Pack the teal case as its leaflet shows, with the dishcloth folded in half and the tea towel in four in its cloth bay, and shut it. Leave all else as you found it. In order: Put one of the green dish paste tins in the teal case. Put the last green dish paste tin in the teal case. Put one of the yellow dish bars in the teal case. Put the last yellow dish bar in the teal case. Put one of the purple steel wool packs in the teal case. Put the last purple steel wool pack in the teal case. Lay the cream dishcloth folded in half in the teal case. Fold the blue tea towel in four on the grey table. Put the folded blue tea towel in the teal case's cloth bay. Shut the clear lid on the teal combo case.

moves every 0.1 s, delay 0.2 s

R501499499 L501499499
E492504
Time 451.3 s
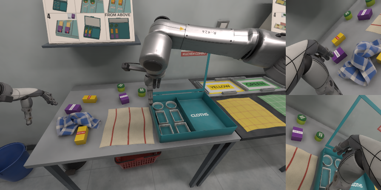C536 R507577356500600500517500598104t509490633i525612635m507613635r489613631e589524313 L389594344500600500483500401104t509510633i525388635m507387635r489387631e348583250 E510536

E475512
E460519
E460519
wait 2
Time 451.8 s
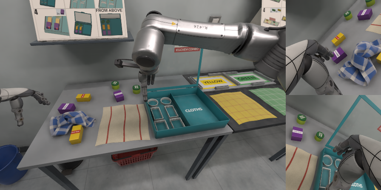C538 R498576356500600500510500599104t509490633i525612635m507613635r489613631e582523319 L381593337500600499490499401104t509510633i525388635m507387635r489387631e347582239 E505538

hold
hold
hold
hold
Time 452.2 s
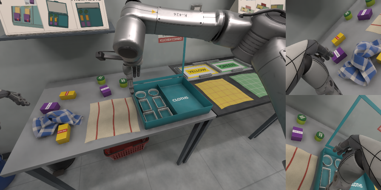C541 R486575356500600500501500600104t509490633i525612635m507613635r489613631e573522327 L371592326500600499499499400104t509510633i525388635m507387635r489387631e346581225 E500541

hold
B503500504
B511499517
B522497536
L500500501 B532496552
B538496562
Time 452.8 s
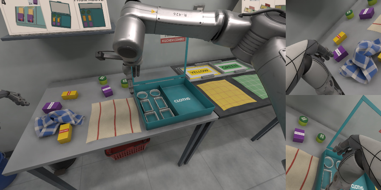C540 R486575357500600500501500600104t509490633i525612635m507613635r489613631e574523327 L371592326500600500499500400104t509510633i525388635m507387635r489387631e346581228 E500541

B541497566
B539497564
B532497553
B522497537
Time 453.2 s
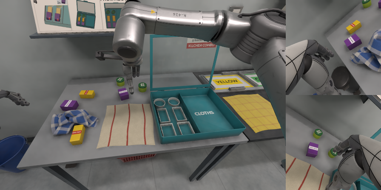C541 R486576356500600500501500600104t509490633i525612635m507613635r489613631e575523323 L371592325500600499499499400104t509510633i525388635m507387635r489387631e346581227 E500541

B511498518
hold
hold
hold
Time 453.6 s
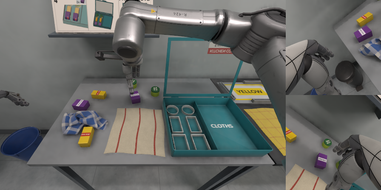C541 R486575356500600500501500600104t509490633i525612635m507613635r489613631e573522327 L371592325500600499499499400104t509510633i525388635m507387635r489387631e346581224 E500541

hold
hold
hold
hold
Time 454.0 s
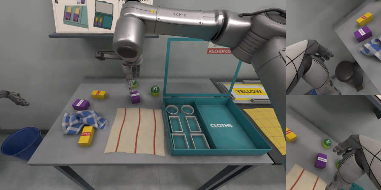C541 R486575356500600500501500600104t509490633i525612635m507613635r489613631e573522327 L371592325500600499499499400104t509510633i525388635m507387635r489387631e346581225 E500541

hold
R501496499e499498501 L501496499e500497501
R501491499e499492501 L501490499e500491501
R501483499e499485500 L501483499e500483501
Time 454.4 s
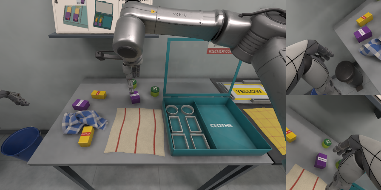C541 R486575356500600500501500600104t509490633i525612635m507613635r489613631e573522328 L371592325500600499499499400104t509510633i525388635m507387635r489387631e346581225 E500541

R501477499e499480500 L501477499e499478502
R501471499e499477500 L501471499e499475503
R501472499e499476500 L501471499e499474503
R501476499e499477500 L501475499e500476501
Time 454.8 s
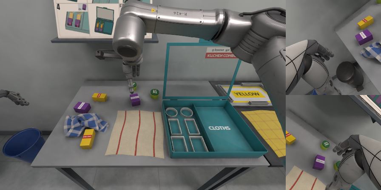C541 R486574356500600500501500600104t509490633i525612635m507613635r489613631e573523327 L371591325500600499499499400104t509510633i525388635m507387635r489387631e346582225 E500541

R501477499e499478500 L501476499e500477501
R501476499e499478500 L501476499e500477501
R501476498e499479500 L501476499e500477501
R501478498e499479501 L501477499e500478501
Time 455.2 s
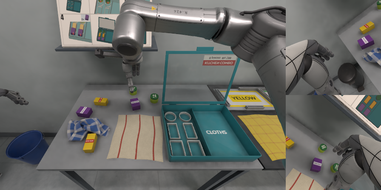C541 R486573356500600500501500600104t509490633i525612635m507613635r489613631e573521327 L371590325500600499499499400104t509510633i525388635m507387635r489387631e346580226 E500541

R501477499e499479501 L501476499e500477501
R501477499e499478501 L501477499e500477501
R501476499e499478500 L501476498e500476501
R501478499e499479500 L501477498e500478501
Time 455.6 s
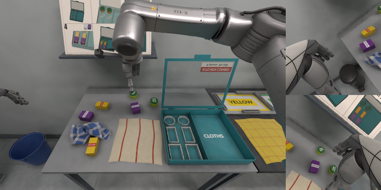C541 R486574356500600500501500600104t509490633i525612635m507613635r489613631e573522327 L371590326500600499499499400104t509510633i525388635m507387635r489387631e346580226 E500541

R502479499e499481501 L501479499e500479501
R502484499e499483502 L501484499e501482500
R501491499 L501491499e501489499
hold
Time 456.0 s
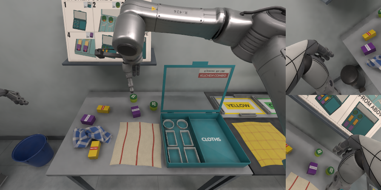C541 R486575356500600500501500600104t509490633i525612635m507613635r489613631e573522327 L371591325500600499499499400104t509510633i525388635m507387635r489387631e346581226 E500541

L501499499
R501498499
hold
hold
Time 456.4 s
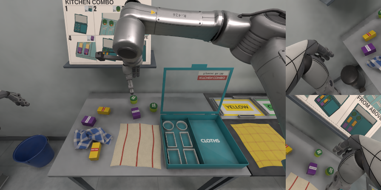C541 R486576356500600500501500600104t509490633i525612635m507613635r489613631e573523327 L371592325500600499499499400104t509510633i525388635m507387635r489387631e346581225 E500541

hold
R500496499499500502500
R498493499498500506500
R496491496495499510500
R493494489490499515500
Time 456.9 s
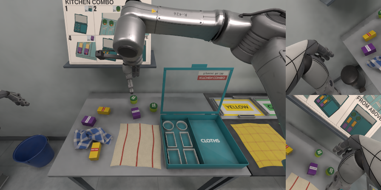C541 R485574356497600498501502600104t509490633i525612635m507613635r489613631e574523327 L371592325500600499499499400104t509510633i525388635m507387635r489387631e346581225 E500541

R489499480485500519500e516522502
R486505471480501521500e516525502
R484506463476503523500e516526501
R483501457471504526500e518530500
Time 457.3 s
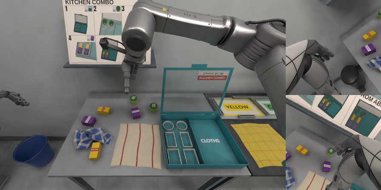C541 R480573350477596484499517599104t509490633i525612635m507613635r489613631e579528328 L371592325500600499499499400104t509510633i525388635m507387635r489387631e346581225 E500541

R483493455466506528500e520535499
R484483455462509530500e523537497
R488472460457512531500e525542495
R493460468452514532500e525544492
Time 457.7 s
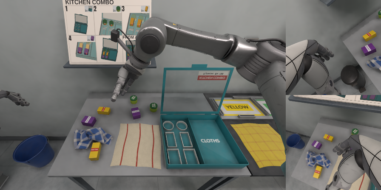C541 R470571330440561449491559580104t509490633i525612635m506613635r489613631e588542327 L371592325500600499499499400104t509510633i525388635m507387635r489387631e346581225 E500541

R500452480447516531500e525547489
R508447497443519531500e527549485
R518445515438521530500e528549481
R529451534434522529500e528551477
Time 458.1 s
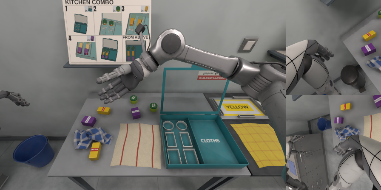C541 R467553321417499445474589537104t509490633i525612635m506613635r489613631e596554324 L371592325500600499499499400104t509510633i525388635m507387635r489387631e346582225 E500541

R540462551431522527500e528550473
R550481565428522526500e528549469
R557504573425521524500e528547465
R563529576423521523500e525546462
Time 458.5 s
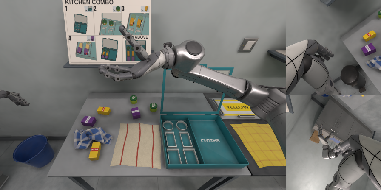C541 R480532339420440504441575470104t509490633i525612635m506613635r489613631e608572316 L371592325500600500499500400104t509510633i525388635m507387635r489387631e346581225 E500541

R563544570425520522500e521540464
R552538558434518521500e511529476
R534517545444515519500e498516493
R518503532451511516500e489507506
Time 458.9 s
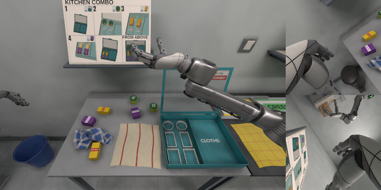C541 R507545375453473584414494450104t509490633i525612635m506613635r489613631e620589299 L371592325500600499499499400104t509510633i525388635m507387635r489387631e346581225 E500541

R509507517454507512500e488504509
R520524507455506507500e498505499
R553548501456510501500e519507477
R584570492457512496500e538506455
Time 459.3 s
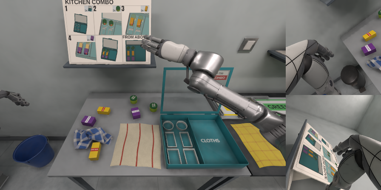C541 R515553385464526590414453479104t509490633i525612635m506613635r489613631e618590300 L371592325500600499499499400104t509510633i525388635m507387635r489387631e346581225 E500541

R596577478460512493500e545500444
R588570463462510491500e542493444
R574559452465507490500e536487448
R561549445467505491500e530482453
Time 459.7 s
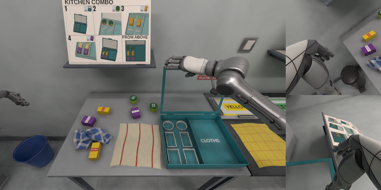C541 R549584376480573566411459519104t509490633i525612635m506613635r489613631e634591279 L371592325500600500499500400104t509510633i525388635m507387635r489387631e345581225 E500541

R551539443470503491500e526478458
R542529443473501492500e520478465
R535521446476499493500e516478470
R527515451479498494500e512479477
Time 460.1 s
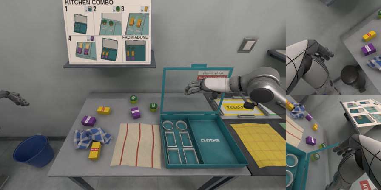C541 R572602352492595531408481535104t509490633i525612635m506613635r489613631e645584260 L371592326500600500499500400104t509510633i525388635m507387635r489387631e346581226 E500541

R521510458482498495500e509481483
R515506465486498496500e507484486
R511503474489498497500e505488491
R507501483493499498500e503491495
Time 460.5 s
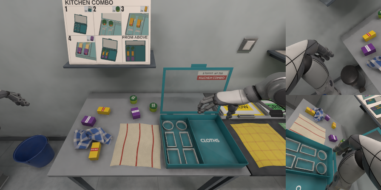C541 R581607333498600507407495536104t509490633i525612635m506613635r489613631e649577250 L371592326500600499499499400104t509510633i525388635m507387635r489387631e346581226 E500541

R504500491496499499500e501496499
hold
hold
hold
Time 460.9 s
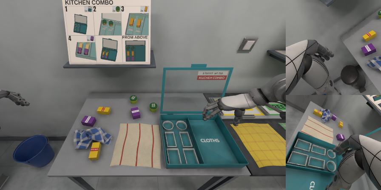C541 R583608328500600500406500535104t509490633i525612635m506613635r489613631e650575248 L371592326500600499499499400104t509510633i525388635m507387635r489387631e346581226 E500541

hold
hold
hold
R500499498
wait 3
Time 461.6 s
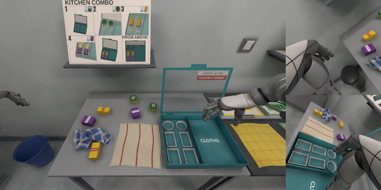C541 R583608328500600500406500535104t509490633i525612635m506613635r489613631e650575248 L371592326500600499499499400104t509510633i525388635m507387635r489387631e346581226 E500541

L510501506500503499500t500497501i500503501m500503500r500503500
L520504513501506498500t501494501i500507501m500507500r500507500
L531507522502509498500t501491500i500509500m500510500r500510500
L538509528502511497500t502490500i500510499m500510500r500510500
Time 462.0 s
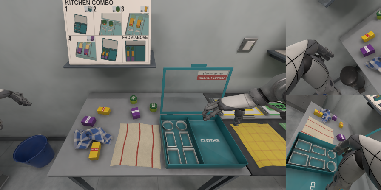C541 R583608328500600500406500535104t509490633i525612635m506613635r489613631e650575249 L374593329501600500495500400100t509507634i525391636m506391635r489390631e345581229 E500541

L543509531502513496500t501492499i500508499m500505500r500505500
L544509532503513495500t500497500i500503500m500505500r500505500
L545509532503513495500t500499500i500502500m500501500e507512542
L545510532503514495500t500499500m500503500
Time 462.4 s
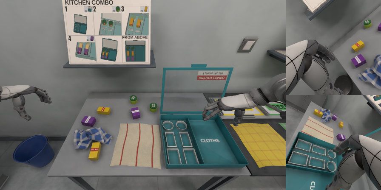C541 R583608328500600500406500535104t509490633i525612635m506613635r489613631e650575248 L391597341505600501479502402079t511496634i525402635m506400635r489400631e345579242 E500541

L545510532503514496500i500501500
L545510531504513496500
L546511530504512496500
L547512529503512496500
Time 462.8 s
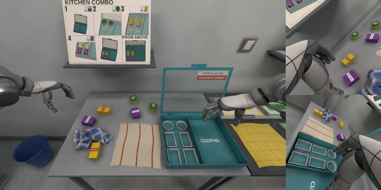C541 R583608328500600500406500535104t509490633i525612635m506613635r489613631e650575248 L409602354511599502461506408077t511495634i525403635m506403635r489402631e350585260 E500541

L547512528503511497500
L547513527503510497500
R500499499 L549514525503509498500
L549515524502508499500
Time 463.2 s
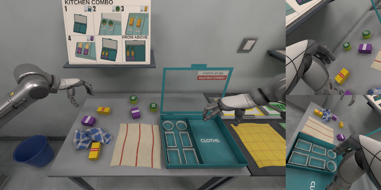C541 R583608328500600500406500535104t509490633i525612635m506613635r489613631e650575248 L426606364515599502449510414076t511495634i525403635m506403635r489402631e357591272 E500541

L550515522502507499500
L550516521503506499500
L551517519503505500500e539520530
L551518517502504501500
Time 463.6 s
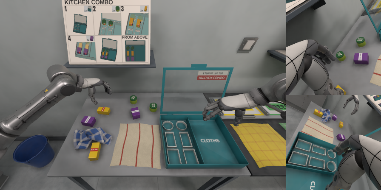C541 R583607328500600500406500535104t509490633i525612635m506613635r489613631e650575248 L445613374516599502440512421076t511495634i525403635m506403635r489402631e369597287 E500541

L552519515502504501500
L551519514502503502500
L551519513502502502500
L551519513503502502500
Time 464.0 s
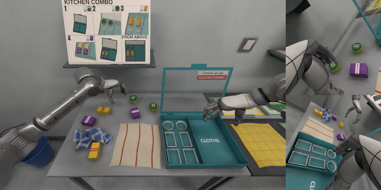C541 R583607328500600500406500535104t509490633i525612635m506613635r489613631e650574248 L469622382514599503435512425076t511495634i525403635m506403635r489402631e388605301 E500541

L552520513503502502500
L552520513502502502500
L552519513502502502500
L551519513502502502500
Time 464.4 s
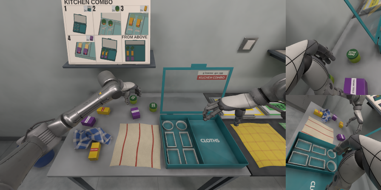C541 R583607328500600500406500535104t509490633i525612635m506613635r489613631e650574248 L489630387511599505432511427076t511495634i525403635m506403635r489402631e405608309 E500541

L549519513503502502500
L547518512
L538514508502501501500
L527509506502501501500
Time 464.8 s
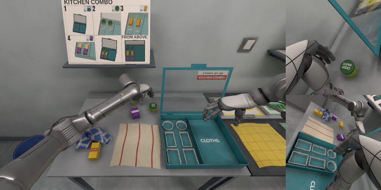C541 R583607328500600500406500535104t509490633i525612635m506613635r489613631e650574248 L509638393508599506430510429076t511495634i525403635m506403635r489402631e424608314 E500541

L514504503
L505501500
hold
hold
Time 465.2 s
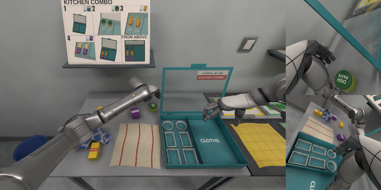C541 R582607328500600500406500535104t509490633i525612635m506613635r489613631e649574248 L517641395507599507429510430076t511495634i525403635m506403635r489402631e430608315 E500541

hold
L499499499
L498498499
hold
hold
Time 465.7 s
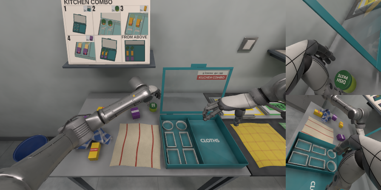C541 R582607328499600500406499535104t509490633i525612635m506613635r489613631e650574248 L517641395507599508429511430076t511495634i525403635m506403635r489402631e431608315 E500541

hold
L499506499t500498500i500502500m500502500r500502500
L499514499t501495500i500506500m500505500r500505500
L499521499t501495500i500505500m500505500r500505500
L499523500t500494500m500501500
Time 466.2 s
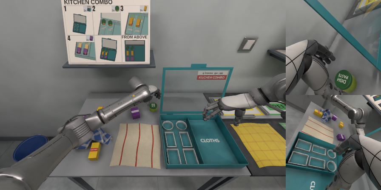C541 R582607328499600500406499535104t509490633i525612635m506613635r489613631e650574248 L516643395507599507429510430074t511494634i525404635m506404635r489403631e431609315 E500541

L499521499t500499500m500501500
L500516499m500501500r500501500
L500508499t500501500
L499502499500501500500
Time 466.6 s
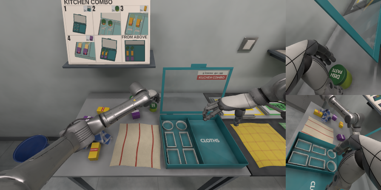C541 R582607328500600500406499535104t509490633i525612635m506613635r489613631e650574248 L516652395507599507429510430066t512489634i525408635m506407635r489407631e432612312 E500541

hold
L499498499500500500500t500498500i500502500m500502500r500502500
L499499499t501495500i500505500m500505500r500505500
Lt501495500i500505500m500505500r500505500
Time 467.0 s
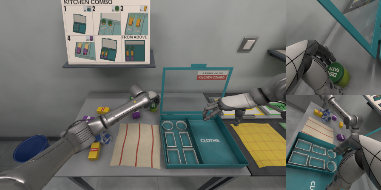C541 R582607328500600500406499535104t509490633i525612635m506613635r489613631e650574248 L517653395507599507429510431066t512490634i525408635m506408635r489408631e432612312 E500541

Lt501495500i500505500m500505500r500505500
Lt501496500i500505500m500505500r500505500
Lt501496500i500505500m500505500r500505500
Lt501496500i500505500m500505500r500505500
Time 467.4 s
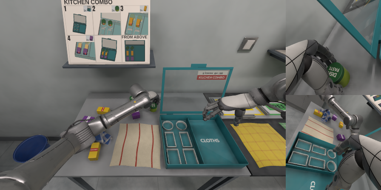C541 R582607328499600500406499535104t509490633i525612635m506613635r489613631e650574248 L517653395507599507429510430056t513485634i525413635m506413635r489413631e432612312 E500541

Lt500498500i500501500m500501500r500505500
Lt500490499i500504499m500502499
Lt501483498i499507499m500504499
Lt501481497i499509499m500505499
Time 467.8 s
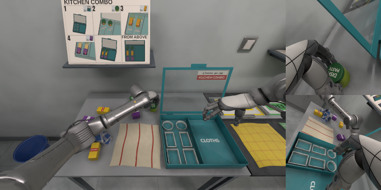C541 R582607328499600500406499535104t509490633i525612635m506613635r489613631e650574248 L517653395507599507429510430051t513484634i525417635m506417636r489420631e432612312 E500541

Lt501481497i499511499m500507499
Lt501482497i499512498m500508498r500502500
Lt501482497
Lt501481497
L499497499t501481496
L499487499t501481497
L498474497t501481497
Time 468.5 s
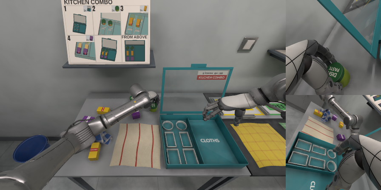C541 R582607328499600500406499535104t509490633i525612635m506613635r489613631e650574248 L517653395507599507429510430048t513482634i525418635m506417635r489423631e432612312 E500541

L495463488501504500500t501481497
L489459477502508501500t501481497
L483462465502512503500t501481497
L480469457503514504500t501481497
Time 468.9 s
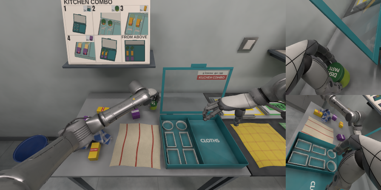C541 R582607328499600500406499535104t509490633i525612635m506613635r489613631e649574247 L515643392507599508427511433048t513482634i525418635m506417635r489423631e426609314 E500541

L481473452503516504500t501481497
L486476451502518503500t501481497
L502481455500519503500t501481497
L519487461499519502500t501481497
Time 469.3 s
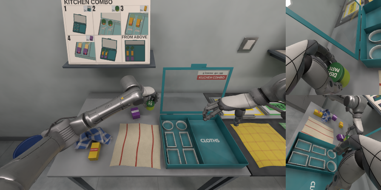C541 R582607328499600500406499535104t509490633i525612635m506613635r489613631e650574248 L509631378505599512416510447048t513482634i525418635m506417635r489423631e415608312 E500541

L537496473498517501500t501481497
L548503483497514499500t501481497
L554507491496512498500t501481497m500507499
L554508494496511498500t501481497
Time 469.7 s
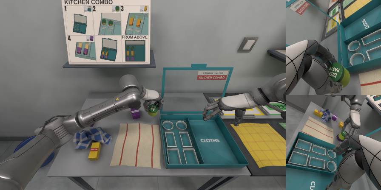C541 R583607328500600500406499535104t509490633i525612635m506613635r489613631e650574248 L515626363505599512405508469048t513482634i525418635m506417635r489423631e414605314 E500541

L554509495497510498500t501481497
L554510495497510498500t501481496
L552511495497509498500t501481496
L546513496498508498500t501481496
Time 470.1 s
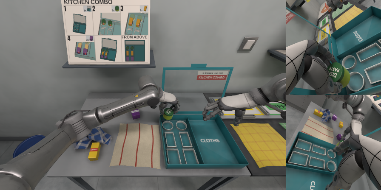C541 R582607328500600500406500535104t509490633i525612635m506613635r489613631e650574248 L537630360508600505402508484048t513482634i525418635m506417636r489423631e432603319 E500541

L531519497499506498500t501481496
L516525498t501481496
L505527498t500481496
L500523499t500481496
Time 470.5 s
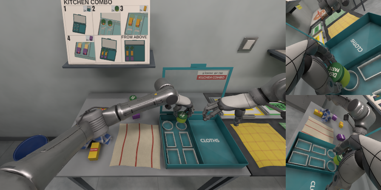C541 R582607328500600500406500535104t509490633i525612635m506613635r489613631e649574248 L555636359510600500401510496048t513482634i525418635m506417636r489423631e448601320 E500541

L499514498t500481497
Lt500481497
Lt500481497
Lt500481496
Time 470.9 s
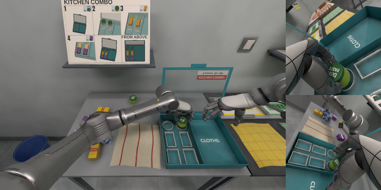C541 R582607328500600500406500535104t509490633i525612635m506613635r489613631e649574248 L557646358510599500401510496048t513482634i525418635m506417636r489423631e451604317 E500541

L499499500t500481496
L499501500t500481496
L500503499t500481497
L500504499t500481497
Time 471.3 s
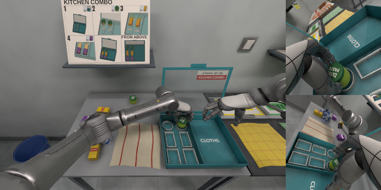C541 R582607328499600500406499535104t509490633i525612635m506613635r489613631e649574248 L557646358510599501401510496048t513482634i525418635m506417636r489423631e451605317 E500541

L500504499t500481497
L499504499t500481496
L499504499t500481496
L499504499t500481496
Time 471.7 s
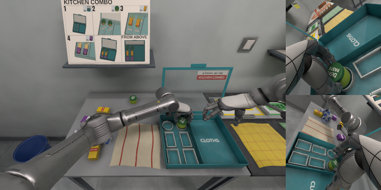C541 R582607328499600500406499535104t509490633i525612635m506613635r489613631e649574248 L557649358510599500401510496048t513482634i525418635m506417636r489423631e451605316 E500541

L499505499t500481496
L499504499t500481497
L499504499t500481497
Lt500481496
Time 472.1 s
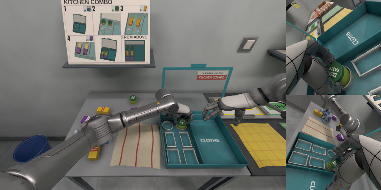C541 R582607328499600500406499535104t509490633i525612635m506613635r489613631e649574248 L557651358510599500401510496048t513482634i525418635m506417636r489423631e451606316 E500541

Lt500481496
Lt500481496
Lt500481496
L499499499t500485498i499508499m500505499
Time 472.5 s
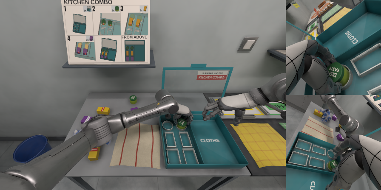C541 R582607328500600500406499535104t509490633i525612635m506613635r489613631e649574248 L557652358510599500401510496048t513482634i525418635m506417636r489423631e452607315 E500541

Lt500495500i500503500m500502500
L498499499t500501500i500499500m500499500
L497499499r500499500
L497497500i500499500m500499500r500498500
L497486500t500501500m500499500
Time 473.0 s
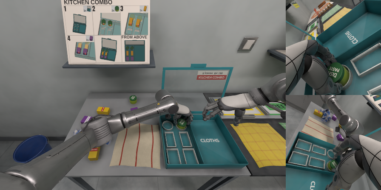C541 R582607328499600500406499535104t509490633i525612635m506613635r489613631e649574248 L557652358510599501401510496051t513483634i525416635m506416636r489423631e451607315 E500541

L497474498t500502500i500499500m500498500r500497500
L492465489500502499500t499505500i500495500m500495500r500494500
L486465479500503499500t499508500i500491500m500492500r500487500
L477479466499504499500t498509500i500489500m500491499r500485500
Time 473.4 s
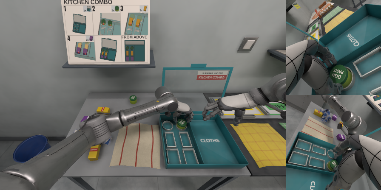C541 R582607328499600500406499535104t509490633i525612635m506613635r489613631e649574248 L556644357511599501401511497056t513485634i525414635m506413636r489419631e448605317 E500541

L470494457498506499500t499507500m500493499r500487500
L466504452498507499500
L465505453499507499500
L459506460500506500500
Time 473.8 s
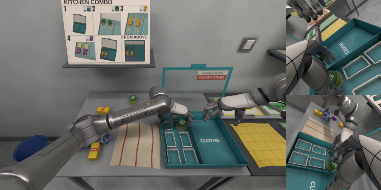C541 R582607328499600500406499535104t509490633i525612635m506613635r489613631e649574248 L545639342513599500401513504075t511494634i525403635m506403635r489403631e434610314 E500541

L453506473502505501500
L452505498505503502500
L456503521507501503500
L463501538508499504500
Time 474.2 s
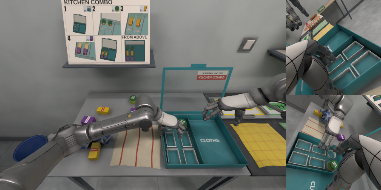C541 R582607328499600500406499535104t509490633i525612635m506613635r489613631e650575248 L530641331513599502401513511076t511495634i525403635m506403635r489402631e421614309 E500541

L469501546508498504500
L472500548508497504500
L472499548509497503500
L472499548510497503500
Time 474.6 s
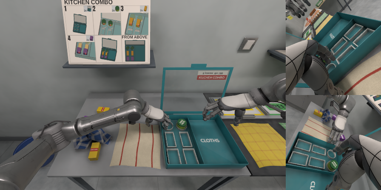C541 R583607328499600500406499535104t509490633i525612635m506613635r489613631e650575248 L516642348508599513401507510076t511495634i525403635m506403635r489402631e410609310 E500541

L472500549509497503500
L472499549509497504500
L473499549510497503500
L472499548510497503500
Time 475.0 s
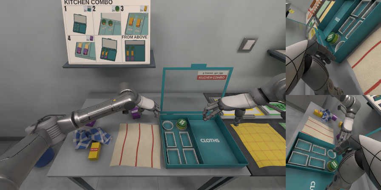C541 R583607328500600500406500535104t509490633i525612635m506613635r489613631e650574248 L503642371502596527400501506076t511495634i525403635m506403635r489402631e406602313 E500541

L472499548510496503500
L472499548510496503500
L473500548510497503500
L474500547509497503500
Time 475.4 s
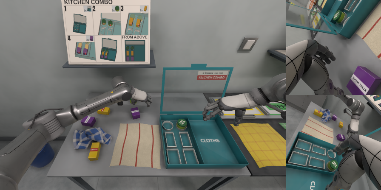C541 R583607328500600500406499535104t509490633i525612635m506613635r489613631e650574248 L494642390498593538400497502076t511495634i525403635m506403635r489402631e405598315 E500541

L475500544509497503500
L479500536508498503500
L485500525506498502500
L492499512
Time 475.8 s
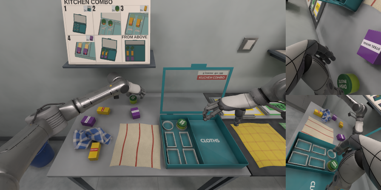C541 R583607328500600500406500535104t509490633i525612635m506613635r489613631e650574247 L483642409492587548400493497076t511495634i525403635m506403635r489402631e408594318 E500541

hold
L499499499
hold
L500501499t500498500i500502500m500502500r500501500
L500506498t501495500i500505500m500505500r500505500
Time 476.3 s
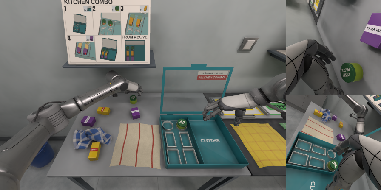C541 R583607328500600500406499535104t509490633i525612635m506613635r489613631e650574247 L480642415491585551400492496076t511495634i525403635m506403635r489402631e409593319 E500541

L499513498
L499519498501500500500t500494500m500501500r500504500
L499522499t500499500m500501500r500501500
L499520499r500501500
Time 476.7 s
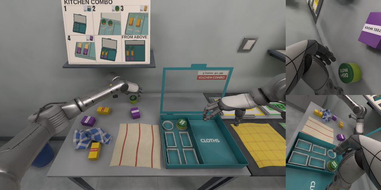C541 R583607328499600500406499535104t509490633i525612635m506613635r489613631e650574247 L480645415491585551400492496067t512491634i525408635m506407635r489407631e410595318 E500541

L499515499
L500507498
L499502498500500501500
hold
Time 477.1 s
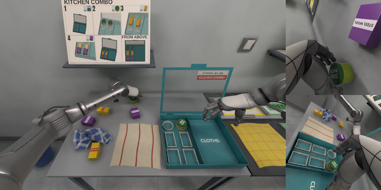C541 R583607328500600500406499535104t509490633i525612635m506613635r489613631e650574247 L480653414491585551400491496066t512490634i525408635m506408635r489408631e412598317 E500541

Lt500498500i500502500m500502500r500502500
Lt501495500i500505500m500505500r500505500
hold
Lt501495500i500505500m500505500r500505500
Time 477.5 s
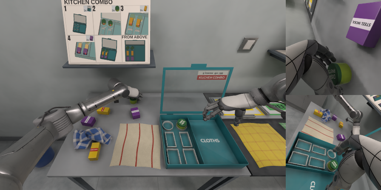C541 R583607328500600500406499535104t509490633i525612635m506613635r489613631e650574247 L480653414490585551401491496065t512490634i525408635m506408635r489408631e412598318 E500541

Lt501496500i500505500m500505500r500505500
Lt501496500i500505500m500505500r500505500
Lt500501500i500505500m500505500r500505500
Lt500497500i499502500m500501500r500504500
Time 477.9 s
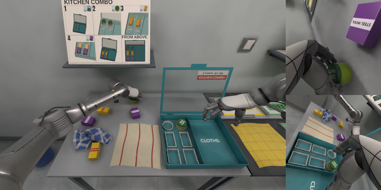C541 R583607328499600500406499535104t509490633i525612635m506613635r489613631e650574247 L480653414490585551401491496052t513484634i525415636m506415635r489415631e412598318 E500541

Lt501488499i499505499m500501499
Lt502480497i499507499m500502499
Lt501480497i499509499m500504499
Lt501481497i499512498m500507499r500502500
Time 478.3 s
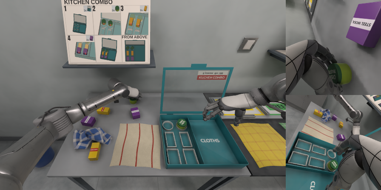C541 R583607328499600500406499535104t509490633i525612635m506613635r489613631e650574247 L480653414490585551401491496050t513483634i525417635m506416635r489420631e412598318 E500541

Lt501482497i499513498m500508499
Lt501482497r500502500
Lt501482497
L499497499t501482497
L499488499t501482497
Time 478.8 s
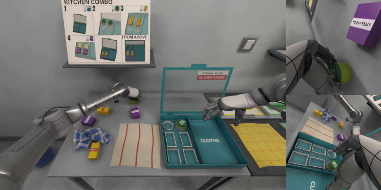C541 R583607328499600500406499535104t509490633i525612635m506613635r489613631e650574247 L480653414490585551401491496049t513481634i525416635m506416636r489422631e412598318 E500541

L500476497t501482497
L505466488501499500500t501482497
L511464476501498500500t501482497
L517471464501496501500t500482497
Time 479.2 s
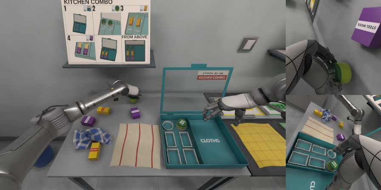C541 R583607328499600500406499535104t509490633i525612635m506613635r489613631e650574247 L481647414490585552401491496049t513481634i525417635m506416636r489422631e411597318 E500541

L522480456501496501500t500482497i499512498
L524486453502495501500t500482497
L524487452502495501500t500482497
L525487451501495501500t500482497
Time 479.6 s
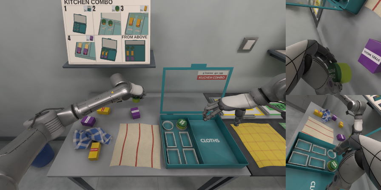C541 R583607328499600500406499535104t509490633i525612635m506613635r489613631e650574247 L488637399486584553401490490049t513481634i525417635m506416636r489423631e406598315 E500541

L525487451501495501500t500482497
L525488452501495501500t500482497
L525487452501495501500t500482497
L527488453501495501500t500482497
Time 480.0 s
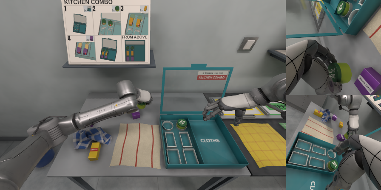C541 R583607328499600500406499535104t509490633i525612635m506613635r489613631e650574248 L499631378481582554402489482049t513481634i525417635m506416636r489423631e408606311 E500541

L531490455501493501500t500482497
L539496464500491500500t500482497
L546501473499488499500t500482497
L551507485498486498500t500482497
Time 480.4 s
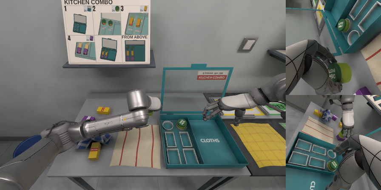C541 R583607328500600500406500535104t509490633i525612635m506613635r489613631e650574248 L511627361475581553405488472049t513481634i525417635m506416636r489423631e420612311 E500541

L551512494497486497500t500482497
L546516500497487497500t500482497
L538518501498489497500t500482497
L524523501500493497500t500482497
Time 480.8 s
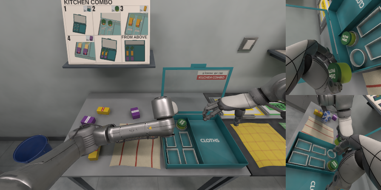C541 R582607328500600500406500535104t509490633i525612635m506613635r489613631e649574248 L531632357468584543411490455049t513481634i525417635m506416636r489423631e444615310 E500541

L512527500500497498500t500482497
L503527499t500482497
L500522499t500482497
L499514499t500482497
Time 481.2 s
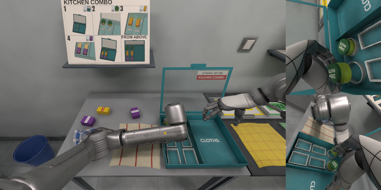C541 R582607328500600500406500535104t509490633i525612635m506613635r489613631e649574248 L538643358467585540415491449049t513481634i525417635m506416636r489423631e451618307 E500541

Lt500482497
Lt500482497
Lt500482497
Lt500482497
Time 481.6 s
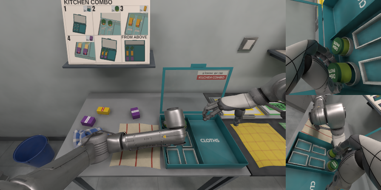C541 R582607328499600500406499535104t509490633i525612635m506613635r489613631e649574248 L538647358467585541414491449049t513481634i525417635m506416636r489423631e450619305 E500541

L498501499t500482497
L497503499t500482497
L497504499t500482497
L497504499t500482497
L498504499t500482497
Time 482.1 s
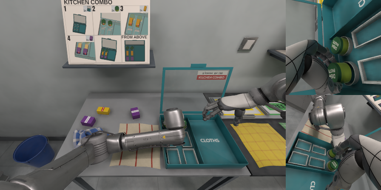C541 R582607328499600500406499535104t509490633i525612635m506613635r489613631e649574248 L538648358467585541414491449049t513481634i525417635m506416636r489423631e450620305 E500541

L499504499t500482497
L500504499t500482497
L499505499t499482497
L499505499t499482497
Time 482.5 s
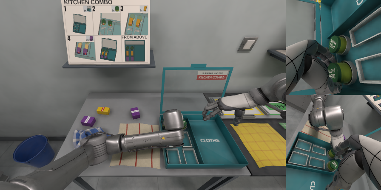C541 R582607328499600500406499535104t509490633i525612635m506613635r489613631e649574248 L537650358467585541414491449049t513481634i525417635m506416636r489423631e449621304 E500541

L499504499t499482497
L499502499t499482497e500498502
L499500499t499482497
Lt499482497
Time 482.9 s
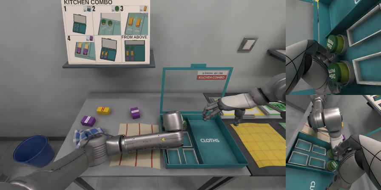C541 R582607328499600500406499535104t509490633i525612635m506613635r489613631e649574248 L537652358467585541414491449049t513482634i525417635m506416636r489423631e449621304 E500541

Lt499482497m500507498
Lt499485498i499509499m500506499
L500499499t500494500i500503500m500502500
Lt500501500i500499500m500499500
L501499499r500499500
L501498499i500499500m500499500r500498500
L501488499t500500499i500499500m500499500
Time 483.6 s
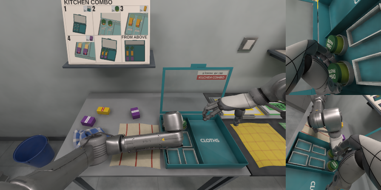C541 R582607328500600500406499535104t509490633i525612635m506613635r489613631e649574248 L537652358467585541414491449052t513484634i525416636m506416636r489423631e449621304 E500541

L499475499i500498500m500498500r500498500
L490463499501498498500t499505500i500495500m500495500r500494500
L478459499501496497500r500491500
L462466499502493494500t499503501r500491500
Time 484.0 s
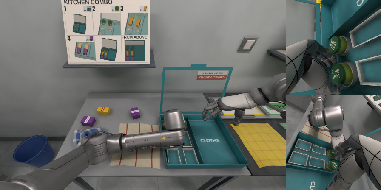C541 R582607328499600500406499535104t509490633i525612635m506613635r489613631e649574248 L538646358467585541414492449054t513484633i525414636m507414636r489420631e449619306 E500541

L448478498503490492500
L441486498503489491500e453513486
L440488498503488491500e453512484
L440488499503488491500e454511481
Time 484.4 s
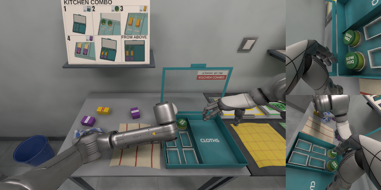C541 R582607328499600500406499535104t509490633i525612635m506613635r489613631e649574248 L525635357471587540419500442062t512488634i525411636m507410636r489411632e439621305 E500541

L440489499503488491500e455511478
L440490501502488491500
L439492504501488491500i499500500
L439495508500487491500
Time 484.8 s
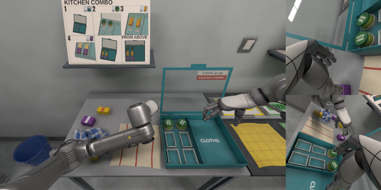C541 R582608328499600500406499535104t509490633i525612635m506613635r489613631e650575248 L499630357478589540431515429061t512488634i525411636m507410636r489410631e415627295 E500541

L441497511499487490500
L442499516498487491500
L443501520497487491500e470496484
L445504523495487491500
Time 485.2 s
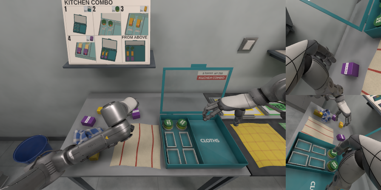C541 R583608328499600500406499535104t509490633i525612635m506613635r489613631e650575248 L475628361484592536447523418062t512488635i524410636m507410636r489410631e401628285 E500541

L446507526494487491500
L449509530494487492500
L451512532493488492500
L453512533492488492500
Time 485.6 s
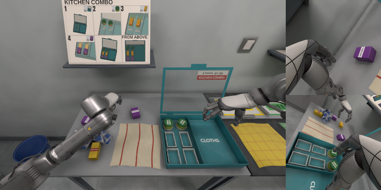C541 R583607328499600500406499535104t509490633i525612635m506613635r489613631e650575248 L456630370490596527464522409062t512488635i524410636m507410636r489410631e393626281 E500541

L456512533492489492500
L464510527494491493500
L473508520496493495500
L485504510
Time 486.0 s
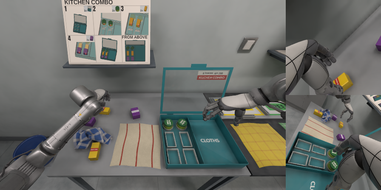C541 R583607328500600500406499535104t509490633i525612635m506613635r489613631e650575248 L436636385499599513483513402062t512488635i524410636m507410636r489410631e389622284 E500541

hold
hold
hold
L500500499500500500500
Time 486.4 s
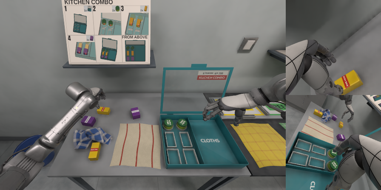C541 R583607328500600500406500535104t509490633i525612635m506613635r489613631e650574248 L430637389502599510488511401062t512488635i524410636m507410636r489410631e389621285 E500541

hold
L499504499t500498500i500503500m500504500r500503500
L499514499t501497500i500505500m500505500r500505500
L500524499m500505500
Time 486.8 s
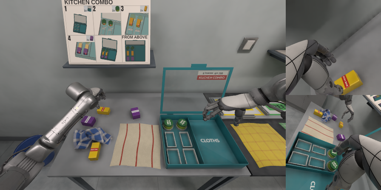C541 R583607328500600500406500535104t509490633i525612635m506613635r489613631e650575248 L431637389502599510488511401062t512488635i524410636m507410636r489410631e389621285 E500541

L500531500t501496500
L500531500t500498499i500502499
L500528500t500492499i500505499m500503499
L500520499t500500499i501500500m500500499
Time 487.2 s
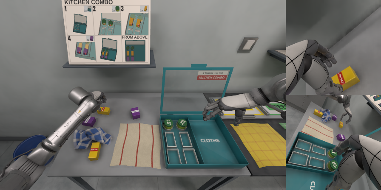C541 R583607328500600500406499535104t509490633i525612635m506613635r489613631e650575248 L431648389501599510488510401053t513484634i524415636m506416636r489415632e392625281 E500541

L500509499t500501500
L500502499500500500500m500499500
Li500499500
Lt500497500i500503500m500503500r500503500
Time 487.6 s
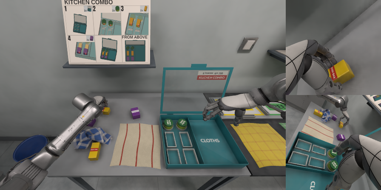C541 R583607328500600500406499535104t509490633i525612635m506613635r489613631e650575248 L431655389501599510488510401051t513483634i525416635m506416635r489415632e393627280 E500541

Lt501495500i500505500m500504500r500505500
Lm500504500r500505500
Lt501496500i500505500m500504500r500505500
Lt501497500i500505500m500504500r500505500
Lt500497500i500505500m500504500r500506500
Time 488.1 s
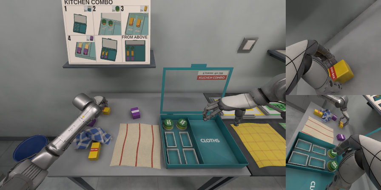C541 R583607328500600500406499535104t509490633i525612635m506613635r489613631e650575248 L431655389501599510488510401042t514479634i525421635m506420635r489420632e393627280 E500541

Lt500501500i499500500m500504500r500506500
Lm500504500r499500500
Lt500494499i499504499m500499500r500502499
Lt501485498i500508499m500501500r500502499
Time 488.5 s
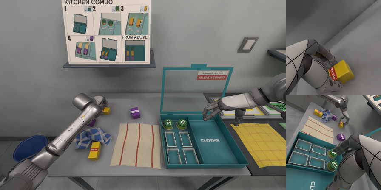C541 R583607328500600500406499535104t509490633i525612635m506613635r489613631e650575248 L431655389501599510488510401039t514479634i525424635m506424635r489425632e393627280 E500541

Lt502479496i499511498m500503499r500503499
L499499499t501481496m500504499
Lt502481495i499512497m500506498
Lt501481495
Lt501481496
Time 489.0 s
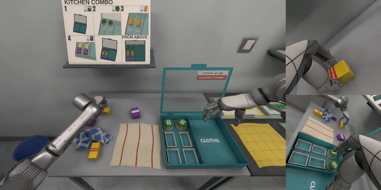C541 R583607328500600500406499535104t509490633i525612635m506613635r489613631e650575248 L431655389501599510488510401035t514476634i525425635m507425635r489425631e393627280 E500541

Lt501481496
Lt501481496m500505499
L499494499t501481496
L499483499t501481496
L502469498t501480495
L506457496500502500500t502480495e492485514
L516458492500506500500t502480495e493485514
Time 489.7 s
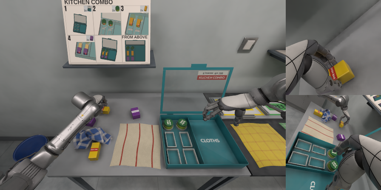C541 R583607328500600500406500535104t509490633i525612635m506613635r489613631e650575248 L431651389501599510488510401035t514477634i525425635m507425635r489425631e392626280 E500541

L531472486500511500500t502480495e499491511
L544487480500515500500t502481495
L550495478500517500500t502481495
L551498478500517500500t502481495
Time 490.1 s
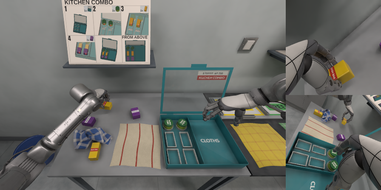C541 R583608328500600500406500535104t509490633i525612635m506613635r489613631e650575248 L443637384503599510475511404035t514476634i525425635m507425635r489425631e391622285 E500541

L551499478499517500500t502481496
L550498478499517500500t502481496
L550498478500517499500t502481496
L550499478500517499500t502480495
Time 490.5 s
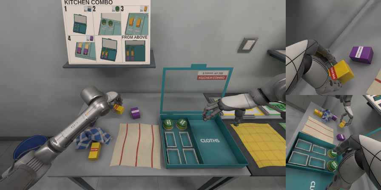C541 R583608328500600500406500535104t509490633i525612635m506613635r489613631e650575248 L464637375504599509453510412035t514477634i525425635m507425635r489425631e396623288 E500541

L550498478500517499500t502480495
L551498478500517499500t502480495
L550498478500517499500t502480495
L550498477500517500500t502480495
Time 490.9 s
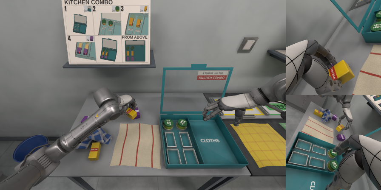C541 R583608328500600500406500535104t509490633i525612635m506613635r489613631e650575248 L482637367506599508436510424035t514476634i525425635m507425635r489425631e400624291 E500541

L550498477500517500500t502481496
L550498478500517499500t502481496
L550498478500517499500t502480495
L549498478499516499500t502480495
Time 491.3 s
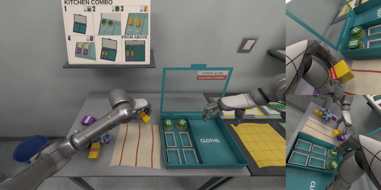C541 R583608328500600500406500535104t509490633i525612635m506613635r489613631e650575248 L505637357508599507418510444035t514477634i525425635m507425635r489425631e412623298 E500541

L550497478500516500500t502480495
L550498478500517500500t502480496
L550498478500517499500t502481496
L549498478500517499500t502480496
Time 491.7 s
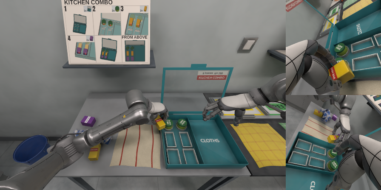C541 R583608328500600500406500535104t509490633i525612635m506613635r489613631e650575248 L526637348509600504407510465035t514476634i525425635m507425635r489425631e424621304 E500541

L549497478500516499500t502480495e531481520
L548498479500516499500t502480495e531478520
L545501481500515499500t502480495e533482515
L537507484500512499500t502481495
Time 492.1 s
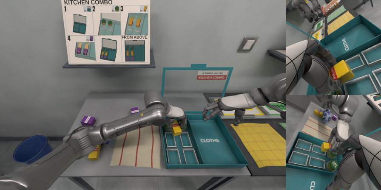C541 R582608328500600500406500535104t509490633i525612635m506613635r489613631e649574248 L544636340509600502402510485035t514476634i525425635m507425635r489425631e434617309 E500541

L523517489500507499500t502481495
L510523494500504499500t502481495
L501525498t502481496
L499519500t502480496
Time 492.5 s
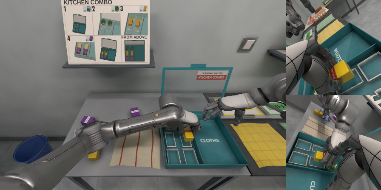C541 R582607328499600500406499535104t509490633i525612635m506613635r489613631e649574248 L557642335510600500400510500035t514476634i525425635m507425635r489425631e445612312 E500541

L498510499t502480496
Lt502480495
L499498499t502480495
Lt502480495
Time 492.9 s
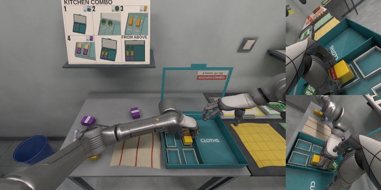C541 R582607328500600500406500535104t509490633i525612635m506613635r489613631e649574248 L558648334510599500401510501035t514476634i525425635m507425635r489425631e446615310 E500541

L499499500t502481495
L499501500t502481495
L500503499t502481495
L500504499t502480496
L500504499t502480496
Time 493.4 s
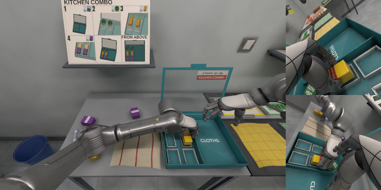C541 R582607328499600500406499535104t509490633i525612635m506613635r489613631e649574248 L558649335510599500401510501035t514476634i525425635m507425635r489425631e446615310 E500541

L499504499t502480496
L499504499t502480495r500502500
L498504499t502480495
L498505500t502481495
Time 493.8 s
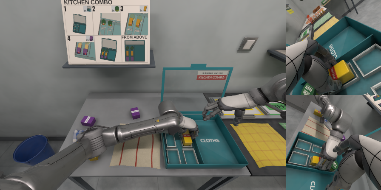C541 R582607328499600500406499535104t509490633i525612635m506613635r489613631e649574248 L558651335510599500401510501035t514476634i525425635m507425635r489425631e446616309 E500541

L499506500t502481495r500503499
L499505500t502481496
Lt502481496
Lt502481496r500502500
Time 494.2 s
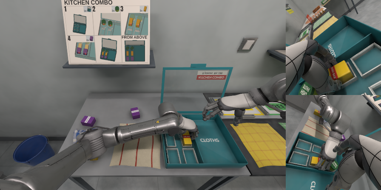C541 R582607328500600500406499535104t509490633i525612635m506613635r489613631e649575248 L558653335511599500401511501035t514476634i525425635m507425635r489425631e446617309 E500541

Lt502481496
Lt502481496
L498503500t501489498i499507498m500503499r500501500
Lt500499500i500501500m500501500r500500499
L497503500t500501500i500499500m500499500r500499500
L496503500
L497495500t500500499i500499500m500499500r500499500
L498481499t500501500i500499500m500499500r500499500
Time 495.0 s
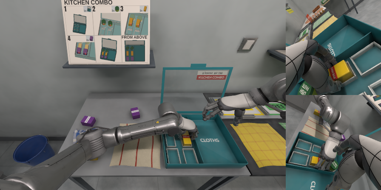C541 R582608328499600500406499535104t509490633i525612635m506613635r489613631e649575248 L558654335510599500401510501038t514478634i525424636m507424635r489423631e446617308 E500541

L495468499t500503500i500497500m500497500r500497500
L487458498t499506501i500492500m500492500r500492500
L473458498499501501500t499508500i500490500m500490500r500490500
L458468497498501501500t499508500i500491500m500491500r500490500
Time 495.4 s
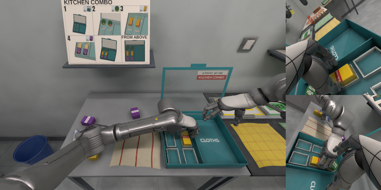C541 R582607328499600500406499535104t509490633i525612635m506613635r489613631e649574248 L556645335510599500401510501043t514480634i525421636m507421635r489421632e445615310 E500541

L447478496497502501500t499504500
L443482496497502501500
L443482496497502502500
L444482496497502502500
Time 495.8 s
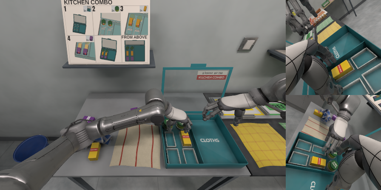C541 R582607328499600500406499535104t509490633i525612635m506613635r489613631e650575248 L536632334510599498401510502061t512488634i525411636m507411635r489410632e427611313 E500541

L444483496497502502500e456489495
L443484496496502502500e455489492
L442486495497502502500e455488489
L441488494497502502500
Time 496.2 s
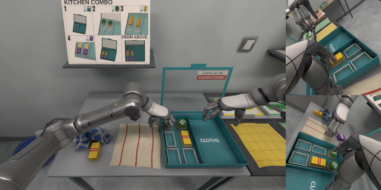C541 R582607328499600500406499535104t509490633i525612635m506613635r489613631e650575248 L517626333508600495400508504061t512488634i525411636m507411635r489410632e412608312 E500541

L441492493498501503500
L441495492498500503500
L442499491499500504500
L442503490500499504500
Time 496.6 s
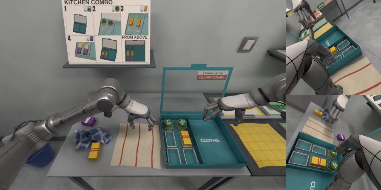C541 R583607328499600500406499535104t509490633i525612635m506613635r489613631e650575248 L494622330505600493400506506061t512488634i525411636m507411635r489410632e393603306 E500541

L442508489500498504500
L442512488500498504500e460491461
L444516488501498504500
L446519487502497505500
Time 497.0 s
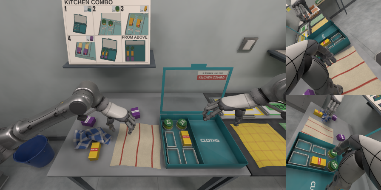C541 R583607328499600500406499535104t509490633i525612635m506613635r489613631e650575248 L470624327501600494400501504061t512488634i525411636m507411635r489410632e374597293 E500541

L447522486503496505500
L449523486503496505500
L456522486502497505500
L466517489502497504500
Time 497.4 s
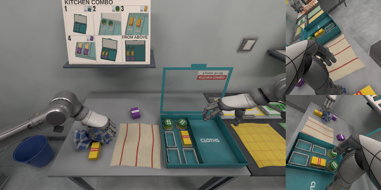C541 R583607328499600500406499535104t509490633i525612635m506613635r489613631e650575248 L446633322495600498400495498061t512488634i525411636m507411635r489410632e356592270 E500541

L478511493
L489505497
L497501499500500501500
hold
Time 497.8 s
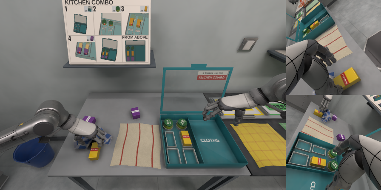C541 R583607328500600500406500535104t509490633i525612635m506613635r489613631e650575248 L436638319492600499400492495061t512488634i525411636m507411635r489410632e352588261 E500541

hold
hold
hold
L501500499
hold
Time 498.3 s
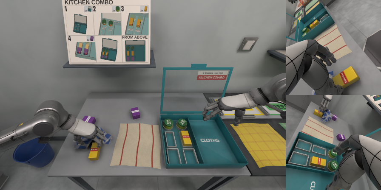C541 R583607328500600500406500535104t509490633i525612635m506613635r489613631e650575248 L436638319491600499400491496061t512488634i525411636m507411635r489410632e352588261 E500541

hold
hold
L500509499t501495500i500503500m500503500r500503500
L500520499i500505500m500505500r500505500
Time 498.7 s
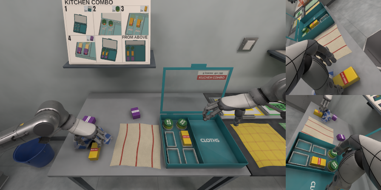C541 R583607328500600500406500535104t509490633i525612635m506613635r489613631e650575248 L436638319491600499400491496061t512488634i525411636m507411635r489410632e352588261 E500541

L500528499t500497500i500501500m500501500r500505500
L499530499t501491499i499504499m500502499
L499528499501500500500t500499500i500501500m500501500
L500522499t500494499i500505499m500504499
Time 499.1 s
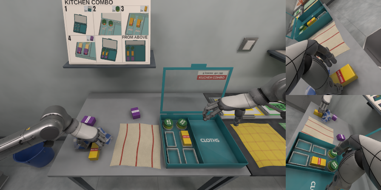C541 R583607328500600500406500535104t509490633i525612635m506613635r489613631e650575248 L436648319491600499400491496052t513482634i525414635m507414635r489415632e354594260 E500541

L500512499t499503500i500500501m500501500
Li500499500
L500500499
Lt500499501i500502500m500501501r500502500
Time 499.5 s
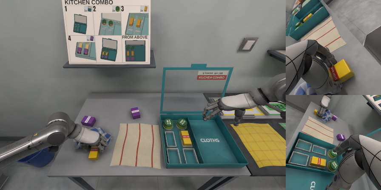C541 R583607328500600500406500535104t509490633i525612635m506613635r489613631e650575248 L436655319491600500400491496049t513481634i525416636m507416635r489415632e355597258 E500541

Lt501496500i500505500m500504500r500505500
Lt501495500m500505500r500505500
Lt501495500i500505500m500505500r500505500
Li500505500m500505500r500506500
Lt500501500i500505500m500505500r500506500
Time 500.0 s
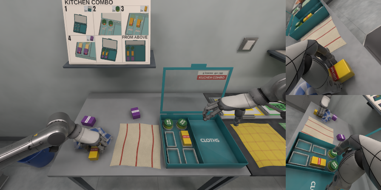C541 R583607328500600500406500535104t509490633i525612635m506613635r489613631e650575248 L436655319491600500400491496042t514478634i525420635m507420635r489420632e355597258 E500541

Li500501500m500505500r500506500
Lt501494499i500502500m499500500
Lt502484497i499506498m500500499r500501499
Lt502478495i499509497m500502498r500502499
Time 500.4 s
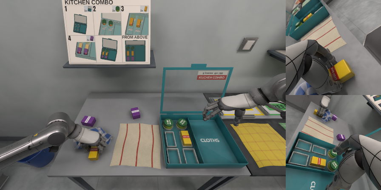C541 R583607328500600500406500535104t509490633i525612635m506613635r489613631e650575248 L436655319491600500400491495039t514480634i525424636m507425636r489426632e355597258 E500541

Lt502479495i499510497m500504498
Lt501481496i499511498m500505499r500503499
Lt501482496
Lt501482496
Lt501481496
L499497499t501481496
L499487499t501481496
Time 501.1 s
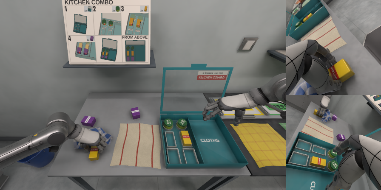C541 R583607328500600500406500535104t509490633i525612635m506613635r489613631e650575248 L436655319491600500400491495036t514476634i525424635m507424635r488425631e355597258 E500541

L500473500t501481496
L504459503499502500500t501482495e497484516
L508452509497505500500t501482495e502483529
L515459519493510501500t501482495
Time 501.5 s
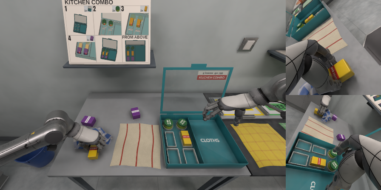C541 R583607328500600500406500535104t509490633i525612635m506613635r489613631e650575248 L436648319491600500400491496035t514476634i525424635m507424635r488425631e353593261 E500541

L524470528490513502500t501482496
L537482530490513502500t501482496
L547487525493510501500t501482496
L554493514t501482496
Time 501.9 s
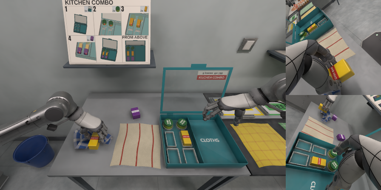C541 R583607328500600500406500535104t509490633i525612635m506613635r489613631e650575249 L442634326489599493401490508035t514476634i525424635m507424635r488425631e359590276 E500541

L556498505501500500500t501482496
L558501501504497499500t501482496
L558502501504496499500t500482496
L558502501504496498500t500482496
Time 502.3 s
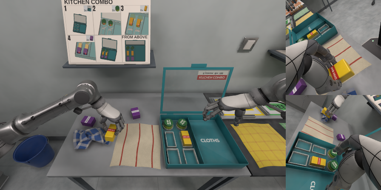C541 R583607328500600500406500535104t509490633i525612635m506613635r489613631e650574247 L462631332487598487402489517035t514476634i525424635m507424635r488425631e375594296 E500541

L558502501504496498500t500482496
L558502501504496498500t500482496
L557501501504497498500t500482496e548514518
L557501500504497498500t500482496
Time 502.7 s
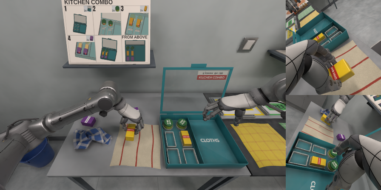C541 R583607328500600500406500535104t509490633i525612635m506613635r489613631e650574248 L489633334488599492401489511035t514476634i525424635m507424635r488425631e396602308 E500541

L557502500504496498500t500482496
L558502501504496498500t500482496
L557502501504496498500t500482496
L556503501504496499500t500482496
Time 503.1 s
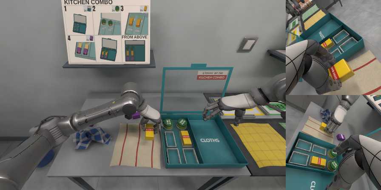C541 R583607328500600500406500535104t509490633i525612635m506613635r489613631e650574248 L510634334489599495401490507035t514476634i525424635m507424635r488425631e411605313 E500541

L551506501504497498500t500482496
L536514500503498498500t500482496
L520523500t500482496
L507527499t500482496
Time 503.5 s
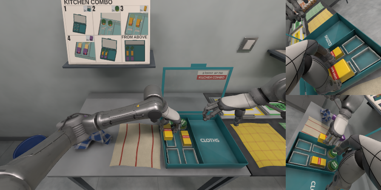C541 R582607328500600500406500535104t509490633i525612635m506613635r489613631e649574248 L533636335490599499401490502035t514476634i525424635m507424635r488425631e431606317 E500541

L501524500t500482496
L499515499501499499500t500482496
L499505499t500482496
Lt500482496
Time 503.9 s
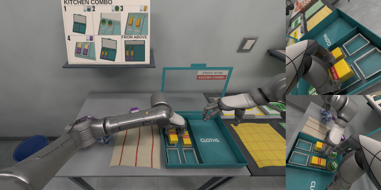C541 R582607328500600500406500535104t509490633i525612635m506613635r489613631e649574248 L538646335491600499400491501035t514476634i525424635m507424635r488425631e435610314 E500541

Lt500482496
Lt499482496
Lt499482496
Lt499482496
L498498500t499482496
Lt499482496
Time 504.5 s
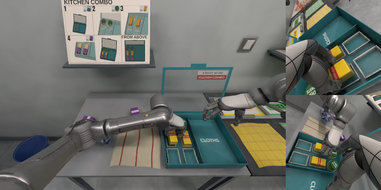C541 R582607328499600500406499535104t509490633i525612635m506613635r489613631e649574248 L538647335491600500400491500036t514476634i525424635m507424635r488425631e435611313 E500541

Lt499482496
Lt499482496
Lt499482496
L498500499500501500500t499482496
L497502499500502500500t499482496
L497503499500502500500t499482496
L498504499t499482496
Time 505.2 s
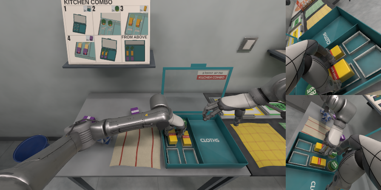C541 R582607328499600500406499535104t509490633i525612635m506613635r489613631e649574248 L538647336491600500400491500036t514476634i525424635m507424635r488425631e435611314 E500541

L498504499t499482496
L499504498t499482496
L499504498t499482496
L499504499t499482496
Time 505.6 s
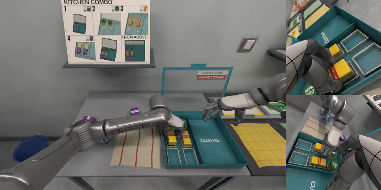C541 R582607328499600500406499535104t509490633i525612635m506613635r489613631e649574248 L537650336491600500400491502036t514476634i525424635m507424635r488425631e434612313 E500541

L499503499t499482496
L499503499t499482496
L499504499t499482496
L499504499t499482496
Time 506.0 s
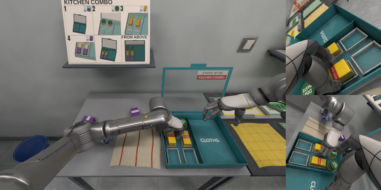C541 R582607328499600500406499535104t509490633i525612635m506613635r489613631e649574248 L537651336491600500400491502036t514476634i525424635m507424635r488425631e434612313 E500541

L499503499t498482496
Lt498482496
Lt498482496
Lt498482496
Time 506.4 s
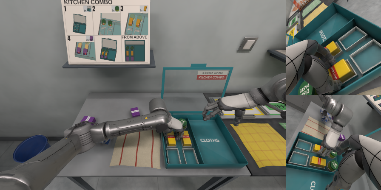C541 R582607328499600500406499535104t509490633i525612635m506613635r489613631e649574248 L537654335491600500400491502036t514476634i525424635m507424635r488425631e434613312 E500541

Lt498482496
L500499499t499491498i500505499m500502499r500501500
Lt500499500i500501500m500501500r500501500
L501499499t500501500i500499500m500499500r500499500
L501499499
L501493499t500500499i500498500m500498500r500498500
L500483499m500498500r500498500
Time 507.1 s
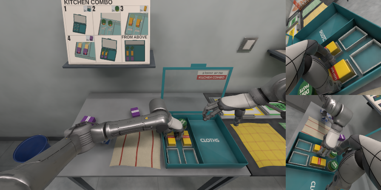C541 R582607328500600500406499535104t509490633i525612635m506613635r489613631e649574248 L538654336491600500400491502038t514478634i525424636m507424635r488425631e435613312 E500541

L498471500t500502500i500496500m500496500r500496500
L494461503501500499500t499505500i500493500m500493500r500492500
L485463511502498499500t499509501i500490500m500491500r500489500
L472476522503496498500t498510500i500489500m500490500r500488500
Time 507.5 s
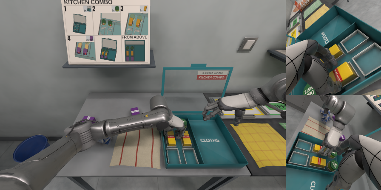C541 R582607328499600500406499535104t509490633i525612635m506613635r489613631e649574248 L538646336491600500400491502043t514479634i525420636m507420635r488421631e434609315 E500541

L463489529504495497500t498510500i500490500m500490500r500489500
L458497533505494496500t499506500
L458498533505494496500r500497500
L459499533505494497500
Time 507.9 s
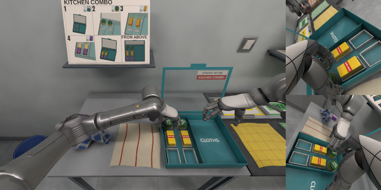C541 R582607328499600500406499535104t509490633i525612635m506613635r489613631e649574248 L527637346495600505400495496068t512491634i525407636m507408635r488406632e422606315 E500541

L460499533505494497500
L460499533505494497500e474501490
L459499533505494497500
L459498533506494497500
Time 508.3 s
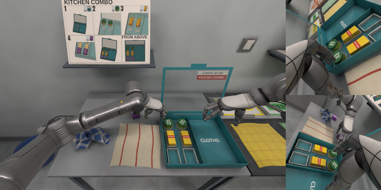C541 R583607328499600500406499535104t509490633i525612635m506613635r489613631e650574248 L513637358499599511401500489071t511493634i525406636m507406635r488405632e412606313 E500541

L460499532506494497500
L461498531505494497500
L466499526504495497500
L474498520504496498500
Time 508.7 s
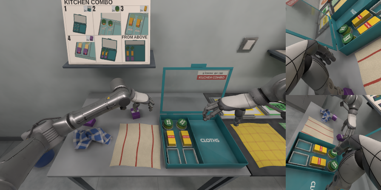C541 R583607328499600500406499535104t509490633i525612635m506613635r489613631e650575248 L497637373502598518402506481071t511493634i525406636m507406635r488405632e402606309 E500541

L484499512503498499500
hold
hold
hold
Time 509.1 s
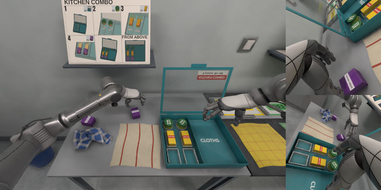C541 R583607328499600500406499535104t509490633i525612635m506613635r489613631e650575248 L486636382505597523404510476071t511493634i525406636m507406635r488405632e397604307 E500541

hold
hold
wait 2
L500510498t501497500i500503500m500504500r500503500
L500522498500499499500t501495500i500504500m500505500r500505500
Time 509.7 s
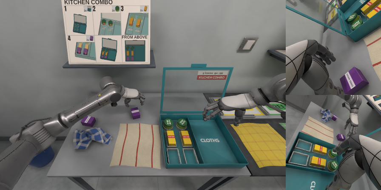C541 R583607328500600500406499535104t509490633i525612635m506613635r489613631e650574248 L486636382504597523404510476071t511493634i525406636m507406635r488405632e397604307 E500541

L499531499i500504500
L498532500t500497500i500501500m500501500r500503500
L499529499500500500500t500491500i500505500m500502500
L499524498t500499500i500501500m500501500
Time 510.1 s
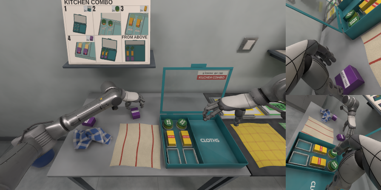C541 R583607328500600500406499535104t509490633i525612635m506613635r489613631e650574248 L486646382505597523404511475062t512488634i525410636m507410635r488409632e398609304 E500541

L499513499
hold
hold
Lt500499500i500502500m500502500r500502500
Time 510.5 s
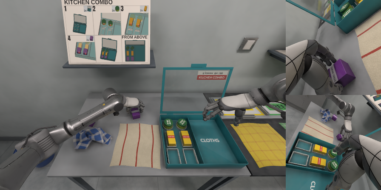C541 R583607328500600500406499535104t509490633i525612635m506613635r489613631e650574248 L486654382505597523404510475058t513486634i525411636m507411635r488410632e399612302 E500541

Lt501496500i500505500m500505500r500505500
hold
Lt501496500i500505500m500505500r500505500
Lt501496500i500505500m500505500r500505500
Li500506500m500505500r500505500
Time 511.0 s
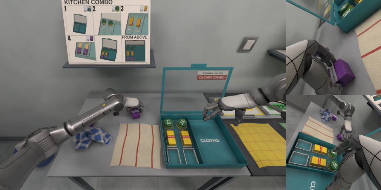C541 R583607328500600500406499535104t509490633i525612635m506613635r489613631e650574248 L486654382505597523404511475053t513484634i525415636m507415635r488414632e399612302 E500541

Lt500501500i500506500m500501500r500505500
Lt500494499i500503499m500501499r500505500
Lt501485498i499505499m500503499
Lt502478496i499508498m499505498
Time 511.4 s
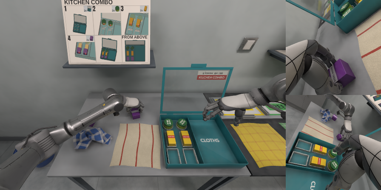C541 R583607328499600500406499535104t509490633i525612635m506613635r489613631e650574248 L486654382505597523404511475048t513483634i525420636m507419636r488420632e399612302 E500541

Lt501480497r500504499
Lt501480497i499511498m500507499
Lt501481497
Lt501481496
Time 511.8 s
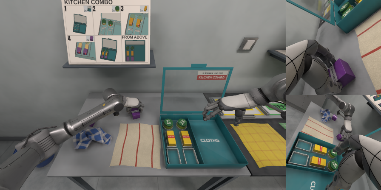C541 R583607328499600500406499535104t509490633i525612635m506613635r489613631e650574248 L486654382505597523404511475045t513481634i525420635m506419635r488422632e399612302 E500541

Lt501480496
L499498499t501480496
L499487499t501480496r500502500
L500474498t501480496
L504460494t501481496r500501500
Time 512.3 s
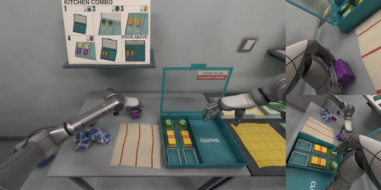C541 R583607328499600500406499535104t509490633i525612635m506613635r489613631e650574248 L486653382505597523404510475045t513481634i525420635m507419636r488424631e399611303 E500541

L510455488499501500500t501481496r500502500
L523466476499503500500t501481496
L535484465500504500500t501481496
L541495459500505500500t501481496
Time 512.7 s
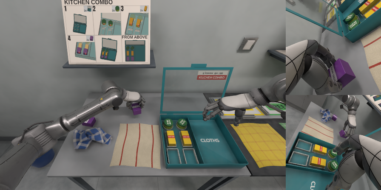C541 R583607328499600500406499535104t509490633i525612635m506613635r489613631e650574248 L489638379505597523404510476045t513481634i525420635m507419636r488424631e398607305 E500541

L542497458500505500500t501481496
L541498459500505500500t501481496
L541498459500505499500t501481496
L541498458499505499500t501481497
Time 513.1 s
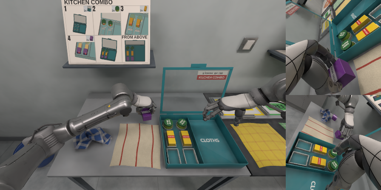C541 R583607328500600500406500535104t509490633i525612635m506613635r489613631e650574248 L507636361506597523402510483045t513481634i525420635m507419636r488424632e406612306 E500541

L541498458499505500500t501481497
L541498458500505500500t500481496
L541498459500505500500t500480496
L541498458500505499500t500480496e537512497
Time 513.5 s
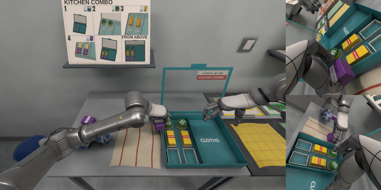C541 R583607328500600500406500535104t509490633i525612635m506613635r489613631e650574248 L525635344508597522401510489045t513481634i525420635m507419636r488424632e417617306 E500541

L541498458500505500500t500481496m499507498
L541498458500505500500t500481496
L541498459500505500500t500481496
L539499460500504499500t500481496m500507498
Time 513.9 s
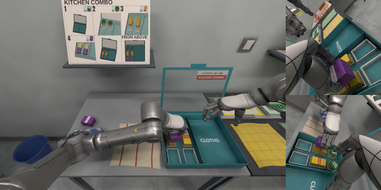C541 R582607328500600500406500535104t509490633i525612635m506613635r489613631e650575248 L542635327509597521401510496045t513481634i525420635m506419636r488424632e432621305 E500541

L536502463500504499500t500481496
L526512473500503499500t500481496
L515522483500502500500t500481496
L505527493t500481496
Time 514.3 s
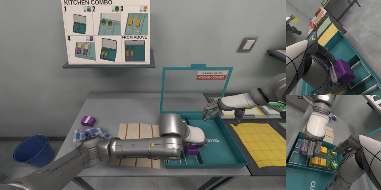C541 R582608328500600500406500535104t509490633i525612635m506613635r489613631e649575248 L555636314510597520401510501045t513481634i525420635m507419636r488424632e443623303 E500541

L500524497t500481496
L498514499t500481496
L499505499t500481496
Lt500481496
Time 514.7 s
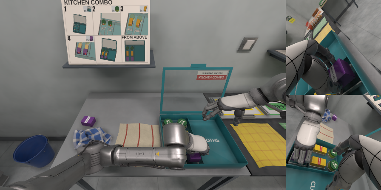C541 R582607328500600500406500535104t509490633i525612635m506613635r489613631e649575248 L558646311510597520401510502045t513481634i525420635m507419636r488424632e445627298 E500541

Lt500481496
Lt500481496
Lt499481496
L498499500t499481496
Lt499481496
Lt499481496
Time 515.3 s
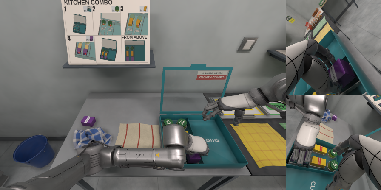C541 R582608328499600500406499535104t509490633i525612635m506613635r489613631e649575248 L558647311511597520401510502045t513481634i525420635m507419636r488424632e445627298 E500541

L499498499t499481496
Lt499481496
Lt499481496
L499500499t499481496
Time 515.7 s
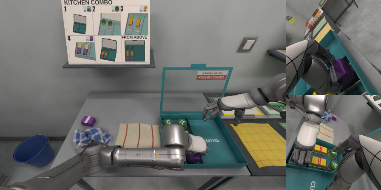C541 R582608328499600500406499535104t509490633i525612635m506613635r489613631e649575248 L558647311511597520401510502045t513481634i525420635m507419636r488424632e445627298 E500541

L499502499500499500500t499481496
L499504498t499481496
L499504498t499481496
L499504498t499481496
L499504499t499481496
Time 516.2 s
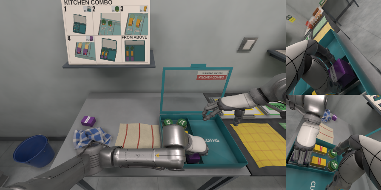C541 R582608328499600500406499535104t509490633i525612635m506613635r489613631e649575248 L558648311510597520401510501045t513481634i525420635m507419636r488424632e445628297 E500541

L499505499t499481496
L499504499t499481496
L499504499t498481496
L499504499t498481496
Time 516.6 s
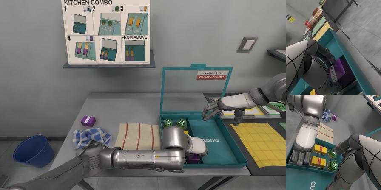C541 R582608328499600500406499535104t509490633i525612635m506613635r489613631e649575248 L558650311510597520401510501045t513481634i525420635m507419636r488424632e444629296 E500541

L499504499t498481496m500508497
L499504499t498481496
L499503499t498481496
Lt498480497m500507498
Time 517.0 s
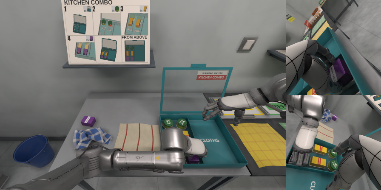C541 R582608328499600500406499535104t509490633i525612635m506613635r489613631e649575248 L558652311510597520401510501045t513481634i525420635m507420635r488424632e444629296 E500541

Lt498480496i500510498
Lt498480496
Lt498480496
Lt499490498i499505499m500503499r500501500
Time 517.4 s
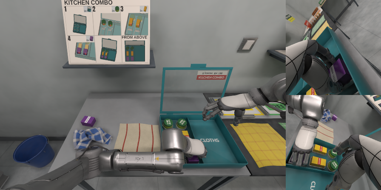C541 R582608328500600500406499535104t509490633i525612635m506613635r489613631e649575248 L558653311510597521401510501045t513481634i525420635m507420635r488425631e444629296 E500541

L498501500t500499500i499500500m499500500r499500500
L497501500t500501500i500499500m500499500r500499500
Li500499500m500499500
L497494499t500501500i500499500m500499500r500498500
L497483499m500499500
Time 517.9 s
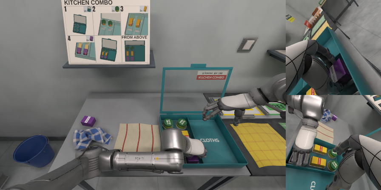C541 R582608328499600500406499535104t509490633i525612635m506613635r489613631e649575248 L557653311511597521401511502048t513483634i525419635m507418635r488424631e444630296 E500541

L494470502500499500500t499504500i500497500m500497500r500496500
L489460505500497500500t499506500i500493500m500493500r500490500
L477465511499495500500t499508500i500490500m500490500r500486500
L463478518499492500500t499507500i500491500m500491500r500486500
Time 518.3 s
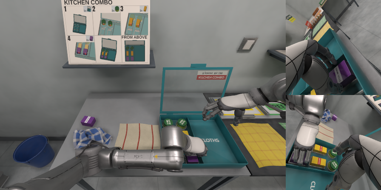C541 R582608328499600500406499535104t509490633i525612635m506613635r489613631e649575248 L556647312511597521401511501051t513484634i525417635m507417635r488422631e444628298 E500541

L453490523499490500500
L450494525499489501500t500502500
L450495526499488501500
L450496526499488501500
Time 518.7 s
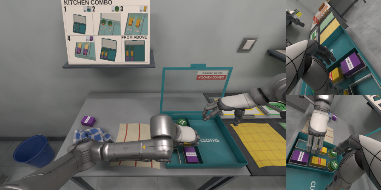C541 R582608328499600500406499535104t509490633i525612635m506613635r489613631e649575248 L543637318509597520401511491070t511493634i525406635m507406635r488406631e434626300 E500541

L451496525498489501500e465499492
L450496524498489501500e466498492
L449496523498488501500
L449496523499487501500
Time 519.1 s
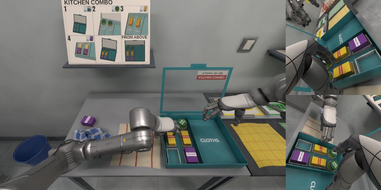C541 R582608328499600500406499535104t509490633i525612635m506613635r489613631e650575248 L523635329505598520404510475071t511493634i525406635m507405635r488405631e419625298 E500541

L449497523498487501500
L449498521497487501500
L448498520497486501500
L448499519497486501500
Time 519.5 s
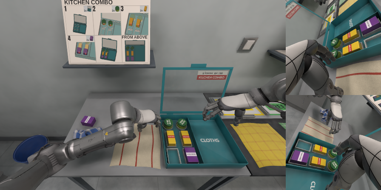C541 R583607328499600500406499535104t509490633i525612635m506613635r489613631e650575248 L503634339501598517410508458071t511493634i525406635m507405635r488405631e405623294 E500541

L448500519497485501500
L447500518496485501500
L446500516495485501500
L446501516495484501500
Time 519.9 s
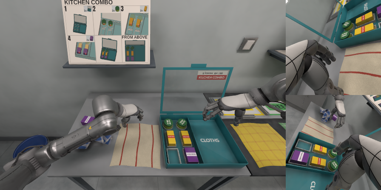C541 R583607328499600500406499535104t509490633i525612635m506613635r489613631e650575248 L479633349497599512421505438071t511493634i525406635m507405635r488405631e390620287 E500541

L446502515495484500500
L446502514495483500500
L446502514495483501500
L446502514495483501500
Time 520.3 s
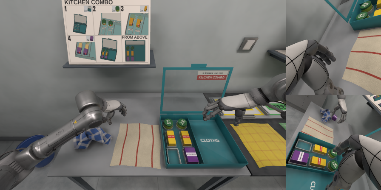C541 R583607328499600500406499535104t509490633i525612635m506613635r489613631e650575248 L457634355496600503437499422071t511493634i525406635m507405635r488405631e380616281 E500541

L445502514495484501500
L446502513495484501500
L446502513495484501500e490492494
L448502513495484501500
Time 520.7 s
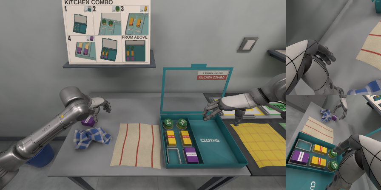C541 R583607328499600500406499535104t509490633i525612635m506613635r489613631e650575248 L435635361495600494457493410071t511493634i525406635m507405635r488405631e372612277 E500541

L455502511495486501500
L465502508496489501500
L478500505498493501500
hold
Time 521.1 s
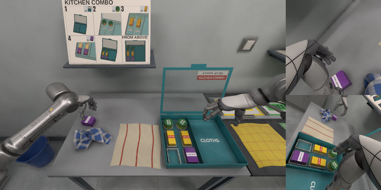C541 R583608328500600500406499535104t509490633i525612635m506613635r489613631e650575248 L418637365497599486475486404071t511493634i525406635m507405635r488405631e370609275 E500541

L498499500
L500499499
hold
hold
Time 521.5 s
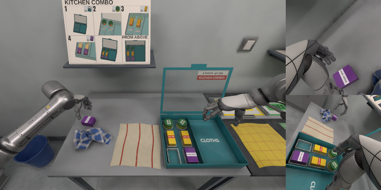C541 R583608328500600500406500535104t509490633i525612635m506613635r489613631e650575248 L412637367497599484481484403071t511493634i525406635m507405635r488405631e369608275 E500541

hold
L501500499
hold
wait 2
L500510499t501496500i500504500m500504500r500504500
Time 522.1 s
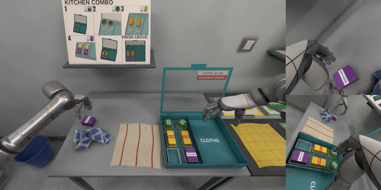C541 R583608328500600500406500535104t509490633i525612635m506613635r489613631e650575248 L412637367497599484481484403071t511493634i525406635m507405635r488405631e369608275 E500541

L500521499t501495500i500505500m500505500r500505500
L500530499t501495500
L499530499501499500500t500495500i500503500m500501500
L500528499t500499500i500501500m500501500
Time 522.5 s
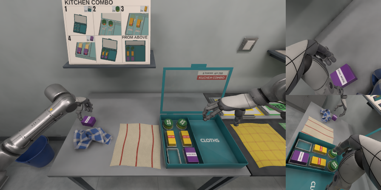C541 R583608328500600500406500535104t509490633i525612635m506613635r489613631e650575248 L412644367497599484481484403063t512489634i525410635m507410635r488409631e370611274 E500541

L500524499
L500513499
L499504499
hold
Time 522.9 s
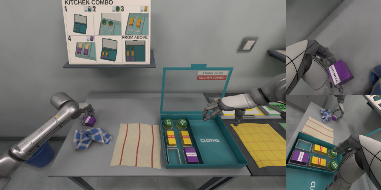C541 R583608328500600500406500535104t509490633i525612635m506613635r489613631e650575248 L412654367497599485481484403060t512487634i525411635m507411635r488410631e372615272 E500541

Lt500498500i500502500m500502500r500502500
Lt501495500i500505500m500505500r500505500
Li500505500m500505500
Lt501496500i500505500m500505500r500505500
Lt501496500i500505500m500505500r500505500
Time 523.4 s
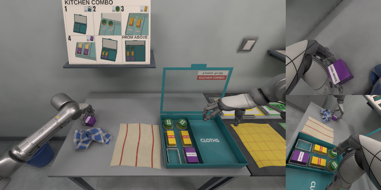C541 R583608328500600500406500535104t509490633i525612635m506613635r489613631e650575248 L412654367497599485481485403054t513485634i525415635m507414636r488413631e372615271 E500541

Li500505500m500505500r500505500
Lt500501500i499500500m500502500r500505500
Lt500493499i499503499m500501499r500505500
Lt501485498i499506499m500503499
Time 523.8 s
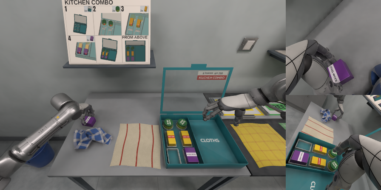C541 R583608328500600500406500535104t509490633i525612635m506613635r489613631e650575248 L412654367497599485481485403048t513483634i525419636m507419636r488419631e372615271 E500541

Lt502479496i500510498m500504498r500502500
Lt501481497r500503499
Lt501481497i499511498m500506499
Lt501481497
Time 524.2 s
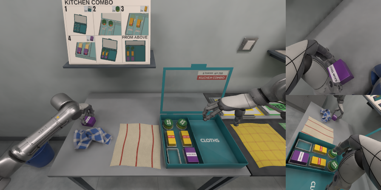C541 R583608328500600500406500535104t509490633i525612635m506613635r489613631e650575248 L412654367497599485481485403046t513482634i524419635m507419635r488420632e372615271 E500541

Lt501481497i499511498r501503500
Lt501481497
L500497499t501481497
L500487499t501481497
L501475500t501481496r500504499
L505461501500501499500t501481496
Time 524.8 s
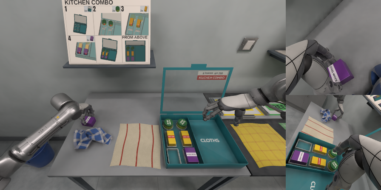C541 R583608328500600500406500535104t509490633i525612635m506613635r489613631e650575248 L412654367497599485481485403046t513481634i525419635m507419635r489420632e372615271 E500541

L513454502500502499500t501481496
L530464504500505499500t501481497
L546479507500507498500t501481497r500503499
L555490509500509498500t501481497
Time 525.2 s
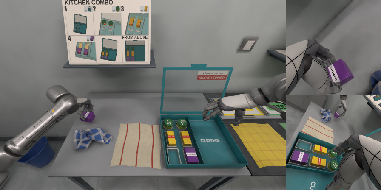C541 R583608328500600500406500535104t509490633i525612635m506613635r489613631e650575248 L416638368497599485480485403046t513481634i525419635m507419635r489420631e372610278 E500541

L556493510500509497500t501481497
L556494509500509497500t501481497
L555494509501509497500t501481497
L555494508501509497500t501481497
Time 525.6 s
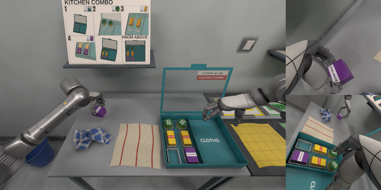C541 R583608328500600500406500535104t509490633i525612635m506613635r489613631e650575248 L435635371498599485469486406046t513481634i525420635m507419635r489420631e379611287 E500541

L555494507501509497500t501481497
L556494504501510498500t501481496
L556494501501511498500t501481496
L556495495501512498500t501481497
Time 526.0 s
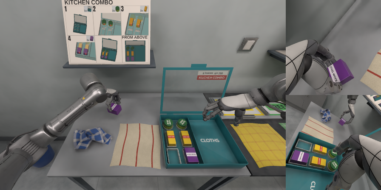C541 R583608328500600500406500535104t509490633i525612635m506613635r489613631e650575248 L461632375500599486455487412046t513481634i525420635m507419635r489420631e395611301 E500541

L555496489501513498500t501481497
L553497482502515498500t501481497
L551498476501517499500t501481497
L548499470501518500500t501481497
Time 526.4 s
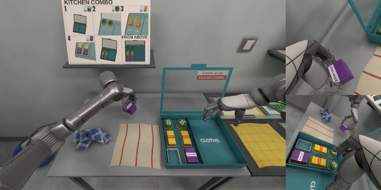C541 R583608328500600500406500535104t509490633i525612635m506613635r489613631e650575248 L484631372499599487440489421046t513481634i525420635m507419635r489420631e408611307 E500541

L545500465501518500500t501481497
L542501460501518500500t501481496
L538501457501518501500t501481496
L535502454501519502500t501481497
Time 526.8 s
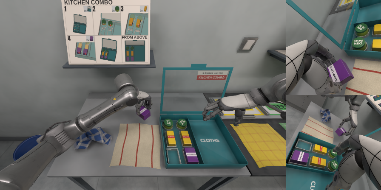C541 R583608328500600500406500535104t509490633i525612635m506613635r489613631e650575248 L501631362496599489424490436046t513481634i525420635m507419635r489420631e415612309 E500541

L533502452501519502500t501481497
L532503451500519501500t501481497
L532503451500519501500t501481497
L532503452500518502500t501481497
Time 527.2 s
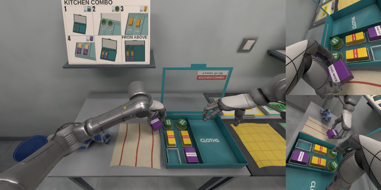C541 R582608328500600500406500535104t509490633i525612635m506613635r489613631e650575248 L516632344491599493410489458046t513481634i525420635m507419635r489420631e422613310 E500541

L532503452501518502500t501481497
L531503453501518501500t501481496e525495507
L528506457500517501500t501481496e521490510
L519515470500512501500t501481497e514495504
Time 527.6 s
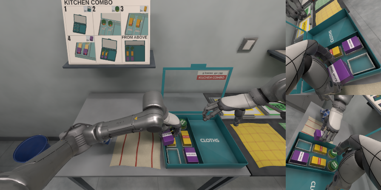C541 R582608328500600500406500535104t509490633i525612635m506613635r489613631e649575248 L531634322486599497402486486046t513481634i525420635m507419635r489420631e434614312 E500541

L510524483500506500500t501481497
L503527493500502500500t501481497
L500524497t501481497
L499514499t501481497
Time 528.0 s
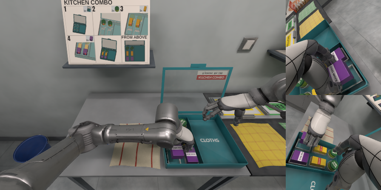C541 R582608328500600500406499535104t509490633i525612635m506613635r489613631e649575248 L538640312484599500401484500046t513481634i525420635m507419635r489420631e438613312 E500541

L499505499t501481497
Lt501481497
Lt501481496
Lt501481496
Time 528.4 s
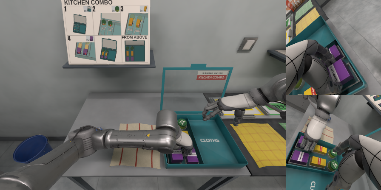C541 R582608328499600500406499535104t509490633i525612635m506613635r489613631e649575248 L538647311484599500401484500046t513481634i525420635m507419635r489420631e437616310 E500541

Lt501481497
Lt501481497
L498499500t501481497
Lt501481497
Lt501481497
Lt501481497
Lt501481497
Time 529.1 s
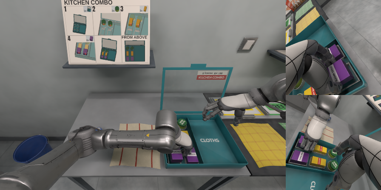C541 R582608328499600500406499535104t509490633i525612635m506613635r489613631e649575248 L538647312484599500401484500046t513481634i525420635m507419635r489420631e437616310 E500541

L499500498t501481497
L499502497t501481496
L498504497t501481496
L498504498t501481497
L499504498t501481497
L499505499t501481497
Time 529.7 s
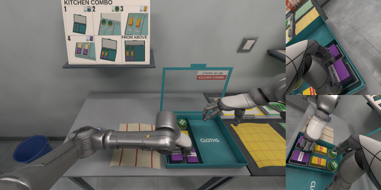C541 R582608328499600500406499535104t509490633i525612635m506613635r489613631e649575248 L538648311484599500401484500046t513481634i525420635m507419635r489420631e437617309 E500541

L499505499t501481497
L499505499t501480497
L499505499t502480497i500510499
L500506499t502479496i500509499m499504499
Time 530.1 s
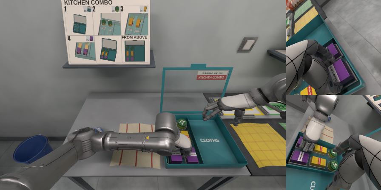C541 R582608328500600500406499535104t509490633i525612635m506613635r489613631e649575248 L538650311485599500401485500046t513482634i525420635m507420635r489420631e436617308 E500541

L500504499t502479496
Lt502480496
Lt502480496
Lt502480496
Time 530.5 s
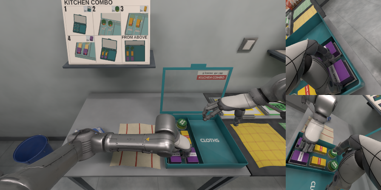C541 R582608328499600500406499535104t509490633i525612635m506613635r489613631e649575248 L538652311484599500401484500046t513482634i525420636m506420635r489420631e436618308 E500541

Lt502480496
R494500501t500503501i500497501m500497500r500497500 L500499499t501489498i499505499m500502499r500501500
R484502504t501506501i500494501m500493500r500493500 L501499499t500499500i500501500m500501500r500501500
R471505509500499499500t501509500i500491500m500490500r500491500 L502498499t500501500i500499500m500499500r500499500
R459507513500498499500t502510500i500490500m500490500r500490500 L502497499
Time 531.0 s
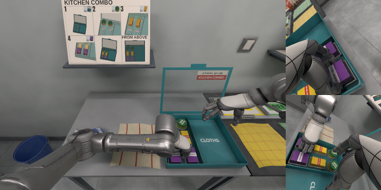C541 R580608329499600500406500535100t509493634i525609636m506610635r489610631e649576250 L538652311484599500401484500047t513483634i525420636m506420635r489420631e436618308 E500541

R451508516500498500500t502510500i500491499m500490500r500490500 L501493499i500498500m500498500r500498500
R447509517501497501500t502510500i500491500m500489500r500489500 L500484499t500501500i500498500m500498500r500498500
R446509517501497501500t500502500i500499500m500499500r500495500 L496474500t500502500i500497500m500496500r500496500
R446509516t501513500i500494501m500497500r500495500 L489465502500500499500t499505500i500492500m500493500r500492500
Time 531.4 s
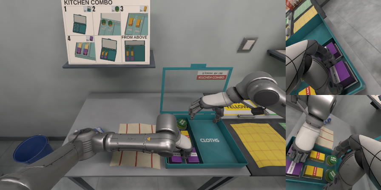C541 R565611334500600499405501532077t511504634i525597635m506598635r489598631e644581263 L539650311484599500401484500050t513484634i525419636m506418635r489419631e437618308 E500541

R446509516501498500500t500501500i500498500m500498500r500498500 L477467505500500498500t499505500i500492500m500492500r500492500
R446509517501497500500t500503500i500497500m500495500r500497500e461526541 L462479510500500498500t500503500r500494500
R445509517t500499500i500502500m500499500e459523539 L452492513500500498500
R445510517501498501500t501513499i500495500m500497500 L448497514499500497500
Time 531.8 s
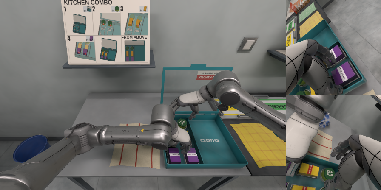C541 R543616342501600499404501529065t512512634i525592636m506593635r489592631e632591281 L533638312487599500401487500062t512489634i525411636m506411635r489411631e434613312 E500541

R446510517501498501500t500499500i500500499m500499500 L449498513499500497500
R447510517501497501500t500499500i500501500 L449497513500500497500
R448510517t499493500i500501500 L449498513500501498500
R447510517501498500500 L449498513500501498500e451491482
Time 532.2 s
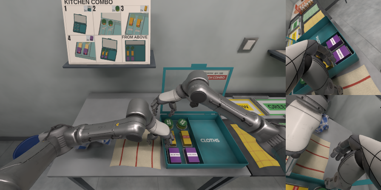C541 R522620349500600499403500525059t513515634i525591635m506591635r489591631e616598296 L513637318491600500400491500064t512489634i525410636m506409635r489409631e414612309 E500541

R447510517501498500500 L450498513499500497500e454490479
R447510517501497501500 L449498513499500497500
R447510517501497501500 L449497514500500498500
R448510517 L450497513500500498500
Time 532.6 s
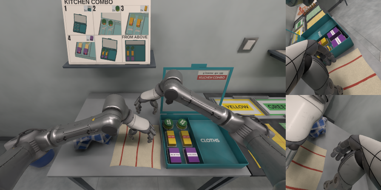C541 R498625358500600499402500521064t512511634i525591636m506591635r489591631e593601311 L491636325496600500400496501064t512489634i525410636m506409635r489409631e389607298 E500541

R449509517501498501500 L452498513500500497500
R450509516501498501500 L453498513
R455508515501498501500 L459498511500500498500
R466507512 L469498508
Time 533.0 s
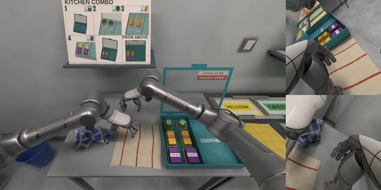C541 R480628364500600499402500518064t512511634i525591636m506591635r489591631e579600316 L473635330500600500400500501064t512489634i525410636m506409635r489409631e376601291 E500541

R479504507 L481498505500500499500
R492502502501500501500
R500500500
hold
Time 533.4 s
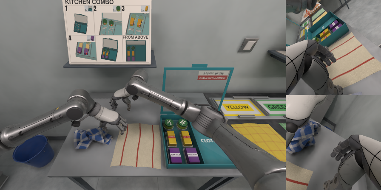C541 R467631369500600499401500517064t512511634i525591636m506591635r489591631e565598320 L462635333502600500400502501064t512489634i525410636m506409635r489409631e367595284 E500541

hold
L500499499
hold
hold
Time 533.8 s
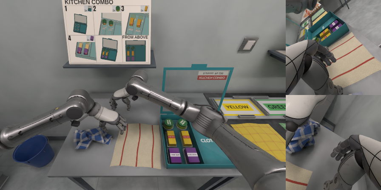C541 R467631369500600500401500517064t512511634i525591636m506591635r489591631e564599320 L462635333502600500400502501064t512489634i525410636m506409635r489409631e367595284 E500541

L502500498
hold
hold
hold
B498498500
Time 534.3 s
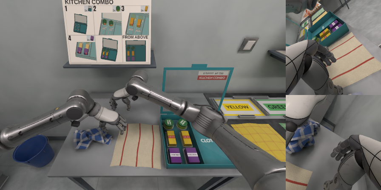C541 R467631369499600500401500517064t512511634i525591636m506591635r489591631e564599320 L462635333502600500400502501064t512489634i525410636m506409635r489409631e367595284 E500541

B490490500
B479479500
B469468500
B463461500
B460459500
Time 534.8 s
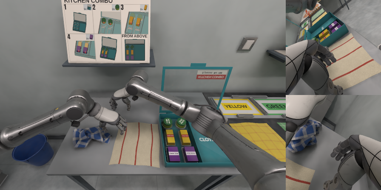C541 R468632368500600499401500517064t512511634i525591636m506591635r489591631e568599316 L463635332502600500400502501064t512489634i525410636m506409635r489409631e371595281 E500541

L500500501 B462461499
B468467499
B477477500
B489489500
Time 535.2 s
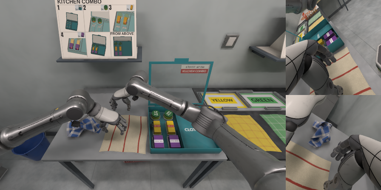C541 R467631369499600500401499517064t512511634i525591636m506591635r489591631e563599321 L461635333502600500400502501064t512489634i525410636m506409635r489409631e366595285 E500541

hold
hold
hold
hold
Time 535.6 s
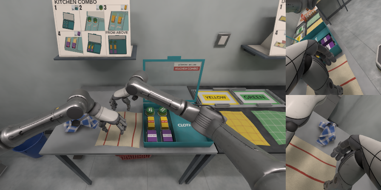C541 R466631370499600500401499517064t512511634i525591636m506591635r489591631e563599321 L461635334502600500400502501064t512489634i525410636m506409635r489409631e366596286 E500541

hold
hold
hold
hold
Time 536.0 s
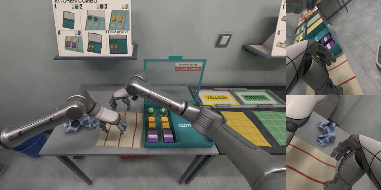C541 R467631369499600500401499517064t512511634i525591636m506591635r489591631e564599320 L462635333502600500400502501064t512489634i525410636m506409635r489409631e367595285 E500541

hold
hold
R501510505t501504500i500498500m500497500r500497500 L502509499t501496500i500503500m500503500r500503500
R501522512i500496500m500496500r500496500 L502521499i500501500m500501500r500504500
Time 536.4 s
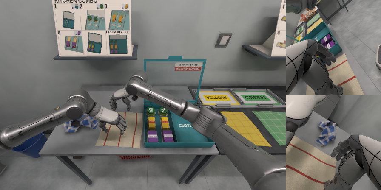C541 R467631369499600499401500517064t512511634i525591636m506591635r489591631e564599320 L462635333502600500400502501064t512489634i525410636m506409635r489409631e367595284 E500541

R501536520t500501500i500500499m500499500 L501533500t501490500i499504500m500502500
R501542524501500501500t500509500i500496500m500498500 L501537501500501501500t500499500i500502500m500502500
R501542520t500501500i500499500 L501535500t500495500i500504500m500503500
R501536513t500505500i500496500m500498500 L502529499t500503500i500501500m500502500
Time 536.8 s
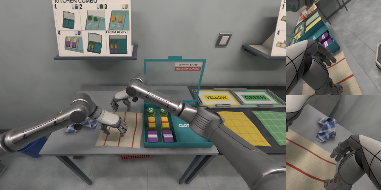C541 R467639374499600499401500517058t513514634i525589635m506588635r489588631e561600320 L462643334502600500400502501057t513484634i525412636m506411635r489412631e368599283 E500541

R501529506t499497500i500499500 L501524498
R501523502 L501519498i500499500
R501513500i500501500 L501511499
hold
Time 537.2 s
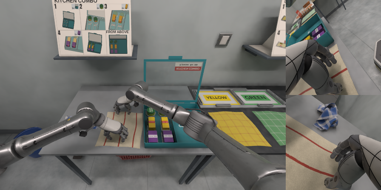C541 R467655380499600499401499516052t513518634i525586635m506586635r489587631e555603318 L462656333501600499400501502054t513484634i525414636m506413635r489413631e371605280 E500541

hold
R501499499
hold
hold
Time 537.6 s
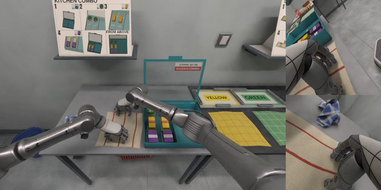C541 R467659381499600500401499516055t513515634i525587635m506586635r489587631e554604317 L462659334501600500400501502055t513485634i525414636m506413635r489413631e371606280 E500541

hold
R502498498 L502499499
hold
hold
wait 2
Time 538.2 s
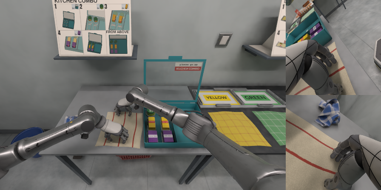C541 R467659381499600500401499516055t513515634i525587635m506586635r489587631e555604317 L462659334501600500400501502055t513485634i525414636m506413635r489413631e371606280 E500541

R500500499 L501501500
R501502499 L501502500
R501502499 L501503499
R501501499t500502500i500498500m500498500r500498500 L501502499t500498500i500502500m500502500r500502500
R501502499t501505500i500495500m500495500r500495500 L501502499t501495500i500505500m500505500r500505500
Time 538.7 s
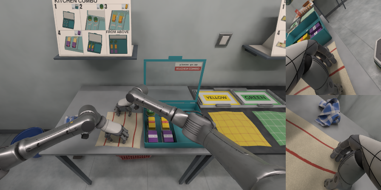C541 R467659381499600500401499517055t513515634i525587635m506586635r489587631e554605317 L463660334501600500400501502055t513485634i525414636m506413635r489413631e372607280 E500541

Rr500495500 Lm500505500
Ri500495500m500495500r500495500 L500503499i500505500m500505500r500505500
Rt501505500i500495500m500495500r500495500 Lt501496500i500505500m500505500r500505500
Ri500495500m500495500r500495500 Lt501496500i500505500m500505500r500505500
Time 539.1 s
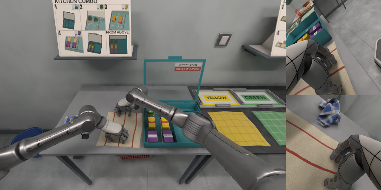C541 R467659381499600500401499517049t513517634i525582635m506582635r489583631e554604317 L463660334501600500400501502049t513482634i525417636m506418635r489417631e372607280 E500541

R501503499t501505500i500495500m500495500r500495500 Lt501496500i500506500m500505500r500505500
Rt501505500i500495500m500495500r500495500 Lt501495500i500506500m500505500r500505500
R501502499i500495500m500495500r500495500 Lt501495500i500506500m500505500r500505500
Rt501506500i500495500m500495500r500495500 Lt501495500i500506500m500505500r500505500
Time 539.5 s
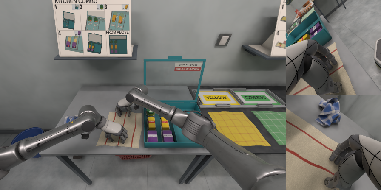C541 R467659381499600500401499517041t513519634i525576635m506576635r489576631e554604317 L462660334501600500400501502042t514480634i525420636m506424635r489424631e371607281 E500541

Rt501506500i500495500m500495500r500495500 Lt501495500i500507500m500505500r500505500
Rt501506500i500495500m500495500r500495500 Lt501495500i500507500m500505500r500505500
Rt501506500i500495500m500495500r500495500 Lt501495500i500507499m500505500r500505500
R500501499t501507500i500495500m500495500r500495500 Lt501495500i500502499m500505500r500505500
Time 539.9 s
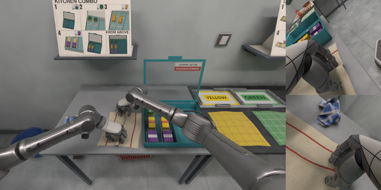C541 R467659381499600500401499517030t514523634i525569635m506569635r489569631e554604317 L463659334502600500400502502030t514475634i525426636m506431635r489431631e371607281 E500541

Rt501507500i500495500m500495500r500495500 Lt501495500m500505500r500505500
Rt501507500i500495500m500495500r500495500 L500502498t501495500m500505500r500505500
R501502498t501507500i500494500m500495500r500495500 L501502498t501495500m500505500r500505500
Rt501507500i500494500m500495500r500495500 Lt501494500m500506500r500505500
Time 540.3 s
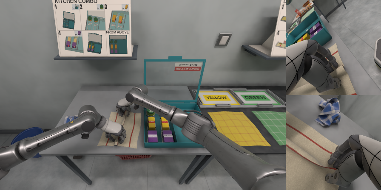C541 R467659381499600500401499517019t515528635i525563636m506563635r489563631e554604317 L462659334501600500400501502022t515471634i525428635m506437636r489437631e372607281 E500541

Rt501508500i500494500m500495500r500495500 Lt501494500m500506500r500505500
R501501499t501508500i500494500m500495500r500495500 L501503499t501493500m500506500r500505500
Rt501508499i500493499m500495500r500494500 Lt501493499m500506499r500505500
R500502499t501508500m500495500r500495500 Lt501491499i500499500m500506499r500505500
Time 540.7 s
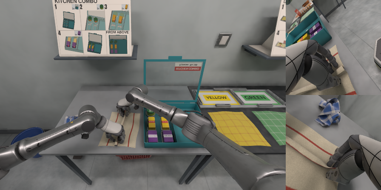C541 R467659381499600500401499517005t516535635i525557636m506557636r489557632e554604317 L462659334501600500400501502017t515468635i525428635m506443636r489443631e371607281 E500541

Rt501508500m500495500 Lt502484496i499506499m500505498r500497500
Rt501510497i499495498m500497498 Lt503471490i498513497m499508496
R501503499t503524491i496487495m499492496 Lt505461483i498519494m499512493r500497500
Rt505536484i494480491m499488494 Lt504465484
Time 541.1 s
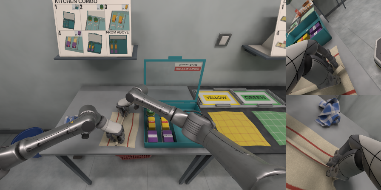C541 R467659381499600500401499517000t516539636i526554636m507554637r489552632e554604317 L462659334501600500400501502009t516464635i524434634m506444636r489443631e372607281 E500541

R501502499t505538482i494479490m499488494 Lt503474487
Rt505538482 Lt503474487m499513494
R502501499t505538482m499488493 Lt503474488
Rt505537482 Lt503474488r500501500
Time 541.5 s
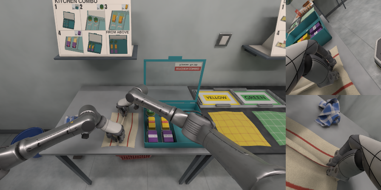C541 R467659381499600500401499517000t517540635i525553635m506552636r489552632e554604317 L462659334501600500400501502000t518455632i524439633m507444636r489443632e372607281 E500541

Rt505537482 Lt503474488m498514494
Rt505537482 Lt503473487i499510496r500502500
Rt505537482m503491495 Lt503473487
Rt505537482 Lt503474487
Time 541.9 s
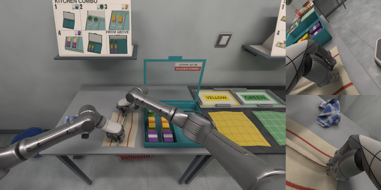C541 R467659381499600500401499517000t517541635i525553635m503550635r489550631e554604317 L463659334501600500400501502000t518455632i524439633m505444636r489443632e372607281 E500541

Rt505537482 Lt503474487
Rt505536482 Lt503474487
Rt505536482 Lt503474487
Rt505536482 Lt503474487
R502494500t505536482 L500496498t503474487
R502483500t505536482 L500484498t503474487
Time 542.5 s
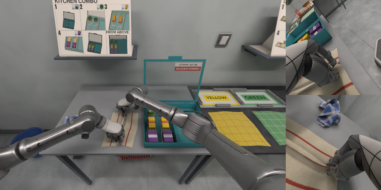C541 R467659381499600500401499516000t517541635i525553635m506551635r489551631e554605317 L463659334501600500400501503000t518454632i524438633m504445636r489445632e372607281 E500541

R501468500t505536482 L501468498t503474487
R501454499t505536482 L501454497t503474487m502514493
R502446499t505536482 L502445498t503474487
R503443500t505536482 L503444498t503474487
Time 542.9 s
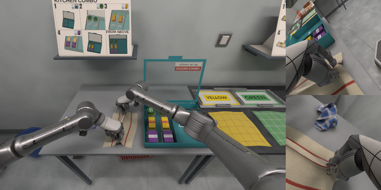C541 R467651380499600500401499517000t517541635i525553635m507551635r489551632e556603318 L463651334501600500400501502000t518454632i525438633m503444637r489445632e370604281 E500541

R509445501500499500500t505536482 L510447499t503474487i498511496
R518449501t505536482 L520451500499499500500t503474487m500515492
R531460502500499500500t505536482 L533462500499498500500t503474487
R542473503500499500500t505536482 L544476500500497500500t503474487r500501499
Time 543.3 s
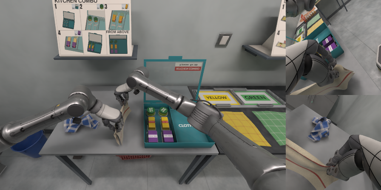C541 R470627380499600500401499516000t517541635i525553635m507551635r489551632e562593323 L466627334501600500400501502000t518453632i524438633m506444637r489445632e370592290 E500541

R550486503500498500500t505536482 L550489500500497500500t503474487
R552494503t505536482 L553496501500497500500t503474487i498512496
R552499504500498499500t505536482 L553500501t503474487r500501500
R552501504499498499500t505536482 L553502501500497499500t503474487
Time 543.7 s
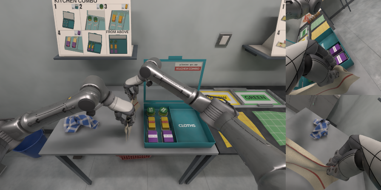C541 R487620381498600501401498514000t517541635i525553635m507551635r489551632e575591322 L484620335501600500400501498000t518453632i524439633m509443638r489445631e382594303 E500541

R552501503t505536482 L553502500500497499500t503473487
R552501503500498500500t505536482 L553502500500497500500t503473487i499512495e549513520
R552501503t505536482 L553502500500497500500t503473486
R552503503500498499500t505536482 L553503500500497499500t503473486r500501500
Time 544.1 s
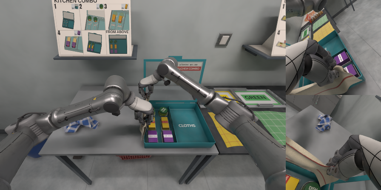C541 R505620382499600500401499512000t517541635i525553635m507551635r489551632e586591319 L503621336501600500400501495000t518453632i524439633m509443638r489446631e396597310 E500541

R549504503t505536482 L551505500t503473486
R545507502t505536482 L547507499501498499500t503473486
R540510502500499500500t505536482 L543511498t503473486
R538513501t505536482 L539513498t503473486
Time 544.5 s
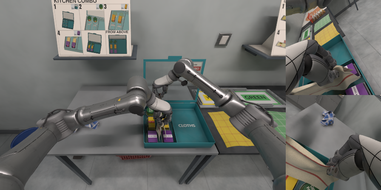C541 R525622383499600500401499510000t517541635i525553635m507551635r489551632e597591314 L523622337500600499400500492000t518453632i524439633m509443638r489446632e415600317 E500541

R536515501t505536482 L537516498t503473486
R534517501t505536482 L536518498t503473486
R532518501t505536482 L533520498t503473486
R529520501t505536482 L530521498t503473486
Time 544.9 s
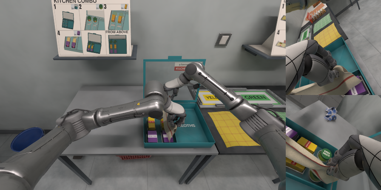C541 R542629383498600500400498509000t517541635i525553635m507551635r489551632e606592308 L540629337500600499400500491000t518453632i524439633m509443638r489446632e433602319 E500541

R526521501t505536482 L527522498t503473486
R524522501t505536482 L526524498t503473486
R524522501t505536482 L525525497t503473486
R524521501t505536482e504502496 L525524497t503473486
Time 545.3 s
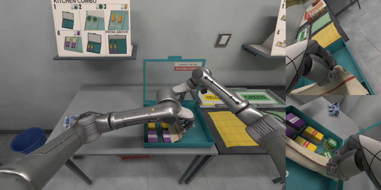C541 R553638384498600500400498509000t517541635i525553635m507551635r489551632e609595304 L552638337500600499400500491000t518453632i524439633m509443638r489446632e443605317 E500541

R524520500t505536482 L524522497t503473486
R524518500t505536482 L524521497t503473486
R524517501t505536482 L524519497t503473486
R524516501t505536482 L524518498t503473486
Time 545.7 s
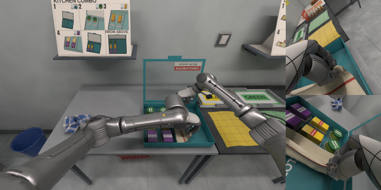C541 R562647384498600500400498509000t517541635i525553635m507551635r489551632e612596301 L562647337501600499400500491000t518453632i524439633m509443638r489446632e452607314 E500541

R523514501t505536482 L524517498t503473486e525498495
R522512501t505536482 L523515497t503473486e523491499
R521510501t505536482 L521512497t503473486e521486503
R519509500t505536482 L520511497t503473486e520484504
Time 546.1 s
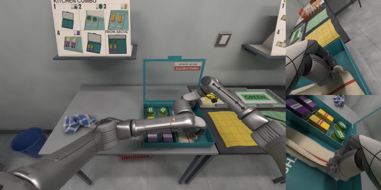C541 R571653384498600500400498509000t517541635i525553635m507551635r489551632e612597300 L571653337500600499400500491000t518453632i524439633m509442638r489446632e460607313 E500541

R513506500t505536482 L514508497t503473486e515488503
R506502500t505536482 Lt503473486
Rt505536482 L501501497t503473486
Rt505536482 Lt503473486
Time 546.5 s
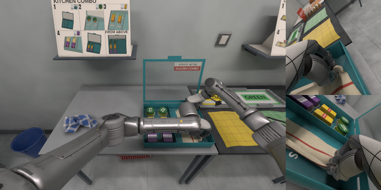C541 R577657384498600500400498509000t517541635i525553635m507551635r489551632e613597299 L577657338501600500400500491000t518453632i524439633m509442638r489446632e467601314 E500541

R499499499500500500500t505536482 L499499499500500500500t503473486
Rt505536482 Lt503473486
Rt505536482 Lt503473486
Rt505536482 Lt503473486
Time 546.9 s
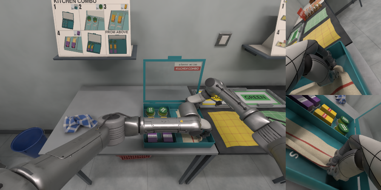C541 R578657384498600499400498510000t517541635i525553635m507551635r489551632e613597299 L578657338501600500400501491000t518453632i524439633m509442638r489446632e467601314 E500541

Rt505536482 Lt503473486
R499499499t505536482 L499499499t503473486
R499499499500500500500t505536482 Lt503473486
Rt505536482 Lt503473486
Rt505536482 Lt503473486
Rt505536482 Lt503473486m497515492
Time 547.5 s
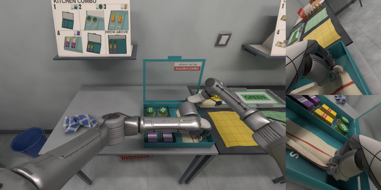C541 R578657384498600499400498510000t517541635i525553635m507551635r489551632e613597299 L577656338501600500400501490000t518453632i524439633m509442638r489446632e467601315 E500541

Rt504532485i495483492m499493495r500502500 L499501497t502477489i499510496m497514493r500499500
R499498501501500499500t501515493i499498498m500503498r500508500 L500502496t500492496i500503499m498504496r500493500e502497501
Rt499497499i500510500m500511499r500513501 L500502496t498508501i500496501m498494497r500493499e502496502
Rt499491500i500513500m500512500r500509500 Lt498513502i500494502m499489499r500488500e502497501
Rt498488501i499512499m500514501r500508499 Lt497515502i500493502m498490498r500491500
Rt499492501i499507500m500507501r500506499 Lt498509501i500496501m499494499
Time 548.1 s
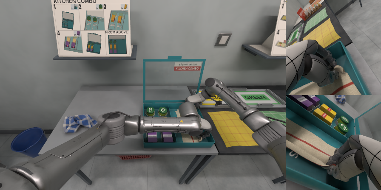C541 R578657384499600500400499510000t517543633i526559635m506559634r489561632e613597299 L578657337501600500400501491002t518456632i525437634m508439636r489440631e467600315 E500541

Rt500498500i499502500 L500499498t500502500i500499500m499496499
R499499499i500499500 Lt500499500
hold
Lm500497501e502494503
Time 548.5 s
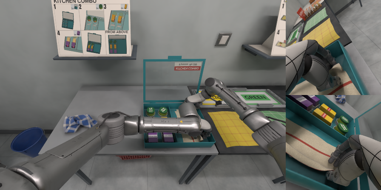C541 R578657384499600500400499510020t516533634i525569635m506568635r489568631e613597299 L577657337501600500400501490019t516468634i525432635m506433634r489432631e467600315 E500541

R498493499 L500491499e499483509
R498485499 L499479499t500501500i500499500m500495501r500498500e499473515
R499473498 L496464500500500500500t499505500i500496500m500491501r500495500e495471516
R499464496t500499500i500501500m500501500r500501500 L491453503500499500500t499508500i500492500m500491500r500492500e490472516
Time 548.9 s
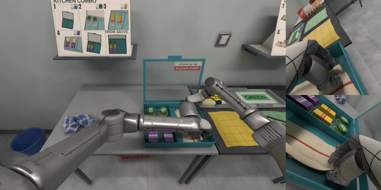C541 R577654384499600500400499510018t516533634i525568635m506568635r489569631e613596299 L577654337501600500400501490020t516467634i525432635m506431635r489432631e466595318 E500541

R495459493501503500500t499496500i500505500m500504500r500504500 L481451508500498500500t498510500i500490500m501492500r500490500
R489459486500507500500t499492500i500508500m500507500r500508500 L469455513500497500500t499505500i500494500m501498500r500494500
R484462481500511499500t498490500i500510500m500510500r500510500 L459463516499495501500t500501500i500499500m500501500r500499500
R481463477500513499500t499494500i500506500m500506500r500506500 L453469517499493501500t500502500i500498500m500499500r500498500
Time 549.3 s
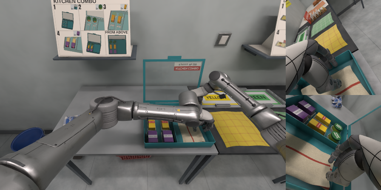C541 R576642383499600501401499512023t515531634i525571635m506571635r489571631e617593298 L572638339501600500401501488038t514476634i525423635m506421635r489422631e461587323 E500541

R478469477500514500500t500499500i500500501m500501500r500500501 L448478515499490501500t499506500i500494500m500495500r500494500
R476475480500515501500t500498500i500501500m500501500r500501500 L444487512500488501500t498509500i500491500m500491500r500491500
R472483484499516501500t499495500i500505500m500505500r500505500 L442494510500487501500t499509500i500491500m500491500r500491500
R469488488499516500500t499491500i500509500m500509500r500509500 L441498510499487500500i500495500r500495500
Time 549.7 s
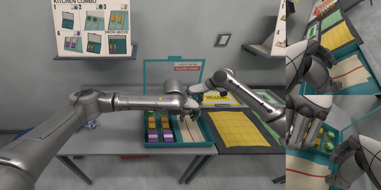C541 R569628374501600501405500531037t514524634i525577636m506577635r489578632e626590290 L554627346501600500403501477045t514480634i525418635m507418635r489418631e444582328 E500541

R467494491500515500500i500508500r500508500 L441500509499486500500e449503492
R466497494501515500500m500504500 L440501508499486501500e450502490
R466500495500516501500 L441501508500486501500e452502487
R466501496500516501500 L441501508500486501500
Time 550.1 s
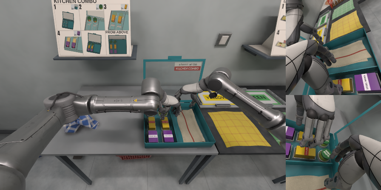C541 R555624370501600501416501554054t513516634i525586635m506586635r489587631e626593289 L528626351501600500410501457059t512487634i525412635m507411635r489411631e417584325 E500541

R466501496500515500500 L441500508499486501500
R465501495501515500500 L440501508499486501500
R465500496501516500500 L441501508500486501500
R466501496501516500500 L441501508500486501500
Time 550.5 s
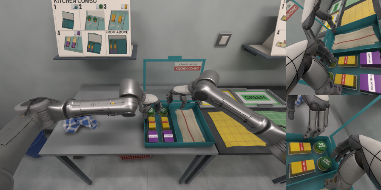C541 R543624369501600500428501569055t513515634i525587635m506586635r489588631e621598291 L507626354501600500419500442059t512487634i525412635m507411635r489411631e402585320 E500541

R466501496500515500500 L442500508500486501500
R466501495500515500500 L442500508500486501500
R466501496500515500500 L442500508499486500500
R466501496501516499500 L442500508499486500500
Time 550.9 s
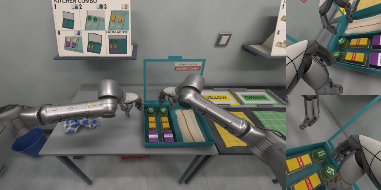C541 R528625368500600500447500585055t513515634i525587635m506586635r489588631e608606297 L481626358501600500434500425059t512487634i525412635m507411635r489411631e381584307 E500541

R467501496501515499500 L443499507500486501500e468487473
R469501496501514500500 L445500507500487501500e471485474
R475500497500511500500 L453499506500489501500
R482500497500508500500 L464500505500491501500
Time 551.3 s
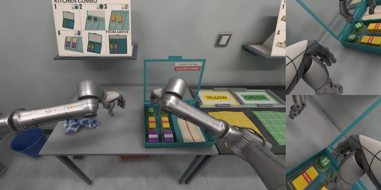C541 R515626367500600501467500594055t513515634i525587635m506586635r489588631e594611303 L458626362501600500449500414059t512487634i525412635m507411635r489411631e367579295 E500541

R490500498500505500500 L480499503
L492499501500498501500
hold
hold
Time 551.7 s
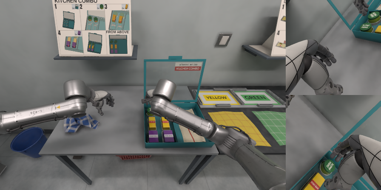C541 R509626367500600500475500597055t513515634i525587635m506586635r489588631e588613305 L447626364500600500457500410059t512487634i525412635m507411635r489411631e363577290 E500541

L502499498500500500500
hold
B500501500
B499507500
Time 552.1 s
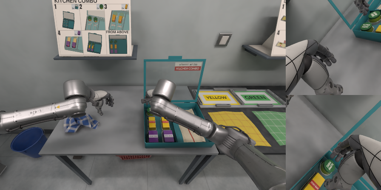C541 R509626367501600500475500597055t513515634i525587635m506586635r489588631e587613305 L447626364500600499457499410059t512487634i525412635m507411635r489411631e363577290 E500541

B498517500
R499499498 B496529500
B495540500
B494549500
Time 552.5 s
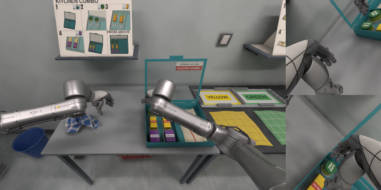C541 R509626366500600500475500597055t513515634i525587635m506586635r489588631e587613305 L447626363500600499457499410059t512487634i525412635m507411635r489411631e362577290 E500541

B493557500
B491563500
B491567500
B491569501
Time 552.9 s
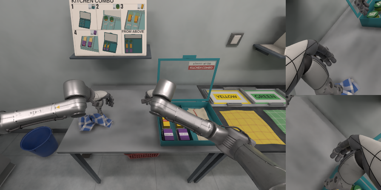C541 R509626366500600500475500597055t513515634i525587635m506586635r489588631e587613304 L447626363500600499457499410059t512487634i525412635m507411635r489411631e362577290 E500541

B491568501
B491566500
B492560500
B493553500
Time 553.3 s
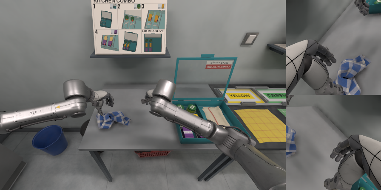C541 R510626366501600500475500597055t513515634i525587635m506586635r489588631e591613305 L447626364500600499457500410059t512487634i525412635m507411635r489411631e366577291 E500541

B494545500
B496535500
B497523501
B499511501
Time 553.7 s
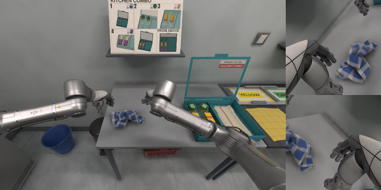C541 R510626367501600500475500597055t513515634i525587635m506586635r489588631e590613305 L448626364500600499457500410059t512487634i525412635m507411635r489411631e366577291 E500541

hold
hold
hold
hold
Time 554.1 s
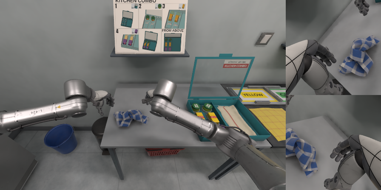C541 R510626366501600500475500597055t513515634i525587635m506586635r489588631e588613304 L448626364500600499457499410059t512487634i525412635m507411635r489411631e363577291 E500541

hold
hold
hold
hold
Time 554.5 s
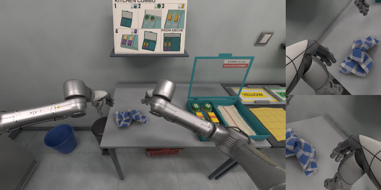C541 R510626366501600500475500597055t513515634i525587635m506586635r489588631e588613305 L447626364500600499457500410059t512487634i525412635m507411635r489411631e363577290 E500541

R498506500500504500500t501504500i500497500m500497500r500497500 L503505504500504500500t500502500i500498500m500498500r500498500
R494513501500509500500t500505500i500498500m500499500r500496500 L505513509500509500500t500503500i500497500m500497500r500497500
R490521502500514500500t501514498i499493499m500496499 L507521516501514500500i500497500r500497500
R488527503501518500500t500501500i500498500m500498500 L509525520501517500500
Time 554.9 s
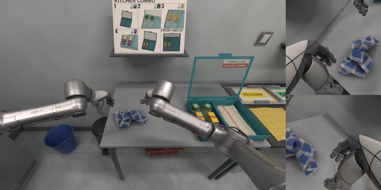C541 R508628367501600500480500598050t513518634i525585635m506585635r489585631e585614305 L448629365500600499452499412062t512488634i525410635m507409635r489409631e364578291 E500541

R486530503501520500500t500506499i500496500m500497500 L510528521501519499500
R486530503501520500500t499494501i500501501m500500501 L510529522501520499500
R487530503501519500500i500501500 L510530521501519500500
R488531502501517501500m500501500 L510529519502517500500
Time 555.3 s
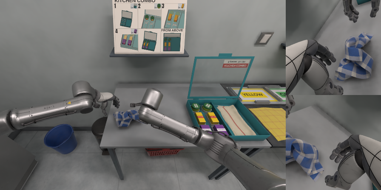C541 R503640369500600500507500600041t514524634i525581635m506582635r489584631e574621302 L452640374500600499431500428065t512490634i525409635m507408635r489408631e369580297 E500541

R492530501501513501500e482508494 L507528514502513500500
R495528500501508500500 L504527509501508500500
R498525500501504500500 L503525503500504500500
R500523499 L502522500
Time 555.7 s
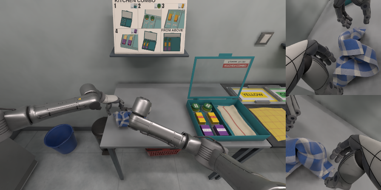C541 R499653370500600501526499597047t513519634i525583635m506583635r489584631e566625299 L454653380500600500418500443065t512490634i525409635m507408635r489408631e376583303 E500541

R501514499 L501513499
R501504499500500500500
hold
hold
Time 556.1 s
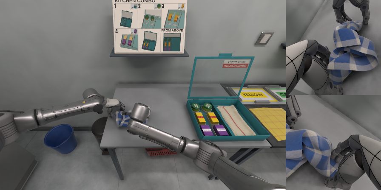C541 R499659370500600501527499596048t513519634i525583635m506583635r489584631e565627297 L455659381501600500417501444065t512490634i525409635m507408635r489408631e378586303 E500541

hold
R501500499
R501501499 L501501499
R501502499 L501503499
R501502499 L501504499
R501502499t501503500i500498500m500498500r500497500 L501503499t500497500i500503500m500502500r500502500
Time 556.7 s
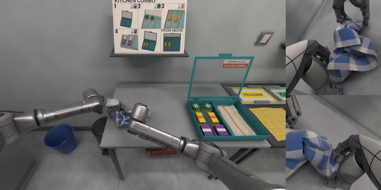C541 R499659370500600501527499596047t513519634i525583635m506583635r489584631e565627297 L455660381501600500417501444065t512490634i525408635m507408635r489408631e378587303 E500541

R501503499t501506500i500495500m500495500r500495500 L500503498t501495500i500505500m500505500r500505500
Rr500495500 Li500505500m500505500r500505500
Ri500496500m500496500r500495500 Li500505500m500505500r500505500
Rt501505500i500496500m500496500r500495500 Lt501495500i500505500m500505500r500505500
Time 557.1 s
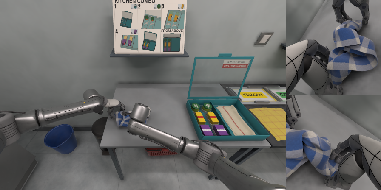C541 R499660370500600501527499596042t514521634i525579635m506579635r489579631e565627297 L455660381501600501417501444061t512488634i525411635m507412635r489412631e378587304 E500541

Ri500496500m500496500r500495500 Li500505500m500505500r500505500
Rt501506499i500496500m500496500r500495500 Li500505500m500505500r500505500
R501504499t501506499i500496500m500496500r500495500 Lt501495500i500505500m500505500r500505500
Rt501506499i500496500m500496500r500495500 Lt501495500i500505500m500505500r500505500
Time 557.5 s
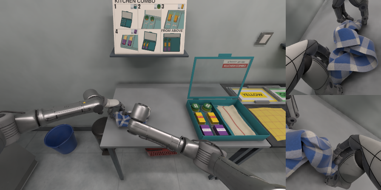C541 R499660370500600501527499596037t514523635i525576635m506575635r489574631e565627298 L455660381501600501417501444055t512487634i525414635m507418635r489417631e378587304 E500541

R500503498t501504500i500496500m500496500r500495500 L500503499t501495500i500505500m500505500r500505500
R500503498i500495500m500496500r500495500 Lt501495500i500505500m500505500r500505500
Rt500503500i500495500m500496500r500495500 Lt501494500i500505500m500505500r500505500
Rt501504500i500495500r500495500 Li500505500m500505500r500505500
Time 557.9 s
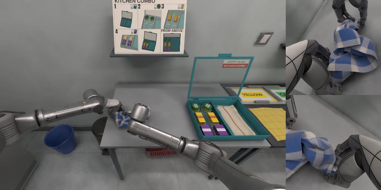C541 R498660370500600502527498596027t515529634i525572635m506571635r489568631e565627297 L455660381501600501417501444048t513485634i525418635m507424635r489424631e378587304 E500541

Ri500495500m500496501r500495500 Lt501494500i500505500m500505500r500505500
Rt501504500i500495500r500495500 Lt501494500i500505500m500505500r500505500
Rt501504500i500495500m500496500r500495500 Lt501494500i500505500m500505500r500505500
Rt501504500i500495500m500495500r500494500 Lt501494500i500505500m500505500r500505500
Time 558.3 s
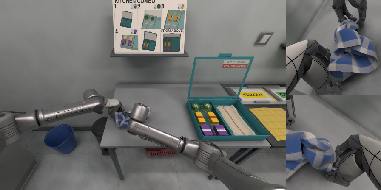C541 R498659371500600502527498596019t516532634i525567635m506567635r489561632e565627297 L455660382501600501417501444039t513481634i525422635m507430635r489430631e378587304 E500541

Rt501504500i500495500r500494500 Lt501493500i500505500m500505500r500505500
Rt501504500i500495500m500496500r500494500 Lt501493500i500505500m500505500r500505500
Rt501505500i500494500m500495500 Lt501492500i500505500m500505500r500505500
Rt501506500i500494500 Lt501492500i500506500m500505500r500505500
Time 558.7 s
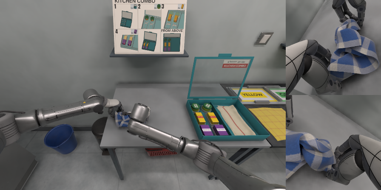C541 R498659371500600502527498596011t516535634i525562636m506562635r489554632e565627298 L455660382501600501417501444030t514478635i525427636m506437636r489436631e378587304 E500541

Rt501505500i500499500m500495500 Lt501492500i500506500m500506500r500505500
Rt501513496i499493497m500496498r500501500 Lt502491500i500506500m500506500r500505500
Rt503526490i497485494m500492496 Lt502490500i500506500m500506500r500505500
R501504499t505536484i495479491m499489495r500500499 L501503499t502489499i500506500m500505500r500505500
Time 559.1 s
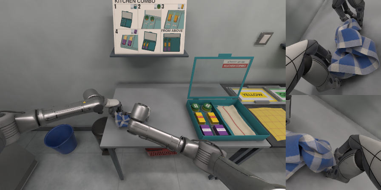C541 R499659371500600502527498596006t516537635i525558636m507560636r489551632e565627298 L455660382500600501417501444017t515473635i525434636m507444636r489443632e378587304 E500541

Rt504535484 Lt502488499i500506500
Rt504535484 Lt502488499i500507500
Rt504535484m500490496 Lt502490499i500507499m500501499
Rt504535483m500489495r500500501 Lt502489499i499508499
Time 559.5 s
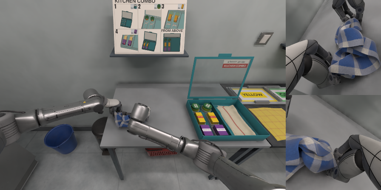C541 R498659371500600501527499596001t517539634i528555635m506558635r489551631e565627298 L455660382500600500417501444006t516466636i525440636m507448636r489448632e378587304 E500541

Rt504535484 Lt502490497i499505498m500503498
Rt504535484 Lt503477492i497511496m499507496
Rt504535484 L501503499t505464485i496516493m499511494
Rt504535484 Lt505459481i495519491m498513493
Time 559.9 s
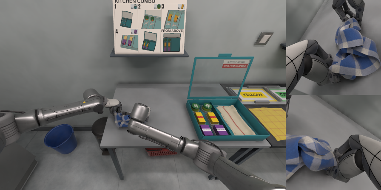C541 R499659371500600501527499596001t517540635i528555635m507558635r489551632e565627298 L455660382500600500417500444001t516463636i525446635m507447636r489448632e378587304 E500541

Rt504535484i492482492 Lt505459481
Rt504535484 Lt505460481m496512493
Rt504535484 Lt505460481m496513493
Rt505536483 Lt505460481
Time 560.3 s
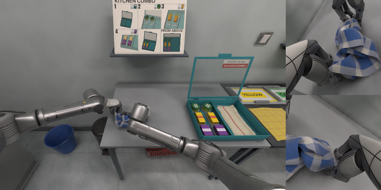C541 R498659370500600501527499596000t517540635i528554635m507558635r489551632e565627298 L455660382501600501417501444000t516462636i526447635m509446636r489448632e378587304 E500541

Rt505536483 Lt505460481
Rt505536484 Lt505460481
Rt505536484 Lt505460481
Rt505536483 Lt505460481
Rt505536483m498488495 Lt505460481
Rt505536483 Lt505460481
R501503499t505536483 Lt505460481
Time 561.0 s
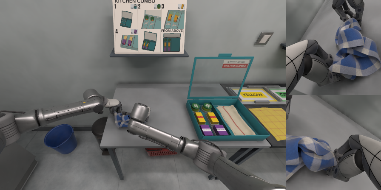C541 R498659370500600501527499596000t517540635i529554636m507559636r489551632e565627298 L455660382501600501417501444000t516462636i526447635m509446636r489448632e378587304 E500541

R502496499t505536483i492482491 L500497498t505460481
R502485499t505536483m500488494 L500490498t505460481
R505469501500499500500t505536483i493480491 L500477500500499500500t505460482
R509456503500498500500t504534483 L501467500t505460482
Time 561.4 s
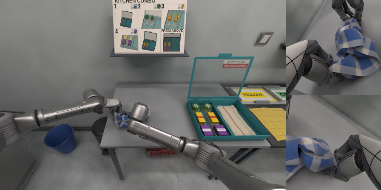C541 R499658370500600501527499596000t517541635i526556636m506558636r489551632e565627297 L455659381500600500417501444000t516462636i526447635m509445637r489448632e378586303 E500541

R516452508501495500500t504534483i496477489e513482517 L501461502501497500500t505460482
R522454512501493500500t504534483i496476489e520479518 L501459504500495500500t505461482
R529458517500491500500t504534483 L500458508500493500500t505461481
R534462520500490500500t504534483 L500459510500491499500t505461481
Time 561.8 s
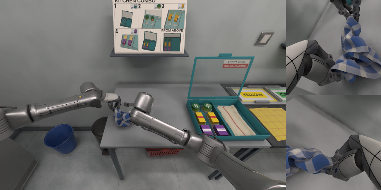C541 R504639373500600502521498598000t517542634i525557637m506557636r489551632e570620303 L455644382501600501420501440000t516461636i526447635m510445637r489448632e375579304 E500541

R536465521501489500500t504534483 L501459512501489499500t505461481
R537465521501488500500t504534483 L500459513501488499500t505461481
R537466520501488500500t504534483 L500460514501487499500t505461481
R537466521501489500500t504534483 L500460515501487500500t505461481
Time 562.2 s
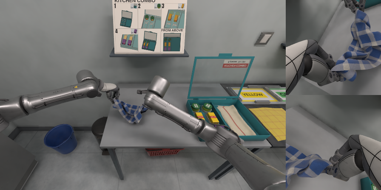C541 R518625382500600503505497600000t517542634i525557637m506557636r489551632e582612307 L454627387502600502430503429000t516461636i526447635m510445637r489448632e374573305 E500541

R537466521501489500500t504534483e529473507 L501461514500487500500t505460482
R537466521501489500500t504534483e528472506 L501461515501487499500t505460482
R536467521501489501500t504534483e525473505 L501463514501487499500t505461482
R534468519501489501500t504534483 L500465513501489500500t505461481
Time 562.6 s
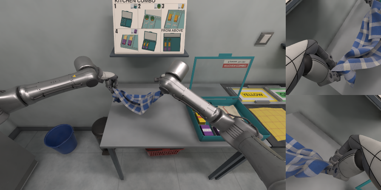C541 R533611391500600504489496599000t517542634i525557637m506557636r489551632e594601310 L454612394502600503444504417000t516461636i526447635m510445637r489448632e376567308 E500541

R529472515501491500500t504534483 L500472510501491500500t505461481
R522479511501493500500t504534483 L500480507501493500500t505461481e507488508
R512488506t504534483 L500487503t505462481e505493505
Rt504534483 L500494501500498500500t505462482e504496504
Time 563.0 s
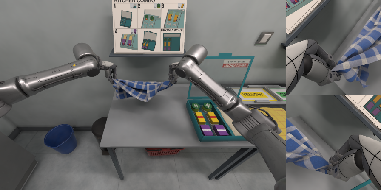C541 R544600397499600504476496597000t517543634i525557637m506557636r489551632e601592311 L454600398502600505456505410000t517460635i526446635m510444637r489448632e378562311 E500541

R501498500t504534483 Lt505462482e503501502
R500500499t504534483 L500501499500500500500t505462482
Rt504534483 Lt505462482
Rt504534483 Lt505462482
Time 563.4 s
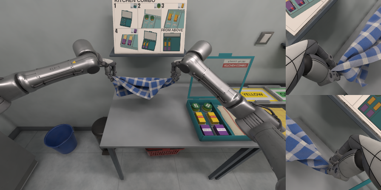C541 R545599398499600505475495597000t517543634i525557637m506557636r489551632e602591311 L454599399502600505457505410000t517460635i526446635m510444638r489448632e379561311 E500541

Rt504534483 Lt505463482
Rt504534483 Lt505463482
R499499498t504534483 Lt505463482
Rt504534483 Lt505463482
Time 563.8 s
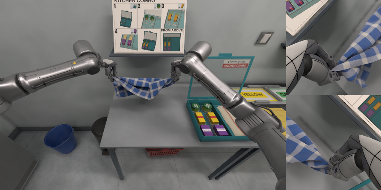C541 R545599398499600505475495597000t517543634i525557637m506557636r489551632e602592311 L454599399502600505457505410000t517460635i526446635m510444638r489448632e379561311 E500541

Rt504534483 Lt505463482
Rt504534483 Lt505463482
Rt504534483 Lt505463482
Rt504534483 Lt505463482
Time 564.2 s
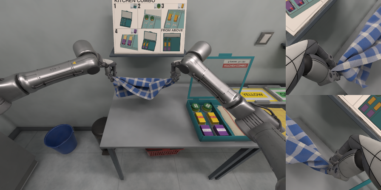C541 R545599398499600505476495597000t517543634i525557637m506557636r489551632e602592311 L454599399502600505457505410000t517460635i526446635m510444638r489448632e379561311 E500541

Rt504534483 Lt505463482
Rt504534483 Lt505463482
Rt504534483 Lt505463482
Rt504534483 Lt505463482
Rt504534483 Lt505463482
Rt504534483 L501497498t505463482
R500500496500499500500t504534483 L507490495501502499500t505463482
R499502493t504534483 L514480491501503499500t505463482
R499504489500499500500t504534483 L522469487502505499500t505463482
R499506487500498500500t504534483 L529460484502506499500t505463482
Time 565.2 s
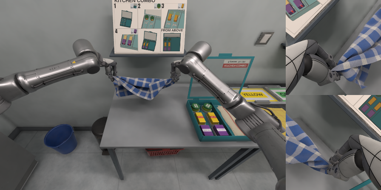C541 R545600397499600505475495597000t517543634i525557637m506557636r489551632e602592310 L457596397503600506455506411000t517460635i526446635m510444638r489448632e379560311 E500541

R499507484499498500500t504534483 L532457483502507498500t505463482
R499509483499498500500t504534483 L533456482502507498500t505462482
R498510481499498500500t504534483 L532456483503508498500t505462482
R497510480499497500500t504534483 L532456483503508498500t505462482
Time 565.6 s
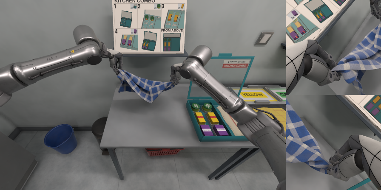C541 R544602392499600504473496596000t517543634i525557637m506557636r489551632e604595308 L467581392506600508449510415000t517460635i526446635m510444638r489448632e381555314 E500541

R497510479t504534483 L532455482502507498500t505462482e514478509
R498510479499498500500t504534483 L532456481502507498500t505462482
R498510480499498499500t504534483 L532456482502507498500t505462482
R498509483499497499500t504534483 L532456483502507498500t505462482
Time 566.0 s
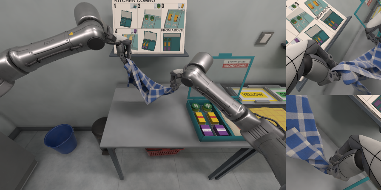C541 R543607384499600503470496595000t517543634i525557637m506557636r489551632e606599304 L480563386509599511441514421000t517460635i526446635m510444638r489448632e386546317 E500541

R498507486499498500500t504534483 L530457483502507498500t505462482
R498505488t504534483 L528460484503507498500t505462482
R498504490499499500500t504534483 L523466486502506498500t505462482
R499503492t504533484i495477490 L517476490501504498500t505462482
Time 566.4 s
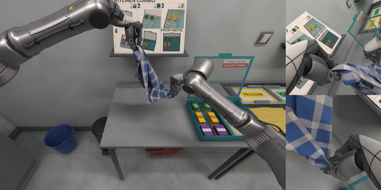C541 R542611378499600502467497595000t517543634i525557637m506557636r489551632e608602300 L494544378513598514433519429000t517460635i526446635m510444638r489448632e395535321 E500541

Rt503524489i497484493m500494496r500504500 L508487495501502499500t505462482
Rt500505497i499500498m500504499r500511501 L502495497t505462482
R499499499t499492500i499511499m500511500r500515501 Lt505462482
Rt498489500i499511499m500511500r500509499 Lt505462482
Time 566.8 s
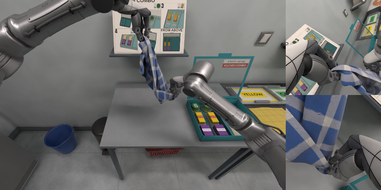C541 R542612376499600502467498594000t517543634i526557637m507558635r489553632e609603299 L499538376515598514430521432000t517460635i526446635m510444638r489448632e399532323 E500541

Rt498487501i500510499m500510501r500508499 Lt505462482
Rt499494500i500504499m500503500 Lt505462482
Rt500499500i500501500 Lt505462482
Rt500499500i500501500m500501500r500504500 Lt505462482
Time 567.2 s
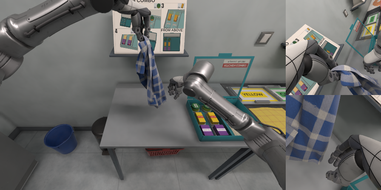C541 R542612376499600502467498594022t515532634i525569635m507570635r489567631e609603299 L499538376515598514430521432000t517460635i526446635m510444638r489448632e399532322 E500541

Rt499496500i500505500m500505500r500506500 Lt505462482
Rt499492500i500508500m500508500r500509500 Lt505462482
Rt499493500i500507500m500507500r500507500 Lt505462482
Lt505462482
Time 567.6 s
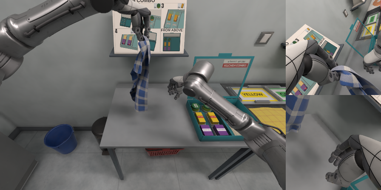C541 R542612376499600502467498594028t515529634i525573635m507573635r489573631e609603299 L499538376515598514430521432000t517460635i526446635m510444638r489448632e399532322 E500541

Lt505462482
Rt500499500i500501500m500501500r500501500 Lt505462482
Rt499496500i500504500m500503500r500503500 Lt505462482
Rm500503500r500503500 Lt505462482
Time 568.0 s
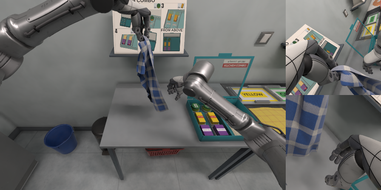C541 R542612376499600502467498594039t514523634i525578635m507579635r489579631e609603299 L499538376515598514430521432000t517460635i526446635m510444638r489448632e399532322 E500541

Lt505462482
Rt500499500 Lt505462482
Lt505462482
Lt505462482
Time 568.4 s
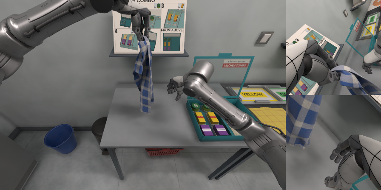C541 R542612376499600502467498594046t514520634i525582635m507581635r489582631e609603299 L499538376515598514430521432000t517460635i526446635m510444638r489448632e399532322 E500541

Lt505462482
Lt505462482
Lt505462482
Lt505462482
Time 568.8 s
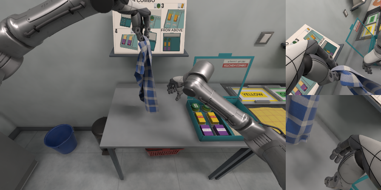C541 R542612376499600502467498594046t514520634i525582635m507581635r489582631e609603299 L499538376515598514430521432000t517460635i526446635m510444638r489448632e399532322 E500541

L499499498t505462482
L498499498t505462482
Lt505462482
Lt505462482
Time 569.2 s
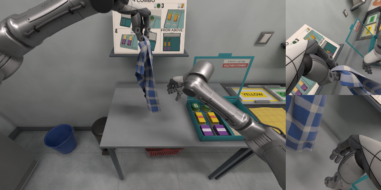C541 R542612376499600502467498594046t514520634i525582635m507581635r489582631e609603299 L499538376515598514430521432000t517460635i526446635m510444638r489448632e398532322 E500541

Lt505462482
Lt505462482
Lt505462482
Lt505462482
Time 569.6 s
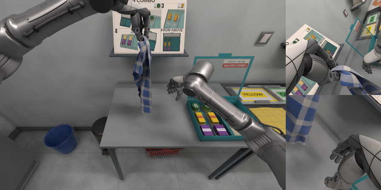C541 R542612376499600502467498594046t514520634i525582635m507581635r489582631e609603299 L499538376515598514430521432000t517460635i526446635m510444638r489448632e398532322 E500541

Lt505462482
Lt505462482
Lt505462482
Lt505462482
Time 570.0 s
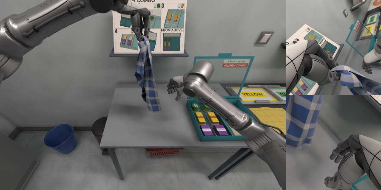C541 R542612376499600502467498594046t514520634i525582635m507581635r489582631e609603299 L499538376515598514430521432000t517460635i526446635m510444638r489448632e398532322 E500541

Lt505462482
Lt505462482
Lt505462482
Lt505462482
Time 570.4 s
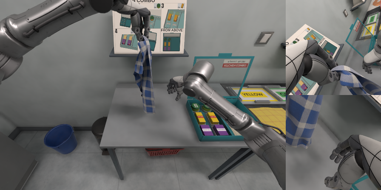C541 R542612376499600502467498594046t514520634i525582635m507581635r489582631e609603299 L499538376515598514430521432000t517460635i526446635m510444638r489448632e398532322 E500541

Lt505462482
Lt505462482
Lt505462482
Lt505462482
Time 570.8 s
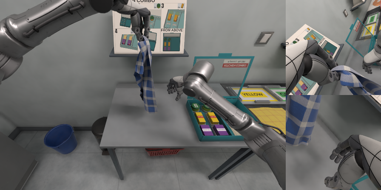C541 R542612376499600502467498594046t514520634i525582635m507581635r489582631e609603299 L499538376515598514430521432000t517460635i526446635m510444638r489448632e398532322 E500541

Lt505462482
Lt505462482
Lt505462482
Lt505462482
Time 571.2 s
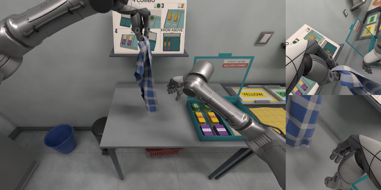C541 R542612376499600502467498594046t514520634i525582635m507581635r489582631e609603299 L499538376515598514430521432000t517460635i526446635m510444638r489448632e398532322 E500541

Lt505462482
Lt505462482
Lt505462482
Lt505462482
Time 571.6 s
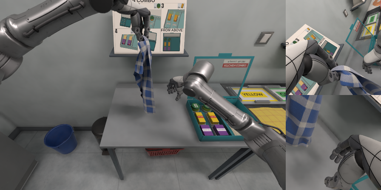C541 R542612376499600502467498594046t514520634i525582635m507581635r489582631e609603299 L499538376515598514430521432000t517460635i526446635m510444638r489448632e398532322 E500541

Lt505462482
Lt505462482
Lt505462482
Lt505462482
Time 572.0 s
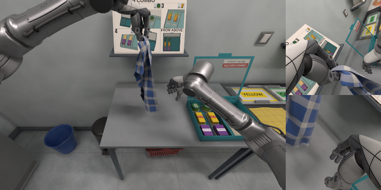C541 R542612376499600502467498594046t514520634i525582635m507581635r489582631e609603299 L499538376515598514430521432000t517460635i526446635m510444638r489448632e398532322 E500541

Lt505462482
Lt505462482
Lt505462482
Lt505462482
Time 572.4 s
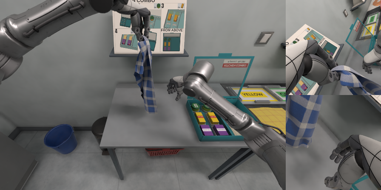C541 R542612376499600502467498594046t514520634i525582635m507581635r489582631e609603299 L499538376515598514430521432000t517460635i526446635m510444638r489448632e398532322 E500541

Lt505462482
Lt505462482
Lt505462482
Lt505462482
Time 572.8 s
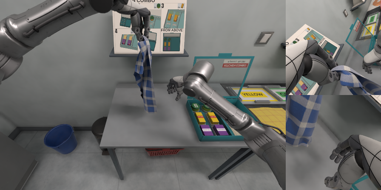C541 R542612376499600502467498594046t514520634i525582635m507581635r489582631e609603299 L499538376515598514430521432000t517460635i526446635m510444638r489448632e398532322 E500541

Lt505462482
Lt505462482
Lt505462482
Lt505462482
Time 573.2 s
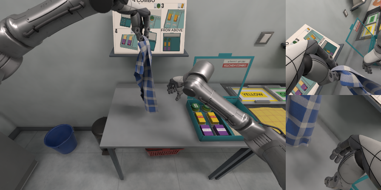C541 R542612376499600502467498594046t514520634i525582635m507581635r489582631e609603299 L499538376515598514430521432000t517460635i526446635m510444638r489448632e398532322 E500541

Lt505462482
Lt505462482
Lt505462482
Lt505462482
R501499498500498500500t500502500i500498500m500498500r500498500 L501500497500502500500t505462482
R504500498500496500500t500506499 L504501495500506500500t505462482
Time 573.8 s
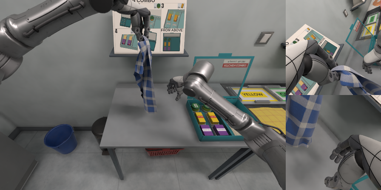C541 R542612376499600502467498594046t514520634i525582635m507581635r489582631e609603299 L499538376515598514430521432000t517460635i526446635m510444638r489448632e398532322 E500541

R508502497500494500500t500501500i500500501 L508503493500511500500t505462482
R512503497501492500500t500502500i500499500m500499500 L511504491500515500500t505462482
R515504496500489500500t500499501i500499500 L513505489500517500500t505463482
R517504496500487500500 L513504489500518499500t505463482
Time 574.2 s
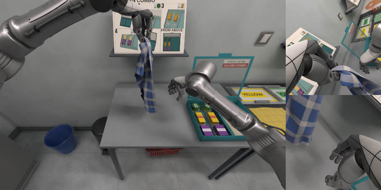C541 R545613375500600502459498591042t514522634i525581636m507579635r489580631e612603296 L502539374517598512421521442000t517460635i526446635m510444638r489448632e400534323 E500541

R518505496500487500500t500499500m500501500 L513505489500519499500t505463482e508508505
R518505496500487500500 L513505489500519500500t505463482e510505505
R518504496500487501500 L512505489500518500500t505463482
R518505495500487501500 L513505488500518500500t505463482
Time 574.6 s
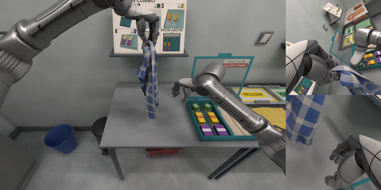C541 R552615374500600502443498582041t514522634i525580635m507580635r489580631e619601291 L507542369519598508409521464000t517459635i526446635m510444638r489448632e402536325 E500541

R517504496500487500500 L513505489500518500500t505463482
R517504496500487500500 L513505488500519500500t505463482
R517505496500487500500 L513505489500519500500t505463482
R518505496500487500500 L513506489500518500500t505463482
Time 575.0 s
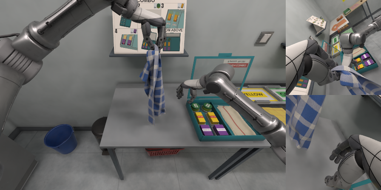C541 R559617373499600502428498570042t514522634i525580635m507580635r489580631e624598287 L513544365521598503403521489000t517459635i526446635m510444638r489448632e408539328 E500541

R516504496500488500500 L513505489500518500500t505463482
R515503496500489500500 L512505489499518500500t505463482
R511503496500491500500 L510504490499516500500t505463482
R508502497499493500500 L508503492500512500500t505463482
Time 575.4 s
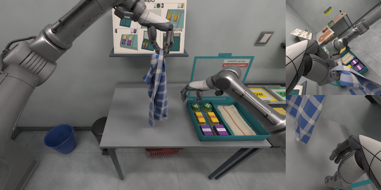C541 R566619371498600502417497556042t514522634i525580635m507580635r489580631e628595284 L519546361521598497403521514000t517459635i526446635m510444637r489448632e417542330 E500541

R505500498 L505502494500508500500t505463482
R502499498500499499500 Lt505463482
Lt505463482
Lt505463482
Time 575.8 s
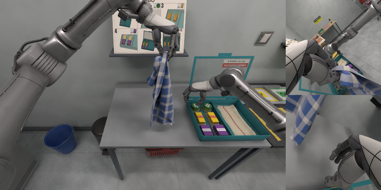C541 R569620371498600501414498551042t514522634i525580635m507580635r489580631e628594284 L521548358520598494406521526000t517459635i526446635m510444637r489448632e421543331 E500541

R498499499500500500500 Lt505463482
Lt505463482
Lt505463482
R498499500 L498499499t505463482
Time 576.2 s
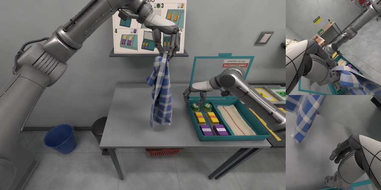C541 R569620371499600501414498551042t514522634i525580635m507580635r489580631e629594284 L521548359520598494406521526000t517459635i526446635m510444637r489448632e422543332 E500541

Lt505463482
Lt505463482
Lt505463482
Lt505463482
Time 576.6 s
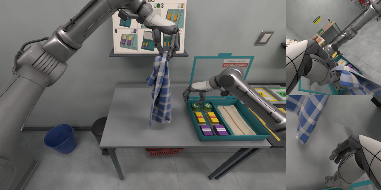C541 R569620371499600501414498551042t514522634i525580635m507580635r489580631e628594284 L521548359520598494406521526000t517459635i526446635m510444637r489448632e421543331 E500541

Lt505463482
Lt505463482
Lt505463482
Lt505463482
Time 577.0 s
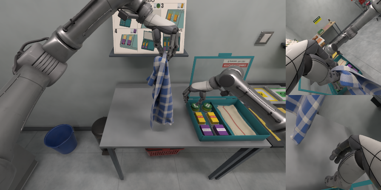C541 R569620371498600501414498551042t514522634i525580635m507580635r489580631e628594284 L521548359520598494406521526000t517459635i526446635m510444637r489448632e421543331 E500541

Lt505463482
Lt505463482
Lt505463482
Lt505463482
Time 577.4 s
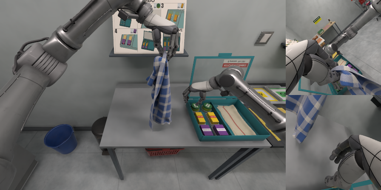C541 R569620371499600501414498551042t514522634i525580635m507580635r489580631e628594284 L521548359520598494406521526000t517459635i526446635m510444637r489448632e421543331 E500541

Lt505463482
Lt505463482
Lt505463482
Lt505463482
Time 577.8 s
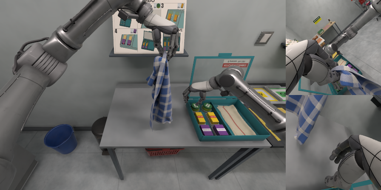C541 R569620371499600501414498551042t514522634i525580635m507580635r489580631e628594284 L521548359520598494406521526000t517459635i526446635m510444637r489448632e421543331 E500541

Lt505463482
Lt505463482
Lt505463482
Lt505463482
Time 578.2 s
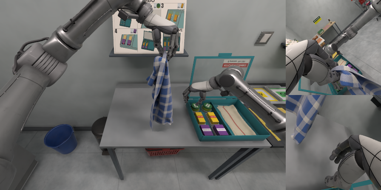C541 R569620371499600501414498551042t514522634i525580635m507580635r489580631e628594284 L521548359520598494406521526000t517459635i526446635m510444637r489448632e421543331 E500541

Lt505463482
Lt505463482
Lt505463482
Lt505463482
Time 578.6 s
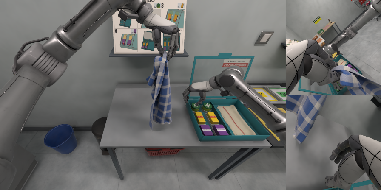C541 R569620371499600501414498551042t514522634i525580635m507580635r489580631e628594284 L521548359520598494406521526000t517459635i526446635m510444637r489448632e421543331 E500541

Lt505463482
Lt505463482
Lt505463482
Lt505463482
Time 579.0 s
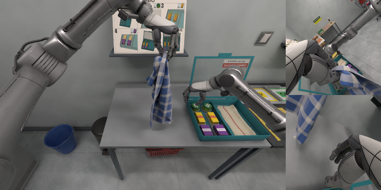C541 R569620371499600501414498551042t514522634i525580635m507580635r489580631e628594284 L521548359520598494406521526000t517459635i526446635m510444637r489448632e421543331 E500541

Lt505463482
Lt505463482
Lt505463482
Lt505463482
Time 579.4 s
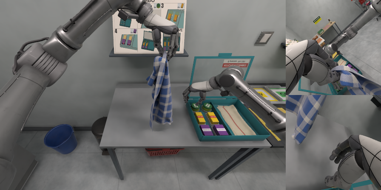C541 R569620371499600501414498551042t514522634i525580635m507580635r489580631e628594284 L521548359520598494406521526000t517459635i526446635m510444637r489448632e421543331 E500541

Lt505463482
Lt505463482
L497502502502502500500t505463482
L494507507504504500500t505463482
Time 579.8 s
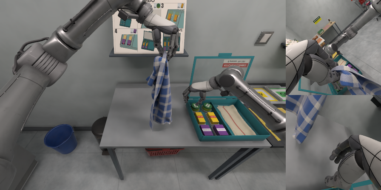C541 R569620371499600501414498551042t514522634i525580635m507580635r489580631e628594284 L521548359520598494406521526000t517459635i526446635m510444637r489448632e421543331 E500541

L492512512505506499500t505463482
L490514515506508499500t505463482
L490515516507508500500t505463482
L491515516507508500500t505463482
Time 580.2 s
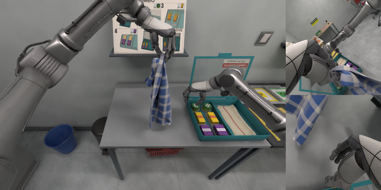C541 R569620371499600501414498551042t514522634i525580635m507580635r489580631e628594284 L519552364521598499408520535000t517459635i526446635m510444637r489448632e422546332 E500541

L491515515507508500500t505463482
L490515516507508499500t505463482
L488515515507507499500t505463482
L487515514506506500500t505463482
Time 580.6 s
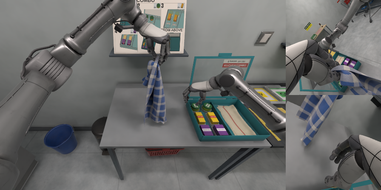C541 R569620371498600501414498551042t514522634i525580635m507580635r489580631e628594284 L515559371522597506413517547000t517459635i526446635m510444637r489448632e423549332 E500541

L485517513505505501500t505463482e499504500
L482521511503503501500t505463482
L477524510502500501500t505463482
L474526508500498502500t505463482
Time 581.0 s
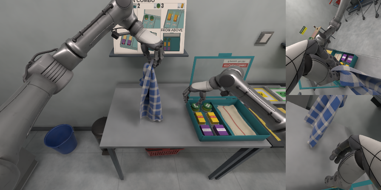C541 R569620371499600501414498551042t514522634i525580635m507580635r489580631e628594284 L511565377522597510417514554000t517459635i526446635m510444637r489448632e423551332 E500541

L472526507499497502500t505463482
L472526506499497502500t505463482
L472527506499496502500t505463482
L473527505499496502500t505463482
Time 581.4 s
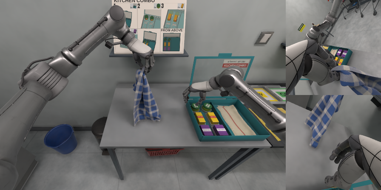C541 R569621371498600501414498551042t514522634i525580635m507580635r489580631e628594284 L501576381520597511415512551000t517459635i526446635m510444637r489448632e417557331 E500541

L472526505499496502500t505463482
L472526506499497502500t505463482e488510495
L472527506499497502500t505463482e488508495
L472527506499497502500t505463482
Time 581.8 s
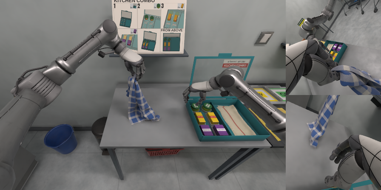C541 R569621371498600501414498551042t514522634i525580635m507580635r489580631e629594284 L490588383517598510412511547000t517459635i526446635m510444637r489448632e410564328 E500541

L472527506499496502500t505463482
L472527506499496502500t505463482
L473527506499496502500t505463482
L472527506499496502500t505463482
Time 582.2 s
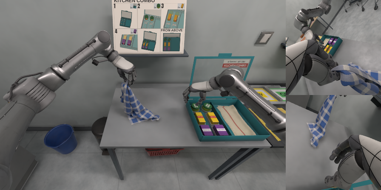C541 R569621371498600501414498551042t514522634i525580635m507580635r489580631e629594284 L477601387514599509409509541000t517459635i526446635m510444637r489448632e403569324 E500541

L473528506498496503500t505463482
L476529505498495503500t505463482
L480532504498494502500t505463482
L482535504498493502500t505463482
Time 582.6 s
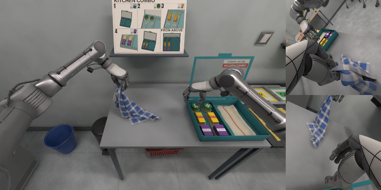C541 R569621371499600501414498551042t514522634i525580635m507580635r489580631e629594284 L468611390511599507407507537000t517459635i526446635m510444637r489448632e400573322 E500541

L485538503498492503500t505463482
L487538503497491503500t505463482e502513496
L488539503497490503500t505463482e503513497
L489538503497490503500t505463482
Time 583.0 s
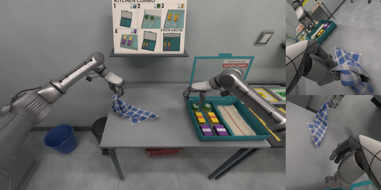C541 R569621371499600501414498551042t514522634i525580635m507580635r489580631e629594284 L461626391507600505404505527000t517459635i526446635m510444637r489448632e399579320 E500541

L490536502498491503500t505463482
L492529502498492502500t505463482
L494520500499495502500t505463482
L497508499t505463482
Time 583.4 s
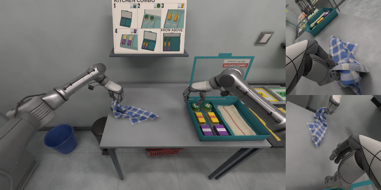C541 R569620371499600501414498551042t514522634i525580635m507580635r489580631e629594284 L456641393502600501401502513000t517459635i526446635m510444637r489448632e399584318 E500541

Lt505463482
Lt505463482
Lt505463482
Lt505463482
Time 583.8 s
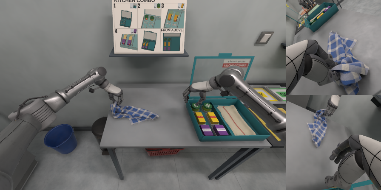C541 R569620371499600501414498551042t514522634i525580635m507580635r489580631e629594284 L455645393501600500401501510000t517459635i526446635m510444637r489448632e400586318 E500541

Lt505463482
Lt505463482
L501499498t505463482
L501499498500499499500t505463482
L500499499t505463482
Lt505463482
Lt505463482
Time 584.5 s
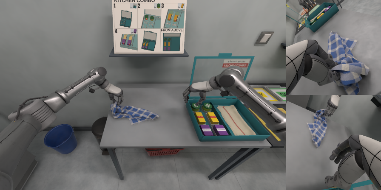C541 R569620371499600501414498551042t514522634i525580635m507580635r489580631e629594284 L455645393502600500400502510000t517459635i526446635m510444637r489448632e400587318 E500541

Lt505463482
L501494498t505463482
L503484498500498500500t505463482
L505471498500495499500t505463482
L507458497500492499500t505463482
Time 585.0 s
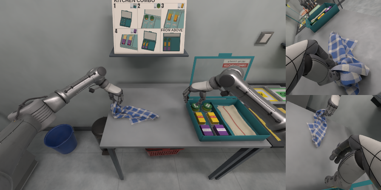C541 R569620371499600501414498551042t514522634i525580635m507580635r489580631e629594284 L456644393502600500400502509000t517459635i526446635m510444637r489448632e399586318 E500541

L509449497500490499500t505463482e487480500
L511446497500490498500t505463482e489477502
L511445497500490498500t505463482
L510445497500490498500t505463482
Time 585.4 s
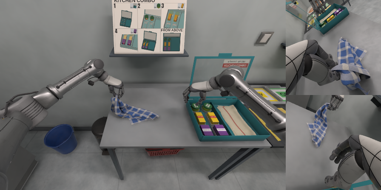C541 R569620371499600501414498551042t514522634i525580635m507580635r489580631e629594284 L459627393503600501400503498000t517459635i526446635m510444637r489448632e394581317 E500541

L510445497500490498500t505463482
L511446498500490497500t505463482
L512456502500488498500t505463482
L511480512500485499500t505463482
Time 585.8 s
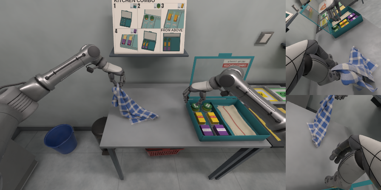C541 R569620371499600501414498551042t514522634i525580635m507580635r489580631e629594284 L464602392506600502402506482000t517459635i526446635m510444637r489448632e390570318 E500541

L510506520500484499500t505463482
L509523524500484499500t505463482
L507530524500485500500t505463482
L507533523501486500500t505464482
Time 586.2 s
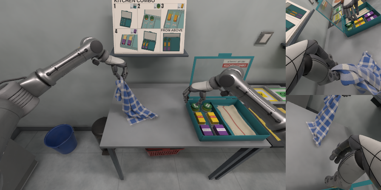C541 R569620371499600501414498551042t514522634i525580635m507580635r489580631e629594284 L468599398506600502407507463000t517459635i526446635m510444637r489448632e392568319 E500541

L506534521501487500500t505464482e516514504
L504537516501488501500t505464482
L502539511501490501500t505464482
L500542506500492501500t505464482
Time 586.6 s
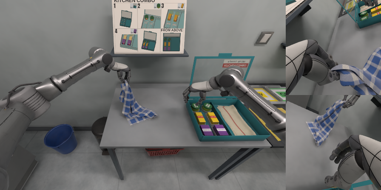C541 R569620371499600501414498551042t514522634i525580635m507580635r489580631e629594284 L472614408505600503417506444000t517459635i526447635m510444637r489448632e399575321 E500541

L499543504500494501500t505464482
L499543503500495502500t505464482
L499542502500495502500t505464482
L499542502499494501500t505464482
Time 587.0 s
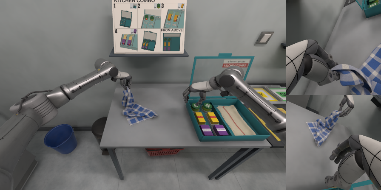C541 R569621371499600501414498551042t514522634i525580635m507580635r489580631e629594284 L472629411504600502422504437000t517459635i526446635m509444637r489448632e402581321 E500541

L499539503500495501500t505464482
L500533502500496501500t505464482
L499524501500497501500t505464482
L499512499t505464482
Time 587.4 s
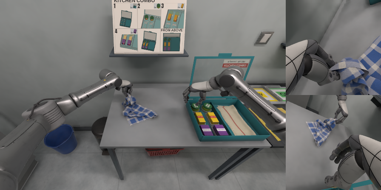C541 R569621371499600501414498551042t514522634i525580635m507580635r489580631e629594284 L472646412502600501427502432000t517459635i526446635m509444637r489448632e407589320 E500541

Lt505464482
Lt505464482
Lt505464482
Lt504466484i494516493m496513493r500499500
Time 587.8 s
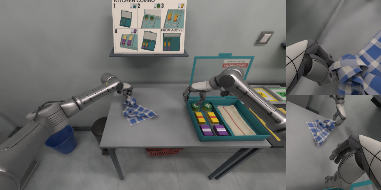C541 R569621371499600501414498551042t514522634i525580635m507580635r489580631e629594284 L472650413501600501428502430000t517458635i526446635m509444637r489448632e409592319 E500541

Lt501483492i497503497m497501496r500491501
Lt498508499i499485501m500480501r500480501
Lt496522500i497477500m500478500r500477501
Lt496525501i498479499m499482499r500486499
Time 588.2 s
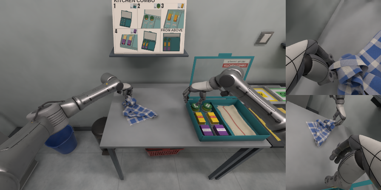C541 R569621371499600501414498551042t514522634i525580635m507580635r489580631e629594284 L472650413501600501428502430000t518455633i528443636m507445635r489443632e409592319 E500541

Lt497515500i498487499m499490498r500491499
Lt499504500i499496500m500495500r500495499
hold
hold
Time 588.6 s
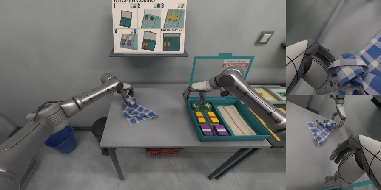C541 R569621371499600501414498551042t514522634i525580635m507580635r489580631e629594284 L472650413501600501428502430041t514478634i524421635m506422635r489422632e409592319 E500541

hold
L500495499
L500485499
L500473496500499500500t501497500i500503500m500503500r500503500
L500463491500497500500t501494499i500504499m500502499r500506500
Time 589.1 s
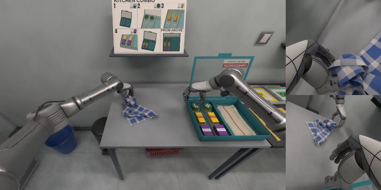C541 R569621371499600501414498551042t514522634i525580635m507580635r489580631e629594284 L472649413501600501428502430040t514478634i525421636m507421635r489421631e409592319 E500541

L503465480500495500500t500499500i500501500m500501500r500501500e482490497
L507480465500491500500t500498500i500502500m500501500r500502500
L510496453500488500500t500491498i500505499m500503499r500504500
L511505448499487500500t500501500i500501500m500501500r499500500
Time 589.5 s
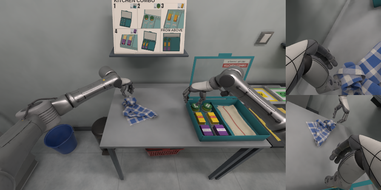C541 R569621371498600501414498551042t514522634i525580635m507580635r489580631e629594284 L473637408501600502432502427035t515474634i525424635m507423635r489424631e403588319 E500541

L511508448499487500500t500502500r500498500
L511514449499488500500
L510520452499488500500t500502501
L509525457499489500500
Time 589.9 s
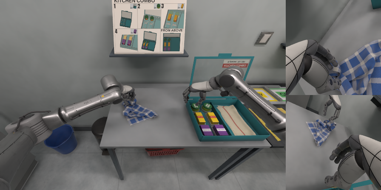C541 R569621371498600501414498551042t514522634i525580635m507580635r489580631e629595284 L478639385500600502449502414033t515474634i525425635m507424635r489424631e394600308 E500541

L508526463499491500500
L506522471499494500500
L504514480499496500500
L502507490
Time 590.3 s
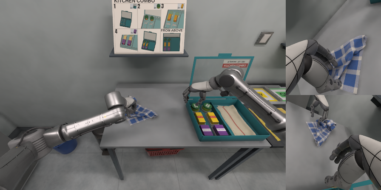C541 R569621371498600501414498551042t514522634i525580635m507580635r489580631e629595284 L481649370501600502460502408034t514475634i525425635m507424635r489424631e395611300 E500541

hold
hold
hold
hold
L499508499
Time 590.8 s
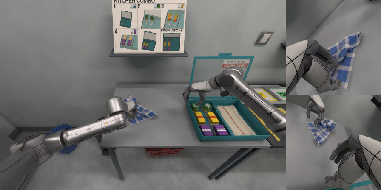C541 R569621371499600501414498551042t514522634i525580635m507580635r489580631e628595284 L482651368501600501462501408034t514475634i525425635m507424635r489424631e396613299 E500541

L499516499
L499521499e502506496
L499518499
L499511499
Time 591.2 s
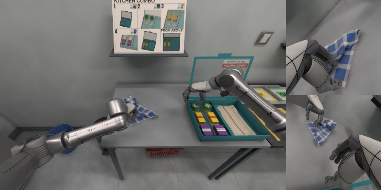C541 R569621371499600501414498551042t514522634i525580635m507580635r489580631e629595284 L481656368500600501462501408034t514475634i525425635m507424635r489424631e396615297 E500541

hold
hold
hold
L500501499
L500503499
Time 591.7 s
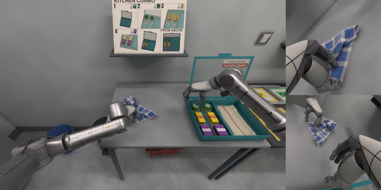C541 R569621371499600501414498551042t514522634i525580635m507580635r489580631e629594284 L481659368500600501462501408034t514475634i525425635m507424635r489424631e396616297 E500541

L499504499
L499504499t500497500i500502500m500502500r500502500
Lt501494500i500505500m500505500r500505500
Lr500505500
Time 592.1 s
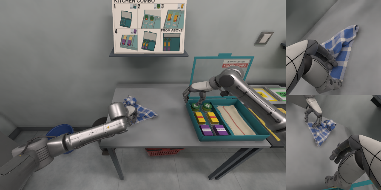C541 R569621371499600501414498551042t514522634i525580635m507580635r489580631e628595284 L481660368500600501462501408034t514474634i525425635m507424635r489424631e396616297 E500541

Lt501494500i500505500m500505500r500505500
L499503500t501493500i500505500m500505500r500505500
Li500505500m500505500r500505500
Lt501492499i500505500m500505500r500505500
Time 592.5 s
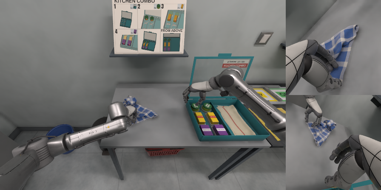C541 R569621371499600501414498551042t514522634i525580635m507580635r489580631e628595285 L481660368500600500462501408025t515473635i525432636m507431635r489431631e397616297 E500541

L499503499t501492499i500505500m500505500r500505500
Lt501492499i500506500m500505500r500505500
Li500506500m500505500r500505500
L499504499t501495500i500506500m500505500r500506500
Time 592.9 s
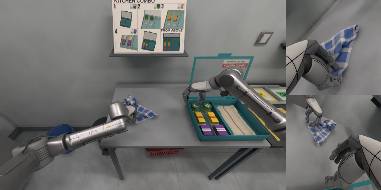C541 R569621371499600501414498551042t514522634i525580635m507580635r489580631e628595285 L481660368500600501462501408014t516467635i525437636m507437635r489436632e397616297 E500541

Lt501496500i500506500m500505500r500506500
Lt501496500i500506499m500505500r500506500
L499504498t501495500i500506499m500505500r500506500
Lt501494500m500506500
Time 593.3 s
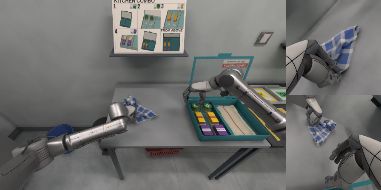C541 R569621371499600501414498551042t514522634i525580635m507580635r489580631e628595285 L481660369501600501462502408002t517461635i525443636m507443636r489443632e397616297 E500541

Lt501492498i499506498m500503499
Lt502478491i496514494m499507496
Lt504466484i494521490m499511494
Lt505463483i493522490m499512494
L499503498t505463483
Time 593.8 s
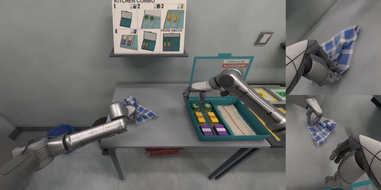C541 R569621371499600501414498551042t514522634i525580635m507580635r489580631e628595285 L482659369500600501462501408000t517461635i526445636m507445636r489448632e397616297 E500541

Lt505463482
Lt505462482
Lt505462482
Lt505462482
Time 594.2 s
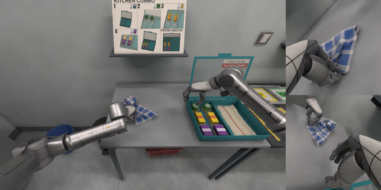C541 R569621371499600501414498551042t514522634i525580635m507580635r489580631e628595284 L482659368500600501462501408000t517461635i526446636m509446636r489448632e397616297 E500541

Lt505462482m497511494
L499498499t505462482
L500490500500501500500t505462482
L501481501501503500500t505462482
L502472501501504500500t505462482
L503466501501505500500t505462482
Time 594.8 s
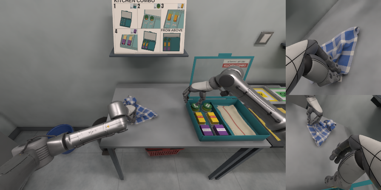C541 R569621371499600501414498551042t514522634i525580635m507580635r489580631e629594284 L482656368500600502460502408000t517461635i527446636m507446636r489448632e396615298 E500541

L504462502501505499500t505462482
L505462502501504499500t505462482
L507460501501504499500t505462482
L509457500501504499500t505462482e501477518
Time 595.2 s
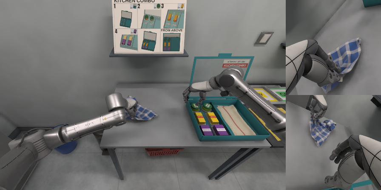C541 R569621371499600501414498551042t514522634i525580635m507580635r489580631e629594284 L484642370501600503454503411000t517461635i527446636m507446636r489448632e395608303 E500541

L511456499501504499500t505462482
L512454499501504499500t505462482
L513453498502504499500t505462482
L513453498502504499500t505462482
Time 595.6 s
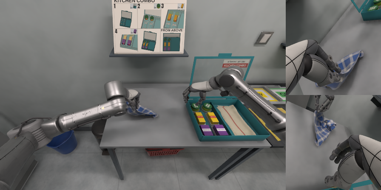C541 R569621371499600501414498551042t514522634i525580635m507580635r489580631e629594284 L488624370503600505449506414000t517461635i527446636m507446636r489448632e396599310 E500541

L513454498501504498500t505462482
L513453498501504498500t505462482
L513453498502504499500t505462482
L513453498502504499500t505462482
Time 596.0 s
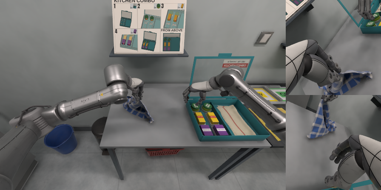C541 R569621371499600501414498551042t514522634i525580635m507580635r489580631e629594284 L494605370505600507445509417000t517461635i527446636m507446636r489448632e399590316 E500541

L513453498502504498500t505462482
L513454498501504498500t505462482
L513454498501504499500t505462482
L513453498502503499500t505462482
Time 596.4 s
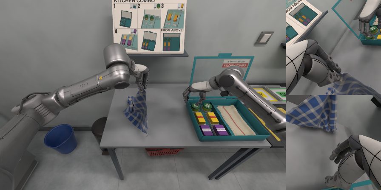C541 R569621371499600501414498551042t514522634i525580635m507580635r489580631e628594284 L500587369508599509440512421000t517461635i527446636m507446636r489448632e404579323 E500541

L513453498502503498500t505462482
L512453498502504498500t505462482e512469510
L512453498502504498500t505462482
L512453498502504498500t505462482
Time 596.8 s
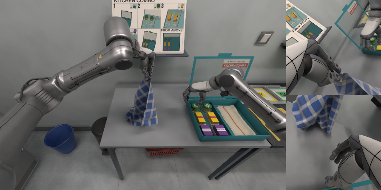C541 R569621371499600501414498551042t514522634i525580635m507580635r489580631e628594284 L506568369510599511437515424000t517461635i527446636m507446636r489448632e410567328 E500541

L513454498502504498500t505462482
L513454498502504499500t505462482
L512453498502503499500t505462482
L512455498502503498500t505462482
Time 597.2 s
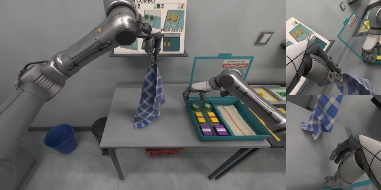C541 R569621371499600501414498551042t514522634i525580635m507580635r489580631e628595284 L512549369512598513433518428000t517461635i527446636m507446636r489448632e416554331 E500541

L510463497502503498500t505462482
L507473498t505462482
L502485499t505462482
Lt505462482
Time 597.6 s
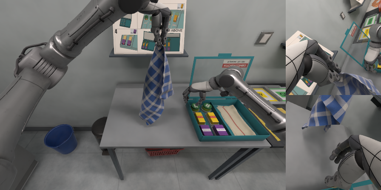C541 R569621371499600501414498551042t514522634i525580635m507580635r489580631e628595284 L516534369514598514430520431000t517461635i527446636m507446636r489448632e422544332 E500541

Lt505462482
L498499498t505462482
Lt505462482
Lt505462482
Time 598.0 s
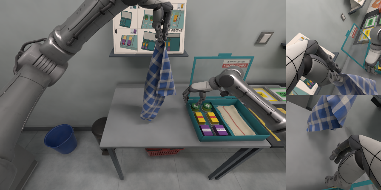C541 R569621371499600501414498551042t514522634i525580635m507580635r489580631e628595284 L516533369514598514431520431000t517461635i527446636m507446636r489448632e422543332 E500541

Lt505462482
Lt505462482
Lt505462482
Lt505462482
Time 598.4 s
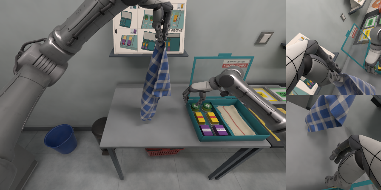C541 R569621371498600501414498551042t514522634i525580635m507580635r489580631e628595284 L516533369514598515431520431000t517461635i527446636m507446636r489448632e422543332 E500541

Lt505462482
Lt505462482
Lt505462482
Lt505462482
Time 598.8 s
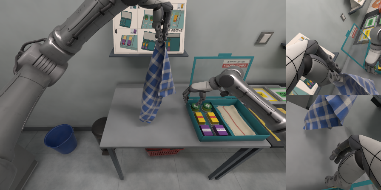C541 R569621371499600501414498551042t514522634i525580635m507580635r489580631e628595284 L516533369514598514431520431000t517461635i527446636m507446636r489448632e422543332 E500541

Lt505462482
Lt505462482
Lt505462482
Lt505462482
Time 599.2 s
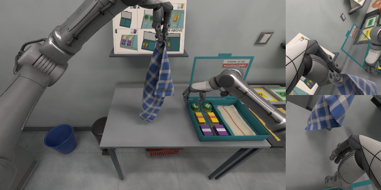C541 R569621371499600501414498551042t514522634i525580635m507580635r489580631e628595284 L516533369514598514431520431000t517461635i527446636m507446636r489448632e422543332 E500541

Lt505462482
Lt505462482
Lt505462482
Lt505462482
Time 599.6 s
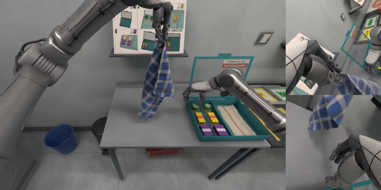C541 R569621371499600501414498551042t514522634i525580635m507580635r489580631e628595284 L516533369514598514431520431000t517461635i527446636m507446636r489448632e422543332 E500541

Lt505462482
Lt505462482
Lt505462482
Lt505462482
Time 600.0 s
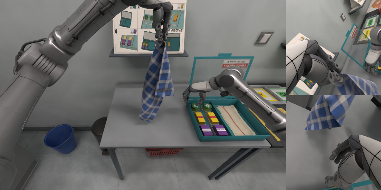C541 R569621371499600501414498551042t514522634i525580635m507580635r489580631e628595284 L516533369514598514431520431000t517461635i527446636m507446636r489448632e422543332 E500541

Lt505462482
Lt505462482
Lt505462482
Lt505462482
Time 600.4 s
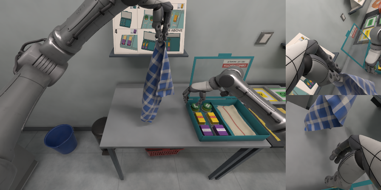C541 R569621371499600501414498551042t514522634i525580635m507580635r489580631e628595284 L516533369514598514431520431000t517461635i527446636m507446636r489448632e422543332 E500541

Lt505462482
Lt505462482
Lt505462482
Lt505462482
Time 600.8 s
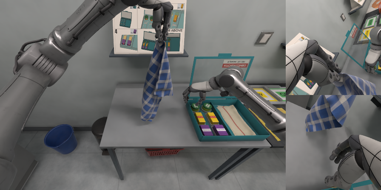C541 R569621371499600501414498551042t514522634i525580635m507580635r489580631e628595284 L516533369514598514431520431000t517461635i527446636m507446636r489448632e422543332 E500541

Lt505462482
Lt505462482
Lt505462482
Lt505462482
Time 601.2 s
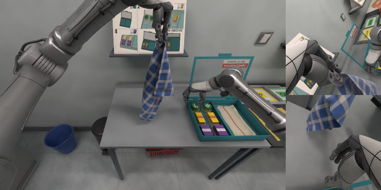C541 R569621371499600501414498551042t514522634i525580635m507580635r489580631e628595284 L516533369514598514431520431000t517461635i527446636m507446636r489448632e422543332 E500541

Lt505462482
Lt505462482
Rm500499500r500499500 Lt505462482
R496500497500501500500t500501500r500498500 L498506499500501500500t505462482
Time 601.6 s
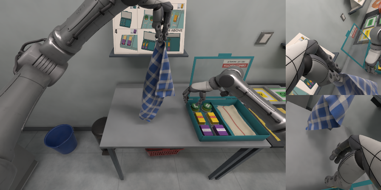C541 R569621371499600501414498551042t514522634i525580635m507580635r489580631e628595284 L516533369514598514431520431000t517461635i527446636m507446636r489448632e422543332 E500541

R492501493500503500500t500508499i500496500m500498500 L497516500t505462482
R487503488500506500500t500502500i500499500 L495524503499500501500t505462482
R483505484500508500500t500505500i500497500m500498500 L494526506t505462482
R480506481500509500500t500497500i500501500m500499500 L491527511499499501500t505462482
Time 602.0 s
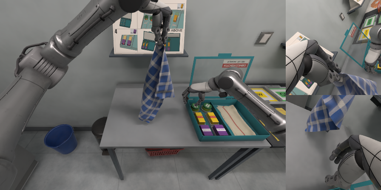C541 R566622369499600501416498555035t515526634i525577635m507578635r489578631e628596282 L516539369514598514430520431000t517461635i527446636m507446636r489448632e421547332 E500541

R477507479500511500500t500498500i500500501 L487529515499498501500t505462482
R476508479500512500500i500501500 L484529519499497501500t505462482
R475509480500512500500 L482529521499497501500t505462482
R475509483500511500500 L482528522499496501500t505462482
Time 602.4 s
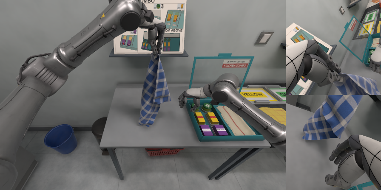C541 R557625361499600501425498567037t514524634i525578636m507577635r489578631e627602278 L511551376512598513432517429000t517461635i527446636m507446636r489448632e417555331 E500541

R475510485500511500500 L483529522499496501500t505462482
R476511487500512500500 L483529521499496501500t505462482
R475513489500512500500 L483528521499497501500t505462482
R475513493500511500500 L482528521499496501500t505462482
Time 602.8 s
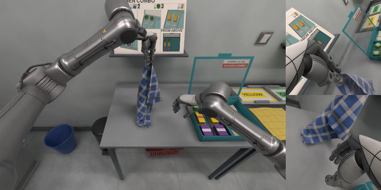C541 R548629355499600501438498578037t514524634i525578635m507577635r489578631e622610277 L505563385510599511435515425000t517461635i527446636m507446636r489448632e414562329 E500541

R476513496500511499500 L482528521499496501500t505462482
R478512497500510499500 L482529521499496501500t505462482
R480511498500509500500 L484528521499497501500t505462482
R485509498500507500500 L485526519499497501500t505462482
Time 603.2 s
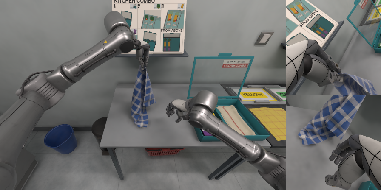C541 R539635353499600501451499587037t514524634i525578635m507577635r489578631e613619278 L498575394508599509439512422000t517461635i527446636m507447636r489448632e411568328 E500541

R489506498500505500500 L488521516500497501500t505462482
R494503499500503499500 L492513509t505462482
L496504503t505462482
R499499499 Lt505462482
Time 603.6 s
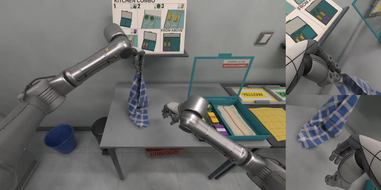C541 R534638353499600501458499591037t514524634i525578635m507577635r489578631e608623279 L493584401506599508441510420000t517461635i527446636m507447636r489448632e411572327 E500541

Lt505462482
L500499498t505462482
Lt505462482
L500499499t505462482
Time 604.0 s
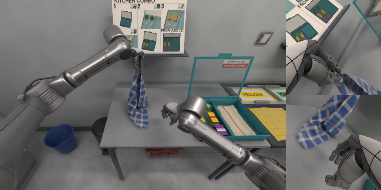C541 R534638353500600501458499591037t514524634i525578635m507577635r489578631e608623279 L493584401506599509441511420000t517461635i527446636m507447636r489448632e410572327 E500541

R501499499 L501499499t505462482
Lt505462482
Lt505462482
Lt505462482
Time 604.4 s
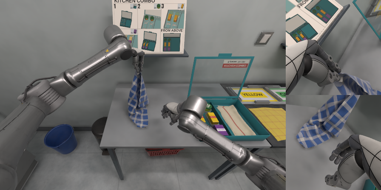C541 R534638353500600501458499591037t514524634i525578635m507577635r489578631e608623279 L493585401506599509441511420000t517461635i527446636m507447636r489448632e411572327 E500541

Lt505462482
Lt505462482
Lt505462482
Lt505462482
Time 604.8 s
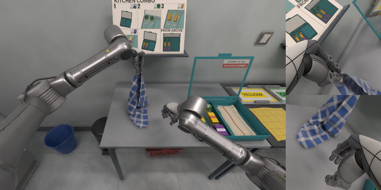C541 R534638353500600501458499591037t514524634i525578635m507577635r489578631e608623279 L493585401506599509441511420000t517461635i527446636m507447636r489448632e411572327 E500541

Lt505462482
Lt505462482
Lt505462482
Lt505462482
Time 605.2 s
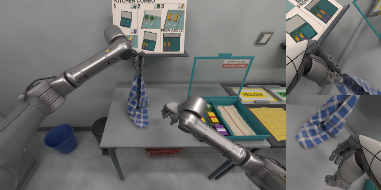C541 R534638353500600501458499591037t514524634i525578635m507577635r489578631e608623279 L493584401506599509441511420000t517461635i527446636m507447636r489448632e411572327 E500541

Lt505462482
Lt505462482
Lt505462482
Lt505462482
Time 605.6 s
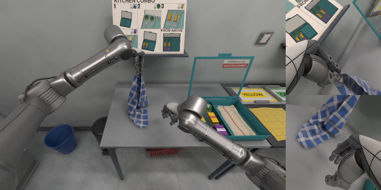C541 R534638353500600501458499591037t514524634i525578635m507577635r489578631e608623279 L493584401506599509441511420000t517461635i527446636m507447636r489448632e411572327 E500541

L499491499t505462482
L498479499t505462482
R500499499 L498468498501499499500t505462482
L498463498502499499500t505462482
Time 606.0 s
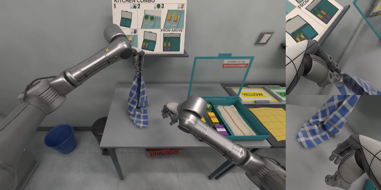C541 R534638353500600501458499591037t514524634i525578635m507577635r489578631e608623279 L493581401506599509441511420000t517461635i527446636m507447636r489448632e411570327 E500541

L497460498502500499500t505462482
L497459498502500499500t505462482
L496468498t505462482
L494481499t505462482
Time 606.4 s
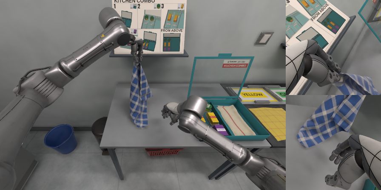C541 R534638353500600501458499591037t514524634i525578635m507577635r489578631e608623279 L492566401508599511442514420000t517461635i527446636m507447636r489448632e411561329 E500541

L492501500t505462482
L491519501499500500500t505462482e493510497
L490531501498500501500t505462482e492515496
L490533501498500501500t505462482
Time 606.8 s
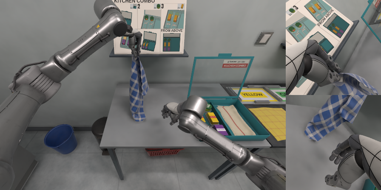C541 R534638353500600501458499591037t514524634i525578635m507577635r489578631e608623279 L490563402508599512442514420000t517461635i527446636m507447636r489448632e411559329 E500541

L491530501498500501500t505462482
L492526500t505462482
L495516499t505462482
L498506499t505462482
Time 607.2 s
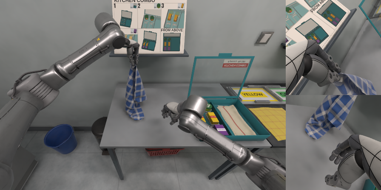C541 R534638353500600501458499591037t514524634i525578635m507577635r489578631e608622279 L486577403506599508442511419000t517461635i527446636m507447636r489448632e407567326 E500541

Lt505462482
Lt505462482
Lt505462482
Lt505462482
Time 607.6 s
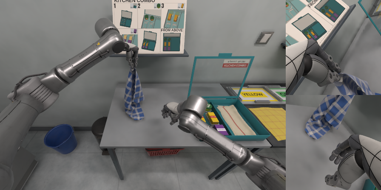C541 R534638353500600501458499591037t514524634i525578635m507577635r489578631e608622279 L486579403506599509442511419000t517461635i527446636m507447636r489448632e406568326 E500541

Lt505462482
Lt505462482
Lt505462482
Lt505462482
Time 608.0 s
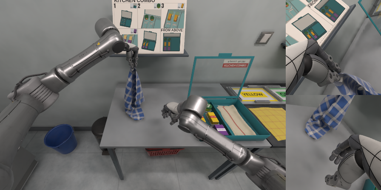C541 R534638353500600501458499591037t514524634i525578635m507577635r489578631e608622279 L486579403506599509442511419000t517461635i527446636m507447636r489448632e406568326 E500541

Lt505462482
Lt505462482
Lt505462482
Lt505462482
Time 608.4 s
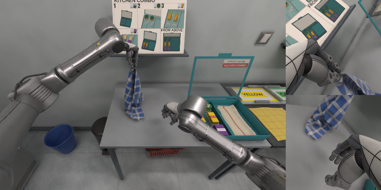C541 R534638353500600501458499591037t514524634i525578635m507577635r489578631e608622279 L486579403506599509442511419000t517461635i527446636m507447636r489448632e406568326 E500541

Lt505462482
Rm500499500r500499500 Lt505462482
R494501503r500498500 Lt505462482
R485504508t500507499i500496499m500498499 Lt505462482
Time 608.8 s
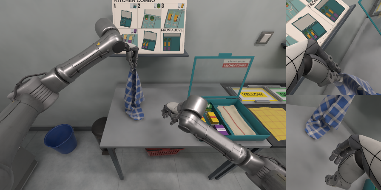C541 R534638353500600501458499591037t514524634i525578635m507577635r489578631e608622279 L486579403506599509442511419000t517461635i527446636m507447636r489448632e406568326 E500541

R474507515500499500500t500501500i500498500m500499500 L499500499t505462482
R466510520500498501500t500504500i500498500m500498500 Lt505462482
R460511523501497501500t499497501i500502501m500501501 Lt505462482
R459512524501497500500i500501500m500501500r500501500 Lt505462482
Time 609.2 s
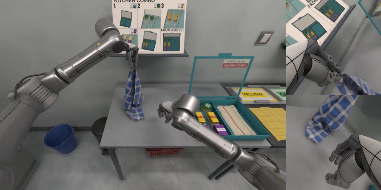C541 R527640358500600500457499590032t515527633i525576635m507576635r489576631e603623283 L486579403506599509442511419000t517461635i527446636m507447636r489448632e406568326 E500541

R458512525t500498500i500499500m500501500r499500500 Lt505462482
R458512525501498500500i500499500r499500500 Lt505462482
R459512524501498501500r500499500 Lt505462482
R461513522501497501500r501500500 Lt505462482
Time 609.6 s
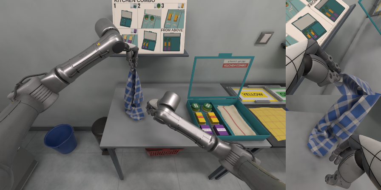C541 R509646370500600500454500589034t514525634i525576635m507576635r488576631e586624294 L486579403506599509442511419000t517461635i527446636m507447636r489448632e406568326 E500541

R470515517 Lt505462482
R481518510 Lt505462482
R491520505 Lt505462482
R497520501 L501498498t505462482
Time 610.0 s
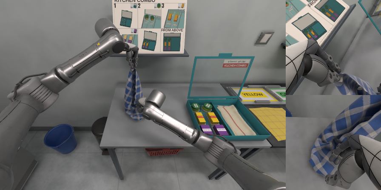C541 R497651377500600500451500587034t514525634i525576635m507576635r489576631e576623299 L486579403506599509442511419000t517461635i527446636m507447636r489448632e406568326 E500541

R500514499 Lt505462482
Lt505462482
R500500499 Lt505462482
Lt505462482
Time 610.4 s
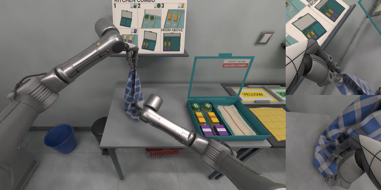C541 R495659378499600501451499587034t514525634i525576635m507576635r489576631e573625298 L486579402506599509442511419000t517461635i527446636m507447636r489448632e406568326 E500541

Lt505462482
Lt505462482
R501500499 Lt505462482
R501501499 Lt505462482
R500502499 Lt505462482
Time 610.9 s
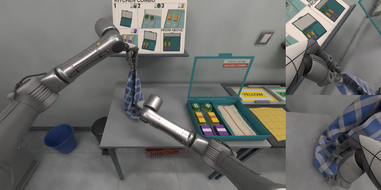C541 R495659378499600501451499587034t514525634i525576635m507576635r489576631e573625298 L486579403506599509442511419000t517461635i527446636m507447636r489448632e406568326 E500541

R500501499t500501500i500498500m500498500r500498500 Lt505462482
R500501499t501504500i500495500m500495500r500495500 Lt505462482
Lt505462482
R501502499i500495500m500495500r500495500 Lt505462482
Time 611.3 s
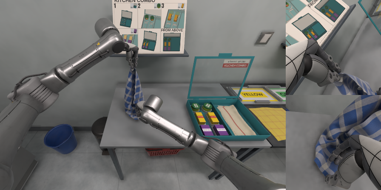C541 R495659378499600501451499587034t514525634i525575635m507576635r489576631e573625297 L486579403506599509442511419000t517461635i527446636m507447636r489448632e406568326 E500541

Rt501504500i500495500m500495500r500495500 Lt505462482
Rt501504500i500495500m500495500r500495500 Lt505462482
Rt501505500i500495500m500495500r500495500 Lt505462482
R500503500t501505500i500494500m500495500r500495500 Lt505462482
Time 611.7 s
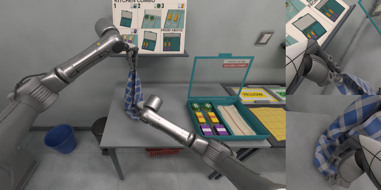C541 R495659378499600501451499587026t515527634i525569636m507569635r489569631e573625298 L486579403506599509442511419000t517461635i527446636m507447636r489448632e406568326 E500541

Rt501506500i500494500m500495500r500495500 Lt505462482
Rt501507500i500494500m500495500r500495500 Lt505462482
R501503499t501508500i500494500m500495500r500495500 Lt505462482
Rt502509499i500494499m500495500r500495500 Lt505462482
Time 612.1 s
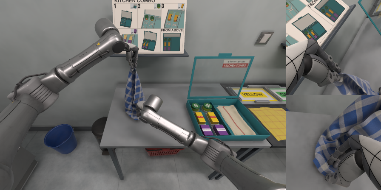C541 R495659379499600501451499587017t515528635i525562636m507562635r489562631e572625298 L486579403506599509442511419000t517461635i527446636m507447636r489448632e406568326 E500541

Rt502510499i500493499m500495500r500495500 Lt505462482
R500503500t502511499i500494499m500495500r500495500 Lt505462482
Rm500495500r500494500 Lt505462482
Rt502509499m500495500 Lt505462482
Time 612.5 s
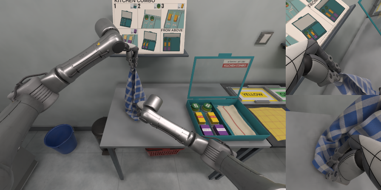C541 R495659378499600501451499587006t516533635i525555635m507556635r489556632e573625298 L486579403506599509442511419000t517461635i527446636m507447636r489448632e406568326 E500541

Rt502510499 Lt505462482
Rt501507498i499500500m500498499 Lt505462482
Rt503520494i497492497m499495497 Lt505462482
R500503499t504532487i496485493m499491495 Lt505462482
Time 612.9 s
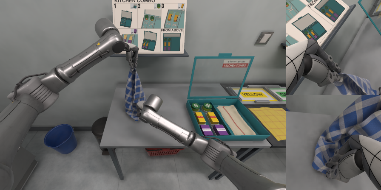C541 R495659379499600501451499587001t516536636i526553635m507553636r489551632e573625298 L486579403506599509442511419000t517461635i527446636m507447636r489448632e406568326 E500541

Rt505541481i495480490m499488493 Lt505462482
Rt505540482m499488494 Lt505462482
Rt505539482i493483492 Lt505462482
Rt505538482 Lt505462482
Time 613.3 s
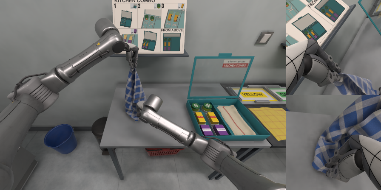C541 R495659378499600501451499587000t516538635i527551635m506553636r489551632e573625298 L486579403506599509442511419000t517461635i527446636m507447636r489448632e406568326 E500541

Rt505538482i495480490 Lt505462482
Rt505538482 Lt505462482
Rt505538482 Lt505462482
Rt505538482 Lt505462482
Rt505538482 Lt505462482
R503500496500499500500t505538482 L499500499500498500500t505462482
R509493491500498500500t505538482 L498500499500495500500t505462482
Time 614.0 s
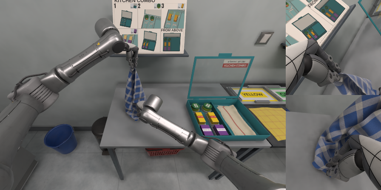C541 R495659378499600501451499587000t517539635i525553635m505552636r489551631e573625298 L486579403506599509442511419000t517461635i527446636m507447636r489448632e406568326 E500541

R516483484500497500500t505537482 L496500498499492501500t505462482
R523471477500496500500t505537482 L494499497499488501500t505462482
R528464474500495500500t505537482 L492499496500485501500t505462482
R531460476500494500500t505537482 L491500497500483500500t505462482
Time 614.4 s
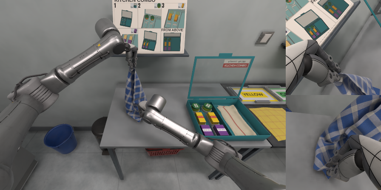C541 R501653372499600501448498585000t517539635i525553635m505552636r489551632e580625295 L484579402505600508451510413000t517461635i527446636m507447636r489448632e406568325 E500541

R534460480500493500500t505537482 L490500498500483500500t505462482
R536459486500492500500t505537482 L490501498500483501500t505462482
R537458490499492500500t505537482 L489502497499483501500t505462482
R538457495499491500500t505537482 L488503495499483501500t505462482
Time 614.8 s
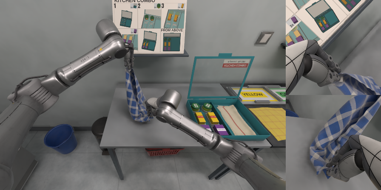C541 R512639365499600503442497581000t517539635i525553635m505552636r489551632e591622294 L480579402503600509470510405000t517461635i527446636m507447636r489448632e406569326 E500541

R539458498500491500500t505537482 L484505493499483501500t505462482
R539458499500491501500t505537482 L478509491499483501500t505462482
R539458499500491501500t505537482 L471513487499484500500t505462482
R538457500500491501500t505537482 L465518483499487500500t505462482e478513487
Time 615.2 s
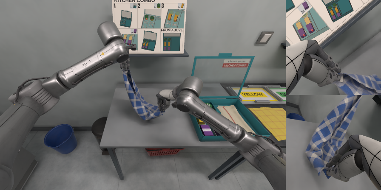C541 R527623363498600503432496574000t517540635i525554636m505552636r489551632e606612294 L474581400500600508494508401000t517461635i527446636m507447636r489448632e406571325 E500541

R538457499500491500500t505537483 L462521480498490500500t505462482e472513483
R537459499500491500500t505537483 L463522480498493501500t505462482
R533463499500492500500t505537482 L467520482498495501500t505462482
R526470500500493501500t505537482 L475516486498496500500t505462482
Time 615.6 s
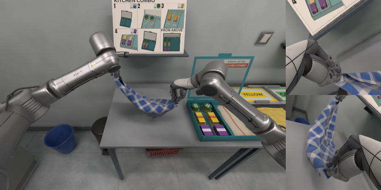C541 R545605363497600504423495563000t517540635i525554636m505552636r489551632e622596292 L458590393499600507513507401000t517461635i527446636m507447636r489448632e394578318 E500541

R518480500t505537482 L483510491498497500500t505462482
R509490499499498500500t505537483 L492504495t505462482
R503496499t505537483 Lt505462482
Rt505537483 Lt505462482
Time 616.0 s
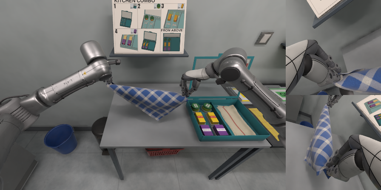C541 R553596363496600503419495558000t517540635i525554636m505552636r489551632e626590291 L451595389499600505517505402000t517461635i527446636m507447636r489448632e388581314 E500541

Rt505537482 Lt505462482
Rt505537482 Lt505462482
Rt505537482 Lt505462482
Rt505537482 Lt505462482
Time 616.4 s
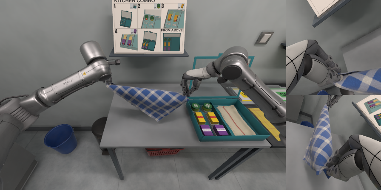C541 R553596363496600503419495558000t517540635i525554636m505552636r489551632e626590291 L451595389499600505517505402000t517461635i527446636m507447636r489448632e388581314 E500541

Rt505537482 Lt505462482
Rt505537482 Lt505462482
R500507501500501500500t505537482 L499506500500503500500t505462482
R499518504500503499500t505537482 L499514502500507500500t505462482
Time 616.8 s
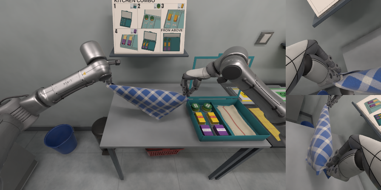C541 R553596363496600503419495558000t517540635i525554636m505552636r489551632e626590291 L451595389499600505517505402000t517461635i527446636m507447636r489448632e388581314 E500541

R499529509500504499500t505537482 L499525506499510500500t505462482
R500534515500504499500t505537482 L499532509499512499500t505462482
R501536520t505537483 L500537514500511499500t505462482
R501534523500502499500t505537483 L500536519500507500500t505462482
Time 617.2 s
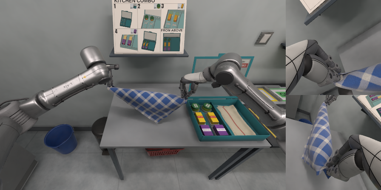C541 R553607367497600502421496562000t517540635i525554636m505552636r489551632e624595290 L451605392499600503504503400000t517461635i527446636m507447636r489448632e387585311 E500541

R502532525t505537482 L501535522500504500500t505462482
R502531526t505537482 L502533524t505462482
R502531526t505537482 L501533524501502500500t505462482e515509505
R501531526501501499500t505537482 L501533524501502500500t505462482e516508506
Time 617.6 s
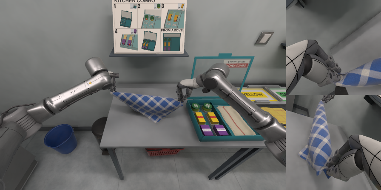C541 R554621377497600501422497563000t517540635i525554636m505552636r489551632e619599292 L452619400500600502497502400000t517461635i527446636m507447636r489448632e390590311 E500541

R501530526t505537482 L501532524501502500500t505462482
R502530526t505537482 L501532524t505462482
R502531526501501500500t505536482 L502532525501502500500t505462482
R502531526t505536482 L502532525t505462482
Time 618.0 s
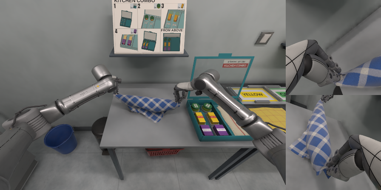C541 R554632387498600501423498564000t517540635i525554636m505552636r489551632e614602295 L452631409500600502494502400000t517461635i527447636m507447636r489448632e395592313 E500541

R502530526501501499500t505536483 L501532524501502500500t505462482
R502530526t505536483 L501532523t505462482
R501525522t505536483 L500528520501501500500t505462482
R501519517t505536483 L501521516501501500500t505462482
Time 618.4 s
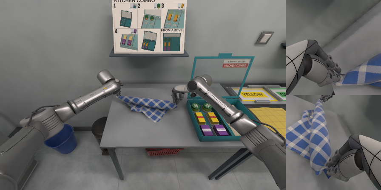C541 R555646398498600501424498564000t517540635i525554636m505552636r489551632e606604300 L453645419500600501491501400000t517461635i527447636m507447636r489448632e404595316 E500541

R501510509t505536483 L500511509t505462482
R500503503t505536483 L500503502t505462482
Rt505536483 L499499499501500500500t505462482
Rt505536483 Lt505462482
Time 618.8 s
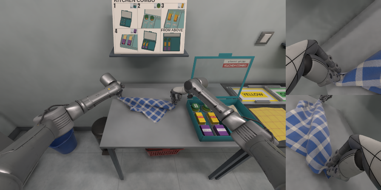C541 R556653404498600501424498565000t517540635i525554636m505552636r489551632e600604304 L453653425500600502490502400000t517461635i527447636m507447635r489448632e413596318 E500541

R500499499500501500500t505536483 Lt505462482
Rt505536483 Lt505463483i493519491
Rt505536483 Lt503475490i496507497m499502497r500493500
Rt505536483 Lt500497497i498492500m500488500r500481502
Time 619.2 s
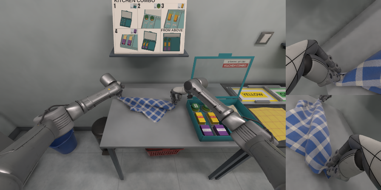C541 R556653404498600501424498565000t517540635i525554636m505552636r489551632e600604304 L453653426500600502490502400000t517461635i527447636m507447635r489448632e413596318 E500541

Rt505536483 Lt498512499i500483500m500480500r500479501
Rt505536483 Lt497516500i500481499m500483500r500488499
Rt505536483 Lm500489500r500493498
Rt505536483 Lt499506500i499494499
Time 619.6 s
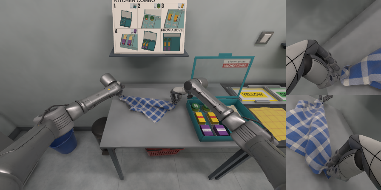C541 R556653404498600501424498565000t517540635i525554636m505552636r489551632e600604304 L453653426500600502490502400022t516468634i526431636m507429635r489428632e413596318 E500541

Rt505536483 Lt500501500r500497500
Rt505536483 Li500501500
Rt505536483
Rt505536483 L500496498
Rt505536483 L500485498
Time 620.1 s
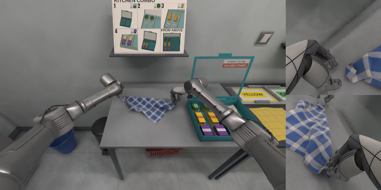C541 R556653404498600501424498565000t517540635i525554636m505552636r489551632e600604304 L453653426500600502490502400032t515474634i525425635m507425635r489425631e413596318 E500541

Rt505536483 L504476495t500502500i500498500m500498500r500498500
Rt505536483 L517476485500498499500e495495501
Rt505536483 L531484474500496499500
Rt505536483 L540493467499495500500
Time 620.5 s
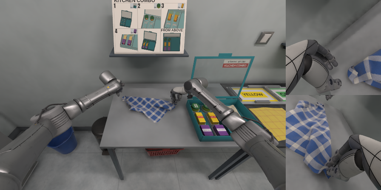C541 R556653404498600501424498565000t517540635i525554636m505552636r489551632e600604304 L456646423500600502491502400035t514475634i525424635m507423635r489424631e411595318 E500541

Rt505536483 L544501464499495500500
Rt505536483 L546505463499494500500
Rt505536483 L546506463499494500500
Rt505536483 L545505463499494500500
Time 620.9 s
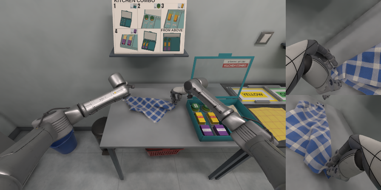C541 R556653405498600501424498565000t517540635i525554636m505552636r489551632e600604304 L473645410500600502499502400036t514475634i525423635m507423635r489423631e413601315 E500541

Rt505536483 L545505463499495500500e525514498
Rt505536483 L546505463499495500500e527512498
Rt505536483 L546505463499495500500e531512497
Rt505536483 L545505463499494500500e534513496
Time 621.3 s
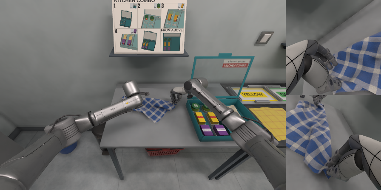C541 R556653405498600501424498565000t517540635i525554636m505552636r489551632e599604305 L491647395500600502507502400036t514475634i525423635m507423635r489423631e422608314 E500541

Rt505536483 L544505463500494500500e535513495
Rt505536483 L543505464500495500500e536511495
Rt505536483 L540504467499495500500
Rt505536483 L532503473499496500500
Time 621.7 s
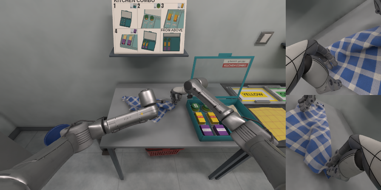C541 R556653405498600501424498565000t517540635i525554636m505552636r489551632e599604305 L507649382500600502515502401036t514475634i525423635m507423635r489423631e432612312 E500541

Rt505536483 L522502481500497500500
Rt505536483 L510500490
Rt505536483
Rt505536483 L499499499
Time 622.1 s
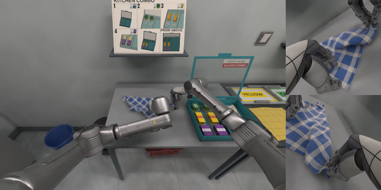C541 R556653405498600501424498565000t517540635i525554636m505552636r489551632e599604305 L518651373500600502520502402036t514475634i525423635m507423635r489423631e443616309 E500541

Rt505536483
Rt505536483
Rt505536483
Rt505536483
Rt505536483
Rt505536483
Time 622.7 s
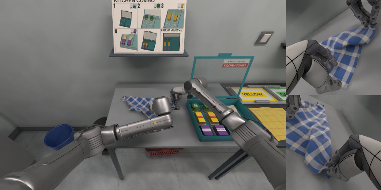C541 R556653405498600501424498565000t517540635i525554636m505552636r489551632e599604305 L519651372500600501520501402036t514475634i525423635m507423635r489423631e444616309 E500541

Rt505536483
Rt505536483
Rt505536483
Rt505536483 L499504500
Rt505536483 L499512501
Rt505536483 L499518501
Rt505536483 L498519500500500500500
Rt505536483 L498514500
Rt505536483
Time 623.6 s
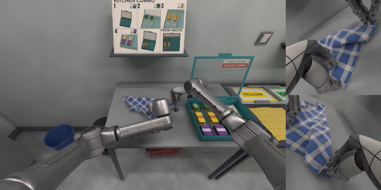C541 R556653405498600501424498565000t517540635i525554636m505552636r489551632e599604305 L519655373500600501520501402036t514475634i525423635m507423635r489423631e444617308 E500541

Rt505536483
Rt505536483
Rt505536483
Rt505536483 L499500499
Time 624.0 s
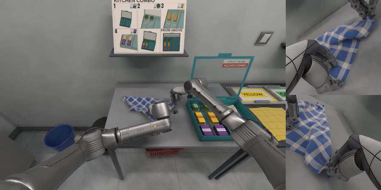C541 R556653405498600501424498565000t517540635i525554636m505552636r489551632e599604305 L519659373500600501520501402036t514475634i525423635m507423635r489423631e444618307 E500541

Rt505536483 L499501499
Rt505536483 L499501499
Rt505536483 L499501499t500499500
Rt505536483 L499501499t501496500i500503500m500504500r500504500
Rt505536483 Lt501495500i500504500m500505500r500505500
Rt505536483 L499502499i500504500m500505500r500505500
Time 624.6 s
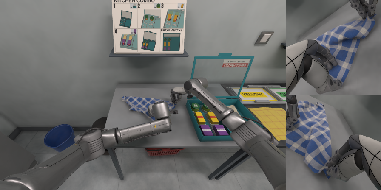C541 R556653405498600501424498565000t517540635i525554636m505552636r489551632e599604305 L519659373500600501520501402036t514475634i525423635m507423635r489423631e444618307 E500541

Rt505536483 L499503500t501496500i500504500m500505500r500505500
Rt505536483 Lt501496500i500504500m500505500r500505500
R499499499t505536483 Li500504500m500505500r500505500
Rt505536483 Lt501495500i500504500m500505500r500505500
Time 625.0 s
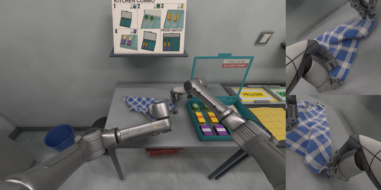C541 R556653405498600501424498565000t517540635i525554636m505552636r489551632e599604305 L519660374500600501520501402027t515472634i525429635m507430635r489430631e444618307 E500541

Rt505536483 Lt501495500i500504500m500505500r500505500
Rt505536483 Lt501494500i500505500m500505500r500505500
Rt505536483 L498502499t501494500i500505500m500505500r500505500
Rt505536483 Lt501493500i500505500m500505500r500505500
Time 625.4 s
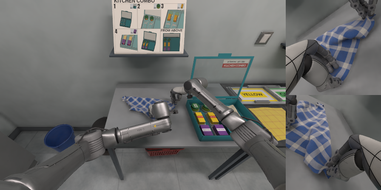C541 R556653405498600501424498565000t517540635i525554636m505552636r489551632e599604305 L519660374500600501520501402020t515470635i525433635m507435635r489436631e445618307 E500541

Rt505536483 Lt501493500i500505500m500506500r500505500
Rt505536483 Lt501493500i500505500m500506500r500506500
Rt505536483 Lt501493500i500505500m500506500r500506500
Rt505536483 Lt501493500i500506500m500506500r500505500
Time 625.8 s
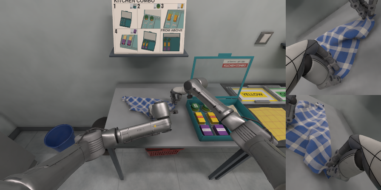C541 R556653405498600501424498565000t517540635i525554636m505552636r489551632e599604305 L519659373500600501520501402008t516465635i525439635m507441636r489442632e444618307 E500541

Rt505536483 Lt501492499i500506499
Rt505536483 Lt501494499i499504499m499503499
Rt505536483 Lt502480494i498509497m499507497
Rt505536483 Lt504468487i496514494m499510495
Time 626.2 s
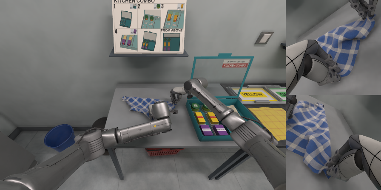C541 R556653405498600501424498565000t517540635i525554636m505552636r489551632e599604305 L519659374500600501520501402000t516461636i526446636m507446637r489448632e444618307 E500541

Rt505536483 Lt505461481i495518491m499513493
Rt505536483 Lt505463481
Rt505536483 Lt505464482i495516492
Rt505536483 L499501499t504469484m501504498
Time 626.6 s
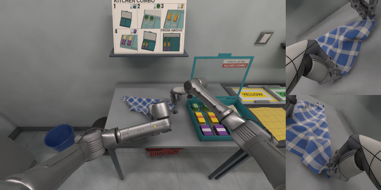C541 R556653405498600501424498565000t517540635i525554636m505552636r489551632e599604305 L519660374500600501520501402000t518453634i525447635m505452634r489448632e444618307 E500541

Rt505536483 Lt504469484
Rt505536483 Lt503471485
Rt505536483 Lt503470484m500502498
Rt505536483 Lt503470484
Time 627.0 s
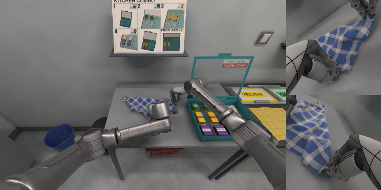C541 R556653405498600501424498565000t517540635i525554636m505552636r489551632e599604305 L519660374500600501520501402000t518451633i527446636m506456632r489449632e444618307 E500541

R499491499t505536483 L499493499t503471485
R499479499t505536483 L499481499t503472484
R498464497t505536483 L497465499500501500500t503472484
R497452494500501500500t505536483 L495451497500502500500t503472484e495485513
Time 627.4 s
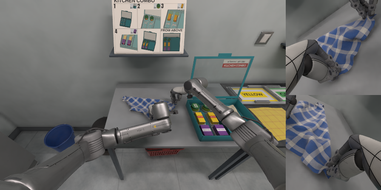C541 R556651405498600501424498565000t517540635i525554636m505552636r489551632e600603305 L518658373500600501520501402000t519449633i527445636m506457631r489449632e444618307 E500541

R495445490501502500500t505536483 L492444495501504500500t503472485e486475521
R494443486501503501500t505536483 L489442494501506500500t503472485e480470523
R492446482501505501500t505536483 L484443493501509500500t499505502i498500500m501488505r500496500e477473519
R490447478501506501500t505536483 L480444491501511500500e475478514
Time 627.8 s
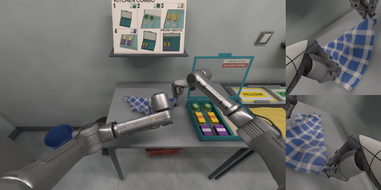C541 R555635403498600502425497566000t517540635i525554636m505552636r489551632e604599305 L517642373501600502517502401000t519449633i527445636m506457631r489449632e441613312 E500541

R489449473501507501500t505536483 L477445489502513500500i498501499e472481511
R488450470501508502500t505536483 L474446488502514500500e470481508
R487452468501508502500t505536483 L473447488502515500500t500502500e468480507
R487453468502508502500t505536483 L472448488502515499500t500500499i499504499m500493503e468479505
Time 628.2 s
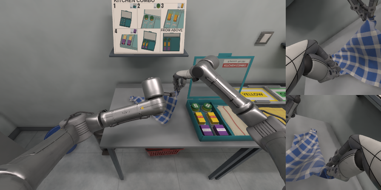C541 R551611393497600505432494573000t517540635i525554636m505552636r489551632e612594302 L509616369502600505500505400000t518451634i526442637m506453632r489445632e427601319 E500541

R486453467502508502500t505536483 L472449488502516499500t500502500i499504499m500493503e468479504
R486452467501509502500t505536482 L471448488503516500500t500501500e461468505
R486452467501509502500t505536482 L471448487503516500500m500494503e458461505
R486452468501508501500t505536482 L471448487502516500500e462462502
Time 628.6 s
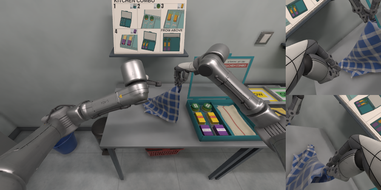C541 R546594382495599509440490579000t517540635i525554636m505552636r489551632e614591302 L499599366504600508481509402000t518451633i526442637m506452632r489445632e418596320 E500541

R486452468501508501500t505536483 L472448487502516499500
R487452468502509502500t505536483 L472447487502516499500m500494503
R487453468502509502500t505536483e499466513 L472449487502515499500
R487454468501508501500t505536482e505455511 L473450488502515499500m499494503
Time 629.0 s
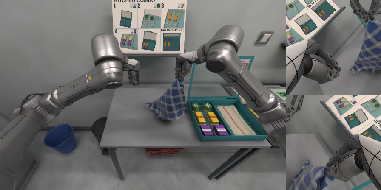C541 R541573368494599513452486587000t517540635i525554636m505552636r489551632e615581307 L487575360507599512458514410000t518451633i526442637m506451632r489445632e400579321 E500541

R489460472501507501500t505536482e507450507 L477456489502513499500
R492469479501505501500t505536482e505461504 L482466491501510499500t500500499
R495481487500503501500t505536482 L489479494501506500500
R498491494t505536483 L495490498m501500500
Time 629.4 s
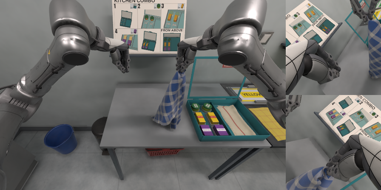C541 R536558358494599516461483591000t517540635i525554636m505552636r489551632e617568309 L478559357510599513443517420000t518453634i526443636m505447634r489445632e393571319 E500541

Rt505536483 L499497500500501500500
Rt505536483
Rt505536483 L500500498
Rt505536483
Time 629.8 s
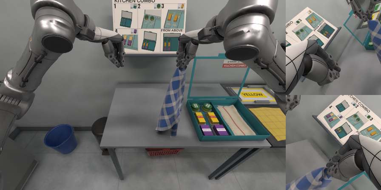C541 R535553355494598516464483592000t517540635i525554636m505552636r489551632e617562310 L475553356511599513438517423000t518454633i526444636m506445635r489445632e390568318 E500541

Rt505536482 L500499498m500501499
Rt505536482
Rt505536483
Rt505536483
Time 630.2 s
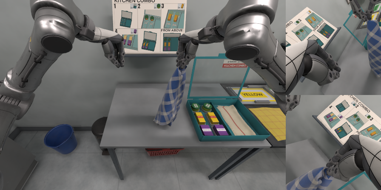C541 R535553354494598516464483592000t517540635i525554636m505552636r489551632e617562310 L475553356511599513438517423000t518454633i526444636m506446635r489445632e390568318 E500541

Rt505536483
Rt505536482
Rt505536482
Rt505536483
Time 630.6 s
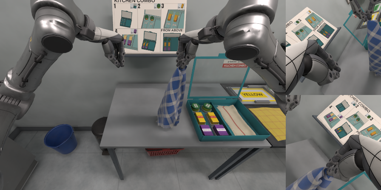C541 R535553354494598516464483592000t517540635i525554636m505552636r489551632e617562310 L475553356511599513438517423000t518454633i526444636m506446635r489445632e390568318 E500541

Rt505536483
Rt505536483
Rt505536482
Rt505536482
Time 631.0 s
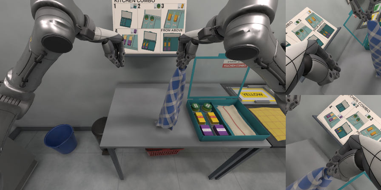C541 R535553355494598516464483592000t517540635i525554636m505552636r489551632e617562310 L475553356511599513438517423000t518454633i526444636m506446635r489445632e390568318 E500541

Rt505536483
Rt505536483
Rt505536483
Rt505536482
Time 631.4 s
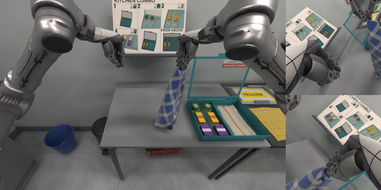C541 R535553354494598516464483592000t517540635i525554636m505552636r489551632e617562310 L475553356511599513438517423000t518454633i526444636m506446635r489445632e390568318 E500541

Rt505536482
Rt505536483
Rt505536483
Rt505536483
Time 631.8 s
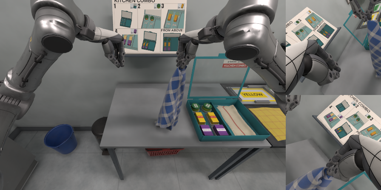C541 R535553354494598516464483592000t517540635i525554636m505552636r489551632e617562310 L475553356511599513438517423000t518454633i526444636m506446635r489445632e390568318 E500541

Rt505536482
Rt505536482
Rt505536483
Rt505536483
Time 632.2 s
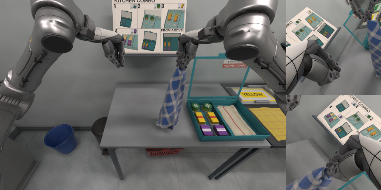C541 R535553355494598516464483592000t517540635i525554636m505552636r489551632e617562310 L475553356511599513438517423000t518454633i526444636m506446635r489445632e390568318 E500541

Rt505536483
Rt505536482
Rt505536482
Rt505536483
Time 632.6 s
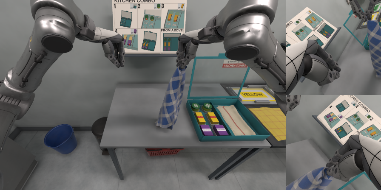C541 R535553355494598516464483592000t517540635i525554636m505552636r489551632e617562310 L475553356511599513438517423000t518454633i526444636m506446635r489445632e390568318 E500541

Rt505536483
Rt505536483
Rt505536482
Rt505536482
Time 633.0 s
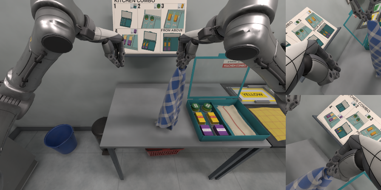C541 R535553355494598516464483592000t517540635i525554636m505552636r489551632e617562310 L475553356511599513438517423000t518454633i526444636m506446635r489445632e390568318 E500541

Rt505536483
Rt505536483
Rt505536483
Rt505536482
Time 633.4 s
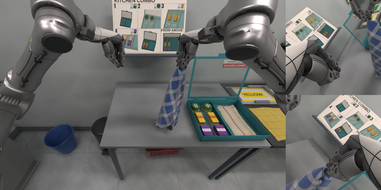C541 R535553355494598516464483592000t517540635i525554636m505552636r489551632e617562310 L475553356511599513438517423000t518454633i526444636m506446635r489445632e390568318 E500541

Rt505536482
Rt505536483
Rt505536483
Rt505536483
Rt505536482
Rt505536482
Rt505536483
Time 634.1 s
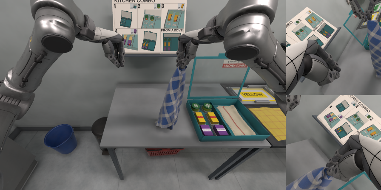C541 R535553355494598516464483592000t517540635i525554636m505552636r489551632e617562310 L475553356511599513438517423000t518454633i526444636m506446635r489445632e390568318 E500541

Rt505536483
Rt505536483
R501501499500499500500t505536482 L502505499500502500500t500499500i500500499m500499501r500498500
R505504498500497500500t505536482 L506515501499505501500t499509500i501490501m501491501r500491500
R509508497499495500500t505536483 L511529503499509502500t497519501i501482501m501483501r500483500
R513511497499494500500t505536483 L516541504499513502500t496522500i501479500m500479500r500480500
R515514497499493499500t505536483 L520549505499516502500i499486499m500485500r500487500
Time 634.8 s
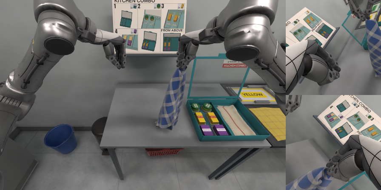C541 R536554354494599516461483591000t517540635i525554636m505552636r489551632e619564308 L477557356511599512435516426002t517458633i526439636m506441635r489439632e391572318 E500541

R516514497499492499500t505536482 L521552506499518502500t499507500r500493500
R515514497499491499500t505536482 L521553506500518502500
R515514497499491500500t505536482 L521553505499518502500i499500500
R515514497499491500500t505536482 L520553505499517502500
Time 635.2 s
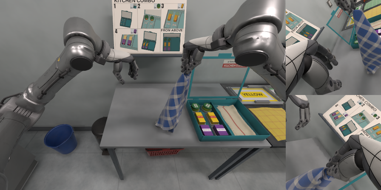C541 R541559354493599514453485587000t517540635i525554636m505552636r489551632e624568303 L484575358509599508421513440038t514477633i526422636m506423636r489423632e393582316 E500541

R516514497499492499500t505536483 L520553506499517503500t500499501i499501500e518526497
R515514497499492499500t505536483 L521553506500517502500t500499500e519524498
R515515497499492499500t505536483 L521553506500517502500e519519499
R515515497499491499500t505536483 L520553506499517502500e519515500
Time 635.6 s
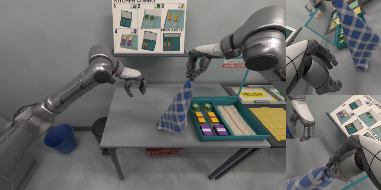C541 R548566353492599512442486581000t517540635i525554636m505552636r489551632e629573295 L492597361507600505408508461039t514477634i525422636m506422636r489422632e398593314 E500541

R515514497499491499500t505536483 L520553505499518503500e523513502
R514514496499492499500t505536483 L520552505500518502500
R514513496499492500500t505536483 L520550506500517502500
R512512497499493500500t505536483 L518544505500514502500
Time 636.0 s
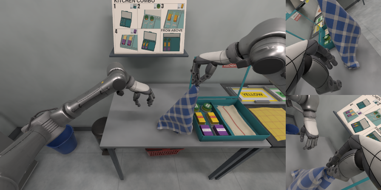C541 R554572352492599509433488573000t517540635i525554636m505552636r489551632e633577288 L501619363504600501401504486038t514476634i525422636m506422636r489422632e406600314 E500541

R509509498499494499500t505536483 L513534503500511502500
R505505498499496499500t505536483 L508522501500507501500
R501501498t505536483 L503509500
Rt505536483
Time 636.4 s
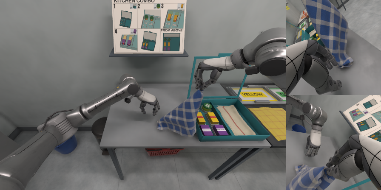C541 R559577351492599507426489566000t517540635i525554636m505552636r489551632e636580282 L508638366501600500400501507038t514476634i525422636m506422636r489422632e416603316 E500541

Rt505536483
Rt505536483 L499499499
Rt505536483
Rt505536483 L499499499500501500500
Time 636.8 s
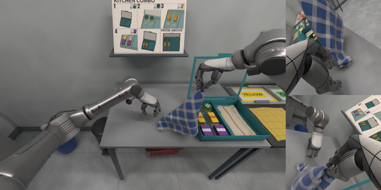C541 R560578351492599507425489565000t517540635i525554636m505552636r489551632e636580282 L509641366501600500400501509038t514476634i525422636m506422636r489422632e418603316 E500541

Rt505536483
Rt505536483
Rt505536483
Rt505536483
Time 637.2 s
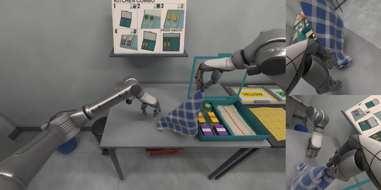C541 R560578351492599506425490565000t517540635i525554636m505552636r489551632e636580282 L509641366501600499401501510038t514476634i525422636m506422636r489422632e418603316 E500541

Rt505536483
Rt505536483
Rt505536483
Rt505536483
Rt505536483
Rt505536483 L500500499t500501500i500499500m500499500r500499500
Rt505536483 L507504498t500502500i500498500m500498500r500498500
Rt505536483 L516510498500501500500
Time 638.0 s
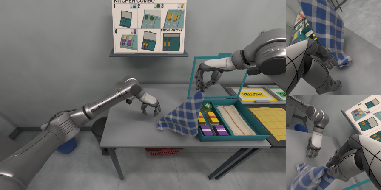C541 R560578351492599506425490565000t517540635i525554636m505552636r489551632e636580282 L509641366501600499401501510038t514476634i525422636m506422636r489422632e418603316 E500541

Rt505536483 L526517497501502500500
Rt505536483 L532523496501503499500
Rt505536483 L528525496
Rt505536483 L519524497
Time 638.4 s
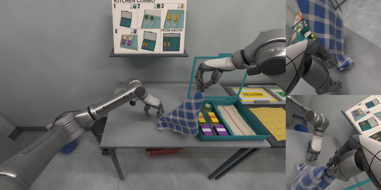C541 R560578351492599506425490565000t517540635i525554636m505552636r489551632e636580282 L517646365501600500401501512042t514478634i525420636m506420636r489420632e426605317 E500541

Rt505536483 L510522497
Rt505536483 L506520497
Rt505536483 L502513498
Rt505536483 L500506499
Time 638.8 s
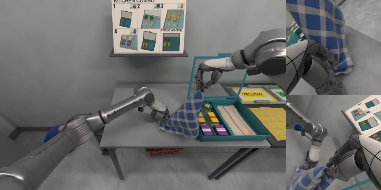C541 R560578351492599506425490565000t517540635i525554636m505552636r489551632e636580282 L524655364502600499401502513042t514478634i525420636m506420636r489420632e432608315 E500541

Rt505536483
Rt505536483
Rt505536483
Rt505536483
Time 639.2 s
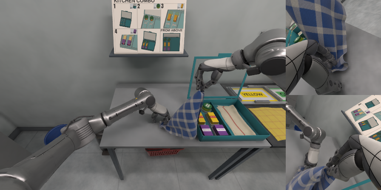C541 R560578351492599506425490565000t517540635i525554636m505552636r489551632e636580282 L525659364502600500401502513042t514478634i525420636m506420636r489420632e433609315 E500541

Rt505536483 L499501499i500501499
Rt505536483 L499502499
Rt505536483 L500502498
Rt505536483 L499501499t500498500i500502500m500503499r500503500
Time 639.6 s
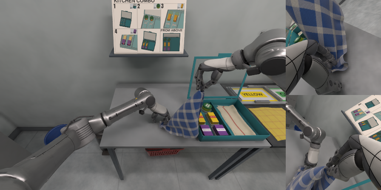C541 R560578351492599507425490565000t517540635i525554636m505552636r489551632e636580282 L525659365502600500401502513042t514478634i525420635m506420636r489420632e433609315 E500541

Rt505536483 L499501499t501496500i500503501m500505500r500506500
Rt505536483 Lt501496500m500505500
R499499499t505536483 Lt501496500i500504500m500504500r500506500
Rt505536483 Lt501497500i500505500m500505500r500506500
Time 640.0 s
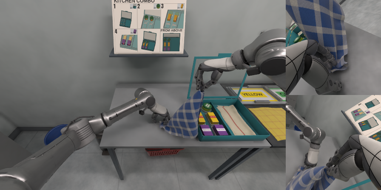C541 R560578351492599507425490565000t517540635i525554636m505552636r489551632e636580282 L525659365502600500401502513036t514476634i525422635m506424635r489424632e433609314 E500541

Rt505536483 Lt500497500i500505500m500505500r500506500
Rt505536483 Lt500497500i500505500m500505500r500506500
Rt505536483 Lt501497500i500506500m500505500r500506500
Rt505536483 Lt501496500i500506500m500505500r500506500
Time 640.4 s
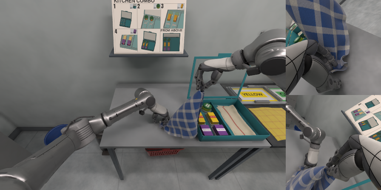C541 R560578351492599507425490565000t517540635i525554636m505552636r489551632e636580282 L525659364502600500401502513029t515472634i525426636m506429635r489430632e433609314 E500541

Rt505536483 Li500506500m500505500r500506500
Rt505536483 Lt501496501i500507500m500505500r500506500
Rt505536483 Lt501496500i500507499m500505500r500506500
Rt505536483 Lt501496500i500507499m500505500r500506499
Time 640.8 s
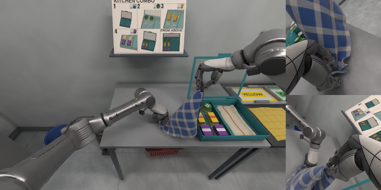C541 R560578351492599507425490565000t517540635i525554636m505552636r489551632e636580282 L525659364502600500401502513019t515468634i525431636m506435635r489438632e433609315 E500541

Rt505536483 Lt501495500i500507500m500505500r500506499
Rt505536483 Lt501496500i500505500m500505500r500505500
Rt505536483 L498502499t501495500i500506500m500505500
Rt505536483 L498503499t501495500i500507499m500506500
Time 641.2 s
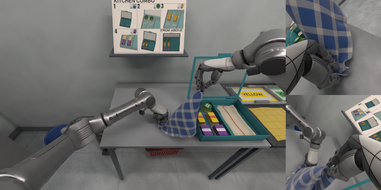C541 R560578351492599507425490565000t517540635i525554636m505552636r489551632e636580282 L525659364502600500401502513008t516463634i525438636m506442636r489445631e433609314 E500541

Rt505536483 Lt501495500i500507499
Rt505536483 Lt501494500i500503499
Rt505536483 Lt501495499i499502500
Rt505536483 Lt502481494i497509497m500507497
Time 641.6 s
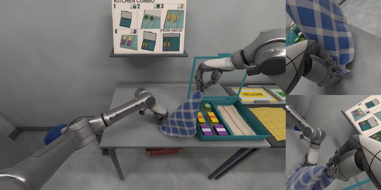C541 R560578351492599507425489565000t517540635i525554636m505552636r489551632e636580282 L526659365502600500401502513000t517461635i526444636m506447636r489448632e433609315 E500541

Rt505536483 Lt504469487i496517493m499510494
Rt505536483 Lt505462481i495521490m499512493
Rt505536483 L498503499t505462482
Rt505536483 Lt505464482i492516492
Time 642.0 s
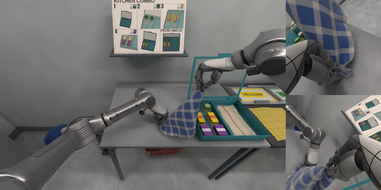C541 R560578351492599507425490565000t517540635i525554636m505552636r489551632e636580282 L525660365502600500401502513000t517458635i528448635m506448636r489448632e433609315 E500541

Rt505536483 Lt505465482i494518491m503509495
Rt505536483 L499503500t504465482
Rt505536483 Lt504465483i494520491
Rt505536483 Lt504465483
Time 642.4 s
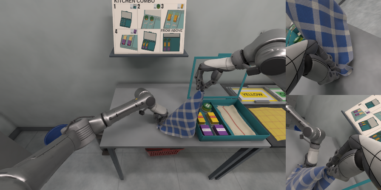C541 R560578351492599507425489565000t517540635i525554636m505552636r489551632e636580283 L525660365502600500401502513000t517457635i525446636m504450635r489450631e433609315 E500541

Rt505536483 Lt504465483
Rt505536483 Lt505465482
Rt505536483 Lt505465482i494518491
Rt505536483 Lt505465482
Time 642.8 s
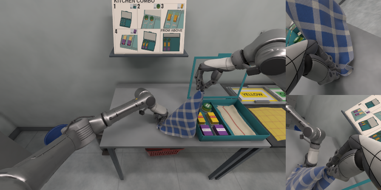C541 R560578351492599506425490565000t517540635i525554636m505552636r489551632e636580282 L525660365502600500401502513000t517457635i526448635m505450635r489449632e433609315 E500541

Rt505536483 L498501499t504465483
R498501500t505536483 L494493501500498500500t504465483
R498503502500499500500t505536483 L489484503500496500500t504465483
R496504502t505536483 L484474505500495500500t504465483
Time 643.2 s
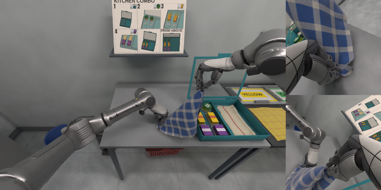C541 R560578351492599507425490565000t517540635i525554636m505552636r489551632e636580283 L525659365502600500401502513000t517457635i525447635m505450635r489449632e433609315 E500541

R496504502500499499500t505536483 L481470505500494500500t504465483
R495505503t505536483 L480468505500493500500t504466483
R495506504500499499500t505536483 L477470506500492500500t504466483
R495508505500498499500t505536483 L471469508500490500500t504466483
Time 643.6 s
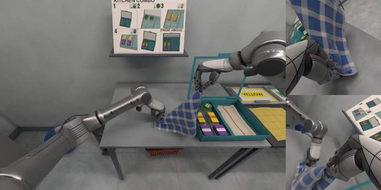C541 R559580352492600506424490564000t517540635i525554636m505552636r489551632e635581283 L519649367502600500400502505000t517456635i525446636m505449635r489449632e425607315 E500541

R495508506t505536483 L464468510500489499500t504466483
R494510506500499499500t505536483 L459468511500488499500t504466483
R493510506499499499500t505536483 L457469511500487500500t504466483
R493511507499498499500t505536483 L457468511500487500500t504466483
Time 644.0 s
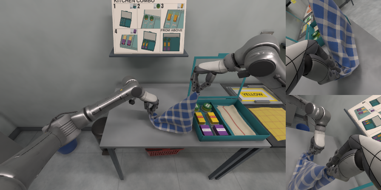C541 R557584355493600506423491563000t517540635i525554636m505552636r489551632e633583285 L506637371502600501400502491000t517456635i525446636m505450635r489449632e413603315 E500541

R494511507500498499500t505536483 L457468511500487499500t504466483
R494510507500498499500t505536483 L457469511500487499500t504466483
R494509506500498499500t505536483 L457469511500487500500t504466483
R494508506t505536483 L457468511500487500500t504466483
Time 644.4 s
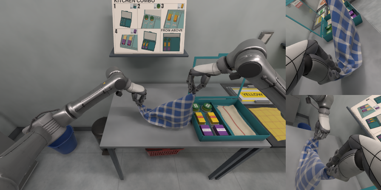C541 R555589358494600504421493561000t517540635i525554636m505552636r489551632e631585288 L489624376503600502404503472000t517456635i525446636m505450635r489449632e401599312 E500541

R495508506500499499500t505536483 L457468512500487499500t504466483
R496507505500499499500t505536483 L457468511500487499500t504466483
R496506504500499499500t505536483 L457469511500487500500t504466483
R496506503t505536483 L458469511500487500500t504466483
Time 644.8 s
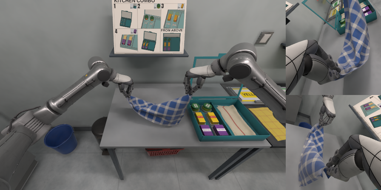C541 R554592361495600504420494559000t517540635i525554636m505552636r489551632e629586290 L472611381504600502411505455000t517456635i525446636m505450635r489449632e390593310 E500541

R497504502500499500500t505536483 L462471510500488500500t504466483
R498503502t505536483 L469476508500491500500t504466483
R498502501t505536483 L478483505500494500500t504466483
R499501500500500499500t505536483 L488491502500496500500t504466483
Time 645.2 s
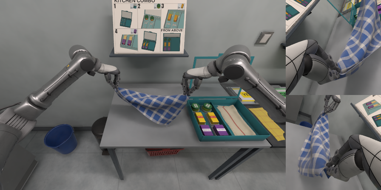C541 R553595363495600503419494558000t517540635i525554636m505552636r489551632e628588291 L456599386504600503420505440000t517456635i525446636m505450635r489449632e383586308 E500541

Rt505536483 Lt504466483
Rt505536483 Lt504466483
Rt505536483 Lt504466483
Rt505536483 L500499499t504466483
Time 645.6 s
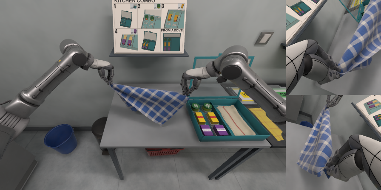C541 R552596363496600503419495558000t517540635i525554636m505552636r489551632e627588291 L452596387504600503423505437000t517456635i525446636m505450635r489449632e382585308 E500541

Rt505536483 Lt504466483
Rt505536483 Lt504466483
Rt505536483 Lt504466483
Rt505536483 Lt504466483
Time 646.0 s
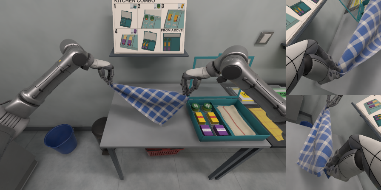C541 R552596363496600503419495558000t517540635i525554636m505552636r489551632e627588291 L452596387504600503423505437000t517456635i525446636m505450635r489449632e382585308 E500541

Rt505536483 Lt504466483
R500500499t505536483 L500500499t504466483
R500509501500501500500t505536483 L500508501500499500500t504466483
R500520504499502500500t505536483 L500518504500498500500t504466483
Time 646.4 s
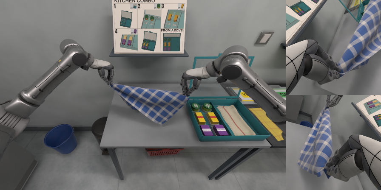C541 R552596363496600503419495558000t517540635i525554636m505552636r489551632e627588291 L452596387504600503423505437000t517456635i525446636m505450635r489449632e382585308 E500541

R500531509499503499500t505536483 L500528508500497501500t504466483
R501535514499504499500t505536483 L500534512500495501500t504466483
R500536519t505536483 L501536517499494501500t504466483
R501534523500502499500t505536483 L501533520500494500500t504466483
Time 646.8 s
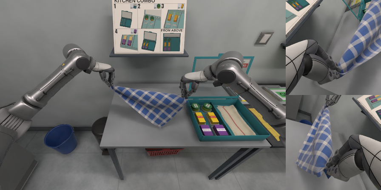C541 R553603366497600502420496560000t517540635i525554636m505552636r489551632e626591290 L452603389503600503424504435000t517456635i525446636m505450635r489449632e383588307 E500541

R501532525t505536483 L501532522500494500500t504466483
R502531526t505536483e482515508 L501532523501493500500t504466483i494521490
R501531526501501500500t505536483e481514509 L501532523501493501500t504466483
R501532526t505536483 L501531522501493501500t504466483
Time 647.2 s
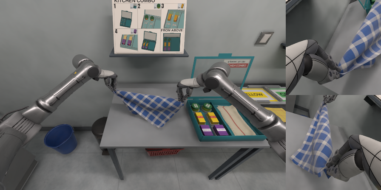C541 R553618374497600501422497563000t517541635i525554636m505552636r489551632e621597291 L452617397503600502430503429000t518455635i525446636m505450635r489449632e389593308 E500541

R501531526501501499500t505536483 L501531522501493500500t504466483
R502531527t505536483 L501531523501493500500t504467483
R501531526t505536483 L500532523501493500500t504467483
R501531527501501500500t505536483 L501531523501494501500t504467483
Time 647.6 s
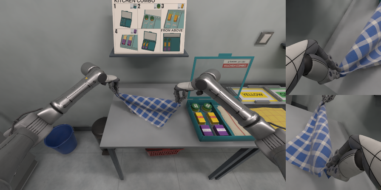C541 R554631386497600501423498563000t517541635i525554636m505552636r489551632e615601295 L453631407502600502437502423000t518455635i526446636m505450635r489449632e396598310 E500541

R501531526t505536483 L501531523501494501500t504467483
R501530525501501499500t505536483 L501529522501493501500t504467483
R501524522501501499500t505536483 L501525518501494500500t504467483
R500519517t505536483 L500518514501495500500t504467483
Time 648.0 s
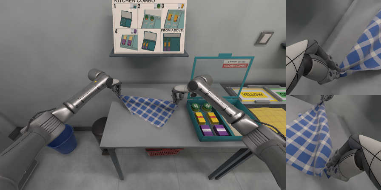C541 R555646398498600500423498564000t517541635i525554636m505552636r489551632e604604302 L453646418501600501444502417000t518455634i526446636m505450635r489449632e409600315 E500541

R500510509t505536483 L500510507t504467483
Rt505536483 L500502502t504467483
Rt505536483 Lt504467483
Rt505536483 Lt504467483
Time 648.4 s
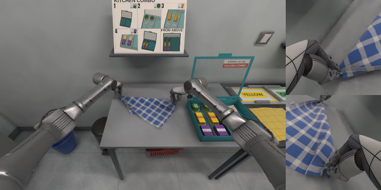C541 R555653404498600500424498564000t517541635i525554636m505552636r489551632e600604304 L454653423501600501449502414000t518455634i526446636m505450635r489449632e414600316 E500541

Rt505536483 Lt504467483
Rt505536483 Lt504467483
Rt505536483 Lt504467483
Rt505536483 Lt504469484i494518491m500508495r500499500
Rt505536483 Lt501484492i498504498m501497498r500491501
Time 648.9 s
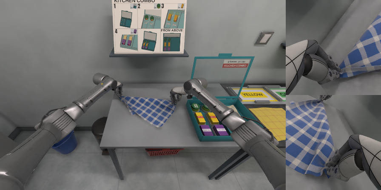C541 R555653404498600501424498565000t517541635i525554636m505552636r489551632e600604304 L454653423501600502449502414000t518455634i526446636m505450635r489449632e414600317 E500541

Rt505536483 Lt498507498i499488500m502485500r500483501
Rt505536483 Lt497519500i499486499m502479501r500481500
Rt505536483 Lt496522501i499482499m502482501r500488499
Rt505536483 Lt498514502i499487500m501488501r500491499
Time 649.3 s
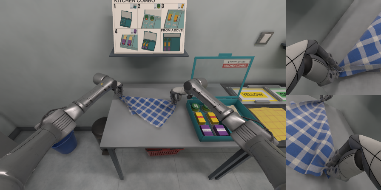C541 R555653404498600501424498565000t517541635i525554636m505552636r489551632e600604304 L454653423501600502449502414008t517460633i525437635m506436635r489434632e414600317 E500541

Rt505536483 Li499494500m500495500
Rt505536483 L500499498t500499500m500499500
Rt505536483 Lt500499500
Rt505536483
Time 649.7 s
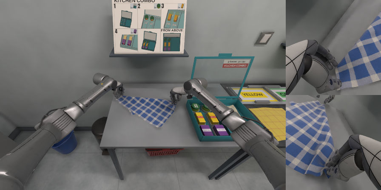C541 R555653404498600501424498565000t517541635i525554636m505552636r489551632e600604304 L454653423501600502449502414032t515473634i525425635m507425635r489425631e414600317 E500541

Rt505536483 L500494498
Rt505536483 L500484498
Rt505536483 L505476494500499500500t500502499i500497500m500497500r500497500
Rt505536483 L518477484500496500500t499505499i500495500m500495500r500495500
Rt505536483 L530485474500493500500t499504500
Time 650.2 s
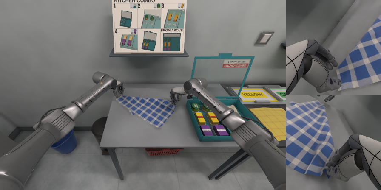C541 R555653404498600501424498565000t517541635i525554636m505552636r489551632e600604304 L454649423501600502449502414032t515474634i524425635m507425635r489424631e413599317 E500541

Rt505536483 L538494468500490500500
Rt505536483 L541501465499490500500
Rt505536483 L543505464499490500500
Rt505536483 L543506464499490500500
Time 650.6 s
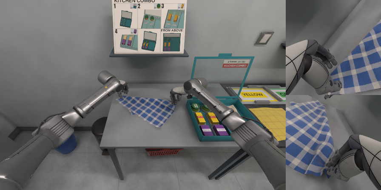C541 R555653404498600501424498565000t517541635i525554636m505552636r489551632e600604305 L468644411501600502460503408041t514478634i525420635m507420635r489420631e413607311 E500541

Rt505536483 L543506464499489500500
Rt505536483 L543505464499489500500
Rt505536483 L543505464499490500500
Rt505536483 L543505464500490500500
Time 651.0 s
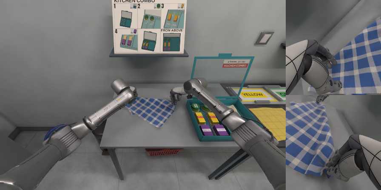C541 R555653404498600501424498565000t517541635i525554636m505552636r489551632e600604305 L485647397501600502475502403041t514478634i525420635m507420635r489420631e421617306 E500541

Rt505536483 L542505464500490501500e531513493
Rt505536483 L542505464499490501500e525504500
Rt505536483 L542505465499490500500e519495507
Rt505536483 L541504465499490500500e523495506
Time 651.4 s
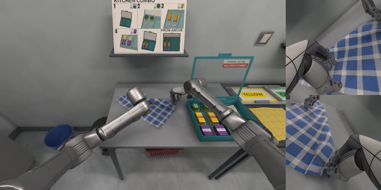C541 R555653404498600501424498565000t517541635i525554636m505552636r489551632e599604305 L502649383500600502489502401041t514478634i525420635m507420635r489420631e432622303 E500541

Rt505536483 L539504466499490500500e531501499
Rt505536483 L536504469499491500500
Rt505536483 L528503476500493500500
Rt505536483 L518501483500496500500
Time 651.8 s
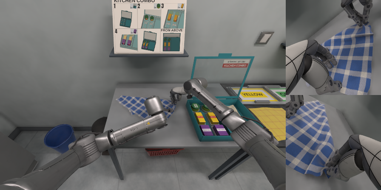C541 R555653404498600501424498565000t517541635i525554636m505552636r489551632e599604305 L518651369500600501504501400041t514478634i525420635m507420635r489420631e443623302 E500541

Rt505536483 L507500492
Rt505536483
Rt505536483 L499499500
Rt505536483 L499499499500500500500
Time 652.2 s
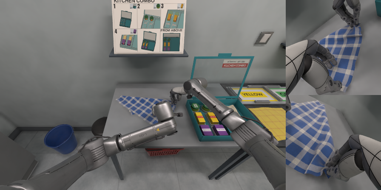C541 R555653404498600501424498565000t517541635i525554636m505552636r489551632e599604305 L523651365500600502508502400041t514478634i525420635m507420635r489420631e448624301 E500541

Rt505536483
Rt505536483 L499504499
Rt505536483 L498512500
Rt505536483 L497517501
Rt505536483 L496518501
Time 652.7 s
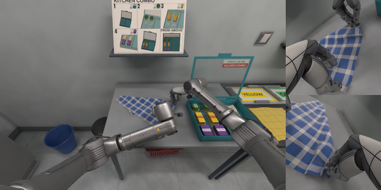C541 R555653404498600501424498565000t517541635i525554636m505552636r489551632e599604305 L523652365500600501508501400041t514478634i525420635m507420635r489420631e448624300 E500541

Rt505536483 L497513500
Rt505536483 L498506499
Rt505536483
Rt505536483
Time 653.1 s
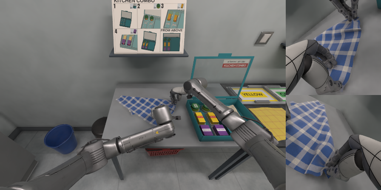C541 R555653404498600501424498565000t517541635i525554636m505552636r489551632e599604305 L522659366500600501508501400041t514478634i525420635m507420635r489420631e447626298 E500541

Rt505536483
Rt505536483 L499500499
Rt505536483 L499502499
Rt505536483 L499503499
Rt505536483 L499504499t500498500
Rt505536483 Lt501495500i500503500m500504500r500504500
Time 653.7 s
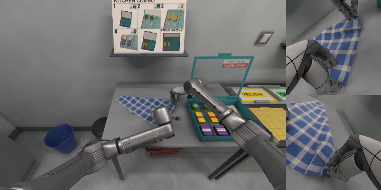C541 R555653404498600501424498565000t517541635i525554636m505552636r489551632e599604305 L522660366500600501508501400042t514478634i525420635m507420635r489420631e447626298 E500541

Rt505536483 Lt501494500i500504500m500505500r500505500
Rt505536483 Lm500505500r500505500
Rt505536483 L499503500i500504500m500505500r500505500
Rt505536483 L499502500t500499500i500504500m500505500r500505500
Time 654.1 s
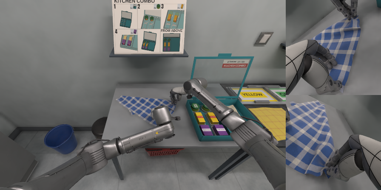C541 R555653405498600501424498565000t517541635i525554636m505552636r489551632e599604305 L522660366500600501507501400036t514477634i525423635m507424635r489424631e447626299 E500541

Rt505536483 Li500504500m500505500r500505500
Rt505536483 L499503499i500504500m500505500r500505500
Rt505536483 Li500504500m500505500r500505500
Rt505536483 Li500504500m500505500r500505500
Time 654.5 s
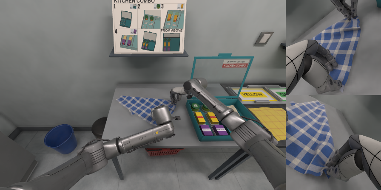C541 R555653405498600501424498565000t517541635i525554636m505552636r489551632e599604305 L522660366500600501507501400032t514476634i524428635m507430635r489429631e447626299 E500541

Rt505536483 L499502499i500504500m500505500r500505500
Rt505536483 Li500504500m500505500r500505500
Rt505536483 Li500504500m500505500r500505500
Rt505536483 L499503499i500504500m500505500r500505500
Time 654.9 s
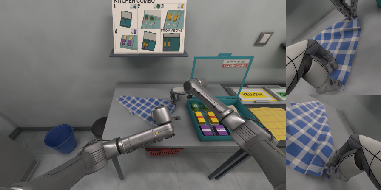C541 R555653405498600501424498565000t517541635i525554636m505552636r489551632e599604305 L522660366500600501507501400026t514476634i524432635m507436635r489435631e447626299 E500541

Rt505536483 Li500504500m500505500r500505500
Rt505536483 Li500504500m500505500r500505500
Rt505536483 Li500504500m500505500r500505500
Rt505536483 Li500505500m500505500r500505500
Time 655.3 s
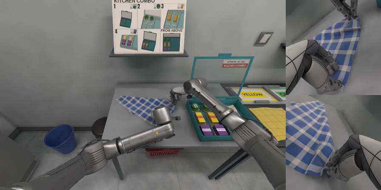C541 R555653405498600501424498565000t517541635i525554636m505552636r489551632e599604305 L522660366500600501507501400020t514476634i525437635m507442635r489442631e447626299 E500541

Rt505536483 Li500505500m500504500r500504500
Rt505536483 Li500505500
Rt505536483 L499502499i500505500
Rt505536483 Lt501493500
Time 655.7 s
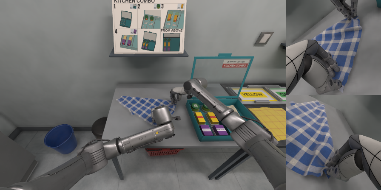C541 R555653405498600501424498565000t517541635i525554636m505552636r489551632e599604305 L522660366500600501507501400014t514476634i525443636m507448636r489448632e447626299 E500541

Rt505536483 L499503499t502480496i498507497m499504498
Rt505536483 Lt504467491i497512494m499507496
Rt505536483 Lt504463486i496515492m499509494
Rt505536483 Lt503471488m499507496
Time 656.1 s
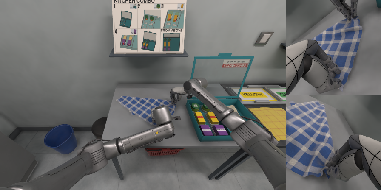C541 R555653405498600501424498565000t517541635i525554636m505552636r489551632e599604305 L522660366500600501507501400000t516465633i523453633m506451635r489449632e447626298 E500541

Rt505536483 Lt503473488
Rt505536483 Lt502474489i495515492m500504498
Rt505536483 Lt502475489
Rt505536483 Lt502475489
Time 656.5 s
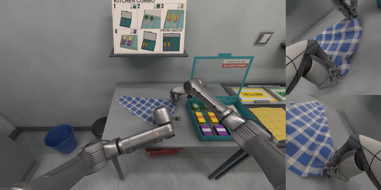C541 R555653405498600501424498565000t517541635i525554636m505552636r489551632e599604305 L522660366500600501508501400000t517458632i525451634m507455632r489449632e447627298 E500541

Rt505536483 L499502499t503474488
Rt505536483 L499499499t503474488
Rt505536483 L499494499t503474488
Rt505536483 L499486499t502475488
Rt505536483 L498479499t502475488
Rt505536483 L498477499t502475488
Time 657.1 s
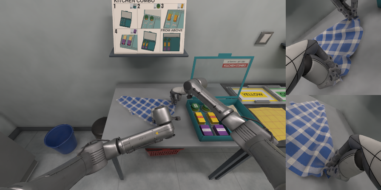C541 R555653404498600501424498565000t517541635i525554636m505552636r489551632e599604305 L522658366500600501508501400000t518457632i525450634m507454633r489449632e447626298 E500541

Rt505536483 L498482499t502475488
Rt505536483 Lt502475488
Rt505536483 Lt502475489i495513493m499500498r500496500
Rt505536483 Lt502475489
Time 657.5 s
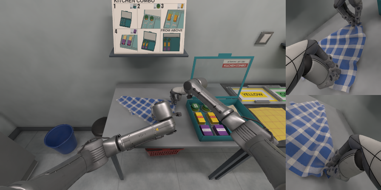C541 R555653404498600501424498565000t517541635i525554636m505552636r489551632e599604305 L522651366500600501508501400000t518457632i525450634m507454633r489449632e447625300 E500541

Rt505536483 L499499499500499500500t502478490i496511494m499499499r500495500
Rt505536483 L498499499500495500500t499494496i497499498m501488502r500491501
Rt505536483 L497500499500491500500t497517502i499480502m500476504r500479501
Rt505536483 L497501499500487500500t495528503i499473502m500471504r500479500
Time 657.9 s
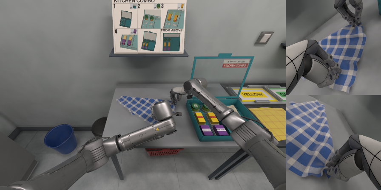C541 R555653404498600501424498565000t517541635i525554636m505552636r489551632e599604305 L522651366500600501510501401000t518453631i528448634m506449633r489442632e448625300 E500541

Rt505536483 L497501500500484500500i502475501m500482501
Rt505536483 L497501500500483500500i499486499m500488499r500490499e516497500
Rt505536483 L497501499500483500500e512493505
Rt505536483 L496501499500482500500t500501500e509490508
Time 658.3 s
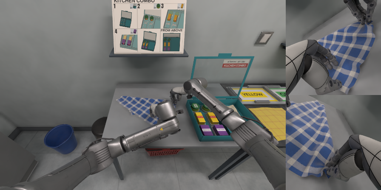C541 R555653404498600501424498565000t517541635i525554636m505552636r489551632e599604305 L521652366500600501528501404041t514479634i527421636m506423636r489422632e452625299 E500541

Rt505536483 L496501500500483500500r500499500e509488510
Rt505536483 L496504500500484500500e508489509
Rt505536483 L497506500500487500500e506490509
Rt505536483 L498511499500492500500e501492508
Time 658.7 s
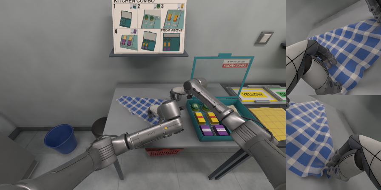C541 R555653404498600501424498565000t517541635i525554636m505552636r489551632e599604305 L519653366500600501553501415047t513481634i525418635m506418635r489417631e457621301 E500541

Rt505536483 L498512500500496501500e499493508
Rt505536483 Le499495505
Rt505536483 L499501499
Rt505536483
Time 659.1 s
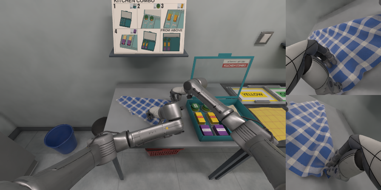C541 R555653404498600501424498565000t517541635i525554636m505552636r489551632e599604305 L519657367499600501559502420047t513481634i525418635m506418635r489417631e457619304 E500541

Rt505536483
Rt505536483
Rt505536483
Rt505536483 L499501499
Rt505536483 L499503499
Rt505536483 L499505499
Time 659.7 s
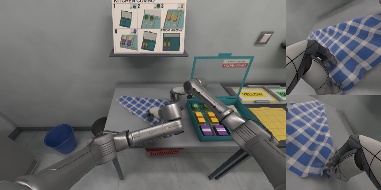C541 R555653404498600501424498565000t517541635i525554636m505552636r489551632e599604305 L519658367499600501559501419047t513481634i525418635m506418635r489417631e457619304 E500541

Rt505536483
Rt505536483 L499500499500500499500
Rt505536483
Rt505536483
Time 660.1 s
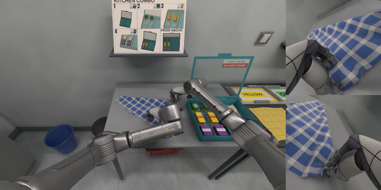C541 R555653404498600501424498565000t517541635i525554636m505552636r489551632e599604305 L519659367499600501559501419047t513481634i525418635m506418635r489417631e457619303 E500541

Rt505536483
Rt505536483 L499500499
Rt505536483 L499501499
Rt505536483 L499502499
Rt505536483 L499503499
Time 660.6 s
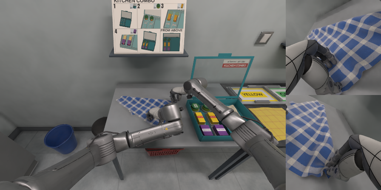C541 R555653404498600501424498565000t517541635i525554636m505552636r489551632e599604305 L519659367500600501559501419047t513481634i525418635m506418635r489417631e457620303 E500541

Rt505536483 L499503499t500497500i500502500m500502500r500503500
Rt505536483 L499504499t501495500i500505500m500504500r500505500
Rt505536483 Lr500505500
Rt505536483 L499503499i500504500m500504500r500505500
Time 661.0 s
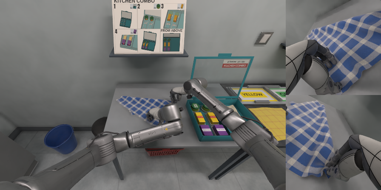C541 R555653405498600501424498565000t517541635i525554636m505552636r489551632e599604305 L519660367500600501559501419046t513481634i525418635m506419635r489419631e457620304 E500541

Rt505536483 Li500504500m500504500r500505500
Rt505536483 Lt501496500i500504500m500504500r500505500
Rt505536483 Li500504500m500504500r500505500
Rt505536483 Lt501496500i500504500m500504500r500505500
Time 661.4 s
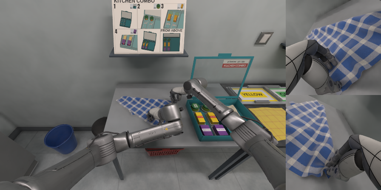C541 R555653405498600501424498565000t517541635i525554636m505552636r489551632e599604305 L519660367500600501559501419039t514478634i525423635m506424635r489425631e457620304 E500541

Rt505536483 Lt501496500i500504500m500504500r500505500
Rt505536483 Lt501495500i500505500m500504500r500505500
Rt505536483 Li500505500m500504500r500505500
Rt505536483 L498502499t501495500i500505500m500504500r500505500
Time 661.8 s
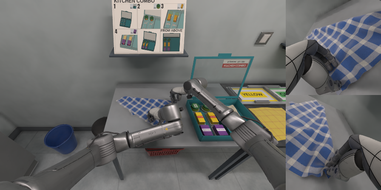C541 R555653405498600501424498565000t517541635i525554636m505552636r489551632e599604305 L519660367500600501559501419032t514476634i525427635m506429635r489432631e457620304 E500541

Rt505536483 Lt501495500i500505500m500504500r500506500
Rt505536483 Lt501495500i500505500m500504500r500506500
Rt505536483 L499503499t501495500i499505500m500505500r500506500
Rt505536483 Lt501495500i499505500m500505500r500506500
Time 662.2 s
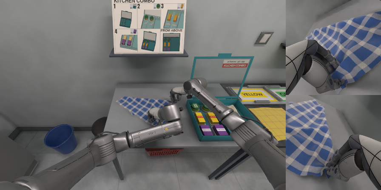C541 R555653405498600501424498565000t517541635i525554636m505552636r489551632e599604305 L519660367500600501559501419023t515472634i525433635m506434635r489439632e457620303 E500541

Rt505536483 Lt501494500i500505500m500505500r500506499
Rt505536483 Lt501494500i500505500m500505500r500506499
Rt505536483 L498502499t501494500i500506500m500505500r500505500
Rt505536483 Lt501494500i500506500m500505500
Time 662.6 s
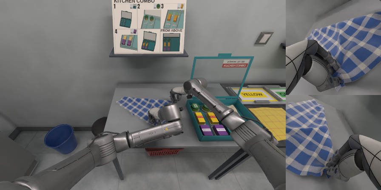C541 R555653405498600501424498565000t517541635i525554636m505552636r489551632e599604305 L519660367500600501559501419013t515469634i525438636m506439635r489445631e457620304 E500541

Rt505536483 Lt501494500i500506500m500505500
Rt505536483 L499503498t501494500i500506499m500505500
Rt505536483 Lt501493500i500505499m500504500
Rt505536483 Lt501496499i500503499m500501499
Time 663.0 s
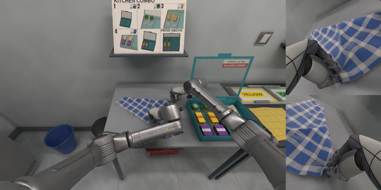C541 R555653405498600501424498565000t517541635i525554636m505552636r489551632e599604305 L519659367500600501559501419001t516463635i525445636m506446636r489449632e457620303 E500541

Rt505536483 L498503499t502486496i498508497m500504498
Rt505536483 Lt503473490i496514494m499509496
Rt505536483 L498502499t505463483i494519491m499512494
Rt505536483 Lt505464483
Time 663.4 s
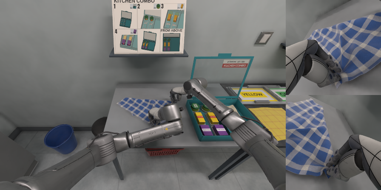C541 R555653405498600501424498565000t517541635i525554636m505552636r489551632e599604305 L519659367500600501559501419000t517461635i526447635m507446636r489449632e457620304 E500541

Rt505536483 L499503499t505464483
Rt505536483 Lt505464483i493519491m498511494
Rt505536483 Lt505464483
Rt505536483 Lt505464483
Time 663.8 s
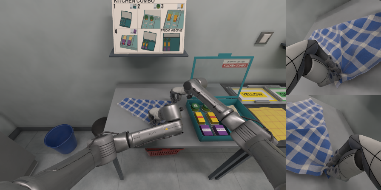C541 R555653405498600501424498565000t517541635i525554636m505552636r489551632e599604305 L519659367500600501559501419000t517460635i526448635m506448636r489449632e457620304 E500541

Rt505536483 Lt505464483r500499500
Rt505536483 Lt505464483
Rt505536483 Lt505464483
Rt505536483 Lt505464483
Rt505536483 Lt505464483
Rt505536483 Lt505464483
Rt505536483 Lt505464483
R499497499t505536483 L498500500500501501500t505464483
R499491497500502500500t505536483 L497493500500504501500t505464483
R498485496500504500500t505536483 L497484500500508500500t505464483
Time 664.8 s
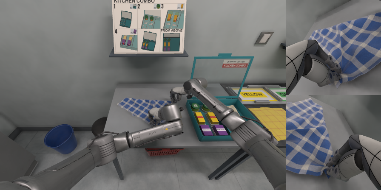C541 R555653405498600501424498565000t517541635i525554636m505552636r489551632e599604305 L519659367500600501559501419000t517460635i526448635m503449635r489451631e457620304 E500541

R498480494500505500500t505536483 L497473500501511500500t505464483
R497479493500505499500t505536483 L497470500501511501500t504465483
R498481494500504499500t505536483 L497475500500510501500t504465483
R498487496500503500500t505536483 L498483500500507500500t504465483
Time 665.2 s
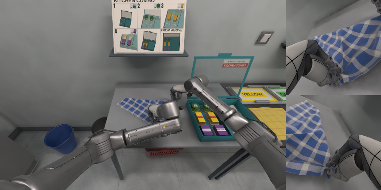C541 R554646403499600501428498569000t517541635i525554636m505552636r489551632e602603303 L518651367499600502548502412000t517459635i527448635m503449635r489451631e452618306 E500541

Rt505536483 Lt504465483
Rt505536483 L499497500500501500500t504465483
Rt505536483 Lt504465483
R499498499t505536483 Lt504465483
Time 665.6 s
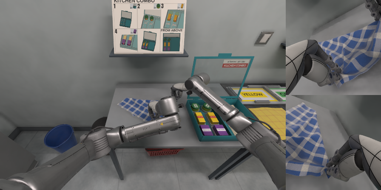C541 R554643402499600501430498571000t517541635i525554636m505552636r489551632e603603303 L518647367499600502542502409000t517459635i527448635m503449635r489451631e450617307 E500541

Rt505536483 Lt504465483
Rt505536483 Lt504465483
Rt505536483 Lt504465483
R498498499t505536483 Lt504465483
Rt505536483 Lt504465483
Rt505536483 Lt504465483
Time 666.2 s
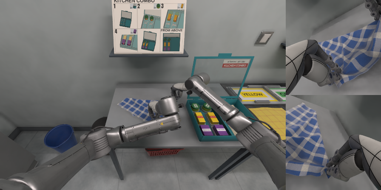C541 R554643402499600501430498571000t517541635i525554636m505552636r489551632e603603303 L518647367499600501542502409000t517459635i527448635m503449635r489451631e450617307 E500541

Rt505536483 Lt504465483
Rt505536483 Lt504465483
Rt505536483 Lt504465483
Rt505536483 Lt504465483
R499497498t505536483 L499497499t504465483
R499487498t505536483 L499487499t504465483e499493506
R499475497500501500500t505536483 L497475498501501500500t504465483
R496461492501502500500t505536483 L492461497502504500500t504465483
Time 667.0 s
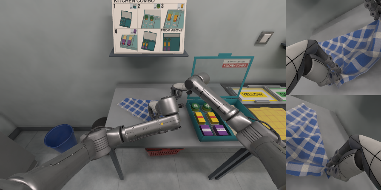C541 R554642402499600501430498571000t517541635i525554636m505552636r489551632e603603303 L518646367499600501542502409000t517459635i527448635m503449635r489451631e450616308 E500541

R493453485502504501500t505536483 L487452496502508500500t504465483e478476521
R490450479503506502500t505536483 L480448495503511500500t504465483e462464529
R488451475503507502500t505536483 L475448494504514500500t504465483e458465525
R486452473503507502500t505536483 L473449494504515500500t504465483e461474515
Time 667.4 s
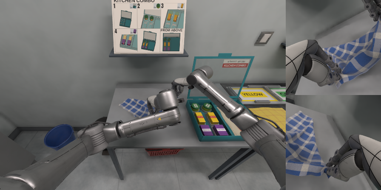C541 R552629399498600503432496573000t517541635i525554636m505552636r489551632e606600303 L515633367499600504537504407000t517459635i527448635m503449635r489451631e446611312 E500541

R486451472503507502500t505536483 L474448494504516500500t504465483e465478510
R487451472503507503500t505536483 L474448494504515500500t504465483e467478508
R487451472503508503500t505536483 L474449493504515500500t504465483e465475508
R487452473503508503500t505536483 L474449494504515500500t504465483e457461510
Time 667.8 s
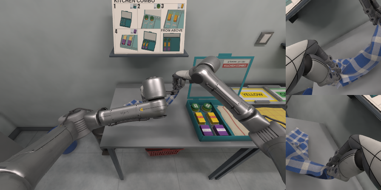C541 R547607388495599510441489580000t517540635i525554636m505552636r489551632e612597300 L505609365501599511514511402000t517459635i527448635m503449635r489451631e427598321 E500541

R486451473503508502500t505536483 L473449494504516500500t504465483e449445509
R486451472503507502500t505536483 L473448494504515500500t504465483e446437505
R486451472504507502500t505536483 L473448493504515500500t504465483e449448497
R486452472503507502500t505536483 L473448493504515499500t504465483e457462491
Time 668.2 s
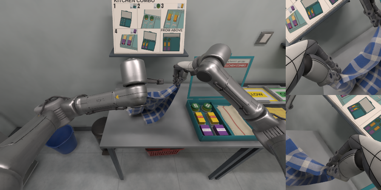C541 R542588377493599516451483585000t517540635i525554636m505552636r489551632e613592302 L494589363503598517493517402000t517459635i527448635m503449635r489451631e407578324 E500541

R486451472503508502500t505536483 L474449494504516499500t504465483
R486452473503508502500t505536483 L474451494504515499500t504465483
R487454475503507502500t505536483e495467517 L476453494504514500500t504465483
R490463479502505502500t505536483e502463511 L480461495503511500500t504465483
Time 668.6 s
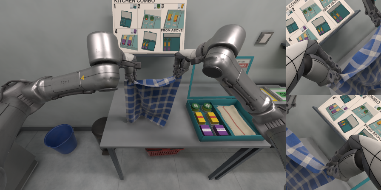C541 R537568367492597522461476589000t517541635i525554636m505552636r489551632e611583309 L484569361508597522472524407000t517459635i527447635m503449635r489451631e392564320 E500541

R494474484501504501500t505536483e508466505 L486472496503508500500t504465483
R497486491501502501500t505536483e506479501 L493485498t504465483
Rt505536483 L498494499500502500500t504466483
Rt505536483 Lt504466483
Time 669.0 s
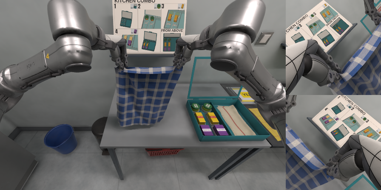C541 R534556360492596526467473591000t517541635i525554636m505552636r489551632e612572312 L478555360511596525460527413000t517458635i527447635m503449635r489451631e386559317 E500541

Rt505536483 Lt504466483
Rt505536483 Lt504466483
Rt505536483 Lt504466483
Rt505536483 Lt504466483
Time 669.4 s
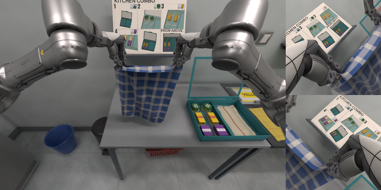C541 R533555360491596526468472591000t517541635i525554636m505552636r489551632e613570312 L477554360512596525458527413000t517458634i527447635m503449635r489451631e384558316 E500541

Rt505536483 Lt504466483
Rt505536483 Lt504466483
Rt505536483 Lt504466483
Rt505536483 Lt504466483
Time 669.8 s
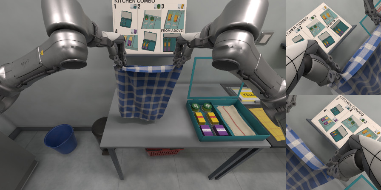C541 R533555360491596526468472591000t517541635i525554636m505552636r489551632e613570312 L477554360512596525458527413000t517458634i527447635m503449635r489451631e384558316 E500541

Rt505536483 Lt504466483
Rt505536483 Lt504466483
Rt505536483 Lt504466483
Rt505536483 Lt504466483
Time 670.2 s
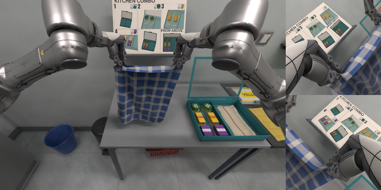C541 R533555360491596526468472591000t517541635i525554636m505552636r489551632e613570312 L477554360512596525458527413000t517458634i527447635m503449635r489451631e384558316 E500541

Rt505536483 Lt504466483
Rt505536483 Lt504466483
Rt505536483 Lt504466483
Rt505536483 Lt504466483
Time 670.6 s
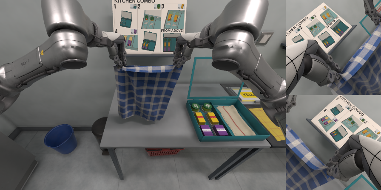C541 R533555360491596526468472591000t517541635i525554636m505552636r489551632e613570312 L477554360512596525458527413000t517458634i527447635m503449635r489451631e384558316 E500541

Rt505536483 Lt504466483
Rt505536483 Lt504466483
Rt505536483 Lt504466483
Rt505536483 Lt504466483
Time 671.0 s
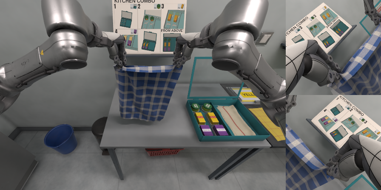C541 R533555360491596526468472591000t517541635i525554636m505552636r489551632e613570312 L477554360512596525458527413000t517458634i527447635m503449635r489451631e384558316 E500541

Rt505536483 Lt504466483
Rt505536483 Lt504466483
Rt505536483 Lt504466483
Rt505536483 Lt504466483
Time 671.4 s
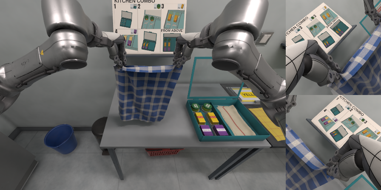C541 R533555360491596526468472591000t517541635i525554636m505552636r489551632e613570312 L477554360512596525458527413000t517458634i527447635m503449635r489451631e384558316 E500541

Rt505536483 Lt504466483
Rt505536483 Lt504466483
Rt505536483 Lt504466483
Rt505536483 Lt504466483
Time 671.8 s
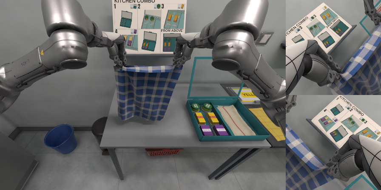C541 R533555360491596526468472591000t517541635i525554636m505552636r489551632e613570312 L477554360512596525458527413000t517458634i527447635m503449635r489451631e384558316 E500541

Rt505536483 Lt504466483
Rt505536483 Lt504466483
Rt505536483 Lt504466483
Rt505536483 Lt504466483
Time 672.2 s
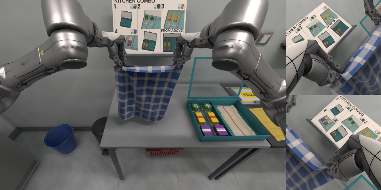C541 R533555360491596526468472591000t517541635i525554636m505552636r489551632e613570312 L477554360512596525458527413000t517458634i527447635m503449635r489451631e384558316 E500541

Rt505536483 Lt504466483
Rt505536483 Lt504466483
Rt505536483 Lt504466483
Rt505536483 Lt504466483
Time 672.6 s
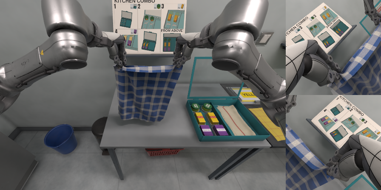C541 R533555360491596526468472591000t517541635i525554636m505552636r489551632e613570312 L477554360512596525458527413000t517458634i527447635m503449635r489451631e384558316 E500541

Rt505536483 Lt504466483
Rt505536483 Lt504466483
Rt505536483 Lt504466483
Rt505536483 Lt504466483
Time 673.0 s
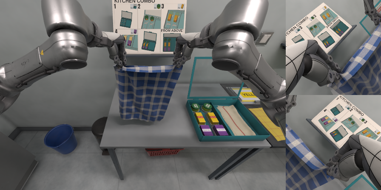C541 R533555360491596526468472591000t517541635i525554636m505552636r489551632e613570312 L477554360512596525458527413000t517458634i527447635m503449635r489451631e384558316 E500541

Rt505536483 Lt504466483
Rt505536483 Lt504466483
Rt505536483 Lt504466483
Rt505536483 Lt504466483
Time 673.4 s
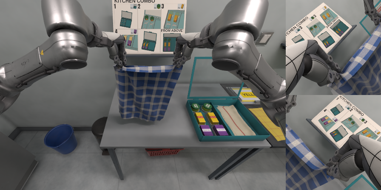C541 R533555360491596526468472591000t517541635i525554636m505552636r489551632e613570312 L477554360512596525458527413000t517458634i527447635m503449635r489451631e384558316 E500541

Rt505536483 Lt504466483
Rt505536483 Lt504466483
Rt505536483 Lt504466483
Rt505536483 Lt504466483
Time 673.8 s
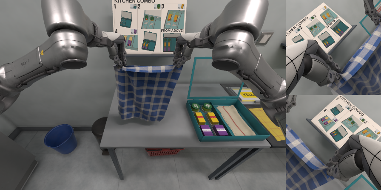C541 R533555360491596526468472591000t517541635i525554636m505552636r489551632e613570312 L477554360512596525458527413000t517458634i527447635m503449635r489451631e384558316 E500541

Rt505536483 Lt504466483
Rt505536483 Lt504466483
Rt505536483 Lt504466483
Rt505536483 L499500499t504466483
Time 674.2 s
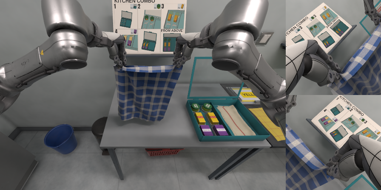C541 R533555360491596526468472591000t517541635i525554636m505552636r489551632e613570312 L477554360512596525458527413000t517458634i527447635m503449635r489451631e384558316 E500541

R500505499499500500500t505536483 L500507499500498500500t504466483
R500514500498500500500t505536483 L500515500499496500500t504466483
R500521501497500499500t505536483 L500522501498495501500t504466483
R500522501497500499500t505536483 L500525501498495501500t504466483
R500522504497500499500t505536483 L501525500498495501500t504466483
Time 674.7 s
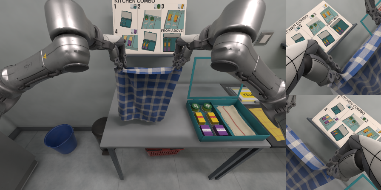C541 R533559360491597524468474591000t517541635i525554636m505552636r489551632e613573311 L477559360511596524461527412000t517458634i527447635m503449635r489451631e385561316 E500541

R499521508497500499500t505536483 L501524501498495501500t504466483
R499518515497500499500t505536483 L500523506498496501500t504466483
R500515522497500499500t505536483 L500522513498497501500t504466483
R500514525497500499500t505536483 L500519520497499501500t504466483
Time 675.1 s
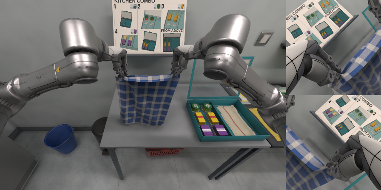C541 R533567362493598520468478592000t517541635i525554636m505552636r489551632e613577310 L477568361508597522467524409000t517458634i527447635m503449635r489451631e386566316 E500541

R500514526497500499500t505536483 L500516525497499501500t504466483
R500515525498500499500t505536483 L500515527497500501500t504466483
R500517525498500499500t505536483 L500515527497500501500t504466483
R500519525498500499500t505536483 L500518528497500501500t504466483
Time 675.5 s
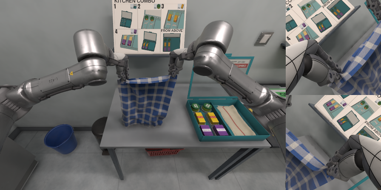C541 R533574373494599515467484593000t517541635i525555636m505552636r489551632e610580311 L478577370506598517469518407000t517458634i527447635m503449635r489451631e389571317 E500541

R500522526t505536483 L500521529498500501500t504466483
R500523526499500500500t505536483 L499524529499500501500t504466483
R500524526499500500500t505536483 L499525528499500500500t504466483
R500524526499500499500t505536483 L500525528498500500500t504466483
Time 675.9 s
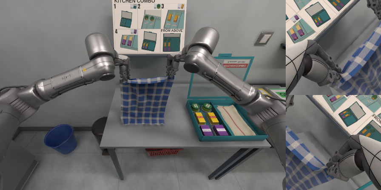C541 R533583384495599511467488593000t517541635i525555636m505552636r489551632e607583312 L478586382504599513469513406000t517458634i527447635m503449635r489451631e392574318 E500541

R500525525499500499500t505536483 L500526528t504466483
R500525525t505536483 L500527528499500500500t504466483
R500526525499501500500t505536483 L499528528t504466483e512508504
R500526526t505536483 L500529528500500501500t504466483
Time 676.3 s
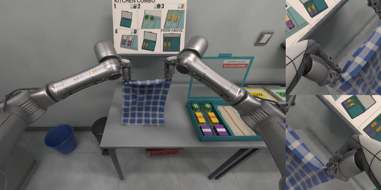C541 R533594394497600508466491594000t517541635i525555636m505553636r489551632e603585313 L478597393504599510469510406000t517458634i527447635m503449635r489451631e397578319 E500541

R500527526500500500500t505536483 L499528528500500501500t504466483
R500527526500500499500t505536483 L500529528499500500500t504466483
R500526525t505536483 L499528528t504466483
R499522521t505536483 L500525524500500500500t504466483
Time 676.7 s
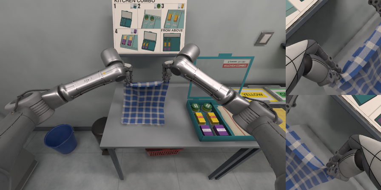C541 R533604404497600507467493594000t517541635i525555636m505553636r489551632e599587315 L478607404503600508468508405000t517458634i527447635m503449635r489451631e401580321 E500541

R499517517500500500500t505536483 L500520519t504466483
R500509509t505536483 L500511511t504466483
R500502503t505536483 Lt504466483
R500499499t505536483 L499499499t504466483
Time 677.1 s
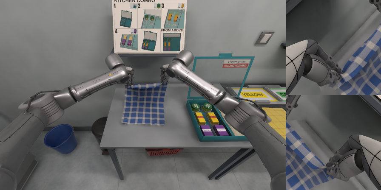C541 R533614413498600505467494594000t517541635i525555636m505553636r489551632e593589317 L478618414503600506468506405000t517458634i527447635m503449635r489451631e408583322 E500541

Rt505535483 Lt504466483
Rt505535483 Lt504466483
Rt505536483 Lt504466483
Rt505536483 Lt504466483
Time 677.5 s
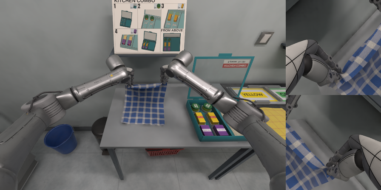C541 R533615414498600506467494594000t517541635i525555636m505553636r489551632e592589317 L478619415503600507469507405000t517458634i527447635m503449635r489451631e408583322 E500541

R501499499t505535483 Lt504466483
Rt505535483 Lt504466483
Rt505535483 Lt504466483
Rt505536483 Lt504466483
Rt505536483 Lt504466483
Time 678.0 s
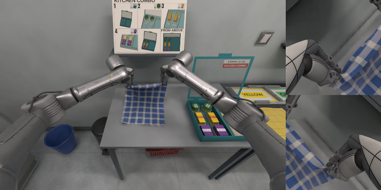C541 R534615414498600506467494594000t517541635i525555636m505553636r489551632e592589317 L478619415503600507469507405000t517458634i527447635m503449635r489451631e408583322 E500541

Rt505535483 Lt504466483
R499504494t505535483 L499503495t504466483
R498511487t505535483 L499509490499500501500t504466483
R498519478t505536483 L498518484t504466483
R497524473t505536483 L497523479t504466483
R497528470t505535483 L497527476499500500500t504466483
R496528469499500499500t505535483 L497526475t504466483
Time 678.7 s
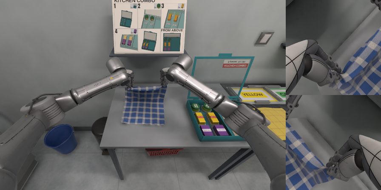C541 R533620408498600506467494594000t517541635i525555636m505553636r489551632e595596312 L477625411502600506469506405000t517458634i527447635m503449635r489451631e405588319 E500541

R497527470t505535483 L497525475498501501500t504466483
R497527471t505536483 L496524475t504466483e490513489
R497526471499500500500t505536483e507517484 L497522475t504466483e490512488
R496525471498500500500t505535483 L496521475499500500500t504466483
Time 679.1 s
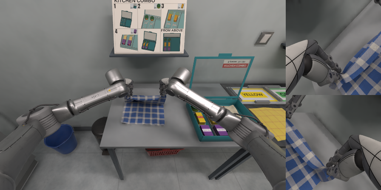C541 R532631398498600506467494594000t517541635i525555636m505553636r489551632e598603307 L476634402501600505468505405000t517458634i527447635m503449635r489451631e402594315 E500541

R497522473t505535483 L497518476t504466483
R497519475t505535483 L497515478499500500500t504466483
R497516478499500499500t505535483 L498512480t504466483
R497514478498500499500t505535483 L498511480498500500500t504466483
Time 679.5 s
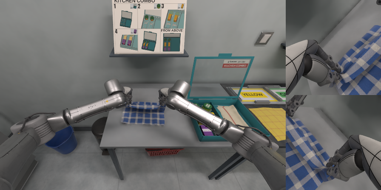C541 R530641387498600504467496594000t517541635i525555636m505553636r489551632e601610299 L475643393501600504468504405000t517458634i527447635m503449635r489451631e397599310 E500541

R497513479t505535483 L497510481t504466483
R498511480t505535483 L498509483499500501500t504466483
R499507486t505535483 L499506488t504466483
R500503493t505535483 L500502494t504466483
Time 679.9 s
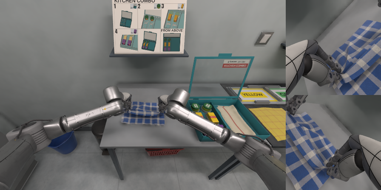C541 R529647378499600503467497594000t517541635i525555636m505553636r489551632e602615294 L474648385501600502468502405000t517458634i527447635m503449635r489451631e394603305 E500541

Rt505535483 L499500498t504466483
R500500500499500500500t505535483 Lt504466483
Rt505535483 Lt504466483
Rt505535483 Lt504466483
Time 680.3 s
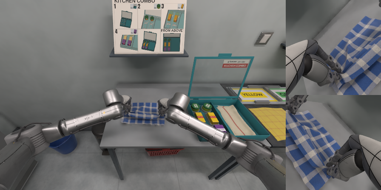C541 R529650375499600502467497594000t517541635i525555636m505553636r489551632e603617292 L473650382500600502468502405000t517458634i527447635m503449635r489451631e393605304 E500541

R500498498t505535483 L500499498t504466483
R500499490t505535483 L500500490t504466483
R500502482t505535483 L500502481t504466483
R500507480t505535483 L500506479t504466483
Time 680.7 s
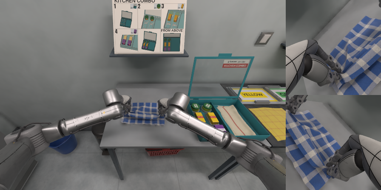C541 R529650374499600502467498594000t517541635i525555636m505553636r489551632e603617291 L473650382500600502468502405000t517458634i527447635m503449635r489451631e393605303 E500541

R500511484t505535483 L500511483t504466483
R500515492t505535483 L500516492t504466483e500506496
R500518498t505535483 L500517498t504466483
R500512501t505535483 L500512501t504466483
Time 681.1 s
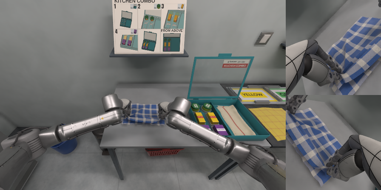C541 R529653368499600502467498594000t517541635i525555636m505553636r489551632e604620287 L473653375500600502468502405000t517458634i527447635m503449635r489451631e391609300 E500541

R500504500t505535483 Lt504466483
Rt505535483 Lt504466483
Rt505535483 Lt504466483
Rt505535483 Lt504466483
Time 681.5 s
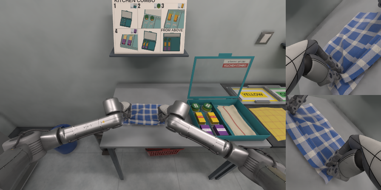C541 R529657368499600502467498594000t517541635i525555636m505553636r489551632e603621286 L473657375500600502468502405000t517458634i527447635m503449635r489451631e392609299 E500541

R500497501t505535483 L500497501t504466483
R501489507501500500500t505535483 L500490506t504466483
R501478515t505535483 L501482513t504466483
R502469521501500500500t505535483e499481521 L501474518501500499500t504466483
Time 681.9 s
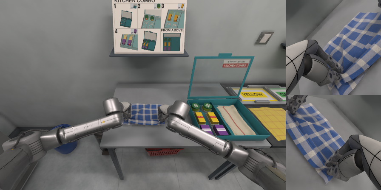C541 R529656369499600502467498594000t517541635i525555636m505553636r489551632e603620287 L473656375500600502468502405000t517458634i527447635m503449635r489451631e392608300 E500541

R502465525501500500500t505535483e499478524 L502469522t504466483
R502462527502500501500t505535483e497477525 L501468524502500499500t504466483
R502463527t505535483 L502468524t504466483
R502464528502501500500t505535483 L501468525t504466483
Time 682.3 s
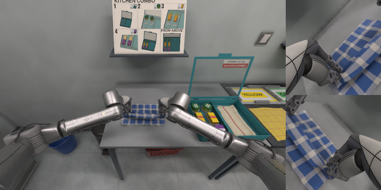C541 R529646376499600503467497594000t517541635i525555636m505553636r489551632e603615293 L474648382501600503468503405000t517458634i527447635m503449635r489451631e393604304 E500541

R502465530502501500500t505535483 L502469527502500500500t504466483
R502468532502500501500t505535483 L501472529t504466483
R502470534t505535483 L501474530502500499500t504466483
R501473536502500500500t505535483 L501476531502500499500t504466483
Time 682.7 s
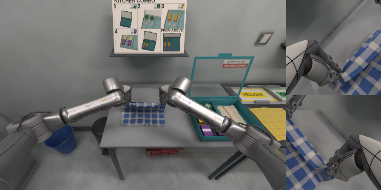C541 R530631390499600505467494594000t517541635i525555636m505553636r489551632e600604305 L475634395502600505468505405000t517458634i527447635m503449635r489451631e398594313 E500541

R500475537502500500500t505535483 L500477532t504466483
R500477536503500501500t505535483 L500478532502500500500t504466483
R501484529504500501500t505535483 L500484526504500499500t504466483
R501502510506500502500t505535483 L500500510506499498500t504466483e503502501
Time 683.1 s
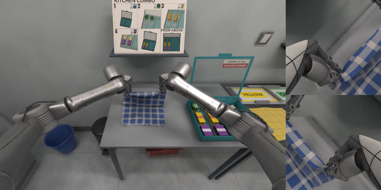C541 R531621403498600507467493594000t517541635i525555636m505553636r489551632e596597311 L475626406502600506468506405000t517458634i527447635m503449635r489451631e402589318 E500541

R500518490507500502500t505535483 L499515493507499498500t504466483e493516490
R499525476508501503500t505536483 L498522481507500498500t504466483
R499523471507500503500t505536483 L498521476507500498500t504466483
R499523469507500502500t505536483 L498521473507500498500t504466483
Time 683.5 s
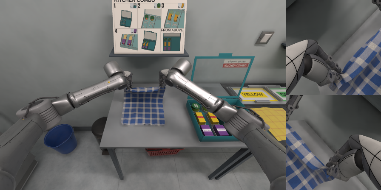C541 R531622408495599514467485593000t517541635i525555636m505553636r489551632e596601309 L475626411505599513469514406000t517458634i527447635m503449635r489451631e402591316 E500541

R498523469506500502500t505535483 L499520472507500498500t504466483
R498523468506500502500t505536483 L498520471507500498500t504466483
R499522468506500503500t505536483e509526469 L498519472507500497500t504466483
R499520470506500503500t505536483 L498518473506500497500t504466483
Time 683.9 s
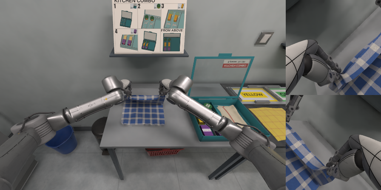C541 R530631397492597524468475591000t517541635i525555636m505552636r489551632e600613297 L475634402507597523469524408000t517458634i527447635m503449635r489451631e396603307 E500541

R499519472506500502500t505536483 L499516474506500498500t504466483
R499518475506500502500t505536483 L499515476507500498500t504466483
R499518476507500502500t505536483 L499515478507500498500t504466483
R498517476507500503500t505536483 L499515478507501497500t504466483
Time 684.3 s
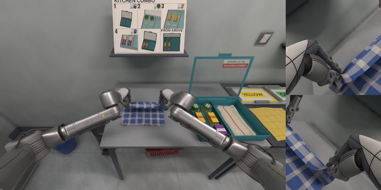C541 R529639386489594533469466589000t517541635i525555636m505552636r489551632e603623284 L474641392511594532470534411000t517458634i527447635m503449635r489451631e393614296 E500541

R499517477507500503500t505536483 L499515479507500498500t504466483
R499516479506500502500t505536483 L499513480507500498500t504466483e499519474
R499513483505500502500t505536483 L500510484505500498500t504466483
R499507490t505536483 L499506491503500499500t504466483
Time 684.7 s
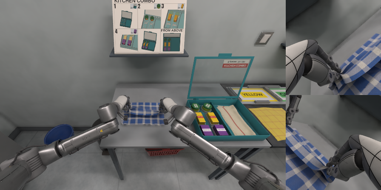C541 R529646377486590542470456585000t517541635i525555636m505552636r489551632e601632270 L474647384514590541472543414000t517458634i527447635m503449635r489451631e392623284 E500541

R500503496t505536483 Lt504466483
Rt505536483 L500500500t504466483
Rt505536483 Lt504466483
Rt505536483 Lt504466483
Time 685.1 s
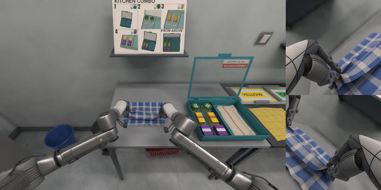C541 R528649374485588545471453583000t517541635i525555636m505552636r489551632e600635266 L474650381515588545472547416000t517458634i527447635m503449635r489451631e392625281 E500541

Rt505536483 Lt504466483
Rt505536483 Lt504466483
Rt505536483 L501499499t504466483
Rt505536483 Lt504466483
Rt505536483 Lt504466483
Rt505536483 Lt504466483
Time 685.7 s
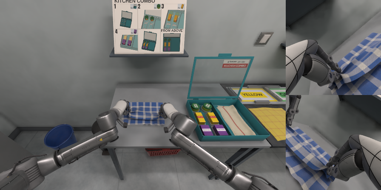C541 R528649374484588544471453583000t517541635i525555636m505553636r489551632e600635266 L474650381515588544472547416000t517458634i527447635m503449635r489451631e392625281 E500541

Rt505536483 Lt504466483
R500499498t505536483 L500499497t504466483
R500500492499500499500t505536483 L499500491499500500500t504466483
R500503486498499499500t505536483 L498502486498500500500t504466483
R500506486494499498500t505535483 L498506486494500502500t504466483
R500509491490500496500t505535483 L499509490490500503500t504466483
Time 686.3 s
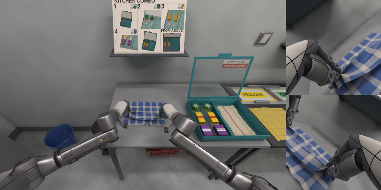C541 R528649373485589544471454584000t517541635i525555636m505553636r489551632e601635265 L474650380515589544472546416000t517458634i527447635m503449635r489451631e391625280 E500541

R500511498487500495500t505536483 L500511496487500504500t504466483
R499513500486500495500t505536483 L500512499486500505500t504466483
R499510500488500496500t505535483e502487523 L500509500487500504500t504466483
R500506498491500497500t504535483 L500506499490501503500t504466483
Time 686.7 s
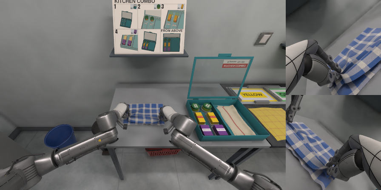C541 R528653369489594533469465588000t517541635i525555636m505553636r489551632e603632269 L473654376512594533471535411000t517458634i527447635m503449635r489451631e390623283 E500541

R501502498495500498500t504535483 Lt504466483
Rt504535483 Lt504466483
Rt504535483 Lt504466483
Rt504535483 Lt504466483
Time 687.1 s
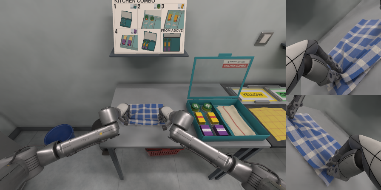C541 R529657368493598520467478592000t517541635i525555636m505553636r489551632e603628274 L473657375508598520469521408000t517458634i527447635m503449635r489451631e390619288 E500541

Rt504535483 L500500499t504466483
Rt504535483 Lt504466483
Rt504535483 L500500499t504466483
Rt504535483 L500500499t504466483
Rt504535483 Lt504466483
Rt504535483 Lt504466483
Rt504535483 Lt504466483
Rt504535483 Lt504466483
R500499502498501499500t504535483 L500500503498499501500t504466483
R500500505496502498500t504535483 L500500507495498502500t504466483
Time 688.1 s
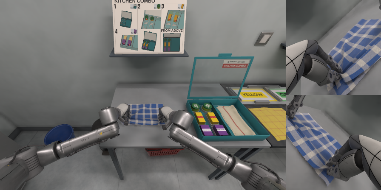C541 R529657368493598520467479592000t517541635i525555636m505553636r489551632e603628275 L473657375508598520469521407000t517458634i527447635m503449635r489451631e390619288 E500541

R500500510492504498500t504535483 L501500512492497503500t504466483
R500501513489505497500t504535483 L501500515490497504500t504466483e512484527
R500500513489505497500t504535483 L501500515490497504500t504466483e512483526
R500500509492504497500t504535483 L501500513492498503500t504466483
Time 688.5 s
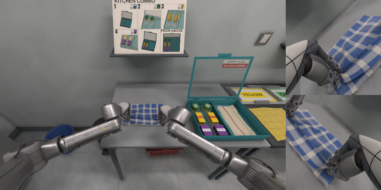C541 R529658371496599512471487595000t517541635i525555636m505553636r489551632e602627279 L473658378504599512471513405000t517458634i527447635m503449635r489451631e392617293 E500541

R501499505495503498500t504535483 L501499507495499502500t504466483
R501498501t504535483 L501498502t504466483
Rt504535483 Lt504466483
Rt504535483 Lt504466483
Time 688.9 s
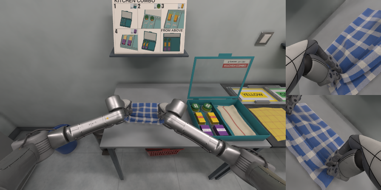C541 R529658374499600502475498597000t517541635i525555636m505553637r489551632e598624287 L474658382500600502473502404000t517458634i527447635m503449635r489451631e397611301 E500541

Rt504535483 Lt504466483
Rt504535483 Lt504466483
Rt504534483i495479490m501489493r499501500 Lt504467484i493519491
R500499498t502522490i497489495m501497496r499507501 L500499497t502479491i496507497m503502498r500496500
R500499496t499501497i500506499m500512500r500518502 L500499496t499500498i499493500m503487501r500484501
R500499495t498487500i500517500m498518499r500519500 L499499496t498514500i500481501m503479501r500476501
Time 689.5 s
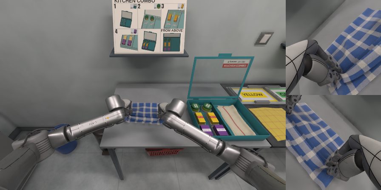C541 R529658374499600502475498597000t517541635i525555636m507553637r489551632e598624287 L474658382500600502473502404000t517458634i526447635m503450635r489451631e397611301 E500541

R500497495t497483501i500517500m499516499r501512499 L500496496t497517500i500481499m502483500r500482501
R500488497i500514499m499511499r500508499 L500487497i499485499m501488500r500490500
R500478499500499500500t500500501i500499499m500498500r500499499 L501477498500501500500t500499500i499502499m500501500r500503500
R498468505500495500500t500502500i500498500m500499500r500501500 L501468497499505500500t500498500i500503500m500501500r500501500
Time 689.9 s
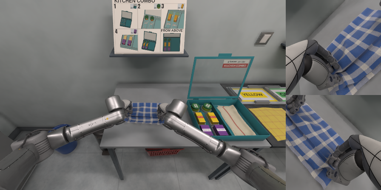C541 R529658373499600502475498597021t516532634i525570636m507570635r489570632e598624286 L473658381500600502473502404020t516467634i526431636m506431635r489429632e396611301 E500541

R497466510500490500500t500499499i500501500m500502500r500503500 L503467495499510500500t500501500i500499500m500498500r500498500
R496472515500486500500t499493499i500507500m500508500r500508500 L503474495500515500500t499507500i500493500m500492500r500492500
R496482517500484500500t498490500i500510500m500510500r500510500 L504484495500518500500t498510500i500490500m500490500r500490500
R495488518500483500500t498489500i500511500m500511500r500511500 L504489495500518500500t498511500i500489500m500489500r500489500
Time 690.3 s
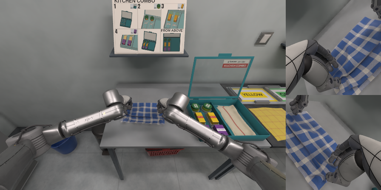C541 R528646376499600502466498594028t515529634i525573635m506573635r489573632e600617293 L474646380500600502464502407027t515471634i525428635m507428635r489427632e392604304 E500541

R495489518500482500500t498489500i500511500m500511500r500511500 L504492494499518499500t498511500i500489500m500489500r500489500
R496490519500482500500 L504492494499518499500i500492500m500492500r500492500e491481506
R496490519500483500500 L505492493499519500500
R496490518500483500500 L504492493500519500500
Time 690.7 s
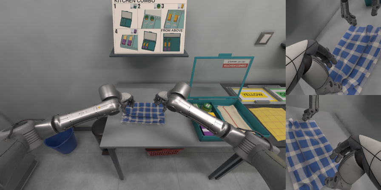C541 R526641382500600502447499585052t513517634i525585635m506585635r489585632e601610299 L476642378500600502444501417051t513482634i525416635m507416635r489415632e389599305 E500541

R496490518500483500500 L504492494500518499500t500501500
R496490518500483501500 L504491494500518499500
R496490518500483501500 L505492494499518500500
R496490517500483500500 L504492494499518500500
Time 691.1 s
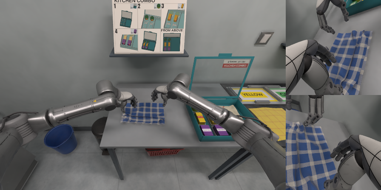C541 R525638390500600501428499569059t512513634i525589635m507589635r489589631e600601307 L477639376501600501424501434059t513486634i525412635m507412635r489411632e386592307 E500541

R496491516500485500500 L504493494499517500500
R496492512500488500500 L503494495500513500500
R498494508500492500500 L502495496500509500500
R499496503500496500500
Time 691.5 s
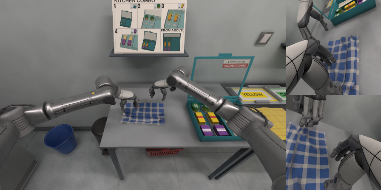C541 R523634398499600501413499550059t512513634i525589635m507589635r489589631e595593314 L479637374501600500410501456059t512487634i525412635m507412635r489411632e386585310 E500541

L501498499
hold
hold
R492506499500496500500 L506505499500504500500
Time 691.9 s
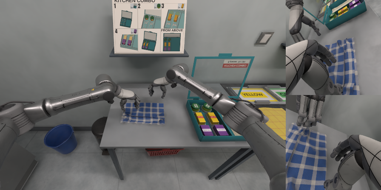C541 R522633400499600500410499543059t512513634i525589635m507589635r489589631e592590317 L480635373501600500407501463059t512487634i525412635m507412635r489411632e386583311 E500541

R482514498500492500500 L513511499500509500500
R470522498500488500500 L520518500500514500500
R463527499501486500500 L524521500500517500500
R460529498501484500500 L526524500500518500500
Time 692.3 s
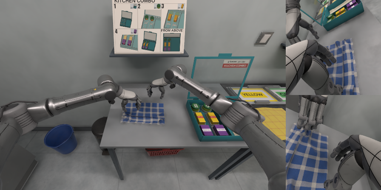C541 R519636400499600500408499538059t512513634i525589635m507589635r489589631e589591318 L482638373501600500405501468059t512487634i525412635m507412635r489411632e389584312 E500541

R463529498501485500500 L526524500500517500500
R473528497501489500500 L521525499501514500500
R484525498501494500500 L515525499501509500500
R494523498501497500500 L507524498500505500500
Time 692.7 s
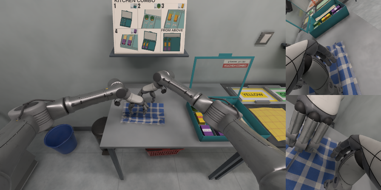C541 R502649400499600500401499516059t512513634i525589635m507589635r489589631e568593322 L494649373501600499400501495059t512487634i525411635m507412635r489411632e404589318 E500541

R498519498 L503521499
R500511498500500500500 L500513499
hold
hold
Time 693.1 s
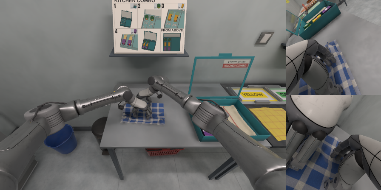C541 R499658400499600501401499512059t512513634i525589635m507589635r489589631e563594322 L496658373501600499400501502059t512487634i525411635m507412635r489411632e407592318 E500541

hold
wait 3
R501499497 L501498499
hold
hold
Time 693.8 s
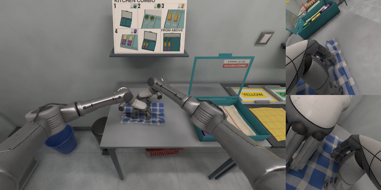C541 R500659400499600500401499512059t512513634i525589635m507589635r489589631e563595322 L496659373501600499400501501059t512487634i525411635m507412635r489411632e408593318 E500541

R500498499
hold
hold
R501500498 L500500499
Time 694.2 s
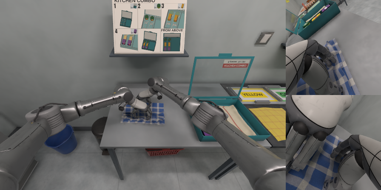C541 R500659400499600500401499512059t512513634i525589635m507589635r489589631e563595322 L496659373501600499400501502059t512487634i525411635m507412635r489411632e408593318 E500541

R501501498 L500502499
L500504499
R500501498t500502500i500499500m500499500r500499500 L501504499t500499500i500501500m500501500r500501500
Rt501506500i500495500m500496500r500495500 L500504499t501495500i500505500m500504500r500505500
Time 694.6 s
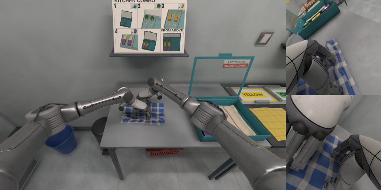C541 R500659400499600501401499512059t512513634i525589635m507589635r489589631e563595322 L496659373501600499400501502059t512487634i525411635m507412635r489411632e408593318 E500541

R500502498m500495500 Lm500504500
Ri500495500m500495500r500495500 L500503499500500500500i500505500m500504500r500505500
Rt501504500i500495500m500495500r500495500 Lt501495500i500505500m500504500r500506500
R501503499t501504500i500495500m500495500r500495500 Lt501495500i500505500m500504500
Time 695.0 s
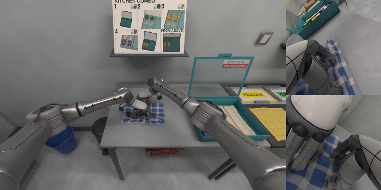C541 R500660400499600501401499512054t513516634i525585635m507586635r489585631e562595322 L496660374501600500400501502056t513486634i525414635m507415635r489415632e408594318 E500541

Rt501504500i500495500m500495500r500495500 Li500505500m500504500r500506499
Rt501504500i500495500m500496500r500495500 Lt501495500i500505500m500504500r500506499
R500502498t501504500i500495500m500496500r500495500 Lt501495500i500505500m500504501r500506500
Rt501505500i500495500m500496500r500495500 L499504499i500505500m500504501
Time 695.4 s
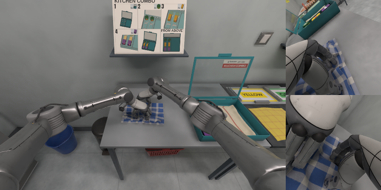C541 R500660400499600501401499512046t513518634i525580635m507579635r489579631e562595322 L497660374501600500400501502048t513483634i525419635m507420635r489422631e408594319 E500541

Rt501505500i500495500m500496500r500495500 Lt501495500i500505500m500504500r500505500
Rt501505500i500495500m500496500r500495500 Lt501495500i500505500m500505500r500505500
R501503498t501505500i500495500m500496500r500495500 Lt501495500i500505500m500505500r500505500
Rt501505500i500495500m500496500r500494500 L500503499t501495500i500505500m500504500r500505500
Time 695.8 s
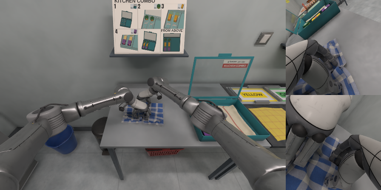C541 R500659400499600501401499512038t514521634i525575635m507575635r489572632e562595322 L497660374501600500400501502040t513480634i525424635m507424635r489428631e408594319 E500541

Rt501505500i500495500m500496500r500494500 Lt501495500i500505500m500505500r500506500
Rt501505500i500494500m500496500r500494500 Lt501494500i500505500m500504500r500506500
Rt501506500i500494500m500496500r500494500 L499503498t501494500i499506500m500504500r500506500
Rt501506500i500494500m500496500r500494500 Lt501494500i499506500m500504500r500506500
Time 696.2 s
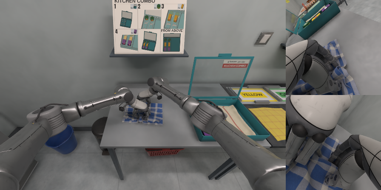C541 R500659400499600501401499512030t514524634i525571636m507570635r489566632e562595322 L497660374501600500400501502032t514477634i525429636m507429635r489434632e409594319 E500541

Rt501506500i500494500m500496500r500494500 Lt501494500i500506500m500504500r500506500
R501503498t501506500i500493499m500496500r500494500 L499503499t501494500i500506500m500504500r500506499
Rt501506500i500493499m500496500r500494500 Lt501494500i500506500m500504501r500506499
Rt501506500i500494500m500495500r500495500 Lt501494500i500507500m500504501r500506500
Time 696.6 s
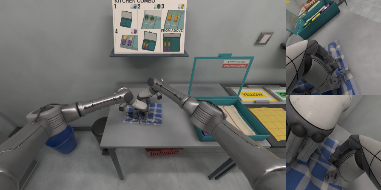C541 R500659400499600501401499512018t515530634i525563636m507565635r489557632e562595322 L497660374501600500400501502020t515471634i525436636m507435635r489441632e408594319 E500541

Rt501506500i500495500m500496500 L499503499t501493500i500507499m500505500r500505500
Rt501507500i500494500m500495500 Lt501493500i500508499m500506500
Rt501507500i500494499m500495500 Lt501492500i500507499m500505500
R500503498t501505500m500495500 L499503499t501497499i499506499m500506500
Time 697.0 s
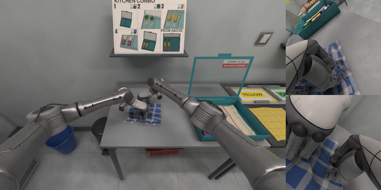C541 R500659400499600501401499512007t516535635i525557636m507559635r489552632e562595322 L497659374501600500400501502009t516467635i525443636m507441635r489447632e408594319 E500541

R500503498t500502499m500495500 Lt502485496i498507497m500504498
Rt501508498i498495498m500499499 Lt503471490i496514494m499508496
R500503498t503522493i496489495m499496497r500499499 Lt505460483i495518491m499510494
Rt504534487i495483492m499493495 Lt505460483
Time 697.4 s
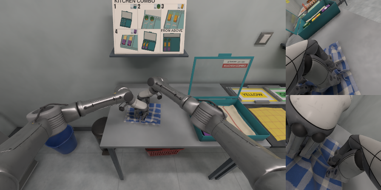C541 R500659400500600501401499512002t516536635i526554636m507555636r489552632e562595323 L497659374501600500400501502005t516467635i525447635m507444636r489447632e408594319 E500541

R500502498t505539483i494479490m499490495 L499503498t505461483
Rt505537483 Lt505463483i495519491m499510495
Rt505537483 Lt505464483i495520490
Rt505537483 Lt505464483
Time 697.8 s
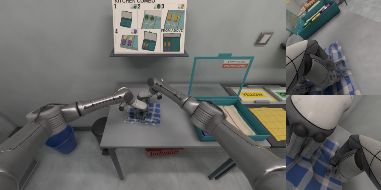C541 R500659400500600501401499512000t517539635i524555636m506555635r489552631e563595322 L496659374501600500400501502001t516462635i525446636m507444635r489447632e408594319 E500541

Rt505537483 Lt505464483m500511495
Rt505537483 Lt505464483
Rt505537483 Lt505464483
Rt505537483 Lt505464483
R501499499t505537483 L500500498t505464483i495521490
R501489498t505537483 L500490498t505464483
R501476498t505537483 L500476498t505464483
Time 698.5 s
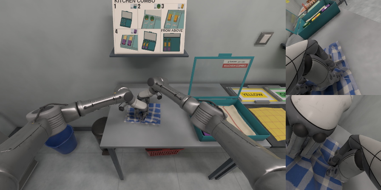C541 R500659400499600500401499512000t517539635i525554636m506555635r489552631e563595322 L496659374501600500400501502001t516462635i525446636m506444636r489447632e408593318 E500541

R501459498t505537483 L500459498t505464484
R501449498t505537483 L501449497t505464483
R502445497t505537483 L501445496t505463483
R503445494t505537483 L504446493500499500500t505463483
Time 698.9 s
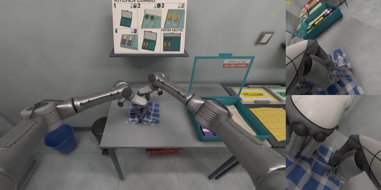C541 R500648399499600501401499512000t517539635i525554636m506555635r489552631e567593322 L496648373501600500400501502001t516462635i525446636m506444636r489447632e406590319 E500541

R506446489t505537483 L508447488499498500500t505463483e495473507
R510450482t505537483e524483502 L513451481499496500500t505463483
R514456474t505537483 L518457473500495500500t505463483
R515463471499499501500t505537483 L520466470500495500500t505463483
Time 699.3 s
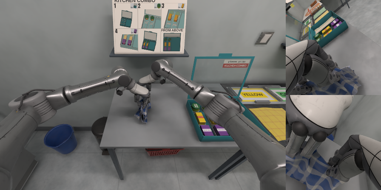C541 R502624395499600501401499512000t517539635i525554636m506555635r489552631e578585323 L499624369501600500400501499001t517462635i525445636m507444636r489447632e402576322 E500541

R513473474t505537483 L517476474500496500500t505463483
R510484481t505537483 L512486482499497500500t505464483
R505493490t505537483 L506493491t505464483
R501497496t505537483 Lt505464483
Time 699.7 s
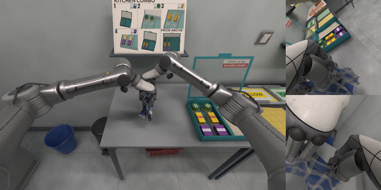C541 R506613387498600501401498512000t517539635i525554636m506555635r489552631e587583322 L505614360501600501400501493001t517461635i525445636m507444636r489447632e401573323 E500541

Rt505537483 Lt505464483
Rt505537483 Lt505464483
Rt505537483 Lt505464483
Rt505537483 L500499498t505464483
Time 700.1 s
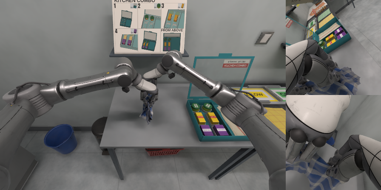C541 R507613385498600500401498511000t517539635i525554636m506555635r489552631e589583321 L506613359501600500400501492001t517461635i525445636m507444636r489448632e402572323 E500541

Rt505537483 Lt505464483
Rt505537483 Lt505464483
Rt505537483 Lt505464483
Rt505537483 Lt505464483
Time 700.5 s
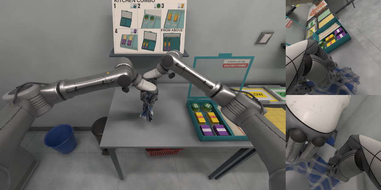C541 R507613385498600500401498511000t517539635i525554636m506555635r489552631e589583321 L506612359501600500400501492001t517461635i525445636m507444636r489448632e401572323 E500541

Rt505537483 Lt505464483 B500495500
Rt505537483 Lt505464483 B500486500
Rt505537483 Lt505464483 B500474500
Rt505537483 Lt505464483 B500462500
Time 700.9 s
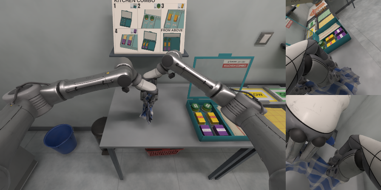C541 R507613385499600500401499511000t517539635i525554636m506555635r489552632e589583321 L507612359501600500400501492001t517461635i525445636m507444636r489448632e402572323 E500541

Rt505537483 Lt505464483 B500452500
Rt505537483 Lt505464483 B500444500
Rt505537483 Lt505464483 B500438500
Rt505537483 Lt505464483 B499433500
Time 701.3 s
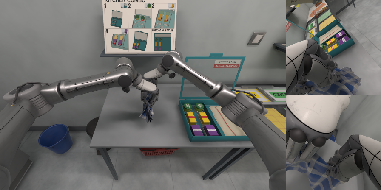C541 R507613385499600500401499511000t517539635i525554636m506555635r489552632e587583321 L507613359501600500400501492001t517461635i525445636m507444636r489448632e399572323 E500541

Rt505537483 Lt505464483 B499430500
Rt505537483 Lt505464483 B500429500
Rt505537483 Lt505464483 B500430500
Rt505537483 Lt505464483 B500434499
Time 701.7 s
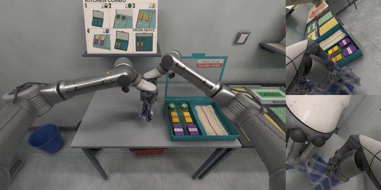C541 R507613385499600500401499511000t517539635i525554636m506555635r489552632e586583321 L506612359501600500400501492001t517461635i525445636m507444636r489448632e398572323 E500541

Rt505537483 Lt505464483 B500440499
Rt505537483 L498499498t505464483 B500448500
Rt505537483 Lt505464483 B499457500
Rt505537483 Lt505464483 B499467500
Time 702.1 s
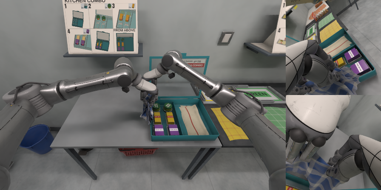C541 R506613385498600500401498511000t517539635i525554636m506555635r489552632e585583321 L506613359501600500400501492001t517461635i525445636m507444636r489448632e398572323 E500541

Rt505537483 Lt505464483 B500478500
Rt505537483 Lt505464483 B500490500
Rt505537483 Lt505464483
Rt505537483 Lt505464483
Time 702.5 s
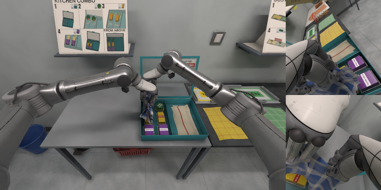C541 R506613385498600500401498511000t517539635i525554636m506555635r489552632e587583321 L506613359501600500400501492001t517461635i525445636m507444636r489448632e400572323 E500541

Rt505537483 Lt505464483
Rt505537483 Lt505464483
Rt505537483 Lt505464483
Rt505537483 Lt505464483
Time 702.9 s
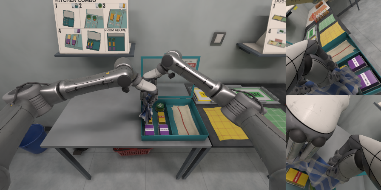C541 R507613385499600500401499511000t517539635i525554636m506555635r489552632e589583321 L507613359501600500400501492001t517461635i525445636m507444636r489448632e402572323 E500541

Rt505537483 Lt505464483
Rt505537483 Lt505464483
Rt505537483 Lt505464483
Rt505537483 Lt505464483
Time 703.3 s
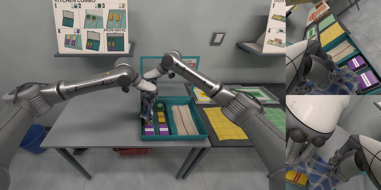C541 R507613385498600500401498511000t517539635i525554636m506555635r489552632e589583321 L506613359501600500400501492001t517461635i525445636m507444636r489448632e401572323 E500541

Rt505537483 Lt505464483
Rt505537483 Lt505464483
Rt505537483 Lt505464483
Rt505537483 Lt505464483
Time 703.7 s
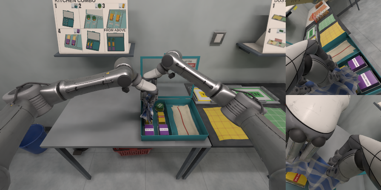C541 R507613385498600500401498511000t517539635i525554636m506555635r489552632e589583321 L506613359501600500400501492001t517461635i525445636m507444636r489448632e401572323 E500541

Rt505537483 Lt505464483
Rt505537483 Lt505464483
Rt505537483 Lt505464483
Rt505537483 Lt505464483
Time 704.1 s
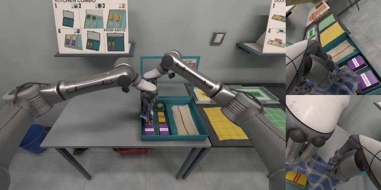C541 R507613385498600500401498511000t517539635i525554636m506555635r489552632e589583321 L506613359501600500400501492001t517461635i525445636m507444636r489448632e401572323 E500541

Rt505537483 Lt505464483
Rt505537483 Lt505464483
Rt505537483 Lt505464483
R504499499t505537483 L504499499t505464483
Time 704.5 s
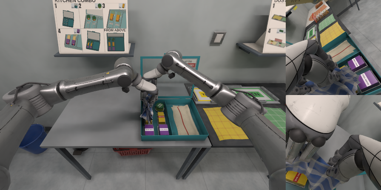C541 R507613385498600500401498511000t517539635i525554636m506555635r489552632e589583321 L506613359501600500400501492001t517461635i525445636m507444636r489448632e401572323 E500541

R515500499t505537483 L515500499t505464483
R528502499500499500500t505537483 L528502499500499500500t505464483
R538505499t505537483 L539505499t505464483
R543508499t505537483 L543508499501499500500t505464483
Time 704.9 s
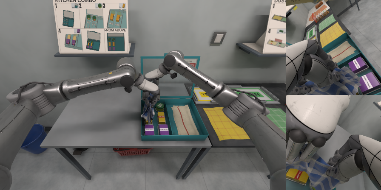C541 R511613385499600500401499511000t517539635i525554636m506555635r489552632e591583320 L510613359501600499400501492001t517461635i525445636m507444636r489448632e404572324 E500541

R541510499t505537483 L542510499t505464483
R538513499t505537483 L538512499t505464483
R535514500500499499500t505537483 L535514499t505464483
R533516500t505537483 L533517499t505464483
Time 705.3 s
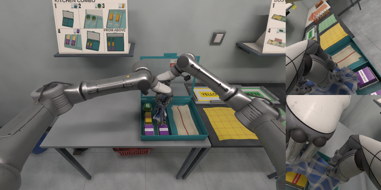C541 R529617385498600500401498511000t517539635i525554636m506556635r489552632e602585314 L528617359501600500400501492000t517461635i525445636m507444636r489448632e421575328 E500541

R530518499t505537483 L531518499t505464483
R529521499t505537483 L529520499t505464483
R526522499t505537483 L527522499t505464483
R524522499t505537483 L525523499t505464483
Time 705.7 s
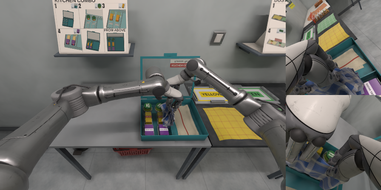C541 R542625385499600500400499510000t517539635i525554636m506555635r489552632e608587309 L542625359501600499400501492000t517461635i525445636m507444636r489448632e434580329 E500541

R524522499t505537483 L523524499t505464483
R523522499t505537483 L523523499t505464483
R522521499t505537483 L522522499t505464483
R521520499t505537483 L522520499t505464483
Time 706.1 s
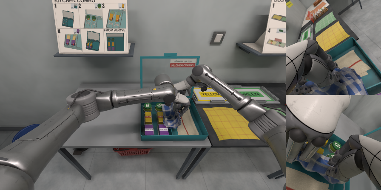C541 R552635385499600500400499510000t517539635i525554636m506555635r489552632e611591305 L552635359501600500400501491000t517461635i525445636m507444636r489448632e444584327 E500541

R521519499t505537483 L521519499t505464483
R521518499t505537483 L521519499t505464483
R521517499t505537483 L520519500501499500500t505464483
R520517499t505537483 L519517500t505464483
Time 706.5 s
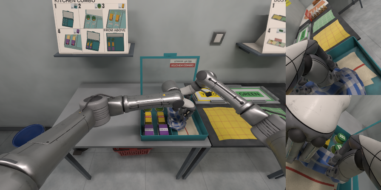C541 R560642385499600500400499510000t517539635i525554636m506556635r489552632e612593303 L560642359501600500400501492000t517461635i525445636m507444636r489448632e452587325 E500541

R519516499t505537483 L519516499t505464483
R518515499t505537483 L518515499t505464483e526499493
R516513499t505537483 L516514499t505464483e525494495
R513510499t505537483 L512511499t505464483e521492496
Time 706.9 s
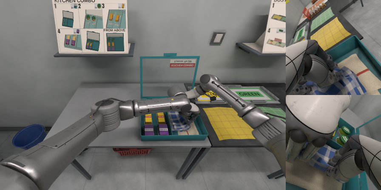C541 R568650385499600500400499510000t517539635i525554636m506555635r489552632e613594301 L569650359500600500400500491000t517461635i525445636m507444636r489448632e462589322 E500541

R506505499t505537483 L506506499t505464483e513495497
Rt505537483 Lt505464483
Rt505537483 Lt505464483
R499498499t505537483 Lt505464483
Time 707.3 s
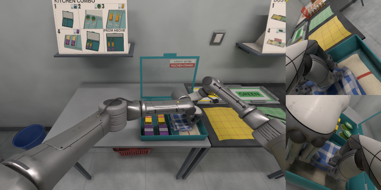C541 R573654385499600500400499510000t517539635i525554636m506555635r489552632e612595300 L573654359500600500400500491000t517461635i525445636m507444636r489448632e469587321 E500541

Rt505537483 Lt505464483
Rt505537483 Lt505464483
Rt505537483 Lt505464483
Rt505537483 L498498498t505464483
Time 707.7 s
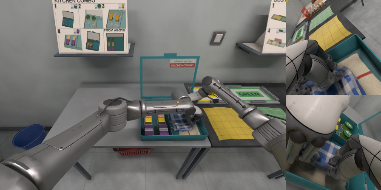C541 R573654385499600500400499510000t517539635i525554636m506555635r489552632e613595300 L573654359501600500400501491000t517461635i525445636m507444636r489448632e470587321 E500541

Rt505537483 Lt505464483
Rt505537483 Lt505464483
Rt505537483 Lt505464483
Rt505537483 Lt505464483
Rt504530487i496484493m500493496r500502500 Lt503470487i496516492m499507495r500498500
Rt501513494i499499498m501503498r500508500 L498499498t501487495i500500499m500497498r500492500e503496501
Rt499498499i501511501m501511500r500510500 Lt500502499i500490500m500490500r500488500e503495501
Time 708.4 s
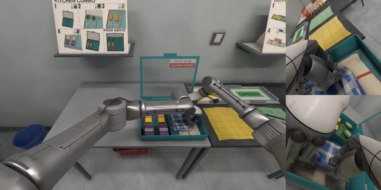C541 R573654385499600500400499510000t517539635i525554636m506555635r489552632e613595300 L573654359501600500400501491000t517461635i525445636m507444636r489448632e469587321 E500541

Rt499493499i504513500m500512500r500514500 Lt499506500i496488500m500490500
Rt498491501i502513500m500510501r500509500 Lt499509500i498487499m500491500r500491500
Rt499495500i501505499m500504500 Lt499505501i499493500m500496500
Rt500499500i500500499m500500501 Li500498500m500499500
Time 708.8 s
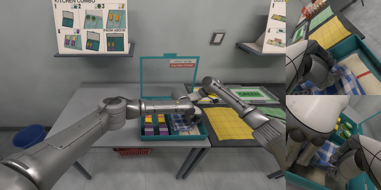C541 R573654385499600500400499510014t516536634i525566636m506567635r489565631e613595300 L573654359501600500400501491013t516464634i525436635m506434635r489436632e469586321 E500541

Rm500499500 Lm500501500
R498498499m500499500
L498498499i500501500m500501500e503495501
R498489499 L498489499e500490504
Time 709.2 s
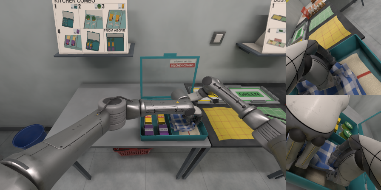C541 R573654385499600500400499510018t516533634i525568635m506568635r489568631e613595300 L573654359501600500400501491019t516467635i525432635m506432635r489432632e469586321 E500541

R499477498500501500500t500498500i500502500m500502500r500503500 L498476499i500499500m500499500r500499500e496486506
R497462496500502500500t499495500i500505500m500505500r500506500 L491465496t499504499i500496500m500496500r500495500e485483510
R495453492500504501500t499492500i500509500m500508500r500509500e516482496 L480457494500499500500t499507499i500492500m500492500r500492500e472480514
R491448486501508501500t498490500i500510500m500510500r500510500 L467457491499497500500t498510499i500490500m500490500r500490500e458481515
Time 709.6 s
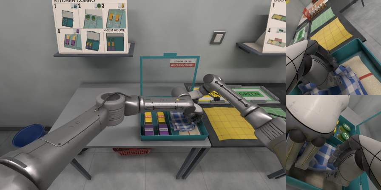C541 R572646385499600500401499511022t515531634i525570635m506570635r489571631e615592300 L571646359501600501400501491021t516468634i525431635m506431635r489430632e465580324 E500541

R488448481500511502500t499491500i500509500m500509500r500509500 L459461489499496500500t498509500i500491500m500491500r500491500
R486448481500513503500 L453468489499495501500
R485447485500515503500r500502500 L449474490499495501500
R483448494501516503500 L446481494499494501500i500499500
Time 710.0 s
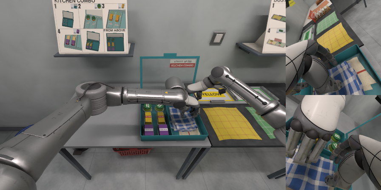C541 R569628380498600501403497522043t514522634i525580635m506580635r489581631e623587295 L559632356501600501401501486041t514478634i525420635m506420635r489420632e451575329 E500541

R481448502501516503500 L443488497499493501500
R479450511501517503500 L442493499499492501500e448496495
R478452518502517503500 L441496500499492500500e447498491
R478454522502518503500 L441497501499491500500e448498488
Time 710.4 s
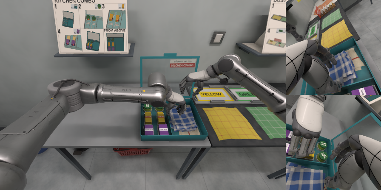C541 R562607379494600504410494544046t514520634i525582635m506582635r489582631e628581293 L538625354500600501403501477044t514479634i525419635m506419635r489418632e429572331 E500541

R478454524502518502500 L441498501499491501500
R478455524503517502500 L442498500499491501500
R477455524503517502500 L442497500499492501500
R478455524503518502500 L441498501499492500500
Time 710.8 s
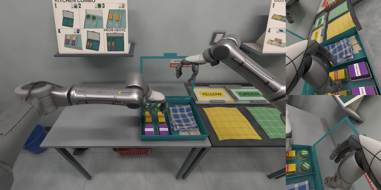C541 R553585390492599508426489567046t514520634i525582635m506582635r489582631e622572303 L512623355501600501407501464044t514479634i525419635m506419635r489418632e402571324 E500541

R477455525503518502500 L441497501499492500500
R479459529503516502500 L441497501500491501500
R481463534503514502500 L442497500500491501500
R487476542502510501500 L443498501499491501500e461485470
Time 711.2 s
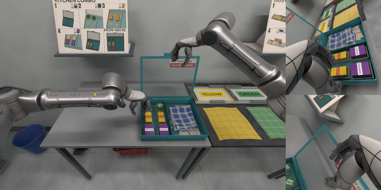C541 R544568401491599513445485582046t514520634i525582635m506582635r489582631e612563314 L488622356501600500412501453044t514479634i525419635m506419635r489418632e383569313 E500541

R493488549502506500500 L443497501499492500500
R498502549 L444497501500492500500
R500511543 L446497500500492501500
R500522525 L456498500499493501500
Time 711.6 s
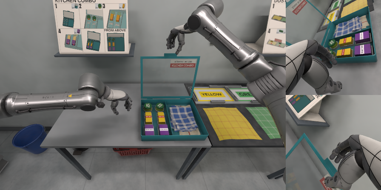C541 R541561418492599514454483587046t514520634i525582635m506582635r489582631e601557321 L468622356501600500417501444044t514479634i525419635m506419635r489418632e370564303 E500541

R501530507 L468497500499495501500
R503533495501500500500 L483498499500497500500
R504529493
R502518494
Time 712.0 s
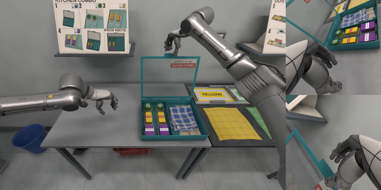C541 R541571426492599515454483587046t514520634i525582635m506582635r489582631e593558325 L452621357500600500423500437044t514479634i525419635m506419635r489418632e361559291 E500541

hold
hold
R500499499 L500499499
hold
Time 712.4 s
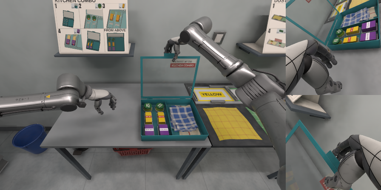C541 R541577425492598515454483587046t514520634i525582635m506582635r489582631e595564323 L451621357501600500423500436044t514479634i525419635m506419635r489418632e359559290 E500541

hold
hold
L502499499
R501499499
hold
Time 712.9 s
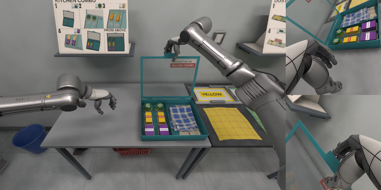C541 R541577425492598515454483587046t514520634i525582635m506582635r489582631e595564323 L451621357501600500423500436044t514479634i525419635m506419635r489418632e359559290 E500541

hold
R501498486501500501500t500501500m500499500r500499500
R502496472503500501500t500502500r500498500
R503496460504500502500t501509499i499496500m500498499e531514482
R503496454504500503500t501515497i499492499m500496499r500495500
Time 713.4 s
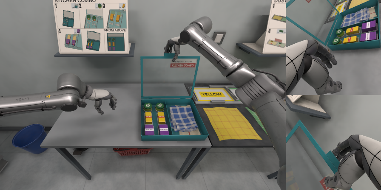C541 R541577422491598516454482587045t514520634i525582635m506581635r489582631e600567320 L451621357501600500423500436044t514479634i525419635m506419635r489418632e360559290 E500541

R502499451504500503500t501517497i499490499m500495499r500496500 L501499499
R501501450504500503500t499494501i500501500m500500501r500501500
R499505450504499503500
R498508450504499503500
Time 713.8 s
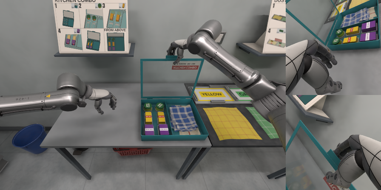C541 R541575405489597524455474585024t516536632i524574634m506577634r489577631e613573311 L451620357501600500423500436044t514479634i525419635m506419635r489418632e359559291 E500541

R496512450504499503500
R495516449504500503500
R495520450504500503500t500499500
R496524452504500503500
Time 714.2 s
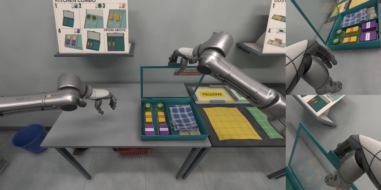C541 R540579385485594530456466583040t514523634i525579635m506579636r489580631e622583299 L451620357501600500423500436044t514479634i525419635m506419635r489418632e359559291 E500541

R498528454504499503500
R500532456504499503500
R501535458504499502500
R501538461504500502500
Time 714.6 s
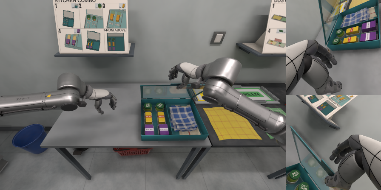C541 R538589367481591537457459580042t514521634i525579635m506579636r489580631e627596285 L451621357501600500423500436044t514479634i525419635m506419635r489418632e359559291 E500541

R500540464503500502500
R500541467503500502500
R500541471504500502500
R501541474504500502500
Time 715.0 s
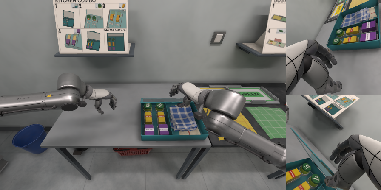C541 R539602354478588541459453578042t514521634i525579635m506579636r489580631e628608271 L451620358501600500423500436044t514479634i525419635m506419635r489418632e359559291 E500541

R501538477503499502500
R501534481502499502500
R500531484502500502500
R501530486502500501500t500501501
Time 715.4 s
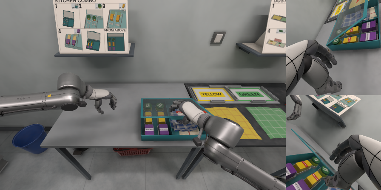C541 R539619343476585546460448575042t514521634i525579635m506579636r489580631e625621250 L451620358501600500423500436044t514479634i525419635m506419635r489418632e359559291 E500541

R501527489503500501500
R501524491
R500522493502500501500
R500521495
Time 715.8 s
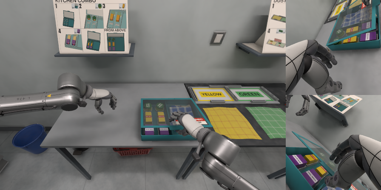C541 R539632338474583549461444573042t514521635i525579635m506579636r489580631e619629232 L451621358501600500423500436044t514479634i525419635m506419635r489418632e360559291 E500541

R500518497501500501500t500501499
R500515497501500501500
R501513498
R501512498501500500500
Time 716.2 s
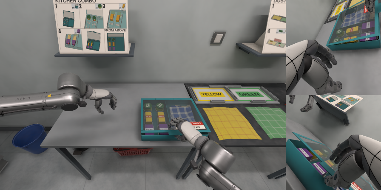C541 R539641336473582551461442572041t514522635i525579635m506579636r489580631e615632225 L451621358500600500423500436044t514479634i525419635m506419635r489418632e360559291 E500541

R501511499
R500510499
R500506499t500502500
Rt500501500
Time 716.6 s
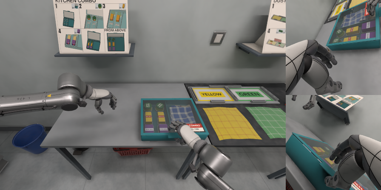C541 R539645336473581552461442571042t514521634i525579635m506579636r489580631e614633223 L451621358501600500423500436044t514479634i525419635m506419635r489418632e360559291 E500541

Rt500499500
Rt500499500
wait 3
R500499500
hold
hold
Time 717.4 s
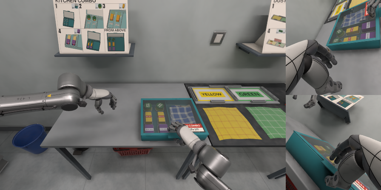C541 R539647336473581552461442571041t514522634i525579635m506579636r489580631e613633222 L451621358501600500423500436044t514479634i525419635m506419635r489418632e360559291 E500541

hold
R504498489
R508495481
R513483479
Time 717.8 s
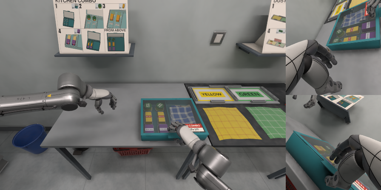C541 R539647336473581552461442571041t514522634i525579635m506579636r489580631e613633221 L451621358501600500423500436044t514479634i525419635m506419635r489418632e360559291 E500541

R517471484t500498500i500502501m500502500r500502500
R519463497497496498500t499495500i500506501m500506500r500505500e545461522
R518462510494492496500t499492500i500508500m500509500r500508500e559444549
R516467518492489493500t499493500i500507500r500507500e560431563
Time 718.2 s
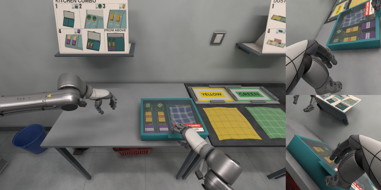C541 R544639329473581551461442572043t514521634i525581636m506581636r489581631e623624219 L451621358501600500423501436044t514479634i525419635m506419635r489418632e360559292 E500541

R513474519491488492500e550425561
R512476518490487492500e539419558
R511476518490487493500e529416552
R511477517491488493500
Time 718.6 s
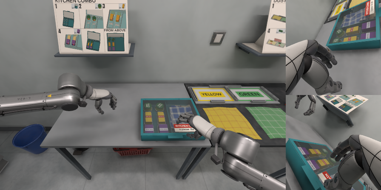C541 R550627335474589537445455570059t512514634i525589636m506589636r489589631e644595242 L451621358500600500423500436044t514479634i525419635m506419635r489418632e359559291 E500541

R511479517492489493500
R509483513493491495500
R506487509495494497500
R503493504497497498500
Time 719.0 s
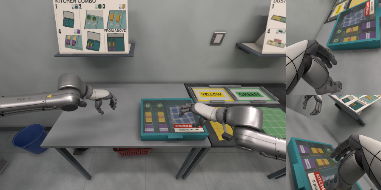C541 R555620342479595522430470565059t512513634i525589636m506589636r489589631e649566258 L451621358500600500423500436044t514479634i525419635m506419635r489418632e359559291 E500541

hold
R500498499
hold
hold
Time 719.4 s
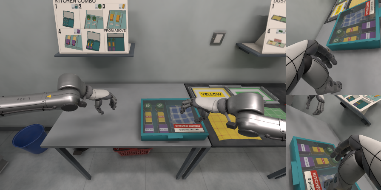C541 R556617343480596517427474563059t512513634i525589636m506589636r489589631e649561260 L451621358500600500423500436044t514479634i525419635m506419635r489418632e359559291 E500541

hold
hold
hold
hold
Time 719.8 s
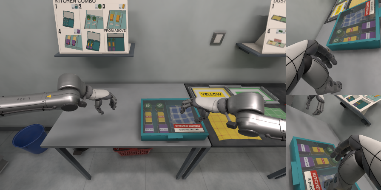C541 R556617343480596517427474563059t512513634i525589636m506589636r489589631e649561260 L451621358500600500423500436044t514479634i525419635m506419635r489418632e359559291 E500541

hold
hold
hold
hold
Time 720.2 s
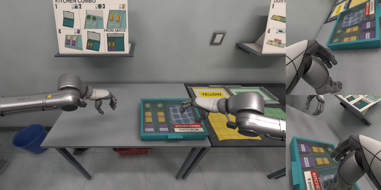C541 R556617343480596517427474563059t512513634i525589636m506589636r489589631e649561260 L451621358500600500423500436044t514479634i525419635m506419635r489418632e359559291 E500541

done
